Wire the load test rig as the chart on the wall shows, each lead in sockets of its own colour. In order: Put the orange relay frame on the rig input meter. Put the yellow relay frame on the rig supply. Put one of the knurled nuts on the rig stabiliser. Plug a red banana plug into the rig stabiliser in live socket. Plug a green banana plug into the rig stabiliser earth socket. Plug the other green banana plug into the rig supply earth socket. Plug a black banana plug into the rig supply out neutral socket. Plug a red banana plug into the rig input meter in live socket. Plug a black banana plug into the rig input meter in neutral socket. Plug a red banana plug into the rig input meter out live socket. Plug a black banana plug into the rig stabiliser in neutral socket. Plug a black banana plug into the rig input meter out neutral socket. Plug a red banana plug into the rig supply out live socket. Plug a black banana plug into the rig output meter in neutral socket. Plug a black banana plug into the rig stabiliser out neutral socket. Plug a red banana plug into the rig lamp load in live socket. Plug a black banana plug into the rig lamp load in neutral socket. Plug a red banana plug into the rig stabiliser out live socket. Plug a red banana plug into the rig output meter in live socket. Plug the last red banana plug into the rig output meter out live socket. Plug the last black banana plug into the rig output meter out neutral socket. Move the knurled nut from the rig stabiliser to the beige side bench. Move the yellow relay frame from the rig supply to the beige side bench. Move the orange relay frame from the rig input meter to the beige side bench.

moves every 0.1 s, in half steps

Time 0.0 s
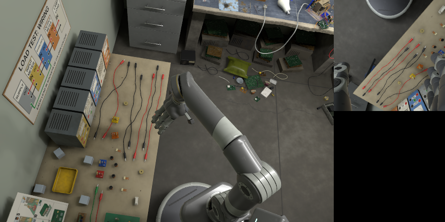C565 R530769361500600500413500451152t500408676i530590678m500590678r470590678e584696278

hold
B500500498
B502500493
B504500485
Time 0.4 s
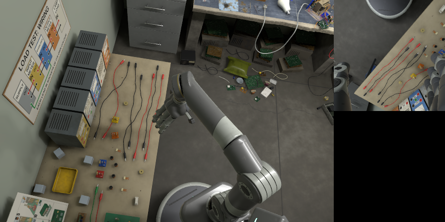C565 R532769363500600500412500452152t500408676i530590678m500590678r470590678e584696279

B505500477
R501500502 B506500470
B508500464
B509500458
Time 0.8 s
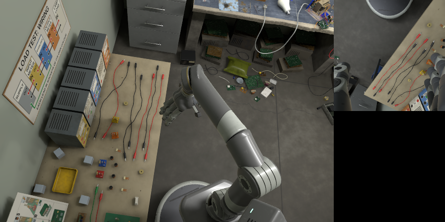C565 R541769371500600500408500461152t500408676i530590678m500590678r470590678e585696282

B511499451
R503500500 B512499445
B513499441
B514499437
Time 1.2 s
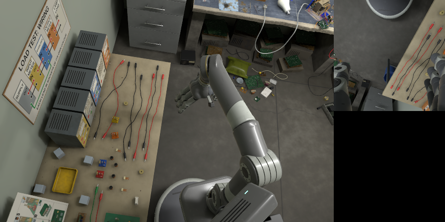C565 R560769385500600500402500478152t500408676i530590678m500590678r470590678e587696289

B515499432
B516499428
B517499425
B517499422
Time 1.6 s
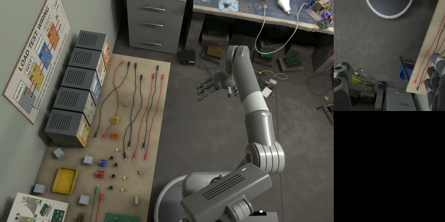C565 R587769396500600500400500501152t500408676i530590678m500590678r470590678e592696297

B517499420
B518498419
B518498419
B518498420
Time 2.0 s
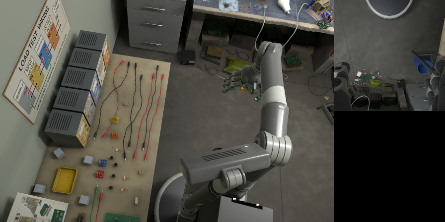C565 R620769402500600500403500526152t500408676i530590678m500590678r470590678e599696304

B518498421
B517498422
B517498424
B516499427
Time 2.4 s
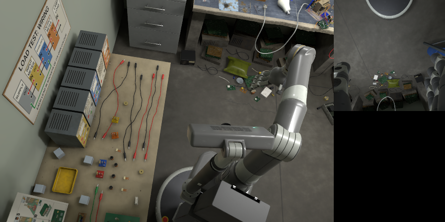C565 R651769399500600500413500549152t500408676i530590678m500590678r470590678e608696309

B515499431
B515499433
B514499437
B512499443
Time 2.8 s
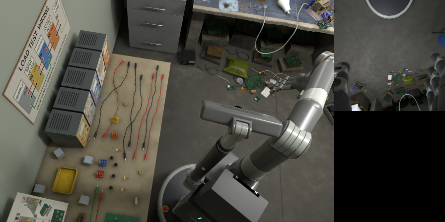C565 R677769391500600500424500565152t500408676i530590678m500590678r470590678e616696312

B511499448
B510499454
B509499461
B507499467
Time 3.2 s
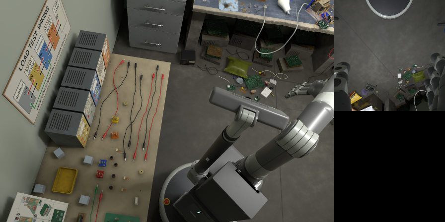C565 R692769383500600500434500575152t500408676i530590678m500590678r470590678e622696313

B505499474
R498500501 B504499481
R498500501 B503499488
R498500501
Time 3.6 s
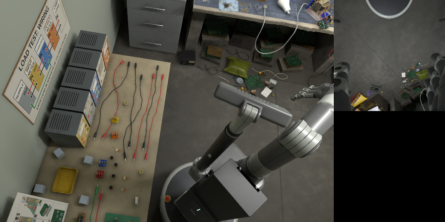C565 R698769380500600500438500578152t500408676i530590678m500590678r470590678e624696313

B501499502
B503499508
B506499515
B509499522
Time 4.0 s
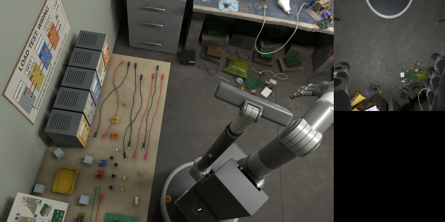C565 R697769383500600500435500576152t500408676i530590678m500590678r470590678e625696314

R498500501 B512500529
B514500535
R500500503 B516500540
B518500545
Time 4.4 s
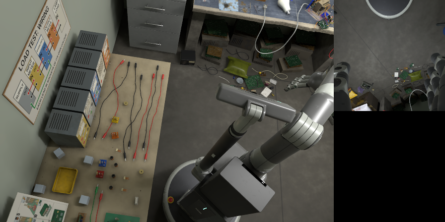C565 R692769397500600500428500569152t500408676i530590678m500590678r470590678e628696320

B521501552
B523501558
B525501562
B527502567
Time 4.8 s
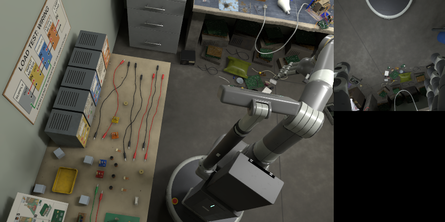C565 R682769417500600500418500557152t500408676i530590678m500590678r470590678e631696330

R498500501 B529502573
B531502575
B532503578
B533503581
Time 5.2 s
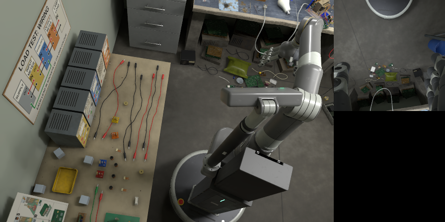C565 R664769441500600500407500537152t500408676i530590678m500590678r470590678e633696345

B534503581
B535503583
B536504585
B537504586
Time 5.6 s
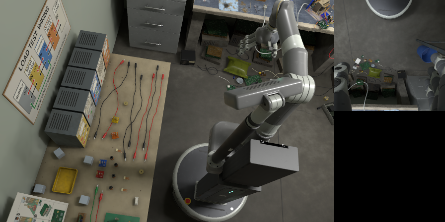C565 R636769462500600500401500512152t500408676i530590678m500590678r470590678e631696361

B537504584
B537504584
B537504584
B537504581
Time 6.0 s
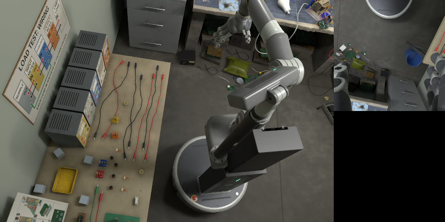C565 R604769476500600500401500486152t500408676i530590678m500590678r470590678e625696378

B536504580
B535504579
B535504576
B534503573
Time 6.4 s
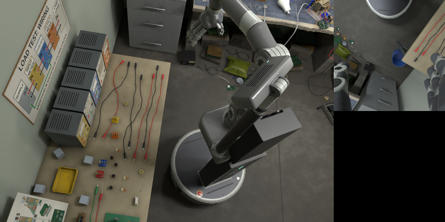C565 R570769482500600500408500462152t500408676i530590678m500590678r470590678e615696392

B532503571
B531503570
B530503566
B528503562
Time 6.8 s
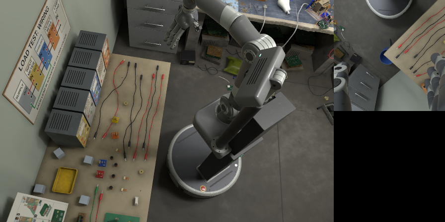C565 R540769479500600500418500443152t500408676i530590678m500590678r470590678e604696402

B526503558
B524502553
B522502548
B520502545
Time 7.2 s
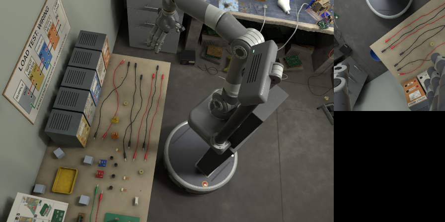C565 R518769473500600500429500429152t500408676i530590678m500590678r470590678e593696407

R503500500 B518502539
B516502534
B514502529
B511501523
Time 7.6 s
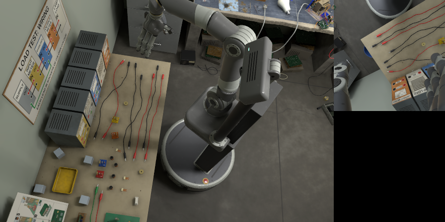C565 R504769468500600500437500422152t500408676i530590678m500590678r470590678e586696410

B508501518
R503498500 B506501514
B503501509
hold
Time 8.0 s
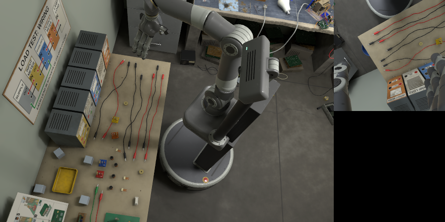C565 R500769466500600500439500420152t500408676i530590678m500590678r470590678e583696411

R501500502
hold
hold
hold
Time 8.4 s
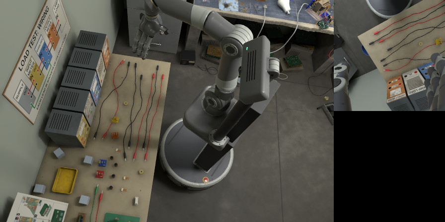C565 R500769466500600500440500420152t500408676i530590678m500590678r470590678e583696411

hold
hold
B500500500
R500494500
R500482500e500484500
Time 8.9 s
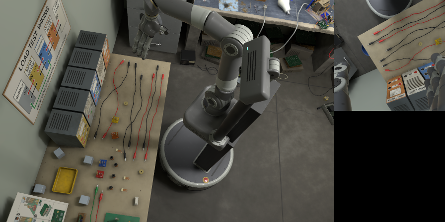C565 R500769466500600500440500420152t500408676i530590678m500590678r470590678e583696411

R500468500e500466500
R500458500e500458500
R500450500e500458500
R500452500e500460500
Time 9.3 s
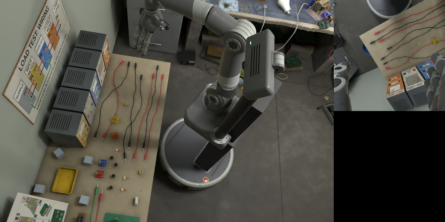C565 R500760466500600500440500420152t500408676i530590678m500590678r470590678e583688411

R500460500e500460500
R501460502e500460500
R500460500e500460500
R500462500e500460500
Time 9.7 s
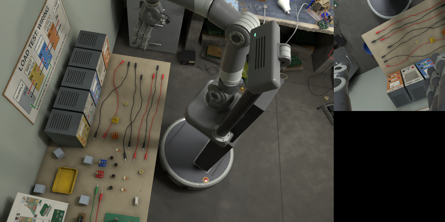C565 R500750466500600500440500420152t500408676i530590678m500590678r470590678e583679411

R500462500e500460500
R500460500e500460500
R500464500e500460500
R500478500e500464500
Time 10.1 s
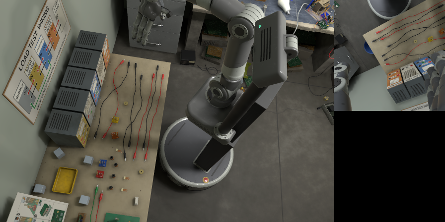C565 R500742466500600500440500420152t500408676i530590678m500590678r470590678e583670411

hold
hold
hold
hold
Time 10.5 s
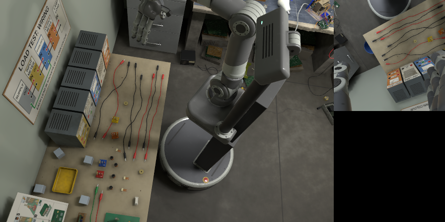C565 R500741466500600500440500420152t500408676i530590678m500590678r470590678e583668411

hold
Ri500501500r500501500
Ri500508497r500508497
Ri500517491r500517491
Ri500528483r500528483
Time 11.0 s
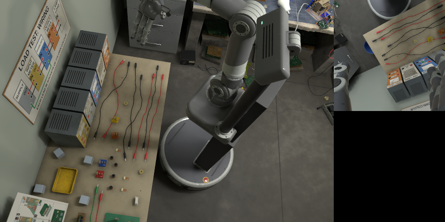C565 R500741466500600500440500420152t500408676i530601674m500590678r470601674e583668411

Ri500524485r500524485
Ri500518487r500518487
Ri500509492r500509492
hold
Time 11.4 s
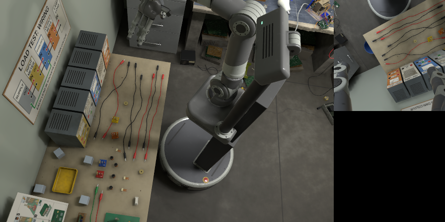C565 R500741466500600500440500420152t500407676i530623658m500590678r470623658e583668411

hold
R490524480498494501500t500506500m500494500
R478550459498486501500t500512500m500488500
R471564446498480501500m500489500
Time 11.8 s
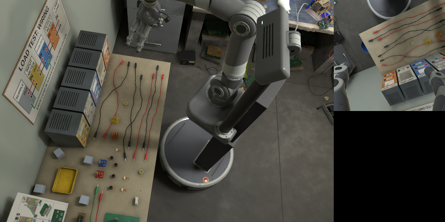C565 R497748460500600499446499416143t500415677i530624657m500581679r470624657e582668411

R468570439497478502500t500510499m500490499
R469574438495480504500t500508499m500490499
R468574436495480504500t500507500m500489500
R468574436497482502500t500507500m500488500
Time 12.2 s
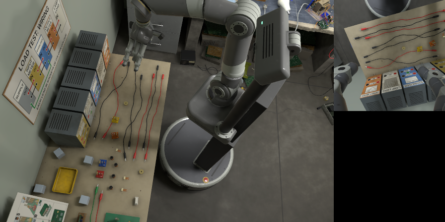C565 R490765446499600496460496409121t500425676i530624657m500569678r470624657e579668412

R468574436497482502500t500507500m500487500
R467574437495482504500t500507500m500488500
R467574437495482504500t500508500m500488500
R467574437497482502500t500508500m500488500
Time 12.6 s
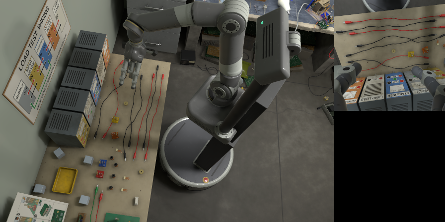C565 R482782432499600493473493404099t500432676i530624657m500554678r470624657e571670416

R467574434497484502500t500509500m500488497
R467574434495484504500t500509500m500488491
R468574436495482504500t500510500m500487485
R469572438497484502500t500510499m500488485
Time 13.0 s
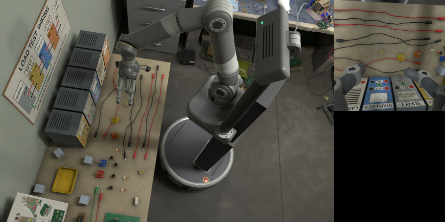C565 R475799417499600490485490402072t500442676i530624657m500537667r470624657e559674420

R468574436497484502500t500510499m500489490
R467574434497484502500t500509498m500496496
R468574436497484502500t500512490m500497499
R468574436497484502500t500512486m500497500
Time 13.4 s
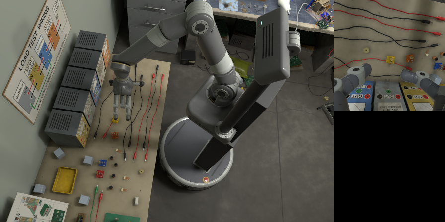C565 R468816403501599488497488401052t500455671i530624657m500531660r470624657e544681422

R468574436496484501500t500512484
R468574436496484501500t500511489
R468574436497484502500t500508495
R469574438497486502500t500501503i500500501m500497499r500500501
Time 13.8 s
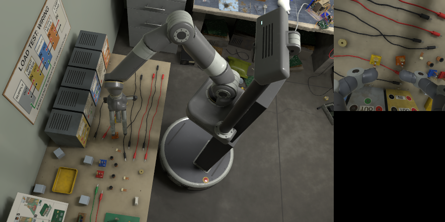C565 R461832388503599486510486401037t500468657i530625656m500528660r470625657e528693421

R469574438497486502500t500500504i500498503m500489495r500498503
R469574438497484502500t500499500i500500501m500500499r500500501
R469570440497486502500m500503501
R476554453497490502500t500504498
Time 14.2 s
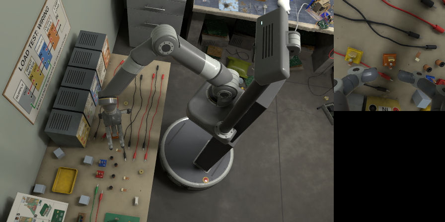C565 R454848374504599484520484403036t500467659i530624658m500526659r470624658e514707416

R483538468497492502500t500503499
R491518485
R496506495
R498500501500500500500
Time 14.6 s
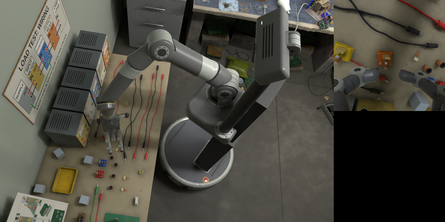C565 R453852371504599483523483404035t500470658i530624657m500528660r470624657e510712414

hold
hold
R499514498500502500500t500505500m500496500
R499530498500506500500m500495500
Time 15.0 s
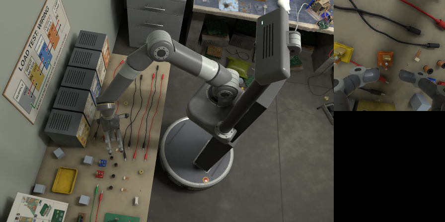C565 R452854371504599483522483404032t500471658i530625657m500526660r470625657e509713414

R499538498500506500500t500505500
R499536498498504501500t500504500m500495500
R499530498m500495500
R500522500501502502500t500503499m500495500
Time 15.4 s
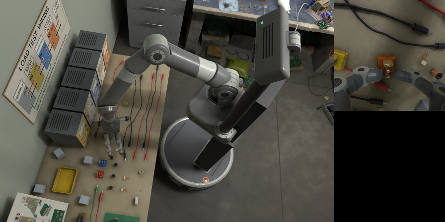C565 R452862371504598483519482403021t500476658i530624657m500520660r470624657e506718414

R500514500t500503499m500495500
R500508500t500504499m500495500
Rt500504500m500495500
Rt500504500m500495500
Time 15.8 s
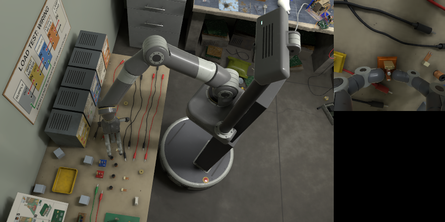C565 R452863371503599483519483403012t500479658i530624657m500515660r470624657e506719413

Rt500504500m500495500
R502500499t500504500m500495500
Rt500504500m500495500
Rt500504500m500495500
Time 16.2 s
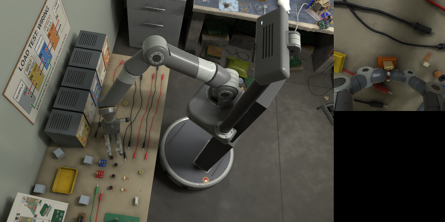C565 R452863371503599483519483403003t500483658i530624657m500509660r470624657e506719413

Rt500501500m500499500
Rt500501498i500499501m500498498r500499501
Rt500503497i500496504m500495496r500496504
Rt500504497i500493506m500492495r500493506e498508517
Ri500491507r500491507e497514535
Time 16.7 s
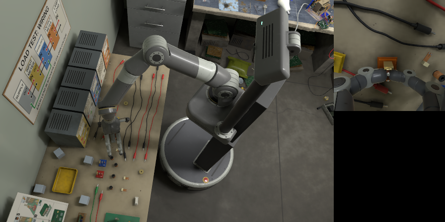C565 R452863371503599483519483403001t500484657i530621660m500508659r470621660e506720414

R500500503t500504498i500490508m500493497r500490508e496516541
Ri500493505r500493505e497518542
Ri500497502r500497502e497522542
Ri500498501r500498501e497524542
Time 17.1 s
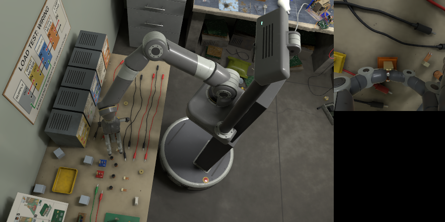C565 R452863371503599484519483403000t500484657i530609669m500508659r470609669e505724423

Ri500497502r500497502e499526544
Ri500496502r500496502e499530544
Ri500496503r500496503e500530543
Re500534543
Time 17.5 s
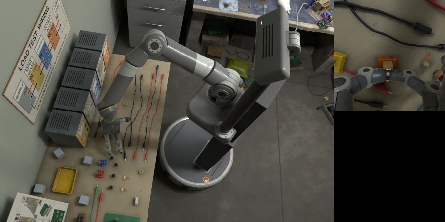C565 R452863371503599483519483403000t500484657i530606672m500508659r470606672e505730433

Ri500497502r500497502e500538543
Ri500502499m500494497r500502499e502540542
R500496500e503540540
R500474497e508510527
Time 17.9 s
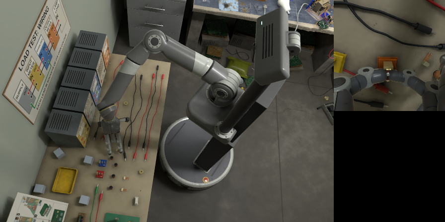C565 R452863371503599483519483403000t500484657i530606672m500508659r470606672e505739442

R500448497
R499428496
R498418497
R492414496499500498500
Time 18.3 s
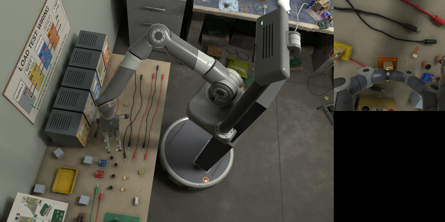C565 R452848370503599483519483403000t500484657i530607671m500508659r470607671e509730444

R488410494
R479408493e514466495
R472408494e510470490
R464408493e507470479
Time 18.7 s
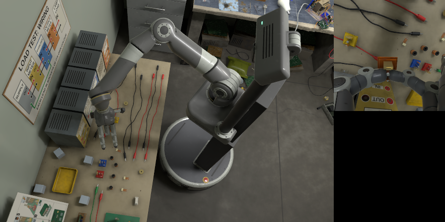C565 R447828369503598483519482403000t500484657i530607671m500508659r470607671e513722443

R457408490e502476473
R449412489e494486466
R440418491
R428434492
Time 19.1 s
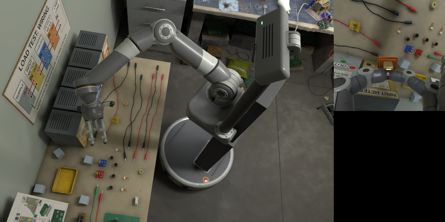C565 R436808367503598483519482403000t500484657i530607671m500508659r470607671e512718435

R420450491
R418472492
R420488494
R428498498
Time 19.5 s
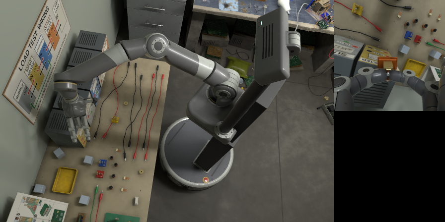C565 R418800366504598482519482403000t500484657i530607671m500508659r470607671e504725421

R442506497
R455510497
R459512499
R459518499
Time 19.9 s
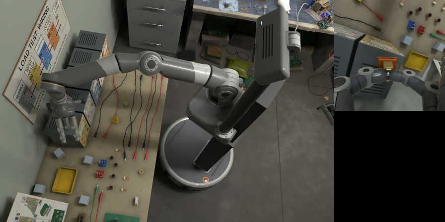C565 R407802365504598482519482403000t500484657i530607671m500508659r470607671e498737406

R465532497
R476540498
R488534501e499568443
R496520501501500502500e505556448
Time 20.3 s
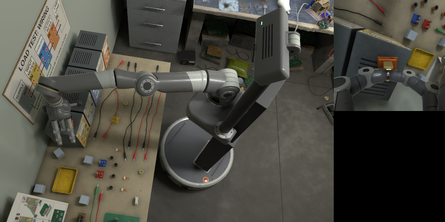C565 R401809365504598482519482403000t500484657i530607671m500508659r470607671e496753391

hold
hold
R501500502
hold
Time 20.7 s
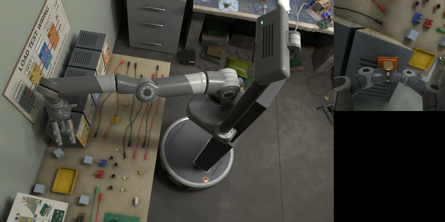C565 R401810365503598483519482403000t500484657i530607671m500508659r470607671e496756388

hold
Rm500495498
Rt500502499m500498499
Rt500499500m500501500
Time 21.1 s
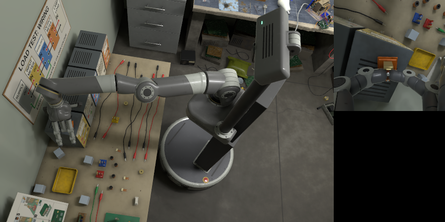C565 R401810365503598483519483403001t500484657i530607671m500508659r470607671e496756388

Rt500498500m500502500
Rt500496500m500503500
Rt500495500m500504500
Rt500490501i500507495m500513500r500507495
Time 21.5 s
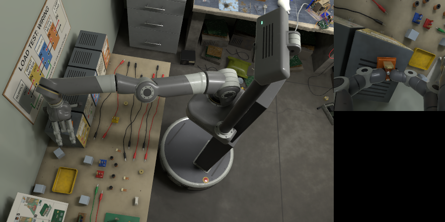C565 R401810365503598483519483403007t500481658i530607671m500511660r470607671e496756388

Rt500490501i500509494m500514500r500509494
Rt500494500i500508494r500508494
Ri500507494r500507494
Ri500505496r500505496
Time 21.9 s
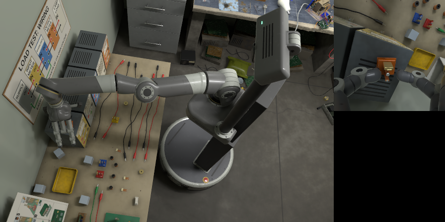C565 R401810365503598483519483403028t500473658i530614666m500524660r470614666e496756388

Ri500507495m500501500r500507495
Ri500505496r500505496
R500498500i500505495r500505495
R497498500i500506494r500506494e499476528
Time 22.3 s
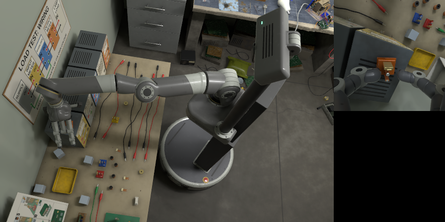C565 R401810365503598483519483403029t500472658i530619662m500525660r470619662e496756388

R494494502500500503500e501446557
R495488506499502508500e502424574
R500480503497502512500e509414584
R504470502497504515500i500501500r500501500
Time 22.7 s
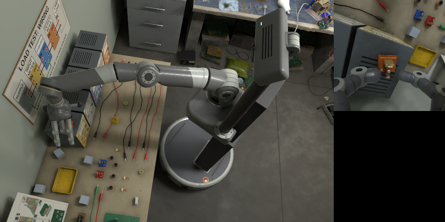C565 R401808365498599483519484403029t500472658i530624657m500525660r470624657e497741402

R503456500495504519500
R522466503495504514500
R550484506498504507500
R569510515500506500500
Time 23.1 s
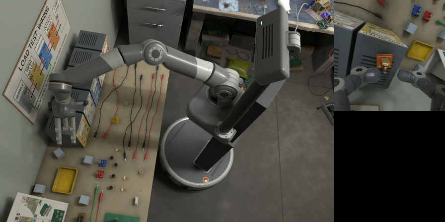C565 R406802365488598481517484403029t500472658i530625657m500525660r470625657e504724418

R576530527502508496500
R572548538502508493500
R559562548502508493500
R552572554504510495500
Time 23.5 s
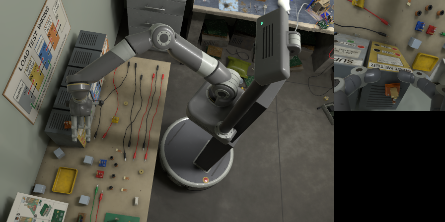C565 R421812373489598484510485402029t500472658i530625657m500525660r470625657e511716430

R547574555505510494500e512504541
R546572553504510492500
R546574553504512492500
R549574548505514494500
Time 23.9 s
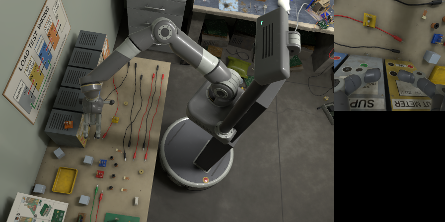C565 R432828385493599488501488401029t500472658i530625657m500525660r470625657e514717438

R553574542505512494500
R557574537505512494500
R558574533502514493500
R551562524502512493500
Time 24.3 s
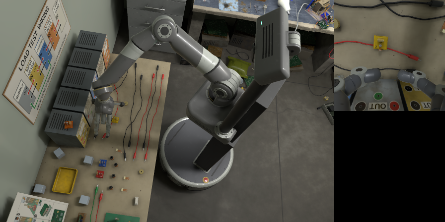C565 R444845394497600492490491401029t500472658i530625657m500525660r470625657e514719442

R539546518504508495500e497512510
R523526510
hold
R501500502500502500500
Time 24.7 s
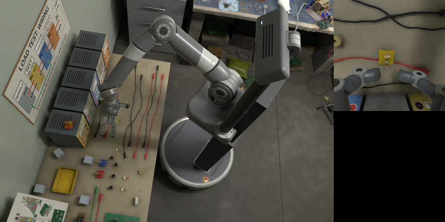C565 R450852396499600493486493401029t500472658i530625657m500525660r470625657e514720444

hold
Rt500501500
R500510500502500503500t500505500m500495500
R501524502505500509500
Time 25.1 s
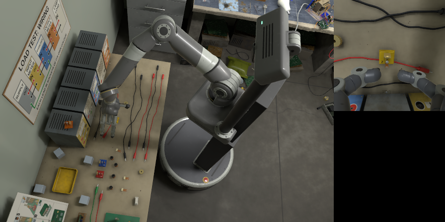C565 R450853396498600494485493401028t500473658i530625657m500524660r470625657e514720443

R503532500504500512500
R502534499501500512500t500503500m500495500
R502530499502500509500t500503500m500496500
R501524502t500503500m500496500
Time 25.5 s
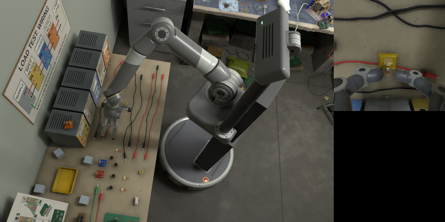C565 R450860396490599496485495401017t500478658i530625657m500518660r470625657e512721440

R502516499t500504500m500495500
R501510502500500503500t500504500
R498504501t500504500m500496501
R500500500t500504500m500495501
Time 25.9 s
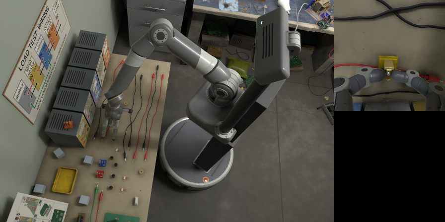C565 R450863396489599496485495401009t500482658i530625657m500514660r470625657e511722440

Rt500504499m500495500
Rt500504500m500494500
Rt500505500
R500500500t500501499m500497498
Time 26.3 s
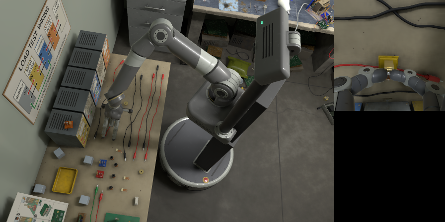C565 R450863396489599496485495401002t500485659i530625657m500510661r470625657e511722440

Rt500502498i500497503m500495496r500497503
Rt500503496i500492506m500492494r500492506
Ri500491508r500491508
R500484500t500505498i500492506m500492496r500492506
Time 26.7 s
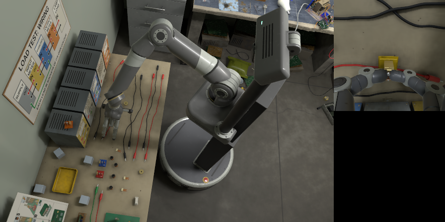C565 R450863396489599496485495401000t500485657i530618662m500509659r470618662e511722440

R501458502i500492506r500492506
R501434502i500492506r500492506
R500422503t500504498i500492505r500492505
R496418501i500492505r500492505
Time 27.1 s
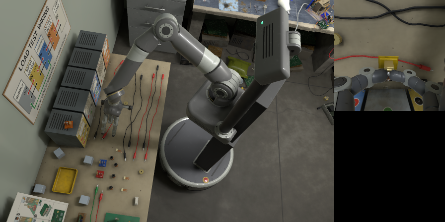C565 R450850397488599496485495401000t500485658i530610669m500509660r470610669e517713441

R494416502e533462510
R490412503i500494503r500494503e532466508
R484410505e531466504
R479408506i500495502r500495502e527470499
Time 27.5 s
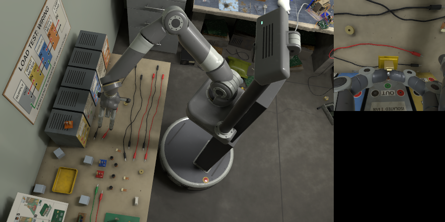C565 R448830397488599496485495401000t500485658i530602673m500509660r470602673e525704442

R472406506i500495502r500495502e523474497
R463408508i500495502r500495502e515480493
R456414509e505490491
R443426511e491502489
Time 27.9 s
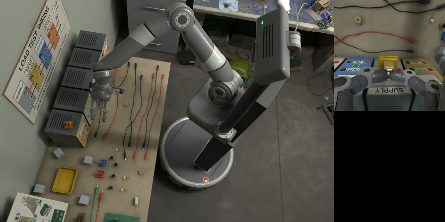C565 R440810399488599496486494401000t500485658i530596675m500509660r470596675e529700441

R431438513e475516484
R418460515e458534482
R411482516
R411500516
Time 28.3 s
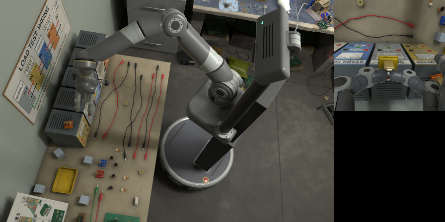C565 R423800403489599496485494401000t500485658i530596676m500509660r470596676e520706437

R420514514
R439528512
R458538507
R478538504
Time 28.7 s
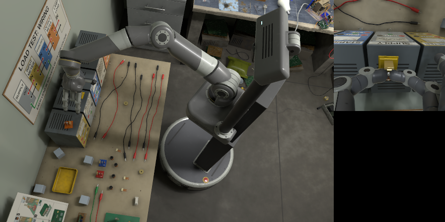C565 R409805405490599496485494401000t500485658i530596676m500509660r470596676e510719432

R491530502
R498516501
hold
hold
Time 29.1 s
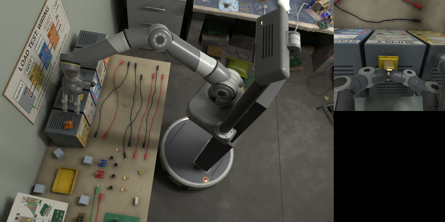C565 R407810405489599496485495401000t500485658i530596676m500509660r470596676e509721432

Ri500499501r500499501
Rt500502499i500499500m500496498r500499500
Rt500499500i500501500m500500501r500501500
Rt500498500i500501500m500502500r500501500
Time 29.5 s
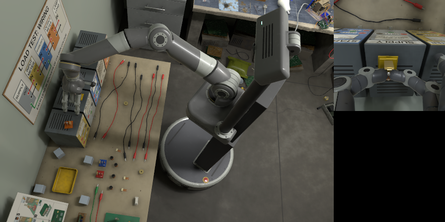C565 R407810405489599496485495401002t500484658i530596676m500509661r470596676e509721432

Rt500497500m500503500
Rt500496500m500504499
Rt500491500i500509495m500511500r500509495
Rt500484501i500516491m500518500r500516491
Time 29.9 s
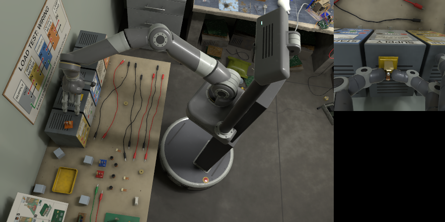C565 R408810405489599496485495401014t500479658i530600674m500516660r470600674e509721432

Rt500485501i500520487m500518500r500520487
Ri500516489r500516489
Ri500513490r500513490
Ri500509493m500502500r500509493
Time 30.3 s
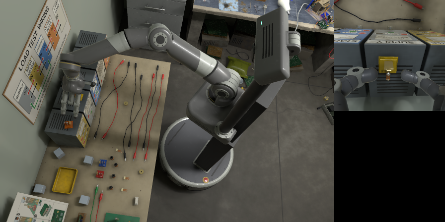C565 R408810405489599496485495401042t500466658i530620661m500531660r470620661e509721432

Rt500499500i500506495r500506495
hold
hold
R500494500
R500486500501502502500
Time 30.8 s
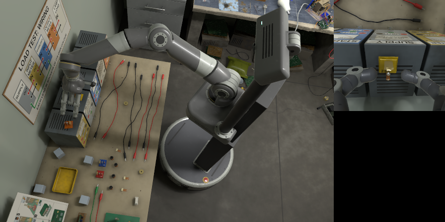C565 R407809405489599496485495401043t500466658i530624657m500532660r470624657e509721432

R502472499502502506500
R503456500501500512500
R521456504500498510500
R550474506500494503500e544454534
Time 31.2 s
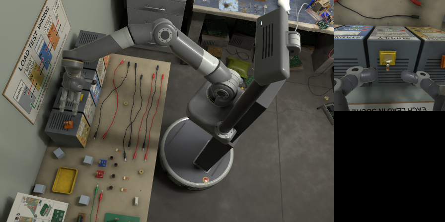C565 R409801406482598497485495401043t500466658i530624657m500532660r470624657e514713434

R575488508500490500500e554452544
R588492513499488498500e564446544
R595498515499484498500e567448541
R596508517499482498500
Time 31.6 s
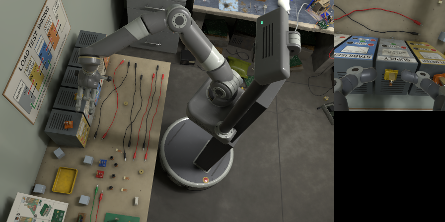C565 R428800408482598496495495400043t500466658i530624657m500532660r470624657e528701443

R589524520498482497500
R581540523496480495500
R571556526498478497500
R561568526498478497500
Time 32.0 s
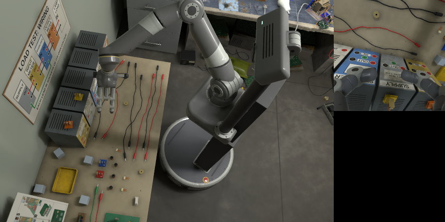C565 R446808412484598492511494401043t500466658i530624657m500532660r470624657e539697452

R552578525499478496500
R545582526499478496500
R541582527498480497500
R538582526499480498500e495540539
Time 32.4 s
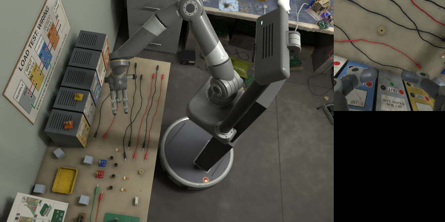C565 R457826418488599488527492404043t500466658i530624657m500532660r470624657e540703460

R534582524500482500500
R530582520499484498500
R525578516499484498500
R521576514500486500500
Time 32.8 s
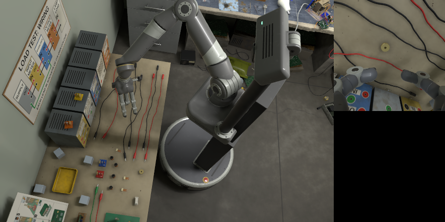C565 R464845422491599486540491409043t500466658i530624657m500532660r470624657e537712466

R516564511501490502500
R511546507500494500500
R505526504500496500500
R502510503
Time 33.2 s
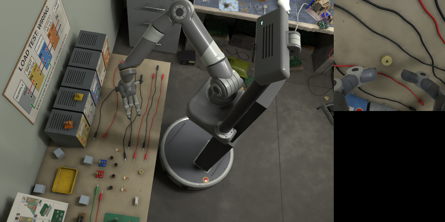C565 R466856424492599486546491411043t500466658i530624657m500532660r470624657e534718468

hold
hold
R498502501
R498514501
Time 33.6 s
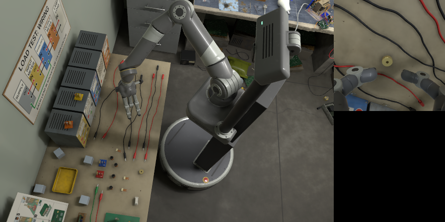C565 R466856424492599486546491411043t500466658i530624657m500532660r470624657e534718468

R500528500
R500536500
R500536500
R499528498e488520501
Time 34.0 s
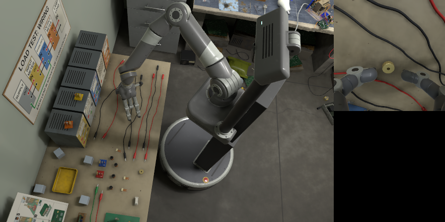C565 R466863424492599486546491411043t500466658i530624657m500532660r470624657e530723468

R500522500e491518502
R500514500e494508499
R500508500e497504500
Re498502501
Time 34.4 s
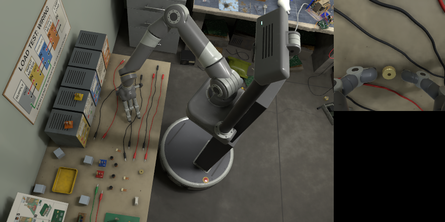C565 R466867424492599486546491411043t500466658i530624657m500532660r470624657e529726469

hold
hold
hold
Rt500507500m500495500
hold
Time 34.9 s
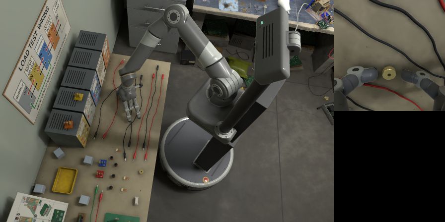C565 R466867424492599486546491411039t500468659i530624657m500530660r470624657e529726469

Rm500495500
Rt500504499m500495500
Rm500495500
Rt500502500m500495500
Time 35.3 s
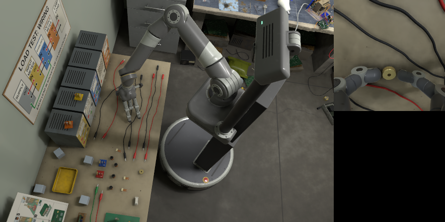C565 R466867424492599486546491411028t500473658i530624657m500524660r470624657e529726469

Rt500503500m500495500
Rt500503500m500495500
Rt500504500m500495500
Rt500500499m500498499
Rt500501498i500497503m500496497r500497503
Rt500503497i500493506m500493495r500493506
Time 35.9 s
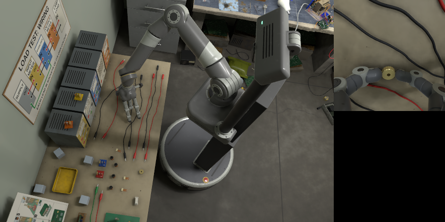C565 R466867424492599486546491411023t500474658i530624657m500520660r470624657e529725469

Rm500493496
Rt500505498i500492506m500492497r500492506
Ri500492506m500493498r500492506
Ri500492506r500492506
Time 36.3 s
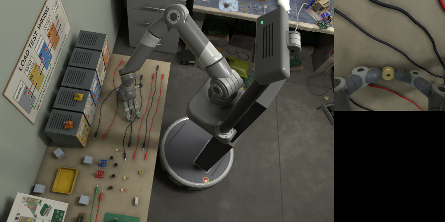C565 R466867424492599486546491411021t500475657i530615665m500519659r470615665e529726469

Ri500492505r500492505
Ri500492505r500492505
Ri500492505r500492505
Ri500492505r500492505
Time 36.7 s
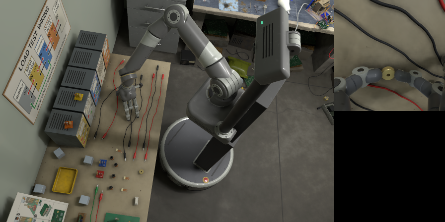C565 R466867424492599486546491411021t500475657i530606671m500519660r470606671e529726469

Rt500505498i500492504m500492496r500493504
Ri500494503
hold
Ri500493503r500498501
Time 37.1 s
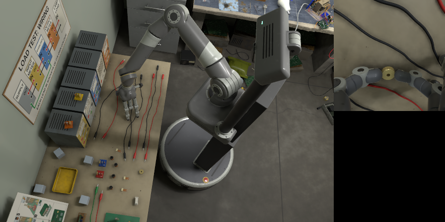C565 R466867424492599485545490411021t500475657i530603672m500519660r470599675e529726469

hold
hold
Ri500492504r500499500
R501494502
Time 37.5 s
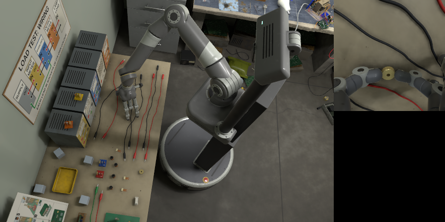C565 R466867424492599485545490411021t500475658i530601673m500519660r470598675e529726469

R500468503
R500442503r500497501
R500424503
R495416504
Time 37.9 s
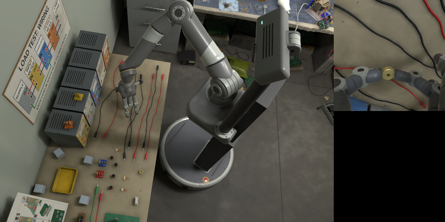C565 R466855425491599486546491411021t500475658i530595676m500519660r470595676e534718469

R489412506
R482410509
R471410512e527474499
R463410514e520480497
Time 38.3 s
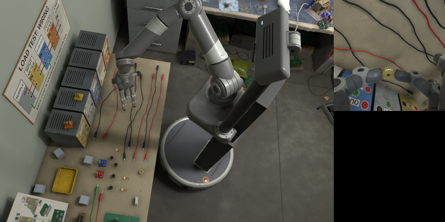C565 R462835427491599486546492411021t500475658i530594676m500519660r470594676e542709468

R454412515e510482490
R445414517e499488488
R439416519e490494487
R433424521
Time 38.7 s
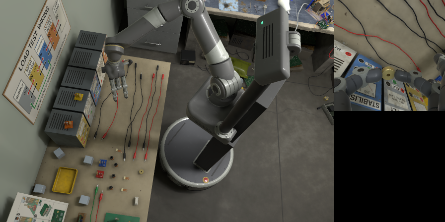C565 R451816431491599486546491411021t500475657i530594676m500519660r470594676e543706465

R426436522
R418452525
R411470528
R408488528
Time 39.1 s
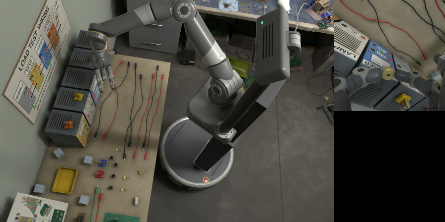C565 R433804437492599485546491412021t500475658i530594676m500519660r470594676e533711461

R413504524
R426520522
R448536518
R469540512
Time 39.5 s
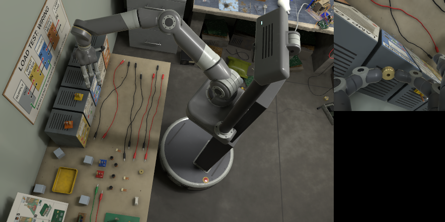C565 R417808442493599485546490412021t500475657i530594676m500519660r470594676e519723455

R486534505
R496522501
R500510500
hold
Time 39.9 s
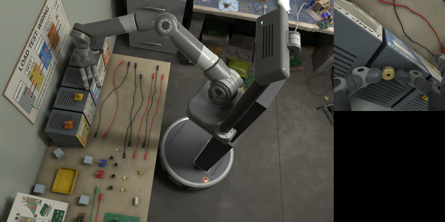C565 R415814442492599486546491411021t500475657i530594676m500519660r470594676e517727455

hold
R500500500m500493497
Rt500502499m500497499
Rt500499500m500501500
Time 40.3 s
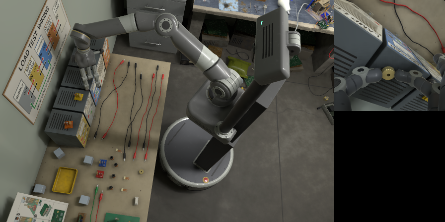C565 R415814442492599486546491411021t500475658i530594676m500520660r470594676e517726455

Rt500498500m500502500
Rt500497500m500503500
Rt500497500
hold
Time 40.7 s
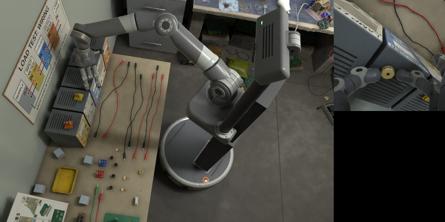C565 R415814442492599486546491411027t500472658i530594676m500523660r470594676e517726455

hold
Rt500501500i500510495m500502499r500510495
Ri500517491r500517491
Ri500517491m500501500r500517491
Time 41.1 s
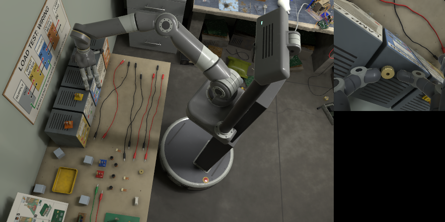C565 R415814442492599486546491411029t500472657i530606671m500524659r470606671e517726455

R500492500i500516489r500516489
R501484502500500503500i500513490r500513490
R501470502498500507500i500510492r500510492e514488515
R503454500496500508500i500507494r500507494
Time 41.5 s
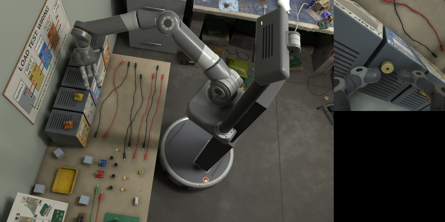C565 R415809442488598485546492411028t500473657i530621660m500524660r470621660e519725457

R513464480495496506500i500504496r500505496
R526488449496488505500i500503498
R542508430496484505500
R554514420495482506500i500501499
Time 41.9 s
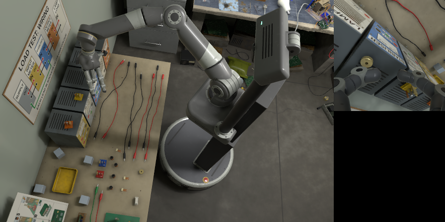C565 R421807430485597481554492416028t500473657i530625657m500524660r470625657e525718459

R560522421494480505500e533482523
R557530420494478505500e524494522
R548542422494478505500i500505496e512504516
R541550423494480505500i500505496e500514513
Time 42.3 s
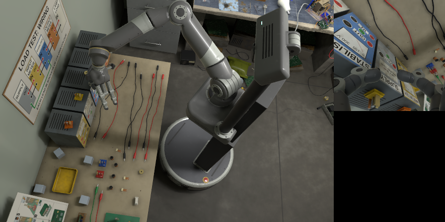C565 R433815412485596475567492427028t500473657i530621660m500524660r470625657e531715463

R533558424492480503500
R524564426494480505500
R519572427494480505500
R513574429491480505500
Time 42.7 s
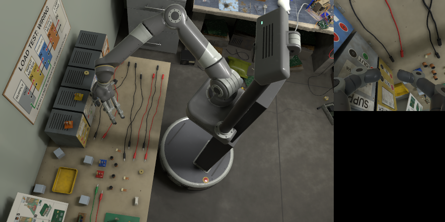C565 R438830395486594468578491438028t500473657i530625657m500524660r470625657e526722463

R511576433491482505500
R509578437494482505500
R507578437494482505500
R506580440494482505500
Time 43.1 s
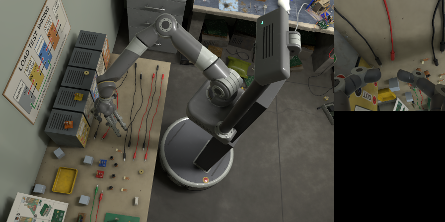C565 R440847380488591461587490451028t500473657i530625657m500524660r470625657e518735461

R505568454494484502500
R503550468497488502500
R502530483497494502500
R501510494
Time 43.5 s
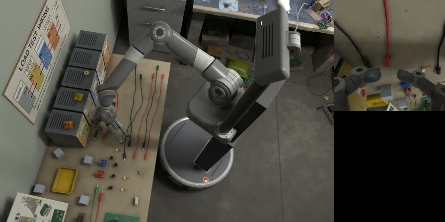C565 R440857374490590458590490458028t500473657i530625657m500524660r470625657e512745458

R500500500
hold
Rt500502500m500498500
R500510500t500505500m500495500
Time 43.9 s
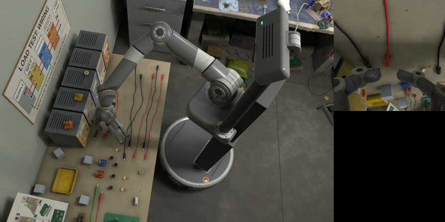C565 R440857374490590458590490458027t500474657i530625657m500523660r470625657e513745458

R500524500500496500500
R502532499m500495500
R502534499500498500500t500503500m500495500e494528499
R500528500500498500500t500503500m500495500e496528501
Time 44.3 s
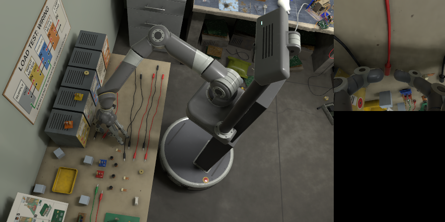C565 R440864374491590458591490460016t500478658i530625657m500517660r470625657e511750458

R500524500t500503500m500495500
R500516500t500504500m500495500
R500510500t500504500m500495500
Rt500504500m500495500
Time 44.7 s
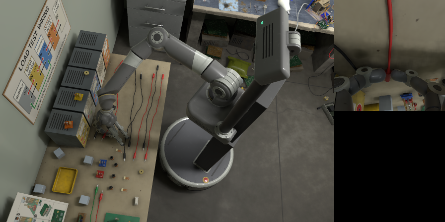C565 R440867374491590458591490460007t500482658i530625657m500512660r470625657e511753458

R503502500t500504500m500498500
Rt500502499i500499501m500495497r500499501
Ri500497502r500496503
Rt500501498i500497503r500494505
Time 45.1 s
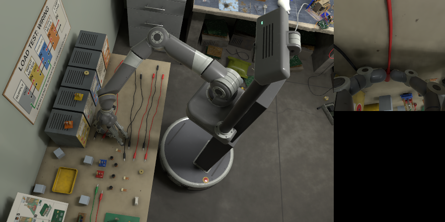C565 R440867374491590458591490460006t500482658i530623659m500511659r470622659e511753458

Ri500497503
Ri500495504r500496503
Ri500498502m500497499
Rt500503499i500499501m500496498r500498502
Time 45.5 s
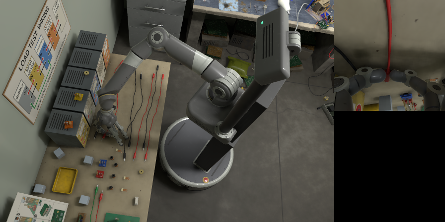C565 R440867374491590458591490460006t500482657i530620661m500511659r470617663e511753458

Ri500498501
Ri500499500
hold
Ri500498501
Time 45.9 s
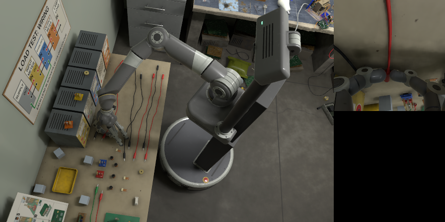C565 R440867374491590458591490460006t500482657i530619661m500511659r470617664e511753458

hold
R501500502
R501484502
R501460502i500499501
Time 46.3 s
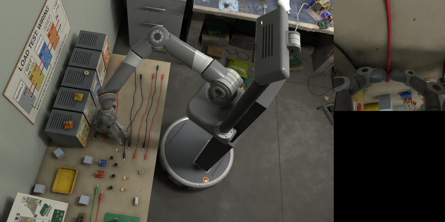C565 R441865374491590458591490460005t500482657i530617663m500511659r470617664e511752458

R507438502t500503499i500498502m500494498r500499501
R516426505500502500500t500504498i500496503r500497502
R527418509500506500500i500494504m500493497
R538414513502508499500t500506498i500493505m500492496r500497502
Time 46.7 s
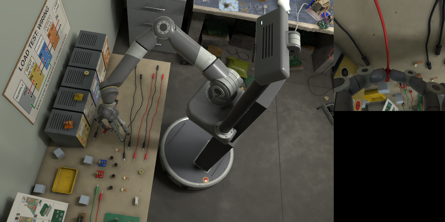C565 R445848376490590458590491457005t500482658i530612666m500510660r470614666e516740461

R544410514502510499500t500506497i500493504m500491495r500495504
R547410515499510498500t500507497i500494504m500490495r500494504e555430526
R548408516499510498500m500489494r500496503e561434526
R549408518500510497500t500508496m500488494r500501499
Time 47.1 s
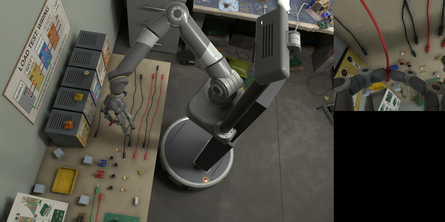C565 R456827379486590460586491450005t500482658i530606670m500510660r470609669e528722466

R548408516500510497500m500487493r500501499
R548410516499510498500t500509495i500501500r500501499
R548410516499508498500t500510495m500486492r500499500
R548408516499508498500t500510494m500485491r500498501
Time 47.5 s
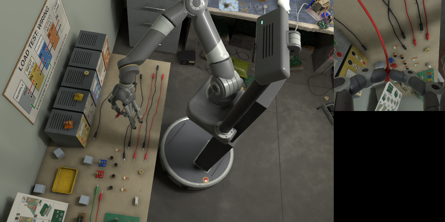C565 R466807383483591461582491443004t500482659i530607670m500510660r470609669e545707468

R547408515500510497500i500499500r500497502
R547408515500510497500t500511493m500484490r500497502
R543406513499512498500
R533408510498514497500t500512493i500499501m500483489r500497501
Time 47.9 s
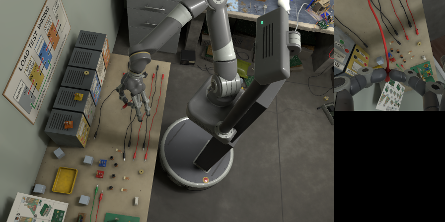C565 R476786386480591463576490435004t500482659i530606671m500510660r470607670e564695468

R506422495499518496500
R476440478500522497500t500513492i500497502m500481488r500497501
R443474463500524497500
R424506457499522498500m500480487r500497502
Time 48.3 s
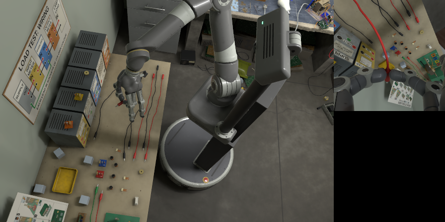C565 R469777380476591467563489423004t500482659i530603672m500510660r470603672e566688460

R416534464499522498500t500514491i500497501m500479486
R420552476500522500500
R434566493500524500500t500515490i500497502m500478485r500497502
R447576513498526501500e450520481
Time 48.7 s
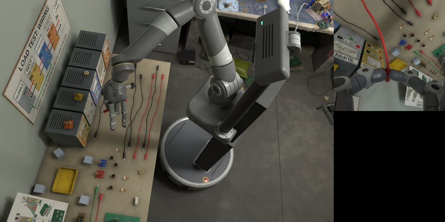C565 R453790377472592471548488413004t500482659i530601673m500510660r470601674e549689450

R466584534500526503500t500516489i500497502m500477484r500497502e467518493
R482588549501524502500e478514497
R494586555500522500500t500517489m500476483r500497501e484510499
R500586558498522501500
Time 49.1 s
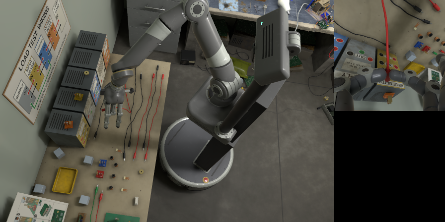C565 R449809387468592477532487406004t500482659i530598675m500510660r470597675e542693449

R502586562500522500500i500498501r500498501
R503586563500522500500
R504586560500520500500i500498501r500498501
R503586563500520500500
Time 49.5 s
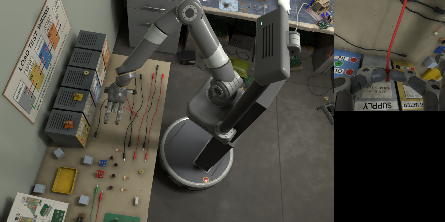C565 R449828401465592482516486402004t500482659i530597676m500510660r470595676e538696448

R503586563500522500500
R505586562500522500500
R500584558502520499500
R491580557502518499500
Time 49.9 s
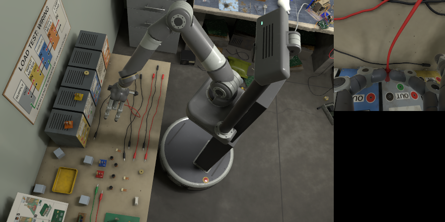C565 R449847414463592487500486401004t500482659i530596676m500510660r470594677e529701443

R477568548500516500500
R463552537500512500500
R459534522502508499500
R466518511
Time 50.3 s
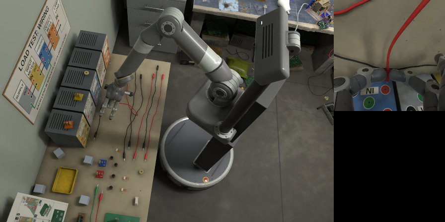C565 R441857421463592490492486401004t500482659i530596676m500510660r470594677e520710443

R480506503
Rt500515490i500498500m500480487r500499500
Rt500511492i500497501m500485491r500496501
Rt500509494i500497501m500488494r500497501
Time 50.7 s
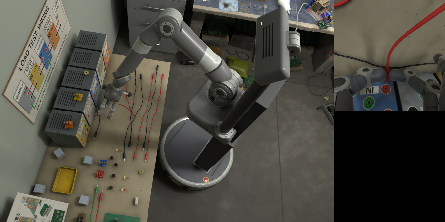C565 R440857421463592490492486401004t500482659i530594677m500510660r470592677e519712444

Rr500499500
Rr500502499
hold
Ri500501499m500488493r500502499
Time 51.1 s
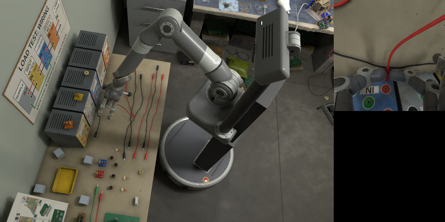C565 R440857421463592490492486401004t500483659i530593677m500510661r470593677e519712444

hold
hold
R485498504500502497500
R472494504499504493500
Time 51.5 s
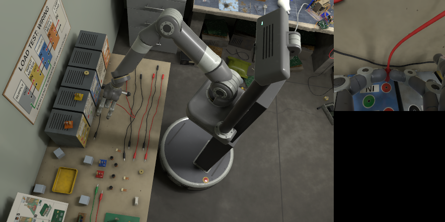C565 R437857422464593491491487401004t500483659i530594676m500510661r470593676e519713445

R475496504
R482498503
R487500500
R488500501
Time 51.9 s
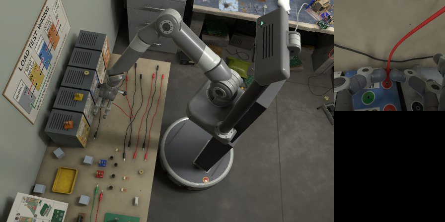C565 R433857422466593491490486401004t500483659i530594676m500510661r470593676e519717450

R488500501
R490500500
R493500501t500510494m500485491r500501500
Rt500509494m500486491
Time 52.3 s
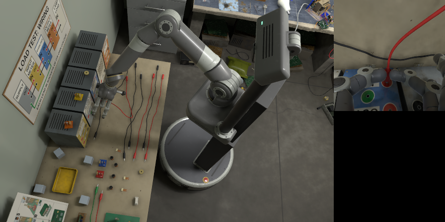C565 R432857422466594491490486401004t500483659i530594676m500510661r470594676e519719450

Rt500511493m500484489
Rt500512493m500481488
Rt500514491m500478485
R494500502t500516490m500476483
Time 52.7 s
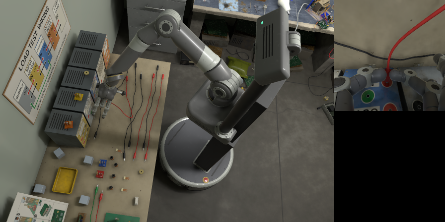C565 R432857422466594491490486401004t500483659i530594676m500510661r470595676e519719450

R491500502t500517489m500475482
R488498501
R490500500
hold
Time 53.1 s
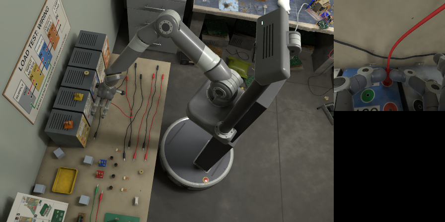C565 R431857422466593490491486401004t500483659i530594676m500510661r470595676e518720451

R493498501
hold
hold
hold
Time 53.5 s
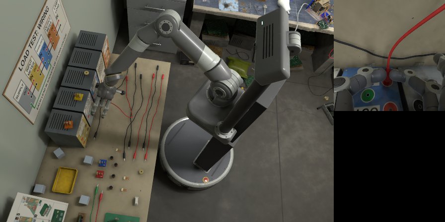C565 R431857423466593490491486401004t500483659i530594676m500510661r470595676e518720451

R496500501t500514491m500478486
R497500500t500506497m500490495
R500498500t500499500m500501500
R502500499t500498500m500502500
R504502499501504507500t500496500m500504500
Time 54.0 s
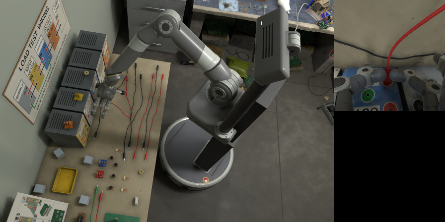C565 R431857422466593490491486401005t500482659i530594676m500510661r470595676e518719451

R509504498501504514500t500495500m500505500
R515506496501504514500t500498500i500513494m500506500r500510495
R518510494500502510500t500500499i500520489r500521488
R513504497502502509500t500502499i500517490r500522487
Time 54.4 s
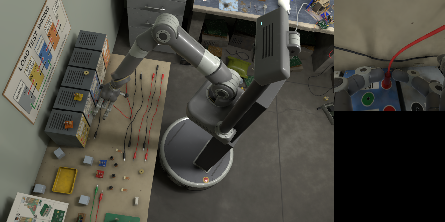C565 R434858421457590491491486401014t500479659i530604672m500516661r470603672e515712433

R506496501502502509500i500516489m500501499r500518488e482482382
R504494499502502509500i500512491r500512491
R508498501502502509500
R505500504503500508500i500506495r500504496
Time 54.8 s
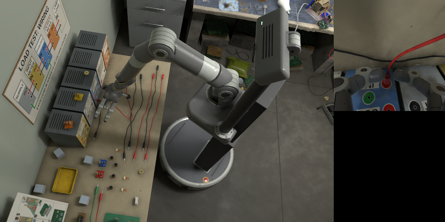C565 R435857422450586492490485402014t500480658i530620660m500517660r470623659e512709413

Ri500504497
R500500500r500501499
Rr500505496
Rr500505496
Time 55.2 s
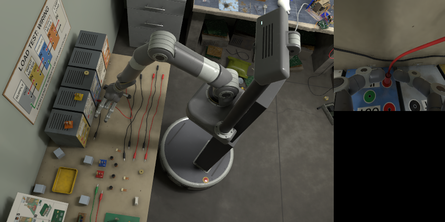C565 R435857422449586493491486401014t500480658i530625657m500517660r470622660e512709411

Rt500505500m500495500r500503497
hold
R498500501t500505500
R496500501t500504500m500495500
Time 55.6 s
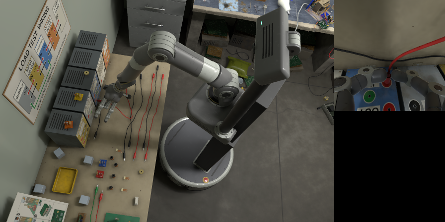C565 R435857422449586493491487401005t500484658i530625657m500513660r470622660e512709411

R496500501t500504500m500495500
R497500500t500504500m500495500
R496500501t500504500
R490498503t500500499m500499499
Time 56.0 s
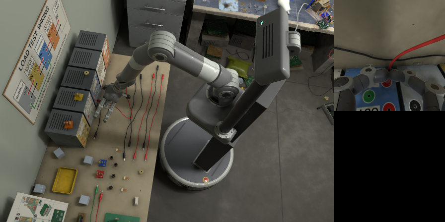C565 R434857422449586493491487401000t500488658i530625657m500509660r470621660e511710411

R485498504t500502498i500497502m500495497r500502498
R484498502t500504497i500493506m500493496r500498502
R483500501i500493506m500492496r500494505
R477498500498500501500i500492506r500492506
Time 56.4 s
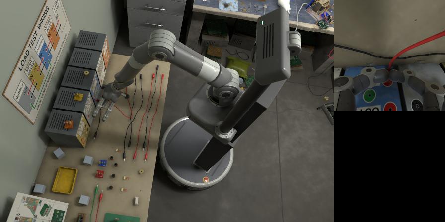C565 R433858422449586493490487401000t500488657i530619661m500508659r470619662e511711413

R476498501i500492506r500491506
Ri500492506r500493505
Ri500492505r500492505
Ri500492505r500492505
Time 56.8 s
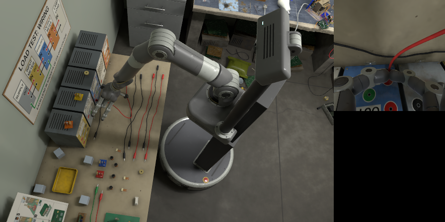C565 R431857422449586493490486401000t500489657i530610668m500508659r470609669e511711415

Ri500492505
R487498500t500503498i500496502m500494497r500498501
R493498498t500497500i500506496m500502499r500508495
R499500498t500489502i500516489m500511501r500515490
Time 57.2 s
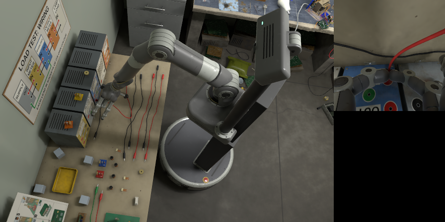C565 R431857422449586493490486401000t500488657i530604672m500508659r470605672e511711414

R507500499t500486501i500516489m500516501r500515489
R514498499t500486502i500515489r500512491
R519492498r500509492
R518484497500496500500t500497500
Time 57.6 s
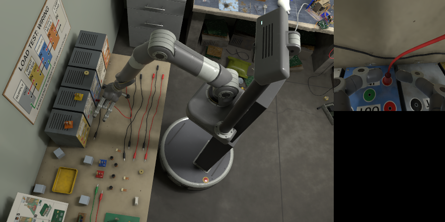C565 R434857422449586493490486401025t500475658i530623659m500523660r470622659e512709413

R514476495502484499500e518478524
R509472485500474497500e522478541
R504474466499468496500r500503497
R502484443502466496500r500503497
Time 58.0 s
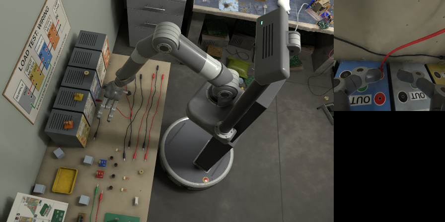C565 R436851418452586484508487401027t500474658i530624657m500524660r470620661e516705419

R498492423502464496500
R498502406501464494500r500503497
R499506400502466496500r500503497
R497506398502466496500r500503497
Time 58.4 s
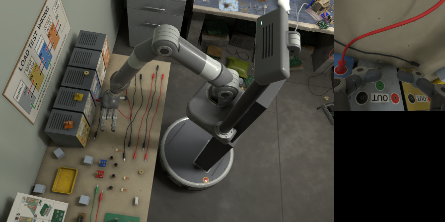C565 R436851398461588474534488407027t500474658i530624657m500524660r470618663e515706413

R497504398502464496500r500507494
R497504398502464496500
R497504398503466498500r500507494
R497502398502466499500
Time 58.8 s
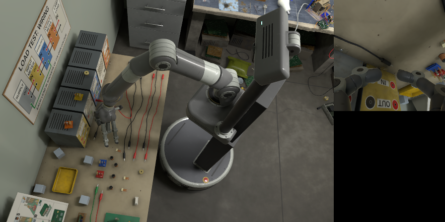C565 R435852375471590467558488419027t500474658i530624657m500524660r470624658e512709398

R497502398502466499500
R499502400503468498500
R500502399503468498500
R500500396503468498500
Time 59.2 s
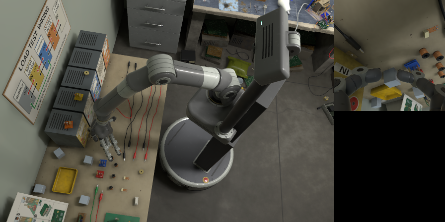C565 R435852352482591462577489437027t500474658i530624657m500524660r470625657e511714385

R500500399503468500500
R500500399503468500500
R500498399504468499500
R499498397503468500500
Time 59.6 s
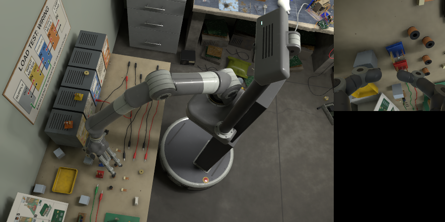C565 R435852329493592462590489458027t500474658i530624657m500524660r470625657e511722372

R502500398503468500500
R503504399503468500500
R504510401503468500500
R507514414503472500500
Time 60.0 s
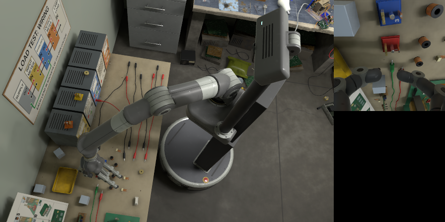C565 R435853306503593464598490481027t500474658i530624657m500524660r470625657e510735361

R508516435501480502500
R505512461498488501500
R503506485498494501500
hold
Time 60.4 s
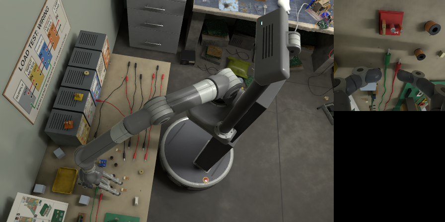C565 R436856296506594466599491492027t500474658i530624657m500524660r470625657e510743356

hold
R500498500
R500506500502500499500t500505500m500495500
R500522500505500496500
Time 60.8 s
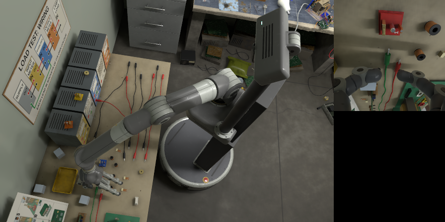C565 R436857296506594466599490492025t500475658i530624657m500523660r470625657e510743356

R500534500506500498500
R500536500504500499500t500504500m500495500
R501532502504500499500m500495500
R500526503t500503500m500495500
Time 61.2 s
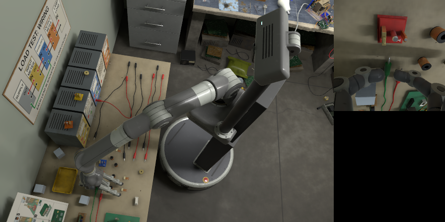C565 R437864297508595470599489492014t500480658i530624657m500517660r470625657e509752355

R500520500t500504500m500495500
R500512500500500500500t500504500m500495500
Rt500504499m500495500
Rt500504500m500499500
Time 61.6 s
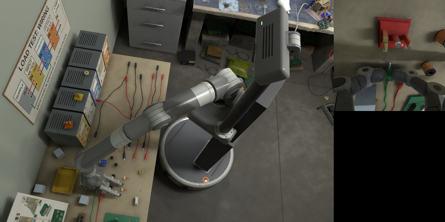C565 R436867297508595470599489492006t500483658i530624657m500512660r470625657e509754355

Rt500502498i500499501m500496497r500499501
Rt500505497i500495504m500491495r500496504
R500504500t500507495i500493506m500486492r500491507
Rt500505497i500493506m500490495r500491508
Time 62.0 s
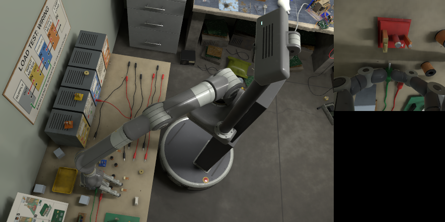C565 R436867297508595470599489492005t500484658i530620661m500512660r470621660e509755355

R501502502i500492506m500490494r500492506
Rt500506496i500492506m500488493r500492506
Rt500507496i500492506m500487493r500492505
Ri500492505r500492505
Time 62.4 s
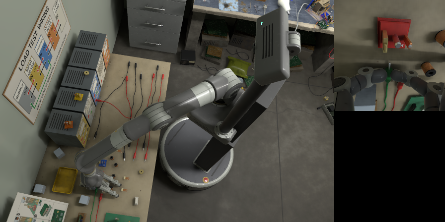C565 R436867297508595470599489492005t500484658i530612667m500512660r470611668e509754355

Ri500493505r500492505
R500502500i500496503r500492505
Ri500494503r500493504
Ri500498501
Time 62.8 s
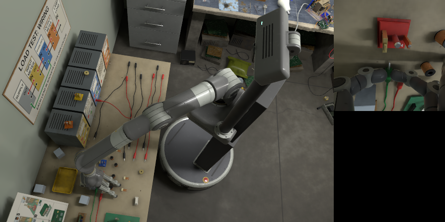C565 R437867297509595470599488492005t500484658i530609669m500512660r470602674e509755355

R500500500
R499484498r500498501
R499464498e501466504
R503442490498502501500t500506496m500489494r500498501
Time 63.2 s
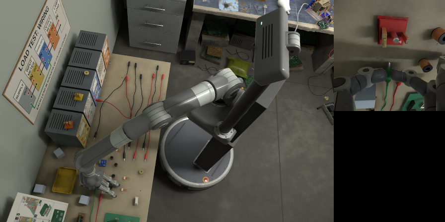C565 R437864297509595470599488492005t500483658i530604673m500511660r470599675e509751355

R507430482497502502500t500503498m500493496r500498501
R513426467494504502500t500502498m500495497
R519424455493506501500
R521422446491508502500
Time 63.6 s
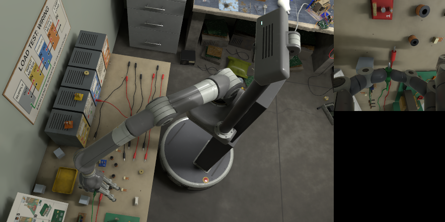C565 R439847290506594466599489489005t500483658i530603673m500511660r470597676e513738354

R522418443490510503500
R520414447490510503500t500503498m500495497
R513410455490510503500
R508406461490508503500
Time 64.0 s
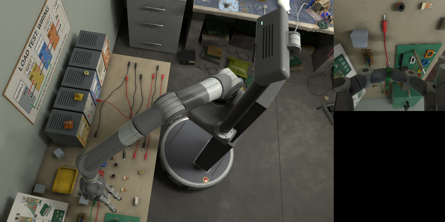C565 R443828277501591458598491482005t500483658i530603673m500511659r470597676e520725352

R506404465490508503500e524448512
R504402469488510504500
R502400473489510506500
R502400476491508505500
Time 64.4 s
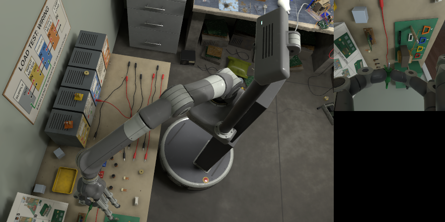C565 R443806270494587451597493475005t500483658i530603673m500511659r470597676e527714354

R499400476491508505500
R497400477490510503500
R498398478488510504500
R498398481489508506500
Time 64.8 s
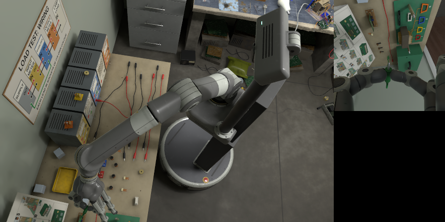C565 R443784265487583445595494469005t500483658i530603673m500511659r470597676e532705356

R498400481492508506500
R498400478491510505500
R497398477489510506500
R495400481491508507500
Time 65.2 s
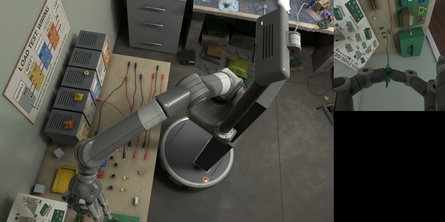C565 R442761260480578441592495462005t500483658i530603673m500511659r470597676e538700357

R498398481491508507500
R500402487491510507500
R500402497491510507500e518476517
R501406512491510507500
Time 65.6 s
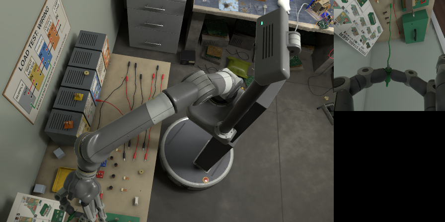C565 R442739257471572437590497456005t500483658i530603673m500511659r470597676e542696358

R502412526491510507500
R507424538491508507500
R507432548491508507500
R506442556492508506500
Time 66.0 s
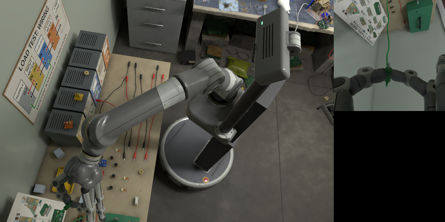C565 R442721265463566434587499450005t500483658i530603673m500511659r470597676e549686365

R505452559494506505500
R505464549495504504500
R505474536497504502500
R503488518
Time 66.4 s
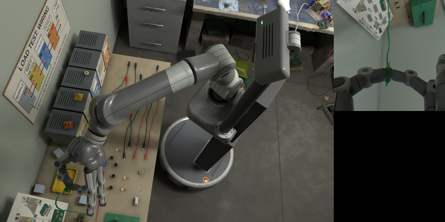C565 R443712276458562433584500446005t500483658i530603673m500511659r470597676e556680373

R501498504
hold
hold
R501498502
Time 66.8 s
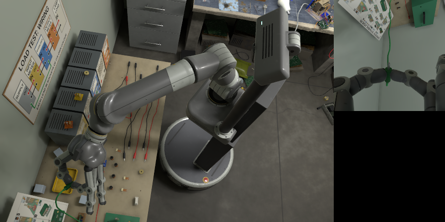C565 R443712277458562434584500446005t500483658i530603673m500511659r470597676e556679374

hold
R501498502
hold
hold
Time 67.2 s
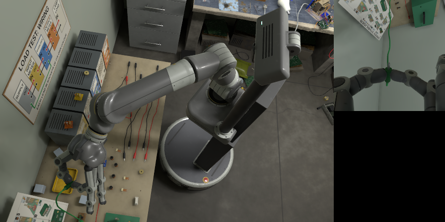C565 R443712277458562434584500446005t500483658i530603673m500511659r470597676e557679374

hold
hold
hold
hold
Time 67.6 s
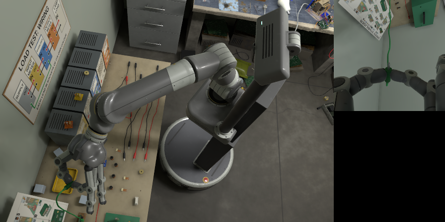C565 R443712277458562434584500446005t500483658i530603673m500511659r470597676e557679374

hold
hold
hold
hold
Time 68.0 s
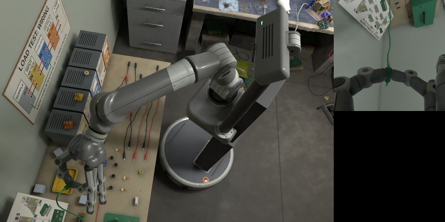C565 R443712277458562434584500446005t500483658i530603673m500511659r470597676e557679374

hold
hold
hold
hold
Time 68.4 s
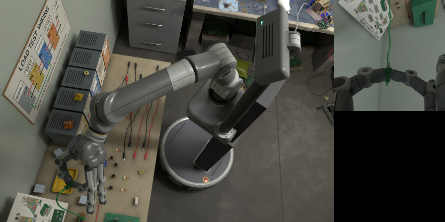C565 R443712277458562434584500446005t500483658i530603673m500511659r470597676e557679374

hold
hold
hold
hold
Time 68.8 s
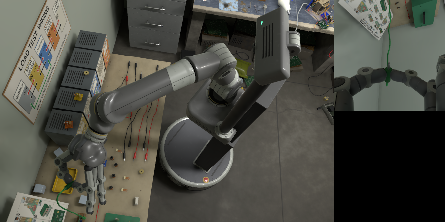C565 R443712277458562434584500446005t500483658i530603673m500511659r470597676e557679374

hold
hold
hold
hold
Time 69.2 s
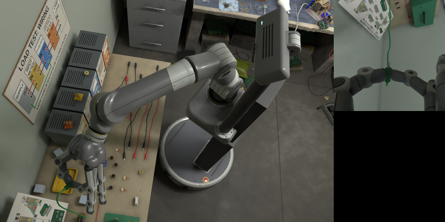C565 R443712277458562434584500446005t500483658i530603673m500511659r470597676e557679374

hold
hold
hold
hold
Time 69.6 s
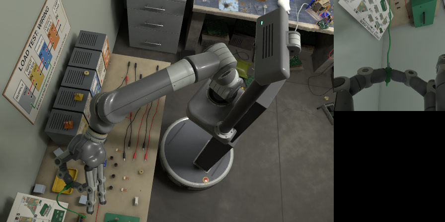C565 R443712277458562434584500446005t500483658i530603673m500511659r470597676e557679374

hold
hold
hold
hold
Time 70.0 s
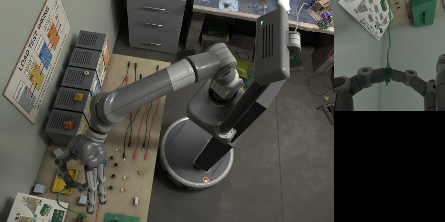C565 R443712277458562434584500446005t500483658i530603673m500511659r470597676e557679374

hold
hold
hold
hold
hold
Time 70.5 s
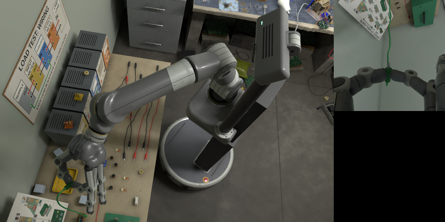C565 R443712277458562434584500446005t500483658i530603673m500511659r470597676e557679374

R503500533
R504504570
R503502596m500494497
R504504603
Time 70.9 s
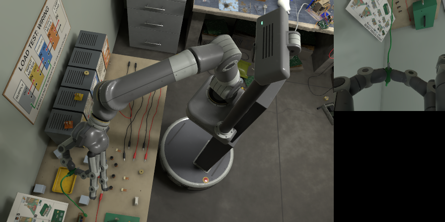C565 R444713290458561433584500446005t500483658i530603673m500511659r470597676e561675381

R501508603t500504498m500493496
R501508603m500492495
R504506606t500506497m500491494
R504506606m500489494
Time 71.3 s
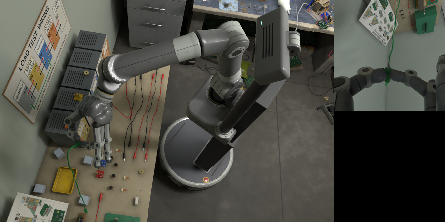C565 R445714313458561433584500446005t500483658i530603673m500511659r470597676e568671392

R502508604t500507496m500488493
R502508604
R502508604t500508496m500487493
R502506604
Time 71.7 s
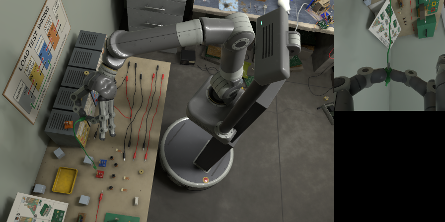C565 R446716336458561433584500446005t500483658i530603673m500511659r470597676e573669399

R502508604
R502508604
R504508603
R507512604
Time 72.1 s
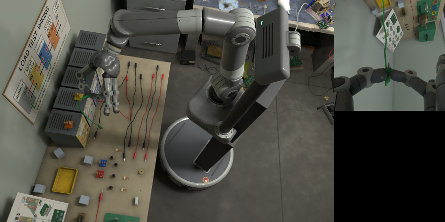C565 R447718360458562434584500446005t500483658i530603673m500511660r470597676e575669403

R512522597502496499500t500507497m500489494
R520532591503494498500t500508496m500488493
R532548577505490496500
R542562561505484496500m500487492
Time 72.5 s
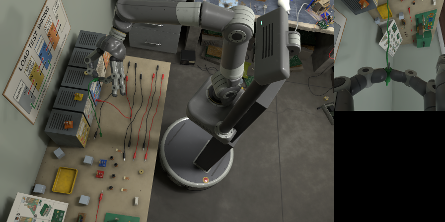C565 R452725380461563433587500450005t500483658i530603673m500511660r470597676e574669406

R549572543505482494500
R553580532507482492500
R557582524508480494500
R558582523509478495500
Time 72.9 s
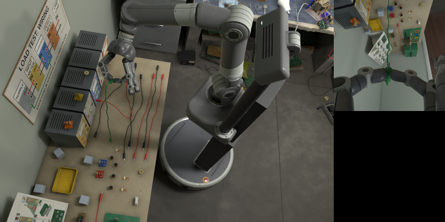C565 R464742388474568431593498463005t500483658i530603673m500511660r470597676e573669407

R557582524509478495500
R555584526508480494500
R555584528508478494500
R553582532509478495500e469508493
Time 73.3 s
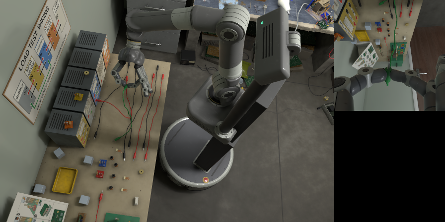C565 R477761394488572432598497479005t500483658i530603673m500511660r470597676e569670407

R549580538510480497500
R549580540510478497500
R548578546509478495500
R545578549509480495500
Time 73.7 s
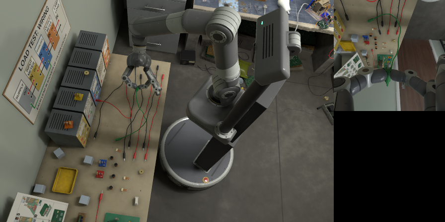C565 R489779403500577436600496495005t500483658i530603673m500511660r470597676e561672407

R543578553510480497500
R542576554512478499500
R540574558512480499500
R536574560512480499500
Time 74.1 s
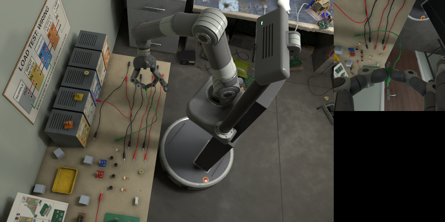C565 R498797415511581442599494511005t500483658i530603673m500511660r470597676e550677408

R533574563512480499500
R529574566510478500500e441534505
R524572570511478501500
R519570571511480501500
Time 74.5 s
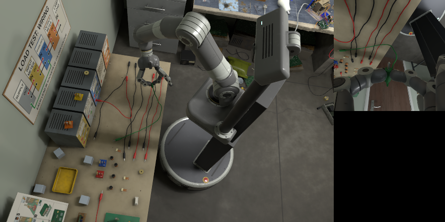C565 R506814430520584450596493527005t500483658i530603673m500511660r470597676e536685411

R513568573511480501500
R507566578511478501500
R501564580512478503500
R497564581512478503500
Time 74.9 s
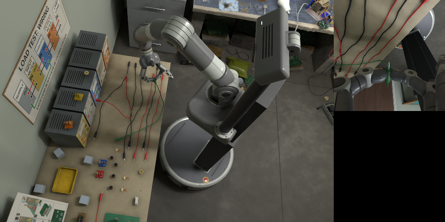C565 R508829447527588460590492542005t500483658i530603673m500511660r470597676e524696417

R494560583512478503500
R489558584511480504500
R484558583511480504500
R480558582511480504500
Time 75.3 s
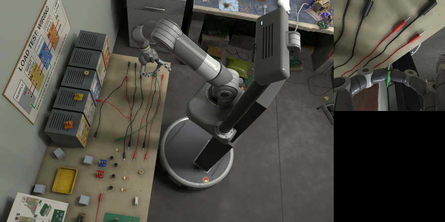C565 R507842466531590471582490556005t500483658i530603673m500511660r470597676e515708425

R472554582512480506500
R468552580511478507500
R460550576511480507500
R452548572511482507500
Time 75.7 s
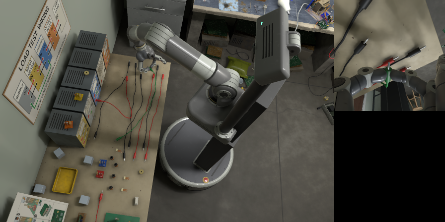C565 R501854484532593482572489568005t500483658i530603673m500511660r470597676e509722432

R452546562508482507500
R460546549506486505500
R473538531506492505500
R484528515505496504500
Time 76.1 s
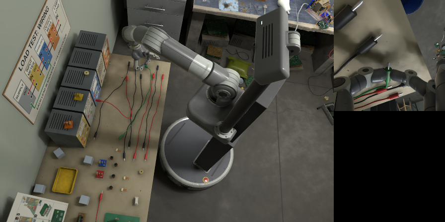C565 R493865496531594489565488575005t500483658i530603673m500511660r470597676e506733438

R489514506502498503500
Rt500506497i500504497m500491495r500499500
Rt500504499m500494497
Rt500504498
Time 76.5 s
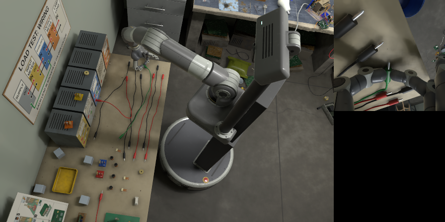C565 R492866496530595490564488576005t500483658i530602674m500511660r470596676e505735438

Rr500498500
Ri500506496
R500500500
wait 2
Rt500502499i500503498m500497498
Rt500500501i500500501m500499500
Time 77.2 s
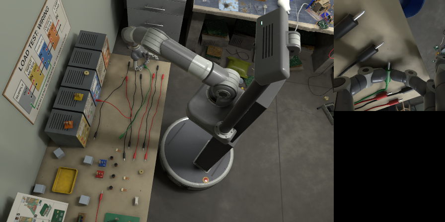C565 R492866496530595490564488576005t500483658i530601674m500511660r470594676e505735438

Rt500498500m500502500
Rt500497500m500503500
Rt500495500m500504500
Rt500492500i500507495m500509500r500509496
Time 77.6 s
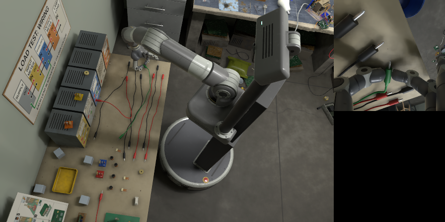C565 R492866496530595490564488576011t500480659i530601674m500514660r470594676e505735438

Rt500491500i500510493m500511500r500519490
Rt500494499i500517488
Rt500497499r500516490
Ri500513490r500514490
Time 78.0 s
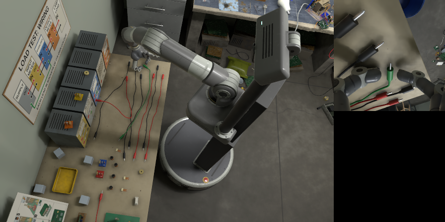C565 R492866496530595490564488576028t500473658i530617663m500524660r470614665e505735438

Ri500508493r500511491
Rr500507494
Ri500503497r500504497
hold
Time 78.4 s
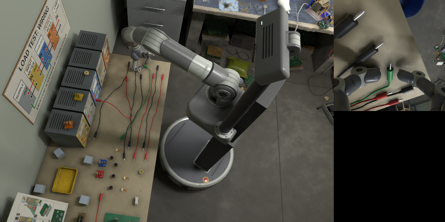C565 R492866496530595490564488576029t500473657i530624658m500525660r470625657e505735438

R500496500
R500488500499500498500
R500472500496500495500r500501499
R498456501495500494500r500502498
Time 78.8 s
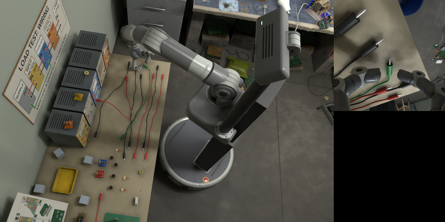C565 R492862496532594488564488576029t500473657i530624657m500525660r470623659e506734438

R498460501495508494500
R502480499498520497500
R503496500499528498500
R501498502497534500500
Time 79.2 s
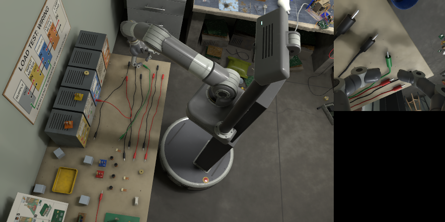C565 R492858496531593482575487564029t500473657i530624657m500525660r470623659e507732440

R503498500497536500500
R503500500497536500500r500503497
R502498499498536501500
R502498499500538500500
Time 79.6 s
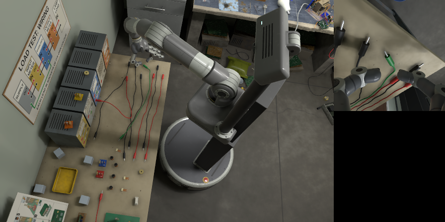C565 R492857496524593473591488541029t500473657i530624657m500525660r470623659e509732445

R504498499499538498500
R503498500497536500500
R503498500498536501500
R503498500498536501500
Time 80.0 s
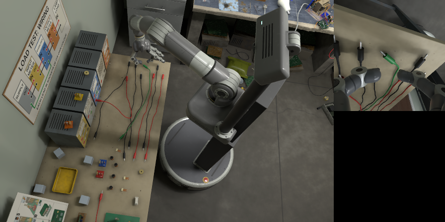C565 R492857496516593466598488513029t500473657i530624657m500525660r470622659e511731448

R502498499498536501500
R502498499498538501500
R502498499498538501500
R503498498498536501500
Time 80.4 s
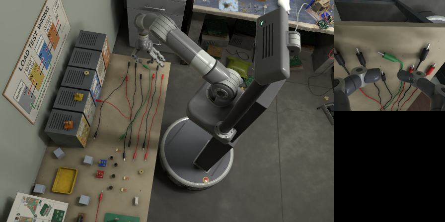C565 R492857495505592462598489484029t500473657i530624657m500525660r470622659e514728451

R502498499500536500500
R504496499500536500500
R504498499498536501500
R503498498498536501500
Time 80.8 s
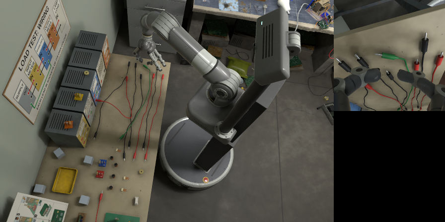C565 R493856495493592462589489457029t500473657i530624657m500525660r470622659e516725452

R503498498498536501500
R503498498498536501500
R503498498500536500500
R503496498500536500500
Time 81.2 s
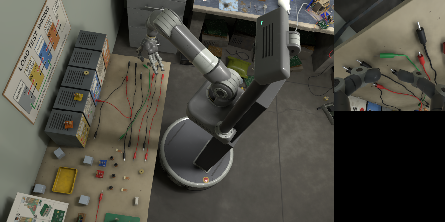C565 R493856494482592465574489433029t500473657i530624657m500525660r470622659e518721452

R503498498500538503500
R503498498500536503500
R503498498500536500500
R502498496500536500500
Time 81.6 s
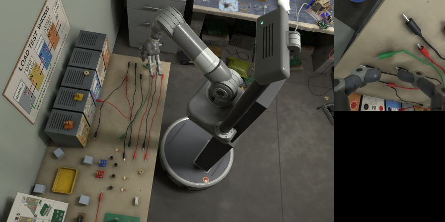C565 R493855494472592471551489415029t500473657i530624657m500525660r470622659e520717451

R502498496501536502500
R503498498501536502500
R503498498498536501500
R503498498498536501500
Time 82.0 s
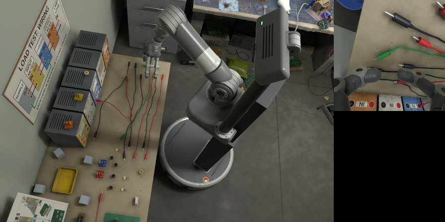C565 R494855493464591480525489404029t500473657i530624657m500525660r470622659e522712449

R503500498500538500500
R502500496501536502500
R501502494501536502500e499488483
R500502497500536500500
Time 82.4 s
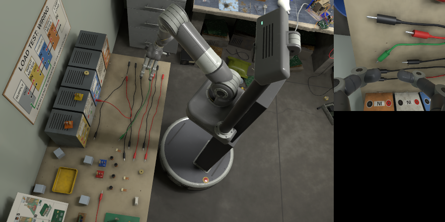C565 R494855493459591492497490401029t500473657i530624657m500525660r470622659e523709447

R500502497500536500500
R500502497501536502500
R502502499501536502500
R500502497501536502500
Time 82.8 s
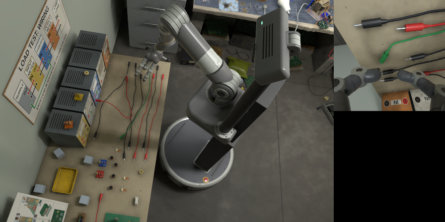C565 R494856493458591504469490406029t500473657i530624657m500525660r470622659e524706444

R500502497503536500500
R502504499502536499500
R500504497500536500500
R499502498501536502500
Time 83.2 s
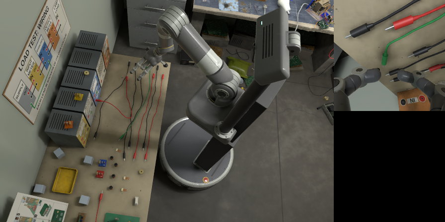C565 R494857493461591516443490418029t500473657i530624657m500525660r470622659e523705440

R500502497501532502500
R500502497502524499500
R502502499502514499500
hold
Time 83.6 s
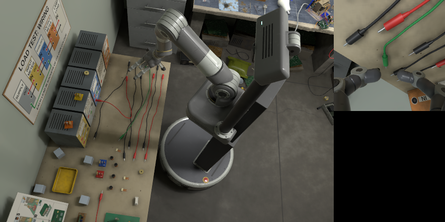C565 R495857492464590523431491428029t500473657i530624657m500525660r470622659e521705436

hold
R500498500500500500500
hold
R500508500t500505501m500495500r500502498
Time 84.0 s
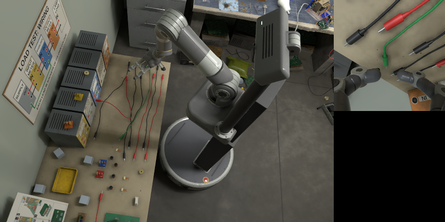C565 R495857492464590523431491428029t500473657i530624657m500525660r470622659e521705435

R502522503
R504532505500502500500t500505500m500495500
R505534504t500504500m500495500r500503497
R503530500m500495500
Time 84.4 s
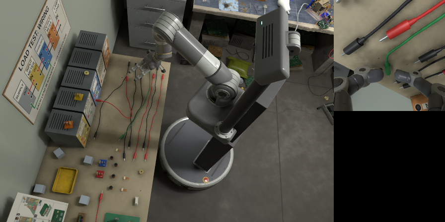C565 R495864493464590523430491429017t500478658i530624657m500518660r470621660e517710437

R501524502t500503500m500495500e480526497
R501518502t500504500m500495500
R500510500t500504500m500495500
R502504499t500504500m500495500
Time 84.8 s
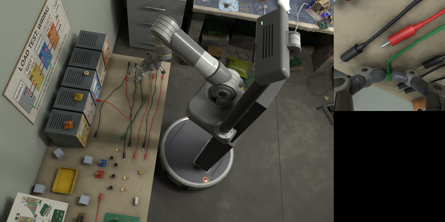C565 R495867493464590523430491429008t500482658i530624657m500513660r470621660e514714437

Rt500504500m500495500
Rt500502498i500499501m500495497r500503497
Ri500496503r500502499
Ri500495504r500501499
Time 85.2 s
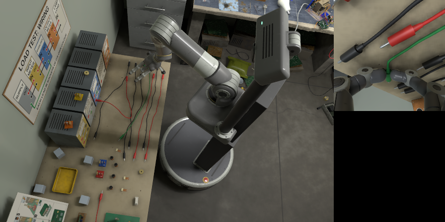C565 R495867493464590523431491429007t500482657i530623659m500512660r470621660e514715437

Ri500495504
Rt500503499i500496504m500495497r500498502
Ri500496504r500496503
hold
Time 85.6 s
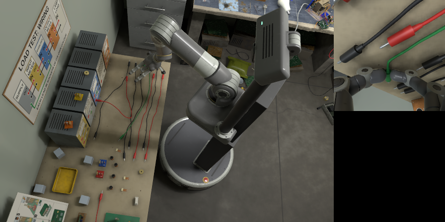C565 R495867493464590523431490429006t500482657i530621660m500512660r470619662e515715437

Ri500498501r500499500
Ri500499501r500499501
hold
Ri500496503
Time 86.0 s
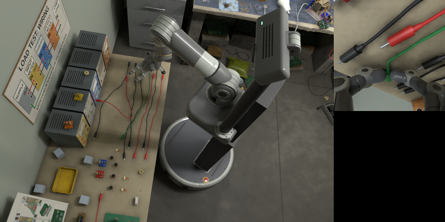C565 R495867493464590523430490429006t500482657i530621660m500512660r470618663e515715437

Ri500499501
R500486500
R499464498i500497502r500501499
R489450489500494500500i500499501m500495498
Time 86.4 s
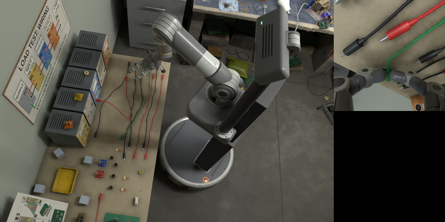C565 R495862493464590523431490428005t500482657i530619662m500511659r470617663e517711436

R473444475500488500500t500504499i500498501m500494498r500499501
R455452461499482498500t500504498i500495503m500493497r500496503
R440462445496474498500t500505498i500496503
R434472437496470498500t500506497i500493505m500491495r500498501e518474484
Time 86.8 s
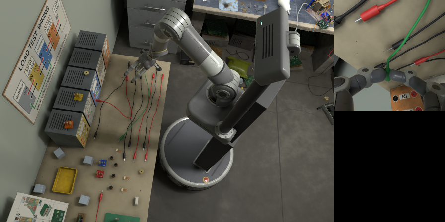C565 R484852483461591515444490418005t500482658i530615664m500510660r470614666e524701432

R429480434497470500500i500494504r500498501
R427488428496470498500t500507497m500490495r500498501
R428496427496470498500t500507496m500489494r500496503
R434506427497472500500t500508496i500499501m500488494r500496502
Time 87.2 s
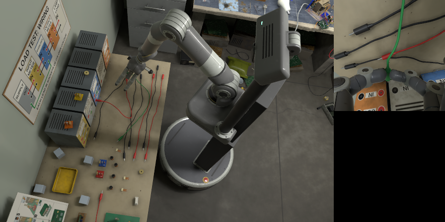C565 R468850467460592504464489407005t500482658i530609668m500510660r470611667e524699429

R437514422496474498500t500509495i500498501m500487493r500496503e474518477
R442512418496474498500i500494504r500494503e475516471
R448504414497474500500i500492505r500492505e483510468
R455496416497478500500i500492505r500492504
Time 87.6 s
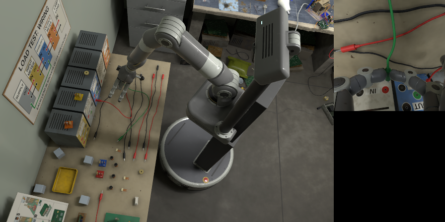C565 R455852448461592494483487402005t500483658i530604672m500510660r470604672e519702423

R458488419497482500500t500508495i500493504r500492504
R452488431497486500500
R449494444500492500500i500497501r500495503
R455500461500496500500
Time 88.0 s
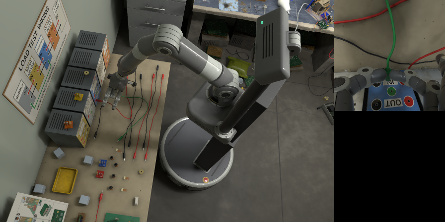C565 R444851433463592490492486401005t500483658i530598675m500510660r470597675e517703414

R464500477i500498501r500497501
R480500490i500497501
hold
hold
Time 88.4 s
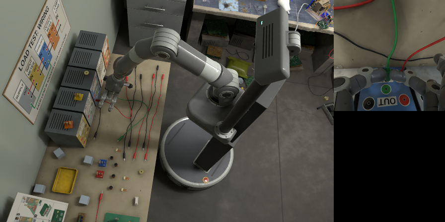C565 R441851431463592490492486401005t500483658i530595676m500510660r470594676e515705411

hold
R487496503500502497500
R474492502499504493500
R476494501
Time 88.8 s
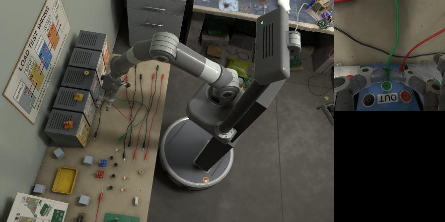C565 R437850432465593490490486401005t500483658i530594676m500510660r470594676e513707408

R481498502
R485498504
R490500503
R490500500
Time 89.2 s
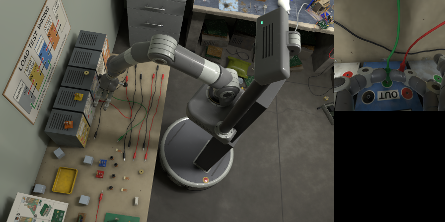C565 R434850432466593490490486401005t500483658i530594676m500510660r470594676e512709407

R491500502
R493500501t500509495m500486492
Rm500487492
Rm500486492
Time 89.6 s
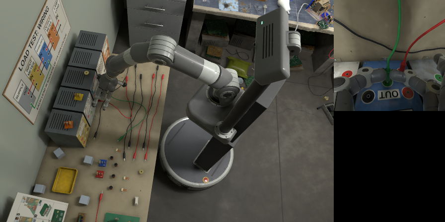C565 R433850432466593490490486402005t500483658i530594676m500510660r470594676e511709406

R497498500500500500500t500511494m500484490
Rt500513493m500481488
Rt500514492m500479486
Rt500515491m500477485
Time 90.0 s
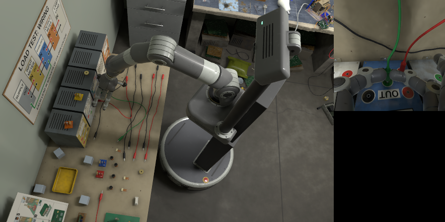C565 R433850432466593490490486402004t500483659i530594676m500510661r470595676e511709406

Rt500517489m500475482
R499500498
hold
hold
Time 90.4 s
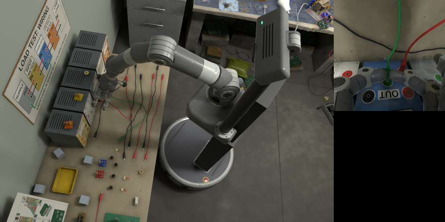C565 R433850432466593490490486402004t500483659i530594676m500510661r470595676e511709406

R497500500
R493500501
R490500500
R490500500
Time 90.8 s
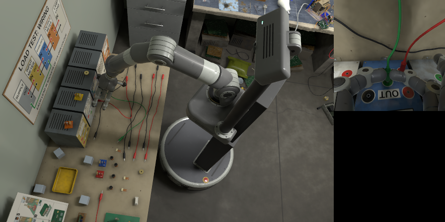C565 R433850433466593490490486401004t500483659i530594676m500510661r470595676e511710406

R490498500
hold
R492500499
hold
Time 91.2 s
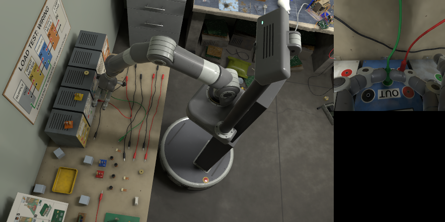C565 R432850433466593490491486401004t500483659i530594676m500510661r470595676e511710406

hold
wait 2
R494498499t500515490m500477484
R496498498t500507496m500489494
R499500498t500499500m500500501
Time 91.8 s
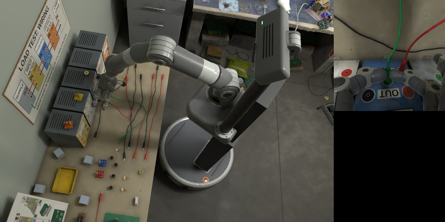C565 R432850433466593490491486401004t500483659i530594676m500510661r470595676e511710406

R500500497t500498500m500502500
R506502498501504507500t500496500m500503500
R510504497501506517500t500495500m500505500e520476553
R513502497502504519500t500497500i500511494m500506500r500510495
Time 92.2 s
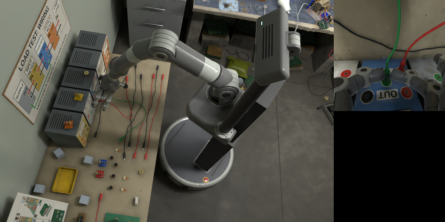C565 R434850432458590491490486401011t500479659i530594676m500513661r470594676e513707412

R516500501501502514500t500500499i500517491m500505499r500518490
R516502498500502510500t500502499i500517491m500503499r500522487e512490529
R515504496501502512500i500519488r500516490e504496502
R510502500500500510500i500514490r500511492e501498494
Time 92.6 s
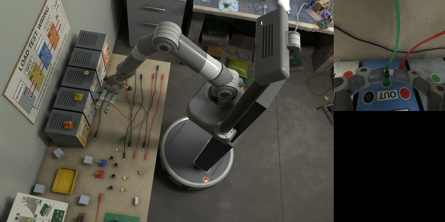C565 R437851431450586493490486401014t500480658i530616664m500517660r470616664e516705418

Ri500511491r500508494e499500496
R500500500501500502500r500507494
R500500500
Ri500504496
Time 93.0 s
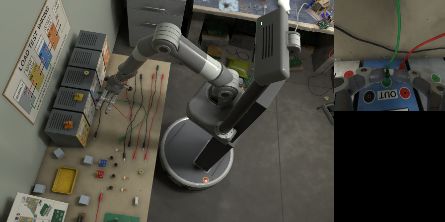C565 R437850431449586493491487401014t500480658i530621660m500517660r470624657e516705417

Rt500501500i500503497m500498500
Rt500505500m500495500
R497502500r500501500
Rm500495500
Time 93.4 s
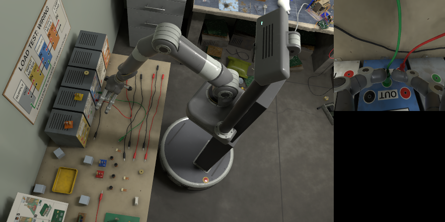C565 R436851432449586493490487401006t500484658i530621661m500513660r470625656e516705417

R497500500t500504500m500495500
R496498501m500495500
R496498501t500504500m500495500
R494500502t500504500m500495500
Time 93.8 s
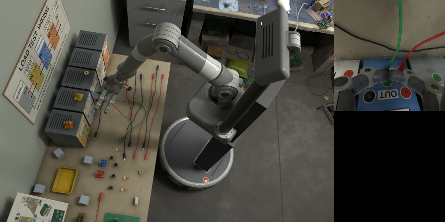C565 R435850432449586493490486401000t500487658i530621661m500508660r470625657e516705417

R488500501t500504500m500495500
R486500501t500505500m500495500
R483498501m500495499
R477498500t500501499m500495497r500499501
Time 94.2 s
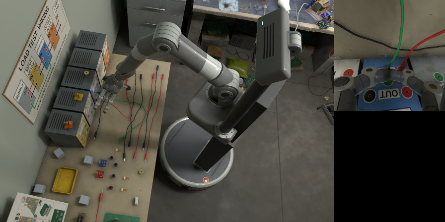C565 R434850432449586493490487401000t500489659i530621661m500508662r470625657e515706419

R473500501t500503497i500501499m500492495r500497503
R473500501t500505497i500496503m500489494r500492507e496508518
Ri500493506r500491508e498504514
Ri500493506m500490495r500491507
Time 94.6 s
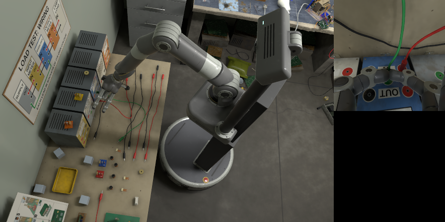C565 R433850432449586493490487401000t500489657i530614666m500507661r470617663e515706421

Ri500495504r500491507
Rt500505498i500496503r500493505
R487500500t500502498i500499500m500494496r500498502
R494500499t500494500i500506495m500505498r500506495
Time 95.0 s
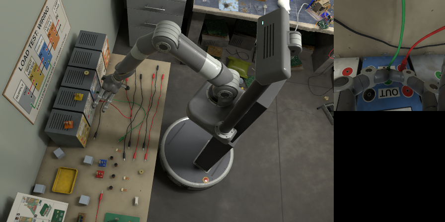C565 R433850432449586493490486401000t500488657i530609670m500507660r470611668e515706421

R500500497t500487501m500515500r500508494
R509500498t500485501i500517486m500517500r500507494
R516498501t500485502m500514501r500507494
R519492498t500492500
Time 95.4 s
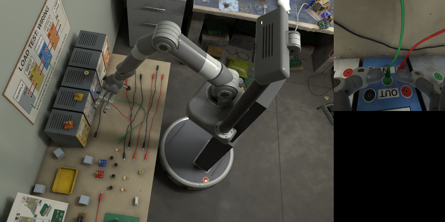C565 R435850432449586493490486401026t500474658i530619662m500523660r470615665e516705419

R517476489500492500500t500497500r500506495
R516460478500482497500i500505496
R515462458500474497500t500501500i500505496r500505496
R521478436500470497500r500505496
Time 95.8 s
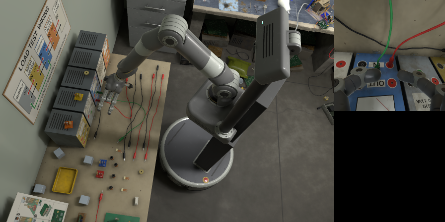C565 R439843425451586486505487401029t500473658i530624658m500525660r470617664e521699421

R526498416502466496500i500501499r500505496
R533512409502466496500i500501499r500505496
R543516411502466496500r500505495
R548514415502464496500
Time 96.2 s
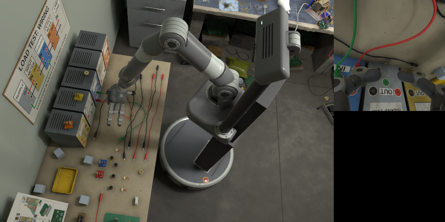C565 R447845405459588476531489406029t500473657i530623658m500525660r470621660e522697416

R552516417500464497500r500504496
R554518420500464497500
R550520424503464498500
R544524423503464498500e489510466
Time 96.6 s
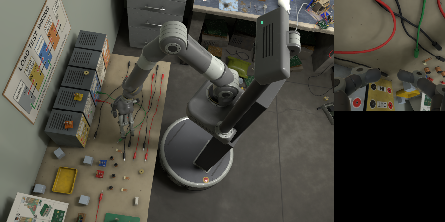C565 R458849386468589467556490418029t500473657i530623658m500525660r470621660e521697412

R538530425503466498500r500505496
R533534429503466498500
R526530439502472499500
R517524454502480499500r500501499
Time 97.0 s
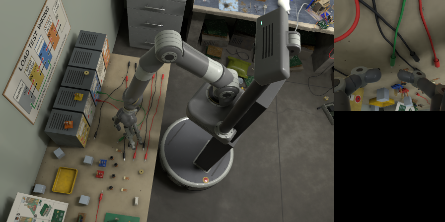C565 R465856372477590463573491433029t500473657i530623658m500525660r470625656e517702405

R510514474502488499500
R505504491
hold
hold
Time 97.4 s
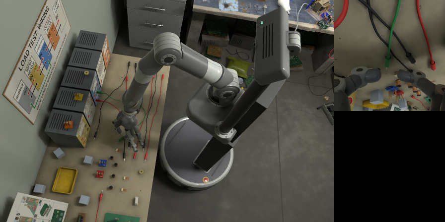C565 R466857370479590463576491435029t500473657i530623658m500525660r470625656e516703403

R500514500499504498500t500501500m500498500
R500530497500508500500t500505500m500495500
R500536497498508501500
R500532500498508501500m500495500
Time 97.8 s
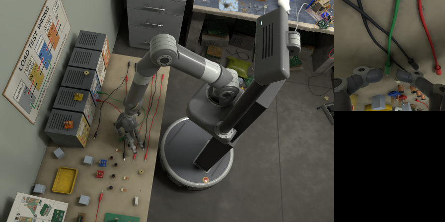C565 R466863369478590463572490432021t500477657i530623658m500521660r470625656e513707404

R500526500t500503500m500495500
R499520498500502500500m500495500
R500514500t500503500m500495500
R500506500t500503500m500495500
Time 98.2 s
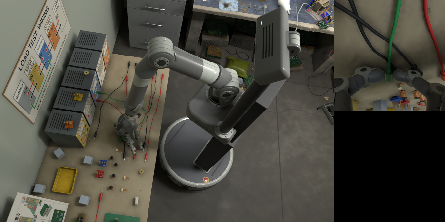C565 R465867369477590463571490430013t500480657i530623658m500516660r470625656e511711404

Rt500503501m500495500
Rt500504501m500495500
R500504500t500504500m500495500
Rt500504500m500495500
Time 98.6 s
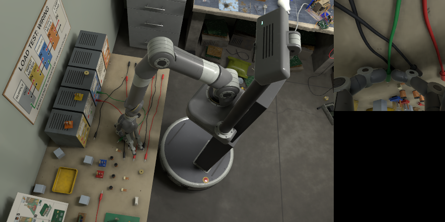C565 R465867369477590463571490431007t500483658i530623658m500513660r470625656e511711404

Rt500502498i500500499m500494497r500497502
Rt500502498i500499501r500496504
Rt500503498i500499501m500494497r500495504
Rt500503499i500500499r500495504
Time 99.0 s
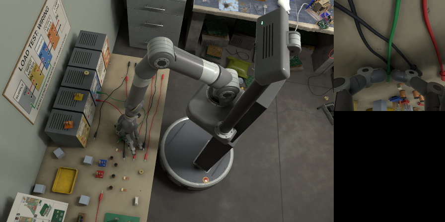C565 R465867369477590463571490431006t500483657i530621660m500512660r470621660e510711404

Ri500499500
Rr500497502
Ri500497502
hold
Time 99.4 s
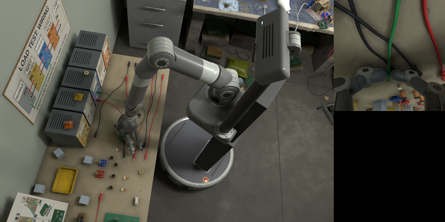C565 R465867369477590463571490430006t500483657i530619662m500512660r470617663e510711404

hold
hold
R500482500
R499462496500504500500
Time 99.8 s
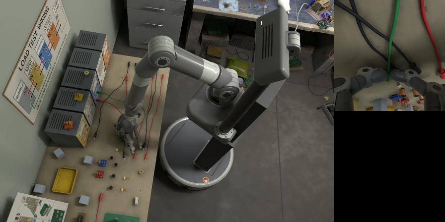C565 R465864369477590463571490430005t500483658i530617663m500511660r470617663e511710404

R496448485500510500500i500499501m500494497r500500501
R492446476502516499500t500504498i500497503m500493497r500498502
R484450469500524497500i500496504r500494504
R479452473500530497500t500505497i500494505m500492496r500497502e529468485
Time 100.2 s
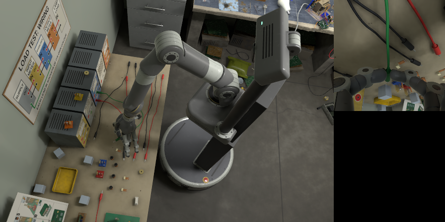C565 R462853363472591468559489420005t500483658i530615665m500511660r470613666e518701403

R479450489500528497500t500506497i500495503m500491495r500496502e531468484
R478450502500526497500i500499500m500490495r500496502e533466474
R476450511500524497500t500507496i500500499m500489494e539466452
R475446520500526497500i500499501r500498501e546468439
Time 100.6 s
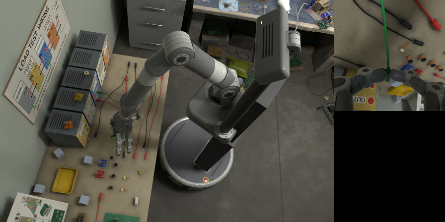C565 R457842364468591474542489410005t500483658i530611667m500511660r470609668e525694396

R473444531500532497500t500508496m500488493e548470441
R470454546499534498500i500497502m500487493e535480450
R468470560498536497500t500509495m500486492r500500501e517494464
R467496571499536496500e495508486
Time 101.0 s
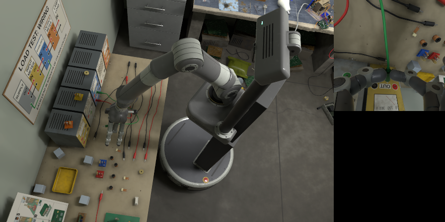C565 R450833376464592481516486402005t500483658i530608669m500511660r470609668e533689386

R467520578500532497500t500510494i500498501m500485491r500498502
R467538578500528497500
R465548573500524500500t500511494i500498501m500484490
R464552555500516500500t500511493i500498502m500483489r500498501
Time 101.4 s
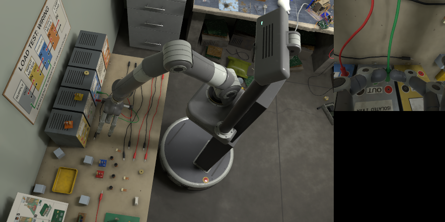C565 R443842393463592489496486401005t500483659i530607670m500511660r470607670e525695389

R463552541500510500500
R468542527500506500500t500512492i500497502m500482488r500498501
R477530516t500513492i500498501m500481488r500497501
R488516507m500480487r500496502
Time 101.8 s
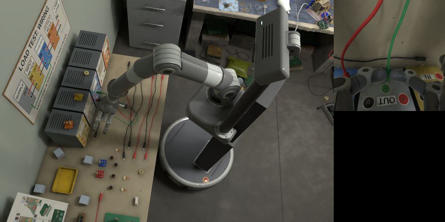C565 R437851398463592490492486401005t500483659i530604672m500511660r470604672e516704392

Ri500497501m500481488r500495502
Rt500511494i500495503m500484491r500493504
Rt500508495i500494503m500488493r500492504
Ri500494503
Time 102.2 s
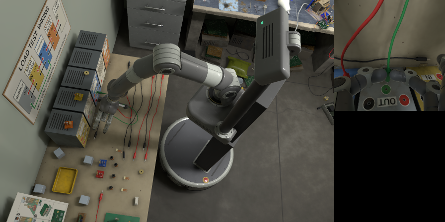C565 R436851398463592490492486401004t500483659i530599675m500511660r470597676e516705393

R497498500i500496501
R487496503i500497501
R476494506499500496500
R476494506
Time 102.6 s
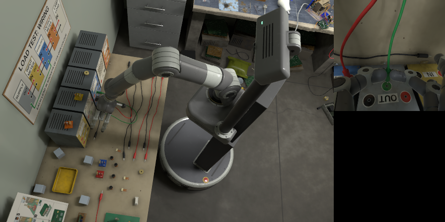C565 R433850399465593489492486401005t500483659i530595676m500511660r470595676e515706390

R482498503
R488500504
R490500503
R488500501
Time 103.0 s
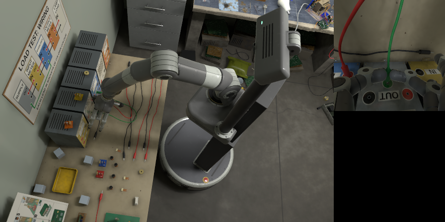C565 R430850399465593489492486401005t500483659i530595676m500511660r470595676e514708389

R488500501
hold
R496498501t500509495i500499500m500486492
Rt500511493m500484490
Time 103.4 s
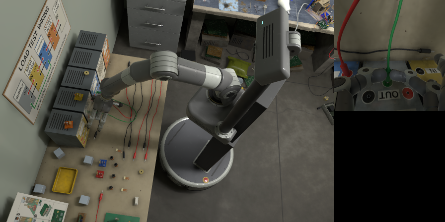C565 R429850399465593489492486401005t500483659i530595676m500511660r470595676e513709388

Rt500512492m500482488
Rt500514491m500478486
R496500501t500516490m500476484
R491500502t500517489m500475483
R488498501
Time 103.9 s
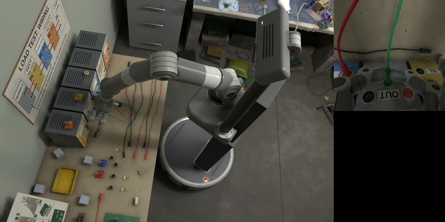C565 R429850399465593489492486401004t500483659i530594676m500511660r470595676e513710388

R488498501
hold
hold
hold
Rt500509495m500487492
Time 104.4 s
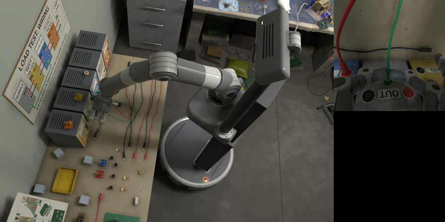C565 R428850400465593489492486401004t500483659i530594676m500511660r470595676e513710388

R498500501t500500501m500499500
Rt500498500m500501500
R500500500501500502500t500497500m500503500
R506500498501502507500t500495500m500505500
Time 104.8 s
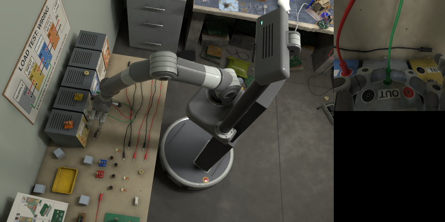C565 R428850399463592490493486401007t500481659i530594676m500512661r470595676e513710388

R509502495500504513500t500496500i500502499m500506500r500502499
R514504499500504513500t500498500i500504498r500504498
R519508498501502507500t500501499i500517491r500516491e505490514
R516506498502502506500i500520489r500517491e506502452
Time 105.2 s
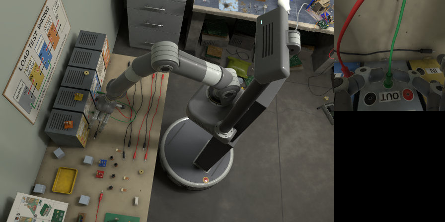C565 R431851399456589491491486401015t500479659i530604671m500517661r470603672e514706395

R505498494502502509500i500517490r500516490e509506433
R503498498500502510500i500515489r500515490e507508444
R506500501500502510500t500501500i500511492r500512490
R506498501502502509500
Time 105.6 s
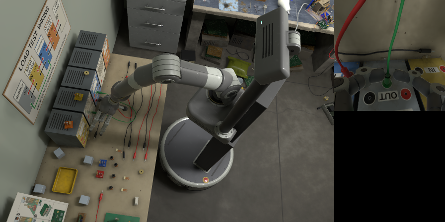C565 R432851398450586492491486401014t500480658i530622659m500517661r470621660e516708383

Ri500504497r500503497
R501500502i500501499r500503497
Rr500503497
hold
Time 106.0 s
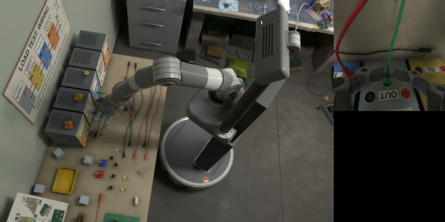C565 R432851399449586493491486401013t500481658i530622659m500517661r470618663e516708381

Rt500505500m500494500r500506495
R499500498r500507494
R497500500t500505500i500503497
R496500501t500504499m500494499
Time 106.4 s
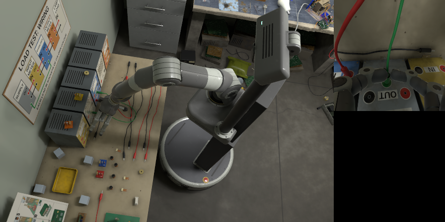C565 R432851398449586493491486401003t500485658i530621660m500512661r470624658e516708381

Rt500504500m500494500
R497500500t500504500m500494500
R496500501t500504500m500495500
R491500502t500505499m500495499
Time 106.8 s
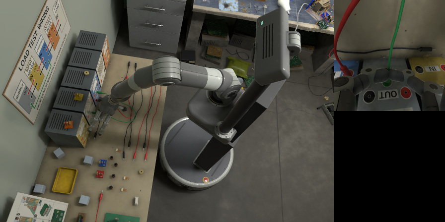C565 R431851399449586493491486401000t500488659i530621660m500507661r470624657e516709382

R487500503t500505499
R484498502t500501499m500496498
R478498502t500503498i500502498m500493496r500499501
R474498502t500504497i500498502m500490494r500494505
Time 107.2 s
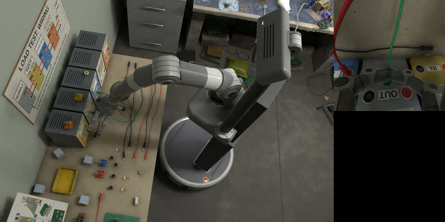C565 R430851399449586493490486401000t500488658i530620661m500507661r470624658e515709383

R472498504t500505497i500494505m500490494r500490508
R478500502i500492506
Ri500492506r500492506
Ri500493505r500492505
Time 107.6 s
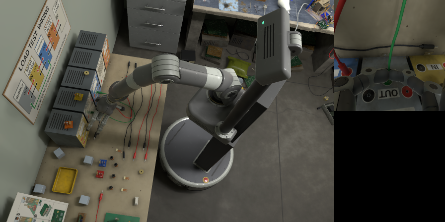C565 R428851399449586493490486401000t500488657i530612667m500507660r470614666e514709384

Ri500494504r500492505
Rr500494504
R488500501t500500499i500503498m500498497r500502499
R496500501t500491501i500510492m500510499r500512492
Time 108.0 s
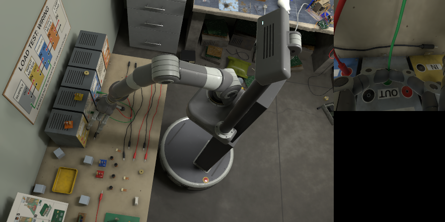C565 R429851399449586493490486401000t500488657i530610669m500508660r470609669e514709384

R503500500t500486501i500510492m500517500r500515489
R512498499t500485501i500509493m500517501r500512490
R519494498t500487501i500510492m500511501r500507494
R520486503500502500500t500495500r500505496
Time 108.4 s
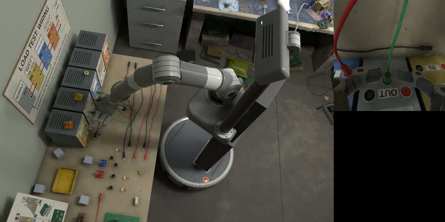C565 R431850399449586493490486401028t500473658i530622659m500524660r470621660e516708383

R522472518500510500500m500501500
R527460538500520500500r500503497
R534462557500528497500
R537472575500532497500
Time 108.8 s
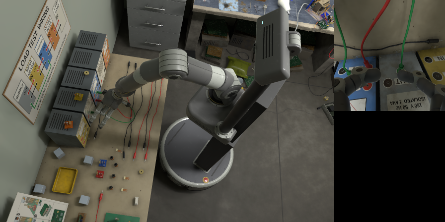C565 R438842409449586502474486404029t500473658i530624657m500525660r470622659e521701384

R538488585500534497500r500503497
R538500589502534496500
R540506591502534496500r500504496
R538508589500534497500
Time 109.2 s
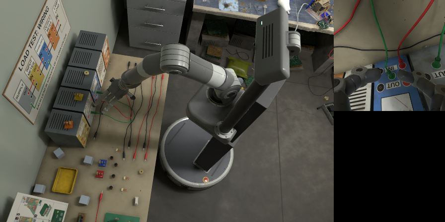C565 R447842429453587515449487415029t500473658i530624657m500525660r470622659e523698388

R536508589500534497500
R534510587500534497500
R534512583500534497500r500503497
R532512581500534497500
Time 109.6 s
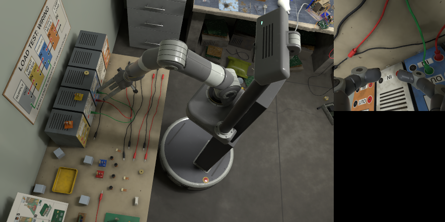C565 R455844448460588526429488431029t500473658i530624657m500525660r470622660e521699394

R531512580500534497500
R530512578499534498500
R529514576499534498500
R529514576500534497500r500503497
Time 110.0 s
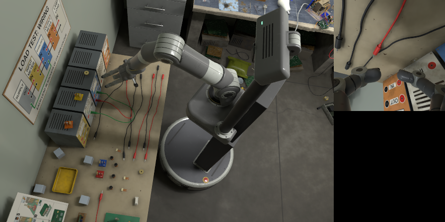C565 R462847466470589535413489452029t500473658i530624657m500525660r470621660e518701402

R532516574500534497500
R531518570499534498500
R533522568499534498500r500503497
R534524567499534498500
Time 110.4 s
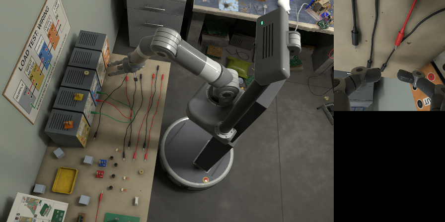C565 R470852482481589541403490478029t500473658i530624657m500525660r470620661e515705412

R535524561499532498500
R536524556499530498500r500503497
R529518544497524500500
R518514529497518500500r500503497e500510533
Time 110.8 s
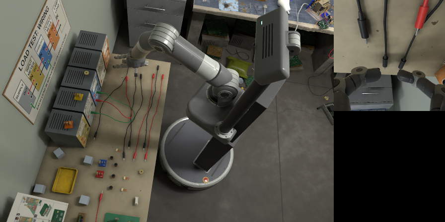C565 R477857493491590542400490499029t500473658i530624657m500525660r470618663e513709422

R508506514r500503497e499506516
R502500503r500503497e500500503
hold
Rr500505496
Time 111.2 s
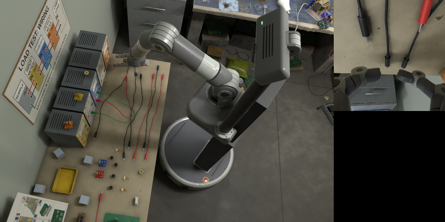C565 R477857494492590542400490501029t500473658i530624657m500525660r470616665e513710424

R501504502t500505500m500495500r500509492
R500516500
R500528500t500505500m500495500
R500534500t500504500m500495500
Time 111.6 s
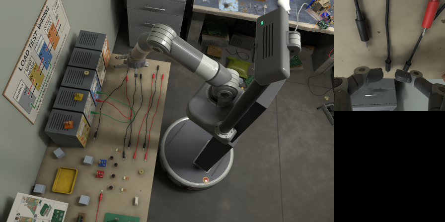C565 R477862494492590542400491501019t500477658i530624657m500520660r470620661e511713424

R499532498501498502500m500495500
R500526500t500503500m500495500
R500520500t500504500m500495500
R500512500t500504500m500495500
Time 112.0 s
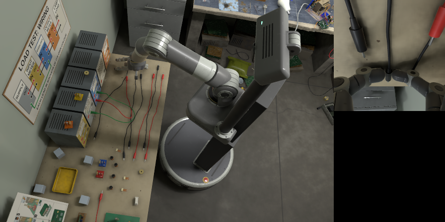C565 R477867494491590542400490500010t500481658i530624657m500514660r470620661e508718422

R500506500t500504500m500495500
Rt500504500m500495500
Rt500502498m500495497r500504496
Ri500498502r500503498
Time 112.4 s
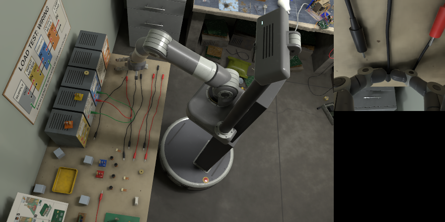C565 R477867494491590542401490500006t500483658i530624657m500512660r470620661e507719422

Ri500497502r500502499
Ri500497503r500501499
Ri500498502
Rt500502500i500496503
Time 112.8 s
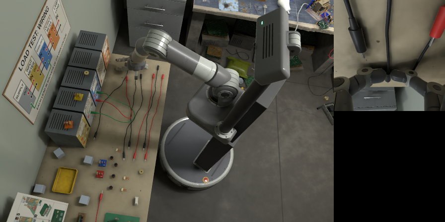C565 R477867494491590542401490500006t500482657i530622660m500511660r470619662e507719422

Ri500498502r500501499
R502498499
R502482499
R499460498502498499500t500503499i500502498m500495498
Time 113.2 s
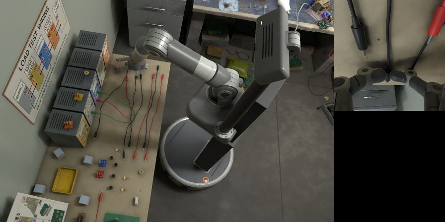C565 R477864494491590542401490500005t500482658i530619662m500511659r470617663e508717422

R496438495500494500500r500502498
R497426490499488498500t500504498i500498501m500494498r500500499
R492420483499478498500t500505498i500499501r500499501
R489418476498472501500i500499500m500493497
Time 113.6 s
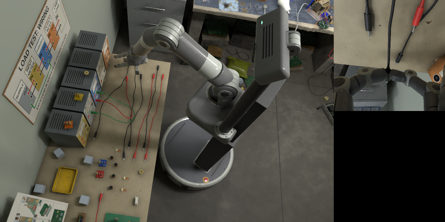C565 R476848491485590541401490487005t500483658i530614666m500511660r470614666e518704422

R483420468498468501500t500506497m500491495e573430522
R479428463497466500500t500506497i500501499m500490495r500501499e572438528
R473444455497466500500t500507496i500496503m500489494e561454524
R468460446497466500500i500494504e547468519
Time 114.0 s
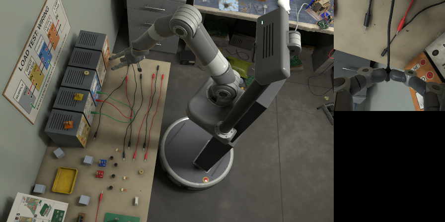C565 R470833481475591534408489461005t500483658i530613666m500511660r470615665e532690426

R462474438497464500500t500508496i500496503m500488493r500499500
R460484432497464500500i500498501m500487493r500498501
R458496426497466500500t500509495i500498501m500486492r500496502
R458504419497466500500t500510495i500498501r500494504
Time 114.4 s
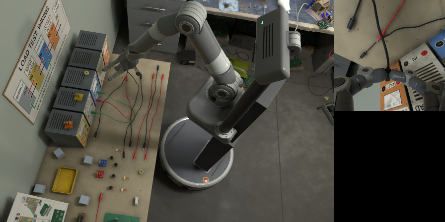C565 R461831465468591525422489438005t500483658i530609669m500510660r470612667e537687427

R459508418496464501500t500510494i500497501m500485491r500494504
R464510417496464501500
R470512415497466500500t500511493i500498501m500484490r500497502
R473514412498464501500i500498501m500483489r500497501
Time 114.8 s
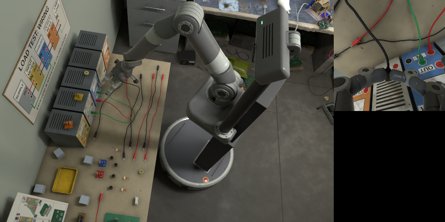C565 R453833446462592514442488419005t500483658i530606670m500511660r470607670e535689428

R477514409497464500500
R485516408497466500500t500512493i500497502m500482489r500497501
R489516410497464500500t500513492m500481488r500498501
R491518406497464500500i500496502r500497502
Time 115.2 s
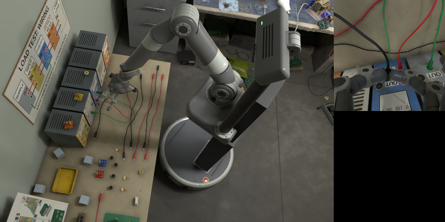C565 R449836425461592502466488407004t500483659i530604672m500511660r470603671e532691428

R488518413497466500500t500514491i500496502m500480487r500496502
R482520418497468500500m500479486r500497502
R469522438497474500500t500515491i500498502m500478486r500497502
R459524461497480500500t500515490i500498501m500478485
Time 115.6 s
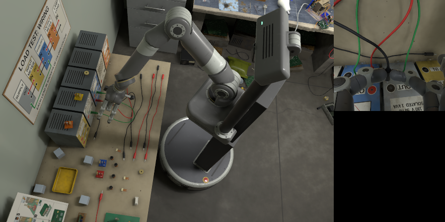C565 R443841409462592492488487402004t500483659i530600674m500511660r470600674e526697430

R461520485497488500500
R470512500498494501500t500516489i500497501m500476484r500498501
R484504502
R497500500500500500500t500513492i500496502m500481488r500496502
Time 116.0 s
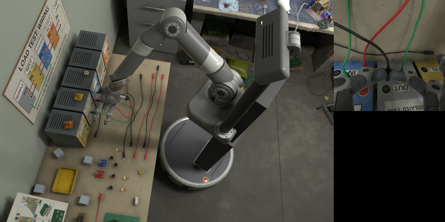C565 R438844408463592490492486401004t500483659i530598675m500511661r470598675e522703436

Rt500510494i500494503m500486492r500493503
Rt500508495i500495502m500488493r500495502
Ri500498501r500498501
R494498502
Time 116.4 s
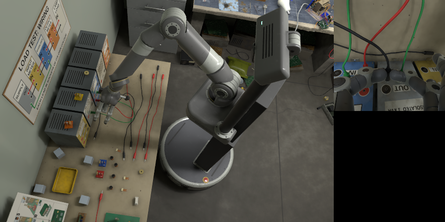C565 R438844408463592490492486401004t500483659i530593677m500510661r470593677e522703436

R481494505
R474494505499500498500
R477498503
R484500502
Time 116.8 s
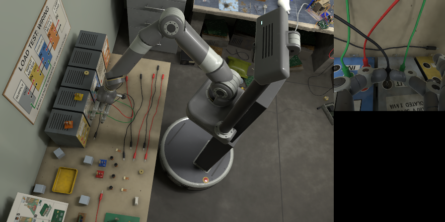C565 R433843409463592490492486401004t500483659i530593677m500510661r470594677e521706439

R488498501
R488498501
R488500501
R491500502
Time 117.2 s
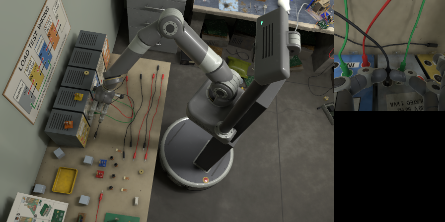C565 R430843409463593490492486401004t500483659i530593677m500511661r470594677e521708440

R496500501t500509494i500501500m500487493r500501499
Rt500511493m500485491
Rt500512492m500482489
Rt500514491m500480487
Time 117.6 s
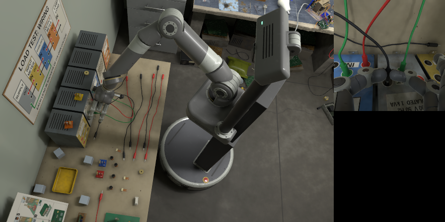C565 R430843409463592490492486401004t500483659i530595677m500511661r470594676e520708440

Rt500515490m500478485
Rt500517489m500476484
hold
R496500501
R493500501
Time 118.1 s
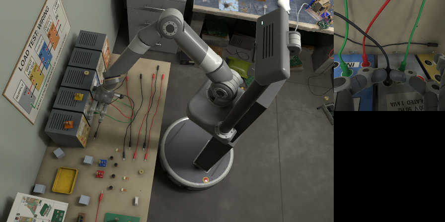C565 R430843409463592490492486401004t500483659i530595677m500511661r470595676e520708440

R491500502
R488500501
R491500502
R493498501
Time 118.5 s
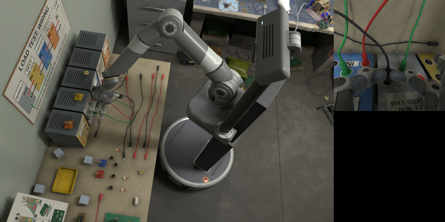C565 R429843409463592489492486401004t500483659i530595677m500511661r470595676e520709441

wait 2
R496500501t500510494m500484491
Rt500502499m500497499
R498500501t500499500m500501500
R501500502501502502500t500497500m500503500
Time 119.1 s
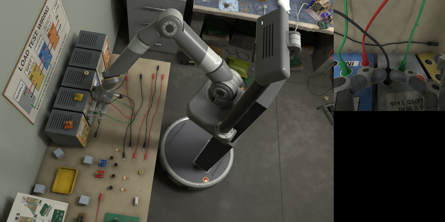C565 R429843409463592489493486401005t500483659i530595677m500511661r470595676e520709441

R507502499502504509500t500496500m500504500
R515504496502504516500t500495500i500505497m500506500r500505498
R518506494501504514500t500499500i500517491r500518490
R516502495501504512500t500500499i500519489m500503499r500520488
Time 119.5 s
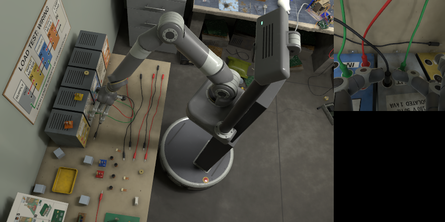C565 R432844409455589491492486401014t500479659i530600674m500516661r470601673e520703427

R514504499502504509500t500501499i500519488r500519488
R510498497502504509500t500501499i500514490r500514490
R506496501501502507500i500511491
Rt500501500i500507494r500506495
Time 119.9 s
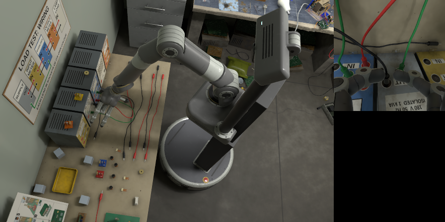C565 R434844408449586492490485402014t500480658i530620661m500517660r470621660e519699409

R500500503
hold
Rt500504500i500501499m500496500
R498500501t500505500i500501499m500495500
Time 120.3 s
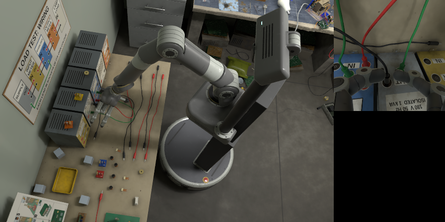C565 R434844408449586492491486401013t500481658i530624658m500517660r470624657e519699408

R497500500
R497500500t500504500m500495500
R497500500t500504500m500495500
R496500501m500495500
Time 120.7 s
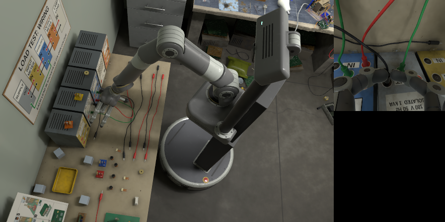C565 R433844408449586493490486401001t500486658i530625657m500511660r470624657e519700409

R496500501t500504500m500495500
R493500501t500504500m500495500
R488500501t500504500m500495500
R484500502t500505499m500495499
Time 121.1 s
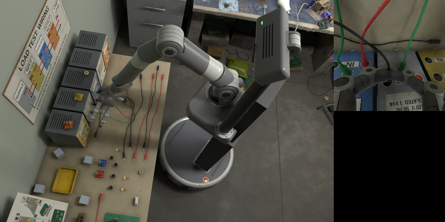C565 R432844409449586493490486401000t500489659i530625657m500508661r470624657e519700410

R480498503501500502500t500501499m500497498
R474498502t500503498i500497503m500494496r500497502
R470498500t500504497i500493506m500491495r500493506
Rt500505497m500490495r500493506
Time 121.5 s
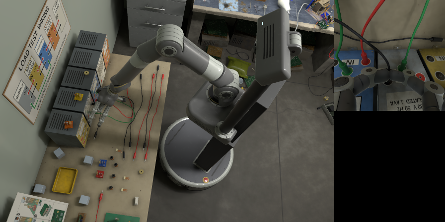C565 R430844409449586493490486401000t500489657i530622659m500508660r470621660e518701412

Ri500492506r500492506
Ri500492506r500492506
Ri500492506r500492506
Ri500493504r500493504
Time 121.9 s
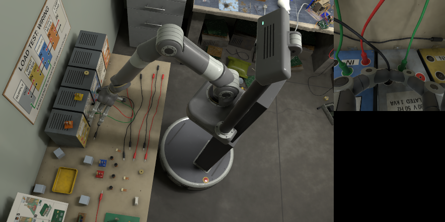C565 R430844409449586493490486401000t500489657i530613666m500508660r470612667e518701412

R487500500t500500499i500500499m500497497r500499500
R494500499t500491500i500509493m500508499r500509493
R502500499t500485502i500513491m500516500r500516488
R510498500t500484503i500510493m500517501r500514490
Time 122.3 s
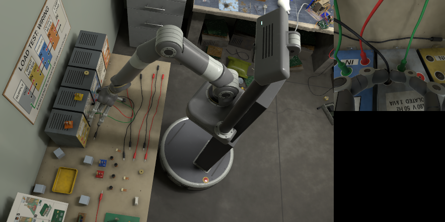C565 R430844409449585493490486401006t500484657i530618663m500513659r470617663e518701410

R518494501t500485503i500507494
R520490500t500494500
R513486497499490498500t500499499m500501500
R508482501500480497500
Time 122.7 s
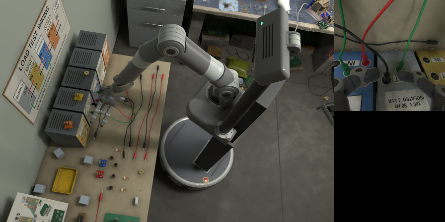C565 R433842408449586491494486401030t500472658i530624657m500525660r470625657e520698412

R508484504500480497500
R506486498499482498500
R505490494500484500500
R505490496500484500500e521524603
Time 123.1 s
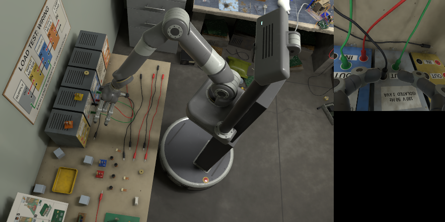C565 R435838408452586485507487401028t500473658i530625657m500524660r470625657e525699432

R510488490499482498500e526536619
R513484487500476500500e528538608
R524492472500468500500e522540587
R531502458499464498500e513540566
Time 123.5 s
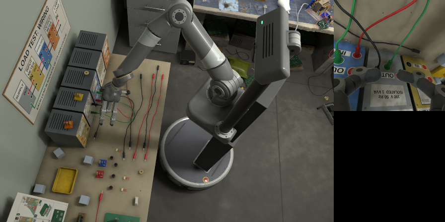C565 R438836404456587477526488404028t500473658i530625657m500524660r470625657e530706454

R535510450500464497500e504538548
R540514447500466497500e498536534
R542518443500466497500e493534523
R542520440502466499500e488534517
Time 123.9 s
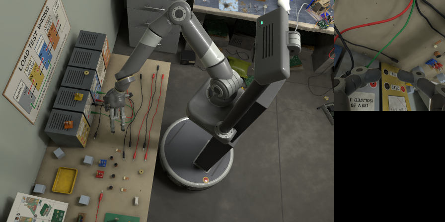C565 R447839392465588467550488414028t500473658i530625657m500524660r470625657e530714461

R544520439502466499500
R544522439502466499500
R545524437502466499500
R547524436502466499500
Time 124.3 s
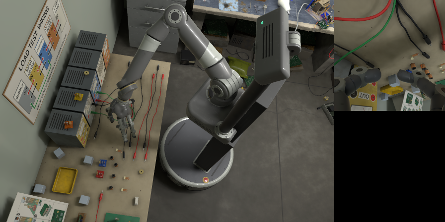C565 R457844378475589461571489430028t500473658i530625657m500524660r470625657e526720462

R547524433502466499500
R549526432502466499500
R550528431502466499500
R553530431502466499500
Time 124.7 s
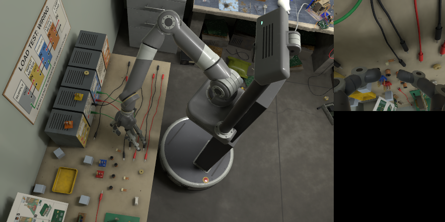C565 R468850362487589457587490452028t500473658i530625657m500524660r470625657e519726457

R554528436502468499500
R558526440502468499500
R556524449503470500500e474524472
R546518462503478500500e480518477
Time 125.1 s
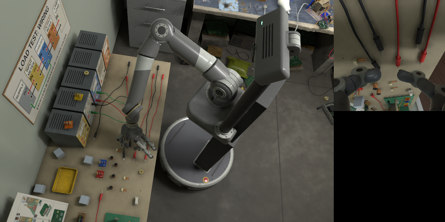C565 R480856349498590457596490475028t500473658i530625657m500524660r470625657e512732450

R532510476500486500500e488508484
R515504491
R504500499500498500500
hold
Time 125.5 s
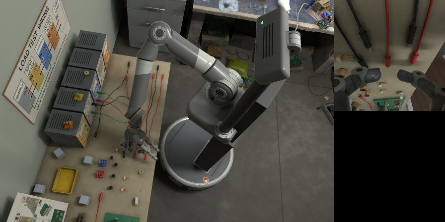C565 R484857346500590457598491481028t500473658i530625657m500524660r470625657e510733448

hold
R500514500t500506500m500495500
R500530500500498500500
R502534499m500495500
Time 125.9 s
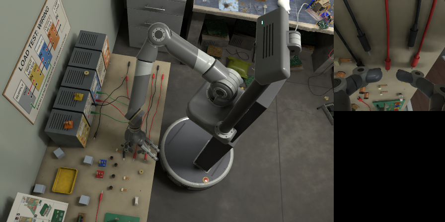C565 R485861346501590457598491482022t500476658i530625657m500521660r470625657e509735447

R500530497t500504500m500495500
R500526500500500500500m500495500
R500520500t500503500m500495500
R500514500t500503500m500495500
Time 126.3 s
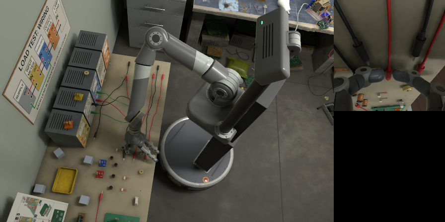C565 R485866345501590457598491482013t500480658i530625657m500516660r470625657e507738445

R501508502t500504500m500495500
Rt500504500m500495500
Rt500504500m500495500
Rt500501499i500499501m500496498r500499501
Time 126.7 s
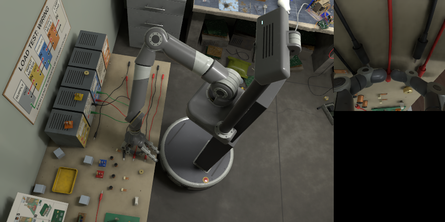C565 R484867345500590457598491482006t500483658i530625657m500512661r470625657e507738445

Rt500501498i500497503m500495496r500497502
R502504499t500504498i500496504m500492496r500496503
Ri500494505m500492496r500495504
Rt500505498i500493506r500493505
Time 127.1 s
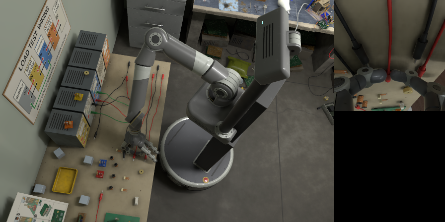C565 R484867345501590457598491482006t500483657i530621660m500512660r470621660e507738445

Rm500491495r500494505
R503500500t500506498i500494504m500490495r500494505
R503482500t500506497i500496503m500489494r500495504
R499460498
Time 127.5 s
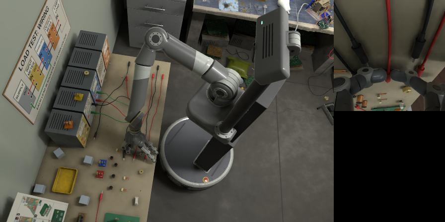C565 R485866345501590457598490482006t500483658i530615665m500512660r470614666e507738445

R494438499499506498500t500507496i500495503m500488493r500496502
R490424497499512496500t500508496i500493504m500487493r500495503
R484418495501520494500i500492505m500486492r500492505e526454510
R480416490499528493500t500509495i500492505r500492505e528450506
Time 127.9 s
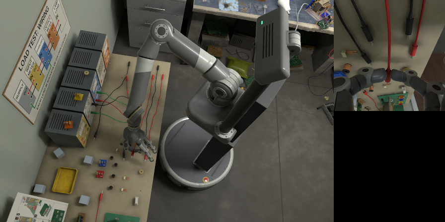C565 R482850345499590457596488473005t500483658i530609669m500511660r470608669e512728448

R477414490497532492500i500493504m500485491r500492505e528450504
R473414491497534492500t500510495i500493504m500484491e528448501
R474418492497534492500t500510494i500497502m500483490r500498501e529450498
R475424494497534492500t500511494m500483489r500501499e530454497
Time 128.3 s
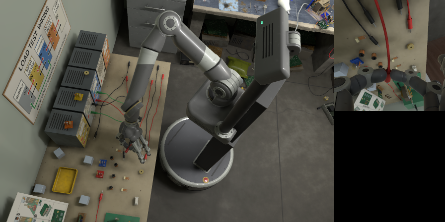C565 R477831343493590456584482449005t500483658i530601673m500511661r470601674e519716448

R478436502497534492500i500501499m500482489e529458498
R481450507497534492500m500481488e527462499
R483470518495534494500t500512493e527468502
R486490528495534494500t500513493m500480487e526472505
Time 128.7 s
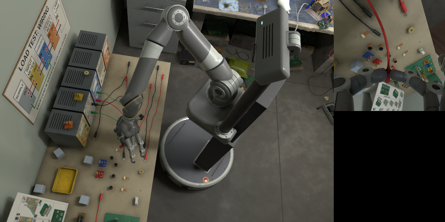C565 R472820345486589457566476429005t500483658i530602672m500511660r470602673e525707447

R492514542495534496500t500514492i500499501m500479486r500499501e525476503
R498534552495534496500e522478498
R497554558494534495500t500514491i500498502m500478485r500497501
R492566559494534495500
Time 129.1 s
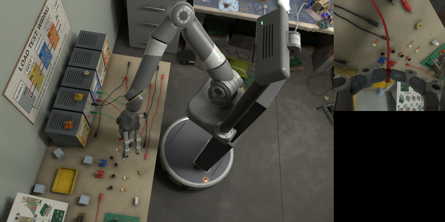C565 R470826356477588458544471415005t500483659i530601673m500511660r470601673e530702447

R484566548495532496500t500515490i500497501m500477484r500497501
R474558535496530498500
R462546517496528498500t500516490i500497501m500475483r500498501
R447532500496528498500
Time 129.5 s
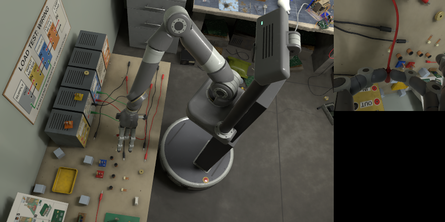C565 R465840363470586460522465409005t500483659i530598675m500511660r470598674e525699433

R436526489496528498500i500497501r500497502
R423520476496528501500
R413518466496526501500
R415522465497522500500
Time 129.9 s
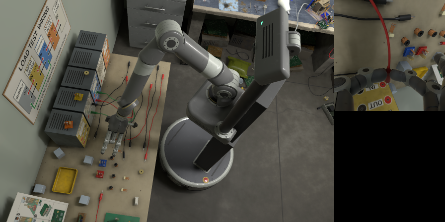C565 R448845359463585463503461408004t500483659i530595676m500511661r470596676e517703417

R422530474497518500500
R435540482498512501500
R450546491500506503500
R466540496
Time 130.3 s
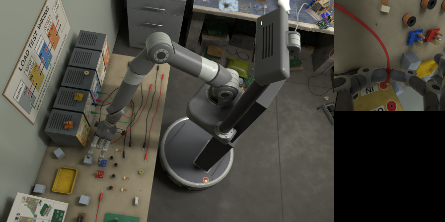C565 R433854355460585465493459409004t500483659i530595676m500511661r470595676e509714411

R480528500
R493512501i500499501r500499500
Rt500513492i500498502m500480487r500497501
R500500500500502500500t500510494i500495502m500485491r500495502
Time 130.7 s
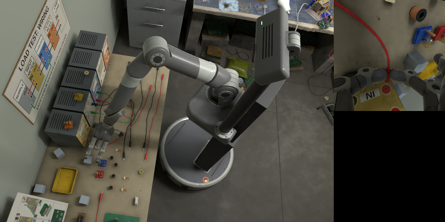C565 R431857355459584465494459409004t500483659i530595676m500511661r470594677e506718410

Rt500508495i500497501m500487493r500498501
Ri500499500
R500498500i500503499r500502499
R502502499500498497500
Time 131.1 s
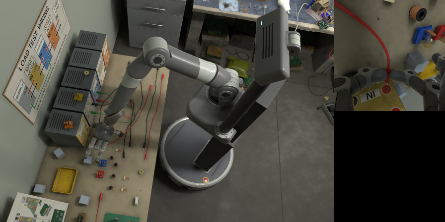C565 R431857355459584465493459409005t500483659i530592677m500511661r470592677e506718410

R496502501501494492500
R484496505500492490500
R477490510499490488500t500510494m500485491r500501499
R481490507498492491500t500512493i500501500m500483489e494564583
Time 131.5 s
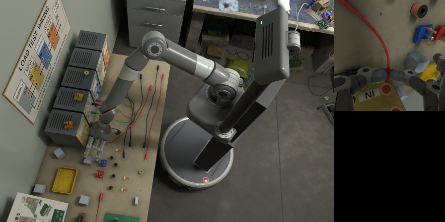C565 R428857356468587464495460408004t500483659i530594677m500511661r470593677e504729429

R482494503t500513492m500480487
R486500501t500515491m500478485r500501500
R487500500t500512493i500498500m500482489r500499501
R488500501499500498500t500508495i500497501m500487492r500498501
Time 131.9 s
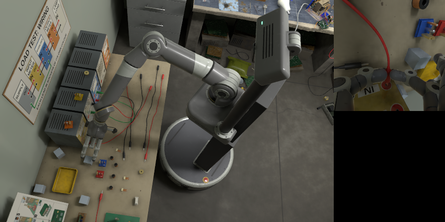C565 R425856356469588463496460408004t500483659i530594677m500511661r470595676e504734434

R490500503i500499500r500498501
R491500502
Rr500501500
Rt500510494i500501499m500485491
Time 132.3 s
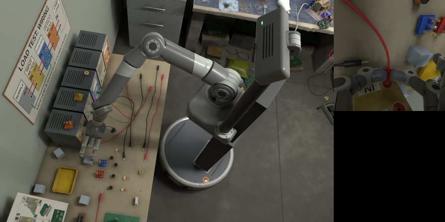C565 R423857357470588463495459409004t500483659i530593677m500511661r470594677e503736435

Rt500511493i500501499m500483489
Rt500513492m500480487
R497498500t500515490i500501500m500477484
R494498499t500517489m500475482
R490498500
R488498501
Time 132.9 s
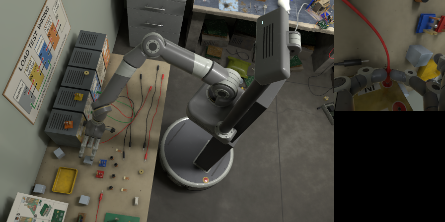C565 R422857357470588463495460409004t500483659i530594676m500511661r470594677e503737435

R490498500
hold
hold
R497498500t500510494m500485491
R500498500t500501499m500498499
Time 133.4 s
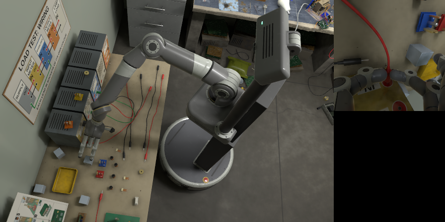C565 R422857357470588463495459409004t500483659i530594676m500511661r470594677e503737435

Rt500499500m500501500
R503500498500500503500t500497500m500503500
R506502498501504507500t500495500m500504500
R512506496501508512500i500507497m500506500r500507497e504444439
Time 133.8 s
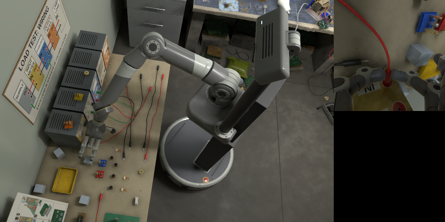C565 R423857357466587463495459409010t500480659i530595676m500514661r470594677e503735433

R514508495502510516500t500499500i500518490r500517491e506426400
R512504496501510514500i500520489m500503499r500517491e512426375
R516506498500508510500t500502499i500518488r500516490e516442367
R510502500503506510500i500514489r500513490e520458369
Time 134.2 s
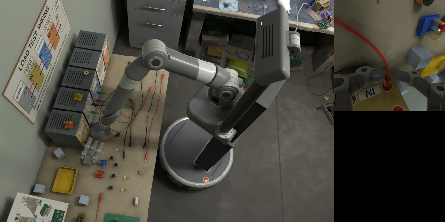C565 R426859356456583466493459409014t500480658i530616664m500517660r470613667e505720409

R506494501501508512500i500510492r500510492e523470376
R505494496501508512500r500509492
R507500499503508510500i500503497r500506495
R504500502503506510500i500501499
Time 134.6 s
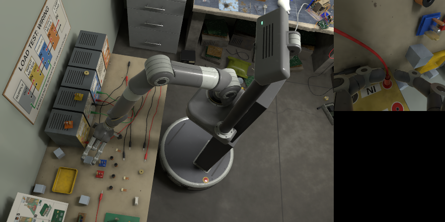C565 R427858356447579469491459409014t500481658i530623658m500517660r470623658e509716387

hold
hold
hold
hold
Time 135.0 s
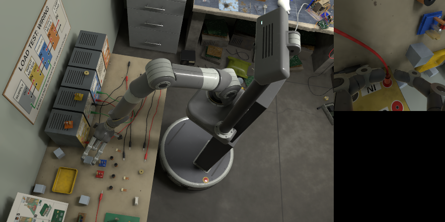C565 R427857356446578470491459409013t500481658i530625657m500517660r470624657e510716383

R500500500t500505500m500495500
R498500501
Rm500495500
R497500500t500504500m500495500
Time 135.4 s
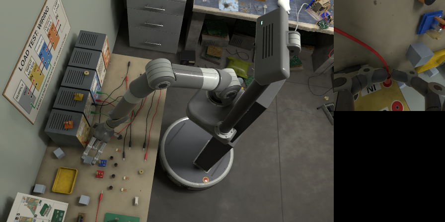C565 R426857356446578470491459409004t500485658i530625657m500513660r470624657e510716383

R496500501t500503500m500495500
R496500501t500504500m500495500
R493500501t500504500m500495500
R488498501t500504500m500495500
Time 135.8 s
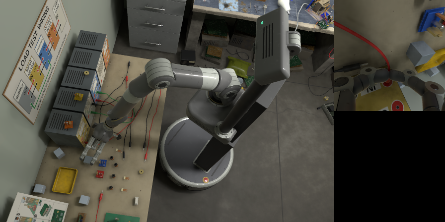C565 R425857356446578470491459409000t500488658i530625657m500508661r470624657e510717384

R486498501t500505500m500494500
R481498502t500501499m500498499
R475498504t500503498i500497503m500494497r500498502
R470498503t500505497i500493506m500491495r500493506
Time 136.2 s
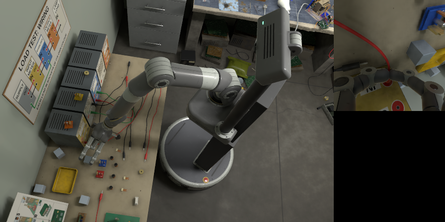C565 R423858356446579470491460409000t500488658i530624658m500508660r470624658e509717385

Rt500506497i500493506m500490495
Ri500492506r500492506
Ri500492506r500492506
R481498502i500492506r500492506
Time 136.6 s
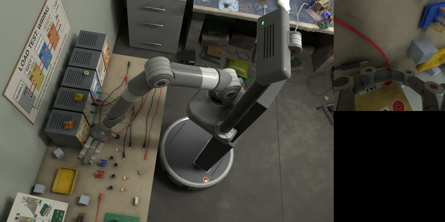C565 R423858356446579470491459409000t500488658i530614665m500508660r470614665e509718386

Ri500492505r500492505
R484498502i500493504m500491495r500493504
R488498501t500501498i500500499m500497497r500500499
R496498501t500492500i500511492m500508499r500511492
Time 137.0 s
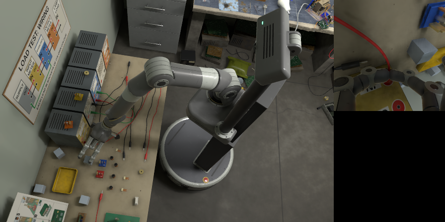C565 R423857356446579470491459409000t500488657i530608669m500508660r470608669e509718386

R503498500t500485502i500515490m500516500r500515490
R510500500t500484503m500517501r500512491
R517496499t500487501i500508493r500508493
R521490501500498500500t500494499m500505500
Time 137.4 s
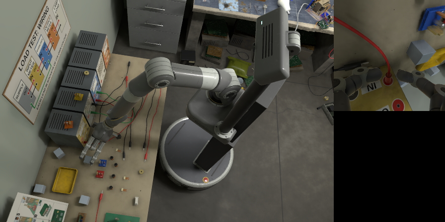C565 R425857356446578470492459409028t500473659i530622659m500524660r470619662e510716384

R528478506502490499500t500499499m500501500
R535470513504480499500r500505496
R542474518506470498500
R547484519506466498500
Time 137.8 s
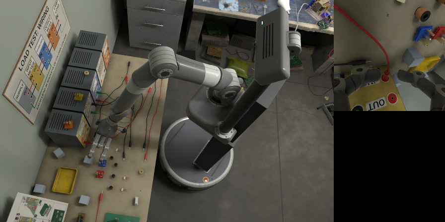C565 R434851359452580464507463407028t500473658i530624657m500524660r470622660e512710392

R547496519506466498500r500504496
R549506515508464497500
R548508513507464499500
R547508512507464499500r500504496e502496522
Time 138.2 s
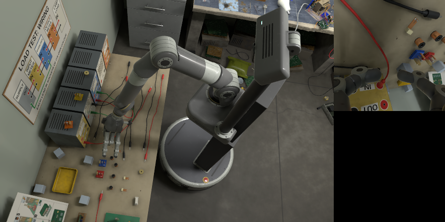C565 R445852362463582457532468411028t500473658i530624657m500524660r470621660e513707402

R543506507506464498500e503496510
R541504504506466498500
R538504503507466499500
R537502502507466502500
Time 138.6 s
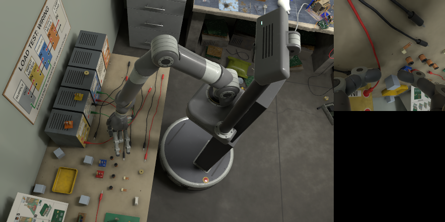C565 R454853363474585453555473421028t500473658i530624657m500524660r470622660e514706402

R536500500507466502500
R533502500507466502500
R533504500506466501500
R532504498506464501500
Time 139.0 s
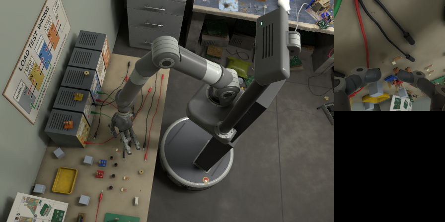C565 R462854362486587452575478437028t500473658i530624657m500524660r470622660e515705400

R528504501505466504500
R528506501505466504500
R530506502505466504500
R528506501505466506500
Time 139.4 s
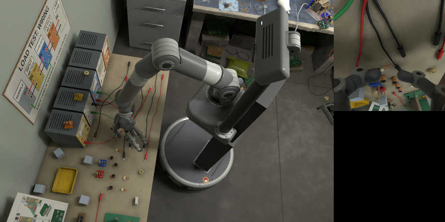C565 R468855363495588453589483458028t500473658i530624657m500524660r470622660e515705398

R527506502505468506500
R527506502504468505500
R528506501504466505500
R527508499504468505500
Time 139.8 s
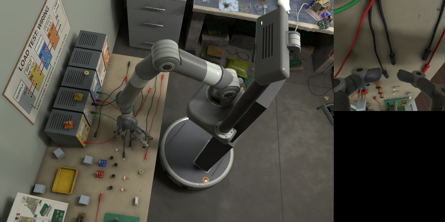C565 R474856363503590456598488483028t500473658i530624657m500524660r470622660e515705397

R521506501504476505500
R514504502502484503500
R506500501501492502500
R503500500
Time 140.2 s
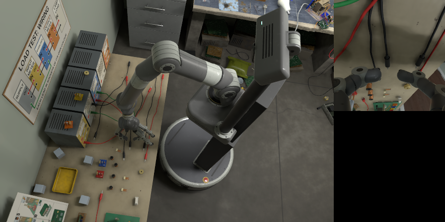C565 R477857363505590457599491493028t500473658i530624657m500524660r470622660e515705395

hold
R500500500
R500502500500498500500t500504500m500496500r500503497
R499514498500494500500t500505500m500495500
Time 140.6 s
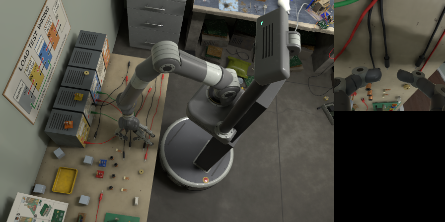C565 R477858363506590457599491494025t500475658i530624657m500523660r470622660e515705395

R497526500500490500500
R497532500499488498500t500504500m500495500
R498532501500490500500t500503500m500495500
R500528500t500503500m500495500
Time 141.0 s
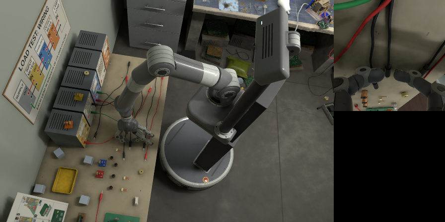C565 R477865363509590458600490502015t500479658i530624657m500517660r470621660e511712395

R502520499500498500500t500503499m500495500
R500512500t500504499m500495500
R500506500t500504500m500495500
Rt500504500m500495500
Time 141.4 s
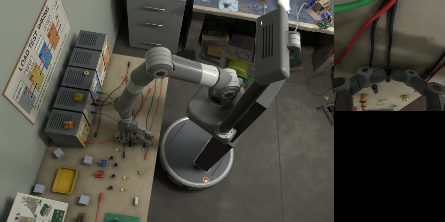C565 R477867363510590458600490503007t500482658i530624657m500512660r470621660e509714395

Rt500499500m500499500
R500504500t500503498i500499502m500494497r500502498
Ri500498502r500501499
Rt500503499i500496504
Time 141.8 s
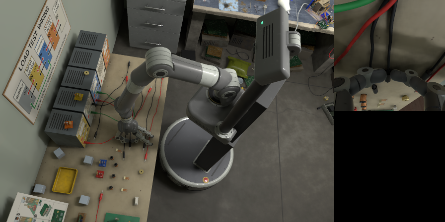C565 R477867363510590458600490503006t500483657i530623658m500512660r470620662e509714395

Ri500494505r500501499
Ri500495505r500501499
hold
R501500502
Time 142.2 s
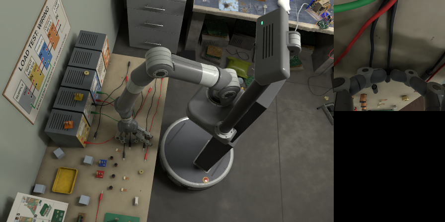C565 R477867363510590458600490503006t500483657i530619662m500511660r470617663e509714395

R500482500i500499500
R500464500500504500500i500501499
R496454501500510500500t500504498i500499500m500494497r500502498
R490456503502518499500i500495504m500493497r500501499
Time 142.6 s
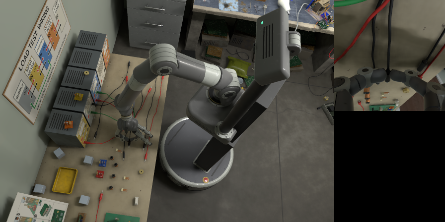C565 R476859363507590458599490497005t500482658i530618663m500511660r470616664e513709395

R481468505502526499500t500505498i500493505r500499500
R479482506502532499500i500492505m500492496
R478492507502534499500t500506497m500491495r500501499
R475496507500534500500t500507496i500497502m500490494
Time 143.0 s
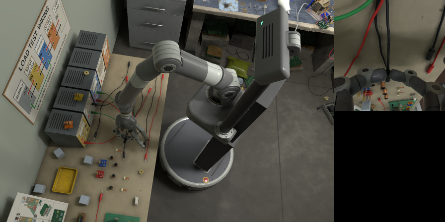C565 R471856364498591458596490472005t500483658i530609668m500511660r470611668e516704395

R476496506499534498500m500489494
R476496506500534497500t500508496m500488494
R474496505502536499500m500487493
R472496506502536499500t500509495
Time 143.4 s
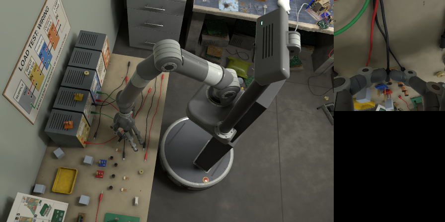C565 R465855366488591460584488447005t500483658i530609669m500510660r470611668e517703395

R471496508500534500500i500499501m500486492
R469494506500534500500
R466494506502534499500t500510494i500498501m500485490r500503497
R466494506502534499500
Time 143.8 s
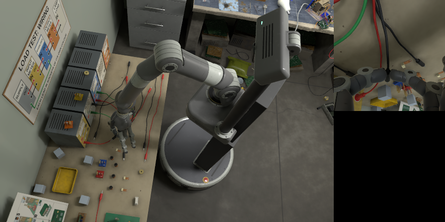C565 R457854367479591465567488427005t500483658i530607670m500510660r470610669e517703394

R466494506500534500500t500511493i500498501m500483489r500503498
R465494507500534500500t500512493i500498501r500504497
R464494505502534499500
R464494505502536499500i500497502m500481488r500501499
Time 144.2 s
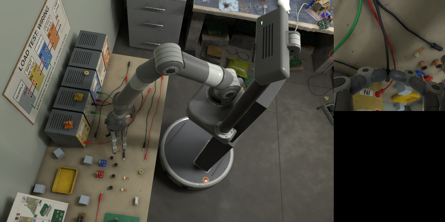C565 R449853369471592472545487411004t500483659i530605671m500510660r470613667e517703391

R465494507500536500500t500513492i500497502m500481487r500498501
R466494506500534500500i500497502m500480487r500496503
R471498505500534500500t500514491i500497501m500480486r500495503
R477502500499534498500i500497501m500479486r500495503
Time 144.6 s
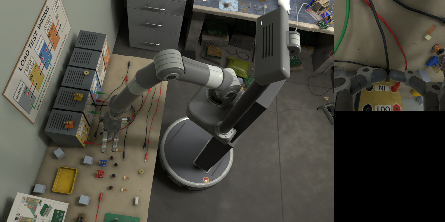C565 R442852370466592480519486403004t500483659i530601673m500510660r470608670e518704385

R481506502500534497500i500497501m500478485r500497501
R487510503502532499500t500515491i500498501r500496502
R482516506500528500500t500516490i500498501m500477484r500495503
R474522515500522500500i500497502r500493504
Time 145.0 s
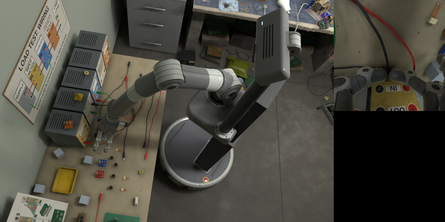C565 R438855372463592488496486401004t500483659i530599674m500510660r470603672e518708377

R471518518500512500500t500517489m500476483r500494503
R474510515
R485504509t500515490i500497501m500478485r500496501
Rt500512492i500495502m500482489r500495502
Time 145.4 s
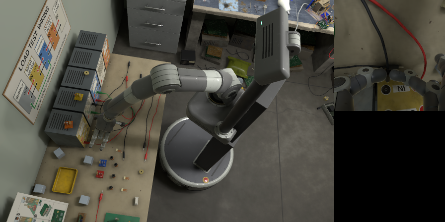C565 R433858375463592490492486401004t500483659i530596676m500510660r470597675e515713375

Rt500509495i500495502m500488493r500494503
R500498500t500508495i500497501r500496502
R498498501i500499500r500499501
R488494504502500499500i500501499r500501499
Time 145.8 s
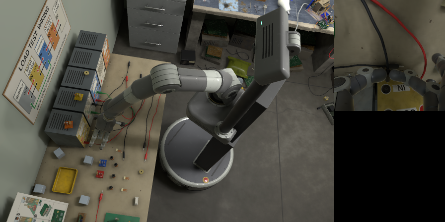C565 R433857375463592490492486401004t500483659i530592677m500510660r470593677e515713375

R479492506500498497500
R478494504
R484498505
R487500503
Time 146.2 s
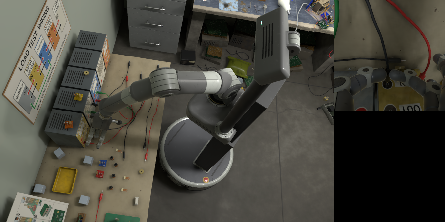C565 R429856376464593489493486401004t500483659i530593676m500510660r470594676e515715373

R487500500
R488500501
R490500503
hold
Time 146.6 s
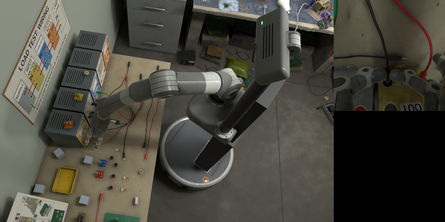C565 R427856376464593489493486401004t500483659i530593676m500510660r470594676e514717372

Rt500510494i500501500m500486492r500501500
Rt500512493m500484490
Rt500513491m500481488
Rt500515490m500478485
R493498501t500517488m500476483
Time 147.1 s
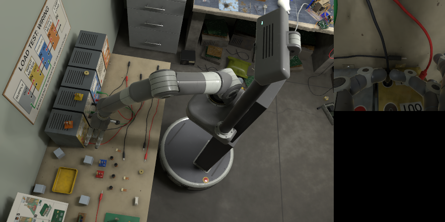C565 R427856376464593490493486401004t500483659i530594676m500510660r470595676e514717372

R490498500
R488498501
R488500501
R491500502
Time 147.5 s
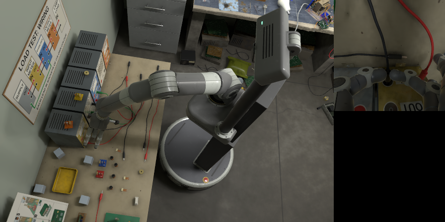C565 R425857376464593489493486401004t500483659i530594676m500510660r470595676e513717372

R493498501
hold
hold
R496498501t500509495m500487493
Rt500499500m500499500
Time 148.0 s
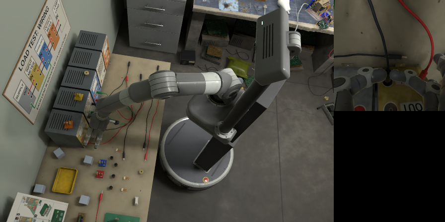C565 R425856376464593490493486401004t500483659i530594676m500510660r470595676e513717372

R498498501t500498500m500501500
R500498500t500497500m500503500
R506502498499502506500t500495500m500505500
R509504495500504513500t500497500i500504498m500506500r500504498
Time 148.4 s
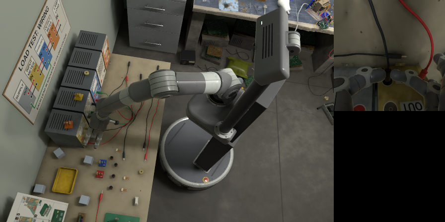C565 R426857376462592490493486401009t500480659i530594676m500513661r470595676e514716373

R514508502503504513500t500499500i500515492r500516491e488476573
R523518507504504505500t500501499i500517491r500520489e479484600
R519512505502502503500i500516490r500520488e477494614
R501490494499502511500i500515490r500515489e484496613
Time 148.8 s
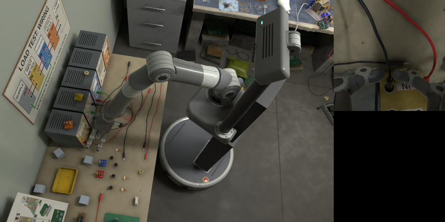C565 R429859377456590493491488401014t500479658i530610668m500517661r470614666e510713393

R498486494499502511500t500501500i500513491m500500499r500510492e492502587
R501494494497500510500i500510493e493508563
R504500495499500508500i500505496e494510550
Rr500503497
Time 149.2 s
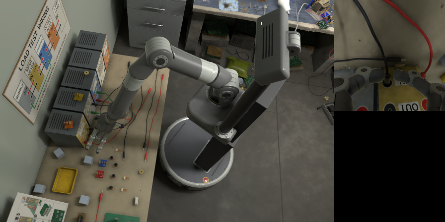C565 R429857375449586493491486401013t500480658i530623658m500517660r470623659e509714407

hold
R500498500
Ri500501499r500503497
Rt500504500m500496500r500503497
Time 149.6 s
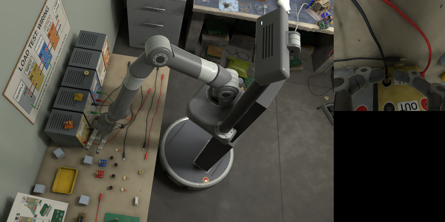C565 R429857375449586493491486401013t500480658i530624658m500517660r470621660e509714408

R500502500t500505500m500495500
R497502500t500505500
Rt500504500m500495500
R498498501t500504500m500495500
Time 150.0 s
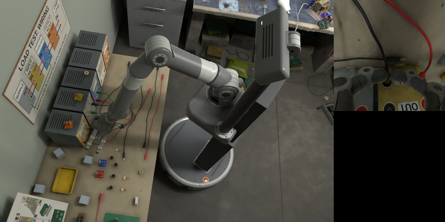C565 R429857375449586493491486401004t500485658i530623658m500512660r470621660e508714408

R496498501t500504500m500495500
R494500502t500504500m500495500
R493500501t500504500m500495500
R488500501t500505500m500495500
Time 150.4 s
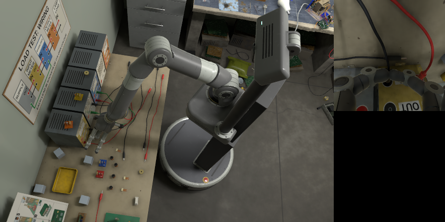C565 R427857376449586493491486401000t500488659i530623658m500508661r470621660e508714408

R486500501t500505499m500495499
R480498503t500501499m500497498
R474498502t500503498i500500499m500494497r500502498
R470498503t500504497i500496503m500491495r500499501
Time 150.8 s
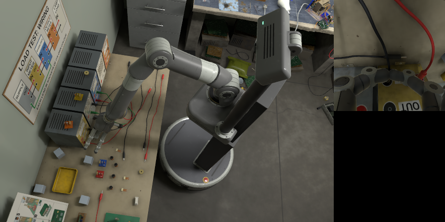C565 R426857375449586493491486401000t500489658i530623659m500508661r470621661e508715406

R475500504t500506497i500492506m500490495r500495504
Ri500492506m500490495r500492506
Ri500495504r500492506
Ri500498501r500492506
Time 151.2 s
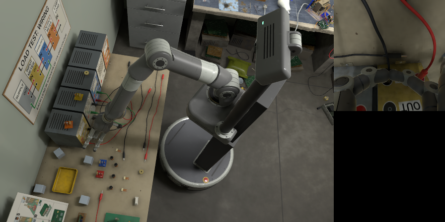C565 R425857376449586493491486401000t500489658i530609670m500507661r470613666e508715405

Rt500505497i500502499r500493504
R487498503t500500499i500504497m500497497r500499500
R494498502t500491500i500510492m500508499r500508494
R501500502t500485502i500509493m500516500r500517487
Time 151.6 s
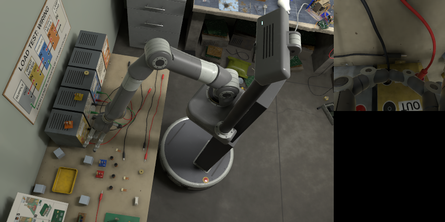C565 R425857376449586493491486401000t500487657i530612667m500508659r470610668e508715406

R508500501t500484503i500510492m500517501
R517496499t500485503i500509493r500509492
R523488500500502500500t500494500
R528472504500512500500t500499499
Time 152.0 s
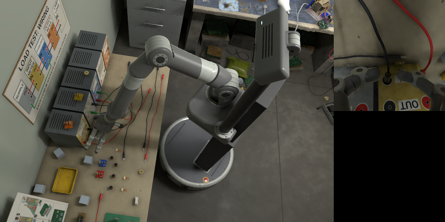C565 R428856376449586493490486401029t500472659i530624658m500524660r470624657e509713408

R535458506500524497500
R540452519500530497500
R545454539500534497500
R546460563502536496500
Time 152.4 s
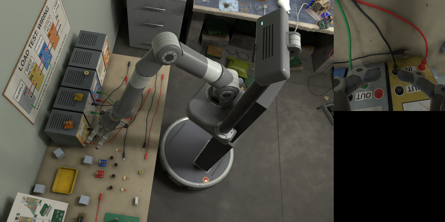C565 R437846380449586504469486406029t500473658i530623658m500525660r470625657e517702404

R544466577502538496500
R542474584500538497500
R541480589500536497500
R541486595502536496500
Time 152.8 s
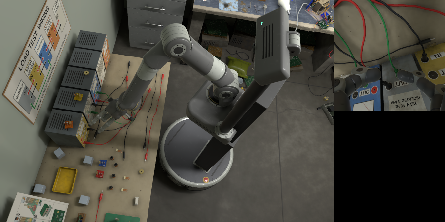C565 R447840399454587518444487418029t500473658i530623658m500525660r470625657e524694407

R538490595501536494500
R533496596499536496500
R533502598500538497500
R530504598500538497500
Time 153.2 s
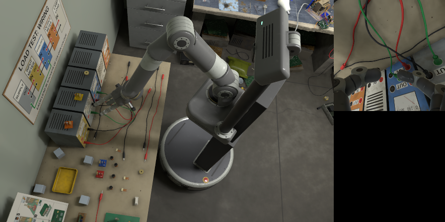C565 R455839421463588529423488438029t500473658i530623658m500525660r470625657e528692413

R531506595500536497500
R527514598500536497500
R525520594499536498500
R518530592499536498500
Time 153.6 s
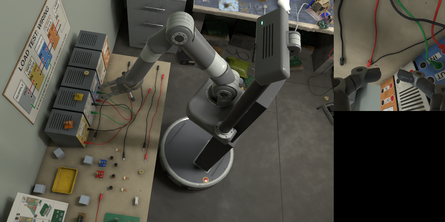C565 R462841442474589537408489462029t500473658i530623658m500525660r470625657e527693420

R514540587498536497500
R508550582498534497500
R503554576499534498500
R501548560500528500500
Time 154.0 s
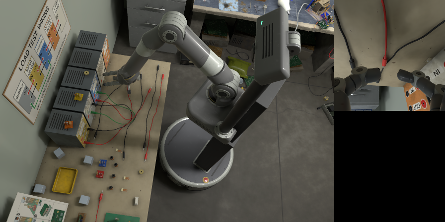C565 R464852461487590541401491488029t500473658i530623658m500525660r470625657e520703429

R501536540500518500500
R500518520500508500500
hold
hold
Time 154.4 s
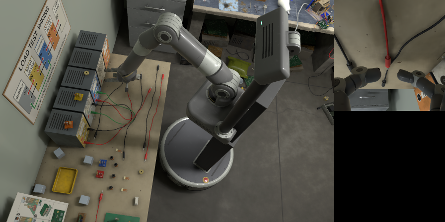C565 R465857467491590542400491497029t500473658i530623658m500525660r470625657e518708432

hold
R505516504500496500500
R512532506500492500500
R511536504
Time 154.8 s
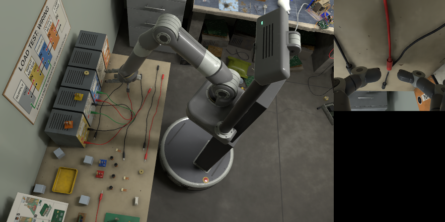C565 R466861467489590542401491494029t500473658i530623658m500525660r470625657e516709432

R507530502
R507520502
R513510500
R520504503
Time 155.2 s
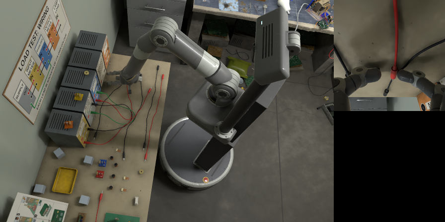C565 R468866467489590542401491494029t500473658i530623658m500525660r470625657e514712431

R524504502
R527506502
R525502503
R514490502
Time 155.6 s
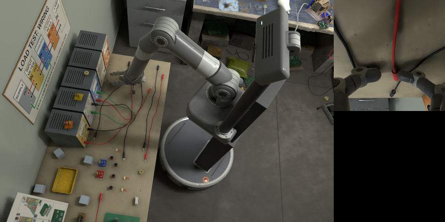C565 R473866468489590542401491493029t500473658i530623658m500525661r470625657e514711431

R502478499
R491460495
R485450491
R491466492
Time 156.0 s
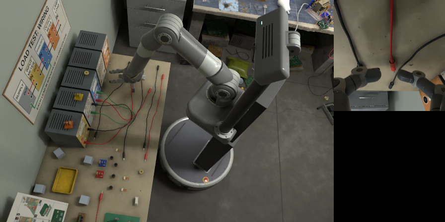C565 R472858467488590542401490493029t500473658i530623658m500525661r470625657e518705430

R498490497
hold
hold
R495514504500488500500t500505500m500495500
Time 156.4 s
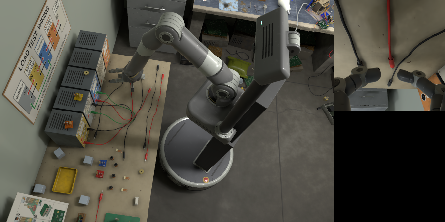C565 R471857466489590542401491493029t500473658i530623658m500525661r470625657e519705430

R491530507500476500500t500506500
R491536507500476500500m500494500
R492532503500482500500t500504500m500494500
R497524502501488502500t500503500m500494500
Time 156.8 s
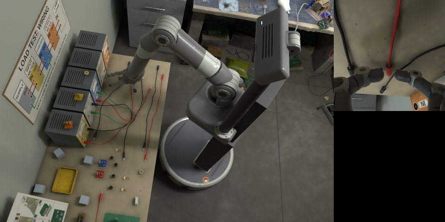C565 R469864468483590539403491477017t500478658i530623658m500519661r470625657e515709430

R498520501t500503500m500494500
R498514501498498501500t500504499m500494499
R498506501t500504499m500494499
Rt500504500m500495500
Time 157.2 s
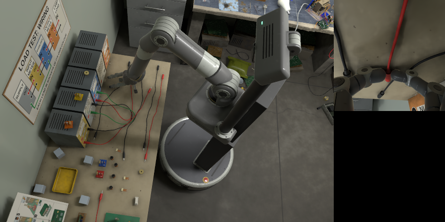C565 R469867468481590538404491475007t500482658i530623658m500512660r470625657e514712431

Rt500501499i500501499m500496498r500500501
R497504500t500501499i500499500m500496497r500497503
Ri500498501m500496497r500495504
R500504500i500499501r500494505
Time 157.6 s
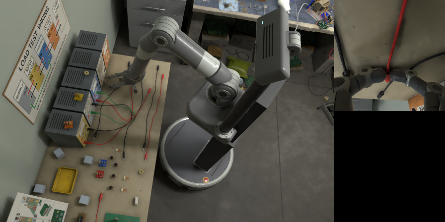C565 R469867468481590538404490475006t500482657i530619662m500511660r470622659e514712431

Ri500501499r500495504
hold
hold
R499482498i500499501
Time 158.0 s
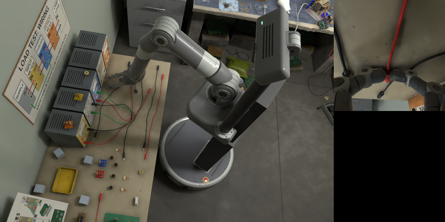C565 R469867468481590538404490475006t500482657i530620661m500511660r470618662e514712432

R499458496500498500500i500497502r500499501
R495438486500494500500t500503499m500496498
R490430475500488500500t500504499i500498501m500495498r500497502
R483426458500480500500i500495504m500494497r500494504
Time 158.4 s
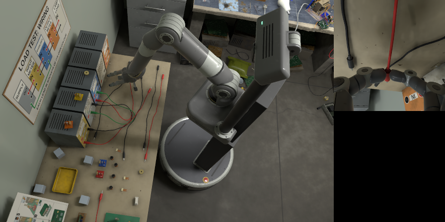C565 R468855465478590537405490469005t500482657i530617663m500510659r470617663e520702427

R480428442499472498500t500505498i500493505m500493497r500494504
R476432430497468500500t500506497m500492496r500495504
R475436426497468500500m500491496
R475444418497466500500t500507496i500498501m500490495
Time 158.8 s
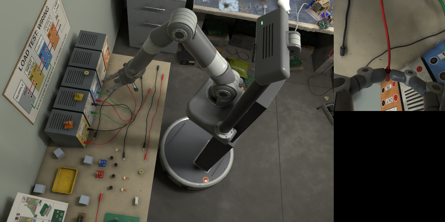C565 R462839450471591530415490448005t500482658i530610668m500510660r470611668e531691423

R476454413497466500500m500489494
R476468407497468500500t500508496m500488494
R477478402497470500500m500488493r500500499
R480486399497470500500t500509495i500499500m500487493
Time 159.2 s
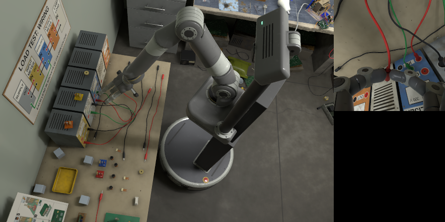C565 R456831429464591521431489429005t500482658i530609669m500510660r470609669e536686419

R482492398497470500500t500510495i500499501m500486492r500499500
R485498398497472500500t500510494i500498501r500498501
R483500399497472500500m500485491r500497502
R480502396497472500500t500511494i500497502m500484490r500496502
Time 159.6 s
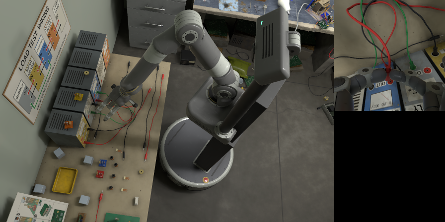C565 R452830406461592511449488415005t500483658i530607670m500510661r470608669e534687415

R480506399497472500500t500511493i500495503m500483489r500495503
R479508400497472500500t500509495i500493504m500486492r500493504
R476508400497472500500i500492504m500487492r500494504
R476512400497474500500t500508495i500492504m500488493r500493504
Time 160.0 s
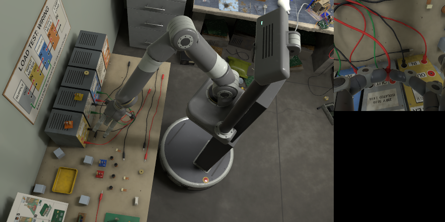C565 R447832383461592501468487406005t500483658i530601673m500510661r470601673e528691412

R474516401499474498500r500494503
R471520406499474498500r500495502
R464522417497478500500t500509495i500498501m500487492
R457530435497484500500t500511494m500484491
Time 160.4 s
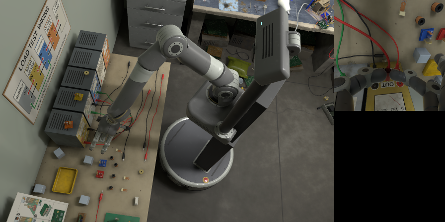C565 R440837362462592493486487402005t500483658i530596676m500510661r470595676e519700408

R455534454498488501500t500512493m500482489
R460530475498492501500t500514492m500480487
R470522490t500515490m500477484
R483512498t500516489m500476483
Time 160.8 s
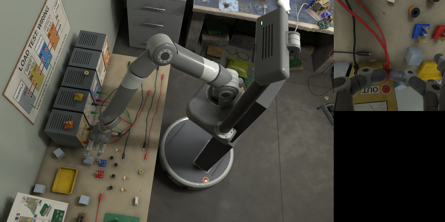C565 R431843355463593491492487401004t500483659i530595676m500510661r470595676e511710407

Rt500515490m500477484
Rt500511493i500497501m500482489r500497501
Rt500508495i500496502m500488493r500496502
R498498501i500498501r500498501
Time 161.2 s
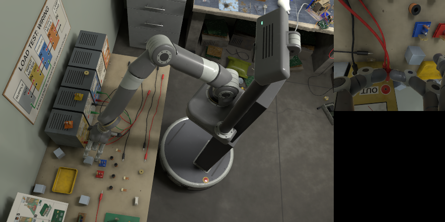C565 R431844355463592490492486401004t500483659i530593677m500510661r470593677e510711407

R488494504500500503500r500501500e498502504
R478492507499502506500i500501499e498502504
R478496507
R482498503
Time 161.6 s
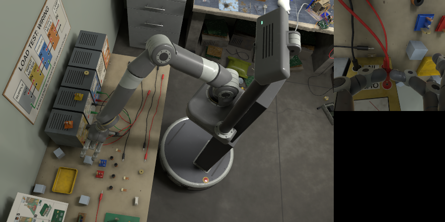C565 R427843356461591490492486401004t500483659i530593677m500510661r470593677e510712408

R484498502501500502500
R488498501
R491500502
R490500503
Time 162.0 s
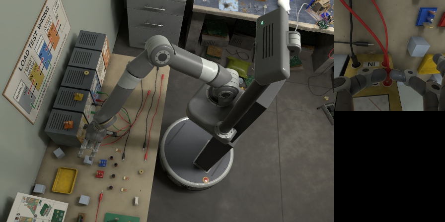C565 R424843356460591491492486401004t500483659i530593677m500510661r470594677e509713408

hold
Rt500510494i500501500m500485491r500501499
Rt500511493m500483490
Rt500513492i500501500m500481488
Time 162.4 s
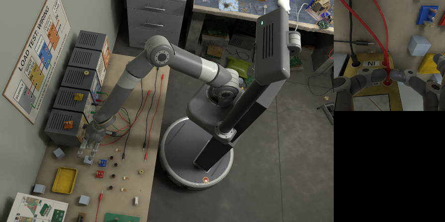C565 R423843356460591491492486401004t500483659i530594676m500510661r470594676e509714408

Rt500514491m500479486
Rt500516490m500477484
R497500500t500516489m500475483
R494500502
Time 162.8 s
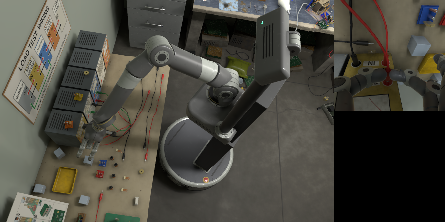C565 R423843356460591491492486401004t500483659i530594676m500510661r470594676e509714408

R491498502
R488498501
hold
hold
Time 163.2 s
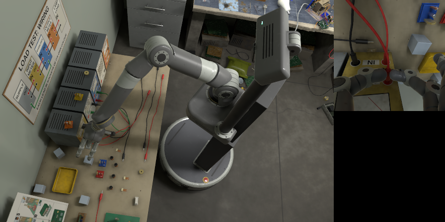C565 R422843356460591491492486401004t500483659i530594676m500510661r470594676e508714408

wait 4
Rt500509495m500487492
R498498501t500500499m500499500
R501498502t500498500m500501500
R503500500t500497500m500503500
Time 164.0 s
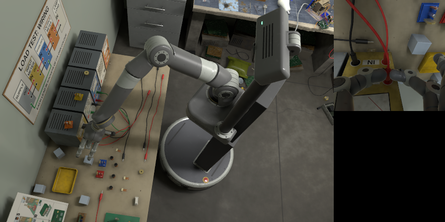C565 R422843356460591491492486401005t500483658i530594676m500511661r470594676e508714408

R507502499501502507500t500495500m500504500
R513504497501504514500t500496500i500509496m500507500r500509496
R519504493502504516500t500499500i500519490m500505500r500516491e524470439
R521502494501502514500i500523486m500503499r500517491e523474442
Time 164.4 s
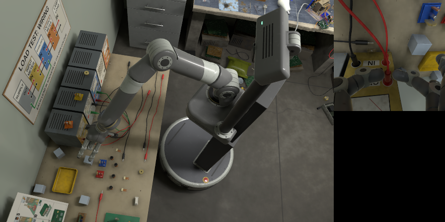C565 R424843356452588492491486401015t500479658i530602673m500516661r470602673e512710400

R516502498500502510500t500502499i500519487r500516490
Rr500513491
Rt500501500i500508493r500512491
R500500500
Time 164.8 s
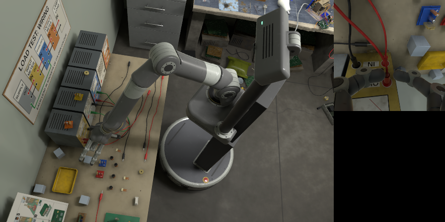C565 R426843355449585493490486401014t500480658i530621660m500517660r470620661e514707394

Rt500501500i500504497m500498500r500505496
Rt500505500m500495500
hold
R498502501m500495500
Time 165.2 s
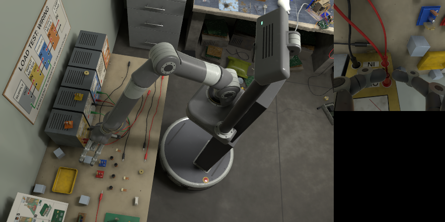C565 R426844355449585493490486401007t500483658i530624658m500514660r470624657e514707394

Rt500504500m500495500
Rt500504500m500495500
Rt500504500m500495500
Rt500504500m500495500
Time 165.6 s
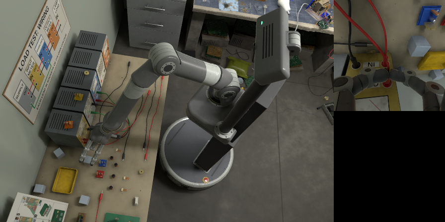C565 R426844355449585493490486401000t500487658i530623658m500509660r470624657e514708394

Rt500504500m500495500
Rt500505499m500495499
R498498501t500501499m500498499
R496498501t500503497i500500499m500494496r500499501
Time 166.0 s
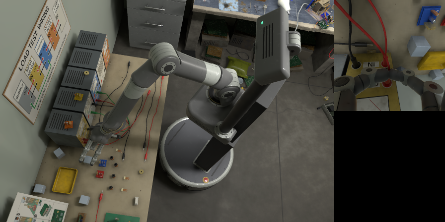C565 R426844355449585493490486401000t500488659i530623658m500508662r470625657e514707394

R494500499t500505496i500497503m500491494r500496504
R491500502t500506496i500493506m500490494r500491507
R485500504i500492506r500491507
R482500503i500491507r500492506
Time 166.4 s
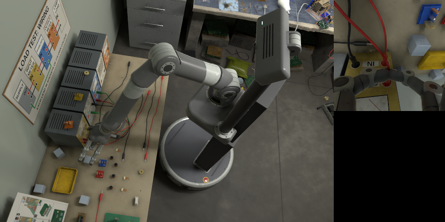C565 R425844355449586493491486401000t500488658i530617664m500507661r470617663e513708394

R478500504i500493505r500492506
R474500505i500493505r500492505
R472500506i500496502r500492505
R473500508i500497502r500492505
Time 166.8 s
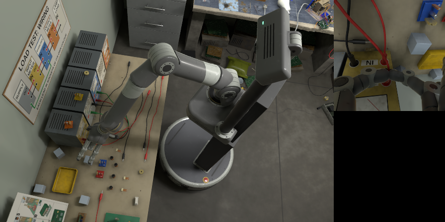C565 R423843355449586493491486401000t500488658i530608670m500507661r470608670e512709395

Ri500498501r500492505
Ri500495503r500492504
Ri500496502r500495502
hold
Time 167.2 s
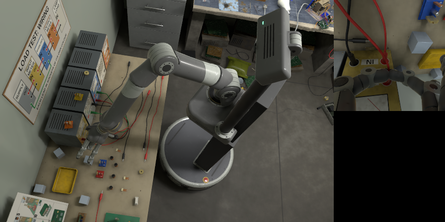C565 R423844355449586493490486401000t500488658i530604672m500507660r470598675e512710395

R486500505t500503498i500502498m500494496r500504498
R494500505t500495500i500512492m500505499r500514492
R498500504t500487501i500519486m500515500r500520487
R504500502t500485502i500516489m500517501r500518488
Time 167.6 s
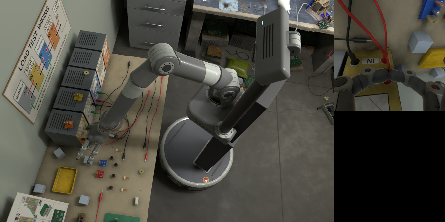C565 R423843356448585493490486401003t500485657i530613666m500511659r470609668e512709395

R516498501t500486502i500512490r500515489
R523492500t500492500i500506495r500509493
R522482516502508499500t500497500
R522470541505518496500t500500499
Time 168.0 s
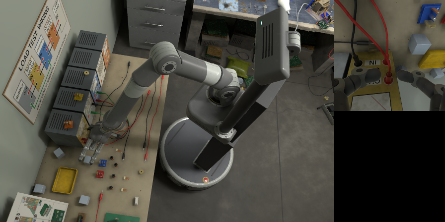C565 R427842357449586495488486402029t500473658i530622660m500524661r470624657e515706395

R529468566506524495500i500504496
R538474585506530495500
R539482593505532494500
R539486596505530494500
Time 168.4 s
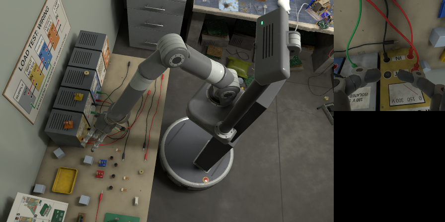C565 R434835375452587508467491406028t500473657i530622659m500525661r470625657e521698398

R540488598505530494500i500503497
R543488598505532494500
R542490597507530492500i500503497
R540494598505530491500i500505496
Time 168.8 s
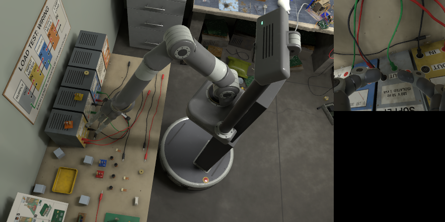C565 R444833396459589522446496416028t500473657i530621660m500525661r470625657e527692403

R543498598504532492500i500503497
R545500597504532492500i500504496
R545502594504532492500i500501499
R543506595504532492500
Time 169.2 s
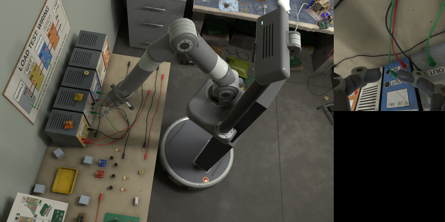C565 R454833418471590532427501431028t500473657i530625657m500525661r470625657e530690409

R543510595501532492500
R545512594501532492500
R547514593501530492500
R547516593501530492500
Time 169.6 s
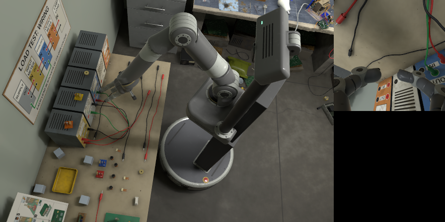C565 R465835439485591538413506451028t500473657i530625657m500525661r470625657e530690416

R547516593501532492500
R547518593501532492500
R547520593499532493500e495518552
R545520594499532493500
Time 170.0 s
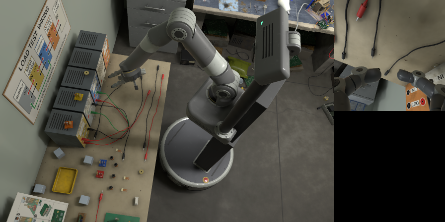C565 R476840460500592540404512474028t500473657i530625657m500525661r470625657e529693426

R543522595498532491500
R541524592497532492500
R541526592497530492500
R540528591498530494500
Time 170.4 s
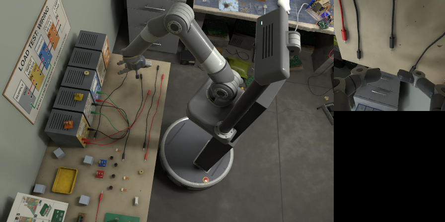C565 R486845481516592536402518497028t500473657i530625657m500525661r470625657e528699439

R532524577498526494500
R524518557499520496500
R513510533499512498500
hold
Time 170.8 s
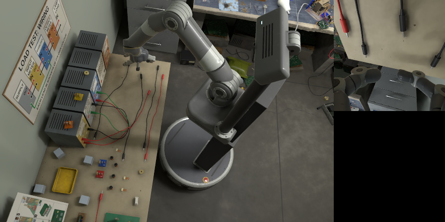C565 R492849494524592531403521513028t500473657i530625657m500525661r470625657e527705447

hold
hold
R500500500
R501504502
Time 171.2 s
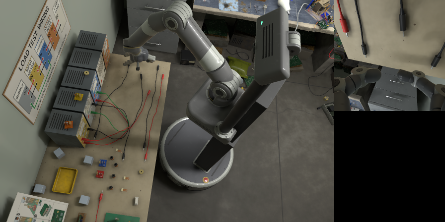C565 R492849494524592531403521513028t500473657i530625657m500525661r470625657e527705447

R500518503
R498532504
R498540504
R501538502
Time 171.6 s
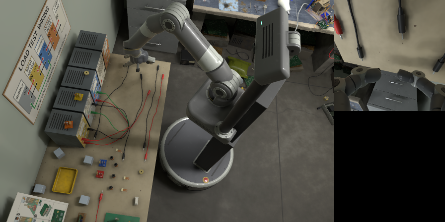C565 R492855495524592531403521513028t500473657i530625657m500525661r470625657e524710449

R503526498
R508514494
R523506480
R534502469
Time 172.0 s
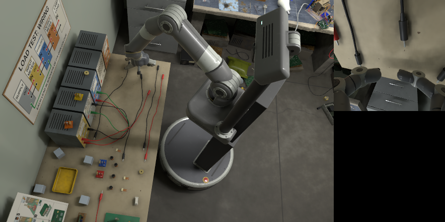C565 R494860493524592531403521513028t500473657i530625657m500525661r470625657e523711448

R539498465
R534498469
R526500478e505488491
R515496486e506490495
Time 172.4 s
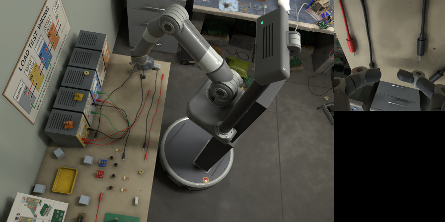C565 R501859486524592531403521513028t500473657i530625657m500525661r470625657e524707445

R505482494e510486497
R500466500e519478498
R496454505e525472496
R496456505e523474497
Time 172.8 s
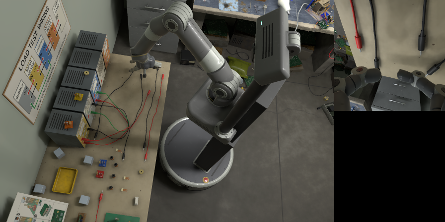C565 R502853485524592531403521512028t500473657i530625657m500525661r470625657e528702443

R497476502e513486500
R498494501e503498500
R500500500
hold
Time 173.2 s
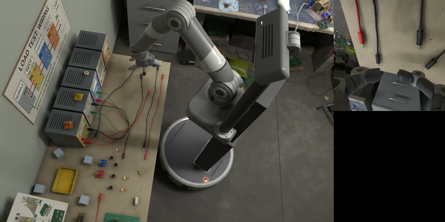C565 R501850486524592531403521512028t500473657i530625657m500525661r470625657e529700443

hold
R488504504505506509500
R475508507508512517500
R458514507510514520500
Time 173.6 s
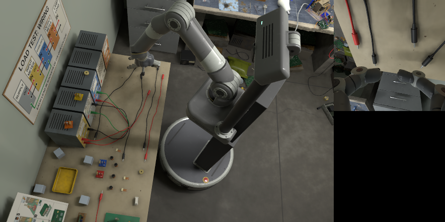C565 R498850487519592533403514518028t500473657i530625657m500525661r470625657e528700442

R440520511513516523500
R427524513513516523500
R423524514513516520500
R433520511509512515500
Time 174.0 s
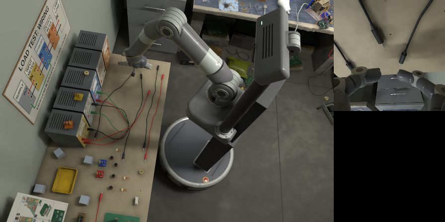C565 R483855490510591540405496531028t500473657i530625657m500525661r470625657e520707437

R451514505507506512500
R474506502505502506500
hold
R498500501
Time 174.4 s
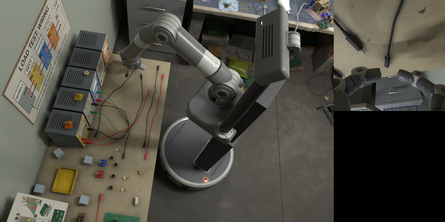C565 R476857491507590543406491534028t500473657i530625657m500525661r470625657e516711435

hold
R500502500t500504500m500495499
R500514500500504500500t500505500
R500526503500506500500m500494500
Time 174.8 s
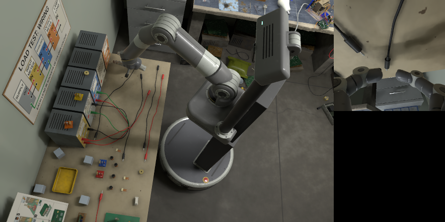C565 R476859491507590543407491535021t500476657i530625657m500521660r470625657e516712435

R500534503500506500500t500504500m500495500
R500532503500506500500m500495500e486526508
R500526500t500503500m500495500e489522509
R500522500t500503500m500495500
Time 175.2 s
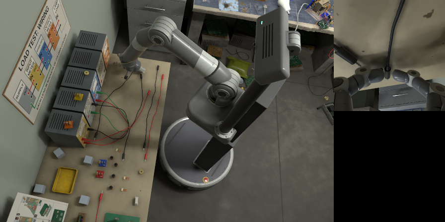C565 R476866491509590542408491538013t500479658i530625657m500515660r470625657e513717437

R500514500t500504500m500495500
R500506500t500504500m500495500
Rt500504500m500495500
Rt500501499i500499501m500496497
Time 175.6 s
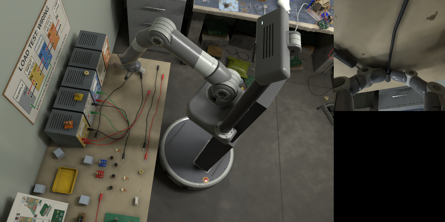C565 R476867491509590542408491538006t500482658i530625657m500512661r470625657e512719437

Rt500501499i500496503m500495497r500498502
Ri500495504r500497503
R500504500t500503499i500495504m500494497r500496503
Ri500496503m500495498
hold
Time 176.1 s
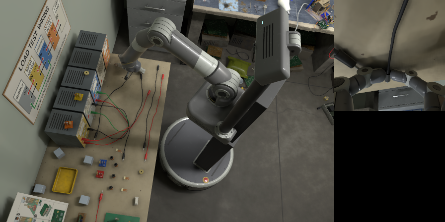C565 R476867491509590542408491538006t500482657i530620661m500511660r470620661e512719437

Ri500497502r500497503
R500500500
R500482500
R503460500r500501499
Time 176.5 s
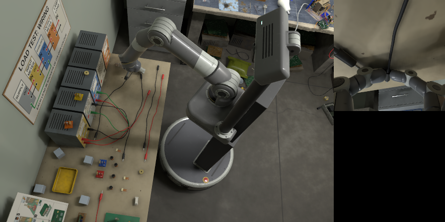C565 R476866491508590542408491538005t500482657i530617663m500511660r470618663e513718437

R508438504501498502500t500503499i500499501m500494498
R517426509500494503500t500504499i500497503m500494497r500500499
R528416514501490504500t500505498i500495504m500493496r500499501
R537412519501486504500i500493505m500492496r500498501
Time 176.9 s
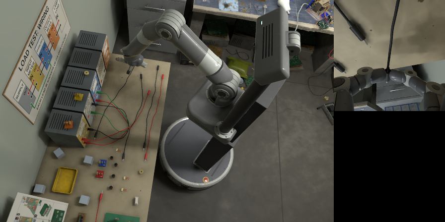C565 R480850493504590543407488534005t500482658i530615665m500510660r470615665e522704435

R543410520501484504500t500506497i500494504m500491495
R547410525502482506500t500507497i500495503m500490495
R547410525502482506500t500507496m500489494r500496503
R546410523501482504500t500508496r500494504
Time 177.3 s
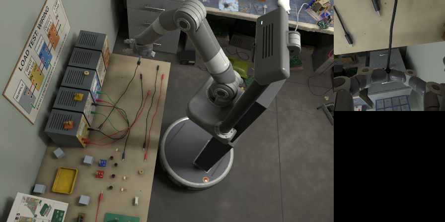C565 R489829498494589545404483520005t500483658i530608669m500510661r470614665e540687433

R546410523501482504500m500488493
R547410525499482506500t500508495m500487492r500498501
R543416523499482506500t500509495m500486492r500498501
R540422522499484506500
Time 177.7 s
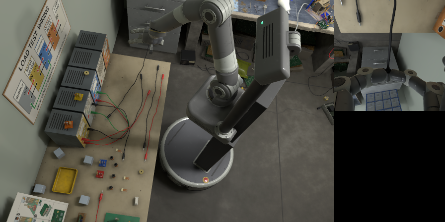C565 R499809503483588543402479506005t500483658i530608669m500510661r470609669e562675430

R535428519499486506500t500510494i500499501m500485491r500498501
R533434517498488504500
R531438517498488504500t500511494i500498501m500483490r500498501
R526440518498486504500
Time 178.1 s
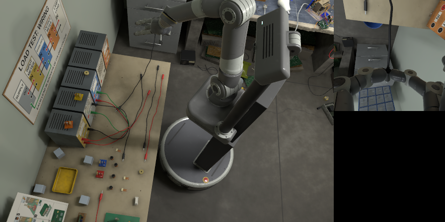C565 R507794506475588541403475495005t500483658i530607670m500510661r470607670e578670425

R524444514498486504500t500512493i500497502m500482489r500497502
R523446513499486506500
R513452513498482507500t500513492i500497502m500481487r500497502
R499462508496476508500
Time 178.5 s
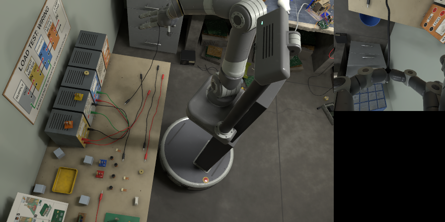C565 R512782509467587537406471484004t500483659i530604672m500510661r470604672e585668418

R481474505496472508500i500497501m500479486r500497501
R458498497497470510500t500514491i500497501r500497501
R437524488496470511500e498510560
R424544483495470509500t500515490i500498501m500478484r500498501e496518579
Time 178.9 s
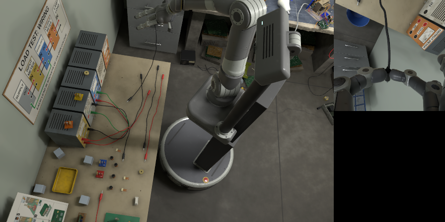C565 R503781508454585526414464464004t500483659i530601673m500510661r470601673e585669424

R418552482495472509500i500498501m500477484r500498502
R413558476495474509500t500516490i500497502m500476484r500497502
R415560475496474508500
R418560475496474508500t500517489i500497502m500475483r500497501
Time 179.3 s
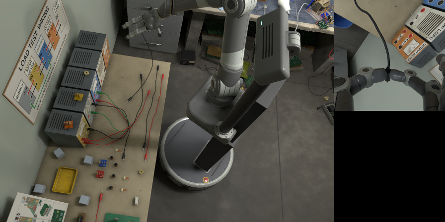C565 R484793503445583512425458449004t500483659i530598675m500510661r470598675e581676444

R421560473495474509500
R423562466495474509500i500497501r500497501
R430566458493472508500
R438566449493472508500
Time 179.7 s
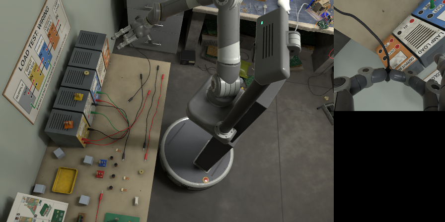C565 R467807496440580496439451438004t500483659i530595676m500510661r470595676e576688464

R448566442493472508500
R460566432491470507500
R470566422491470507500
R480564419492472506500
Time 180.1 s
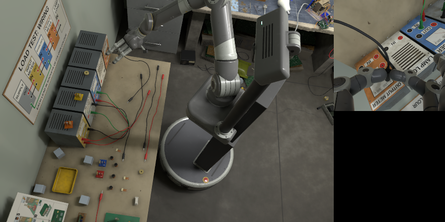C565 R457821481438576478457444429004t500483659i530595676m500510661r470595676e572704478

R486562417491472505500
R488562416490472503500e471562535
R489562417490472503500e464562528
R490560415491472502500e464566525
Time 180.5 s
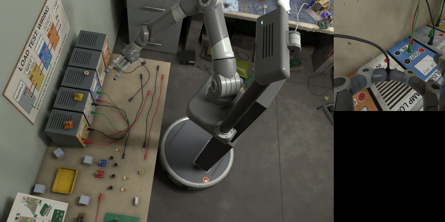C565 R454835462443572459475438426004t500483659i530595676m500510661r470595676e565718487

R489558417491474502500e460568521
R486560423491474502500e451568512
R477560432491476502500e446570506
R466556450493482501500e443568498
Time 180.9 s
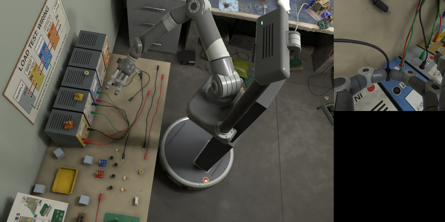C565 R450849444452568444491433427004t500483659i530595676m500510661r470595676e555734490

R460550471496488501500e444560493
R463536491497492500500t500515490m500478485
R471522502t500512492i500498501m500483489r500498501
R485510504t500510493m500486491
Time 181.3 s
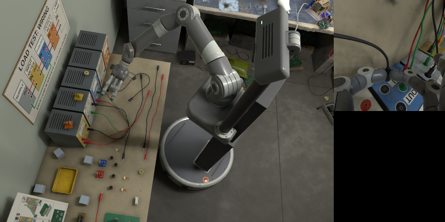C565 R442857441456566439496430428004t500483659i530594676m500510661r470595676e545744488

Rt500508494m500488493
Ri500500499
Ri500501500r500501500
hold
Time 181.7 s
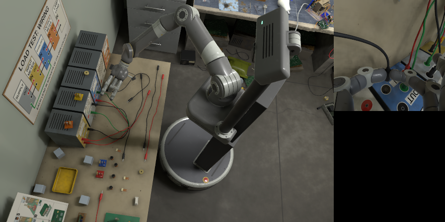C565 R442857441456566439495431428004t500483659i530593677m500510661r470593677e545744488

R496498501500500503500
R485496507501500507500
R479496509501500507500
R479498506
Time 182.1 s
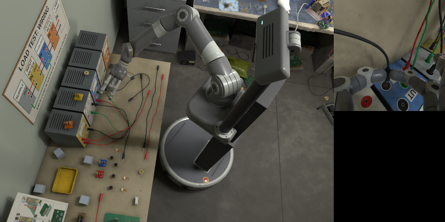C565 R439857442454565439498431428004t500483659i530594677m500510661r470594677e545746489

R484500502
R487500503
R488500501
R490500500
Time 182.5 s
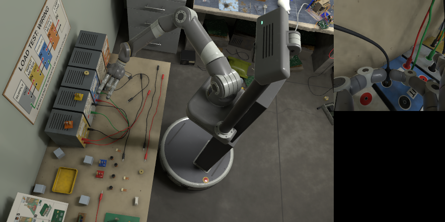C565 R436857443454564439498431428004t500483659i530594677m500510661r470594677e543748488

R491500502
hold
R497498500t500510494i500500499m500486492
Rt500512493m500484490
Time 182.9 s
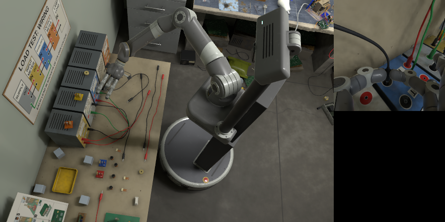C565 R435857443454564439498431428004t500483658i530594677m500510661r470594677e542748487

Rt500513492m500481488
Rt500515490i500501500m500478485
R494498499t500517489m500476483
R490498500
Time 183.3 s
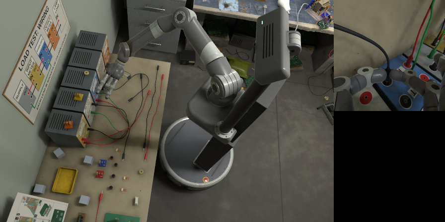C565 R435857443454564439498431428004t500483658i530595676m500510661r470594677e542748487

R490500500
R490500500
hold
hold
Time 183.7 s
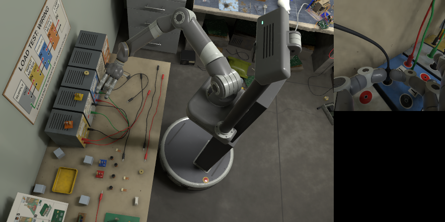C565 R434857443454564439498431428004t500483659i530595676m500510661r470594677e541748487

hold
R497498500t500510494m500484491
Rt500502499m500497499
R500500500t500499500m500501500
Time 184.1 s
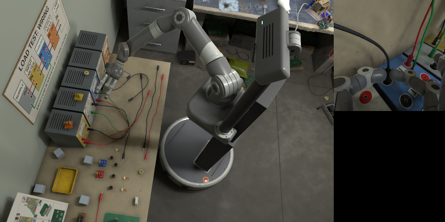C565 R434857443454564439498431428004t500483659i530595676m500510661r470594677e541748487

R503500500501502502500t500497500m500503500
R508502497501506504500t500496500m500504500
R514502495501512507500t500495500i500506497m500507500r500506497
R519502493499516508500t500499499i500517491m500505499r500517491
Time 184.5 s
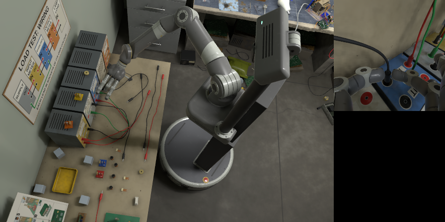C565 R436857442447563443496431428013t500479659i530597675m500515661r470597676e545749489

R521500491499514508500i500520488r500517491
R515500496501508504500i500516490r500516490
Rt500502500i500515489r500513491
Ri500511492r500510492
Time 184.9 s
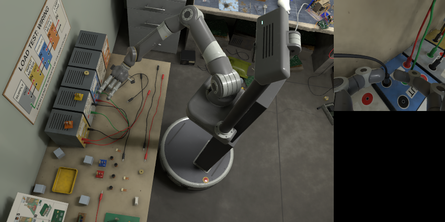C565 R438857442443561446494431428014t500480658i530619662m500517660r470617664e552750493

Ri500508494r500509492
Rt500504500i500503497m500496500r500506494
R498500501t500505500m500495500r500504496
R497502500m500495500
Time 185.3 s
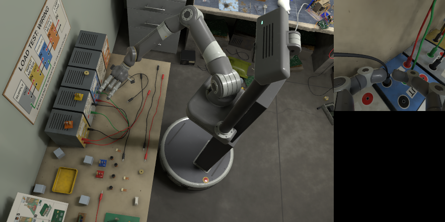C565 R438857442443561446494431428007t500484658i530624658m500514660r470624657e551750493

R497502500t500504500i500501499m500495500
R497500500t500504500m500495500
R496500501t500504500m500495500
R496500501t500504500m500495500
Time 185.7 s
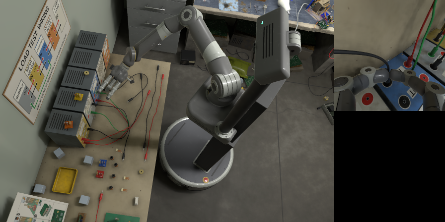C565 R437857442443561446494431428000t500488658i530624657m500509661r470624657e551751492

R493500501t500504500m500495500
R488498501t500505500m500494500
R482500503t500501499m500498498
R478500504t500503497i500498502m500494496r500499502
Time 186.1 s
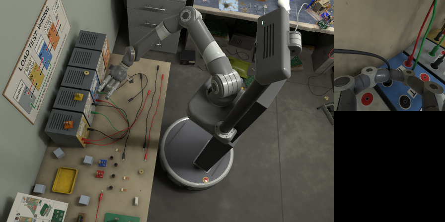C565 R436858442443562446494431428000t500489659i530624657m500508661r470624657e549751492

R475498504t500505496i500493506m500491494r500496504
R474498502t500506497m500489495r500493506
Ri500492506r500493506
R481498502i500492506r500492506
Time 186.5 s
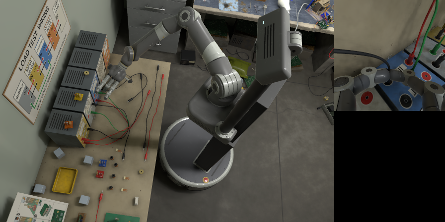C565 R434857442443562446494431428000t500489657i530616664m500508660r470618663e548751491

Ri500492506r500492506
Ri500492505r500492506
Ri500493504r500494504
R488500501t500501499i500500499m500496497r500500499
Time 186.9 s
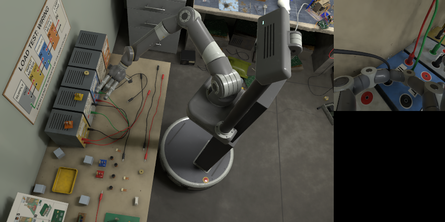C565 R434857442443562446494431428000t500489658i530607670m500508660r470609669e548751491

R494500499t500491500i500511492m500508499r500509493
R502500499t500485502i500514490m500516500r500515488
R507498499t500484502i500511492m500517501r500512491
R517496502t500487501i500508494m500511501r500508494
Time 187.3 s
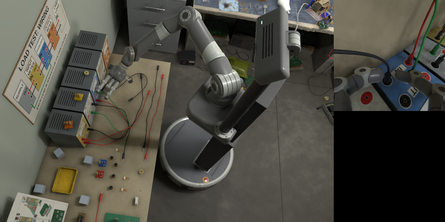C565 R435857442443561446494431428023t500476659i530620661m500522660r470623659e549751492

R519494505t500494500i500506496
R515494516507492499500t500499499
R508492524516482498500
R508490529520476497500
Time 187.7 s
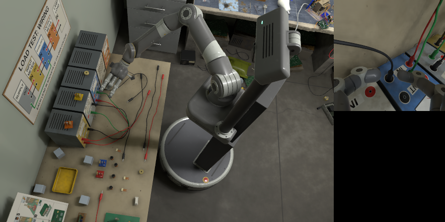C565 R439856446448566446500437422028t500473658i530624658m500524660r470625657e550746491

R510490533525474496500i500501499
R513490530526474498500e470448468
R517490522526474498500
R529490511526474498500
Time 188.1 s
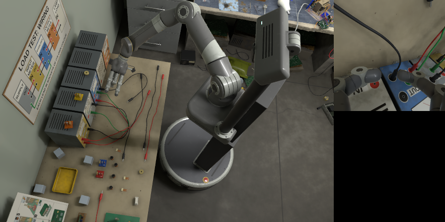C565 R443854452459577451516453413028t500473658i530623658m500524660r470625657e544735485

R539490498526474500500
R552490482524474502500
R564490465524474502500
R572496452525476503500
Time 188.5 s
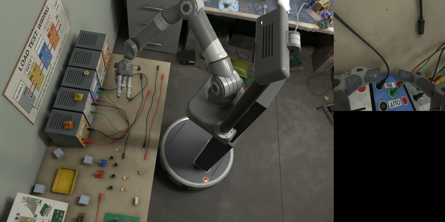C565 R455852447466585459535471411028t500473658i530623658m500524660r470625657e546723480

R576502441524476504500
R578510440521478504500
R574518448519480505500
R559520462515484503500
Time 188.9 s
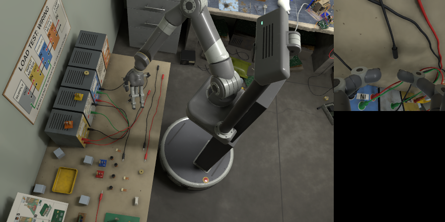C565 R472855435468589468550487414028t500473658i530623658m500524660r470625657e547712474

R541520478510488503500
R520512490506494501500
hold
hold
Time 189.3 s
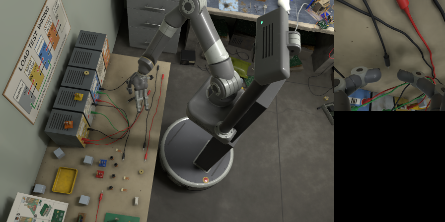C565 R476857433469590470553491416028t500473658i530623658m500524660r470625657e545710471

R500500500
R500502500500498500500t500504500m500496500
R500514503500490500500t500505500m500495500
R498528504500484500500m500495500
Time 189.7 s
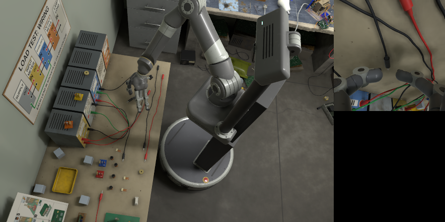C565 R476859433471590469557491419021t500476658i530623658m500521660r470625657e545712472

R498534504500484500500t500504500m500495500
R500532503500486500500m500495500e497540525
R500526500500492500500t500503500m500495500
R501522502500496500500t500503500m500495500
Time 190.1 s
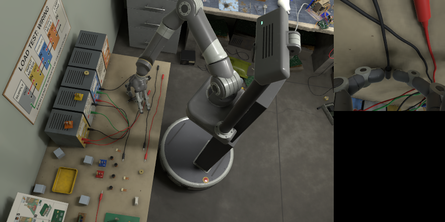C565 R476866434473590466564490424013t500479658i530623658m500516660r470625657e543720477

R501514502t500504500m500495500
R500506500t500504500m500495500
R500504500t500504500m500495500
Rt500499500m500499499
Rt500502499i500499500m500494497r500498502
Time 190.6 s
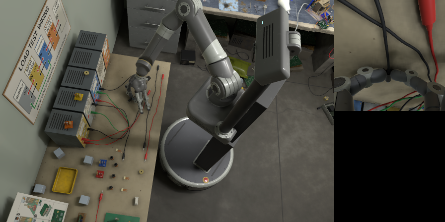C565 R475867434474590466565491424006t500483658i530623658m500512661r470625657e543721477

Ri500499501r500497503
Rt500503499i500498501r500496503
Ri500499501
hold
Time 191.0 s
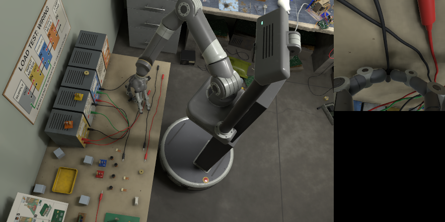C565 R475867434474590466565491424006t500482657i530622659m500512660r470621660e543721477

Ri500495504r500496503
R502500499i500498502
R500482500
R500460503i500498502m500494497
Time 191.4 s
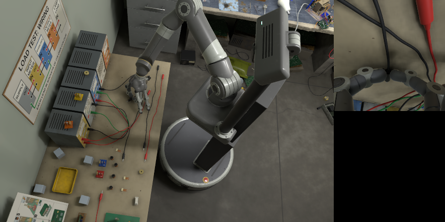C565 R475866434474590466565490424005t500483658i530621661m500511660r470617663e543720477

R497440510500502500500t500503499i500499501m500494497r500499501
R493428521500504500500t500504498i500498501m500493497r500497502
R486422534499506498500t500505498i500497502m500492496r500494504
R478420540499510498500i500497502r500493505
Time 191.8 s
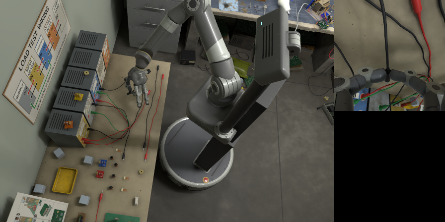C565 R474850438473591467562490422005t500482658i530618663m500510660r470614665e552710475

R468424527499514498500t500506497i500493505m500491495
R458430502498518497500t500507497i500493505m500490495e503458465
R453446465498524497500t500507496m500489494r500498501e478458449
R449462434498526497500t500508496i500496502m500488494e460462435
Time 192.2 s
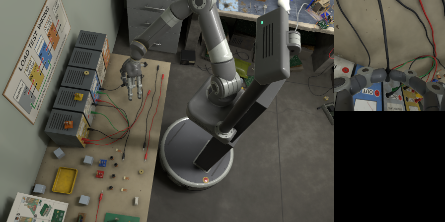C565 R465835439470591470550488414005t500483658i530611667m500510660r470609669e553700468

R450476415498524497500m500488493e449470428
R455486409498522497500t500509495m500487492e447476422
R459492405498522497500i500499501m500486492
R461494404499522498500t500510494m500485491r500499501
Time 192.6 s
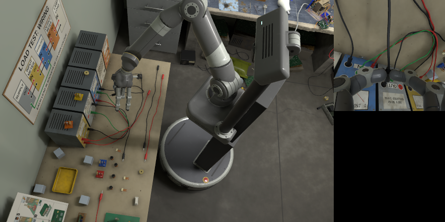C565 R455832419468591474533485407005t500483659i530609669m500510661r470608669e541695451

R460496402497524500500
R463500403497524500500i500498501m500484490r500498502
R469506405499524498500t500511494i500497502r500497502e460496412
R477512404498524497500t500511493m500483489e464502414
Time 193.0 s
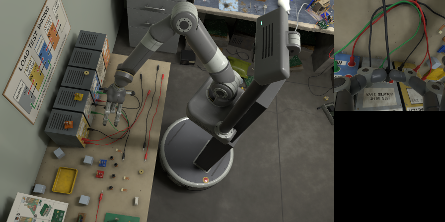C565 R446832398465591478515482403004t500483659i530607670m500510660r470607670e531693431

R479520407496526498500e463508407
R476528413497526500500t500512492i500497501m500481488r500498501e464514404
R471536429499520498500
R462540448499514498500t500513492i500497502m500480487r500497501
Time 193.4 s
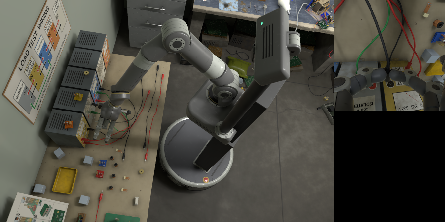C565 R440838379463591483496480402004t500483659i530603672m500510660r470604672e522697412

R462534471498508501500
R471524489500504503500t500514491i500497502m500479486r500497502
R484512499
R496504501500500500500i500497501r500496502
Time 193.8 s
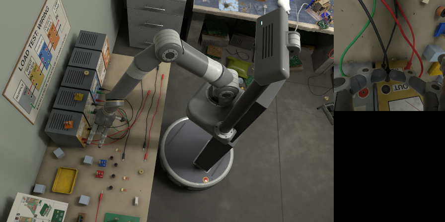C565 R433844375462591484492479402004t500483659i530601674m500510660r470602673e517703406

Rt500512493i500495502m500483489r500495502
Rt500508495i500494503m500488493r500495502
R500498500r500495502
R488496504499498496500r500497501
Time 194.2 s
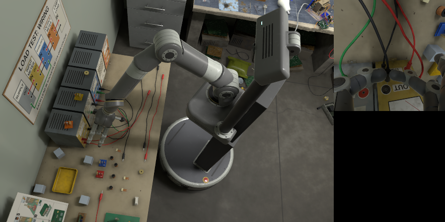C565 R433844375462591484492479402004t500483659i530595676m500510660r470596676e517703406

R475492507499498493500i500499500
R475494507499498493500t500510494m500485491
R482498503t500508495m500488493
R487500503
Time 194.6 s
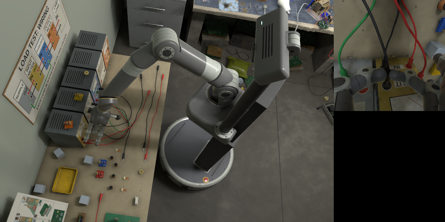C565 R429843376466593483493479402004t500483659i530594676m500510660r470594676e514706410

R488498501
R488500501
R491500502
R493500501t500509494m500487492
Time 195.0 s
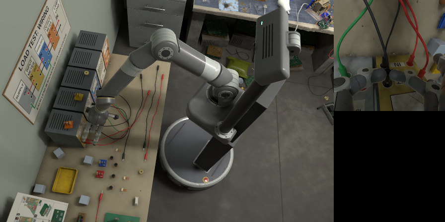C565 R426843376466593483493479402004t500483659i530594676m500510660r470594676e514707411

Rt500511493m500484490r500501500
Rt500512492m500482488
Rt500514491m500480487
Rt500516490m500476484
R496498501t500517489m500475483
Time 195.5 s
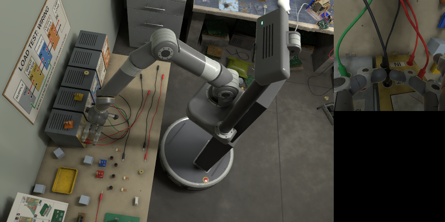C565 R426843376466593483493479402004t500483659i530594676m500510660r470595676e513707411

R493498501
R488500501
R488500501
hold
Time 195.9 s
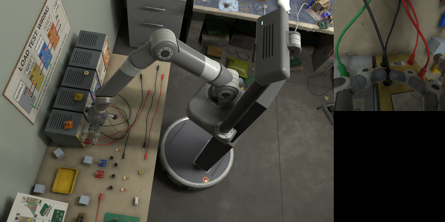C565 R425843376466593483493479402004t500483659i530594676m500510660r470595676e513708411

R494498502
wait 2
Rt500516489m500477484
R496498501t500508495m500488493
R498498501t500499500m500499500
R500498500t500498500m500501500
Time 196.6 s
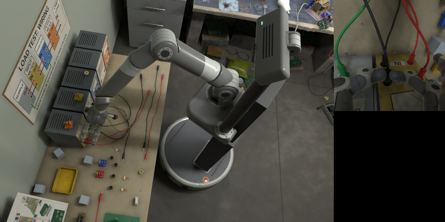C565 R425843376466593483493479402004t500482659i530594676m500510661r470595676e513708411

R503500500501500502500t500497500m500503500
R509502498501504512500t500495500m500505500
R515504496502508522500t500497500i500510495m500507500r500510495
R522506493501508524500t500500499i500517491m500505500r500517491
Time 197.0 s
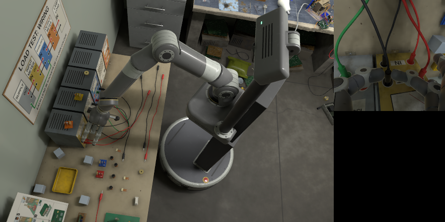C565 R426843376458590485492479403012t500479659i530596676m500514661r470596676e515705406

R524504494503508523500i500517491r500517490
R514502499501504514500t500502499i500516490r500516489
Ri500514490r500514489
R501500504501502502500i500512491r500511491
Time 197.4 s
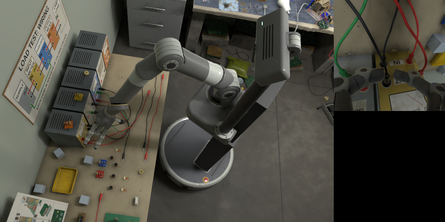C565 R429844375448584486491479403014t500480658i530616664m500517661r470617663e518702396

Rr500507494
Ri500504496r500504497
hold
hold
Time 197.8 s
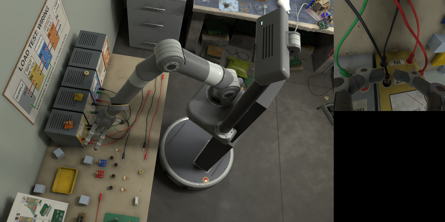C565 R429844375448584487490479403014t500480658i530624658m500517661r470625657e518702394

R498500501t500505500m500494499
R496500501
hold
R497500500t500504500m500495500
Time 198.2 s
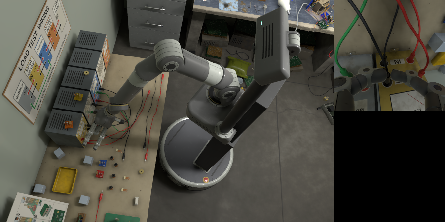C565 R429844375448584487490479403004t500484658i530624657m500512660r470625657e518702395

R497500500t500503500m500496500
R496500501t500504500m500496500
R491500502t500504500m500495500
R487500503t500504500m500495500
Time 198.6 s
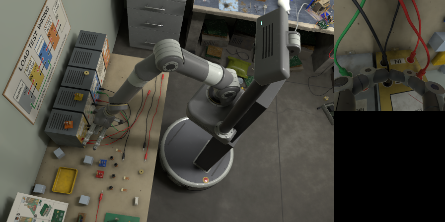C565 R427844376448584487490479403000t500487658i530624657m500508660r470625657e517703395

R486500501t500505500m500495500
R481498502t500500499m500498499
R474498502t500502498i500498502m500495497r500497502
R470498503t500504497i500494505m500492495r500493506
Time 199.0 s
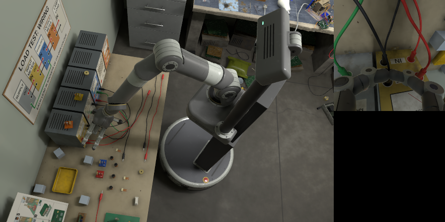C565 R426844376448585487490479403000t500488658i530624657m500507660r470624657e516704396

R475498504t500506497i500493506m500491495r500493506
Rt500505498i500492506m500491496r500492506
Ri500492506r500492506
Ri500492506r500492506
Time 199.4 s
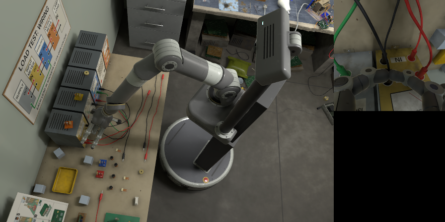C565 R425844376448585487490479403000t500488657i530616664m500507660r470615665e516704396

Ri500493504r500493504
R488498501t500500499i500499500m500497498r500499500
R496498501t500492502i500509494m500509500r500509493
R503500500t500486501i500511492m500516500r500513491
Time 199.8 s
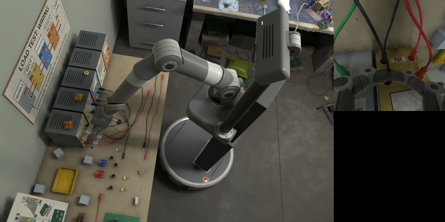C565 R425844376448584487490479403000t500487657i530613666m500508659r470612667e516704396

R508500501t500485502i500510493m500518501r500511492
R516496501t500487501i500507494m500511501r500508494
R521488501t500494500i500505496
R523478507502510499500t500499499
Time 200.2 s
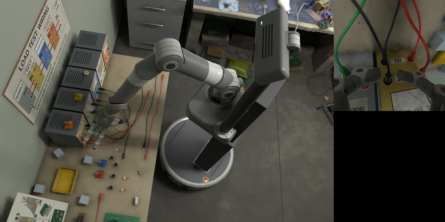C565 R428842376447584487490479403028t500473658i530624658m500524660r470624657e518702395

R525474516500520497500
R536478527502528499500t500501500
R553488545503534498500
R563496552503536498500
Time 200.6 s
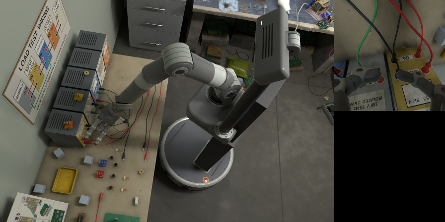C565 R437838382447585498471480407028t500473658i530625657m500524660r470625657e526696385

R567502557503536498500
R568506559502536496500
R568508559502536496500
R567508557503536498500
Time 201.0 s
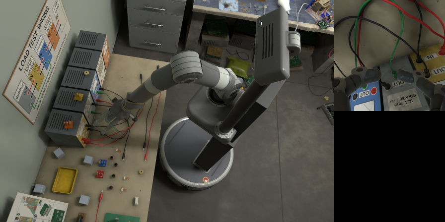C565 R452839395451586512446481418028t500473658i530625657m500524660r470625657e533693375

R566508555505538496500
R563510555504536495500
R560510555502536496500
R556510556502536496500
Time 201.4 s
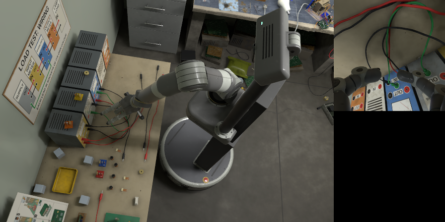C565 R466841408458587526425483436028t500473658i530625657m500524660r470625657e537694367

R553512552502536496500
R550512552502536496500
R545512551500536497500
R541514549500536497500
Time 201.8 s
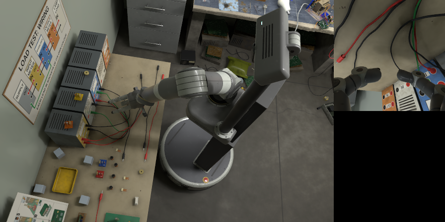C565 R478844419469588536410485459028t500473658i530625657m500524660r470625657e537697362

R538516546500536497500
R536516543499536496500
R533516543499534496500
R533518543500534497500
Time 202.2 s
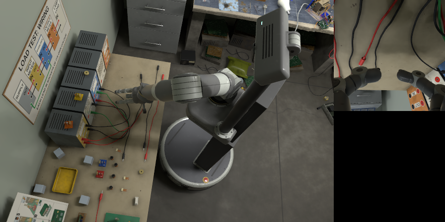C565 R486847429482589542402487486028t500473658i530625657m500524660r470625657e533702360

R533520540500536497500
R531522537498536497500
R530524535498534497500
R530526532499534498500e470536498
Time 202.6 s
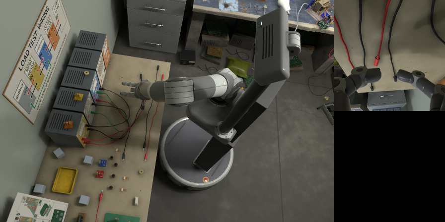C565 R494852438496590544401489513028t500473658i530625657m500524660r470625657e526709360

R529526528499532498500e472536499
R524520522499526498500e475528507
R518516517499518498500e482518506
R509508508497510500500e491510505
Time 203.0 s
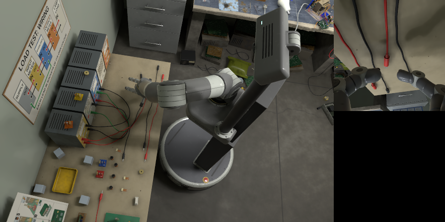C565 R499857443506590543406490533028t500473658i530625657m500524660r470625657e521715360

Re497502502
R499498498500500500500
R500500500
R500502500t500504500m500496500
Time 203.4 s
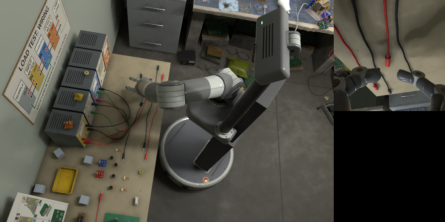C565 R500857443507590543407490535028t500473658i530625657m500524660r470625657e521716360

R500514500t500505500m500495500
R498528501m500495500
R498534501t500504500m500495500
R498532501t500503500m500495500
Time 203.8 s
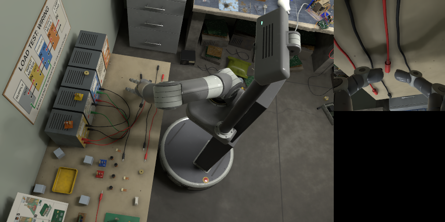C565 R499863443507590543407491535018t500478658i530625657m500519660r470625657e517719361

R500526500t500503500m500495500
R502520499t500503500m500495500
R500512500t500504500m500495500
R500506500t500504500m500495500
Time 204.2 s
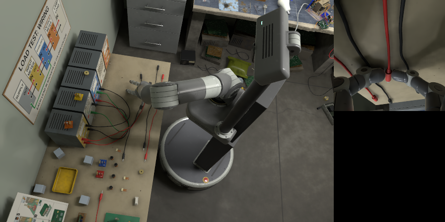C565 R500867443507590543407491535009t500481658i530625657m500513660r470625657e515722363

Rt500504500m500495500
Rt500501499m500496498
Rt500503499i500498502m500494497r500498502
R498506501i500497503r500497503
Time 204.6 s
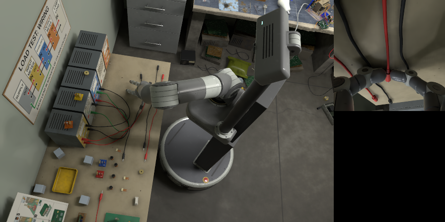C565 R500867443507590543407491535006t500482657i530625657m500511660r470625657e515722363

Rt500503499i500496503m500494497r500496503
Rr500497503
hold
Ri500496503r500496503
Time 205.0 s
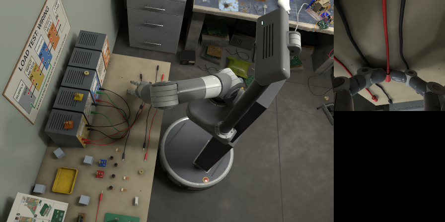C565 R500867443507590543407491535006t500482657i530620660m500511660r470621660e515722363

Rr500498502
hold
Rr500498501
Rr500501499
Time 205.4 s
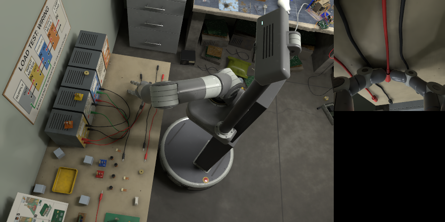C565 R500867443506590543407490535006t500482657i530618662m500511660r470619662e515722363

hold
hold
hold
R499484498
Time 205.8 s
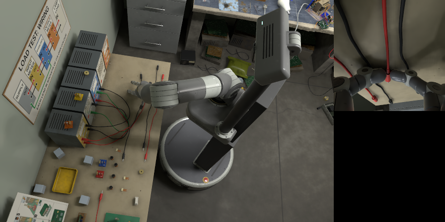C565 R500867443506590543407490535006t500482657i530618662m500511660r470617664e515722364

R496462498500498500500
R492444496500492500500
R484436492500486500500t500504498i500497502m500494497r500502499
R472438486500478500500t500505498i500494504m500493497r500499500
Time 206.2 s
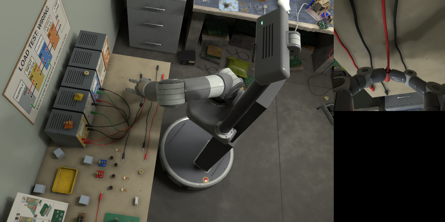C565 R497856442503590542405490529005t500482658i530616664m500510660r470617663e522713361

R461440482500472500500i500493505m500492496r500499501
R457444480500468500500t500506497m500491495r500496503
R456446479500466500500t500507497m500490495r500495504
R454446477500466500500t500507496m500489494r500499501
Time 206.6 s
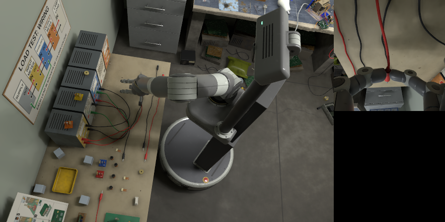C565 R488843438493591542401490505005t500482658i530610668m500510660r470613667e531703361

R454448477498466501500t500508496
R453448478498464501500m500488493
R454446480498464501500m500487492
R453446478498466501500t500509495i500499501m500486492r500501499
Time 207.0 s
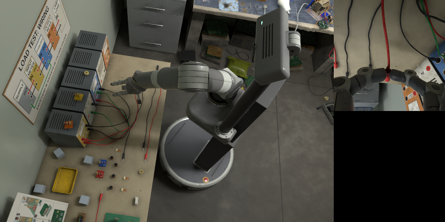C565 R477831433481591537403489477005t500483658i530609668m500510660r470615665e539692367

R453448478498466501500
R453452478500466500500i500498501m500485491r500499500
R454454477498466501500t500510494i500498501m500484490
R453460475498466501500
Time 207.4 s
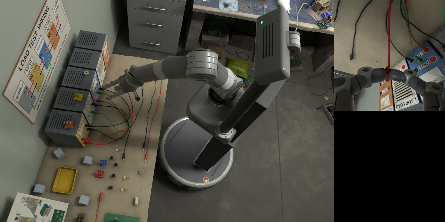C565 R466820427472591530413489452005t500482658i530607670m500510660r470610669e545685375

R454470477498466501500t500511493i500498501m500483489r500503498
R454482473498466501500t500512493i500497502m500482489
R452492471497466500500
R453510468497466500500t500513492i500497502m500481487r500502499
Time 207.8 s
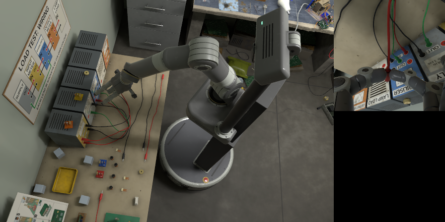C565 R455816421466592521428489431004t500483659i530605671m500510661r470612667e545682384

R453526468498464501500
R453544465497464500500i500497501m500479486r500499501
R455558461497466500500
R457566457496466501500t500514491i500497501m500478485r500498501
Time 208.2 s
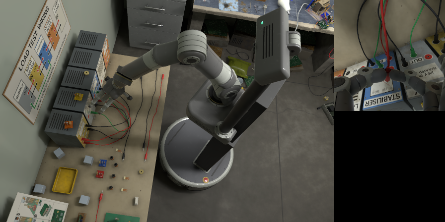C565 R445824413462592510449489415004t500482659i530602673m500510661r470612667e535687393

R463570453496466501500t500515491i500497501
R474558450496466501500t500515490i500497502m500477484r500499500
R486544445497466500500
R501522439497468500500t500516490i500497502m500476483r500503498
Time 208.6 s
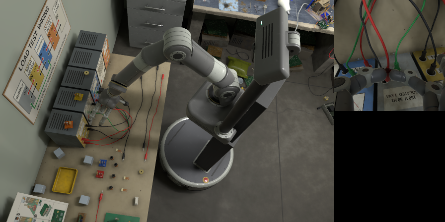C565 R438837402462592499473488404004t500483659i530599674m500510660r470604673e524694402

R508508435497470500500
R500512444498476501500
R488522459498484501500t500517489i500498501
R483528475t500515490i500497501m500477484r500503498
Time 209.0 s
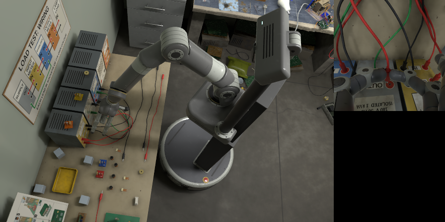C565 R437840390462592491491487401004t500483659i530597676m500510660r470605672e522697404

R483524488t500512492i500495502m500482488r500501499
R492514496t500509495i500495502m500487493
Rt500508495i500498501m500488493
Rr500504497
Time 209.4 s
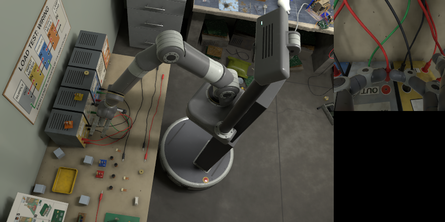C565 R435844388462592491492487401004t500482659i530592677m500510661r470601674e519700403

Ri500502499r500506496
hold
R497498500500498500500
R487496503499496498500e496504501
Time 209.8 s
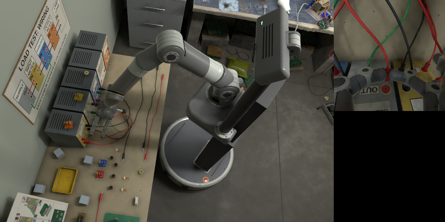C565 R435844388463592490493486401004t500482659i530594677m500510661r470602674e519700404

R476494506e494508502
R475496504
R482498503500498500500
R487498503
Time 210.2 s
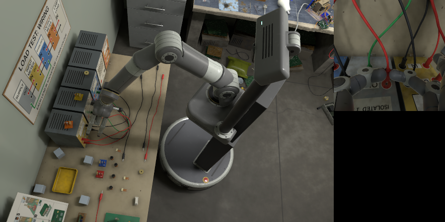C565 R430843389463592489494486401004t500482659i530594677m500510661r470602674e517702404

R488500501500500500500
R488500501
R490498500
Rt500509494i500501500m500487492
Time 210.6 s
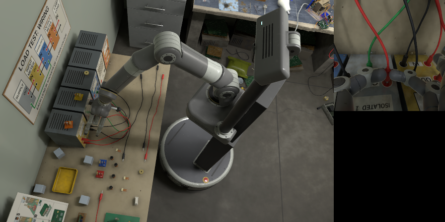C565 R428843389464593489494486401004t500482659i530594677m500510661r470602674e516703404

R497500500t500511493m500484490r500506496
R497500500t500512492m500482488
Rt500514491m500480486
R497498500t500516490m500476484
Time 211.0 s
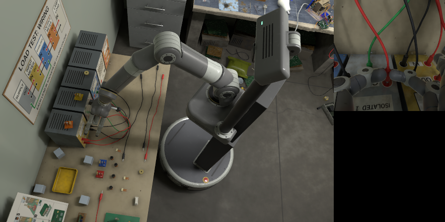C565 R428843389464592489494486401004t500483659i530595676m500510661r470603673e516703404

R494498499t500517489m500475482
R492498499
R490500500
R488500501
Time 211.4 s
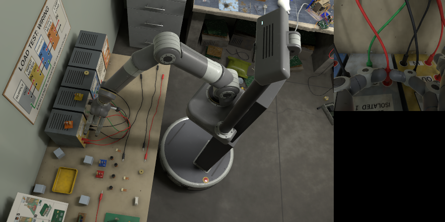C565 R427843390464592489494486401004t500483659i530595676m500510661r470603673e516704404

hold
hold
R497498500t500513492m500481487r500504498
R499498498t500505497m500493496r500501499
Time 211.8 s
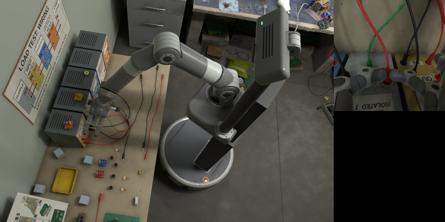C565 R427843389464592489494486401004t500483659i530595676m500510661r470604673e516704404

R500500500t500499500m500501500r500499500
R504500499501500502500t500498500m500502500r500499501
R509502498502502509500t500496500m500504500
R515504496501506517500t500495500i500505497m500507500r500504498
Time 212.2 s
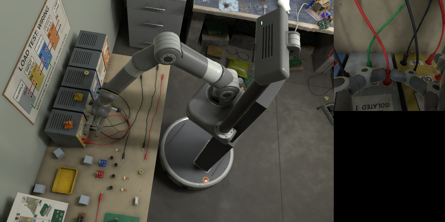C565 R428843389459591490493486401009t500480659i530595676m500512661r470604673e516703404

R522504496500508520500t500499500i500517491r500512492
R522504496502506519500i500523486r500510493
R516502498501504512500t500502499r500514489
R506500501i500513490
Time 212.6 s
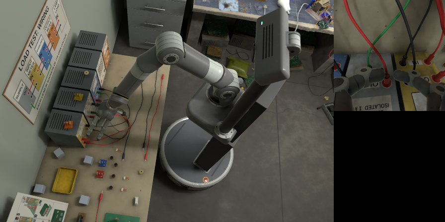C565 R431844388449586493490486401014t500480658i530616664m500517661r470614666e518701402

Ri500509493m500500499
Rr500509492
Rt500504500i500504496m500495499
R498500501t500505500m500495500
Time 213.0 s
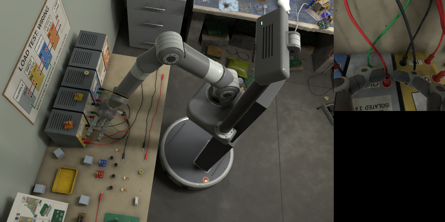C565 R431844389449586493490486401010t500482658i530623658m500515660r470619662e518701402

R496500501i500501499
Rt500504500m500495500
R497500500t500504500m500495500
Rm500495500
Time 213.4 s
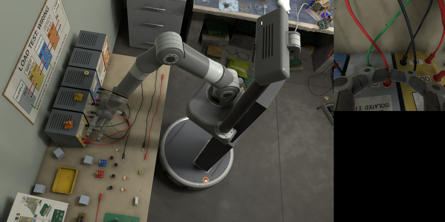C565 R430844389449586493490486401000t500486658i530625657m500509660r470620661e518701402

R496500501t500504500m500495500
R491500502t500504500m500495500
R487500503t500504500m500495500
R484500502t500505499m500495499
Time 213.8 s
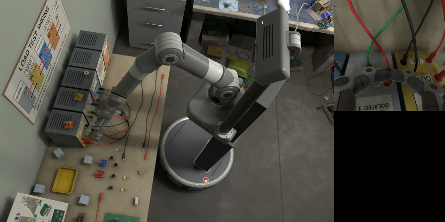C565 R429844389449586493490486401000t500488659i530625657m500507661r470620661e517702402

R480498503t500502498i500499501m500496497r500504496
R474498502t500504497i500495504m500493495r500502499
R470498503t500505496i500493506m500490494r500497502
Ri500493506r500493505
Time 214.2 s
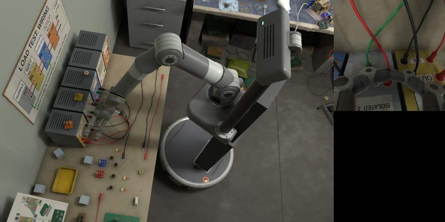C565 R427844389449586493490486401000t500488657i530620661m500508660r470618662e517703402

R477498503i500492506r500492506
Rt500505498i500492506r500492506
Ri500492506r500492505
Ri500494504m500491496r500493504
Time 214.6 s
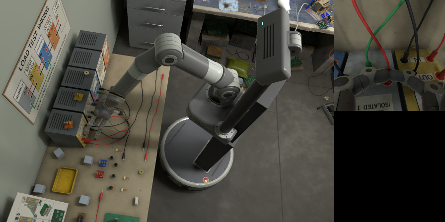C565 R427844389450586493490486401000t500488657i530611668m500508660r470608669e517703402

R488500501t500500499i500499500m500497497r500500499
R496500501t500491502i500509493m500508500r500512492
R503500500t500486501i500514489m500516500r500516489
R510498500t500485501i500514490m500517501r500514490
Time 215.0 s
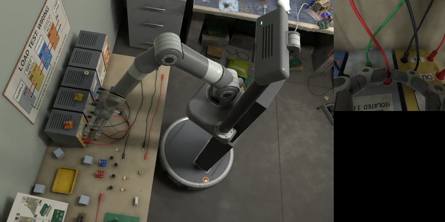C565 R427844389449586493490486401013t500480658i530619662m500517659r470619662e517702402

R517496499t500487501r500507494
R522490498500502500500t500494500
R523482497500512500500t500499500r500503497
R526476500502522499500r500502498
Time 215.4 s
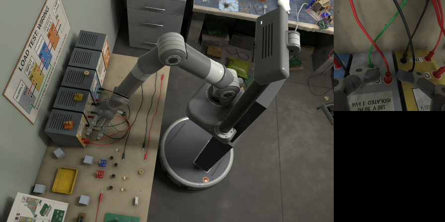C565 R432841389449586496484486402029t500473658i530624657m500525660r470623658e520699399

R534476514502530499500
R540480535500534497500r500503497
R545486559502536496500
R549494573502536496500
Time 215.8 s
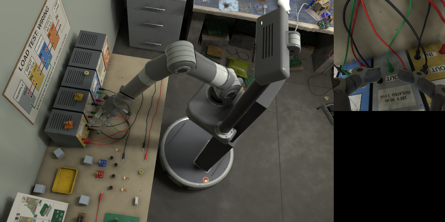C565 R442837398451587509460487409029t500473658i530624657m500525660r470623659e527694387

R551498579500536497500
R552500586500536497500
R551504589502536496500
R552508586502536496500
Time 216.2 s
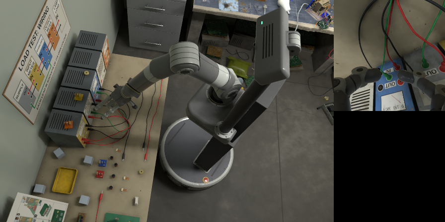C565 R454837417457588522436487424028t500473658i530624657m500525660r470623659e531692385

R552512586500536497500
R551514589500536497500
R551518589500536497500
R553524585499534496500
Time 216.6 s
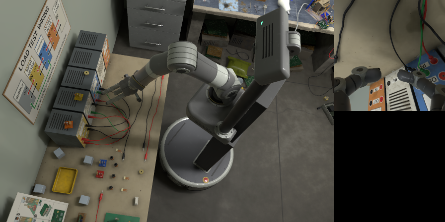C565 R466841437466589532418488445028t500473658i530624657m500525660r470623659e529693386

R550528585499532496500
R550530585500532497500
R549534583500534497500
R550536580499534498500
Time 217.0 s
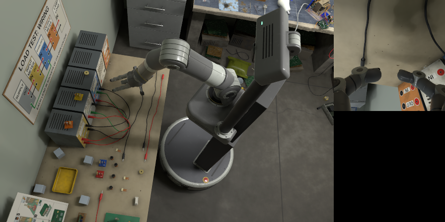C565 R477848456477590538406490468028t500473658i530624657m500525660r470623659e522697393

R548540579499532498500e467526556
R546540576499530498500
R535534561499522498500
R525524539499516498500
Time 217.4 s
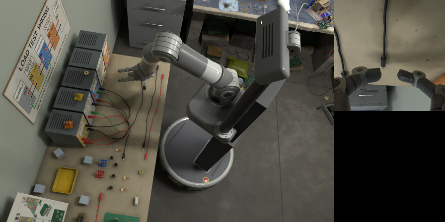C565 R486856471486590541401490487028t500473658i530624657m500525660r470623659e516703405

R513512520
hold
hold
hold
R501514502t500505500m500495500r500502498
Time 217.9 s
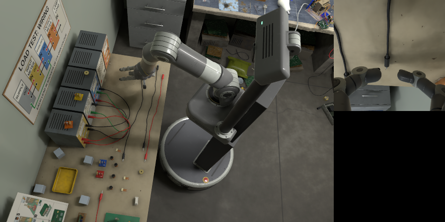C565 R487857472487590541401491490028t500473658i530624657m500525660r470623659e515705407

R501528502500502500500
R501534502m500495500
R500532500t500503500m500495500
R501526502t500503500m500495500
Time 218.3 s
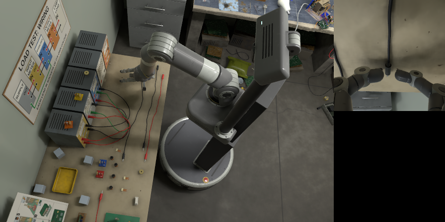C565 R488864473488590541401491491019t500478658i530624657m500520660r470622660e511710411

R498520501t500503500m500495500
R500514500t500504500m500495500
R502508499t500504499m500495500
Rt500503500m500495500
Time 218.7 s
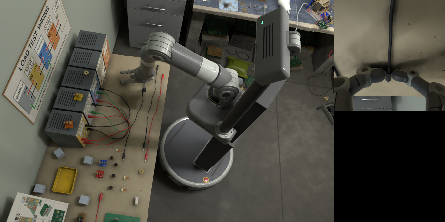C565 R488867473488590541401491491009t500482658i530624657m500514660r470621660e510712413

Rt500503500m500495500
Rt500501500m500496498
Rt500501499i500497503m500496497r500501499
Rt500503499i500495504m500494497r500500499
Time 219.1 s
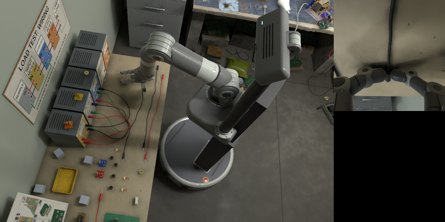C565 R488867473488590541401491490006t500482657i530624657m500512660r470621660e510712413

Ri500494505r500499500
Ri500495504m500495498
hold
R500500500
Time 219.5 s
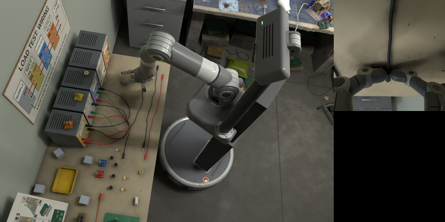C565 R488867473487590541401491490006t500483657i530619662m500512660r470615665e510712413

R500482500
R501460504500498500500
R505444519500494500500t500504498i500498501m500495497r500505496
R509438538500490500500i500496503m500494497r500504497
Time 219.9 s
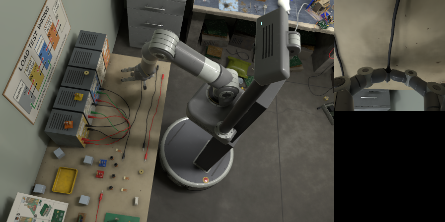C565 R488859474486590541401490488005t500483658i530617663m500511660r470615665e514706412

R514444560498484501500i500495503m500493497r500503498
R515452572498478501500t500505497i500496503m500492496r500501499
R517458578498476501500t500506497
R516464573498478501500m500491495
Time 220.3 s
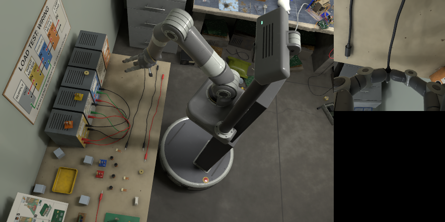C565 R491848489480590538404490473005t500483658i530612666m500511660r470617664e527695430

R515466572498478501500t500507497i500499501m500490495r500498501
R514466570498478501500t500507496i500498501m500489494r500497502
R514466570498480501500t500508496m500488494r500496503
R515468569498480501500t500508495i500498502m500487493r500495504
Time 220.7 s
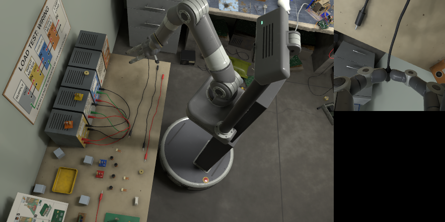C565 R494841505474591533410490457005t500483658i530610668m500511660r470614665e543691446

R514468567497480500500
R515466569497480500500t500509495i500497502m500486492r500497502
R516464573498478501500t500510494i500498501m500485491r500499500e574502557
R517460581498476501500e574506554
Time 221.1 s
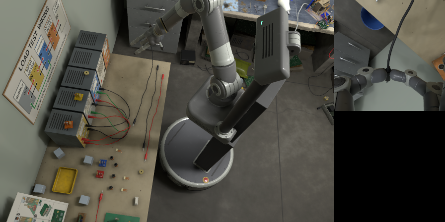C565 R498833520470591528418490443005t500483658i530608670m500511661r470610669e558690459

R513458576497472502500t500511493i500498501m500484490r500498501e574512554
R509460561497468502500i500497502m500483490r500495503
R496474531498466501500
R474496492498466501500t500512493i500497502m500482489r500495503
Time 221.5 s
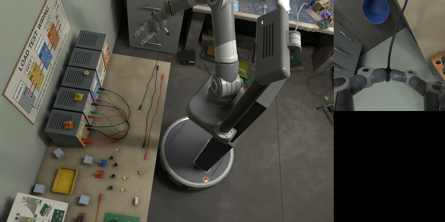C565 R500825533464591518434489425005t500483658i530606671m500511661r470606670e572693468

R452520461497466500500t500513492i500497501m500481488r500496502
R438538446497468500500
R430550443498468501500i500497501m500480487r500497501
R427554445500468500500t500514491i500498501m500479486r500498501
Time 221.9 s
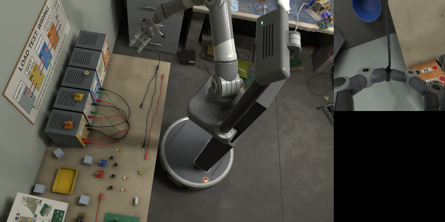C565 R487833522461592507456487411005t500483658i530603672m500511661r470602672e569700474

R428556449499470498500i500496502m500478486r500496502
R428558449497470500500t500515490i500496502m500478485
R428556452498470501500m500477485r500497502
R427554458500474500500t500516490i500497502m500476484r500498501
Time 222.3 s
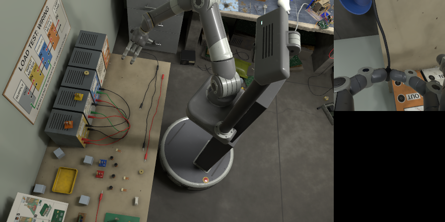C565 R470845511461592496478486403004t500483658i530599674m500511661r470599674e559712480

R427550468500478500500t500516489r500498501
R429544484500484500500
R439536496500490500500t500517489i500498501m500475483r500498501
R454524505500494500500
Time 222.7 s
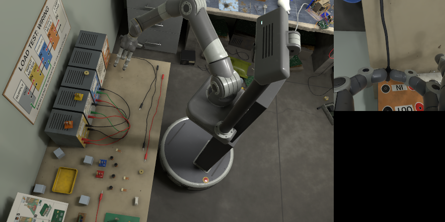C565 R455856507463592490491486401004t500483659i530597676m500511661r470597675e547725482

R472512506t500516489i500497501m500477484r500497501
R490504503t500514491m500479486
R498500501t500513492m500481488r500498501
Rt500509494i500497501m500486492r500497501e496496495
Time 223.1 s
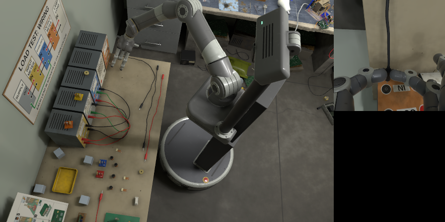C565 R451857508463592490492486401004t500483659i530594676m500511661r470594676e544729482

Rt500508495i500499501m500488493r500499501
hold
Ri500501500r500501500
R494498502
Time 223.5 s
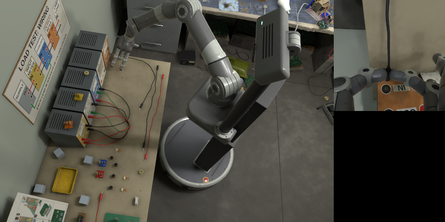C565 R451857508463592490492486401004t500483659i530593677m500511661r470593677e544728482

R480496503501500502500
R472496504
R478498502
R487500503
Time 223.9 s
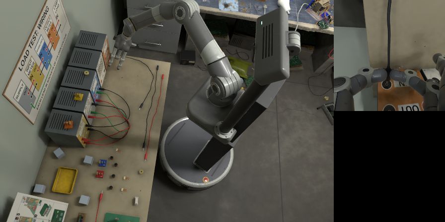C565 R446857508462592490492487401004t500483659i530594677m500511661r470593677e541730481

R488498501
R487498503
R487500503
R493500501
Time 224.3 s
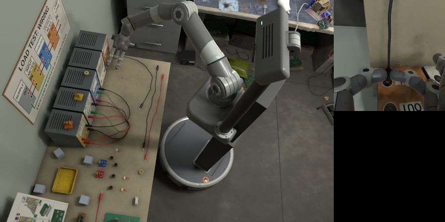C565 R444857509462592490492486401004t500483659i530594677m500511661r470593677e539732481

R496498501
Rt500509494i500501499m500487492r500501499
Rt500511493m500484491
Rt500512492m500482489
Rt500515490m500479486
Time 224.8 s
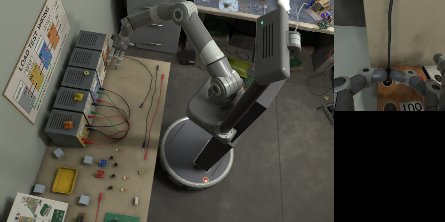C565 R443857509462592490492487401004t500483659i530594676m500511661r470594676e539732480

R494500502t500516489m500476484
R491500502m500475483
R490500500
R491500502
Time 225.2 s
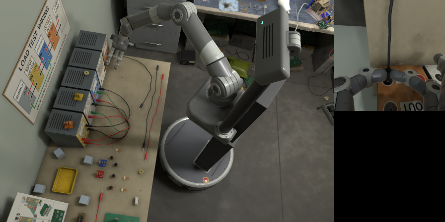C565 R442857509462592490492487401004t500483659i530594676m500511661r470595676e539733480

Rt500517488
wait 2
Rt500510494m500485492
R497500500t500501499m500498499
R500500500t500498500m500501500
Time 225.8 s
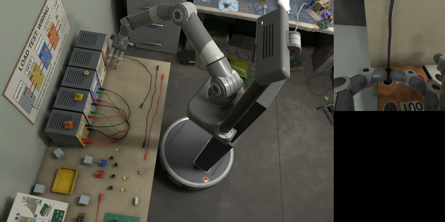C565 R442857509462592490493487401004t500483659i530594676m500511661r470594676e539733480

R503500500498502501500t500497500m500503500
R509502498499504508500t500495500m500504500
R515504496501506514500i500507497m500506500r500506497
R522504496502506519500t500499500i500516491r500519490
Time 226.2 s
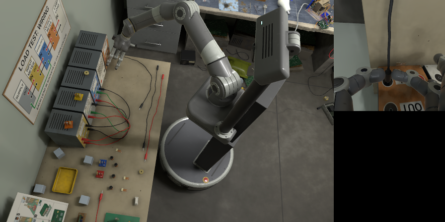C565 R444857509457590491491486401012t500480659i530596676m500515661r470595676e543732483

R524502494502504519500i500517491m500503499r500520489
R516500498501502512500i500516490r500516490
Rt500501499i500514490r500514490
Ri500512491r500510492
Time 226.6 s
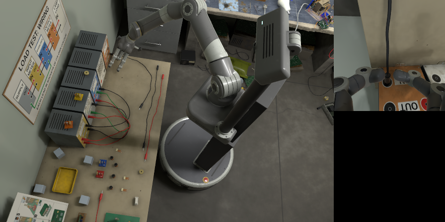C565 R447857508449586493491487401014t500480658i530615665m500517660r470617664e551731487

Ri500509493r500508494
Ri500505496
Rt500502500m500497500r500503497
R499502498t500505500m500495500
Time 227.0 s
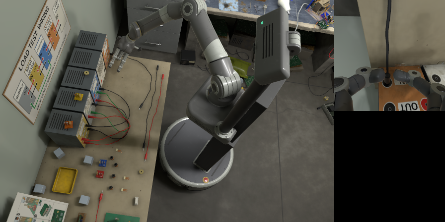C565 R447857508449586493491487401013t500480658i530624658m500517660r470624658e551731487

R497502500m500495500
R496500501t500504500m500495500
Rt500504500m500495500
R497500500m500495500
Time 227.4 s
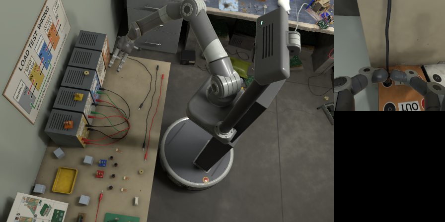C565 R446857508449586493491487401003t500485658i530624658m500511660r470625657e550732487

R496500501t500504500m500495500
R493500501t500504500m500495500
R487500500t500504500m500495500
R486500501t500505499m500495499
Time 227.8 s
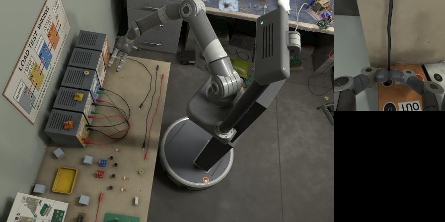C565 R445858508449586493491486401000t500488658i530624658m500507661r470625657e549732486

R482500503t500501499m500498498
R477500503t500502498i500499501m500494497r500498502
R473498501t500504497i500495504m500491495r500493506
R473498501i500491507m500490495
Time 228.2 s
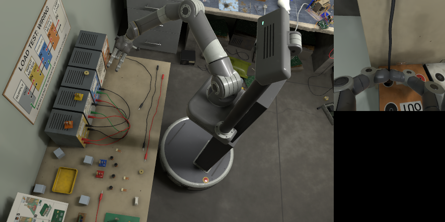C565 R444858509449586493490486401000t500488657i530623659m500508660r470623659e548733486

R474498500t500505498i500492507r500492506
Ri500492506r500492506
R483500501i500492506r500492506
Ri500492505r500492505
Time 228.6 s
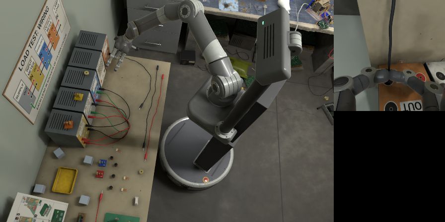C565 R443858509449586493490486401000t500488657i530613667m500508660r470613666e547734486

Ri500492505r500492505
Ri500493504r500493505
R489500499t500502499i500500501m500495497r500499501
R493500498t500493501i500511493m500506499r500510493
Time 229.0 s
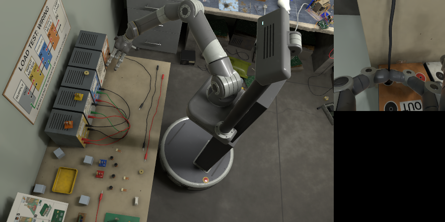C565 R443857509449586493490487401000t500488657i530605672m500508660r470606671e547733486

R500500497t500487501i500518487m500515500r500518487
R509500498t500485502i500515488m500517501r500517487
R516496501t500485502i500510491
R520490500t500492500
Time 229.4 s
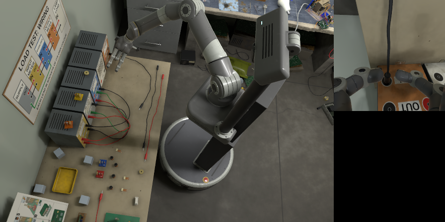C565 R445857508449586493491487401024t500475658i530621661m500523660r470623658e549732486

R519476498500490500500t500498499i500505496
R515462491499478498500i500503497
R519460473500470497500t500501500i500505496
R529470452500466497500i500502498
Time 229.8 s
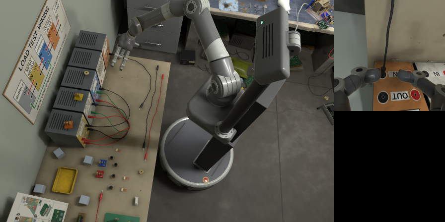C565 R449850505451586487505487401029t500473657i530623658m500525660r470624657e555728487

R538486435500464497500
R545496425500462497500
R550504414500462497500
R551508410500462497500e530496510
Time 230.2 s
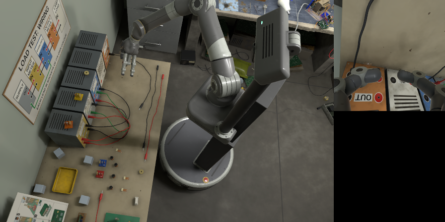C565 R459849489458587475532488406029t500473658i530625657m500525660r470624657e561724488

R551510410500462497500e531506514
R551512412500464497500e528510514
R551512412500464497500e520508510
R550512411500462497500e516510511
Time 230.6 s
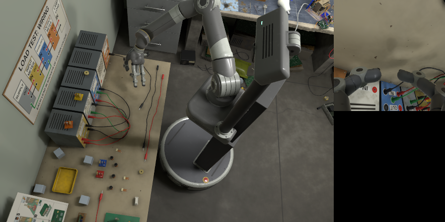C565 R470851468468588466557489419029t500473658i530625657m500525660r470624657e567725490

R550512411502462499500e508508507
R550512411502462499500e496498498
R547512411503464498500e489500496
R546512409503464498500e490506500
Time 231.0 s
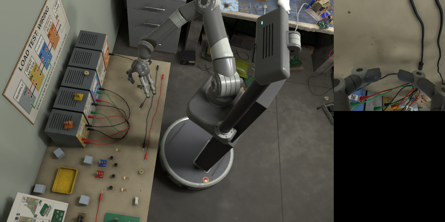C565 R481854448479589460578491438029t500473658i530625657m500525660r470624657e567725491

R544512410500464497500
R541512413500464497500
R532510427502470499500
R523508444502478499500
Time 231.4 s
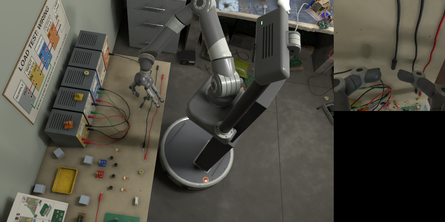C565 R490857429491590458591491460029t500473658i530625657m500525660r470624657e561725489

R514504469500488500500
R505500491500496500500
hold
hold
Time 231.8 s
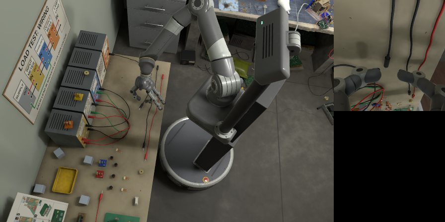C565 R492857425493590458593491466029t500473658i530625657m500525660r470624657e558725488

R499516498500508500500t500502500m500497500
R499530496500514500500t500505500m500495500
R499534496500514500500m500495500
R500532497500512500500t500504500m500495500
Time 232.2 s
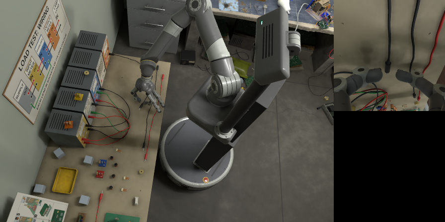C565 R492862425490590458590490458021t500476658i530625657m500521660r470624657e556727487

R502526499500508500500t500503500m500495500
R501520502500504500500t500503500m500495500
R500514500t500503500m500495500
R500508500t500504500m500495500
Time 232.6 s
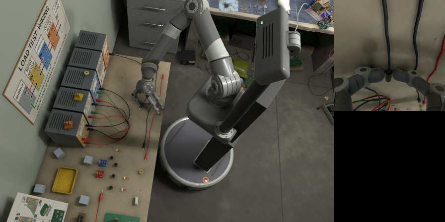C565 R492867425489590458589490455013t500480657i530625657m500515660r470624657e553729487

Rm500495500
Rt500503501m500495500
Rt500503501m500499500
Rt500502499i500499501m500495497r500499501
Ri500496503r500496503
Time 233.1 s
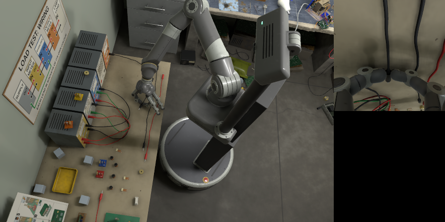C565 R491867425488590459589491455007t500483658i530625657m500512661r470624657e553729487

Rt500502499i500494505m500493497r500495504
R502504499r500495504
Ri500496503m500494498r500497503
R502500499r500497502
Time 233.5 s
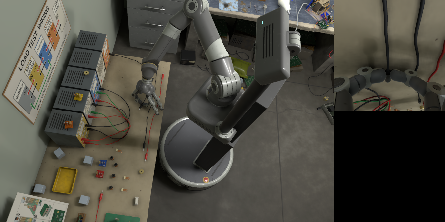C565 R492867425488590459589491455006t500482657i530619661m500511660r470619661e553729487

R500482500500502500500
R496462501500504500500
R486452501500510500500t500504498i500498501m500495497r500499501
R474454502500518497500t500505498i500496503m500494497r500497503
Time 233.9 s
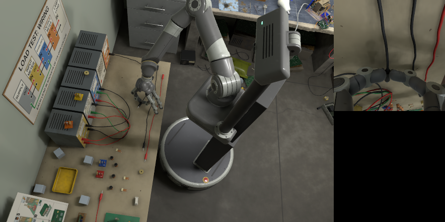C565 R490860425487590459587491451005t500482658i530617663m500510660r470617663e556724486

R464466505500526497500i500495504m500493497r500495504
R456478509499534498500t500506497m500492496r500493504
R455482510499536498500t500507497i500495504r500496503
R457482513502536499500t500507496m500490495r500497502
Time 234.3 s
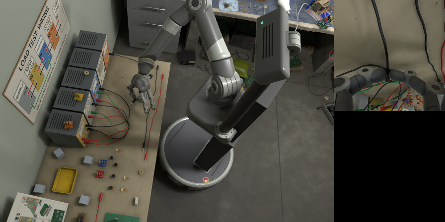C565 R481854427479591463572489432005t500482658i530612667m500510660r470610668e553717481

R460480513502536499500t500508496m500489494
R463480514500536497500
R463478518500536497500t500508495m500488493
R462478519502534499500t500509495m500487493
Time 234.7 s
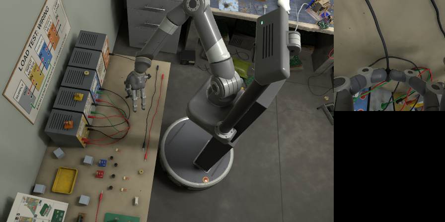C565 R472850430472591471550488414005t500483658i530609669m500510661r470609669e549709473

R461478518500534500500
R462480517500536500500t500510494i500498501m500486491r500498501
R462482517500536497500
R459484516500536497500t500511493i500497501m500484490r500497501
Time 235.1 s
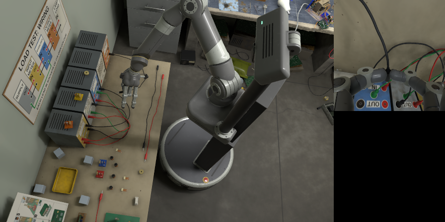C565 R463845435466592479524487404004t500483658i530608670m500510661r470608669e544703463

R453488518499536498500
R446490519500532500500i500498501m500483489r500498501
R438494518502528499500
R434500516502522499500t500512492i500497502m500481488r500498502
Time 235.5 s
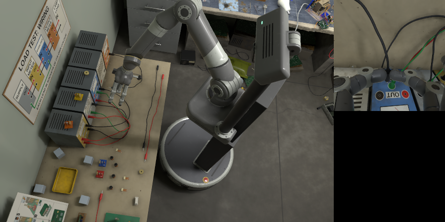C565 R451843439463592488499486401004t500483658i530606670m500510661r470605670e536701454

R443502511500512500500
R462502509500506500500t500513491i500497502m500480487r500497502
R482500506t500514491i500496502r500496502
Rt500511493i500494503m500484490r500494503
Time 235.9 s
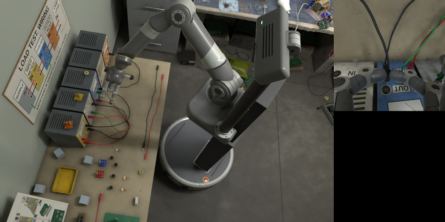C565 R442844441463592490492486401004t500483658i530602673m500510661r470603672e531705453

Rt500509495i500493503m500488493r500493503
Ri500494503r500494503
R497498500
R487496500500502497500r500498501
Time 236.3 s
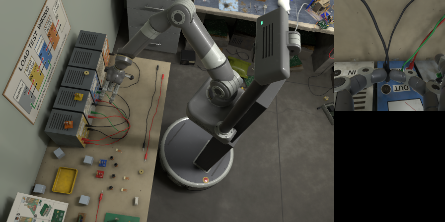C565 R442844441463592490492486401004t500483658i530595676m500510661r470596676e531704452

R478494504
R478496504
R482498503
R487498500
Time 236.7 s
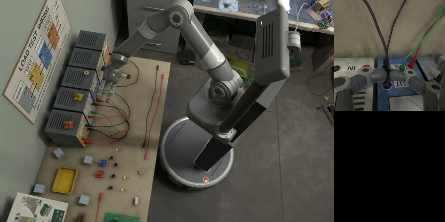C565 R437843442464593490491486401004t500483658i530595676m500510661r470595676e529706452

R489500499
R488500501
R490500503
hold
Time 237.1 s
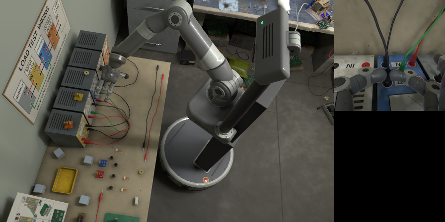C565 R435843442464593490491486401004t500483658i530595676m500510661r470595676e528707452

R496498501500500500500t500510494m500485492
Rt500512493m500483490
Rt500513491m500481488
Rt500515490m500477485
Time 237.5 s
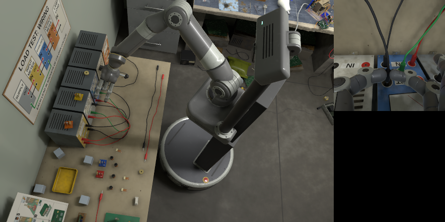C565 R435843442464593490491486401004t500483658i530595676m500510661r470595676e528707452

R494500502t500517489m500475483
R491500502
R488500501
R490500500
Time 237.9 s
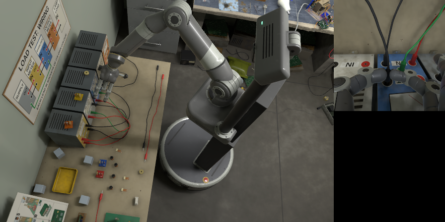C565 R434843442464593490491486401004t500483659i530595676m500510661r470595676e528708452

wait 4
R496500501t500512492m500482489
R497500500t500504498m500494497
R500500500t500499500m500501500
R503500500t500497500m500502500
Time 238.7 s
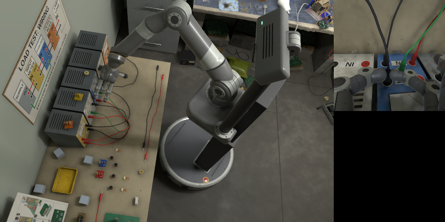C565 R434843442464593490491486401005t500483659i530595676m500510661r470595676e528708452

R507502499500502510500t500496500m500504500
R513504497502504519500t500495500i500502499m500506500r500502499
R520504497502504522500t500499500i500515492m500506500r500515492
R522504496500504520500i500520489m500504499r500520488
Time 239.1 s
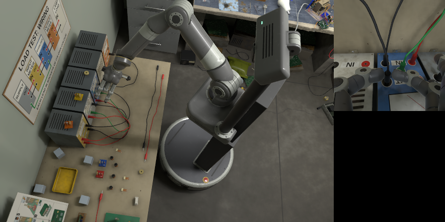C565 R436843442453588492491486401014t500479659i530598675m500516661r470598675e530705451

R513502497501502512500t500502499i500522486r500520488
R504500499i500516489m500500499r500516488
Ri500511491r500510492
Rr500507494
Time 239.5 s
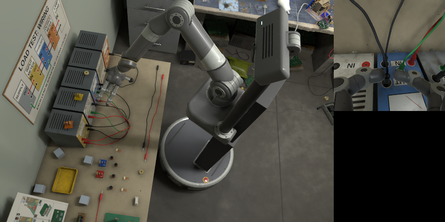C565 R438844441449586493491486401014t500480658i530622660m500517660r470620660e530703449

Rt500504500i500503497m500496500r500505496
R498500501t500505500m500495500r500503498
R497500502m500495500
R497500502t500504500m500495500
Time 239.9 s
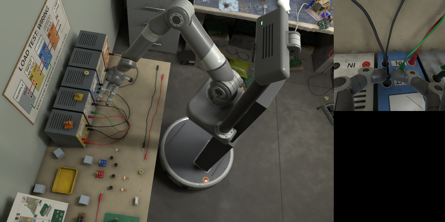C565 R438844442449586493491487401006t500484658i530621660m500513660r470625656e530704449

Rt500504500m500495500
R497500500m500495500
R496500501t500504500m500496500
R491500502t500504500m500495500
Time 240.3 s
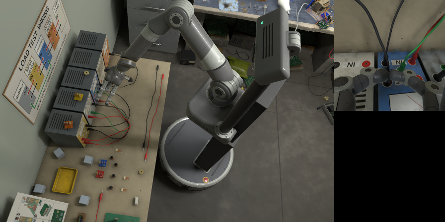C565 R437844442449586493491487401000t500487658i530621660m500508660r470625657e529704449

R488500501t500504500m500494500
R484498502t500502499m500498499
R478498502t500502498i500503498m500495497r500499501
R474498502t500504497i500499500m500492495r500496504
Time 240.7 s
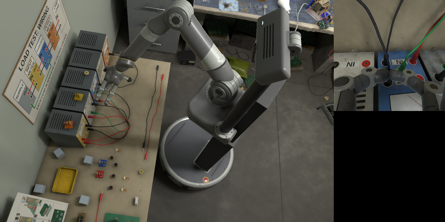C565 R436844442450586493490486401000t500489658i530622660m500508661r470625657e529705450

R472498504500500503500t500506497i500494504m500490495r500492506
R477498503i500492506r500492507
Ri500492506r500492506
Ri500492505r500492506
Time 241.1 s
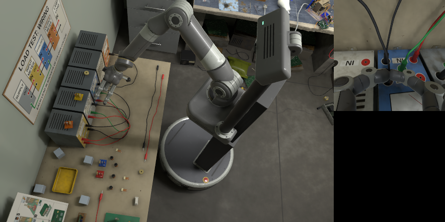C565 R434844442449586493490486401000t500489657i530615664m500508660r470617664e528706450

Ri500492505r500492506
Rt500505498i500493504r500494504
R488498501t500501499i500501500m500496497r500500499
R494498499t500492501i500511493m500507499r500509493
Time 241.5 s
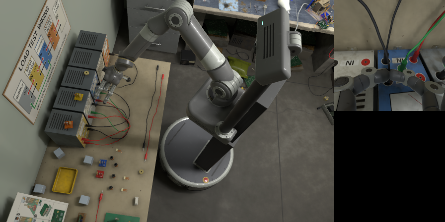C565 R434844442449586493490486401000t500489658i530608669m500508660r470609669e528706450

R502498499t500486501i500516489m500515500r500513490
R507498499t500485501i500513490m500516500r500513490
R517496499t500486502m500511501r500508493
R519488498t500495500i500503497
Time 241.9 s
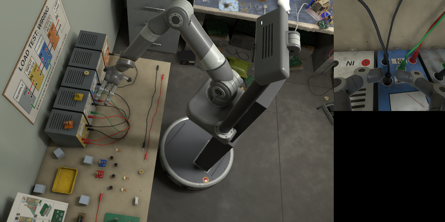C565 R436843442449585493491486401024t500475658i530623658m500523660r470623659e530704450

R511472489501494507500
R503462475501486514500t500501499
R505464451502482516500
R511474426501478514500t500501500
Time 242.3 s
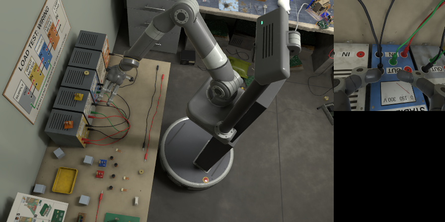C565 R438836436442581489500487401027t500474658i530624657m500524660r470624657e534699449

R513486406500476513500e503492490
R514498401499478511500e491498485
R515502398499478511500e483500475
R516502397497476510500e480502475
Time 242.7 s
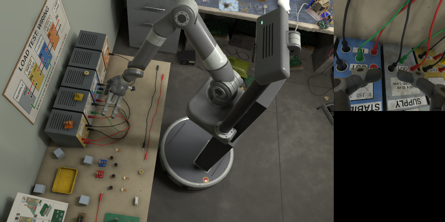C565 R440834414438575479519488403026t500474658i530624657m500524660r470624657e533698444

R518502395497478510500e480504475
R517502398496478508500e479508476
R516502399498476507500e478510474
R515504398498476504500e475510474
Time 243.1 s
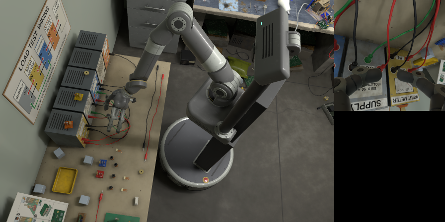C565 R444835390438571466537488408026t500474658i530624657m500524660r470624657e528699438

R515506395498476501500e474512472
R513506396500474500500e474514470
R513508396502474499500e474514467
R512510397503476498500e475516464
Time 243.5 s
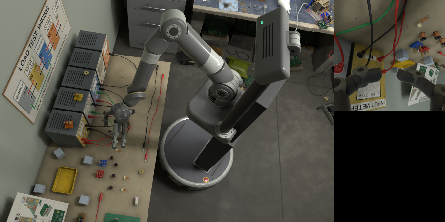C565 R447836367446571455554488416026t500474658i530624657m500524660r470624657e522702430

R510510399505474494500e475516461
R512510397507474492500e475518461
R509512397508474491500e472524461
R509514397510472490500
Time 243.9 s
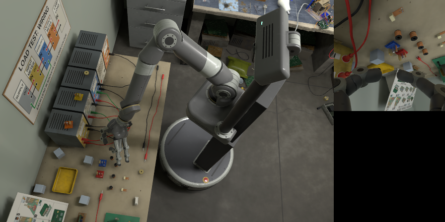C565 R449839343459576450569489428026t500474658i530624657m500524660r470624657e516706421

R506516397511472491500
R502518398511474491500
R497522398511474491500
R490524399509472493500
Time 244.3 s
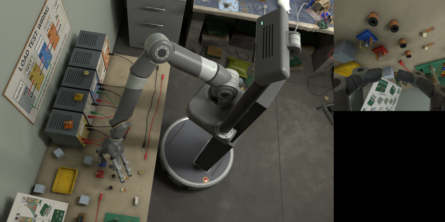C565 R450844320476583450582490443026t500474658i530624657m500524660r470624657e507716412

R484528401508472497500
R479532405506474498500
R479534405506474498500
R477532409506476498500
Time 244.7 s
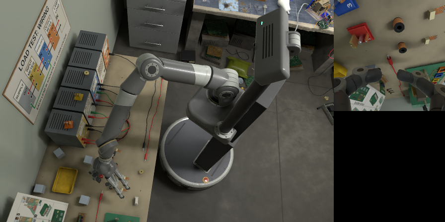C565 R446851298489586451592490462026t500474658i530625657m500524660r470624657e499736401

R481526426504480499500
R486518450504486502500
R493508475501494502500
hold
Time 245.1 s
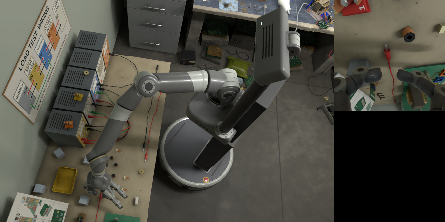C565 R443856286495588453596490472026t500474658i530625657m500524660r470624657e497748390

hold
hold
R501516504504500499500t500504500m500496500
R503534508508500497500t500505500m500495500
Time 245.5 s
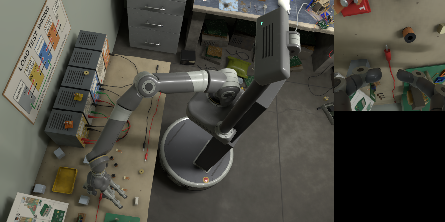C565 R442857287495589454596490472025t500475658i530625657m500523660r470624657e497749389

R502540506508500497500m500495500
R501536504506500498500t500504500m500495500
R502530503504500499500t500503500m500495500
R500524503t500503500m500495500
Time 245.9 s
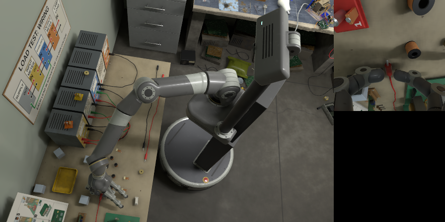C565 R443865288497591458595490472014t500480658i530625657m500517660r470624657e497754386

R500516500t500503500m500495500
R501508502502500499500t500504500m500495500
R503504500m500495500
R502504499500500500500t500499500m500499499
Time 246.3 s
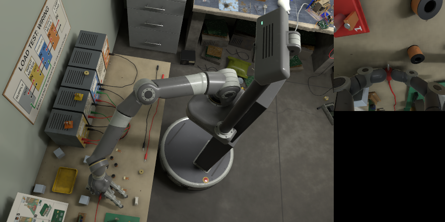C565 R443867288498591459595490472006t500483658i530625657m500513661r470624657e497755385

Rt500501498i500498502m500495496r500498502
Rt500504497i500493506m500490493r500495505
R503504500t500507496m500487492r500493506
Ri500492506r500492506
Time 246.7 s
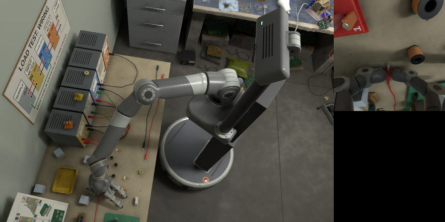C565 R443867288497591458595490472006t500483657i530620661m500512660r470621660e497755385

Rt500507497i500492506m500487493r500492506
Ri500492506r500492506
Ri500492505r500492505
Ri500492505r500492505
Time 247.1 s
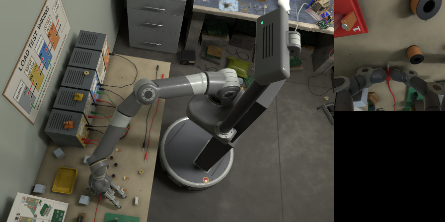C565 R443867288498591458595489472006t500483657i530615665m500512660r470611668e497755385

Ri500492505r500492505
Ri500492505m500487492r500492505
Ri500492505r500492505
R500498500r500493504
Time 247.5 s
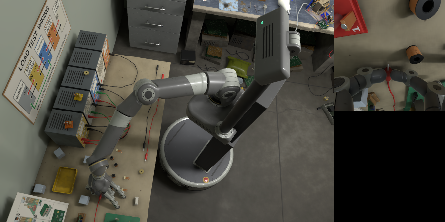C565 R443867288498591458595489472006t500483657i530613666m500512660r470602673e497755385

R500480500
R498458501i500492505
R500438500t500506497i500492505m500489493
R500422500497502502500t500504499i500492504m500492496r500499500
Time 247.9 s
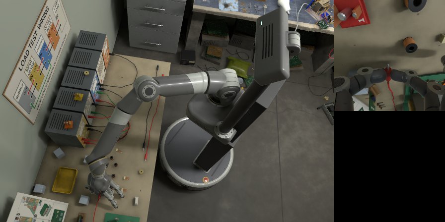C565 R443859288498591458595490472006t500483657i530605671m500512660r470598676e498749386

R498412501495504504500t500503499i500492504m500494497
R500404503495504504500i500492504r500499500
R501398502494504502500r500498501
R501396502492506503500i500497502
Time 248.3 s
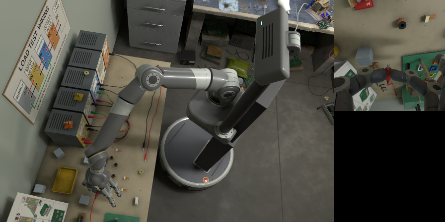C565 R443838288493589455595491469006t500483658i530595676m500512660r470596676e500734392

R500396503492506503500t500504498m500493496
R498392501491506505500t500503499m500494497r500499500
R500394497491506505500t500504498m500493496
R502396496492504503500t500503499i500499500m500494497
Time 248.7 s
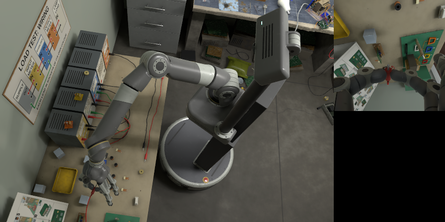C565 R443814288487585449593493464006t500483658i530595676m500512660r470594677e506720398

R499396493492504503500
R499396488491506505500t500503498m500493496
R501396484491506505500i500501500m500494496
R500396480492506506500
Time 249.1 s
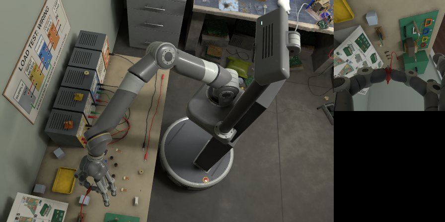C565 R443791286482581445592494461006t500482658i530594676m500512660r470594676e512709401

R498398474492506506500
R498400468492506506500m500494497
R499402463494506505500
R501404459492504506500
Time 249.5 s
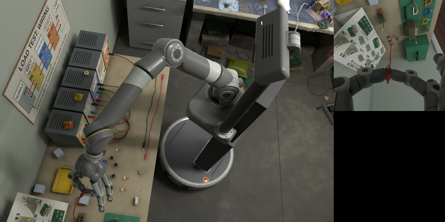C565 R442768279476577442590495457006t500482657i530595677m500511660r470594676e518702397

R500406454492504506500
R497406454492506506500
R497406454492506506500
R501408459492506506500
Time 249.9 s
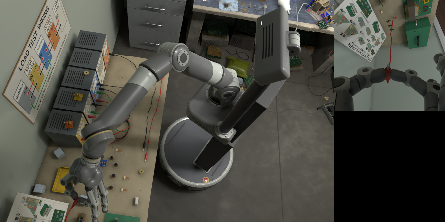C565 R441747268470573438588497454006t500482657i530595677m500512660r470594676e522699390

R502408473491506507500
R505408491491506507500
R508412514492506509500
R510422533492506509500
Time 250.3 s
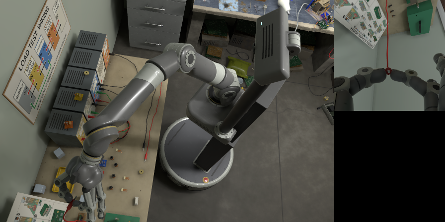C565 R442727266463567436586499449006t500482657i530595677m500512660r470594676e527693388

R511434547492506506500
R510446553494504505500
R509462544495502504500
R506476534497502502500t500504499m500494497
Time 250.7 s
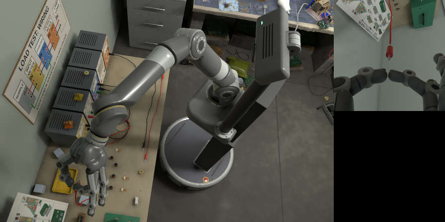C565 R444714276458562434585500447000t500484656i530595677m500507658r470594676e535686398

R502490516t500504499m500495498
Rt500502502i500530480m500500503r500530480
Rt500503502
Rt500504501r500526483
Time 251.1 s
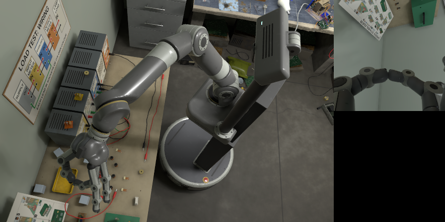C565 R445713278458561433584500446000t500486658i530615664m500507660r470615664e536685400

Rt500505500
Rt500502499i500501500m500496498r500501500
Rt500502498i500495504r500495504
R500518503503506498500t500500498i500495504m500498498r500496504
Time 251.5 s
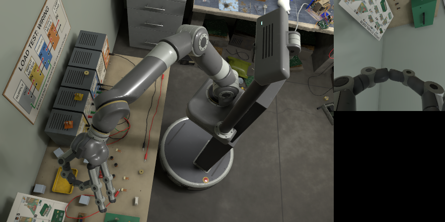C565 R445713278458561433584500446000t500488659i530623658m500507661r470623658e536685400

R498546504507514492500t500494500i500499501m500506499r500499500
R500570503508520491500t500489500i500504497m500514500r500503497
R498584504510524490500t500488500i500505496m500516500r500504497
R498590507510526487500
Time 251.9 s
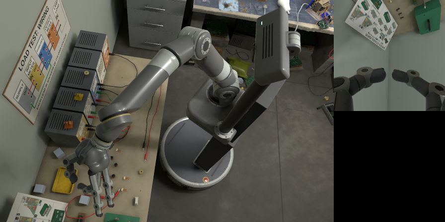C565 R444727279453568444576498435015t500480658i530624658m500518660r470623658e538684395

R498592507511526484500m500506500
R498592507509526485500
R498592507509528485500
R498590507509528485500
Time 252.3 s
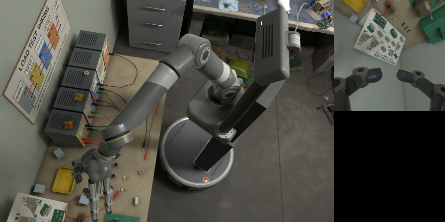C565 R443748281452577458560494420026t500475658i530625657m500523660r470625657e538686387

R499592506508526484500
R498592507506524485500
R496592508506524485500
R498592507505526484500
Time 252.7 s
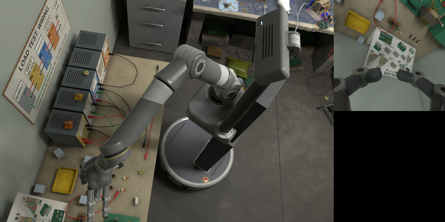C565 R443769283455584471543492410026t500474658i530625657m500524660r470625657e533691379

R498594504502526483500
R496596505501524484500
R496596508502520486500
R498596507501518489500
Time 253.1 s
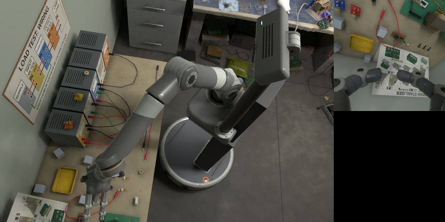C565 R442791284461590480524489403026t500474658i530625657m500524660r470625657e527700372

R498596504500516490500
R500598503498512491500
R498596504499510493500
R499596506499508496500
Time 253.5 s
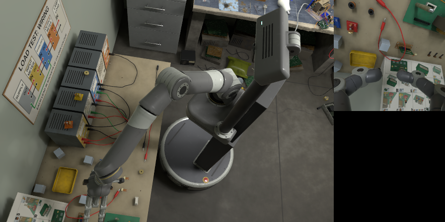C565 R441813285466593484512488402026t500474658i530625657m500524660r470625657e521709367

R501596502499506498500
R501594502499502498500
R501594502
R500594503500500500500
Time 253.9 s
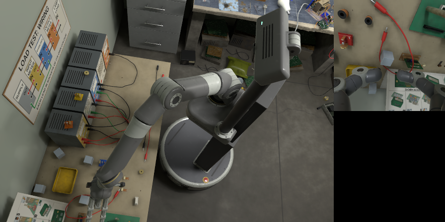C565 R442835285467593485510487401026t500474658i530625657m500524660r470625657e517719363

R500590500
R502576499
R501558502
R501534502
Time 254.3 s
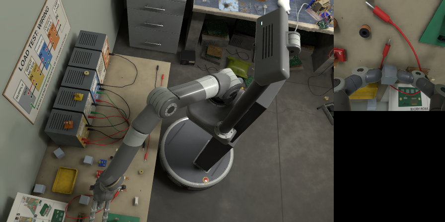C565 R442852285467593485509488401026t500474658i530625657m500524660r470625657e514729359

hold
R500500500
hold
Rt500502500m500499500
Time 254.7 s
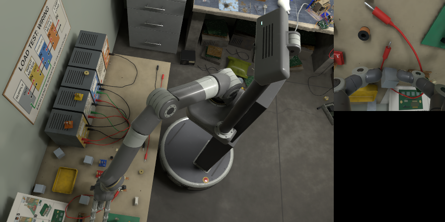C565 R442854285467593485510487401026t500474658i530625657m500524660r470625657e514730358

R501512502500504497500t500506500m500495500
R503530500499512493500
R503542500499514493500m500495500
R503544500499512493500t500503500m500495500
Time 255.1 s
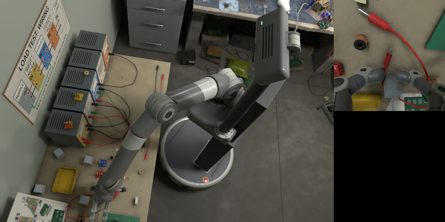C565 R442861286470595487501487401016t500480658i530625657m500519660r470625657e513735357

R503538500501508494500t500503500m500495500
R501530502500504497500t500503500m500495500
R501522502t500504500m500495500
R500512500500502500500t500504500m500495500
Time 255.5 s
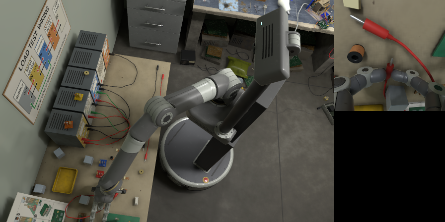C565 R442867286472595488498487401007t500483658i530625657m500513660r470625657e512741355

Rt500504500m500495500
Rt500501498i500499501m500497498r500499501
Rt500503498i500495504m500494497r500496504
R501506502t500504498i500494506r500494505
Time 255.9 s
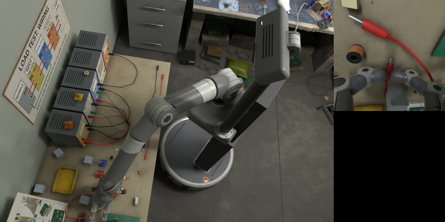C565 R442867286472595489497487401006t500483658i530622659m500512660r470623658e512742355

Rt500504498i500493506r500494505
Ri500492506r500496503
hold
hold
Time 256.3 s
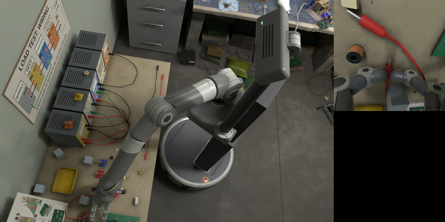C565 R442867285472595488497487401006t500483658i530616664m500512660r470614666e512742355

Ri500495504r500503498
hold
R501500502
R500482503i500497502
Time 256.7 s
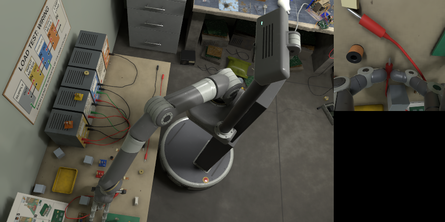C565 R442866286472595488497487401005t500483658i530614666m500512660r470615665e511742355

R498460504
R492440503501498502500t500504498i500499501m500494497r500499500
R484428502501496502500i500496502m500493496r500499501
R476422501502494503500t500505497m500492496r500498501
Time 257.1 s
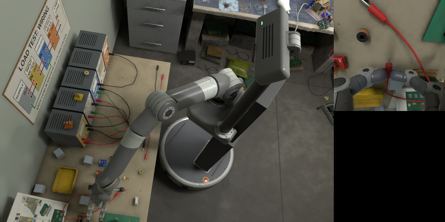C565 R440853286471595488499488401005t500483658i530610668m500512660r470612668e512734358

R472426499501494504500t500506497m500491495r500499501
R482456499500496503500t500505497i500493504m500492496r500498501
R493486501i500492505m500493496r500499501
Rt500504498i500492505m500494497
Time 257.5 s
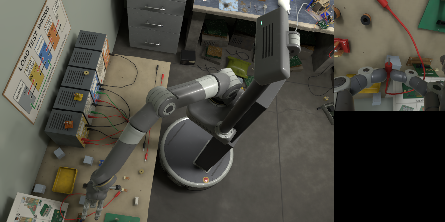C565 R436845286470595488502488401005t500484658i530603673m500512660r470607671e513730360

R502500499t500503499i500494503m500495498r500503498
Rt500503498i500498501r500504497
Ri500501499r500504497
hold
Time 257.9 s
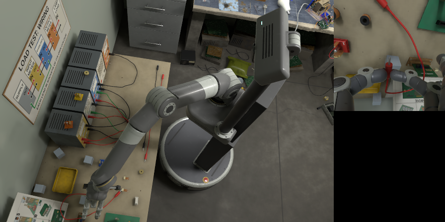C565 R436845286470595488502488401005t500484658i530600674m500512661r470608671e513730360

hold
R485460494502496503500
R473420485502490506500t500505497i500502499m500492495r500505496
R477402477502488509500t500508496i500501499m500488493r500504497
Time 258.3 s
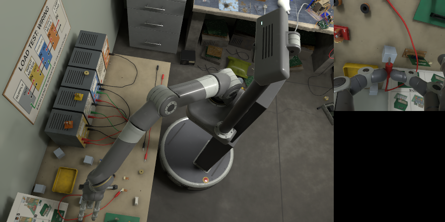C565 R432833284467594487507489401005t500484658i530602673m500512660r470607671e514728360

R485404471502490509500t500508495i500498501m500487492r500503498e513476500
R493406462502490509500t500510494i500496502m500484490r500502498
R497408460502490509500t500508495i500494503m500486492r500501499
R503406458501490507500t500508496i500495503m500487493
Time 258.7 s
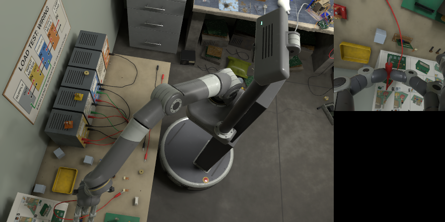C565 R431812275462591485516491402005t500484658i530597675m500511660r470604673e518722359

R507404457501488507500i500496502m500488493
R511404461502488509500t500508495m500487492
R514402466500488510500m500488493
R520400474500488510500
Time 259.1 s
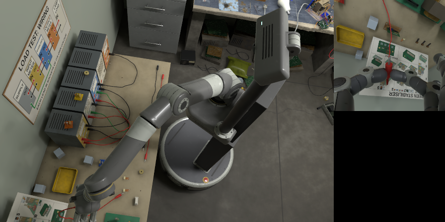C565 R433791267458589482526493404005t500484658i530595676m500511661r470603673e523717356

R523400484499488508500m500486492
R526400495499488508500m500487492
R531402507500488510500t500509495m500485491
R536404517499488508500t500511494m500483489r500505497
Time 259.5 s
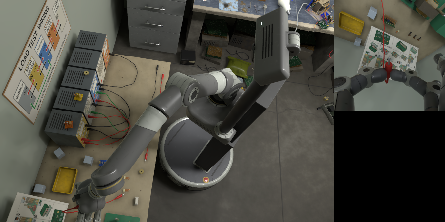C565 R440769266453586477536495407005t500484658i530594676m500511661r470603673e530705360

R540406525499488508500t500509495i500499500m500485491r500504497
R541408534499488508500t500511493m500483489r500504497
R542412538501490507500t500512492m500481487
R539414541501490507500t500514491i500501500m500478485r500498501
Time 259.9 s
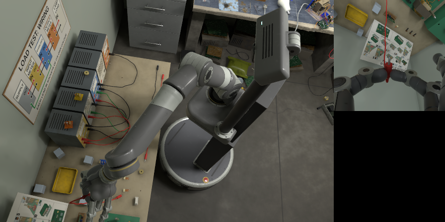C565 R449748274450582472544497410005t500484658i530593676m500511660r470607671e540689372

R535414539499488506500t500515490m500476483r500495503
R523412533498488507500t500516490m500475483
R510412525498488507500r500496502
R493414513498488507500
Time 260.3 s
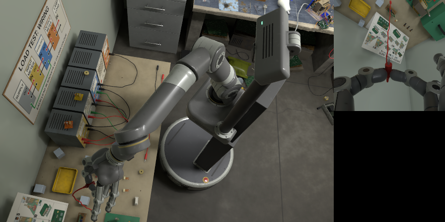C565 R453728280448578466553498415004t500484659i530595676m500511660r470601674e548681382

R477420503498488507500
R465428494498490507500t500516489r500498501
R459436489498492507500
R463452488498492504500
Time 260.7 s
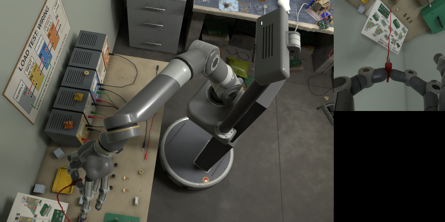C565 R446713279447575461559500419004t500484659i530595676m500511660r470600675e545683380

R473470491498494504500m500476483r500498501
R486484495t500515490i500499500m500478485r500498501
Rt500511493i500497501m500483489r500497501
Rt500508495i500496501m500488493r500496501
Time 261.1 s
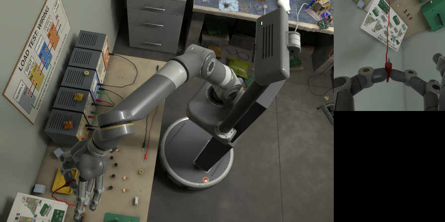C565 R443710277447574459561500421004t500484659i530593677m500511660r470597676e541686378

Ri500499501
Ri500501500r500497501
hold
hold
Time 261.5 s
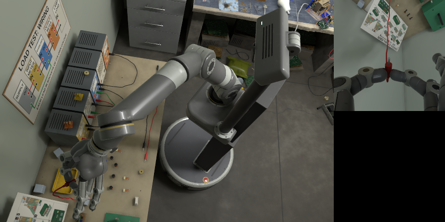C565 R443710278447574459561500421004t500484659i530593677m500511660r470594677e542686378

hold
Ri500501499r500501500
hold
hold
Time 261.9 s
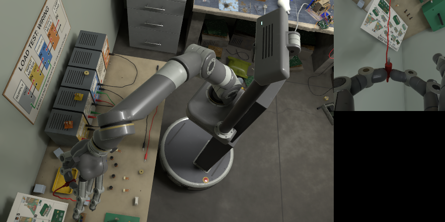C565 R443710278447574459561500421004t500484659i530593677m500511660r470594677e542686378

hold
hold
hold
hold
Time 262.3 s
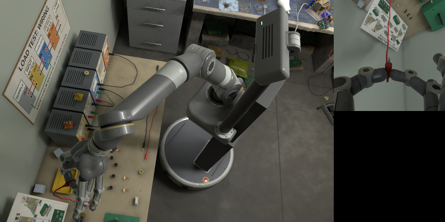C565 R443710278447574459561500421004t500484659i530594676m500511660r470595677e542686378

hold
hold
hold
hold
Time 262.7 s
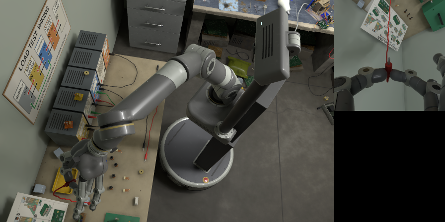C565 R443710278447574459561500421004t500484659i530594676m500511660r470595677e542686378

hold
hold
hold
hold
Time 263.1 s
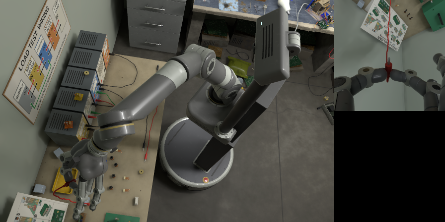C565 R443710278447574459561500421004t500484659i530594676m500511660r470595677e542686378

hold
hold
hold
hold
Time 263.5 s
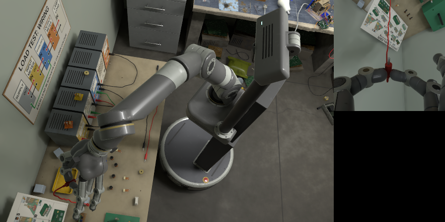C565 R443710278447574459561500421004t500484659i530594676m500511660r470595677e542686378

hold
hold
hold
hold
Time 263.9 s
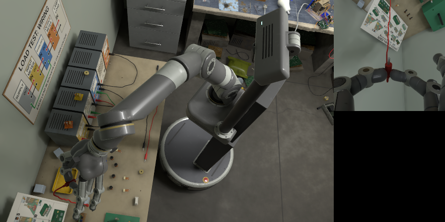C565 R443710278447574459561500421004t500484659i530594676m500511660r470595677e542686378

hold
hold
hold
hold
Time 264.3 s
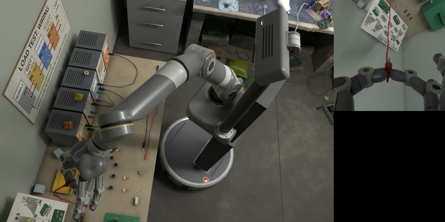C565 R443710278447574459561500421004t500484659i530594676m500511660r470595677e542686378

hold
hold
hold
hold
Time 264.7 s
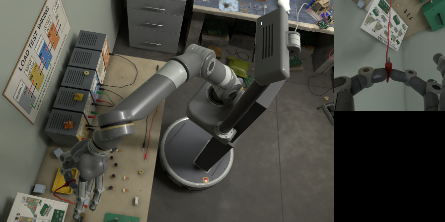C565 R443710278447574459561500421004t500484659i530594676m500511660r470595677e542686378

hold
hold
Re492502503
Re485504507
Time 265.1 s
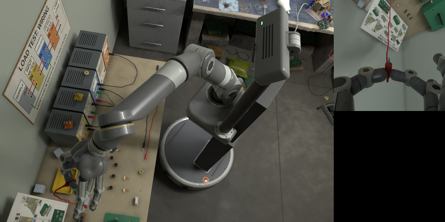C565 R443710278447574460561500420004t500484659i530594676m500511660r470595677e541686378

Re482508509
Re480508510
Re482508509
Re481510507
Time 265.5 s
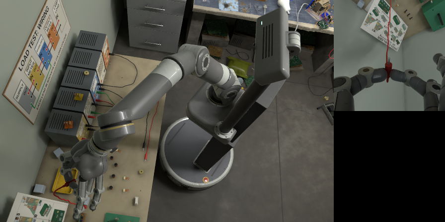C565 R443710278447574459561500421004t500484659i530594676m500511660r470595677e537688380

R500500500e481510507
Re481510507
Re481512507
Re481514507
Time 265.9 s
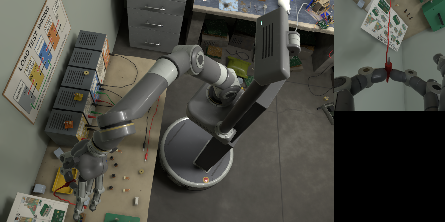C565 R443710277447574459561500421004t500484659i530594676m500511660r470595677e533690382

R508500514
R525500539e508476559
R542498564t500509494i500501500e520466585
R546502576e536462589
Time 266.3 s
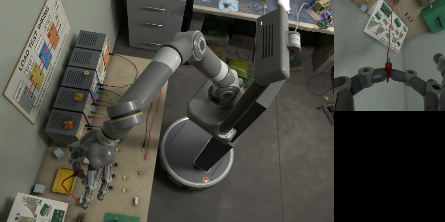C565 R449710287446574459561500420004t500484659i530595676m500511661r470595677e534687394

R545506571t500510493m500485491e544462580
R543506563t500512492m500483489
R541504559t500513491m500480487
R539504561t500515490m500478486
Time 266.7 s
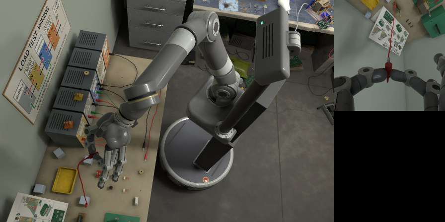C565 R459711301446574459561500421004t500484659i530595676m500511660r470594677e546679411

R537504557t500516489m500476484e543484553
R536504556e532494554
R534504554e529496554
R534504557
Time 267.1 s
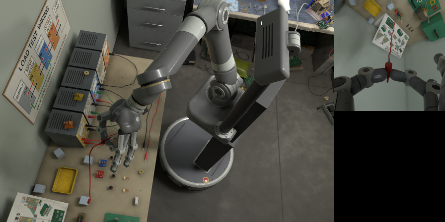C565 R467712314446574459561500421004t500484659i530595676m500511661r470594677e555676423

R538502559
R538502559
R541504567
R547506577
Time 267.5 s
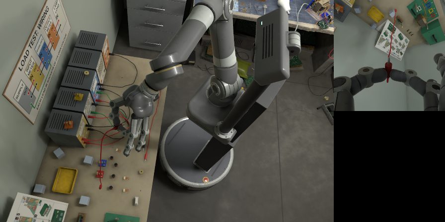C565 R476714328446574459561500421004t500484659i530595676m500511661r470594677e563677438

R553508585
R556510588
R553518588502500496500
R548528585
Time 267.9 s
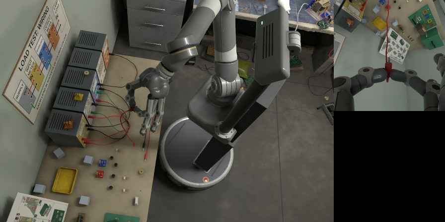C565 R488717347446574459561500421004t500484659i530595676m500511661r470594677e570685458

R542542581502500493500
R538554579501498492500
R532564574501498492500
R527572570503498490500
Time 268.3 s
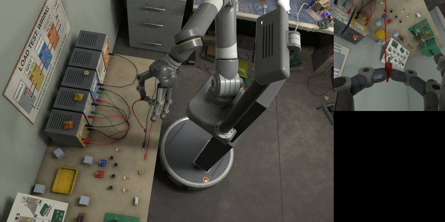C565 R497730364450576459562498421004t500484659i530595676m500511661r470594677e578697474

R525576564503498490500
R522578564503498490500
R520578565503498490500
R520578565503498490500
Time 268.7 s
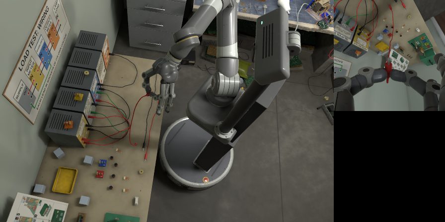C565 R502748378456580459563495423004t500484659i530595676m500511661r470594677e585711486

R517578565503498490500
R516578566503500490500
R516576566503500490500
R515576569504498492500
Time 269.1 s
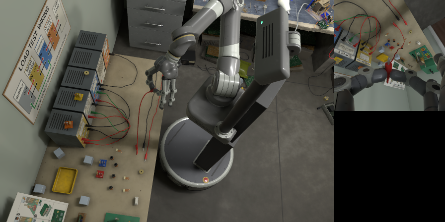C565 R506765393462583459564492423004t500484659i530595676m500511660r470594677e595724494

R511574570504498492500
R511574570504498492500
R511574570504498492500
R509574571504498492500e545540506
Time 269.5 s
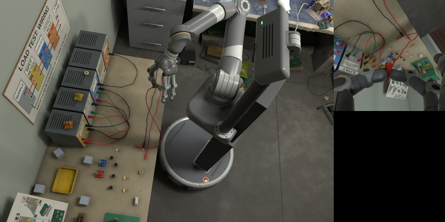C565 R509782409467585459565489425004t500484659i530595676m500511660r470594677e607736497

R505572572504498492500e538536503
R502572572504500492500
R502572574504500492500
R500572576504498492500
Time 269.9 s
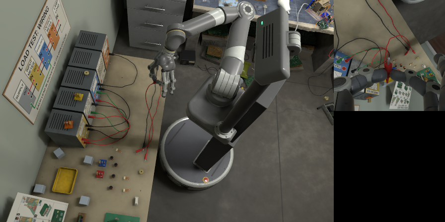C565 R510799425473587460566486426004t500484659i530595676m500511660r470594677e616744497

R497570575504498492500
R496570574504498492500e507508499
R495570575505498491500e498514504
R492568577505498491500
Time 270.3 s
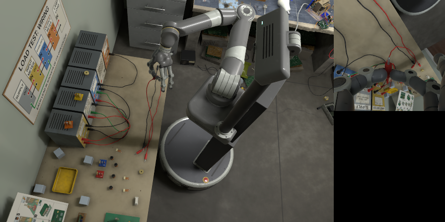C565 R509815442480589460567483428004t500484659i530595676m500511660r470594677e618748497

R489568577504498492500
R489568577504498492500
R489568577505498494500
R486568577505498494500e473514508
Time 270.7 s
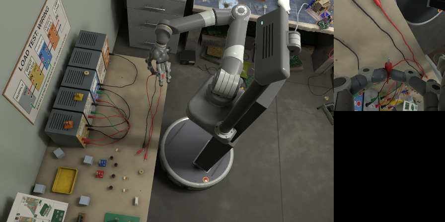C565 R507831460486591461567480429004t500484659i530595676m500511660r470594677e614750499

R485566575504498492500e467520510
R482564575504498492500e460522511
R481564573505498494500
R479564574505498494500
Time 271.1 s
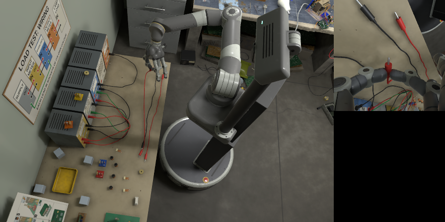C565 R504845476492592462568477430004t500484659i530595676m500511660r470594677e606755501

R478562570505498494500
R478562563504498495500e454530505
R481560547502498496500
R489556531503500498500
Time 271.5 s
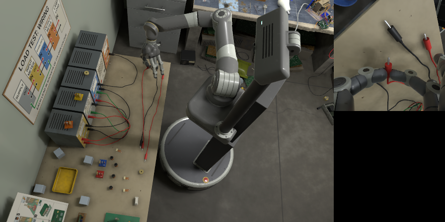C565 R500859489496593463568475431004t500483659i530595676m500511660r470594677e595762502

R493544518
R496532505503500500500
R500520500t500517488m500477485
Rt500514490i500498501m500482489r500498500
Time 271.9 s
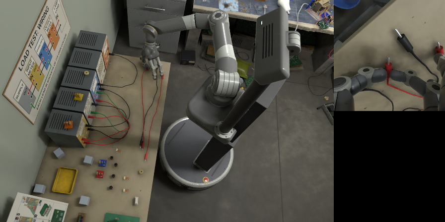C565 R499866491497593464568476431004t500484659i530595676m500511660r470594677e592765502

Rt500510493i500495502m500487493r500497501
Ri500497501
Rt500512491i500499500m500484490r500501500
Rt500513491m500482489
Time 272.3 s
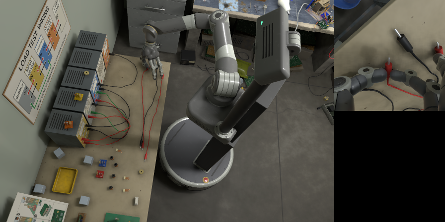C565 R499866491497593464568476431004t500484659i530594676m500511661r470593677e592765502

Rt500515489m500480487r500502499
Rt500514490
Rt500512491m500483490
hold
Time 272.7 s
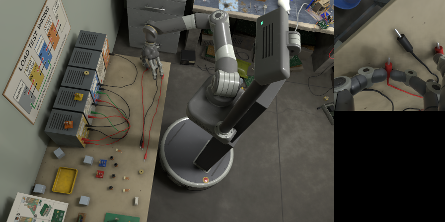C565 R499866491497593464568476431004t500484659i530594676m500511661r470594677e592765502

hold
hold
Rt500507495i500501500m500490495
Rt500501500i500501500m500499500
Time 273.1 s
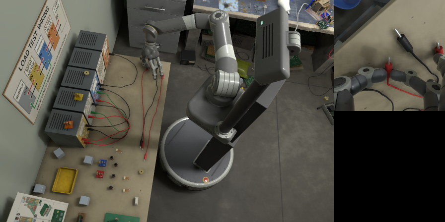C565 R499866491497593464568476431004t500484659i530595676m500511661r470594676e592765502

Rt500499500i500499500m500501500
Rt500497500i500499500m500503500
Rt500495500m500505500
Rt500493500i500506497m500509500r500507497
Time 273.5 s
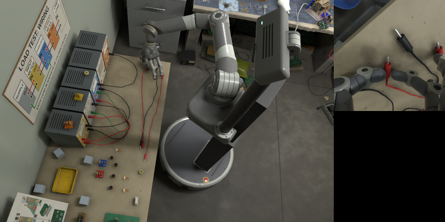C565 R499866491497593464568476431011t500480659i530594676m500514661r470594676e592765502

Rt500491499i500519490m500512499r500519490
Ri500524486m500509499r500523486
Rt500496499i500520488r500520486
Ri500513490r500513490
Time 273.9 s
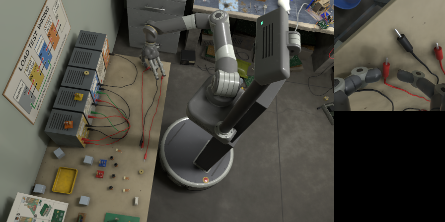C565 R499866491497593464568476431027t500473658i530618662m500524660r470617663e593765502

Ri500508494r500509493
Ri500505496
hold
Ri500501499
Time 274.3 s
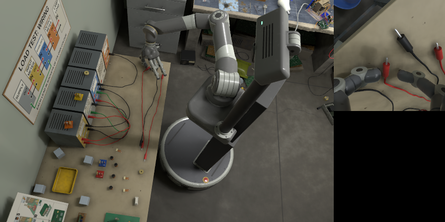C565 R499866491497593464568476431028t500473658i530624658m500524660r470624657e593765502

R500496500
R500488500498500501500
R500474500497502502500i500503497e517498502
R500458500495502506500
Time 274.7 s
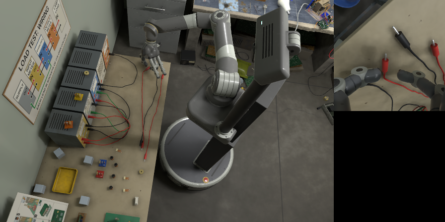C565 R499861491495593463568476431028t500473658i530622659m500524660r470624657e594764502

R500458500495506506500r500500499
R500478500497518502500
R502496499498528501500r500501499
R500500500500532503500e539514498
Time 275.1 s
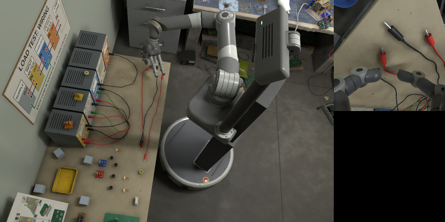C565 R499857491486592463557476421028t500473658i530622659m500524660r470625656e600763502

R502498499501534502500
R502498499501536502500
R500498500500536503500
R500498500500536503500
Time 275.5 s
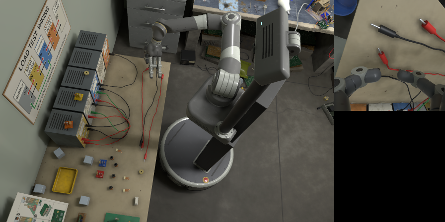C565 R499857491475592469533477408028t500473658i530622659m500524660r470625657e609765501

R500498500501536502500
R502498499502536503500
R502500499502536503500
R502500499501536502500
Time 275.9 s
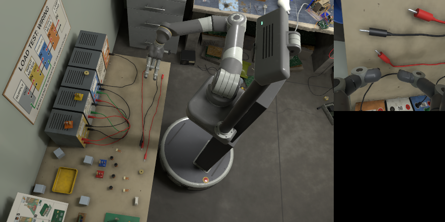C565 R499856491467592478506479402028t500473658i530622659m500524660r470625657e616765499

R500498500501536502500
R500498500501536502500
R500498497503536500500
R499498498503536500500
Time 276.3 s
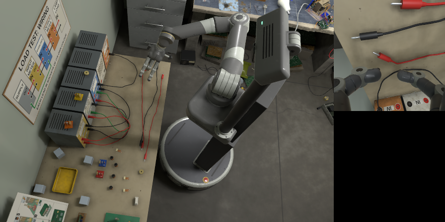C565 R498856491462592490478481404028t500473658i530622659m500524660r470625657e619763499

R499498498501536502500
R502498499501536502500
R500498497503536500500
R498500497503536500500
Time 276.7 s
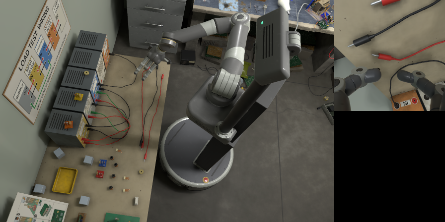C565 R498856491460592503452482414028t500473658i530622659m500524660r470625657e620762498

R498500497503536500500
R500498497503536500500
R500498497502536499500
R498498497502536499500
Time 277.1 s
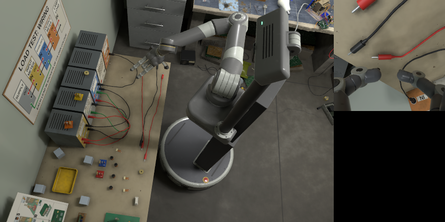C565 R498855491462591515430483431028t500473658i530622659m500524660r470625657e617763499

R496500495503536500500
R498500497503536500500e490574500
R499498496502536499500
R499498498503536498500e466524506
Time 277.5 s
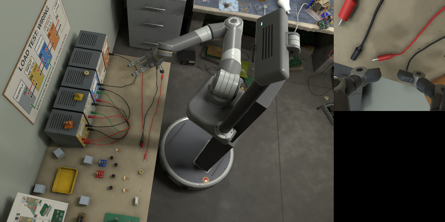C565 R498855490468591526413483453028t500473658i530622659m500524660r470625657e614772500

R496498498503536498500e452486510
R496502495502536499500e442464510
R499500498503536498500e436446512
R499498498503536498500e435438507
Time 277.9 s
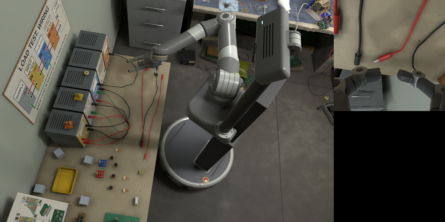C565 R498855490478591535403485479028t500473658i530622659m500524660r470625657e602765502

R496498498502536499500e430440501
R496500498500536497500e433446499
R496500498500536497500
R498500497500536497500e445478494
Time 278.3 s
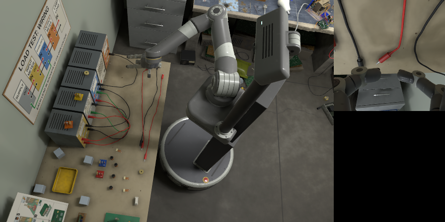C565 R497855490490591540401486507028t500473658i530622659m500524660r470625657e588756502

R499500498500536497500e447474493
R497500500500536497500
R496502501502536499500
R497504500502536499500
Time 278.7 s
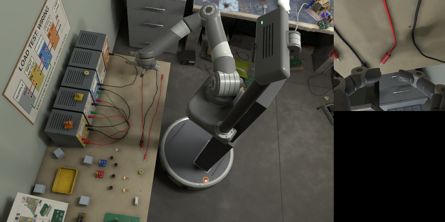C565 R497856490503591542407487534028t500473658i530622659m500524660r470625657e577753501

R499504498500534497500
R497502500500534497500
R498502501500536497500e471518495
R497504500500536497500
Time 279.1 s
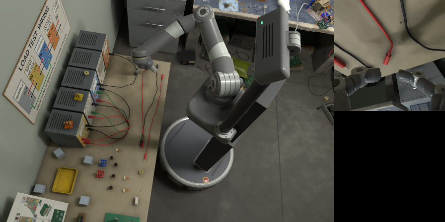C565 R497856490516590539420489559028t500473658i530622659m500524660r470625657e570756500

R497504500500536497500
R497502500499536498500
R498502501499530498500
R498502501500522497500
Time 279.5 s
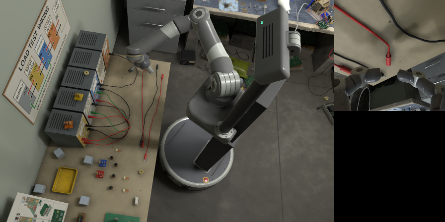C565 R496857490527590533437490577028t500473658i530622659m500524660r470625657e565758498

R498500501502516499500e494512499
hold
hold
hold
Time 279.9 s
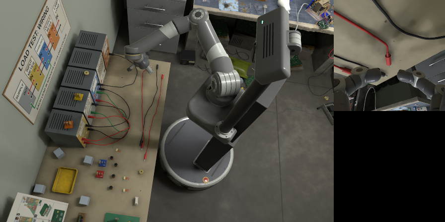C565 R496857490529590532441490580028t500473658i530622659m500524660r470625657e564760498

hold
R499516498500494500500t500505500i500502498m500495500
R497530500500488500500
R496536501500488500500m500495500
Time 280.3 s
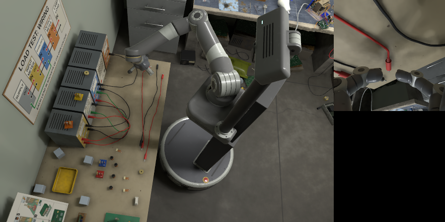C565 R496861490527590534437490577021t500477658i530622660m500521660r470625657e563762498

R497532500500490500500t500504500i500503497m500495500
R500528500m500495500
R500522500498496501500t500503500m500495500
R500514500t500503500m500495500
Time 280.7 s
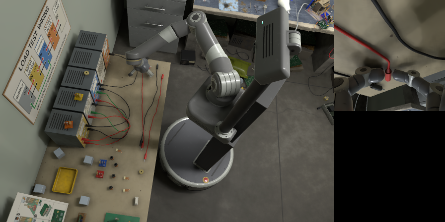C565 R496867490526590535433491574012t500480658i530621660m500515660r470625657e562765498

R501506502t500504500m500495500
Rt500504500m500495500
Rt500504500m500495500
R500504500t500501499m500496498r500499501
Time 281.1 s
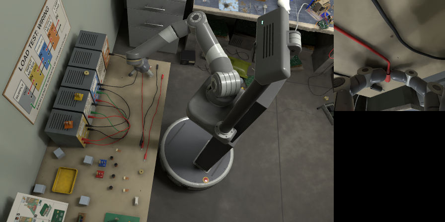C565 R496867490525590534433491574006t500482658i530621660m500512661r470625657e563765498

Rt500503499i500502498m500494497r500496503
Ri500501499r500494505
Rt500503499i500500499r500494505
Ri500501499
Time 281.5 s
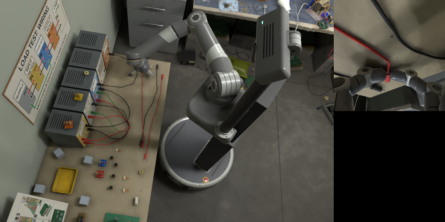C565 R496867490525590535433491574006t500482657i530619662m500512660r470619661e563765498

hold
R501500502
R501482502i500502498r500499501e504494502
R500460503
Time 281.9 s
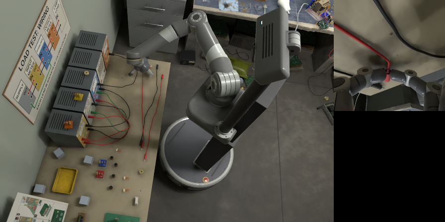C565 R496865490525590535433491574005t500482658i530617664m500511660r470618663e563765498

R497438510503494500500t500504498i500502498m500494497r500498502
R493426518504488502500i500501499m500493497r500496503e517446502
R489420529504480505500t500505498i500500499r500496503e531444504
R487416543505472506500i500499500m500492496e537438502
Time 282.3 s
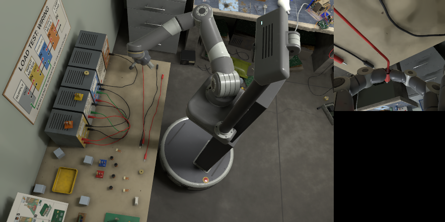C565 R494848495518590540425486564005t500482658i530613667m500510660r470614666e567753499

R485412549505468506500t500506497m500491495r500496503e547440502
R484412551505466506500t500507497m500490495e554448501
R485412552505466509500t500507496m500489494
R486414554505466509500t500508496i500506496r500499500
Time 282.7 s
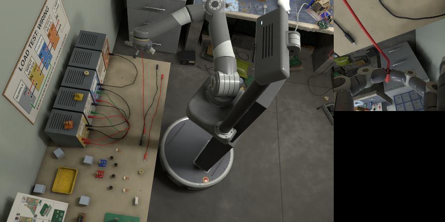C565 R490828507501589546412479542005t500483658i530609670m500510660r470611668e580741499

R490414553505466509500m500487493r500501499e572466498
R496416554503466510500t500509495m500487492r500500499e579478497
R506422554503466510500m500486492r500497501e588486496
R514424555503464510500m500485491r500496502e594494493
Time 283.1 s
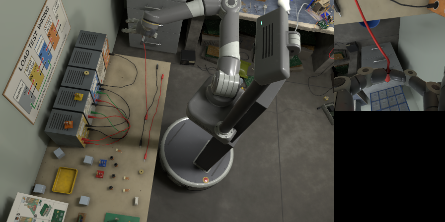C565 R489810519482587546405472516005t500483658i530614666m500510661r470609668e596735498

R525432552501464512500e599506491
R534442547499466511500t500510494m500484490r500498502e600516489
R536458533499466511500e591526487
R528476516499466511500t500511493i500499500m500483489r500498502e580538489
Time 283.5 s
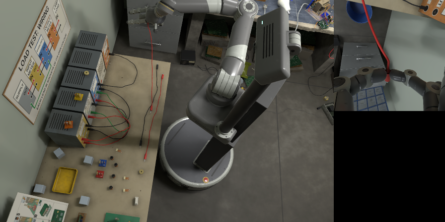C565 R496798527463585538407465490004t500483659i530614666m500510661r470607670e618738495

R511494494499466511500
R496512475497464510500t500512493i500499501m500481488r500497501
R482524461497464510500
R471534449496466511500t500513492i500503498m500480487r500498501e508560507
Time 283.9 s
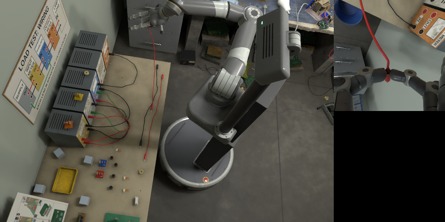C565 R494801520448582524416457466004t500483659i530610669m500510660r470603672e627748494

R464542440495466509500t500514491r500498501e497564510
R457546435495464509500m500479486r500497502e490560510
R456548433495464509500i500499500m500478485r500496502e483564511
R456548430493464508500t500515490e476560511
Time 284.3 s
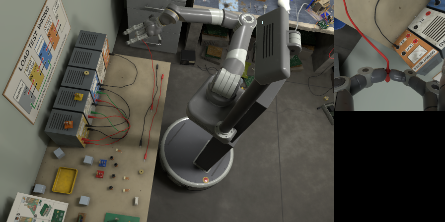C565 R484811505439579505432451446004t500483659i530609669m500510660r470600674e625761496

R455550429491464507500i500499501m500477484r500497501e467558510
R455548431491466507500e466560508
R455548431492466506500t500516489i500503498m500476483r500497501e461556508
R453550430492464506500t500515490i500502499m500477485r500497502
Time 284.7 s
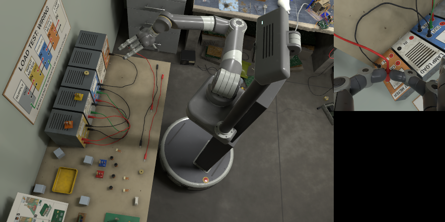C565 R474822489437576483451444433004t500483659i530607671m500510660r470597675e617774499

R453550433491464507500t500516490m500477484
R453548433489466506500i500501499r500497501e444552503
R455548431491466505500r500498501e434552500
R453548430491464505500t500517489i500499500m500476483e430546498
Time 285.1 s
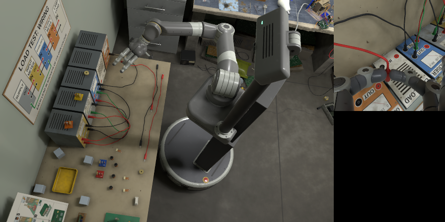C565 R463833473442571461473437427004t500483659i530607670m500510660r470594676e604785500

R453548433490466503500i500497502e424540496
R453550435491468502500i500495503e418536492
R453554443491472502500e420534488
R454558450493478501500e423520489
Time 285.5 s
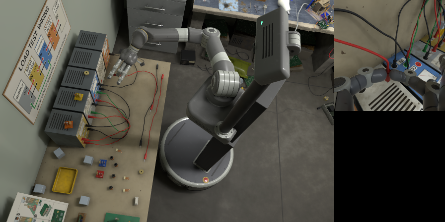C565 R452845459452567443491432428004t500483659i530603673m500510660r470594677e586793498

R457560465496486501500t500516490i500498501m500477485e431508490
R462556477498492501500t500516489m500477484e443500491
R470544488t500517488m500476483e459496493
R481532495500500500500i500499500e476498496
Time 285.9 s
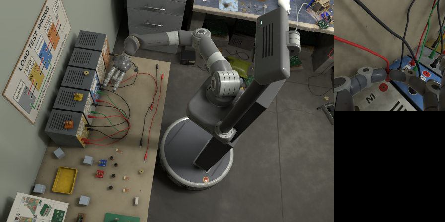C565 R444856454456566439496431428004t500483659i530602674m500510660r470594677e573793496

R492516499e490502497
Rt500514491i500497501m500480487r500499500
Rt500511493i500494503m500485491r500496501
Rt500509494m500488493r500497501
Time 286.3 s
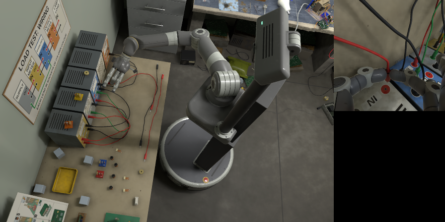C565 R444857454456566439496431428004t500483659i530598675m500510661r470592677e571794496

R498500501r500499500
R489500506502502499500i500498500r500502499
R479498512500504497500
R477498510
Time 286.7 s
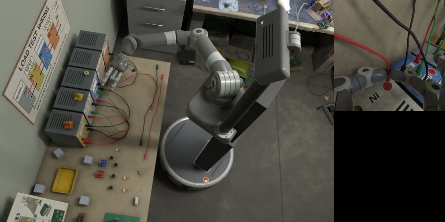C565 R441857456456566440493431428004t500483659i530594676m500510661r470593677e569793495

R482498503
R488500501
R488500501
R488500501
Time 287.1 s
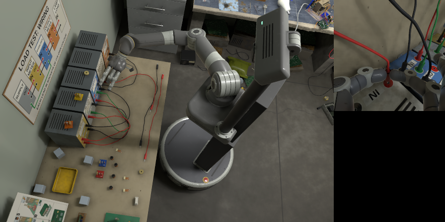C565 R438857456456567440493431428004t500483659i530594676m500510661r470593676e566792495

R490500500
R492500503t500510493m500486491r500501500
Rt500512492m500483490
Rt500513491m500481488r500501500
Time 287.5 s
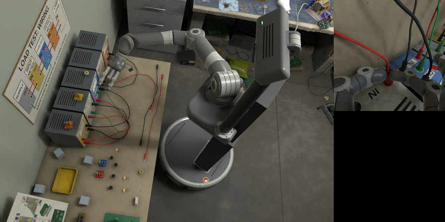C565 R437857457456566440493431428004t500483659i530594676m500510660r470594676e564792494

Rt500515490m500479486
Rt500517489m500476484
R496500501
R491500502
R488500501t500517488
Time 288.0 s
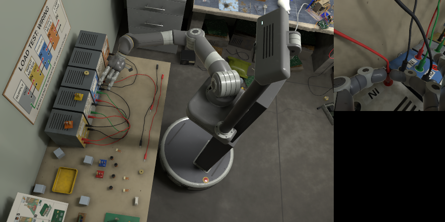C565 R437857457456567440493431428004t500483659i530594676m500510660r470595676e564792494

R488500501
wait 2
R496500501t500509495m500487493
R498500501t500500501m500499500
R500500500t500498500m500501500
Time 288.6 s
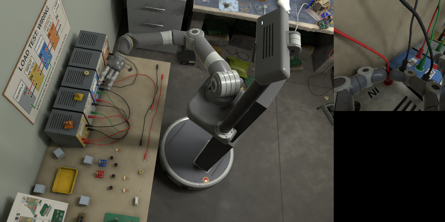C565 R436857457456566440494431428004t500483659i530594676m500510661r470595676e564792494

R502502499500502500500t500497500m500503500
R508502497501506504500t500495500m500505500
R514502495501512512500t500497500i500509496m500506500r500506497
R518500494501514514500t500499499i500516491r500519489e555506513
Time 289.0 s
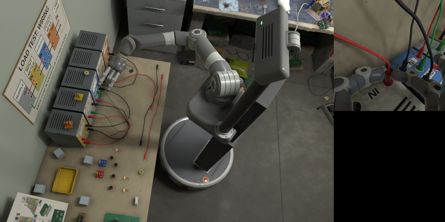C565 R437857456450565442494431428012t500479659i530596676m500514661r470595676e569794495

R519502493501512514500t500501499i500517491r500523486e551494514
R514500495499508508500i500516490r500519488e533498507
Ri500513491r500514490e511500501
R500500500500500500500i500512491
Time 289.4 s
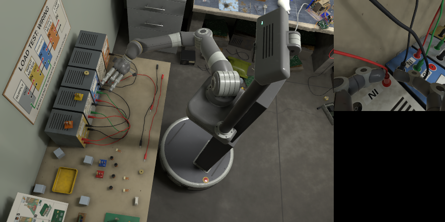C565 R440857455442561446494431428014t500480658i530616664m500517661r470619662e576794497

Rt500501500r500505496
R500500500t500505500i500505495m500495500r500502498
R498500501m500494500
R497500500t500505500
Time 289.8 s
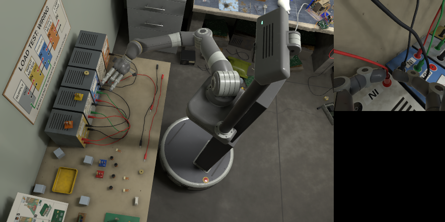C565 R440857455442561446494431428008t500483658i530622660m500514661r470623659e576793497

R497500500t500504499m500494499r500502498
R497500500t500504499m500494499
R496500501t500504500m500494500
R494500499t500504500m500495500
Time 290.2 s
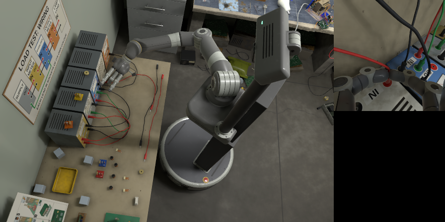C565 R439857455443561446494431428000t500487658i530619662m500508660r470621660e575793497

R490500500t500504500m500495500
R486500501t500501499m500498498
R482500503t500503498i500504496m500494497r500502498
R480500503t500505497i500501500m500491495r500498501
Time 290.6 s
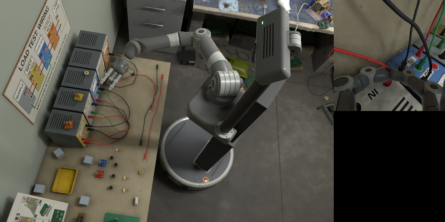C565 R437857455443561446494431428000t500488658i530619662m500508661r470621660e573793496

R477500503t500505497i500496503m500490495r500494505
R475500504i500494505r500492506
R481500505i500492506r500494504
Ri500492506r500495503
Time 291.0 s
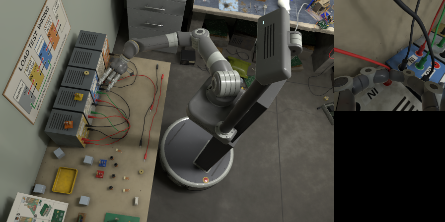C565 R436858455443561445494430428000t500488657i530614666m500507660r470610669e571793496

Ri500493505r500499501
Ri500495503r500502499
Ri500498501r500506496
R490498503t500500499i500504497m500497497
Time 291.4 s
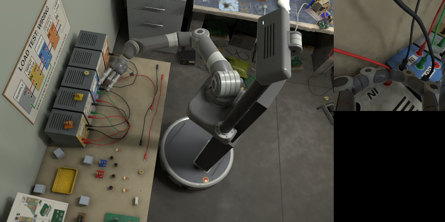C565 R436858455443561445493430428000t500488657i530606671m500507660r470608671e571793496

R495498504t500492502i500512492m500508500r500510492
R501500502t500487501i500516487m500516500r500509493
R509502498t500486503i500511491m500518501r500510492
R517498502t500486503i500509493m500512501r500510492
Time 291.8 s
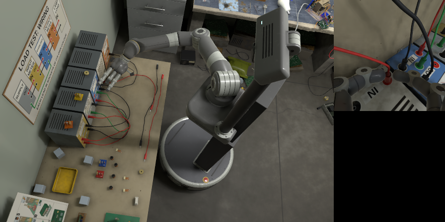C565 R437857455442561446494431428018t500478658i530620661m500519660r470617663e573793496

R522492506500498500500t500494500
R525488519504488499500t500498499
R526484528509476498500t500501499
R531476524512470499500e491470507
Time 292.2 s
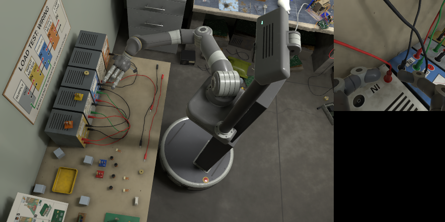C565 R442855459447563443500433425029t500472658i530625657m500525660r470625657e575790498

R537470512514466499500t500501500e491464507
R539466492514464499500
R540464474514464499500
R543466451514464499500
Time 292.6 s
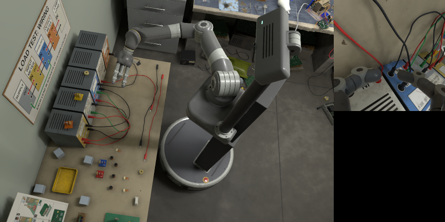C565 R451848458463570439520442421028t500473658i530625657m500525660r470625657e574781499

R545464437514464502500
R546466429514462502500e492458503
R544470426512464503500
R542478420512464503500
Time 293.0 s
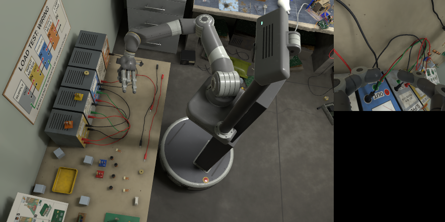C565 R462841443478576439543451424028t500473658i530625657m500525660r470625657e573771500

R540484418514464505500
R538494415512464506500e472476494
R538502412511464507500e469486493
R534510410511466507500e461490489
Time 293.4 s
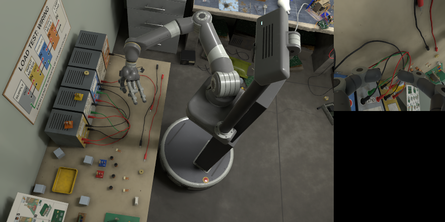C565 R470840424490581443565462434028t500473658i530625657m500525660r470625657e567765499

R535518407511466507500e455494487
R533524406509464508500
R533526406509466511500
R533528406509466511500
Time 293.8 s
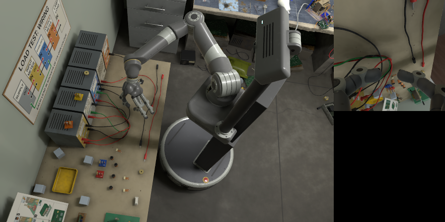C565 R478845403499585448583472452028t500473658i530625657m500525660r470625657e556763496

R535528405509466511500e438502472
R533528406507466512500e438508469
R536530406507468512500e436508466
R537530411505468514500
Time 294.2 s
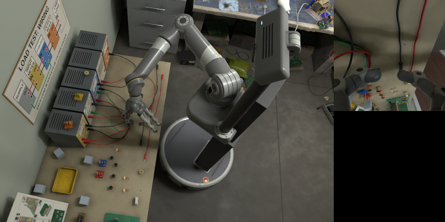C565 R486852382504589454595482474028t500473658i530625657m500525660r470625657e542764489

R537530413504470512500
R530524431502476509500
R520516451501484507500
R512508476501492504500e482506486
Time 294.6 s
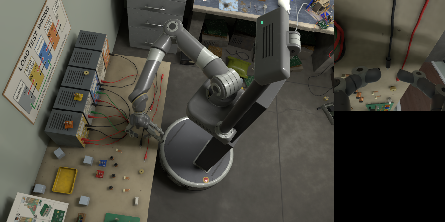C565 R492857366506590457599490492028t500473658i530625657m500525660r470625657e530764480

Re498508497
hold
hold
R500516500t500504500m500496500
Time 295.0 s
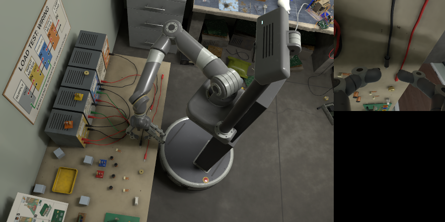C565 R492857365506590457599491493028t500473658i530625657m500525660r470625657e529765480

R498528501500498500500t500505500m500495500
R500532503m500495500
R501532502t500504500m500495500
R501528502t500503500m500495500
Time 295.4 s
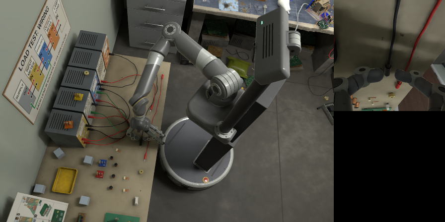C565 R492864366506590457599490494019t500478658i530625657m500519660r470625657e528769479

R501522502t500503500m500495500
R500512500t500503500m500495500
R500506500t500504500m500495500
Rt500504500m500495500
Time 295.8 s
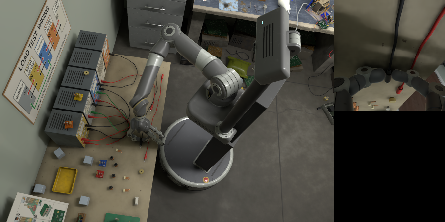C565 R492867366506590457599491494009t500481658i530625657m500514660r470625657e528770479

Rt500504500m500495500
R503504500t500504500m500495500
Rt500501499i500499501m500495498
R503506500t500502498i500496503m500495496r500498502
Ri500495504r500497503e503514500
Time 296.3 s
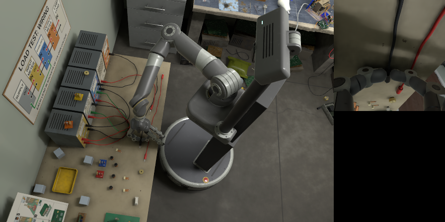C565 R492867366506590457599491494005t500483658i530624658m500511660r470624657e528770479

Ri500495504m500496497
R501504502i500496503m500495498r500497502
R501500502t500503499i500496504m500494497r500497502
R501482502t500504499i500496504m500493497r500497502
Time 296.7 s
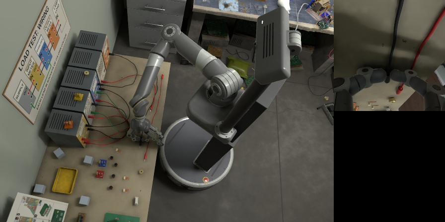C565 R492867366506590458599491494005t500482657i530618662m500511660r470620661e529771479

R498460504499502498500t500505498i500496503m500492496r500494505
R493440511499506498500i500499500m500492496r500493505
R487430520500510497500t500507497i500499500m500491495r500492506
R476424534501518494500i500494504m500490495r500493505e531464524
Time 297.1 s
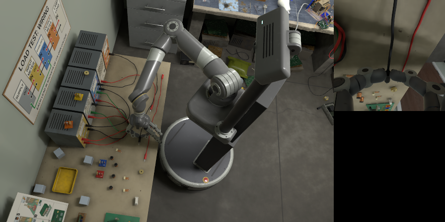C565 R491855368505590457599490489005t500483658i530615664m500511660r470613666e531763481

R467424546499526493500i500492505m500489494r500492505e540472529
R462426555499530493500t500508496i500492505m500488494e543468530
R455428560498532494500t500509495i500493504m500487492r500496502e542464525
R452438562498534494500i500496502m500486492r500498501e540476522
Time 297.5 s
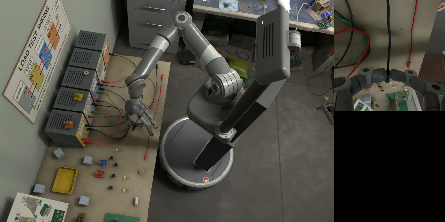C565 R482838380499590456593485468005t500483658i530607670m500511660r470606671e541756488

R446446567499534493500i500498501
R444456571498534491500t500510494m500485491r500501500
R439466575497536492500i500501500m500484491e532490516
R437480579496536495500t500511494m500483490r500499500e524504512
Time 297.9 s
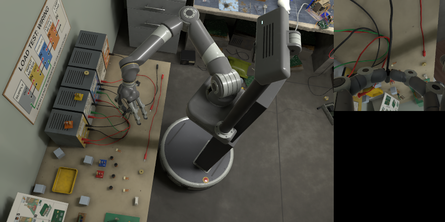C565 R470828396492589456580479444005t500483658i530605671m500511660r470606671e548751491

R437488579496534495500e517508509
R434496579496532495500t500512493i500498501m500482489
R436502580496532495500m500481488r500499501
R440506582496534495500t500513492i500497501r500499501e505510504
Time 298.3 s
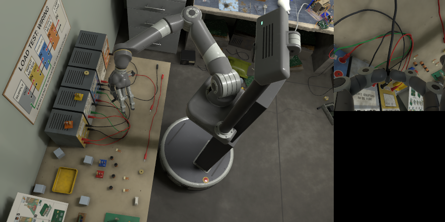C565 R455827414485588456562474426004t500483659i530604672m500511661r470604671e551753493

R445508586496536495500i500498501m500480487r500498502e511518507
R457512589495536496500
R469514590495534496500t500514491i500498501m500479486r500497501
R484518593496534498500i500497502m500478486r500498501
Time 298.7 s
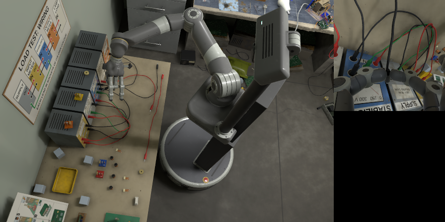C565 R445829434477587457539468414004t500483659i530602672m500511661r470602673e554756495

R497522594496536498500t500515491i500497502m500477485r500498501e542520518
R511526595493536498500t500515490i500497502m500477484r500497501
R519530597494534499500
R524532593494532499500t500516489i500497501m500476483r500496501
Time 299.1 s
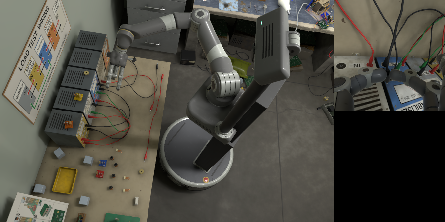C565 R447835456467586461514463408004t500483659i530599675m500510661r470598675e566761499

R523536586494530499500e552530515
R515548572496526498500t500517489i500497501m500475483r500498501
R504558555497520500500
R490564533500512500500t500515490i500498501m500477484r500498501
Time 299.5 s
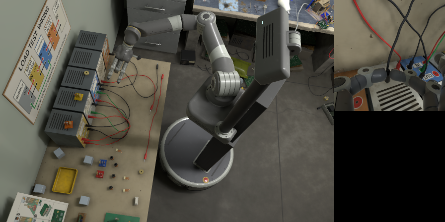C565 R450845472460585464495459409004t500483659i530596676m500510661r470596675e574768501

R483562518t500514491i500498501m500480486r500498501e485542494
R483550508500502500500t500515490m500477484r500499501e482536493
R488536501t500517489m500475483
R494518499
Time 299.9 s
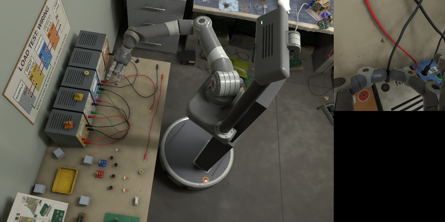C565 R447857474460584465493459409004t500483659i530594676m500510661r470595676e571775500

Rt500514491i500499501m500480486r500498501
R500498500t500510493i500496502m500485490r500496502
Rt500508495i500497501m500488493r500497501
R498498501i500499500r500499500
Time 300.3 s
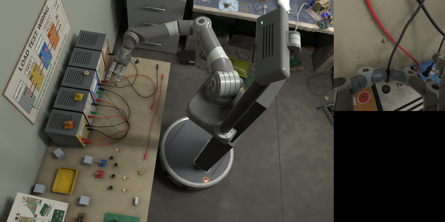C565 R446857474459585465493459409004t500483659i530592678m500511661r470592678e570775500

R491496505502496499500i500502499r500502499
R482494506500494497500
R480496503
R484498502
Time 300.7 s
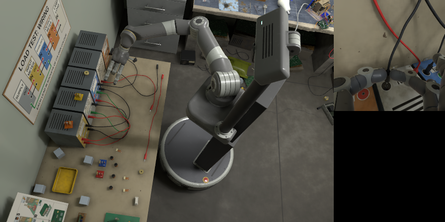C565 R443857475461585464495459409004t500483659i530593677m500511661r470593677e566774499

R487498503
R488500501
R488502501
R490500500
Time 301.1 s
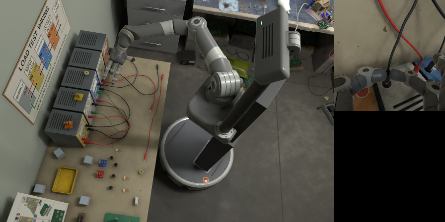C565 R441857476461585464495459409004t500483659i530593677m500511661r470593677e563775498

R493500501
Rt500510494i500501499m500485491r500501499
R497500500t500511493m500483489
Rt500513492m500480487
Rt500515490i500501500m500477484
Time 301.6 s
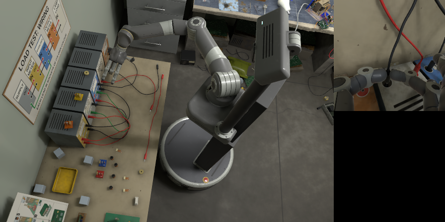C565 R440857476461585464495459409004t500483659i530594676m500511661r470594676e563775498

R494500499t500517489m500475482
R490500500
R490500500
R490500500
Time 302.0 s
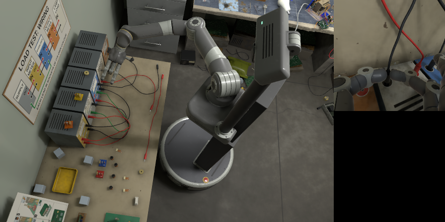C565 R439857476462585464495459409004t500483659i530595676m500511661r470594676e562775497

hold
hold
R496498501t500513492m500480487
R498498501t500504497m500493496
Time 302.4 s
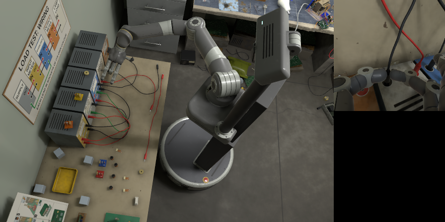C565 R439857476461585464495459409004t500483659i530595676m500511661r470594676e562775497

Rt500499500m500501500
R503500500t500498500m500502500
R506502498501506507500t500496500m500504500
R512504496502512516500t500495500m500505500e553526512
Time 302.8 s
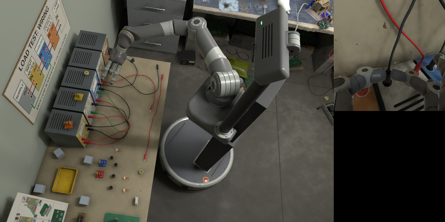C565 R440857476457584466493460409009t500481658i530595676m500513661r470594676e564775498

R518504497500512520500t500498500i500515492m500506500r500514493e565532513
R519502495500512520500i500520489m500504499r500520489e561524511
R512502496501508512500t500501499i500520488m500502499
Ri500516489r500515490
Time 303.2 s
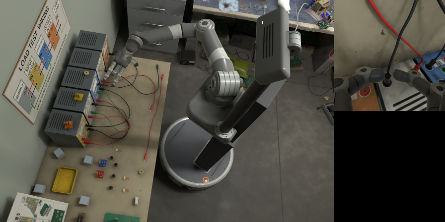C565 R443857475446579470491460409015t500480658i530614666m500517660r470613666e576780500

Rt500501500i500511491r500512491
Rt500501500i500508493r500510492
hold
R499500498t500505500i500504496m500495500r500503497
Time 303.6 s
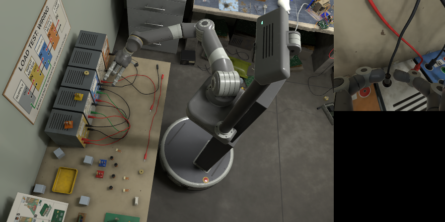C565 R442857475446579470491460409014t500480658i530620661m500517660r470623658e576780500

R497500500
R497500500m500495500r500501499
R497500500t500504500m500495500
R497500500t500504500m500495500
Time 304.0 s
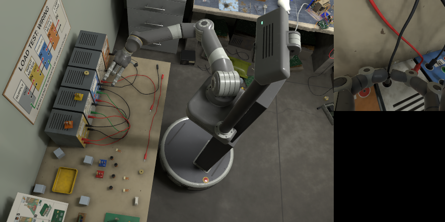C565 R442858475446579470491460409003t500485658i530619662m500511660r470625657e575780500

R496500501t500504500m500495500
R494500502t500504500m500495500
R490500500t500504500m500495500
R486498501t500504500m500494500
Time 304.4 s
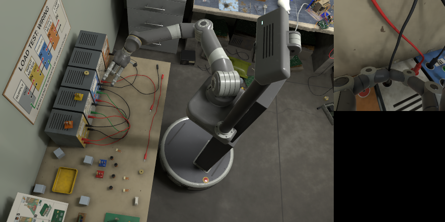C565 R441858475446579470491459409000t500488659i530619662m500508661r470625657e574780500

R484498502t500501499m500497498
R480500503t500503497i500503497m500494496r500497503
R475500504t500505496i500499501m500491494r500494505
R476500501t500506497i500495504m500490495r500493506
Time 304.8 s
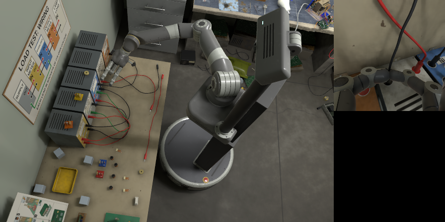C565 R439858475447579470491459409000t500488657i530618663m500508660r470621660e571780499

Ri500494505r500492506
R483498501i500493505r500492506
Ri500494504r500492506
Ri500496503r500492505
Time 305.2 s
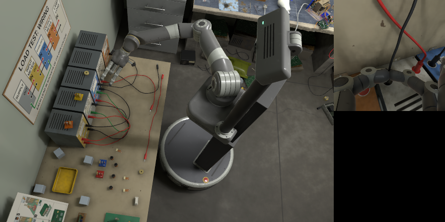C565 R439858475446579470491459409000t500488657i530607671m500508660r470612667e571780499

R484498502t500505498i500502499m500491496
R490500500t500499499i500509494m500499498r500502499
R497500500t500490502m500510500r500511493
R502500499t500486501i500513490m500516500r500516488
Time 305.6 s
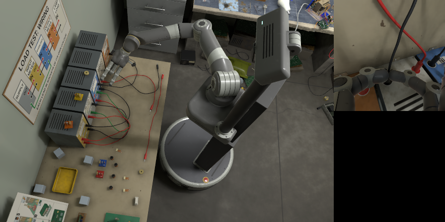C565 R439857475446579470491460409003t500485657i530614666m500511659r470616664e572780499

R510498497t500486501i500510491m500517501
R518494501t500487501i500507494m500510501
R526486505500502500500t500495500i500505496e528496506
R538470513500508500500e546484510
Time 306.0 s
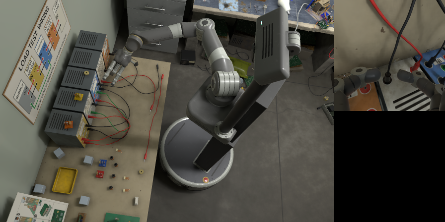C565 R443855476445579471490460409029t500472658i530621660m500524660r470624657e576779500

R554460514503514500500t500501500e563466512
R574464511504520499500e577452511
R586476504505528496500i500501499e582450508
R588492496506532495500e575458503
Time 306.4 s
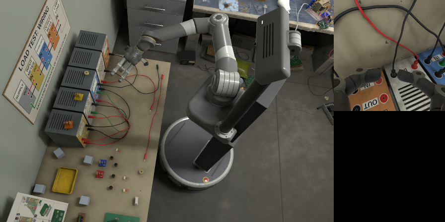C565 R460848478442580485472463411028t500473658i530624657m500524660r470625657e593769502

R585504490505532494500
R578508490505532494500e556482497
R572510492505534494500
R566508494505534494500
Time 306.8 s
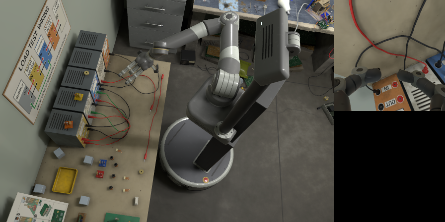C565 R478850476444583503449468420028t500473658i530624657m500524660r470625657e606765501

R560508496505534494500
R557508499504536492500
R557508499504536492500
R554508498504534492500e506504501
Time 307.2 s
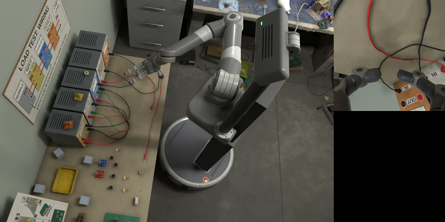C565 R491852476451585520428473436028t500473658i530624657m500524660r470625657e611764500

R552508498504534492500e497504502
R549508498503536490500
R546508497501536492500
R546508497501534492500
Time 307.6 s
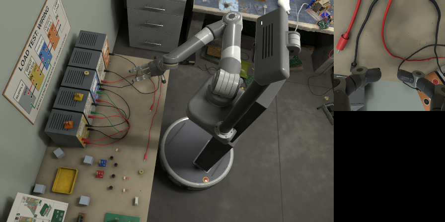C565 R502853476462587532412478457028t500473658i530624657m500524660r470625657e610764501

R546508497501534489500e458474505
R542510495501534489500e446460506
R539510495500534490500e444452503
R541510494500536490500e447458503
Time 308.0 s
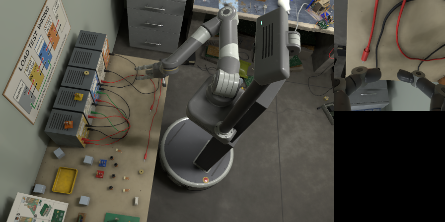C565 R512855475477589541403484482028t500473658i530624657m500524660r470625657e602757502

R539508495500536490500e447466500
R539510495498534491500e455470497
R535508496498530491500e463468498
R528506496498524494500e472478496
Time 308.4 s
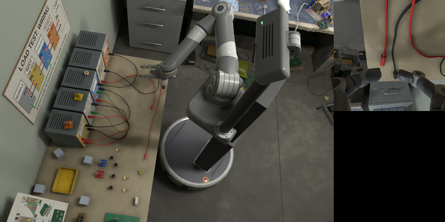C565 R521857474493590543401489506028t500473658i530624657m500524660r470625657e592750501

R519504498499518496500e484488499
Re493496501
hold
R500500500499500498500
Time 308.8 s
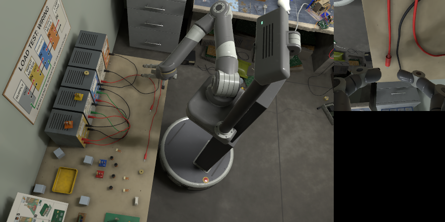C565 R522857474496590543401490512028t500473658i530624657m500524660r470625657e590748501

hold
hold
R497516500500502500500t500505500m500495500e482496499
R496530501500506500500e465492497
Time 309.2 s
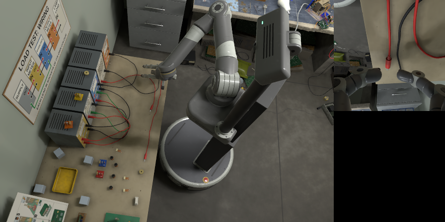C565 R522860474497590543401490514025t500475658i530624657m500523660r470625657e589748501

R496534501500506500500m500495500e462490497
R497530500500504500500t500504500m500495500e468494497
R499526498m500495500e476504498
R499522498t500503500m500495500
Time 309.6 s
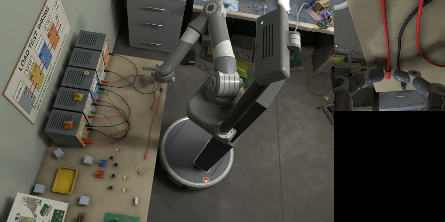C565 R522866474499590543402491516014t500479658i530624657m500517660r470625657e581747500

R500514500t500504500m500495500
R500506500t500504500m500495500
Rm500495500
Rt500503500m500498499
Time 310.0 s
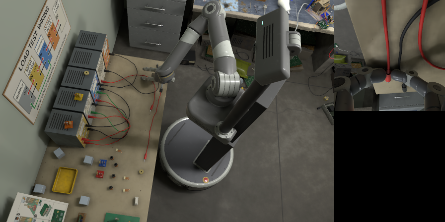C565 R522867474499590543402491516007t500482658i530624657m500512661r470625657e580748500

Rt500501499i500499501m500495497r500499501
R498506501i500497503r500496504
Rt500502499i500496504m500494497r500495504
Ri500497503r500494505
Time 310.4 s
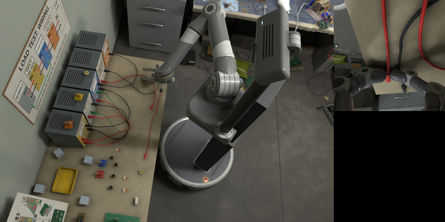C565 R522867474499590543402491516006t500482657i530622660m500512660r470621660e580748500

hold
Rr500497502
R497500500
R497482500
R497460500
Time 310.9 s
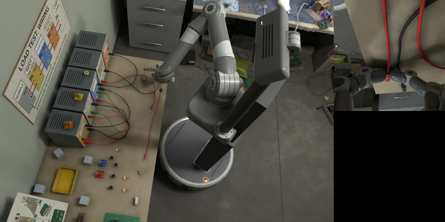C565 R521866474499590543402491516005t500482657i530620661m500511660r470617663e581747500

R488440497500494500500t500504498i500499500m500495498r500499501
R477430493498486501500i500498501r500497503e517450489
R461428489498476501500t500505498i500498502m500494498r500495504e516452488
R447430488500470500500m500493497r500494504e506452488
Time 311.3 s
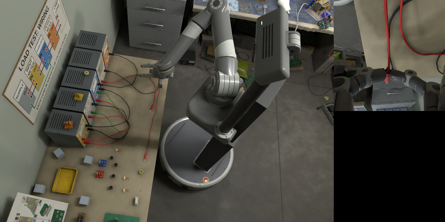C565 R516851472493590542401490506005t500482658i530614666m500511660r470615665e584736498

R441432482498466501500t500506497i500502498m500492496
R438438479498464501500t500507497m500490495r500497502
R442444477498464501500t500507496
R441450472498464501500t500508496m500489494e495478491
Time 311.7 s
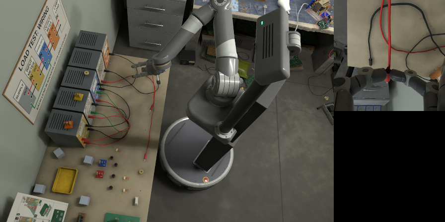C565 R502837468482591538403490479005t500483658i530611668m500511661r470610668e583727494

R442456464498462501500m500488493e491488495
R444464460498462501500t500509495i500505496m500487492
R446472456498464501500
R446476450498464501500t500510495m500485492r500498501
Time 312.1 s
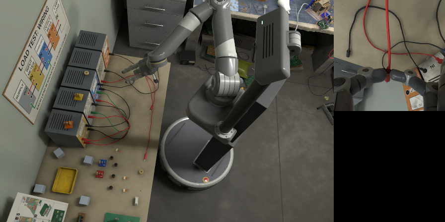C565 R489829459472591530413489452005t500483658i530610669m500511661r470609668e579724493

R447482448497464500500e473506498
R450488445496464501500t500511494i500504497m500484491r500497502e472512499
R450490445497464502500t500511493m500483489e469512499
R450494445498464501500i500503498r500497502e462512497
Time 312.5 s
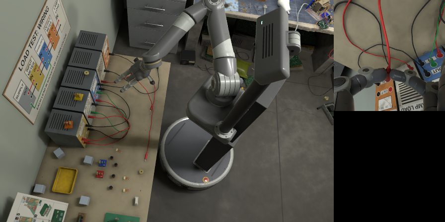C565 R478825447465591520430488430004t500483659i530610669m500511661r470607670e572725492

R447500445497462500500t500512492m500482488e459516496
R447502448497462500500e459520496
R449508451497464500500i500501499m500480487r500497501e459524496
R449514454497464500500t500513492i500499500r500497502e459524496
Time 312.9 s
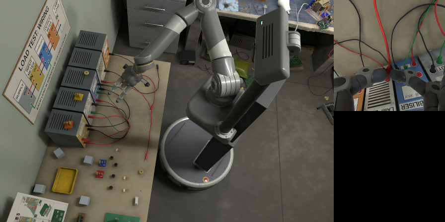C565 R466826434462592508453488413004t500483659i530613667m500511661r470604672e562729491

R446520456497464500500e455530494
R444524457498464501500t500514491i500496502m500478486r500497501e455532494
R443534463498466501500t500515490i500493504m500478485r500497501e451540492
R440540468497470500500i500492505m500477485r500497501e449544489
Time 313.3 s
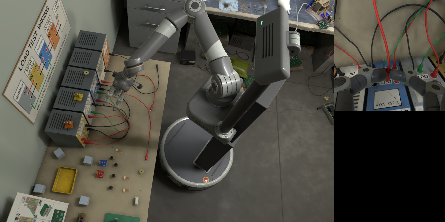C565 R453832425462592496479487403004t500483659i530609669m500511661r470600673e550736489

R442546477497476500500i500492505m500477484r500498501e453546488
R446548486498484501500t500516489i500493504m500476483r500497501e457544487
R459540493498492501500e470534490
R472526499t500517488i500496502m500475482r500497502e478524492
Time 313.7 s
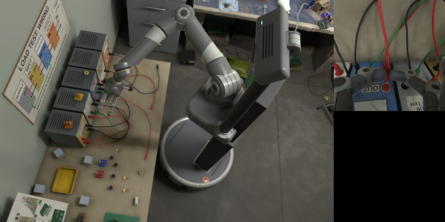C565 R441842421463592490492486401004t500483659i530600674m500511661r470597675e540745485

R488514501501500502500e489514496
Rt500515489i500497501m500477484r500498502
Rt500512492i500496502m500482489r500495502
Rt500509494i500495502m500487492
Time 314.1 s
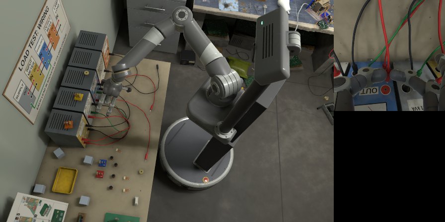C565 R440844421463592490492486401004t500483659i530596676m500511661r470595676e539747485

R497498502m500488493r500498501
R485494504499500498500r500501500
R475490507499498498500i500500499
R475494507
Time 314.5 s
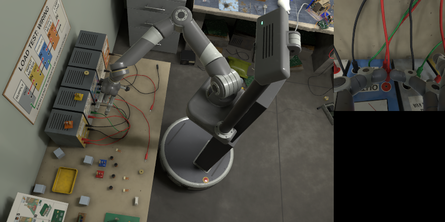C565 R437843422463592489493486401004t500483659i530593677m500511661r470594677e538747484

R481498505
R487500503
R490500500
R488500501
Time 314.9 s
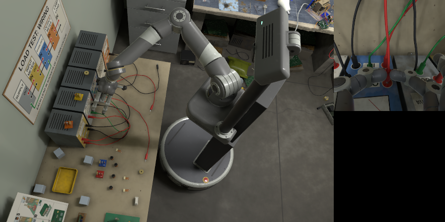C565 R433843423464592489493486401004t500483659i530594676m500511661r470594677e536747483

R490500503i500501500r500501499
Rm500486492
R496498501t500511493m500484490
Rt500512492m500482489
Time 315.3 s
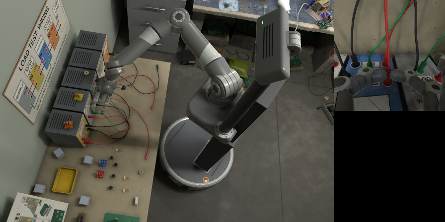C565 R432843423464593489493486401004t500483659i530595676m500511661r470594676e535747482

Rt500514491m500479487
R496500501t500516489m500476484
R493500501t500517489m500475483
R491500502
R490500503
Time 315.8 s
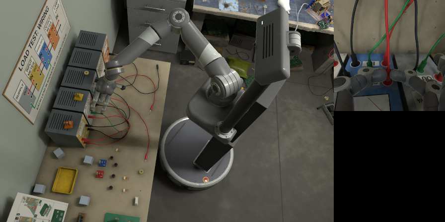C565 R431843423464593489493486401004t500483659i530595676m500511661r470594676e535747482

R491500502
R491498502
hold
hold
R494500502500500500500t500509494m500486492
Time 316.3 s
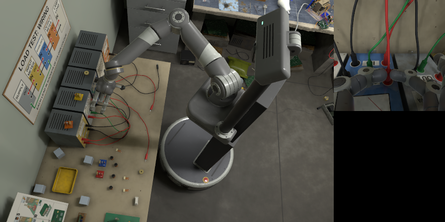C565 R431843423464593489493486401004t500484659i530595676m500511661r470595676e534748482

R496500501t500500499m500499500
R498500501t500498500m500501500
R501500502501500502500t500497500m500503500
R507502499502504509500t500495501m500504500
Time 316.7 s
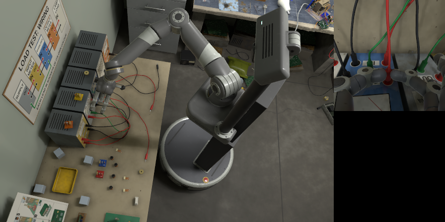C565 R431843423463592490493486401007t500482658i530595676m500512661r470595676e534747482

R515504496501506517500t500496500i500509496m500507499r500506497e526506520
R521506494502506522500t500499500i500519490m500505499r500518490e532510526
R524506494502506522500i500520489m500503499
Rt500501499i500518488r500516490
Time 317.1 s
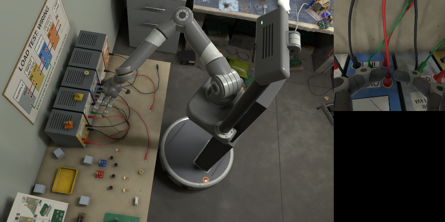C565 R435844422449586493490486401015t500480658i530613667m500518660r470610668e540749486

R503500498i500513490r500514490
R500500500m500499500r500512491
Ri500506495
Rr500504496
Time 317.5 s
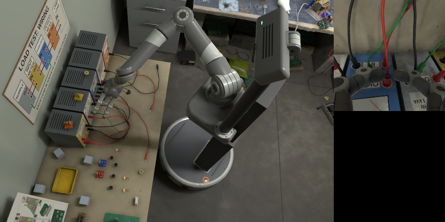C565 R435844422449586493490486401014t500480658i530624658m500517660r470623658e541749487

Rt500501500r500502498
Rt500505500m500495500
R498498501
R496498501m500495500
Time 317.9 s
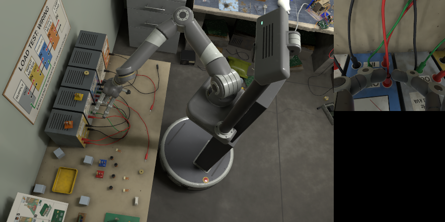C565 R435844422449586493490486401006t500484658i530625657m500513660r470625657e541749487

Rt500504500m500495500
R497500500t500504500m500495500
R497500500t500504500m500495500
R494500502t500504500
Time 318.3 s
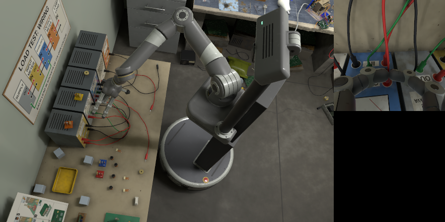C565 R434844422449586493490486401000t500487658i530625657m500508661r470625657e540749486

R488500501t500504500m500494500
R486500501t500504500
R484500502t500500499m500498498
R478498504t500503498i500499501m500495496r500498502
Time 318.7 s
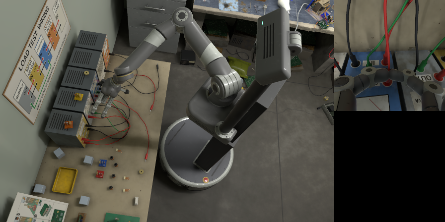C565 R433844422449586493490486401000t500488658i530625657m500508661r470625657e539749486

R472500504t500505497i500495504m500492495r500493506
R474500502t500506497i500491508m500490495
Rr500492506
Ri500492506r500492506
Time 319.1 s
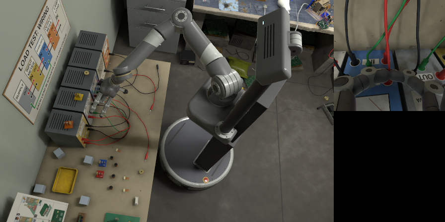C565 R432844422450586493490486402000t500488657i530617664m500508660r470617663e538749485

Ri500492506r500492506
Ri500492506r500492505
R486500501t500504498i500496503m500492496r500496502
R491500502t500496500i500505496m500502499r500505497
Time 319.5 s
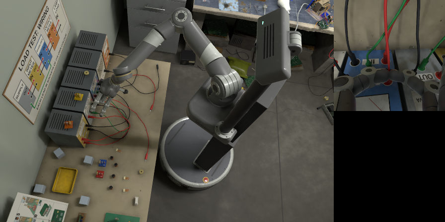C565 R432844422449586493490486401000t500488657i530609669m500508660r470609669e538749485

R498500501t500488501i500507495m500513500r500512491
R506500501t500485502i500516487m500517500r500513490
R514498499t500484503r500510492
R519492498t500490501i500509492e516498511
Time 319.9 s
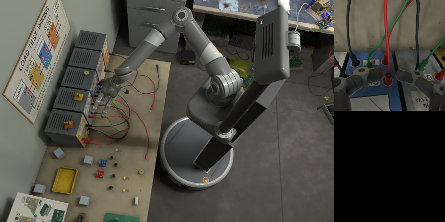C565 R433843422449586493490486401026t500474659i530621660m500523660r470624658e539748486

R519484495500494500500t500496499i500505496
R519476488500482500500t500500499i500504496
R524474476502472499500i500504496
R537484459500466497500i500502498
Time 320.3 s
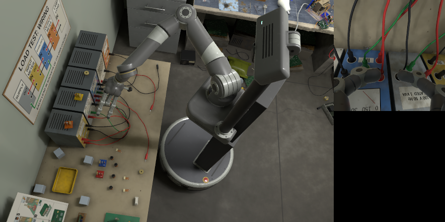C565 R439838418451586486506487401029t500473658i530625657m500525660r470625657e543745487

R550496444500464497500e512492506
R558506435500464497500e505500504
R565514430500464497500e500502500
R565516427502462496500e493504498
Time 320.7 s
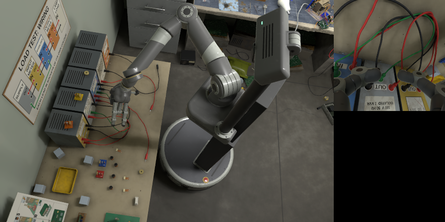C565 R452840403458587474533488407029t500473658i530625656m500525660r470625657e545744488

R565516427503462498500
R565516427502464499500
R565516427500464497500e481504489
R565516427500464497500e476506486
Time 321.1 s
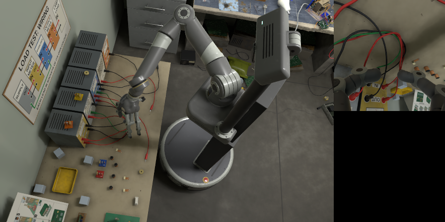C565 R467844386468588465558489420029t500473658i530625656m500525660r470625657e541744486

R563516428502462499500e471504479
R562514427502462499500e466504476
R562514427502464496500e461506472
R563516428503464498500e456506466
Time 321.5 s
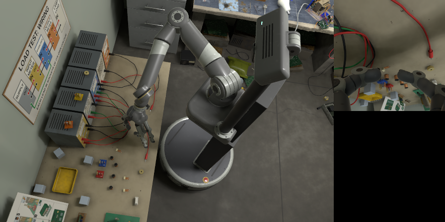C565 R481847369480589459579489439029t500473658i530625656m500525660r470625657e533745480

R563520428502464499500e455508464
R561520428502464499500e452510461
R559524429502464499500e449514454
R557530433502464499500e448518446
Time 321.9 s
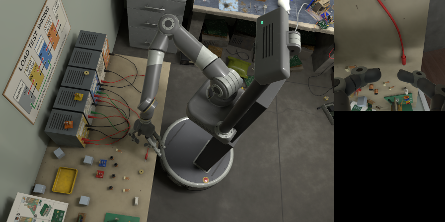C565 R495853353492590457593490464029t500473658i530625656m500525660r470625657e522747471

R550528444502468499500e456518453
R537524459502476499500e467520464
R522516476500486500500e480510477
R509508488e490502487
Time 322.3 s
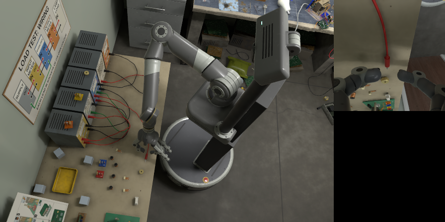C565 R502857345499590457597490478029t500473658i530625656m500525660r470625657e514750462

Re498500497
R500500503500500500500
R500498503
R500506500t500505500m500495500
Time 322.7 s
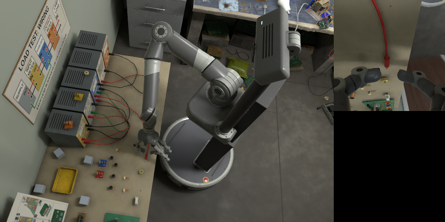C565 R502858345499590457597490479029t500473658i530625656m500525660r470625657e514750462

R499520498500498500500
R497530500500496500500m500495500
R497532500500496500500t500503500m500495500e494528495
R500530500t500503500m500495500
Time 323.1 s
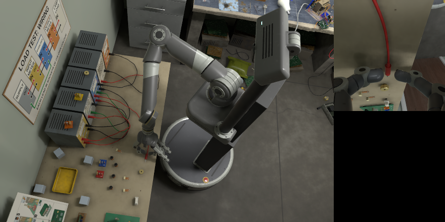C565 R501864345501590457598490481018t500478658i530625656m500519660r470625657e513754461

R500524500t500503500m500495500
R500516500t500504500m500495500
R500510500t500504500m500495500
Rt500504500m500495500
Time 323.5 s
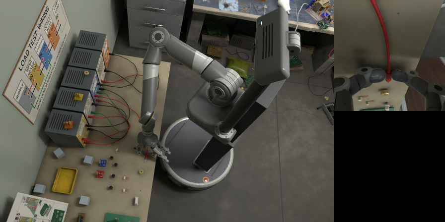C565 R501867345500590457598491481008t500482658i530625656m500513660r470625657e512757460

Rt500504500m500495500
Rt500499500m500499500
Rt500502498i500497503m500495497r500498501
R501504502i500495504r500497503
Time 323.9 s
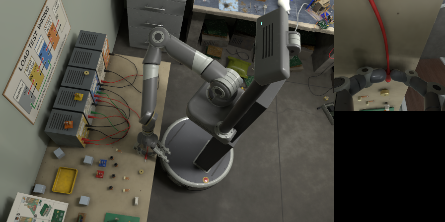C565 R501867345500590457598491481006t500482658i530624657m500512660r470623658e512757460

Rt500503498i500495505m500494497r500496503
Rt500503499r500495504
Ri500496503r500497502
Ri500498502
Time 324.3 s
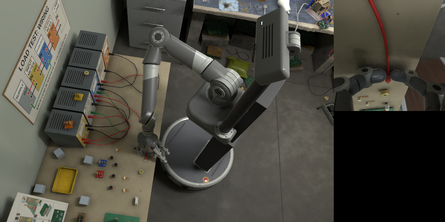C565 R501867345500590457598491481006t500482657i530618662m500511660r470615665e512757460

R500490500
R500470503i500499501
R494454512500502500500i500501499r500505496
R486446528500506500500t500504498i500500499m500494497r500504497e528462529
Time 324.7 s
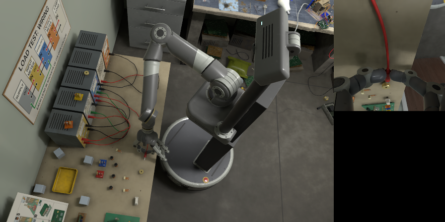C565 R500860347500590457597491479005t500482658i530618663m500510660r470615665e514752462

R475452550500512500500t500505498i500499501r500502498e542466548
R464464571499516498500i500495504m500493497r500500499e554470557
R456472584500520497500t500506497i500492505m500492496r500499501e560474558
R454476591502522499500t500506497i500497502m500491495r500495503e563478555
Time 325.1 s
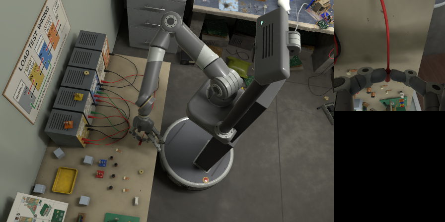C565 R492852363495590458594490466005t500483658i530612667m500511660r470617664e525745473

R454480591502522499500t500507496i500498501m500490494r500494504e563482552
R454480591500522500500i500497502m500489494r500499501
R455480593500522500500t500508496i500495503m500488494r500504497
R455482593502524499500i500493505r500505496e557486534
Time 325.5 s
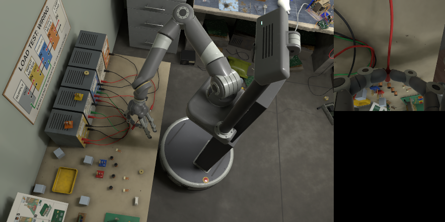C565 R482847384488591459586490450005t500483658i530609669m500510660r470612668e540741484

R455484593502526499500i500492505r500499500e554490531
R457486594502526499500t500509495i500492505m500487492r500498501e552494528
R461488596500528497500t500508495m500488493
R462490595500530497500i500495502r500503498
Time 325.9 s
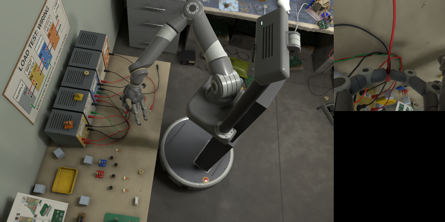C565 R473844406481591463574488433005t500483658i530601674m500510660r470604673e552739490

R462492595502530499500t500509495m500487492
R463494597502530499500t500511494i500497501m500485491r500504497e538498516
R463496599502532499500t500510494i500495502r500503498
R466498600502532499500t500508495m500488493
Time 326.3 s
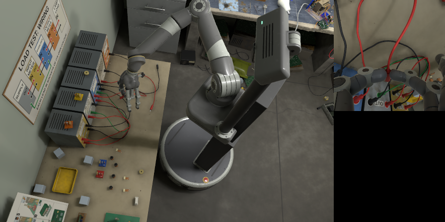C565 R464843428474591469555488418004t500483659i530596675m500510660r470604673e560739493

R470500599502532499500t500509494m500487492
R474502601500534500500t500510494i500499500m500484491e529504511
R478506603500534500500t500512493m500482489e529508511
R483510602502534499500t500514492m500480487e521504507
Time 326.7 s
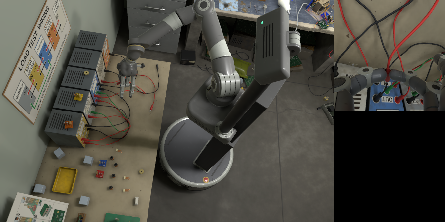C565 R459844451468592476532487406004t500483659i530594676m500510661r470605673e566739496

R487514601500536497500t500514491i500501500m500479486e518506507
R490518601500536497500t500516490i500502500m500477485r500504497e519510508
R489522600500534500500m500476484e512512506
R485524592500532500500e504516505
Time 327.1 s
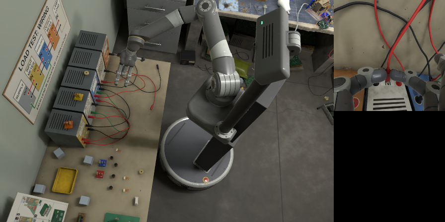C565 R457848474464592484506486401004t500483659i530596676m500510661r470604673e570742497

R478530580502526499500t500517489m500475483
R467536566502520499500
R464536545501512502500
R470528526501506502500
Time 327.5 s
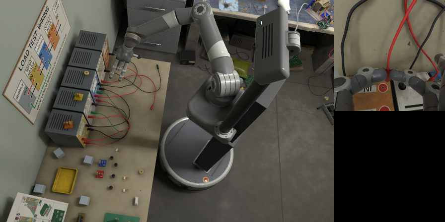C565 R450856487463592489493485401004t500483659i530596676m500510661r470603673e565748497

R481516515i500499500r500505497
R491506505t500516489i500498501m500477484
Rt500515490i500498501m500479486r500504497
Rt500512493i500496501m500484491r500500499
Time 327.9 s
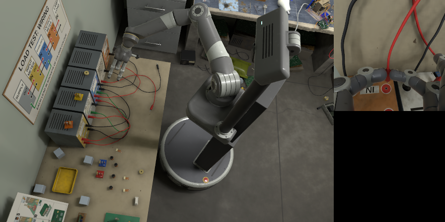C565 R448857488462592490492486401004t500483659i530594677m500510661r470606671e563750497

Rt500509494i500497501m500487493
R496498501i500499500r500496502
R485496504i500502499r500493504
R478496504500498500500
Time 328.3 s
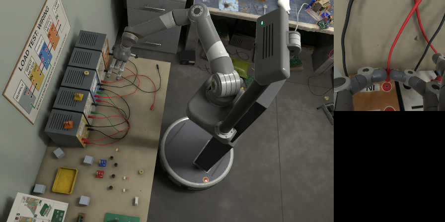C565 R446857489462592490493486401004t500483659i530593677m500510661r470601674e562751497

R480498503
R484498502
R488500501
R488500501
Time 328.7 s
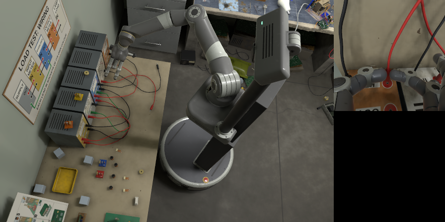C565 R443857489463592489493486401004t500483659i530594676m500510661r470599675e559752496

R490500500
R493500501
R496500501
Rt500511493i500501500m500485491
Rt500512492m500482489
Rt500514491m500480487
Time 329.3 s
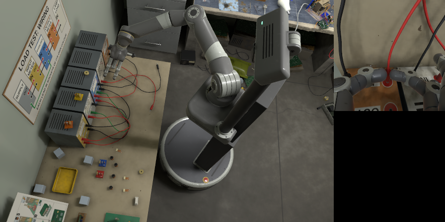C565 R441857489463592489493486401004t500483659i530595676m500511661r470599675e557752495

R496500501t500516489m500477484
R493500501t500517488m500475482
R491500502
R490500500
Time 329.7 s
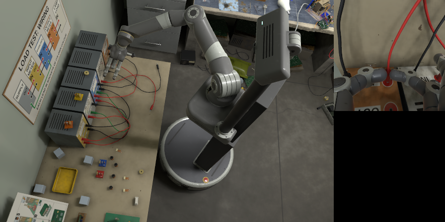C565 R441857489463592489493486401004t500483659i530595676m500511661r470599675e557752495

R491500502
hold
hold
R497500500t500509495m500486492e501506502
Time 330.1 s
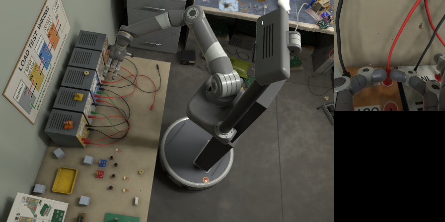C565 R440857489463592489493486401004t500483659i530595676m500511661r470599675e556753495

R500500500t500501500m500499500
Rt500498500m500501500
R503500500501500502500t500497500m500503500
R509502498502502509500t500495500m500505500
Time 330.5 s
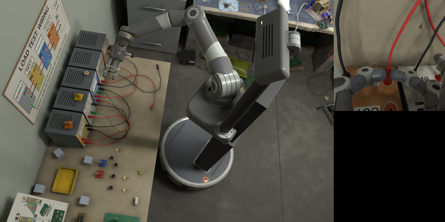C565 R440857489461592490493487401007t500481659i530595676m500512661r470599675e557753495

R513502497501506514500t500496500i500509496m500507500r500507496
R518502497500506520500t500499499i500517491m500505499r500515491
R519504495500506520500t500501499i500519489r500520487
R515504496i500515490r500518487
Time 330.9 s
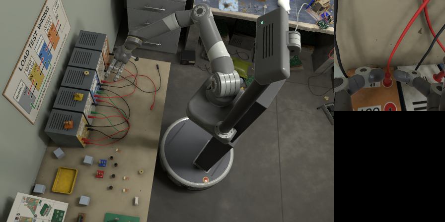C565 R444857488449586493490486401015t500479658i530611668m500517660r470614666e566752498

Ri500512491
R499500498t500501500i500511491r500507494
Rr500504496
Rt500504500i500505495m500496500r500503497
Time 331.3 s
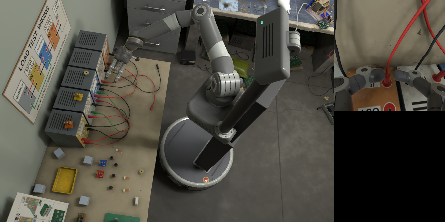C565 R444857488449586493490486401014t500480658i530623658m500518660r470623658e567752499

Rt500505500m500495500
R497500500m500495500
R496500501t500504500m500495500
R496500501t500504500m500495500
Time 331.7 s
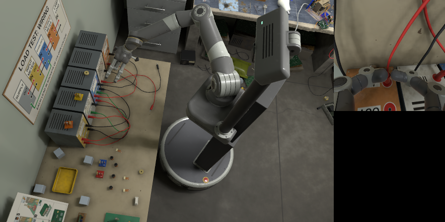C565 R444857488449586493490486401003t500485658i530624657m500512660r470624657e566753498

R496500501t500504500m500495500
R496500501t500504500m500495500
R493500501t500504500m500495500
R487500500t500505500m500494500
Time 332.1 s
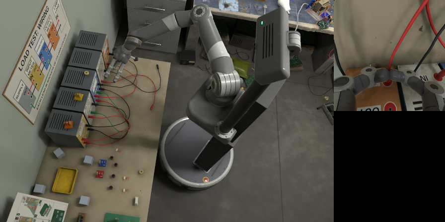C565 R442858488449586493490486401000t500489659i530624657m500508661r470625657e565753498

R486500501501500502500t500505499
R481498502t500501499i500500501m500497498
R474498502t500503497i500499502m500493496r500497503
R471498502t500505496i500494505m500490494r500493506
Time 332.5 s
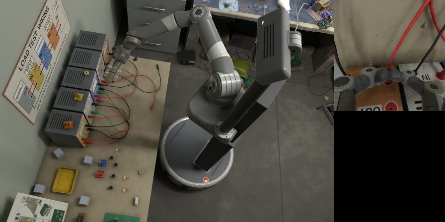C565 R440857489449586493490486401000t500489658i530625657m500508661r470624658e564753498

R477500500t500506497i500493506r500493506
Ri500493506r500492506
Ri500492506m500490495r500492506
Ri500492506r500492506
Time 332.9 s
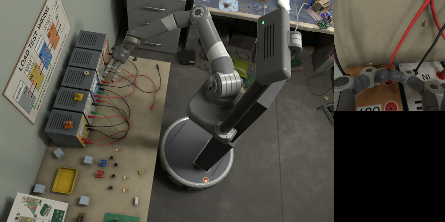C565 R440857489449586493490486402000t500489658i530615665m500508660r470614665e563754498

Rr500493504
R489500499t500501499i500501500m500496497r500499500
R495500496t500492500i500508494m500508499r500509493e501508502
R500500497t500485502i500512490m500516500r500515489
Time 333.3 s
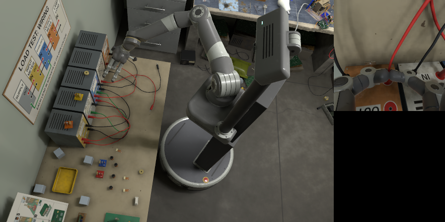C565 R440857489449585493490486401000t500486657i530616664m500510659r470614665e564754498

R509498498t500484503i500509492m500518501r500513490
R516494501t500485503i500506494m500512501
R520488500500498500500t500493500m500505500
R524472502499488498500t500498499
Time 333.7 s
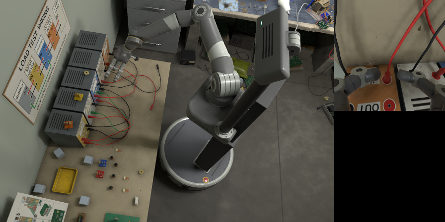C565 R444855488449585492492486401030t500472659i530624657m500525660r470624657e567752499

R527456499500478497500t500501498
R541460484500470497500
R557476463500464497500e550496509
R570492451500464497500e556502510
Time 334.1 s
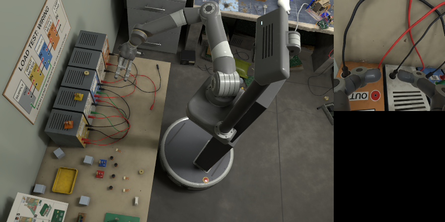C565 R455848483453587482515488402029t500473657i530624657m500525660r470625657e576750500

R578504440500464497500e552504508
R577508433500462497500e546498505
R577508430500462497500e540498502
R575506427500462497500e534496502
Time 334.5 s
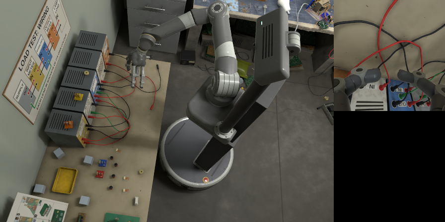C565 R472850468461587471542489410029t500473657i530624657m500525660r470625657e587749501

R571504425500462497500e526494500
R568502425502464496500e520492500
R565500424502464496500
R563500424500462497500
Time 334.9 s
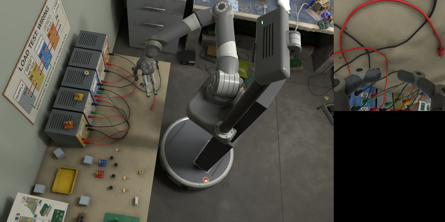C565 R487850451472589463565489425029t500473657i530624657m500525660r470625657e592747501

R563504424502462499500
R559508426502462499500e493494498
R557512426503462498500e484500499
R553520428503464498500
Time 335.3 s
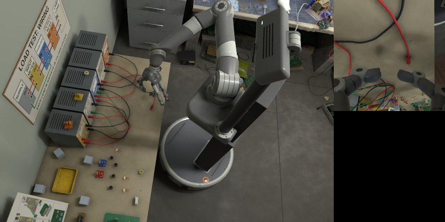C565 R500852434484590459584491447029t500473657i530624657m500525660r470625657e591745500

R550526434502466499500
R538524448500472497500
R526518465500480497500
R514510482500490500500
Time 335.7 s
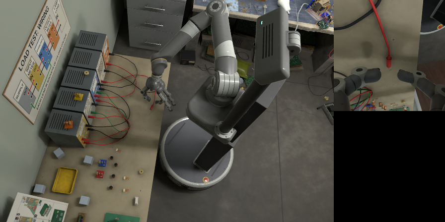C565 R508857424492590458593490463029t500473657i530624657m500525660r470625657e585745500

R505502494500496500500
hold
hold
R498516497t500504500m500496500e498516504
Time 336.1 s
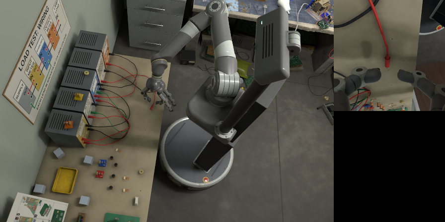C565 R508857423493590458593491464029t500473657i530624657m500525660r470625657e584745500

R498530494t500505500m500495500
R498534494
R498532497t500503500m500495500
R500528497t500503500m500495500
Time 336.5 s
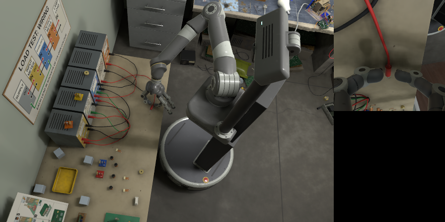C565 R507865422493590457593490464018t500478658i530624657m500519660r470625657e581750501

R500522500m500495500
R500514500t500503500m500495500
R500508500t500504500m500495500
Rm500495500
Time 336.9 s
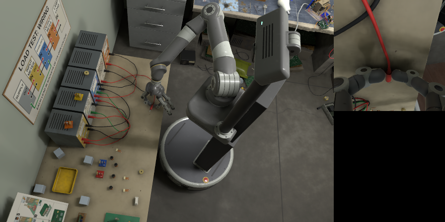C565 R507867422492590458593491464009t500481657i530624657m500513660r470625657e580752501

Rt500503501m500499500
Rt500503501m500501500
R502504499t500501499i500500501m500495497r500498502
Ri500499502r500496503
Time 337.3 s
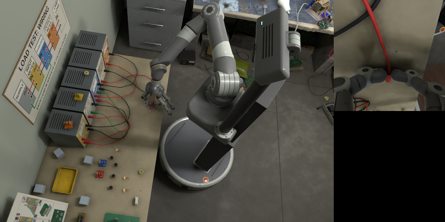C565 R507867422492590458593491464007t500483657i530625656m500513660r470624657e580752501

Ri500496503m500493497r500496504
Rt500501500i500495504m500495498r500496504
Ri500496503r500496503
R502500499i500496503r500496503
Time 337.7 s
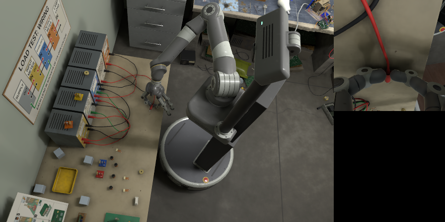C565 R507867422493590458593491464006t500482656i530620661m500511659r470618662e580752501

R501482502
R499460506499502498500e521478501
R492450522500510500500t500503499i500498502m500496499r500499501e529474498
R482454539500516500500t500504498i500496503m500495498r500496503e534474499
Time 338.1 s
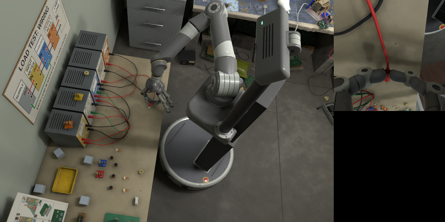C565 R506859426491590458591491459005t500482657i530617663m500510659r470617663e584748501

R470468556500524497500t500505498i500495504r500495504e530484500
R457482566500532497500i500495504m500493497r500495504e523496500
R446490564499536498500t500506497i500495503m500492496r500495503e510502500
R440494556502536499500t500506497m500491496e496502501
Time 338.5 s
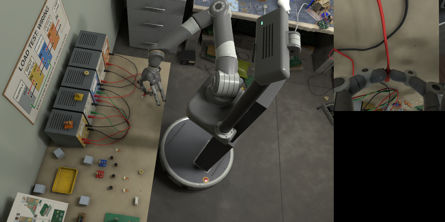C565 R496855440482591462578489438005t500482657i530611668m500510660r470611668e588746501

R438494551502536499500t500507497m500490495
R438492548502538499500m500489494
R442488550502538499500t500508496m500488494
R446484552502536499500t500509495i500500501m500487493r500499501
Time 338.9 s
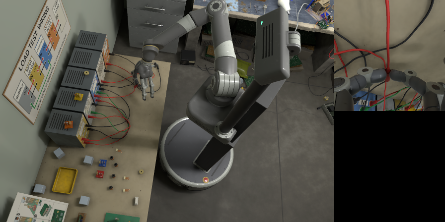C565 R482853451474591468557488418005t500482658i530609668m500510661r470610668e584745500

R449480552500536500500i500499501e490492497
R453478554500536500500t500510495m500486492r500498501e489490496
R454478555500536497500t500510494i500497502m500485491r500498501e486486495
R454478555500536497500e484486495
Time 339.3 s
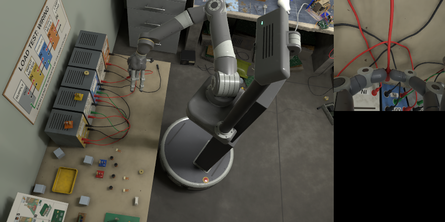C565 R472848464468592476531487406005t500483658i530608669m500510661r470608669e581742499

R454478555500536500500t500511494i500497501m500483490r500498501e484488495
R454478555500536500500e482484493
R451480558502536499500t500512493i500497501m500482489r500497502e471488492
R446484557502532499500
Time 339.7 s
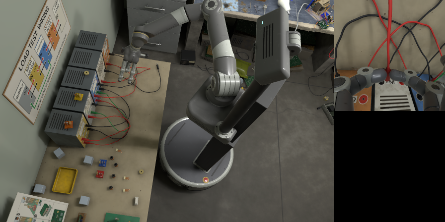C565 R461843477464592486504486401004t500483658i530605671m500510661r470605671e576740498

R442492555500526500500t500513492i500498502m500481488r500497502
R442500550500518500500i500498502m500480487r500497502
R453504537500510500500
R467506523t500514491i500497502m500479486r500497502
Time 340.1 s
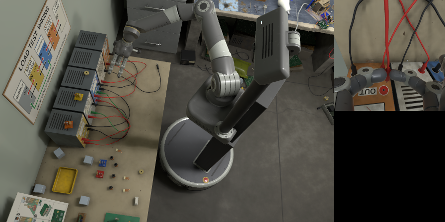C565 R449844487463592489492485401004t500483658i530603673m500510661r470602673e567742497

R484504512i500496502m500478486r500496502e490512500
Rt500511492i500495502m500483489r500494503e498506501
Rt500508495i500495502m500488493r500494503
Ri500495502r500495502
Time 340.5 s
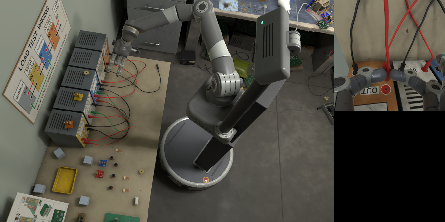C565 R448844488463592489493486401004t500483658i530597675m500510661r470597676e566744497

R498498501
R488494501502502499500
R477492503
R477494503
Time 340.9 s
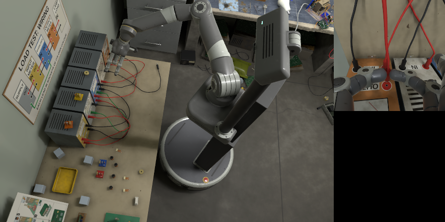C565 R445843488463592490492486401004t500483658i530595676m500510661r470594676e563743496

R483498501
R488500501
R488500501
R488500501
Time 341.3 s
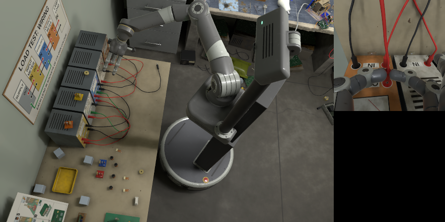C565 R442843489463592490492486401004t500483658i530595676m500510661r470594676e560744495

R488500501
hold
Rt500510493m500485491
Rt500512493m500483490
Rt500513492m500481488
Rt500515490m500477485
R496500501t500517489m500475483
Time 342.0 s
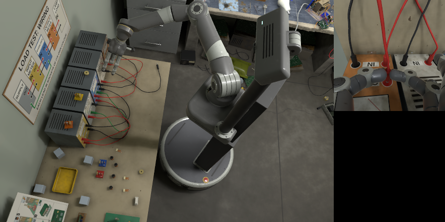C565 R441843489463592490492486401004t500483658i530595676m500510661r470594676e559744495

R491500502
R490500500
R490500500
hold
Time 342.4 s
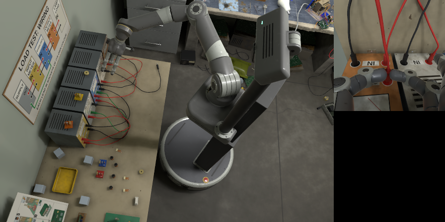C565 R440843489463592490492486401004t500483659i530595676m500510661r470594676e558745494

hold
hold
Rt500509494m500487492
R497500500t500500501m500499500
R500500500t500498500m500501500
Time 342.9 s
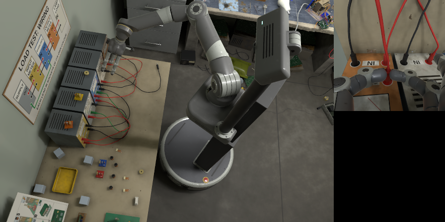C565 R440843489463592490492486401004t500483659i530595676m500510661r470594676e558745494

R503500500t500497500m500503500
R509502498501504507500t500495500m500505500e523508510
R513506497501504517500t500496500i500508496m500507500r500507497e546510517
R520506497502504522500t500499499i500517491m500505499r500520489e555506518
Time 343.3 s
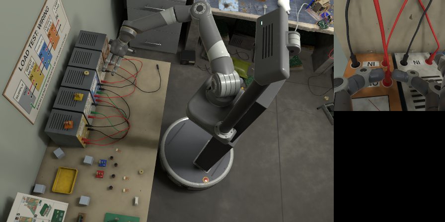C565 R442844489455589492491487401014t500479659i530598675m500516661r470598675e563746496

R522504496500504520500t500501499i500517491r500520489e552502515
R513502497500502513500t500502499i500516490r500518488
R504500499i500514489r500513490
Ri500512491r500510492
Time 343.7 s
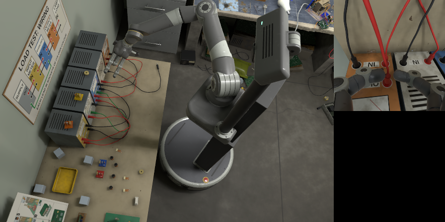C565 R444844488449585493491486401014t500480658i530618662m500517660r470619661e570746498

hold
Rt500504500i500504496m500496500r500504497
R498500501t500505500m500495500r500501499
Ri500501499m500495500
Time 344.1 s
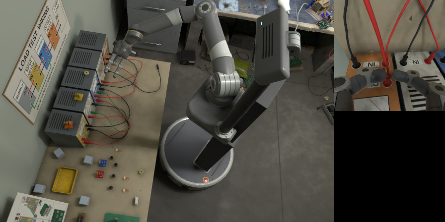C565 R444844488449585493491486401007t500484658i530624657m500514660r470624658e570746498

R497500500t500504500m500495500
R497500500t500503500m500495500
R496500501t500503500m500495500
R496500501t500504500m500495500
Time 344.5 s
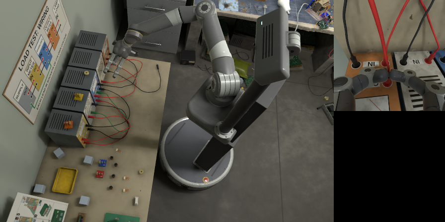C565 R443844488449586493491486401000t500487658i530625657m500509660r470622659e570746498

R490500500t500504500m500495500
R486500501t500504500m500494500
R484498502t500500499m500498499
R481498502t500502498i500498502m500495497r500502498
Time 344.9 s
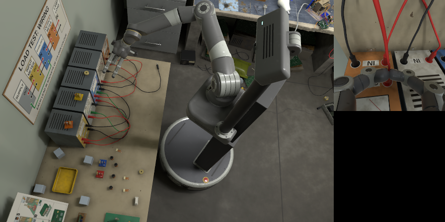C565 R442844489449586493490486401000t500488658i530625657m500508661r470622659e568747498

R477498503t500505497i500493506m500492495r500498502
R475500504t500506497m500490495r500494505
R480500500i500492506r500491507
R483498501i500492506r500491507
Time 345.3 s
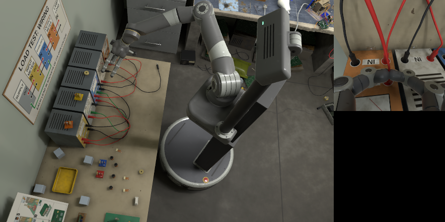C565 R440844489449586493490486402000t500488657i530617663m500508660r470613666e566747497

Ri500492506r500494504
Ri500492505r500497502
Rt500505498i500493504m500491496
R490498500t500501499i500500499m500497497r500504497
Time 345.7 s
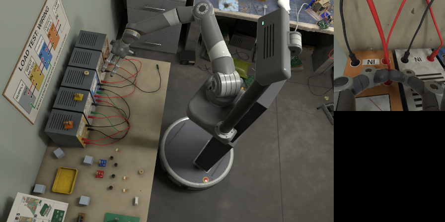C565 R440844489449586493490486402000t500488657i530607669m500508660r470609669e566747498

R496498498t500492501i500511493m500508499r500510492
R502500499t500486501i500517488m500516500r500514489
R509500498t500485501m500517501
R517496499t500486501m500511501r500508493
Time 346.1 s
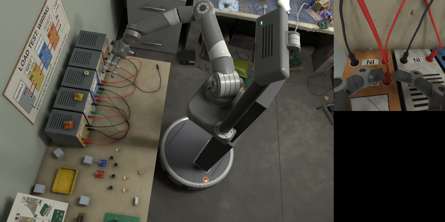C565 R441844488449585493491486401023t500476658i530623659m500522660r470622659e568746498

R520490500500502500500t500494500
R516480498500512500500t500499500i500502498r500502498e512478499
R512476496500522497500
R519478495500528497500
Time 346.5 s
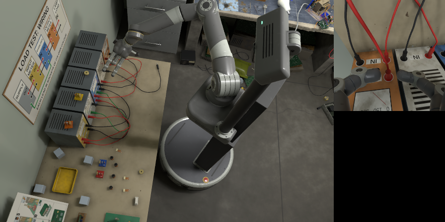C565 R445839488449586499479486403028t500473658i530623659m500524660r470625657e570741497

R532484496500532497500i500503497
R547490499500534497500
R558498500500534497500e520460490
R564506501500534497500e526472495
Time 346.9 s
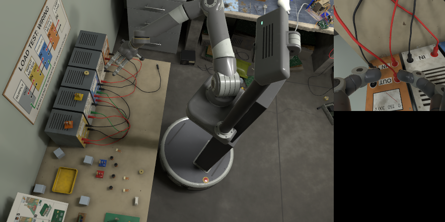C565 R456838488452587512454487412028t500473658i530623659m500524660r470625657e573729494

R568510503499534496500e524476494
R570514502499534496500e525482496
R570516502500534497500e524488499
R572518505500534497500e524494502
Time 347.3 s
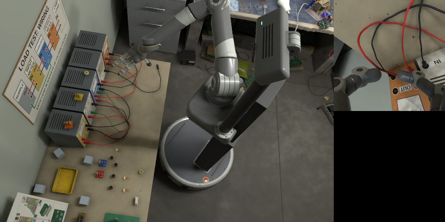C565 R472841489458588524433488427028t500473658i530623659m500524660r470625657e580726493

R570518506499534496500
R569522507499536496500
R567526509499534496500
R567530511498534497500
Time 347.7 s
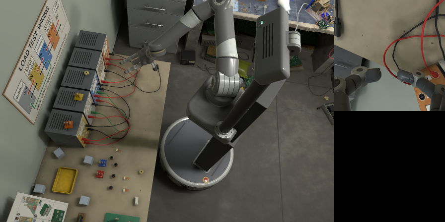C565 R488846491468589533415489448028t500473658i530623659m500524660r470625657e584725494

R567532511498534497500
R569532510499534496500e513518507
R567532509500534497500
R566530507499534498500
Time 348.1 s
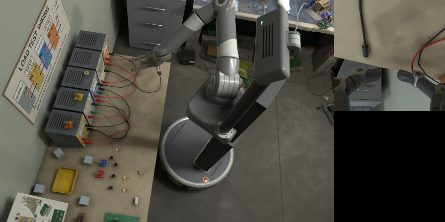C565 R504854493479590539404489473028t500473658i530623659m500524660r470625657e589729496

R564526501498532497500
R552518498499526496500
R538512496500518497500
R520506497
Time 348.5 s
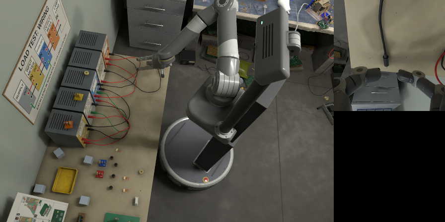C565 R514857493487590541401490490028t500473658i530623659m500524660r470625657e591731497

R506502498500502500500
hold
hold
R498514501500494500500t500505500i500502498m500495500e504514505
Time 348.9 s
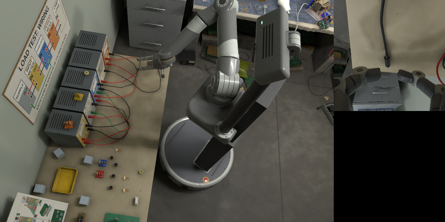C565 R514858493487590541401490489028t500473658i530623659m500524660r470625657e591731497

R500528500500488500500e506524508
R501534502500486500500m500495500
R501532502500488500500t500504500m500495500
R500526500m500495500
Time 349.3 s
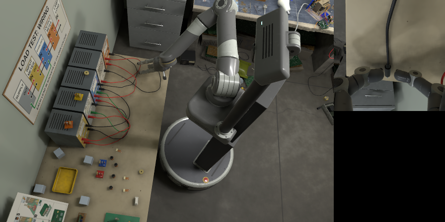C565 R514865493483590540402491480017t500478658i530622660m500518660r470625657e592736498

R499520498500498500500t500503500m500495500
R500514500t500504500m500495500
Rt500504500m500495500
R500504500m500495500
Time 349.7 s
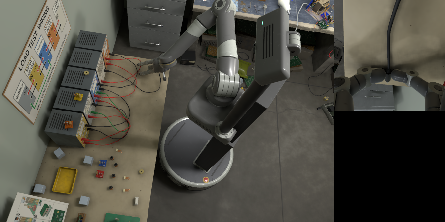C565 R514867493483590540402491480008t500482658i530622660m500513660r470625657e591738499

Rt500504500m500495500
Rt500502498i500502498m500495497r500498502
Rt500503499i500501499m500494497r500495504
Ri500499500r500494505
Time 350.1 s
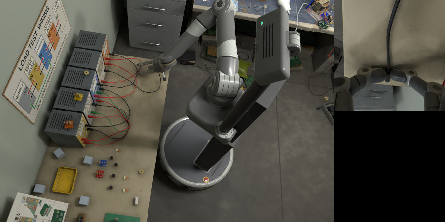C565 R514867493483590540403491480006t500482657i530620661m500512660r470622659e591738499

R500504500t500503499r500495504
Ri500501499r500497503
hold
hold
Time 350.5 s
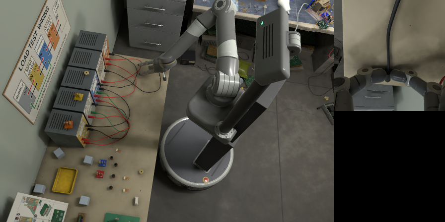C565 R514867493483590540403490480006t500482657i530618663m500511660r470619662e591738499

Ri500502498r500500499
hold
R500498500
R500478500500498500500r500499501
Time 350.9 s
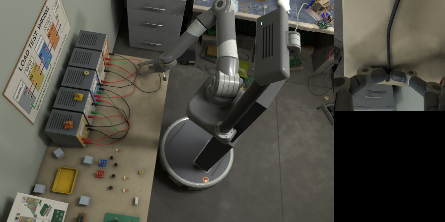C565 R514866493483590539403490480005t500482658i530616664m500511660r470619661e591738499

R495458504500496500500
R487446510500490500500t500504498m500494497r500497503e523456487
R478446514498480501500i500503497m500493497r500497503
R469456522497472502500t500505498i500503498m500493496r500496503
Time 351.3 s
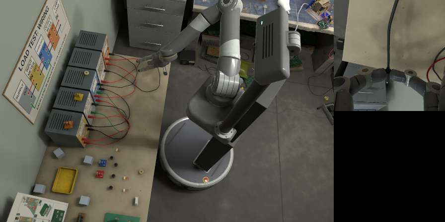C565 R511855495478590537406490468005t500482658i530615665m500511660r470617664e596729496

R462466527497468502500i500503498m500492496r500498501
R459472529497464502500t500506497m500491495r500501499
R458476527497464502500t500507497i500502498m500490495r500499501
R456476524497464502500t500507496m500489494r500497502
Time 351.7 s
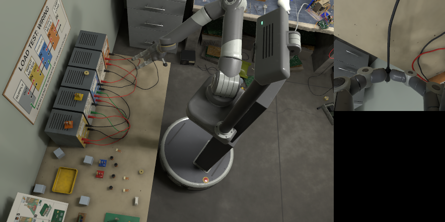C565 R501849501468591527418488444005t500483658i530617664m500511660r470615665e598723493

R455478520496464501500t500508496i500499501r500496502e499490496
R452480517496464501500i500496503m500487493r500499501e494496499
R451482512495464504500t500509495m500487492r500497502
R445484507495464504500i500498502m500486492
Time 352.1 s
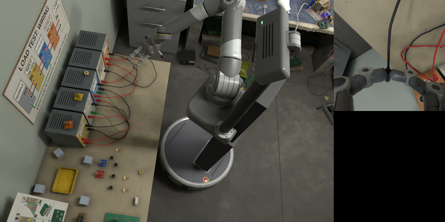C565 R490845504461591514437485424005t500483658i530614666m500511661r470611668e596721492

R442486504497464502500t500510494i500498501m500485491r500499501
R441486502496462501500i500497502r500498501
R441488502496462501500t500511494i500497502m500484490e484552522
R440490504497464500500i500496503m500483490r500500499e479558522
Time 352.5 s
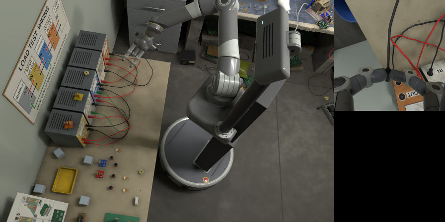C565 R477842505459591500461482410005t500483658i530611668m500511661r470608670e592729496

R436494506497464500500t500512493i500496502m500482489r500498501
R432496507497464500500r500496502
R429500509497468500500i500498501m500481488r500494503
R426506509498476501500t500513492i500495503m500480487r500495503
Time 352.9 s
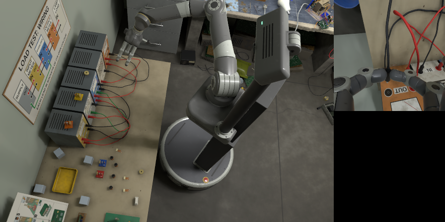C565 R461841506461591487485479403004t500483659i530607670m500510661r470604671e581742499

R431512508498482501500
R446512506500488500500t500514491i500495503m500479486r500497502
R465510504i500496502r500496502
R484504502t500511494i500495503m500484491r500494503
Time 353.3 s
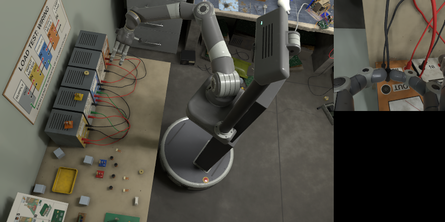C565 R451844507462591483492479403004t500483659i530602673m500510661r470601673e569749498

Rt500508495i500494503m500488493r500494503
Rr500495502
hold
R497498502i500498501
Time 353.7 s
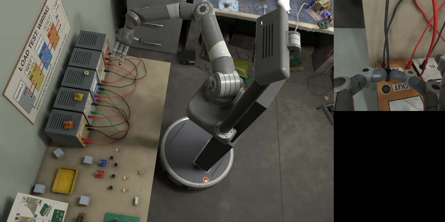C565 R451844508462591484492479403004t500483659i530597676m500510661r470595676e568749498

R486494505499500498500
R476494506499502496500
R477496503
R483498501
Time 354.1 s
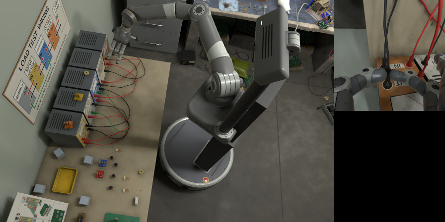C565 R446843509463592484491479403004t500483659i530596676m500510661r470595676e563749497

R488500501e492512499
R490500503
R488500501
R489498499
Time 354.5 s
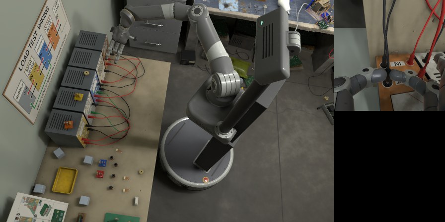C565 R444843509463592484491479403004t500483659i530596676m500510661r470595676e561751497

Rt500510494i500499500m500486491
R497500502t500509495m500487493
Rt500510494m500485491
Rt500512493m500482489
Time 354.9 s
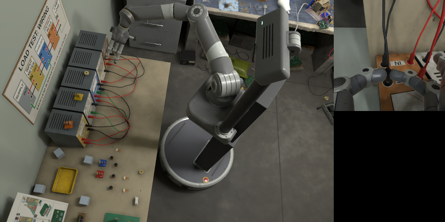C565 R444843509463592484491479403004t500483659i530594676m500510661r470595676e560751496

Rt500514491m500479486
R496500501t500516490m500477484
R491500502t500517489m500475483
R488500501
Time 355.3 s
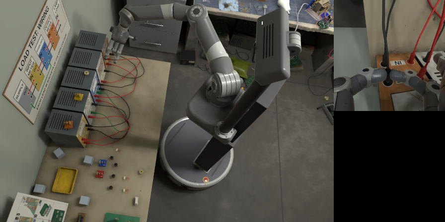C565 R443843509463592484491479403004t500483659i530594676m500510661r470595676e560751496

hold
R493500501
hold
hold
R496500501t500511493m500483490
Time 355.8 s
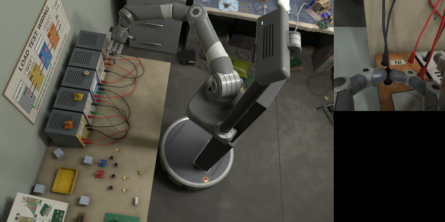C565 R443843509463592484491479403004t500483659i530594676m500510661r470595676e559752496

R497500500t500503498m500496498
R500500500t500499500m500501500
R503500500501502502500t500497500m500503500
R509502498502504509500t500496500m500504500
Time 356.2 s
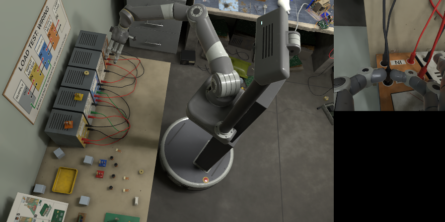C565 R443843509462591484491480402007t500482659i530594676m500512661r470595676e560752496

R515504496501506517500t500495500i500504498m500507500r500504498
R519504495500506520500t500498500i500516491m500505500r500515492
R522504496500504520500t500500499i500517491r500517491
R515502496501502514500i500516490r500520487
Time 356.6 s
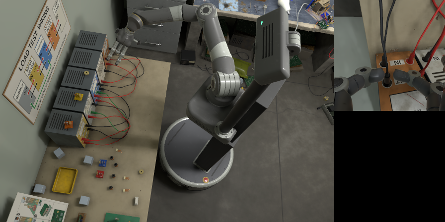C565 R447844508449585487491479403015t500479659i530609669m500517661r470609669e573753500

Rt500502499i500515490r500517488
Ri500513490
Ri500510492
Rt500504500m500495499r500504497
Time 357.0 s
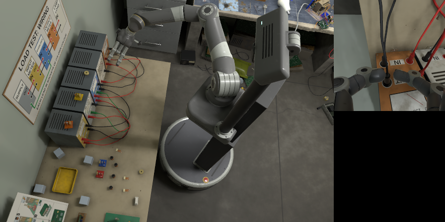C565 R447844508448584487491479403013t500481658i530621660m500517661r470623659e575753500

R499500498t500505500m500494499
R496500498
R496500501t500504500m500495500
Rt500504500m500495500
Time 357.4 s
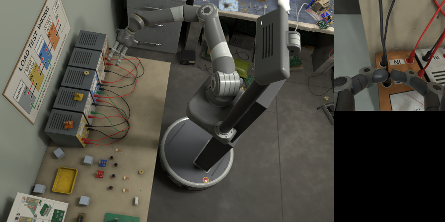C565 R446844508448584487491479403002t500486658i530621660m500511660r470625657e574753500

R497500500m500495500
R494500499t500504500m500495500
R491500502t500504500m500495500
R487500503t500505500m500495500
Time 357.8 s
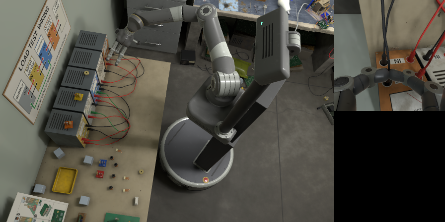C565 R445844508448584487491479403000t500488659i530621660m500507661r470625657e573754500

R486500501t500505499m500495499
R480500500500500500500t500501499m500496498
R474500500t500503497i500501499m500493496r500497502
R472500499t500505496i500497503m500490494r500493506
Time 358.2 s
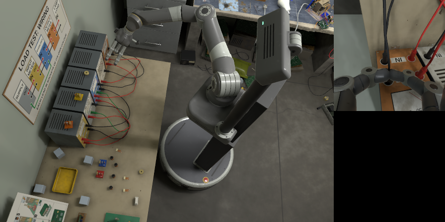C565 R443843509448584487490479403000t500488658i530620661m500507660r470623658e571754500

Ri500493506m500490495r500492507
R482500499i500492506r500492506
Ri500492506r500492506
Ri500494504r500492506
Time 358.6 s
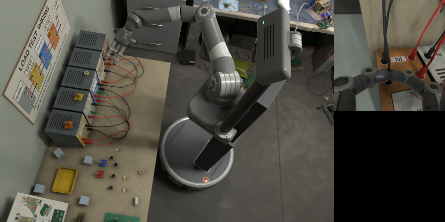C565 R443844509448585487490479403000t500489657i530612668m500508660r470613666e570754499

R483500498t500505498i500495503r500494504
R489500499t500499499i500501499m500498498r500499500
R495500496t500487500i500510492m500513500r500509493
R502502496t500479500i500513490m500523500r500514489
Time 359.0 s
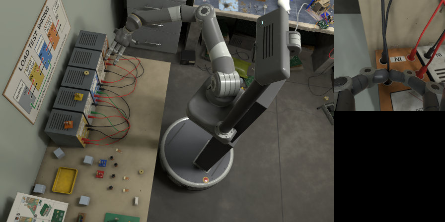C565 R443844508448584487491479403004t500485656i530614666m500512659r470615665e571754500

R509500498t500479502i500513490m500524501r500513490
R517496502t500480502m500515500
R522486498t500491501i500504496
R519464483502496496500t500497500m500502500e516476501
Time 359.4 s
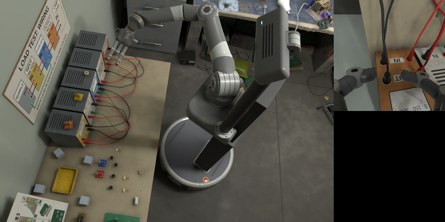C565 R447841508448585487491479403043t500465658i530623658m500531660r470625657e574752500

R516440468502492493500t500501500i500501499e506456495
R509424450503488490500i500505496e497436487
R505418438503488488500i500505496e488430481
R495422428502486486500
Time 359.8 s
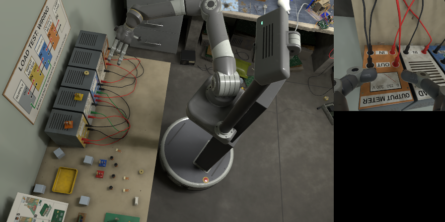C565 R449825496456588485497482402043t500466658i530625656m500531660r470625657e575740498

R486430423502484486500
R476438417502484486500
R471442414505484486500
R466446413505484486500
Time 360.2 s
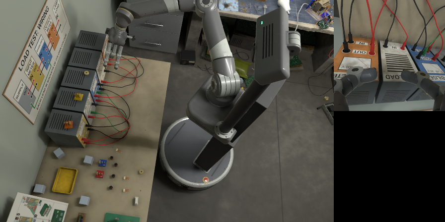C565 R443811478467593483508485401042t500466658i530624658m500531660r470625657e565727491

R460452412505484486500e428472459
R451460414505484486500e420484456
R445466416505484486500
R436474421507484487500
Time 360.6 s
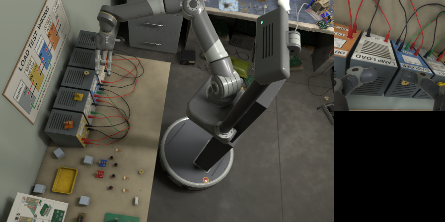C565 R432803459479596483519487403042t500466658i530624658m500531660r470625657e547722481

R430484423509484488500
R431496430507484489500
R435506439507488492500e413528433
R450512455506492495500
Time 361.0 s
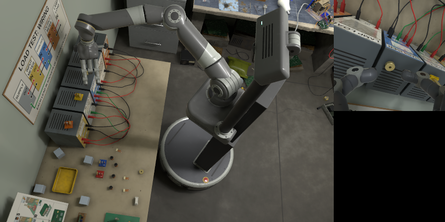C565 R417802445488598486528490405042t500466658i530624658m500531660r470625657e526725465

R467514470505494496500
R485508487
hold
hold
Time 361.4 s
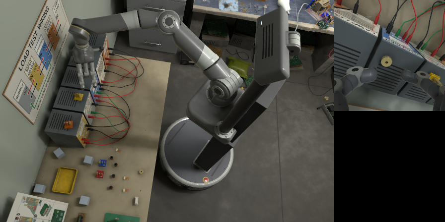C565 R414804442490599488530491405042t500466658i530624658m500531660r470625657e520728459

hold
R500514503
R501528504
R502532503
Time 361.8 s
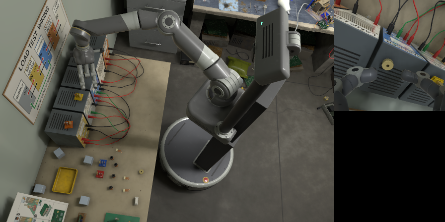C565 R414808443489599488530491405042t500466658i530624658m500531660r470625657e520729460

R501530502
R501526502
R501520502
R501512502
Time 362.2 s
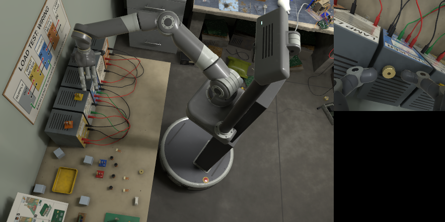C565 R415813443490599488530491405042t500466658i530624658m500531660r470625657e519731461

R500506500
hold
R500502500
hold
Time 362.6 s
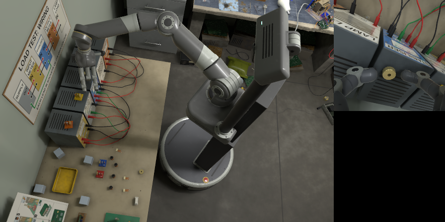C565 R415814443489599488530491405042t500466658i530624658m500531660r470625657e519732461

hold
Rt500505500i500501499m500496500
Rt500506500m500495500
hold
Rt500504500m500495500
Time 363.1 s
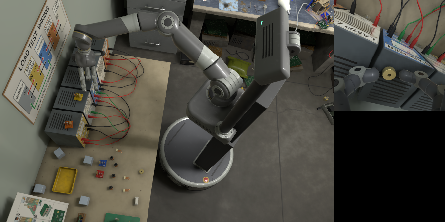C565 R415814443489599488530491405034t500470658i530623659m500527660r470625657e519732461

Rt500503500m500495500
Rm500495500
Rt500503499m500495500
Rt500503499m500495500
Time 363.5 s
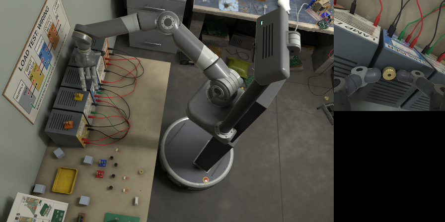C565 R415814443489599488530491405026t500473658i530623659m500522660r470625657e519732461

Rt500504500m500495500
Rt500504500m500499500
Rt500500499m500498499
Rt500501498i500499501m500495497r500497503
Rt500503498i500494505m500492496r500493506
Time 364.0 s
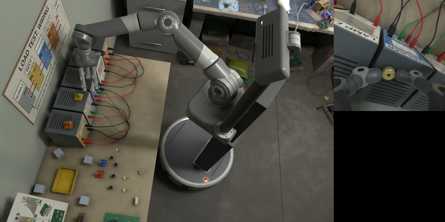C565 R415814443489599488530491405022t500475658i530623659m500520660r470624657e519732461

Rt500503498i500491507r500493506
Rt500505498i500491507m500492497r500492506
Ri500492506r500492506
Ri500492505r500492506
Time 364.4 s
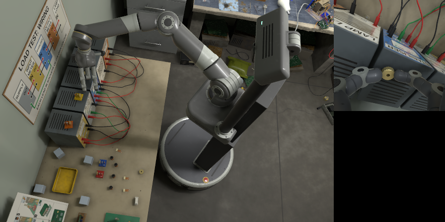C565 R415814443489599488530491405020t500475657i530613667m500518659r470615665e519732461

Ri500492505r500492505
Ri500494504r500492505
Ri500493504r500493504
Rr500492504
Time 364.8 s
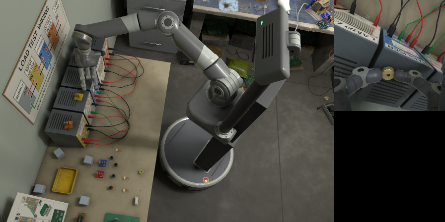C565 R415814443489599488530491405020t500475657i530605672m500518659r470606671e519732461

hold
Ri500497501r500494503
Ri500497501r500494503
hold
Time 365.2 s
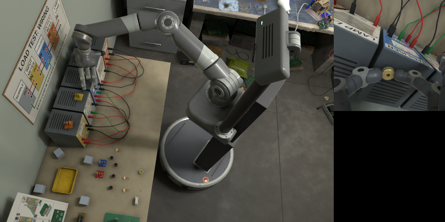C565 R415814443489599488530491405020t500475657i530599674m500518659r470598675e519732461

R500498500i500496502
R500492500
R502482499
R508470497
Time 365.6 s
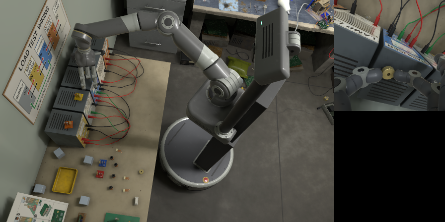C565 R415812443489599488530491405019t500476657i530596676m500517659r470595676e520731461

R518460497e517478509
R538460491500502500500
R559468485
R577484478498504501500
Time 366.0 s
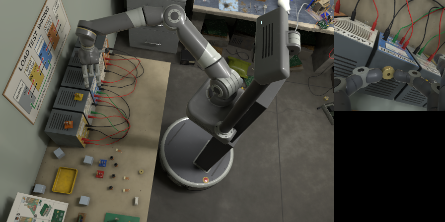C565 R423804441489599488529492405019t500476657i530595676m500517659r470595676e527723465

R589500474
R592518475499504498500e565474538
R589530474497504500500
R583546476497504500500
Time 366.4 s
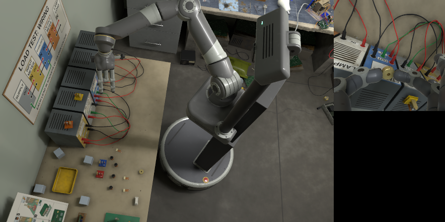C565 R442808435487598488526491404019t500476657i530595676m500517659r470595676e542716473

R578558480499504498500
R571566481499504498500
R569572482497504500500e528514526
R566576484497504500500e522520526
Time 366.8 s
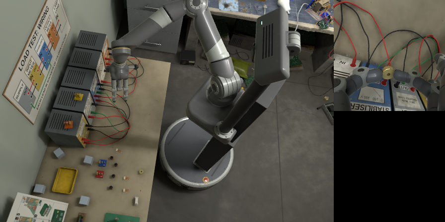C565 R459822430487598488522491403019t500476657i530595676m500517659r470595676e550716479

R561578484498504501500e512518519
R551580484498504501500e501522514
R543582487e494526512
R533584490500502500500e483536511
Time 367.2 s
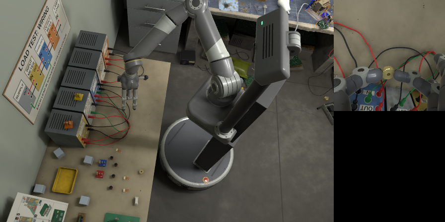C565 R470840426485598487519490402019t500476657i530595676m500517659r470595676e551721482

R521582491500504500500e476538508
R512580493498504501500
R508576497
R503560498500502500500
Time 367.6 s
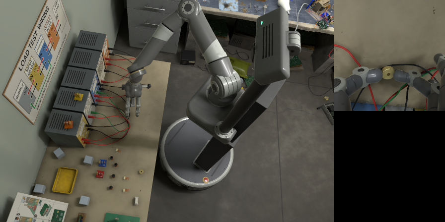C565 R474859425485598487517489402019t500476657i530595676m500517659r470595676e545730483

R499542498
R500528500
R503520500
R500510500
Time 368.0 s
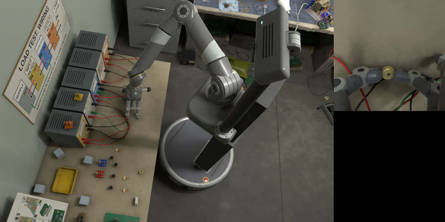C565 R474866425485598487517489402019t500475657i530596676m500517659r470595676e541734483

R500508500
hold
hold
R500506500497500500500
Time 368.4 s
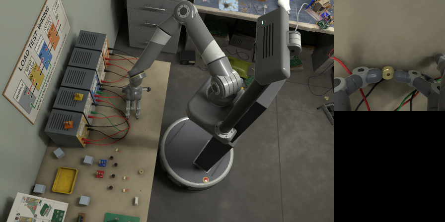C565 R474866425485598486517489402019t500475657i530596676m500517659r470595676e542735483

R500506500492500499500
R500506500492500499500
R500506500492500499500
R500506500494500499500
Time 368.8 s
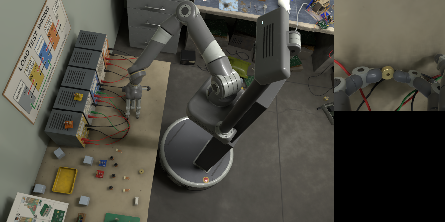C565 R473866425486597480516482403019t500475657i530595676m500517658r470595676e545738486

hold
hold
R500508497i500502499r500502499
Rt500502499i500514492m500499500r500514493
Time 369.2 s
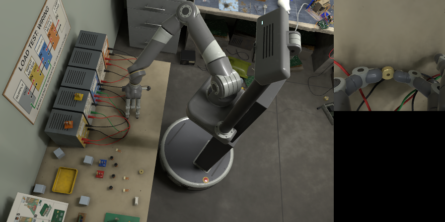C565 R473866425486597479516481403019t500475657i530595676m500517658r470595676e545739487

R502508499t500499500i500523486m500506501r500520488
R502506499t500497501i500519488m500508502r500520488
R500496500i500516489m500509503r500515489e506504505
R500480500i500511491m500506502r500512490
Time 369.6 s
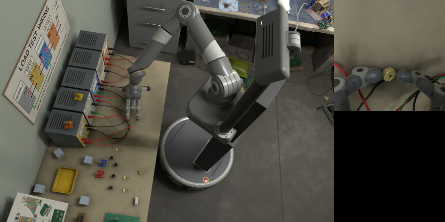C565 R473866425486597479516481403027t500473658i530617663m500524660r470617664e545739487

R500460500m500502500
R499444498
R496434495502504499500
R488426491502506499500
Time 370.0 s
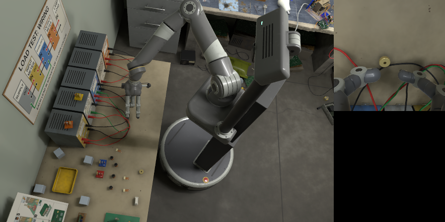C565 R473855424486597480515482403031t500472658i530625657m500526660r470624657e549731486

R479416486503506498500e508454484
R474408482503508498500e504454479
R465408481503508498500e496452472
R458410482505508496500e487456467
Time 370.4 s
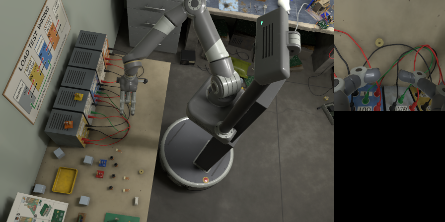C565 R467835421486597483509484402031t500472658i530625657m500526660r470624657e549720481

R447416480506508498500e477464464
R440420478504508499500e471472462
R437424478503510498500
R433426479503510498500
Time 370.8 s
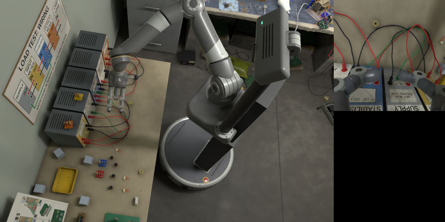C565 R455816417486598487502487401031t500472658i530625657m500526660r470624657e543713472

R430430478506510498500
R424434477506508498500
R420442476503508498500e444502447
R414452478504510499500e439512444
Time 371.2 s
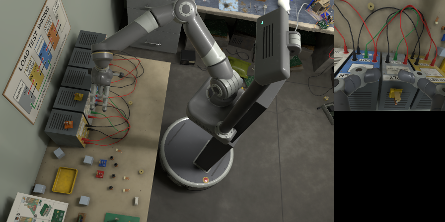C565 R438802412488599491495490401031t500472658i530625657m500526660r470624657e532711461

R409466477504508499500
R406478474504508499500
R407494478504506499500
R417506484503506500500
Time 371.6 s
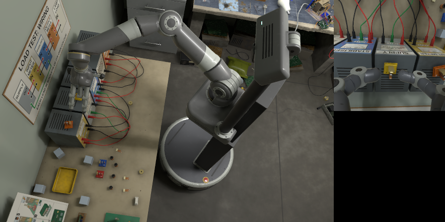C565 R417796407490599494489493401031t500472658i530625657m500526660r470624657e517717445

R436514489504504502500
R458516495
R480510500
hold
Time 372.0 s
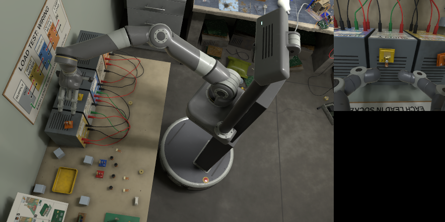C565 R407799405490599496487495401031t500472658i530625657m500526660r470624657e509724436

R501500502
hold
R500500500500500500500
R500500500
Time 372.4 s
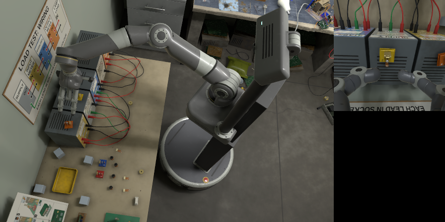C565 R407799405489599496487495401031t500472658i530625657m500526660r470624657e509724437

R500508500t500506500m500495500
R500524500500502500500
R500534500
R500534503500502500500t500504500m500495500e496518511
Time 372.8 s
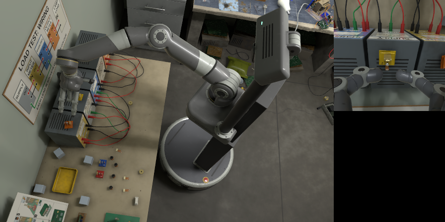C565 R407804405489599496486495401022t500477658i530625657m500522660r470624657e508725437

R500530503m500495500
R500526500t500503499
R500518500t500503499m500495500
R500510500t500504499m500495500
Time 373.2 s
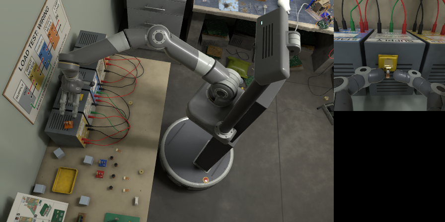C565 R407809405489599497486495401014t500480658i530625657m500517660r470624657e508728438

R501504502t500504500m500495500
Rt500504500m500495500
Rt500504500m500495500
R500500500500502500500t500504500m500495500
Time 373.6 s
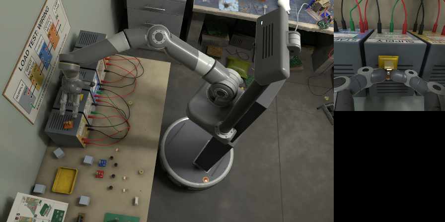C565 R407810405489599496486495401004t500483658i530625657m500511660r470624657e508729439

Rt500501500m500496500
Rt500501499i500498502m500498499r500499501
Rt500502498i500493506m500495497r500496504
Rt500503497m500494495r500493506
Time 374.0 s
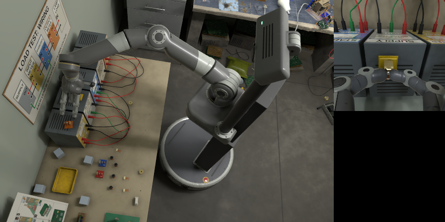C565 R407810405489599497485495401002t500484658i530623658m500509660r470624658e508729438

Rt500505498i500493506m500493496r500492506
R502494499i500492506r500492506
R502486499i500492506r500492506
R503474500t500504498i500492506m500493497r500492505
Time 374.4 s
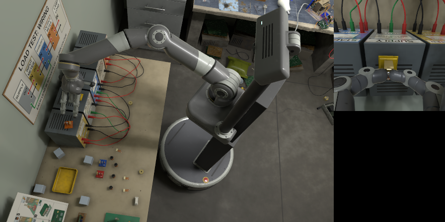C565 R407809405489599497485495401000t500485658i530614666m500509660r470614665e508728438

R506462501i500492505r500492505
R520458500500498500500i500492505r500492505
R542462498r500492505
R562472498500496500500i500494503m500493496r500492505e542458541
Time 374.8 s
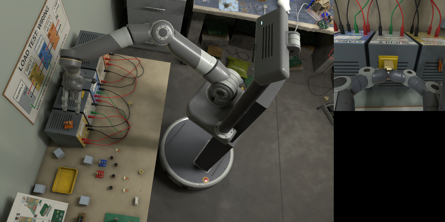C565 R412800405489599497486495401000t500485658i530605672m500509660r470605671e512721440

R580488496500494500500r500491504e550458552
R589506494499494498500i500495502r500493503
R590520496499494498500i500495502r500495502
R583536496499494498500
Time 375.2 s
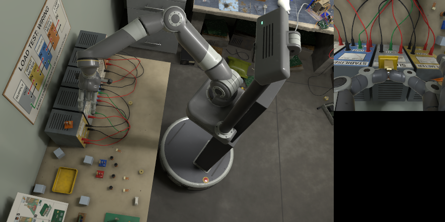C565 R430801404488599496490495401000t500485658i530599674m500509660r470596675e524712451

R573552497499494498500i500496502
R557568499499494498500e514512532
R542578498e501526527
R530584500499496498500e490532520
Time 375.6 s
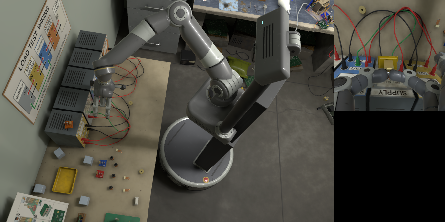C565 R444815403489599495494495400000t500485658i530595676m500509660r470595676e528713458

R523586500e485536514
R516582501500496500500e482538509
R510576500e481536507
R506562501500498500500
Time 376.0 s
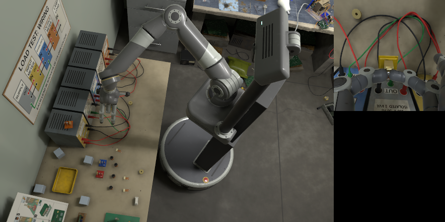C565 R447834403489599495497495400000t500485658i530595676m500509660r470595676e524721461

R503544500
R503526500
hold
R500500500
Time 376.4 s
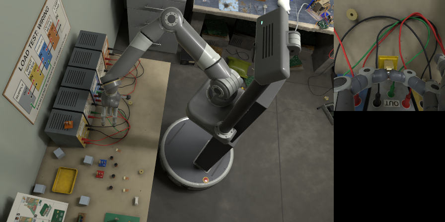C565 R448841403490599495497495400000t500485658i530595676m500509660r470595676e523724461

hold
hold
R499512496
R501528492
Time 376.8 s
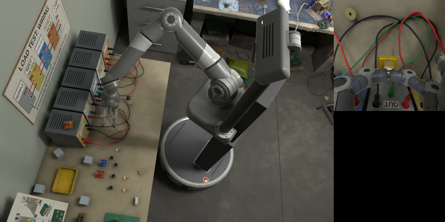C565 R448843402489599495497495400000t500485658i530595676m500509660r470595676e522725461

R501542494
R502550499
R501552502e485538504
R500550500e487536503
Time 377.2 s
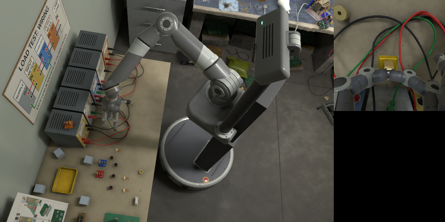C565 R448854402490599495497495400000t500485658i530595676m500509660r470595676e518731460

R500546500
R500540500
R501528502
R501520502
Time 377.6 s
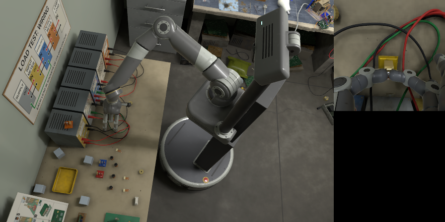C565 R448861402489599495497495400000t500485658i530595676m500509660r470595676e516737460

R500514500
R502508499
R502504499
hold
hold
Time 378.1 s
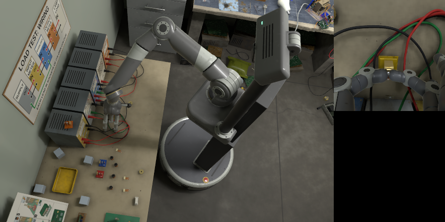C565 R448863402489599495497495400000t500485657i530595676m500509660r470596676e516738460

R501504502i500503499m500494497r500502499
R501506502t500500499i500514492m500500498r500513494
Rt500495500i500517491m500508500r500519490
R500502500t500493501i500526483m500510501r500522486
R500496500t500493502i500517488m500510502r500517487
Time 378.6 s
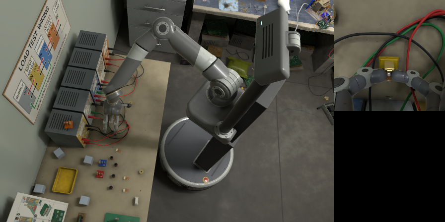C565 R448863402490599495497495400012t500481657i530617664m500516660r470616664e515738459

R500484500t500494501i500510492m500506501r500512490
R500470500i500505496m500502500r500511490
R500458500i500505496r500512489
R500446500t500500501r500504496e516472508
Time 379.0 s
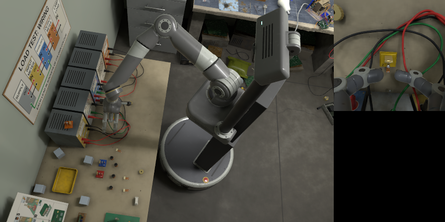C565 R448856402489599495497495400019t500477658i530623658m500520660r470627655e517734459

R500436500t500501500i500502498r500499500
R501430502t500502500r500497503
R500428500
R500434500
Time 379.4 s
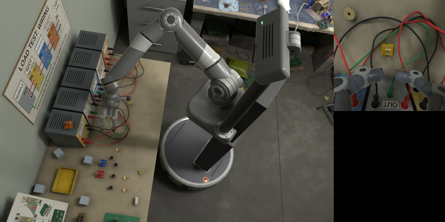C565 R448840402489599495497495400018t500479658i530624657m500520660r470626656e522725460

R500444500e517476502
R502468499i500501499
hold
hold
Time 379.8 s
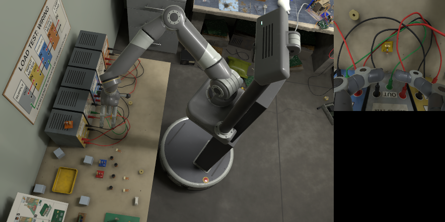C565 R448834402489599496497495400018t500479658i530624658m500520660r470625657e524721460

Ri500502498
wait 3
Ri500492507
Ri500487510
Ri500486510
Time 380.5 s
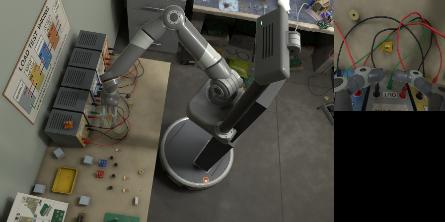C565 R448834402489599496497495400018t500479658i530615664m500520660r470625657e524721460

Ri500486510
Ri500485509
Ri500485508
hold
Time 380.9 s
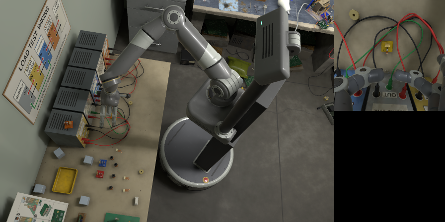C565 R448834402489599495497495400018t500479658i530598675m500520660r470625657e524721460

Ri500491504
Ri500492503
Ri500493503
Ri500494502
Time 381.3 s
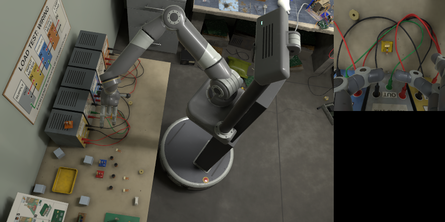C565 R448834402489599495497495400018t500479658i530589678m500520660r470625657e524721460

Ri500495501
R500494500t500495500i500533481m500504500
R496468495500498500500t500493500m500506500
R493438488500496500500t500494500
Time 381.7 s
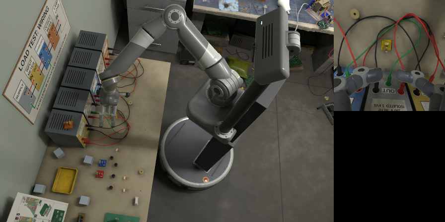C565 R447829401489599495498495400026t500475658i530616664m500523660r470625657e525720460

R488420479500496500500i500513489
R478414469500494500500i500506495
R465420458500494500500e489482466
R457426447499494498500e475492458
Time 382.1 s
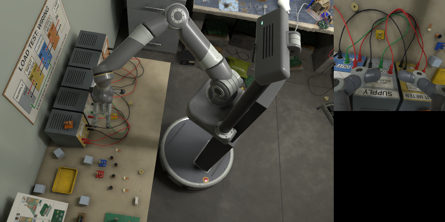C565 R441811393489599494503494400030t500472658i530625657m500525660r470625657e525713454

R446434443e466498446
R439442441500496500500e458504436
R434454440501494502500e455514431
R426462441501494502500e451522424
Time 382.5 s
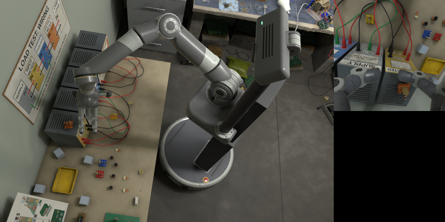C565 R427799380490599494507494400030t500472658i530625657m500525660r470625657e517714441

R419474444500494500500e448536416
R416486446500494500500e446546410
R422500454501494502500e453550413
R429508464501494504500e460552415
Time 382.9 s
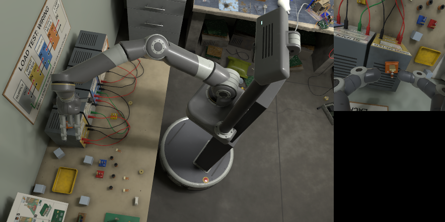C565 R409797369491599493511494401030t500472658i530625657m500525660r470625657e505724421

R442512474e468550426
R454514483
R471512492501500502500
R489506499
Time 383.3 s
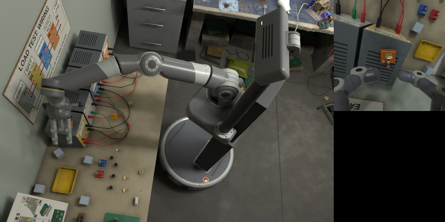C565 R401799366491599493512494401030t500472658i530625657m500525660r470625657e499734407

hold
R500498503
hold
Rt500502500m500499500
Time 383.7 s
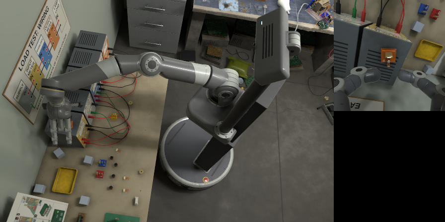C565 R401799366491599494512495401030t500472658i530625657m500525660r470625657e499734406

R500508500t500506500m500495500
R500522500
R499534498m500495500
R499536498500498500500t500503500m500495500
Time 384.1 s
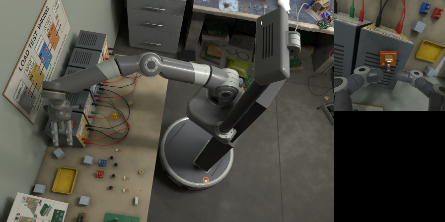C565 R400805366491599494513495401020t500477658i530625657m500520660r470625657e499736407

R500532497t500502500m500495500
R502524499t500503500m500495500
R500516500t500504500m500495500
R500510500t500504500m500495500
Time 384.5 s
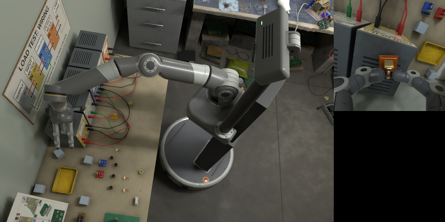C565 R400809365491599494513495401011t500480658i530625657m500515660r470625657e498738408

Rt500504500m500495500
Rt500504500m500495500
Rt500505499m500495500
Rt500505499m500495500
R500500500t500500499m500498499
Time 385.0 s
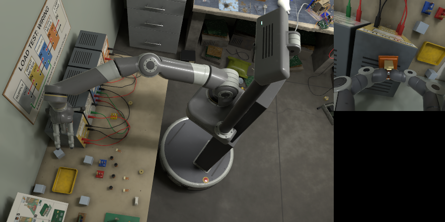C565 R400810365491599493513495401002t500485659i530625657m500510661r470625657e498738408

Rt500501498i500497502m500496497r500497502
Rt500503497i500493506m500493495r500493506
Ri500493506m500494496r500492507
R501500502t500505498i500492506m500493497r500492506
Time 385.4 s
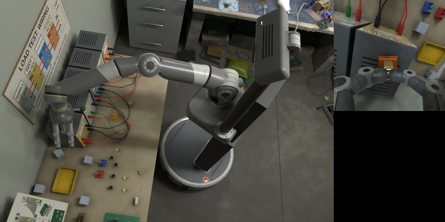C565 R400810365491599493513495401001t500484658i530619662m500509659r470619662e498738408

R501494502i500492506r500492506
R500484500i500492506m500493497r500492506
R503472500i500492505m500493496r500492505
R510460503i500492505r500492505
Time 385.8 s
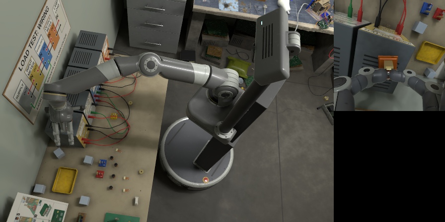C565 R401806365491599494513495401000t500485658i530609669m500508660r470608670e499736408

R526458505500498500500i500492505
R550464506500494500500i500492505r500493504e523450563
R570476512498492501500i500492504r500494503e533434576
R582490515500490500500i500495502r500494503e545428571
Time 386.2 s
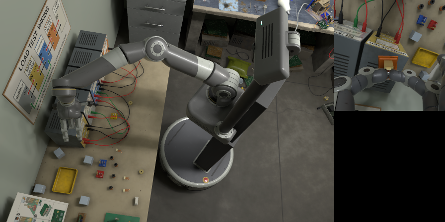C565 R413799367490599493518495402000t500485658i530599675m500508660r470601674e504725419

R591504513499490498500e544440567
R591516513499490498500i500497501r500496502e541454567
R586530517499488498500
R581546516500488497500
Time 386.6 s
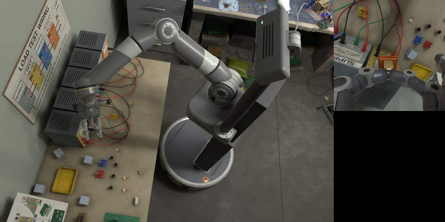C565 R433804370490599492526495404000t500485658i530596676m500508660r470597676e514713434

R567562514500488497500
R553574512498488497500
R541582514499490498500e497528532
R531584514499492498500
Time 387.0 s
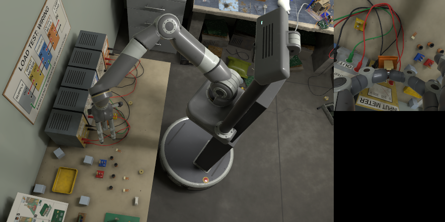C565 R444821373492599491534495406000t500485658i530596676m500508660r470596676e516715442

R523582507499494498500
R515576506500496500500
R510562503500496500500
R506544501
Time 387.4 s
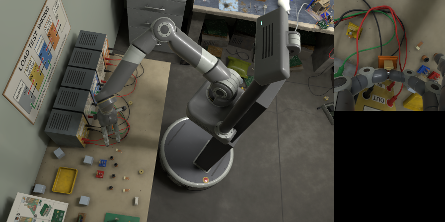C565 R447837374492599491538494407000t500485658i530596676m500508660r470596676e513722444

R504526502
R501510502
hold
hold
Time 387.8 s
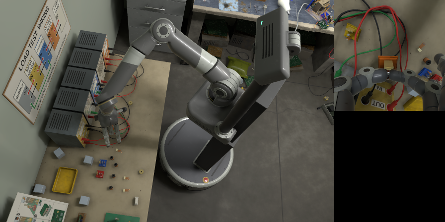C565 R447839374492599491537494407000t500485658i530596676m500508660r470596676e512724444

R498520497e490518500
R497540492500498500500e484530495
R494542489e483530491
R493534488
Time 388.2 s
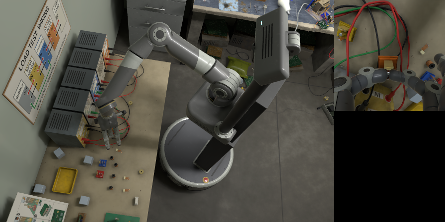C565 R446847372493599491538494408000t500485658i530596676m500508660r470596676e509729443

R495528486
R494528489
R494526495
R497524500
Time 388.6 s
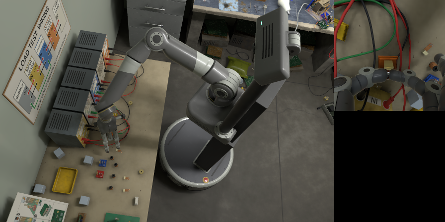C565 R445853370493599491538494408000t500485658i530596676m500508660r470596676e506733440

R501520507
R501516514
R503514520
R504516522
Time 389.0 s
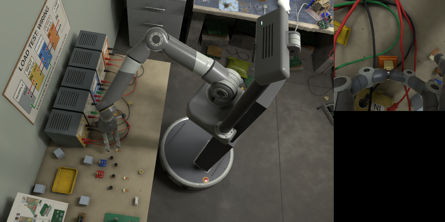C565 R445857374492599491538495408000t500485658i530596676m500508660r470596676e506735441

R501518514
R498520504
R500520497
R502518496
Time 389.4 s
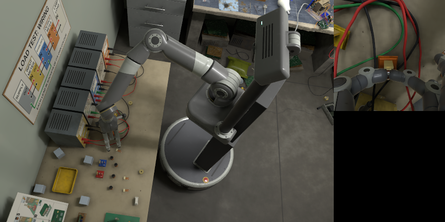C565 R445861374492599491538494408000t500485658i530596676m500508660r470596676e506737442

R502514499
R502510499
R500506500
hold
hold
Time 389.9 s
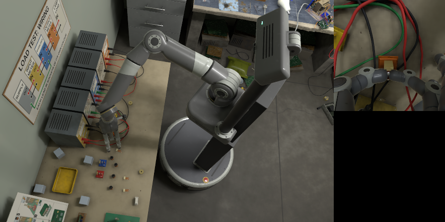C565 R445863374492599491538495408000t500485658i530596676m500508659r470596676e505738441

Ri500502499m500494497r500501499
R500506500t500500499i500513493m500501499r500513493
Rt500495500i500523486m500508500r500521487
R501502502t500494501i500521487m500510501r500522486
R501496502t500493501i500516489m500510501r500516489
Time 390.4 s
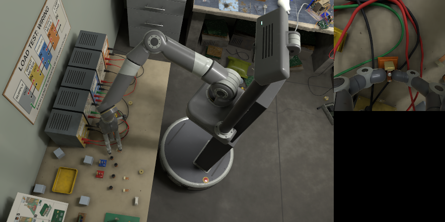C565 R445863374492599491538495408012t500481658i530617663m500516660r470617664e505739441

R500486500i500510492m500506501r500511491
R500472500t500496500m500502500e506490508
R500458500
R500444500r500504496
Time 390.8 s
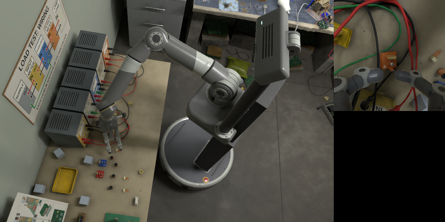C565 R445856374492599491538494408019t500477657i530624657m500520660r470622660e507736443

R500434500t500499501
R500430500t500500501
R500428500t500502500
R500434500e517466502
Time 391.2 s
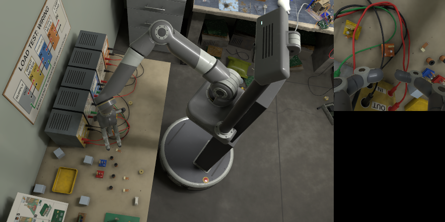C565 R445840374492599491538495408019t500477658i530624657m500520660r470622659e511726443

R502444499e514476505
R500468500
hold
hold
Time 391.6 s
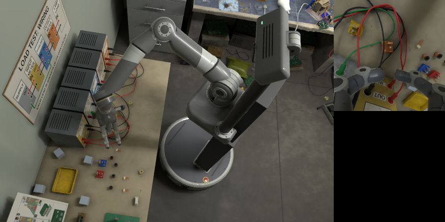C565 R445834374492599491538494408018t500478658i530624657m500520660r470622659e513722444

hold
R503504500501500502500t500495500m500504500
R503508500501500504500t500487501m500513500
R503510498501500507500t500483505m500521509
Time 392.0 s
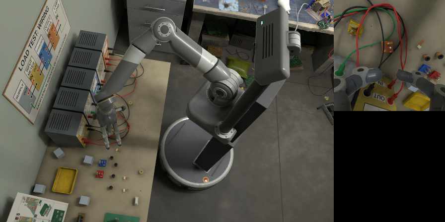C565 R445836374490599491538496408031t500472658i530624657m500526660r470622659e513722444

R504514499501498512500t500482509
R506518498501498512500t500488508
R505518496501498512500
R505518496503498513500
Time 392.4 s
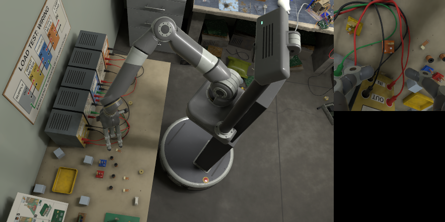C565 R446840373482598493540501408060t500458667i530624657m500540669r470622659e513721443

R508518497503498513500t500499501
R508518497500498513500t500500499
R506516498500498513500
R506516498501498512500
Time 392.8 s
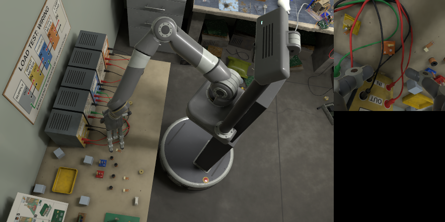C565 R447843373472596493541505409060t500457667i530624657m500541669r470622659e514719442

R505516496500498510500
R503520498
R502524499
R500530500
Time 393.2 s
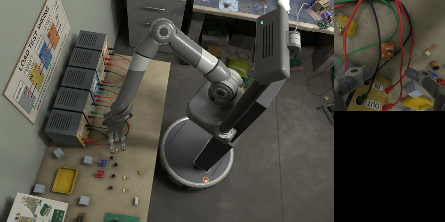C565 R448848372469595493541507409060t500458667i530624657m500541669r470622659e513720440

R500536500
R500540500e484530499
R500540500e484530499
R501532502e489524499
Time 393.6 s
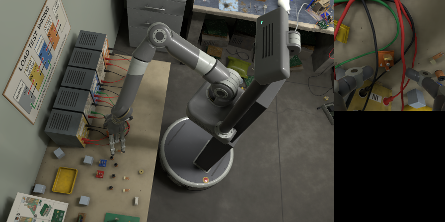C565 R448857372469595493541507409060t500458667i530624657m500541669r470622659e509726440

R502524499
R500518500
R500512500
R501506502
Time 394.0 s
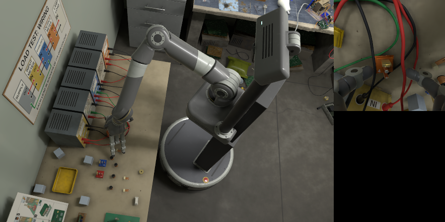C565 R448861372469595493541507409060t500458667i530624657m500541669r470622659e508729439

hold
hold
hold
R497502502t500504495m500495493r500503498
R495504504t500505493
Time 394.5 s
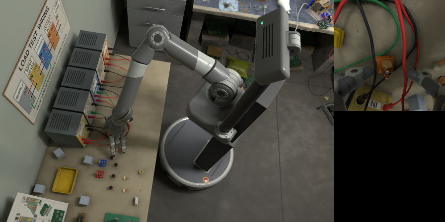C565 R447861372469595493541507409055t500459665i530624657m500538666r470623658e508729440

Rm500495492
Rm500496496
R500500500t500501497m500496498
Rm500496499
Rt500502499m500495500
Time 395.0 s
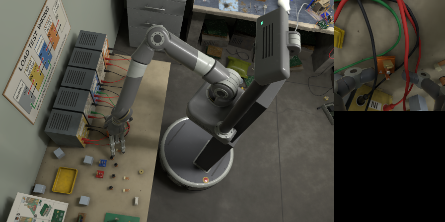C565 R447862373469595493541507409045t500463657i530624657m500532660r470624657e508730440

Rt500503500m500495500
Rt500504501m500495500
Rm500495500
Rt500507500m500495500
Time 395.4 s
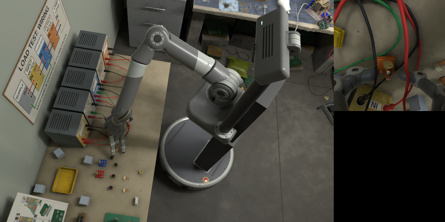C565 R447862373469595493541507409037t500467658i530624657m500526660r470625657e508730440

Rm500495500
Rt500505500m500495500
Rt500504500m500495500
Rt500503500m500495500
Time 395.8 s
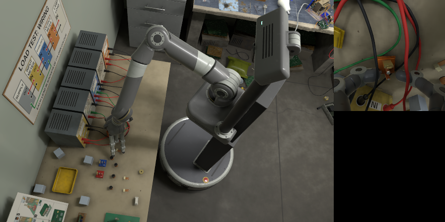C565 R447862373469595493541507409025t500472658i530624657m500521660r470625657e508730440

Rt500504500m500495500
Rt500504500m500495500
Rt500505500m500495500
Rt500505500m500495500
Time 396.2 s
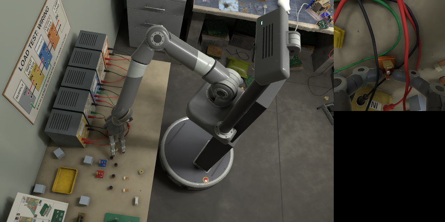C565 R447862373469595493541507409016t500476658i530624657m500515660r470625657e508730440

Rt500505499m500495500
Rt500505499m500495500
Rt500505499m500495500
Rt500505500m500495500
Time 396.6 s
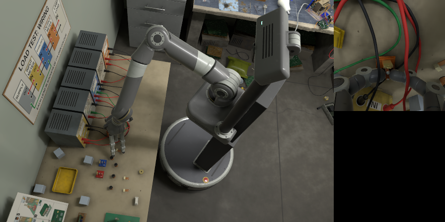C565 R447862373469595493541507409005t500481658i530624657m500509660r470625657e508730440

Rt500505500m500495500
Rt500501499m500498498
Rt500503498i500495504m500494497r500495504
Rt500505497i500493506m500491495r500493506
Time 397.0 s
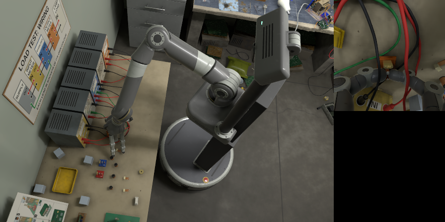C565 R447862373469595493541507409002t500483658i530624658m500508660r470624657e508730440

Ri500493506r500493506
Ri500492506r500492506
R500498500i500492506r500492506
R500494500502500499500i500492506r500492506
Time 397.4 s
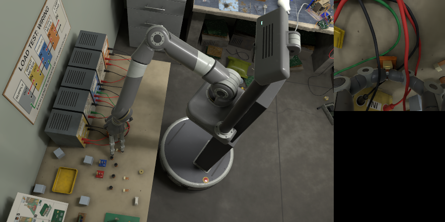C565 R447862373469595493541507409000t500483658i530614665m500506660r470614665e508730440

R500490503501500494500i500492505r500492505
R496488505499502488500i500492505r500492505
R493488508500502480500i500492505r500492505
R492488509499502473500i500492505r500492505
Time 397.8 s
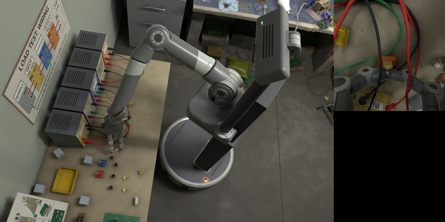C565 R447859374478597493541503409000t500483658i530605671m500507660r470605671e508730440

R493490508498502468500t500506497i500493504r500492504
R495492509498500468500i500496502r500495502
R493496508498500471500r500497501
R495500506497500477500i500498501r500497501
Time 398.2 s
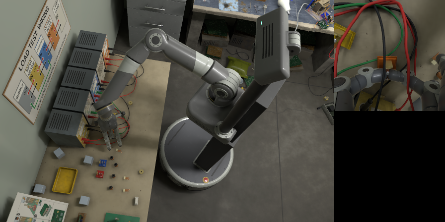C565 R446857376500600492540492409000t500483658i530599675m500507660r470598675e505736440

R497500502
R498498501500500497500
hold
hold
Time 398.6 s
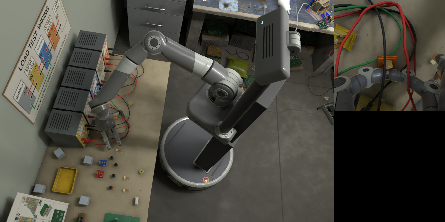C565 R446857376506599491539490409000t500483658i530597676m500507660r470595676e504738440

hold
R501508502501498504500
R503516500501498507500
R503518500499500506500
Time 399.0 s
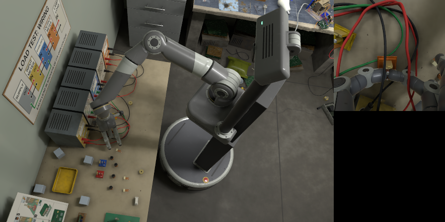C565 R446859376503600492540491409000t500483658i530597676m500507660r470595676e505738440

R503516500
R500508497
R497502492
R493498485
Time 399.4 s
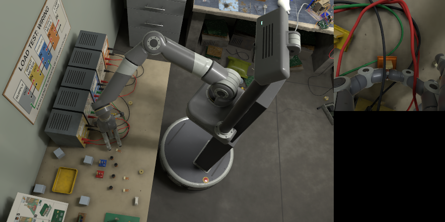C565 R445861375502600491540491409000t500483658i530597676m500507660r470595676e504739439

R490496480
R488492479
R488488479
R488488481
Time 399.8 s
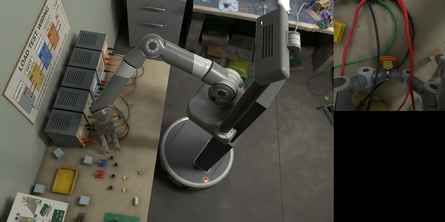C565 R443860371502600491540491409000t500483658i530597676m500507660r470595676e503740436

R490490487
R497498492
R503506498
R508512504e499512508
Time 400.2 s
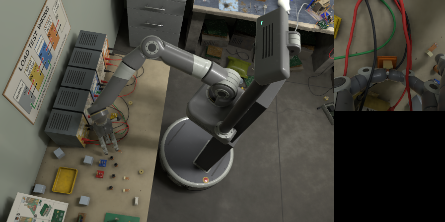C565 R442860369502600491540491409000t500483658i530597676m500507660r470595676e502740434

R512516509e501510512
R513516510
R511510507
R505506504
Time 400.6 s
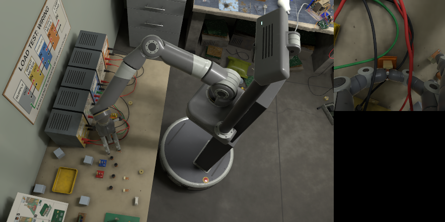C565 R445863370502600491540491409000t500483658i530597676m500507660r470595676e502741436

R502506503
hold
hold
Rt500503500i500502499m500495498r500502499
Rt500492507i500513492m500510506r500513493
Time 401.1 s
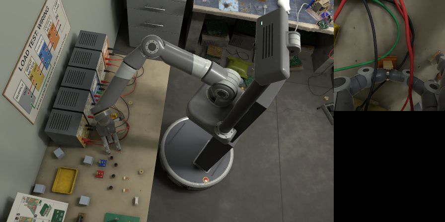C565 R445863370502600491540491409000t500483658i530598675m500507660r470596675e502742436

Rt500477512i500517490m500529512r500525485
Rt500472512i500523484m500535512r500521487
Rt500472509i500516489m500535509r500516489
R501510502t500475506i500511491m500520503r500509492
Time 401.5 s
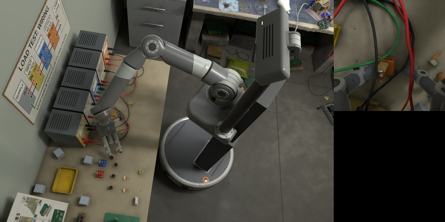C565 R445863371502600491540491409061t500459670i530621660m500543673r470621661e502741436

Rt500489502m500506501
Rt500492503m500499500
Rt500498500m500497500r500505496
Rt500500499i500501499r500505496
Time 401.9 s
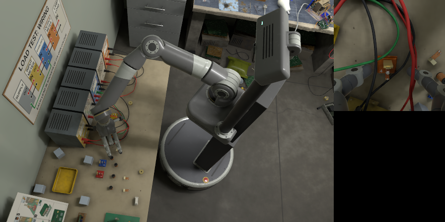C565 R445863370502600492540492409067t500454671i530624658m500544674r470621660e502741436

Rt500502497
hold
Rt500501498
hold
R500498500t500499501
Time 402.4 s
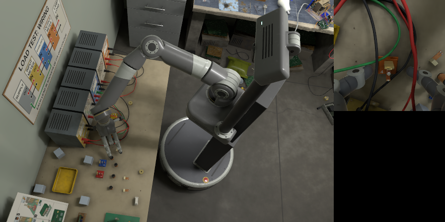C565 R445864371502600491540491409064t500456669i530625657m500544674r470625657e502742436

R500494500t500498502
R500492500t500498503
R500490500
R500492500
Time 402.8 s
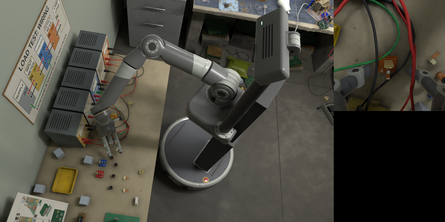C565 R445862371502600491540491409066t500455671i530625657m500544674r470625657e503741436

R500494500
R500496500
R500496500
R500496500
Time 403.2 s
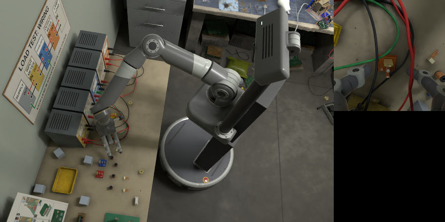C565 R445861370502600491540491409066t500454671i530625657m500544674r470625657e503740436

hold
R500498500t500499500
R500496500
hold
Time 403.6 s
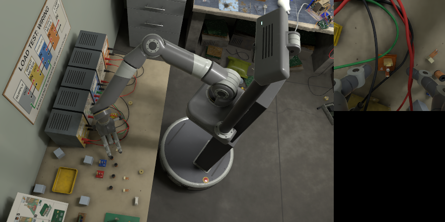C565 R445861370502600491540491409067t500454672i530625657m500544674r470625657e503740436

R501496502
R501496502
R500494500
R500490500
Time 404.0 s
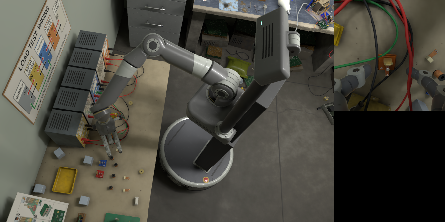C565 R445860370502600491540491409067t500454672i530625657m500544674r470625657e503739437

R500486500
R500478500
R500468500
R500456500
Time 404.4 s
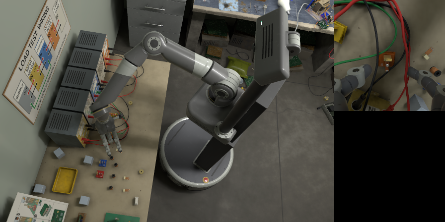C565 R445855371501600491540491409067t500454672i530625657m500544674r470625657e504736437

R500446500t500500499
R500442500e513470507
R501442502t500501500e513472507
R500444500e514470505
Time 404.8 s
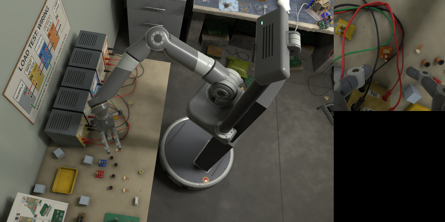C565 R445842371501600491540491409067t500454671i530625657m500544674r470625657e507729438

R502450499
R500464500
hold
R498498501
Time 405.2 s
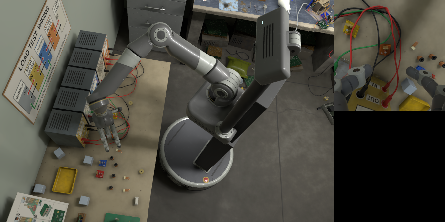C565 R445835371502600491540491409066t500455671i530625657m500544674r470625657e509725438

hold
hold
R510472510498506504500
R520446523497512510500
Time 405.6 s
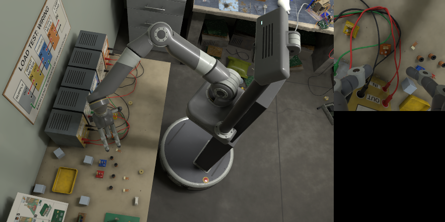C565 R445833371500600491539491408066t500455671i530625657m500544674r470625657e511722440

R531430534497516512500
R536432543495520514500
R535440552497524515500e579436550
R536448556498526517500
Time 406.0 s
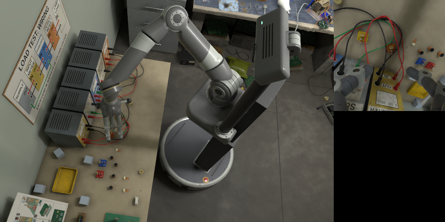C565 R452818380487599489525493403066t500455671i530625657m500544674r470625657e526707449

R535456559499524518500
R535462559499524518500
R535466559499524518500
R535468559501526517500
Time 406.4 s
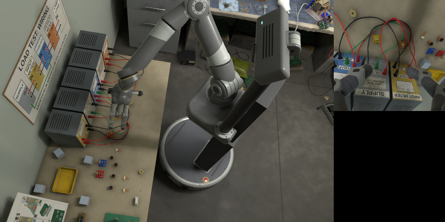C565 R460809394471595493507494400066t500455671i530625657m500544674r470625657e546693453

R534468557502526519500e585446485
R530470552503522518500e580450476
R526478543503518513500e562460469
R519486531502512509500
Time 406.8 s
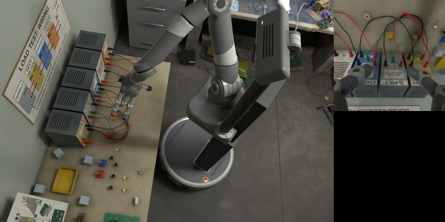C565 R467802405458591500490496401066t500455671i530625657m500544674r470625657e564682448

R508492517502506503500
hold
hold
hold
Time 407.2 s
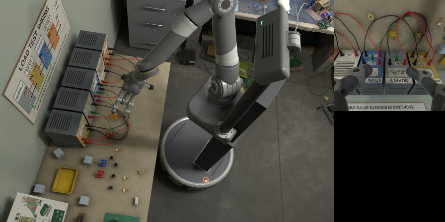C565 R468801407456590502487496401066t500455671i530625657m500544674r470625657e566680446

hold
hold
hold
hold
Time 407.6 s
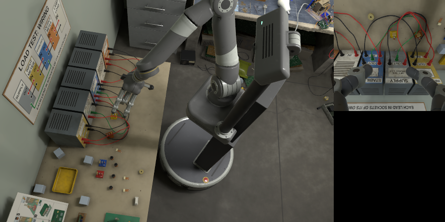C565 R468801407457590503487496401066t500455671i530625657m500544674r470625657e566680446

hold
hold
hold
hold
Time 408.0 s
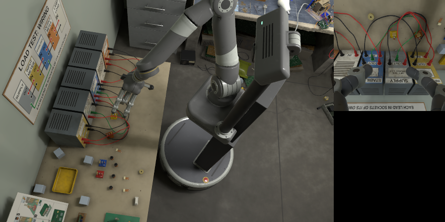C565 R468801407457590503487496401066t500455671i530625657m500544674r470625657e566680446

done
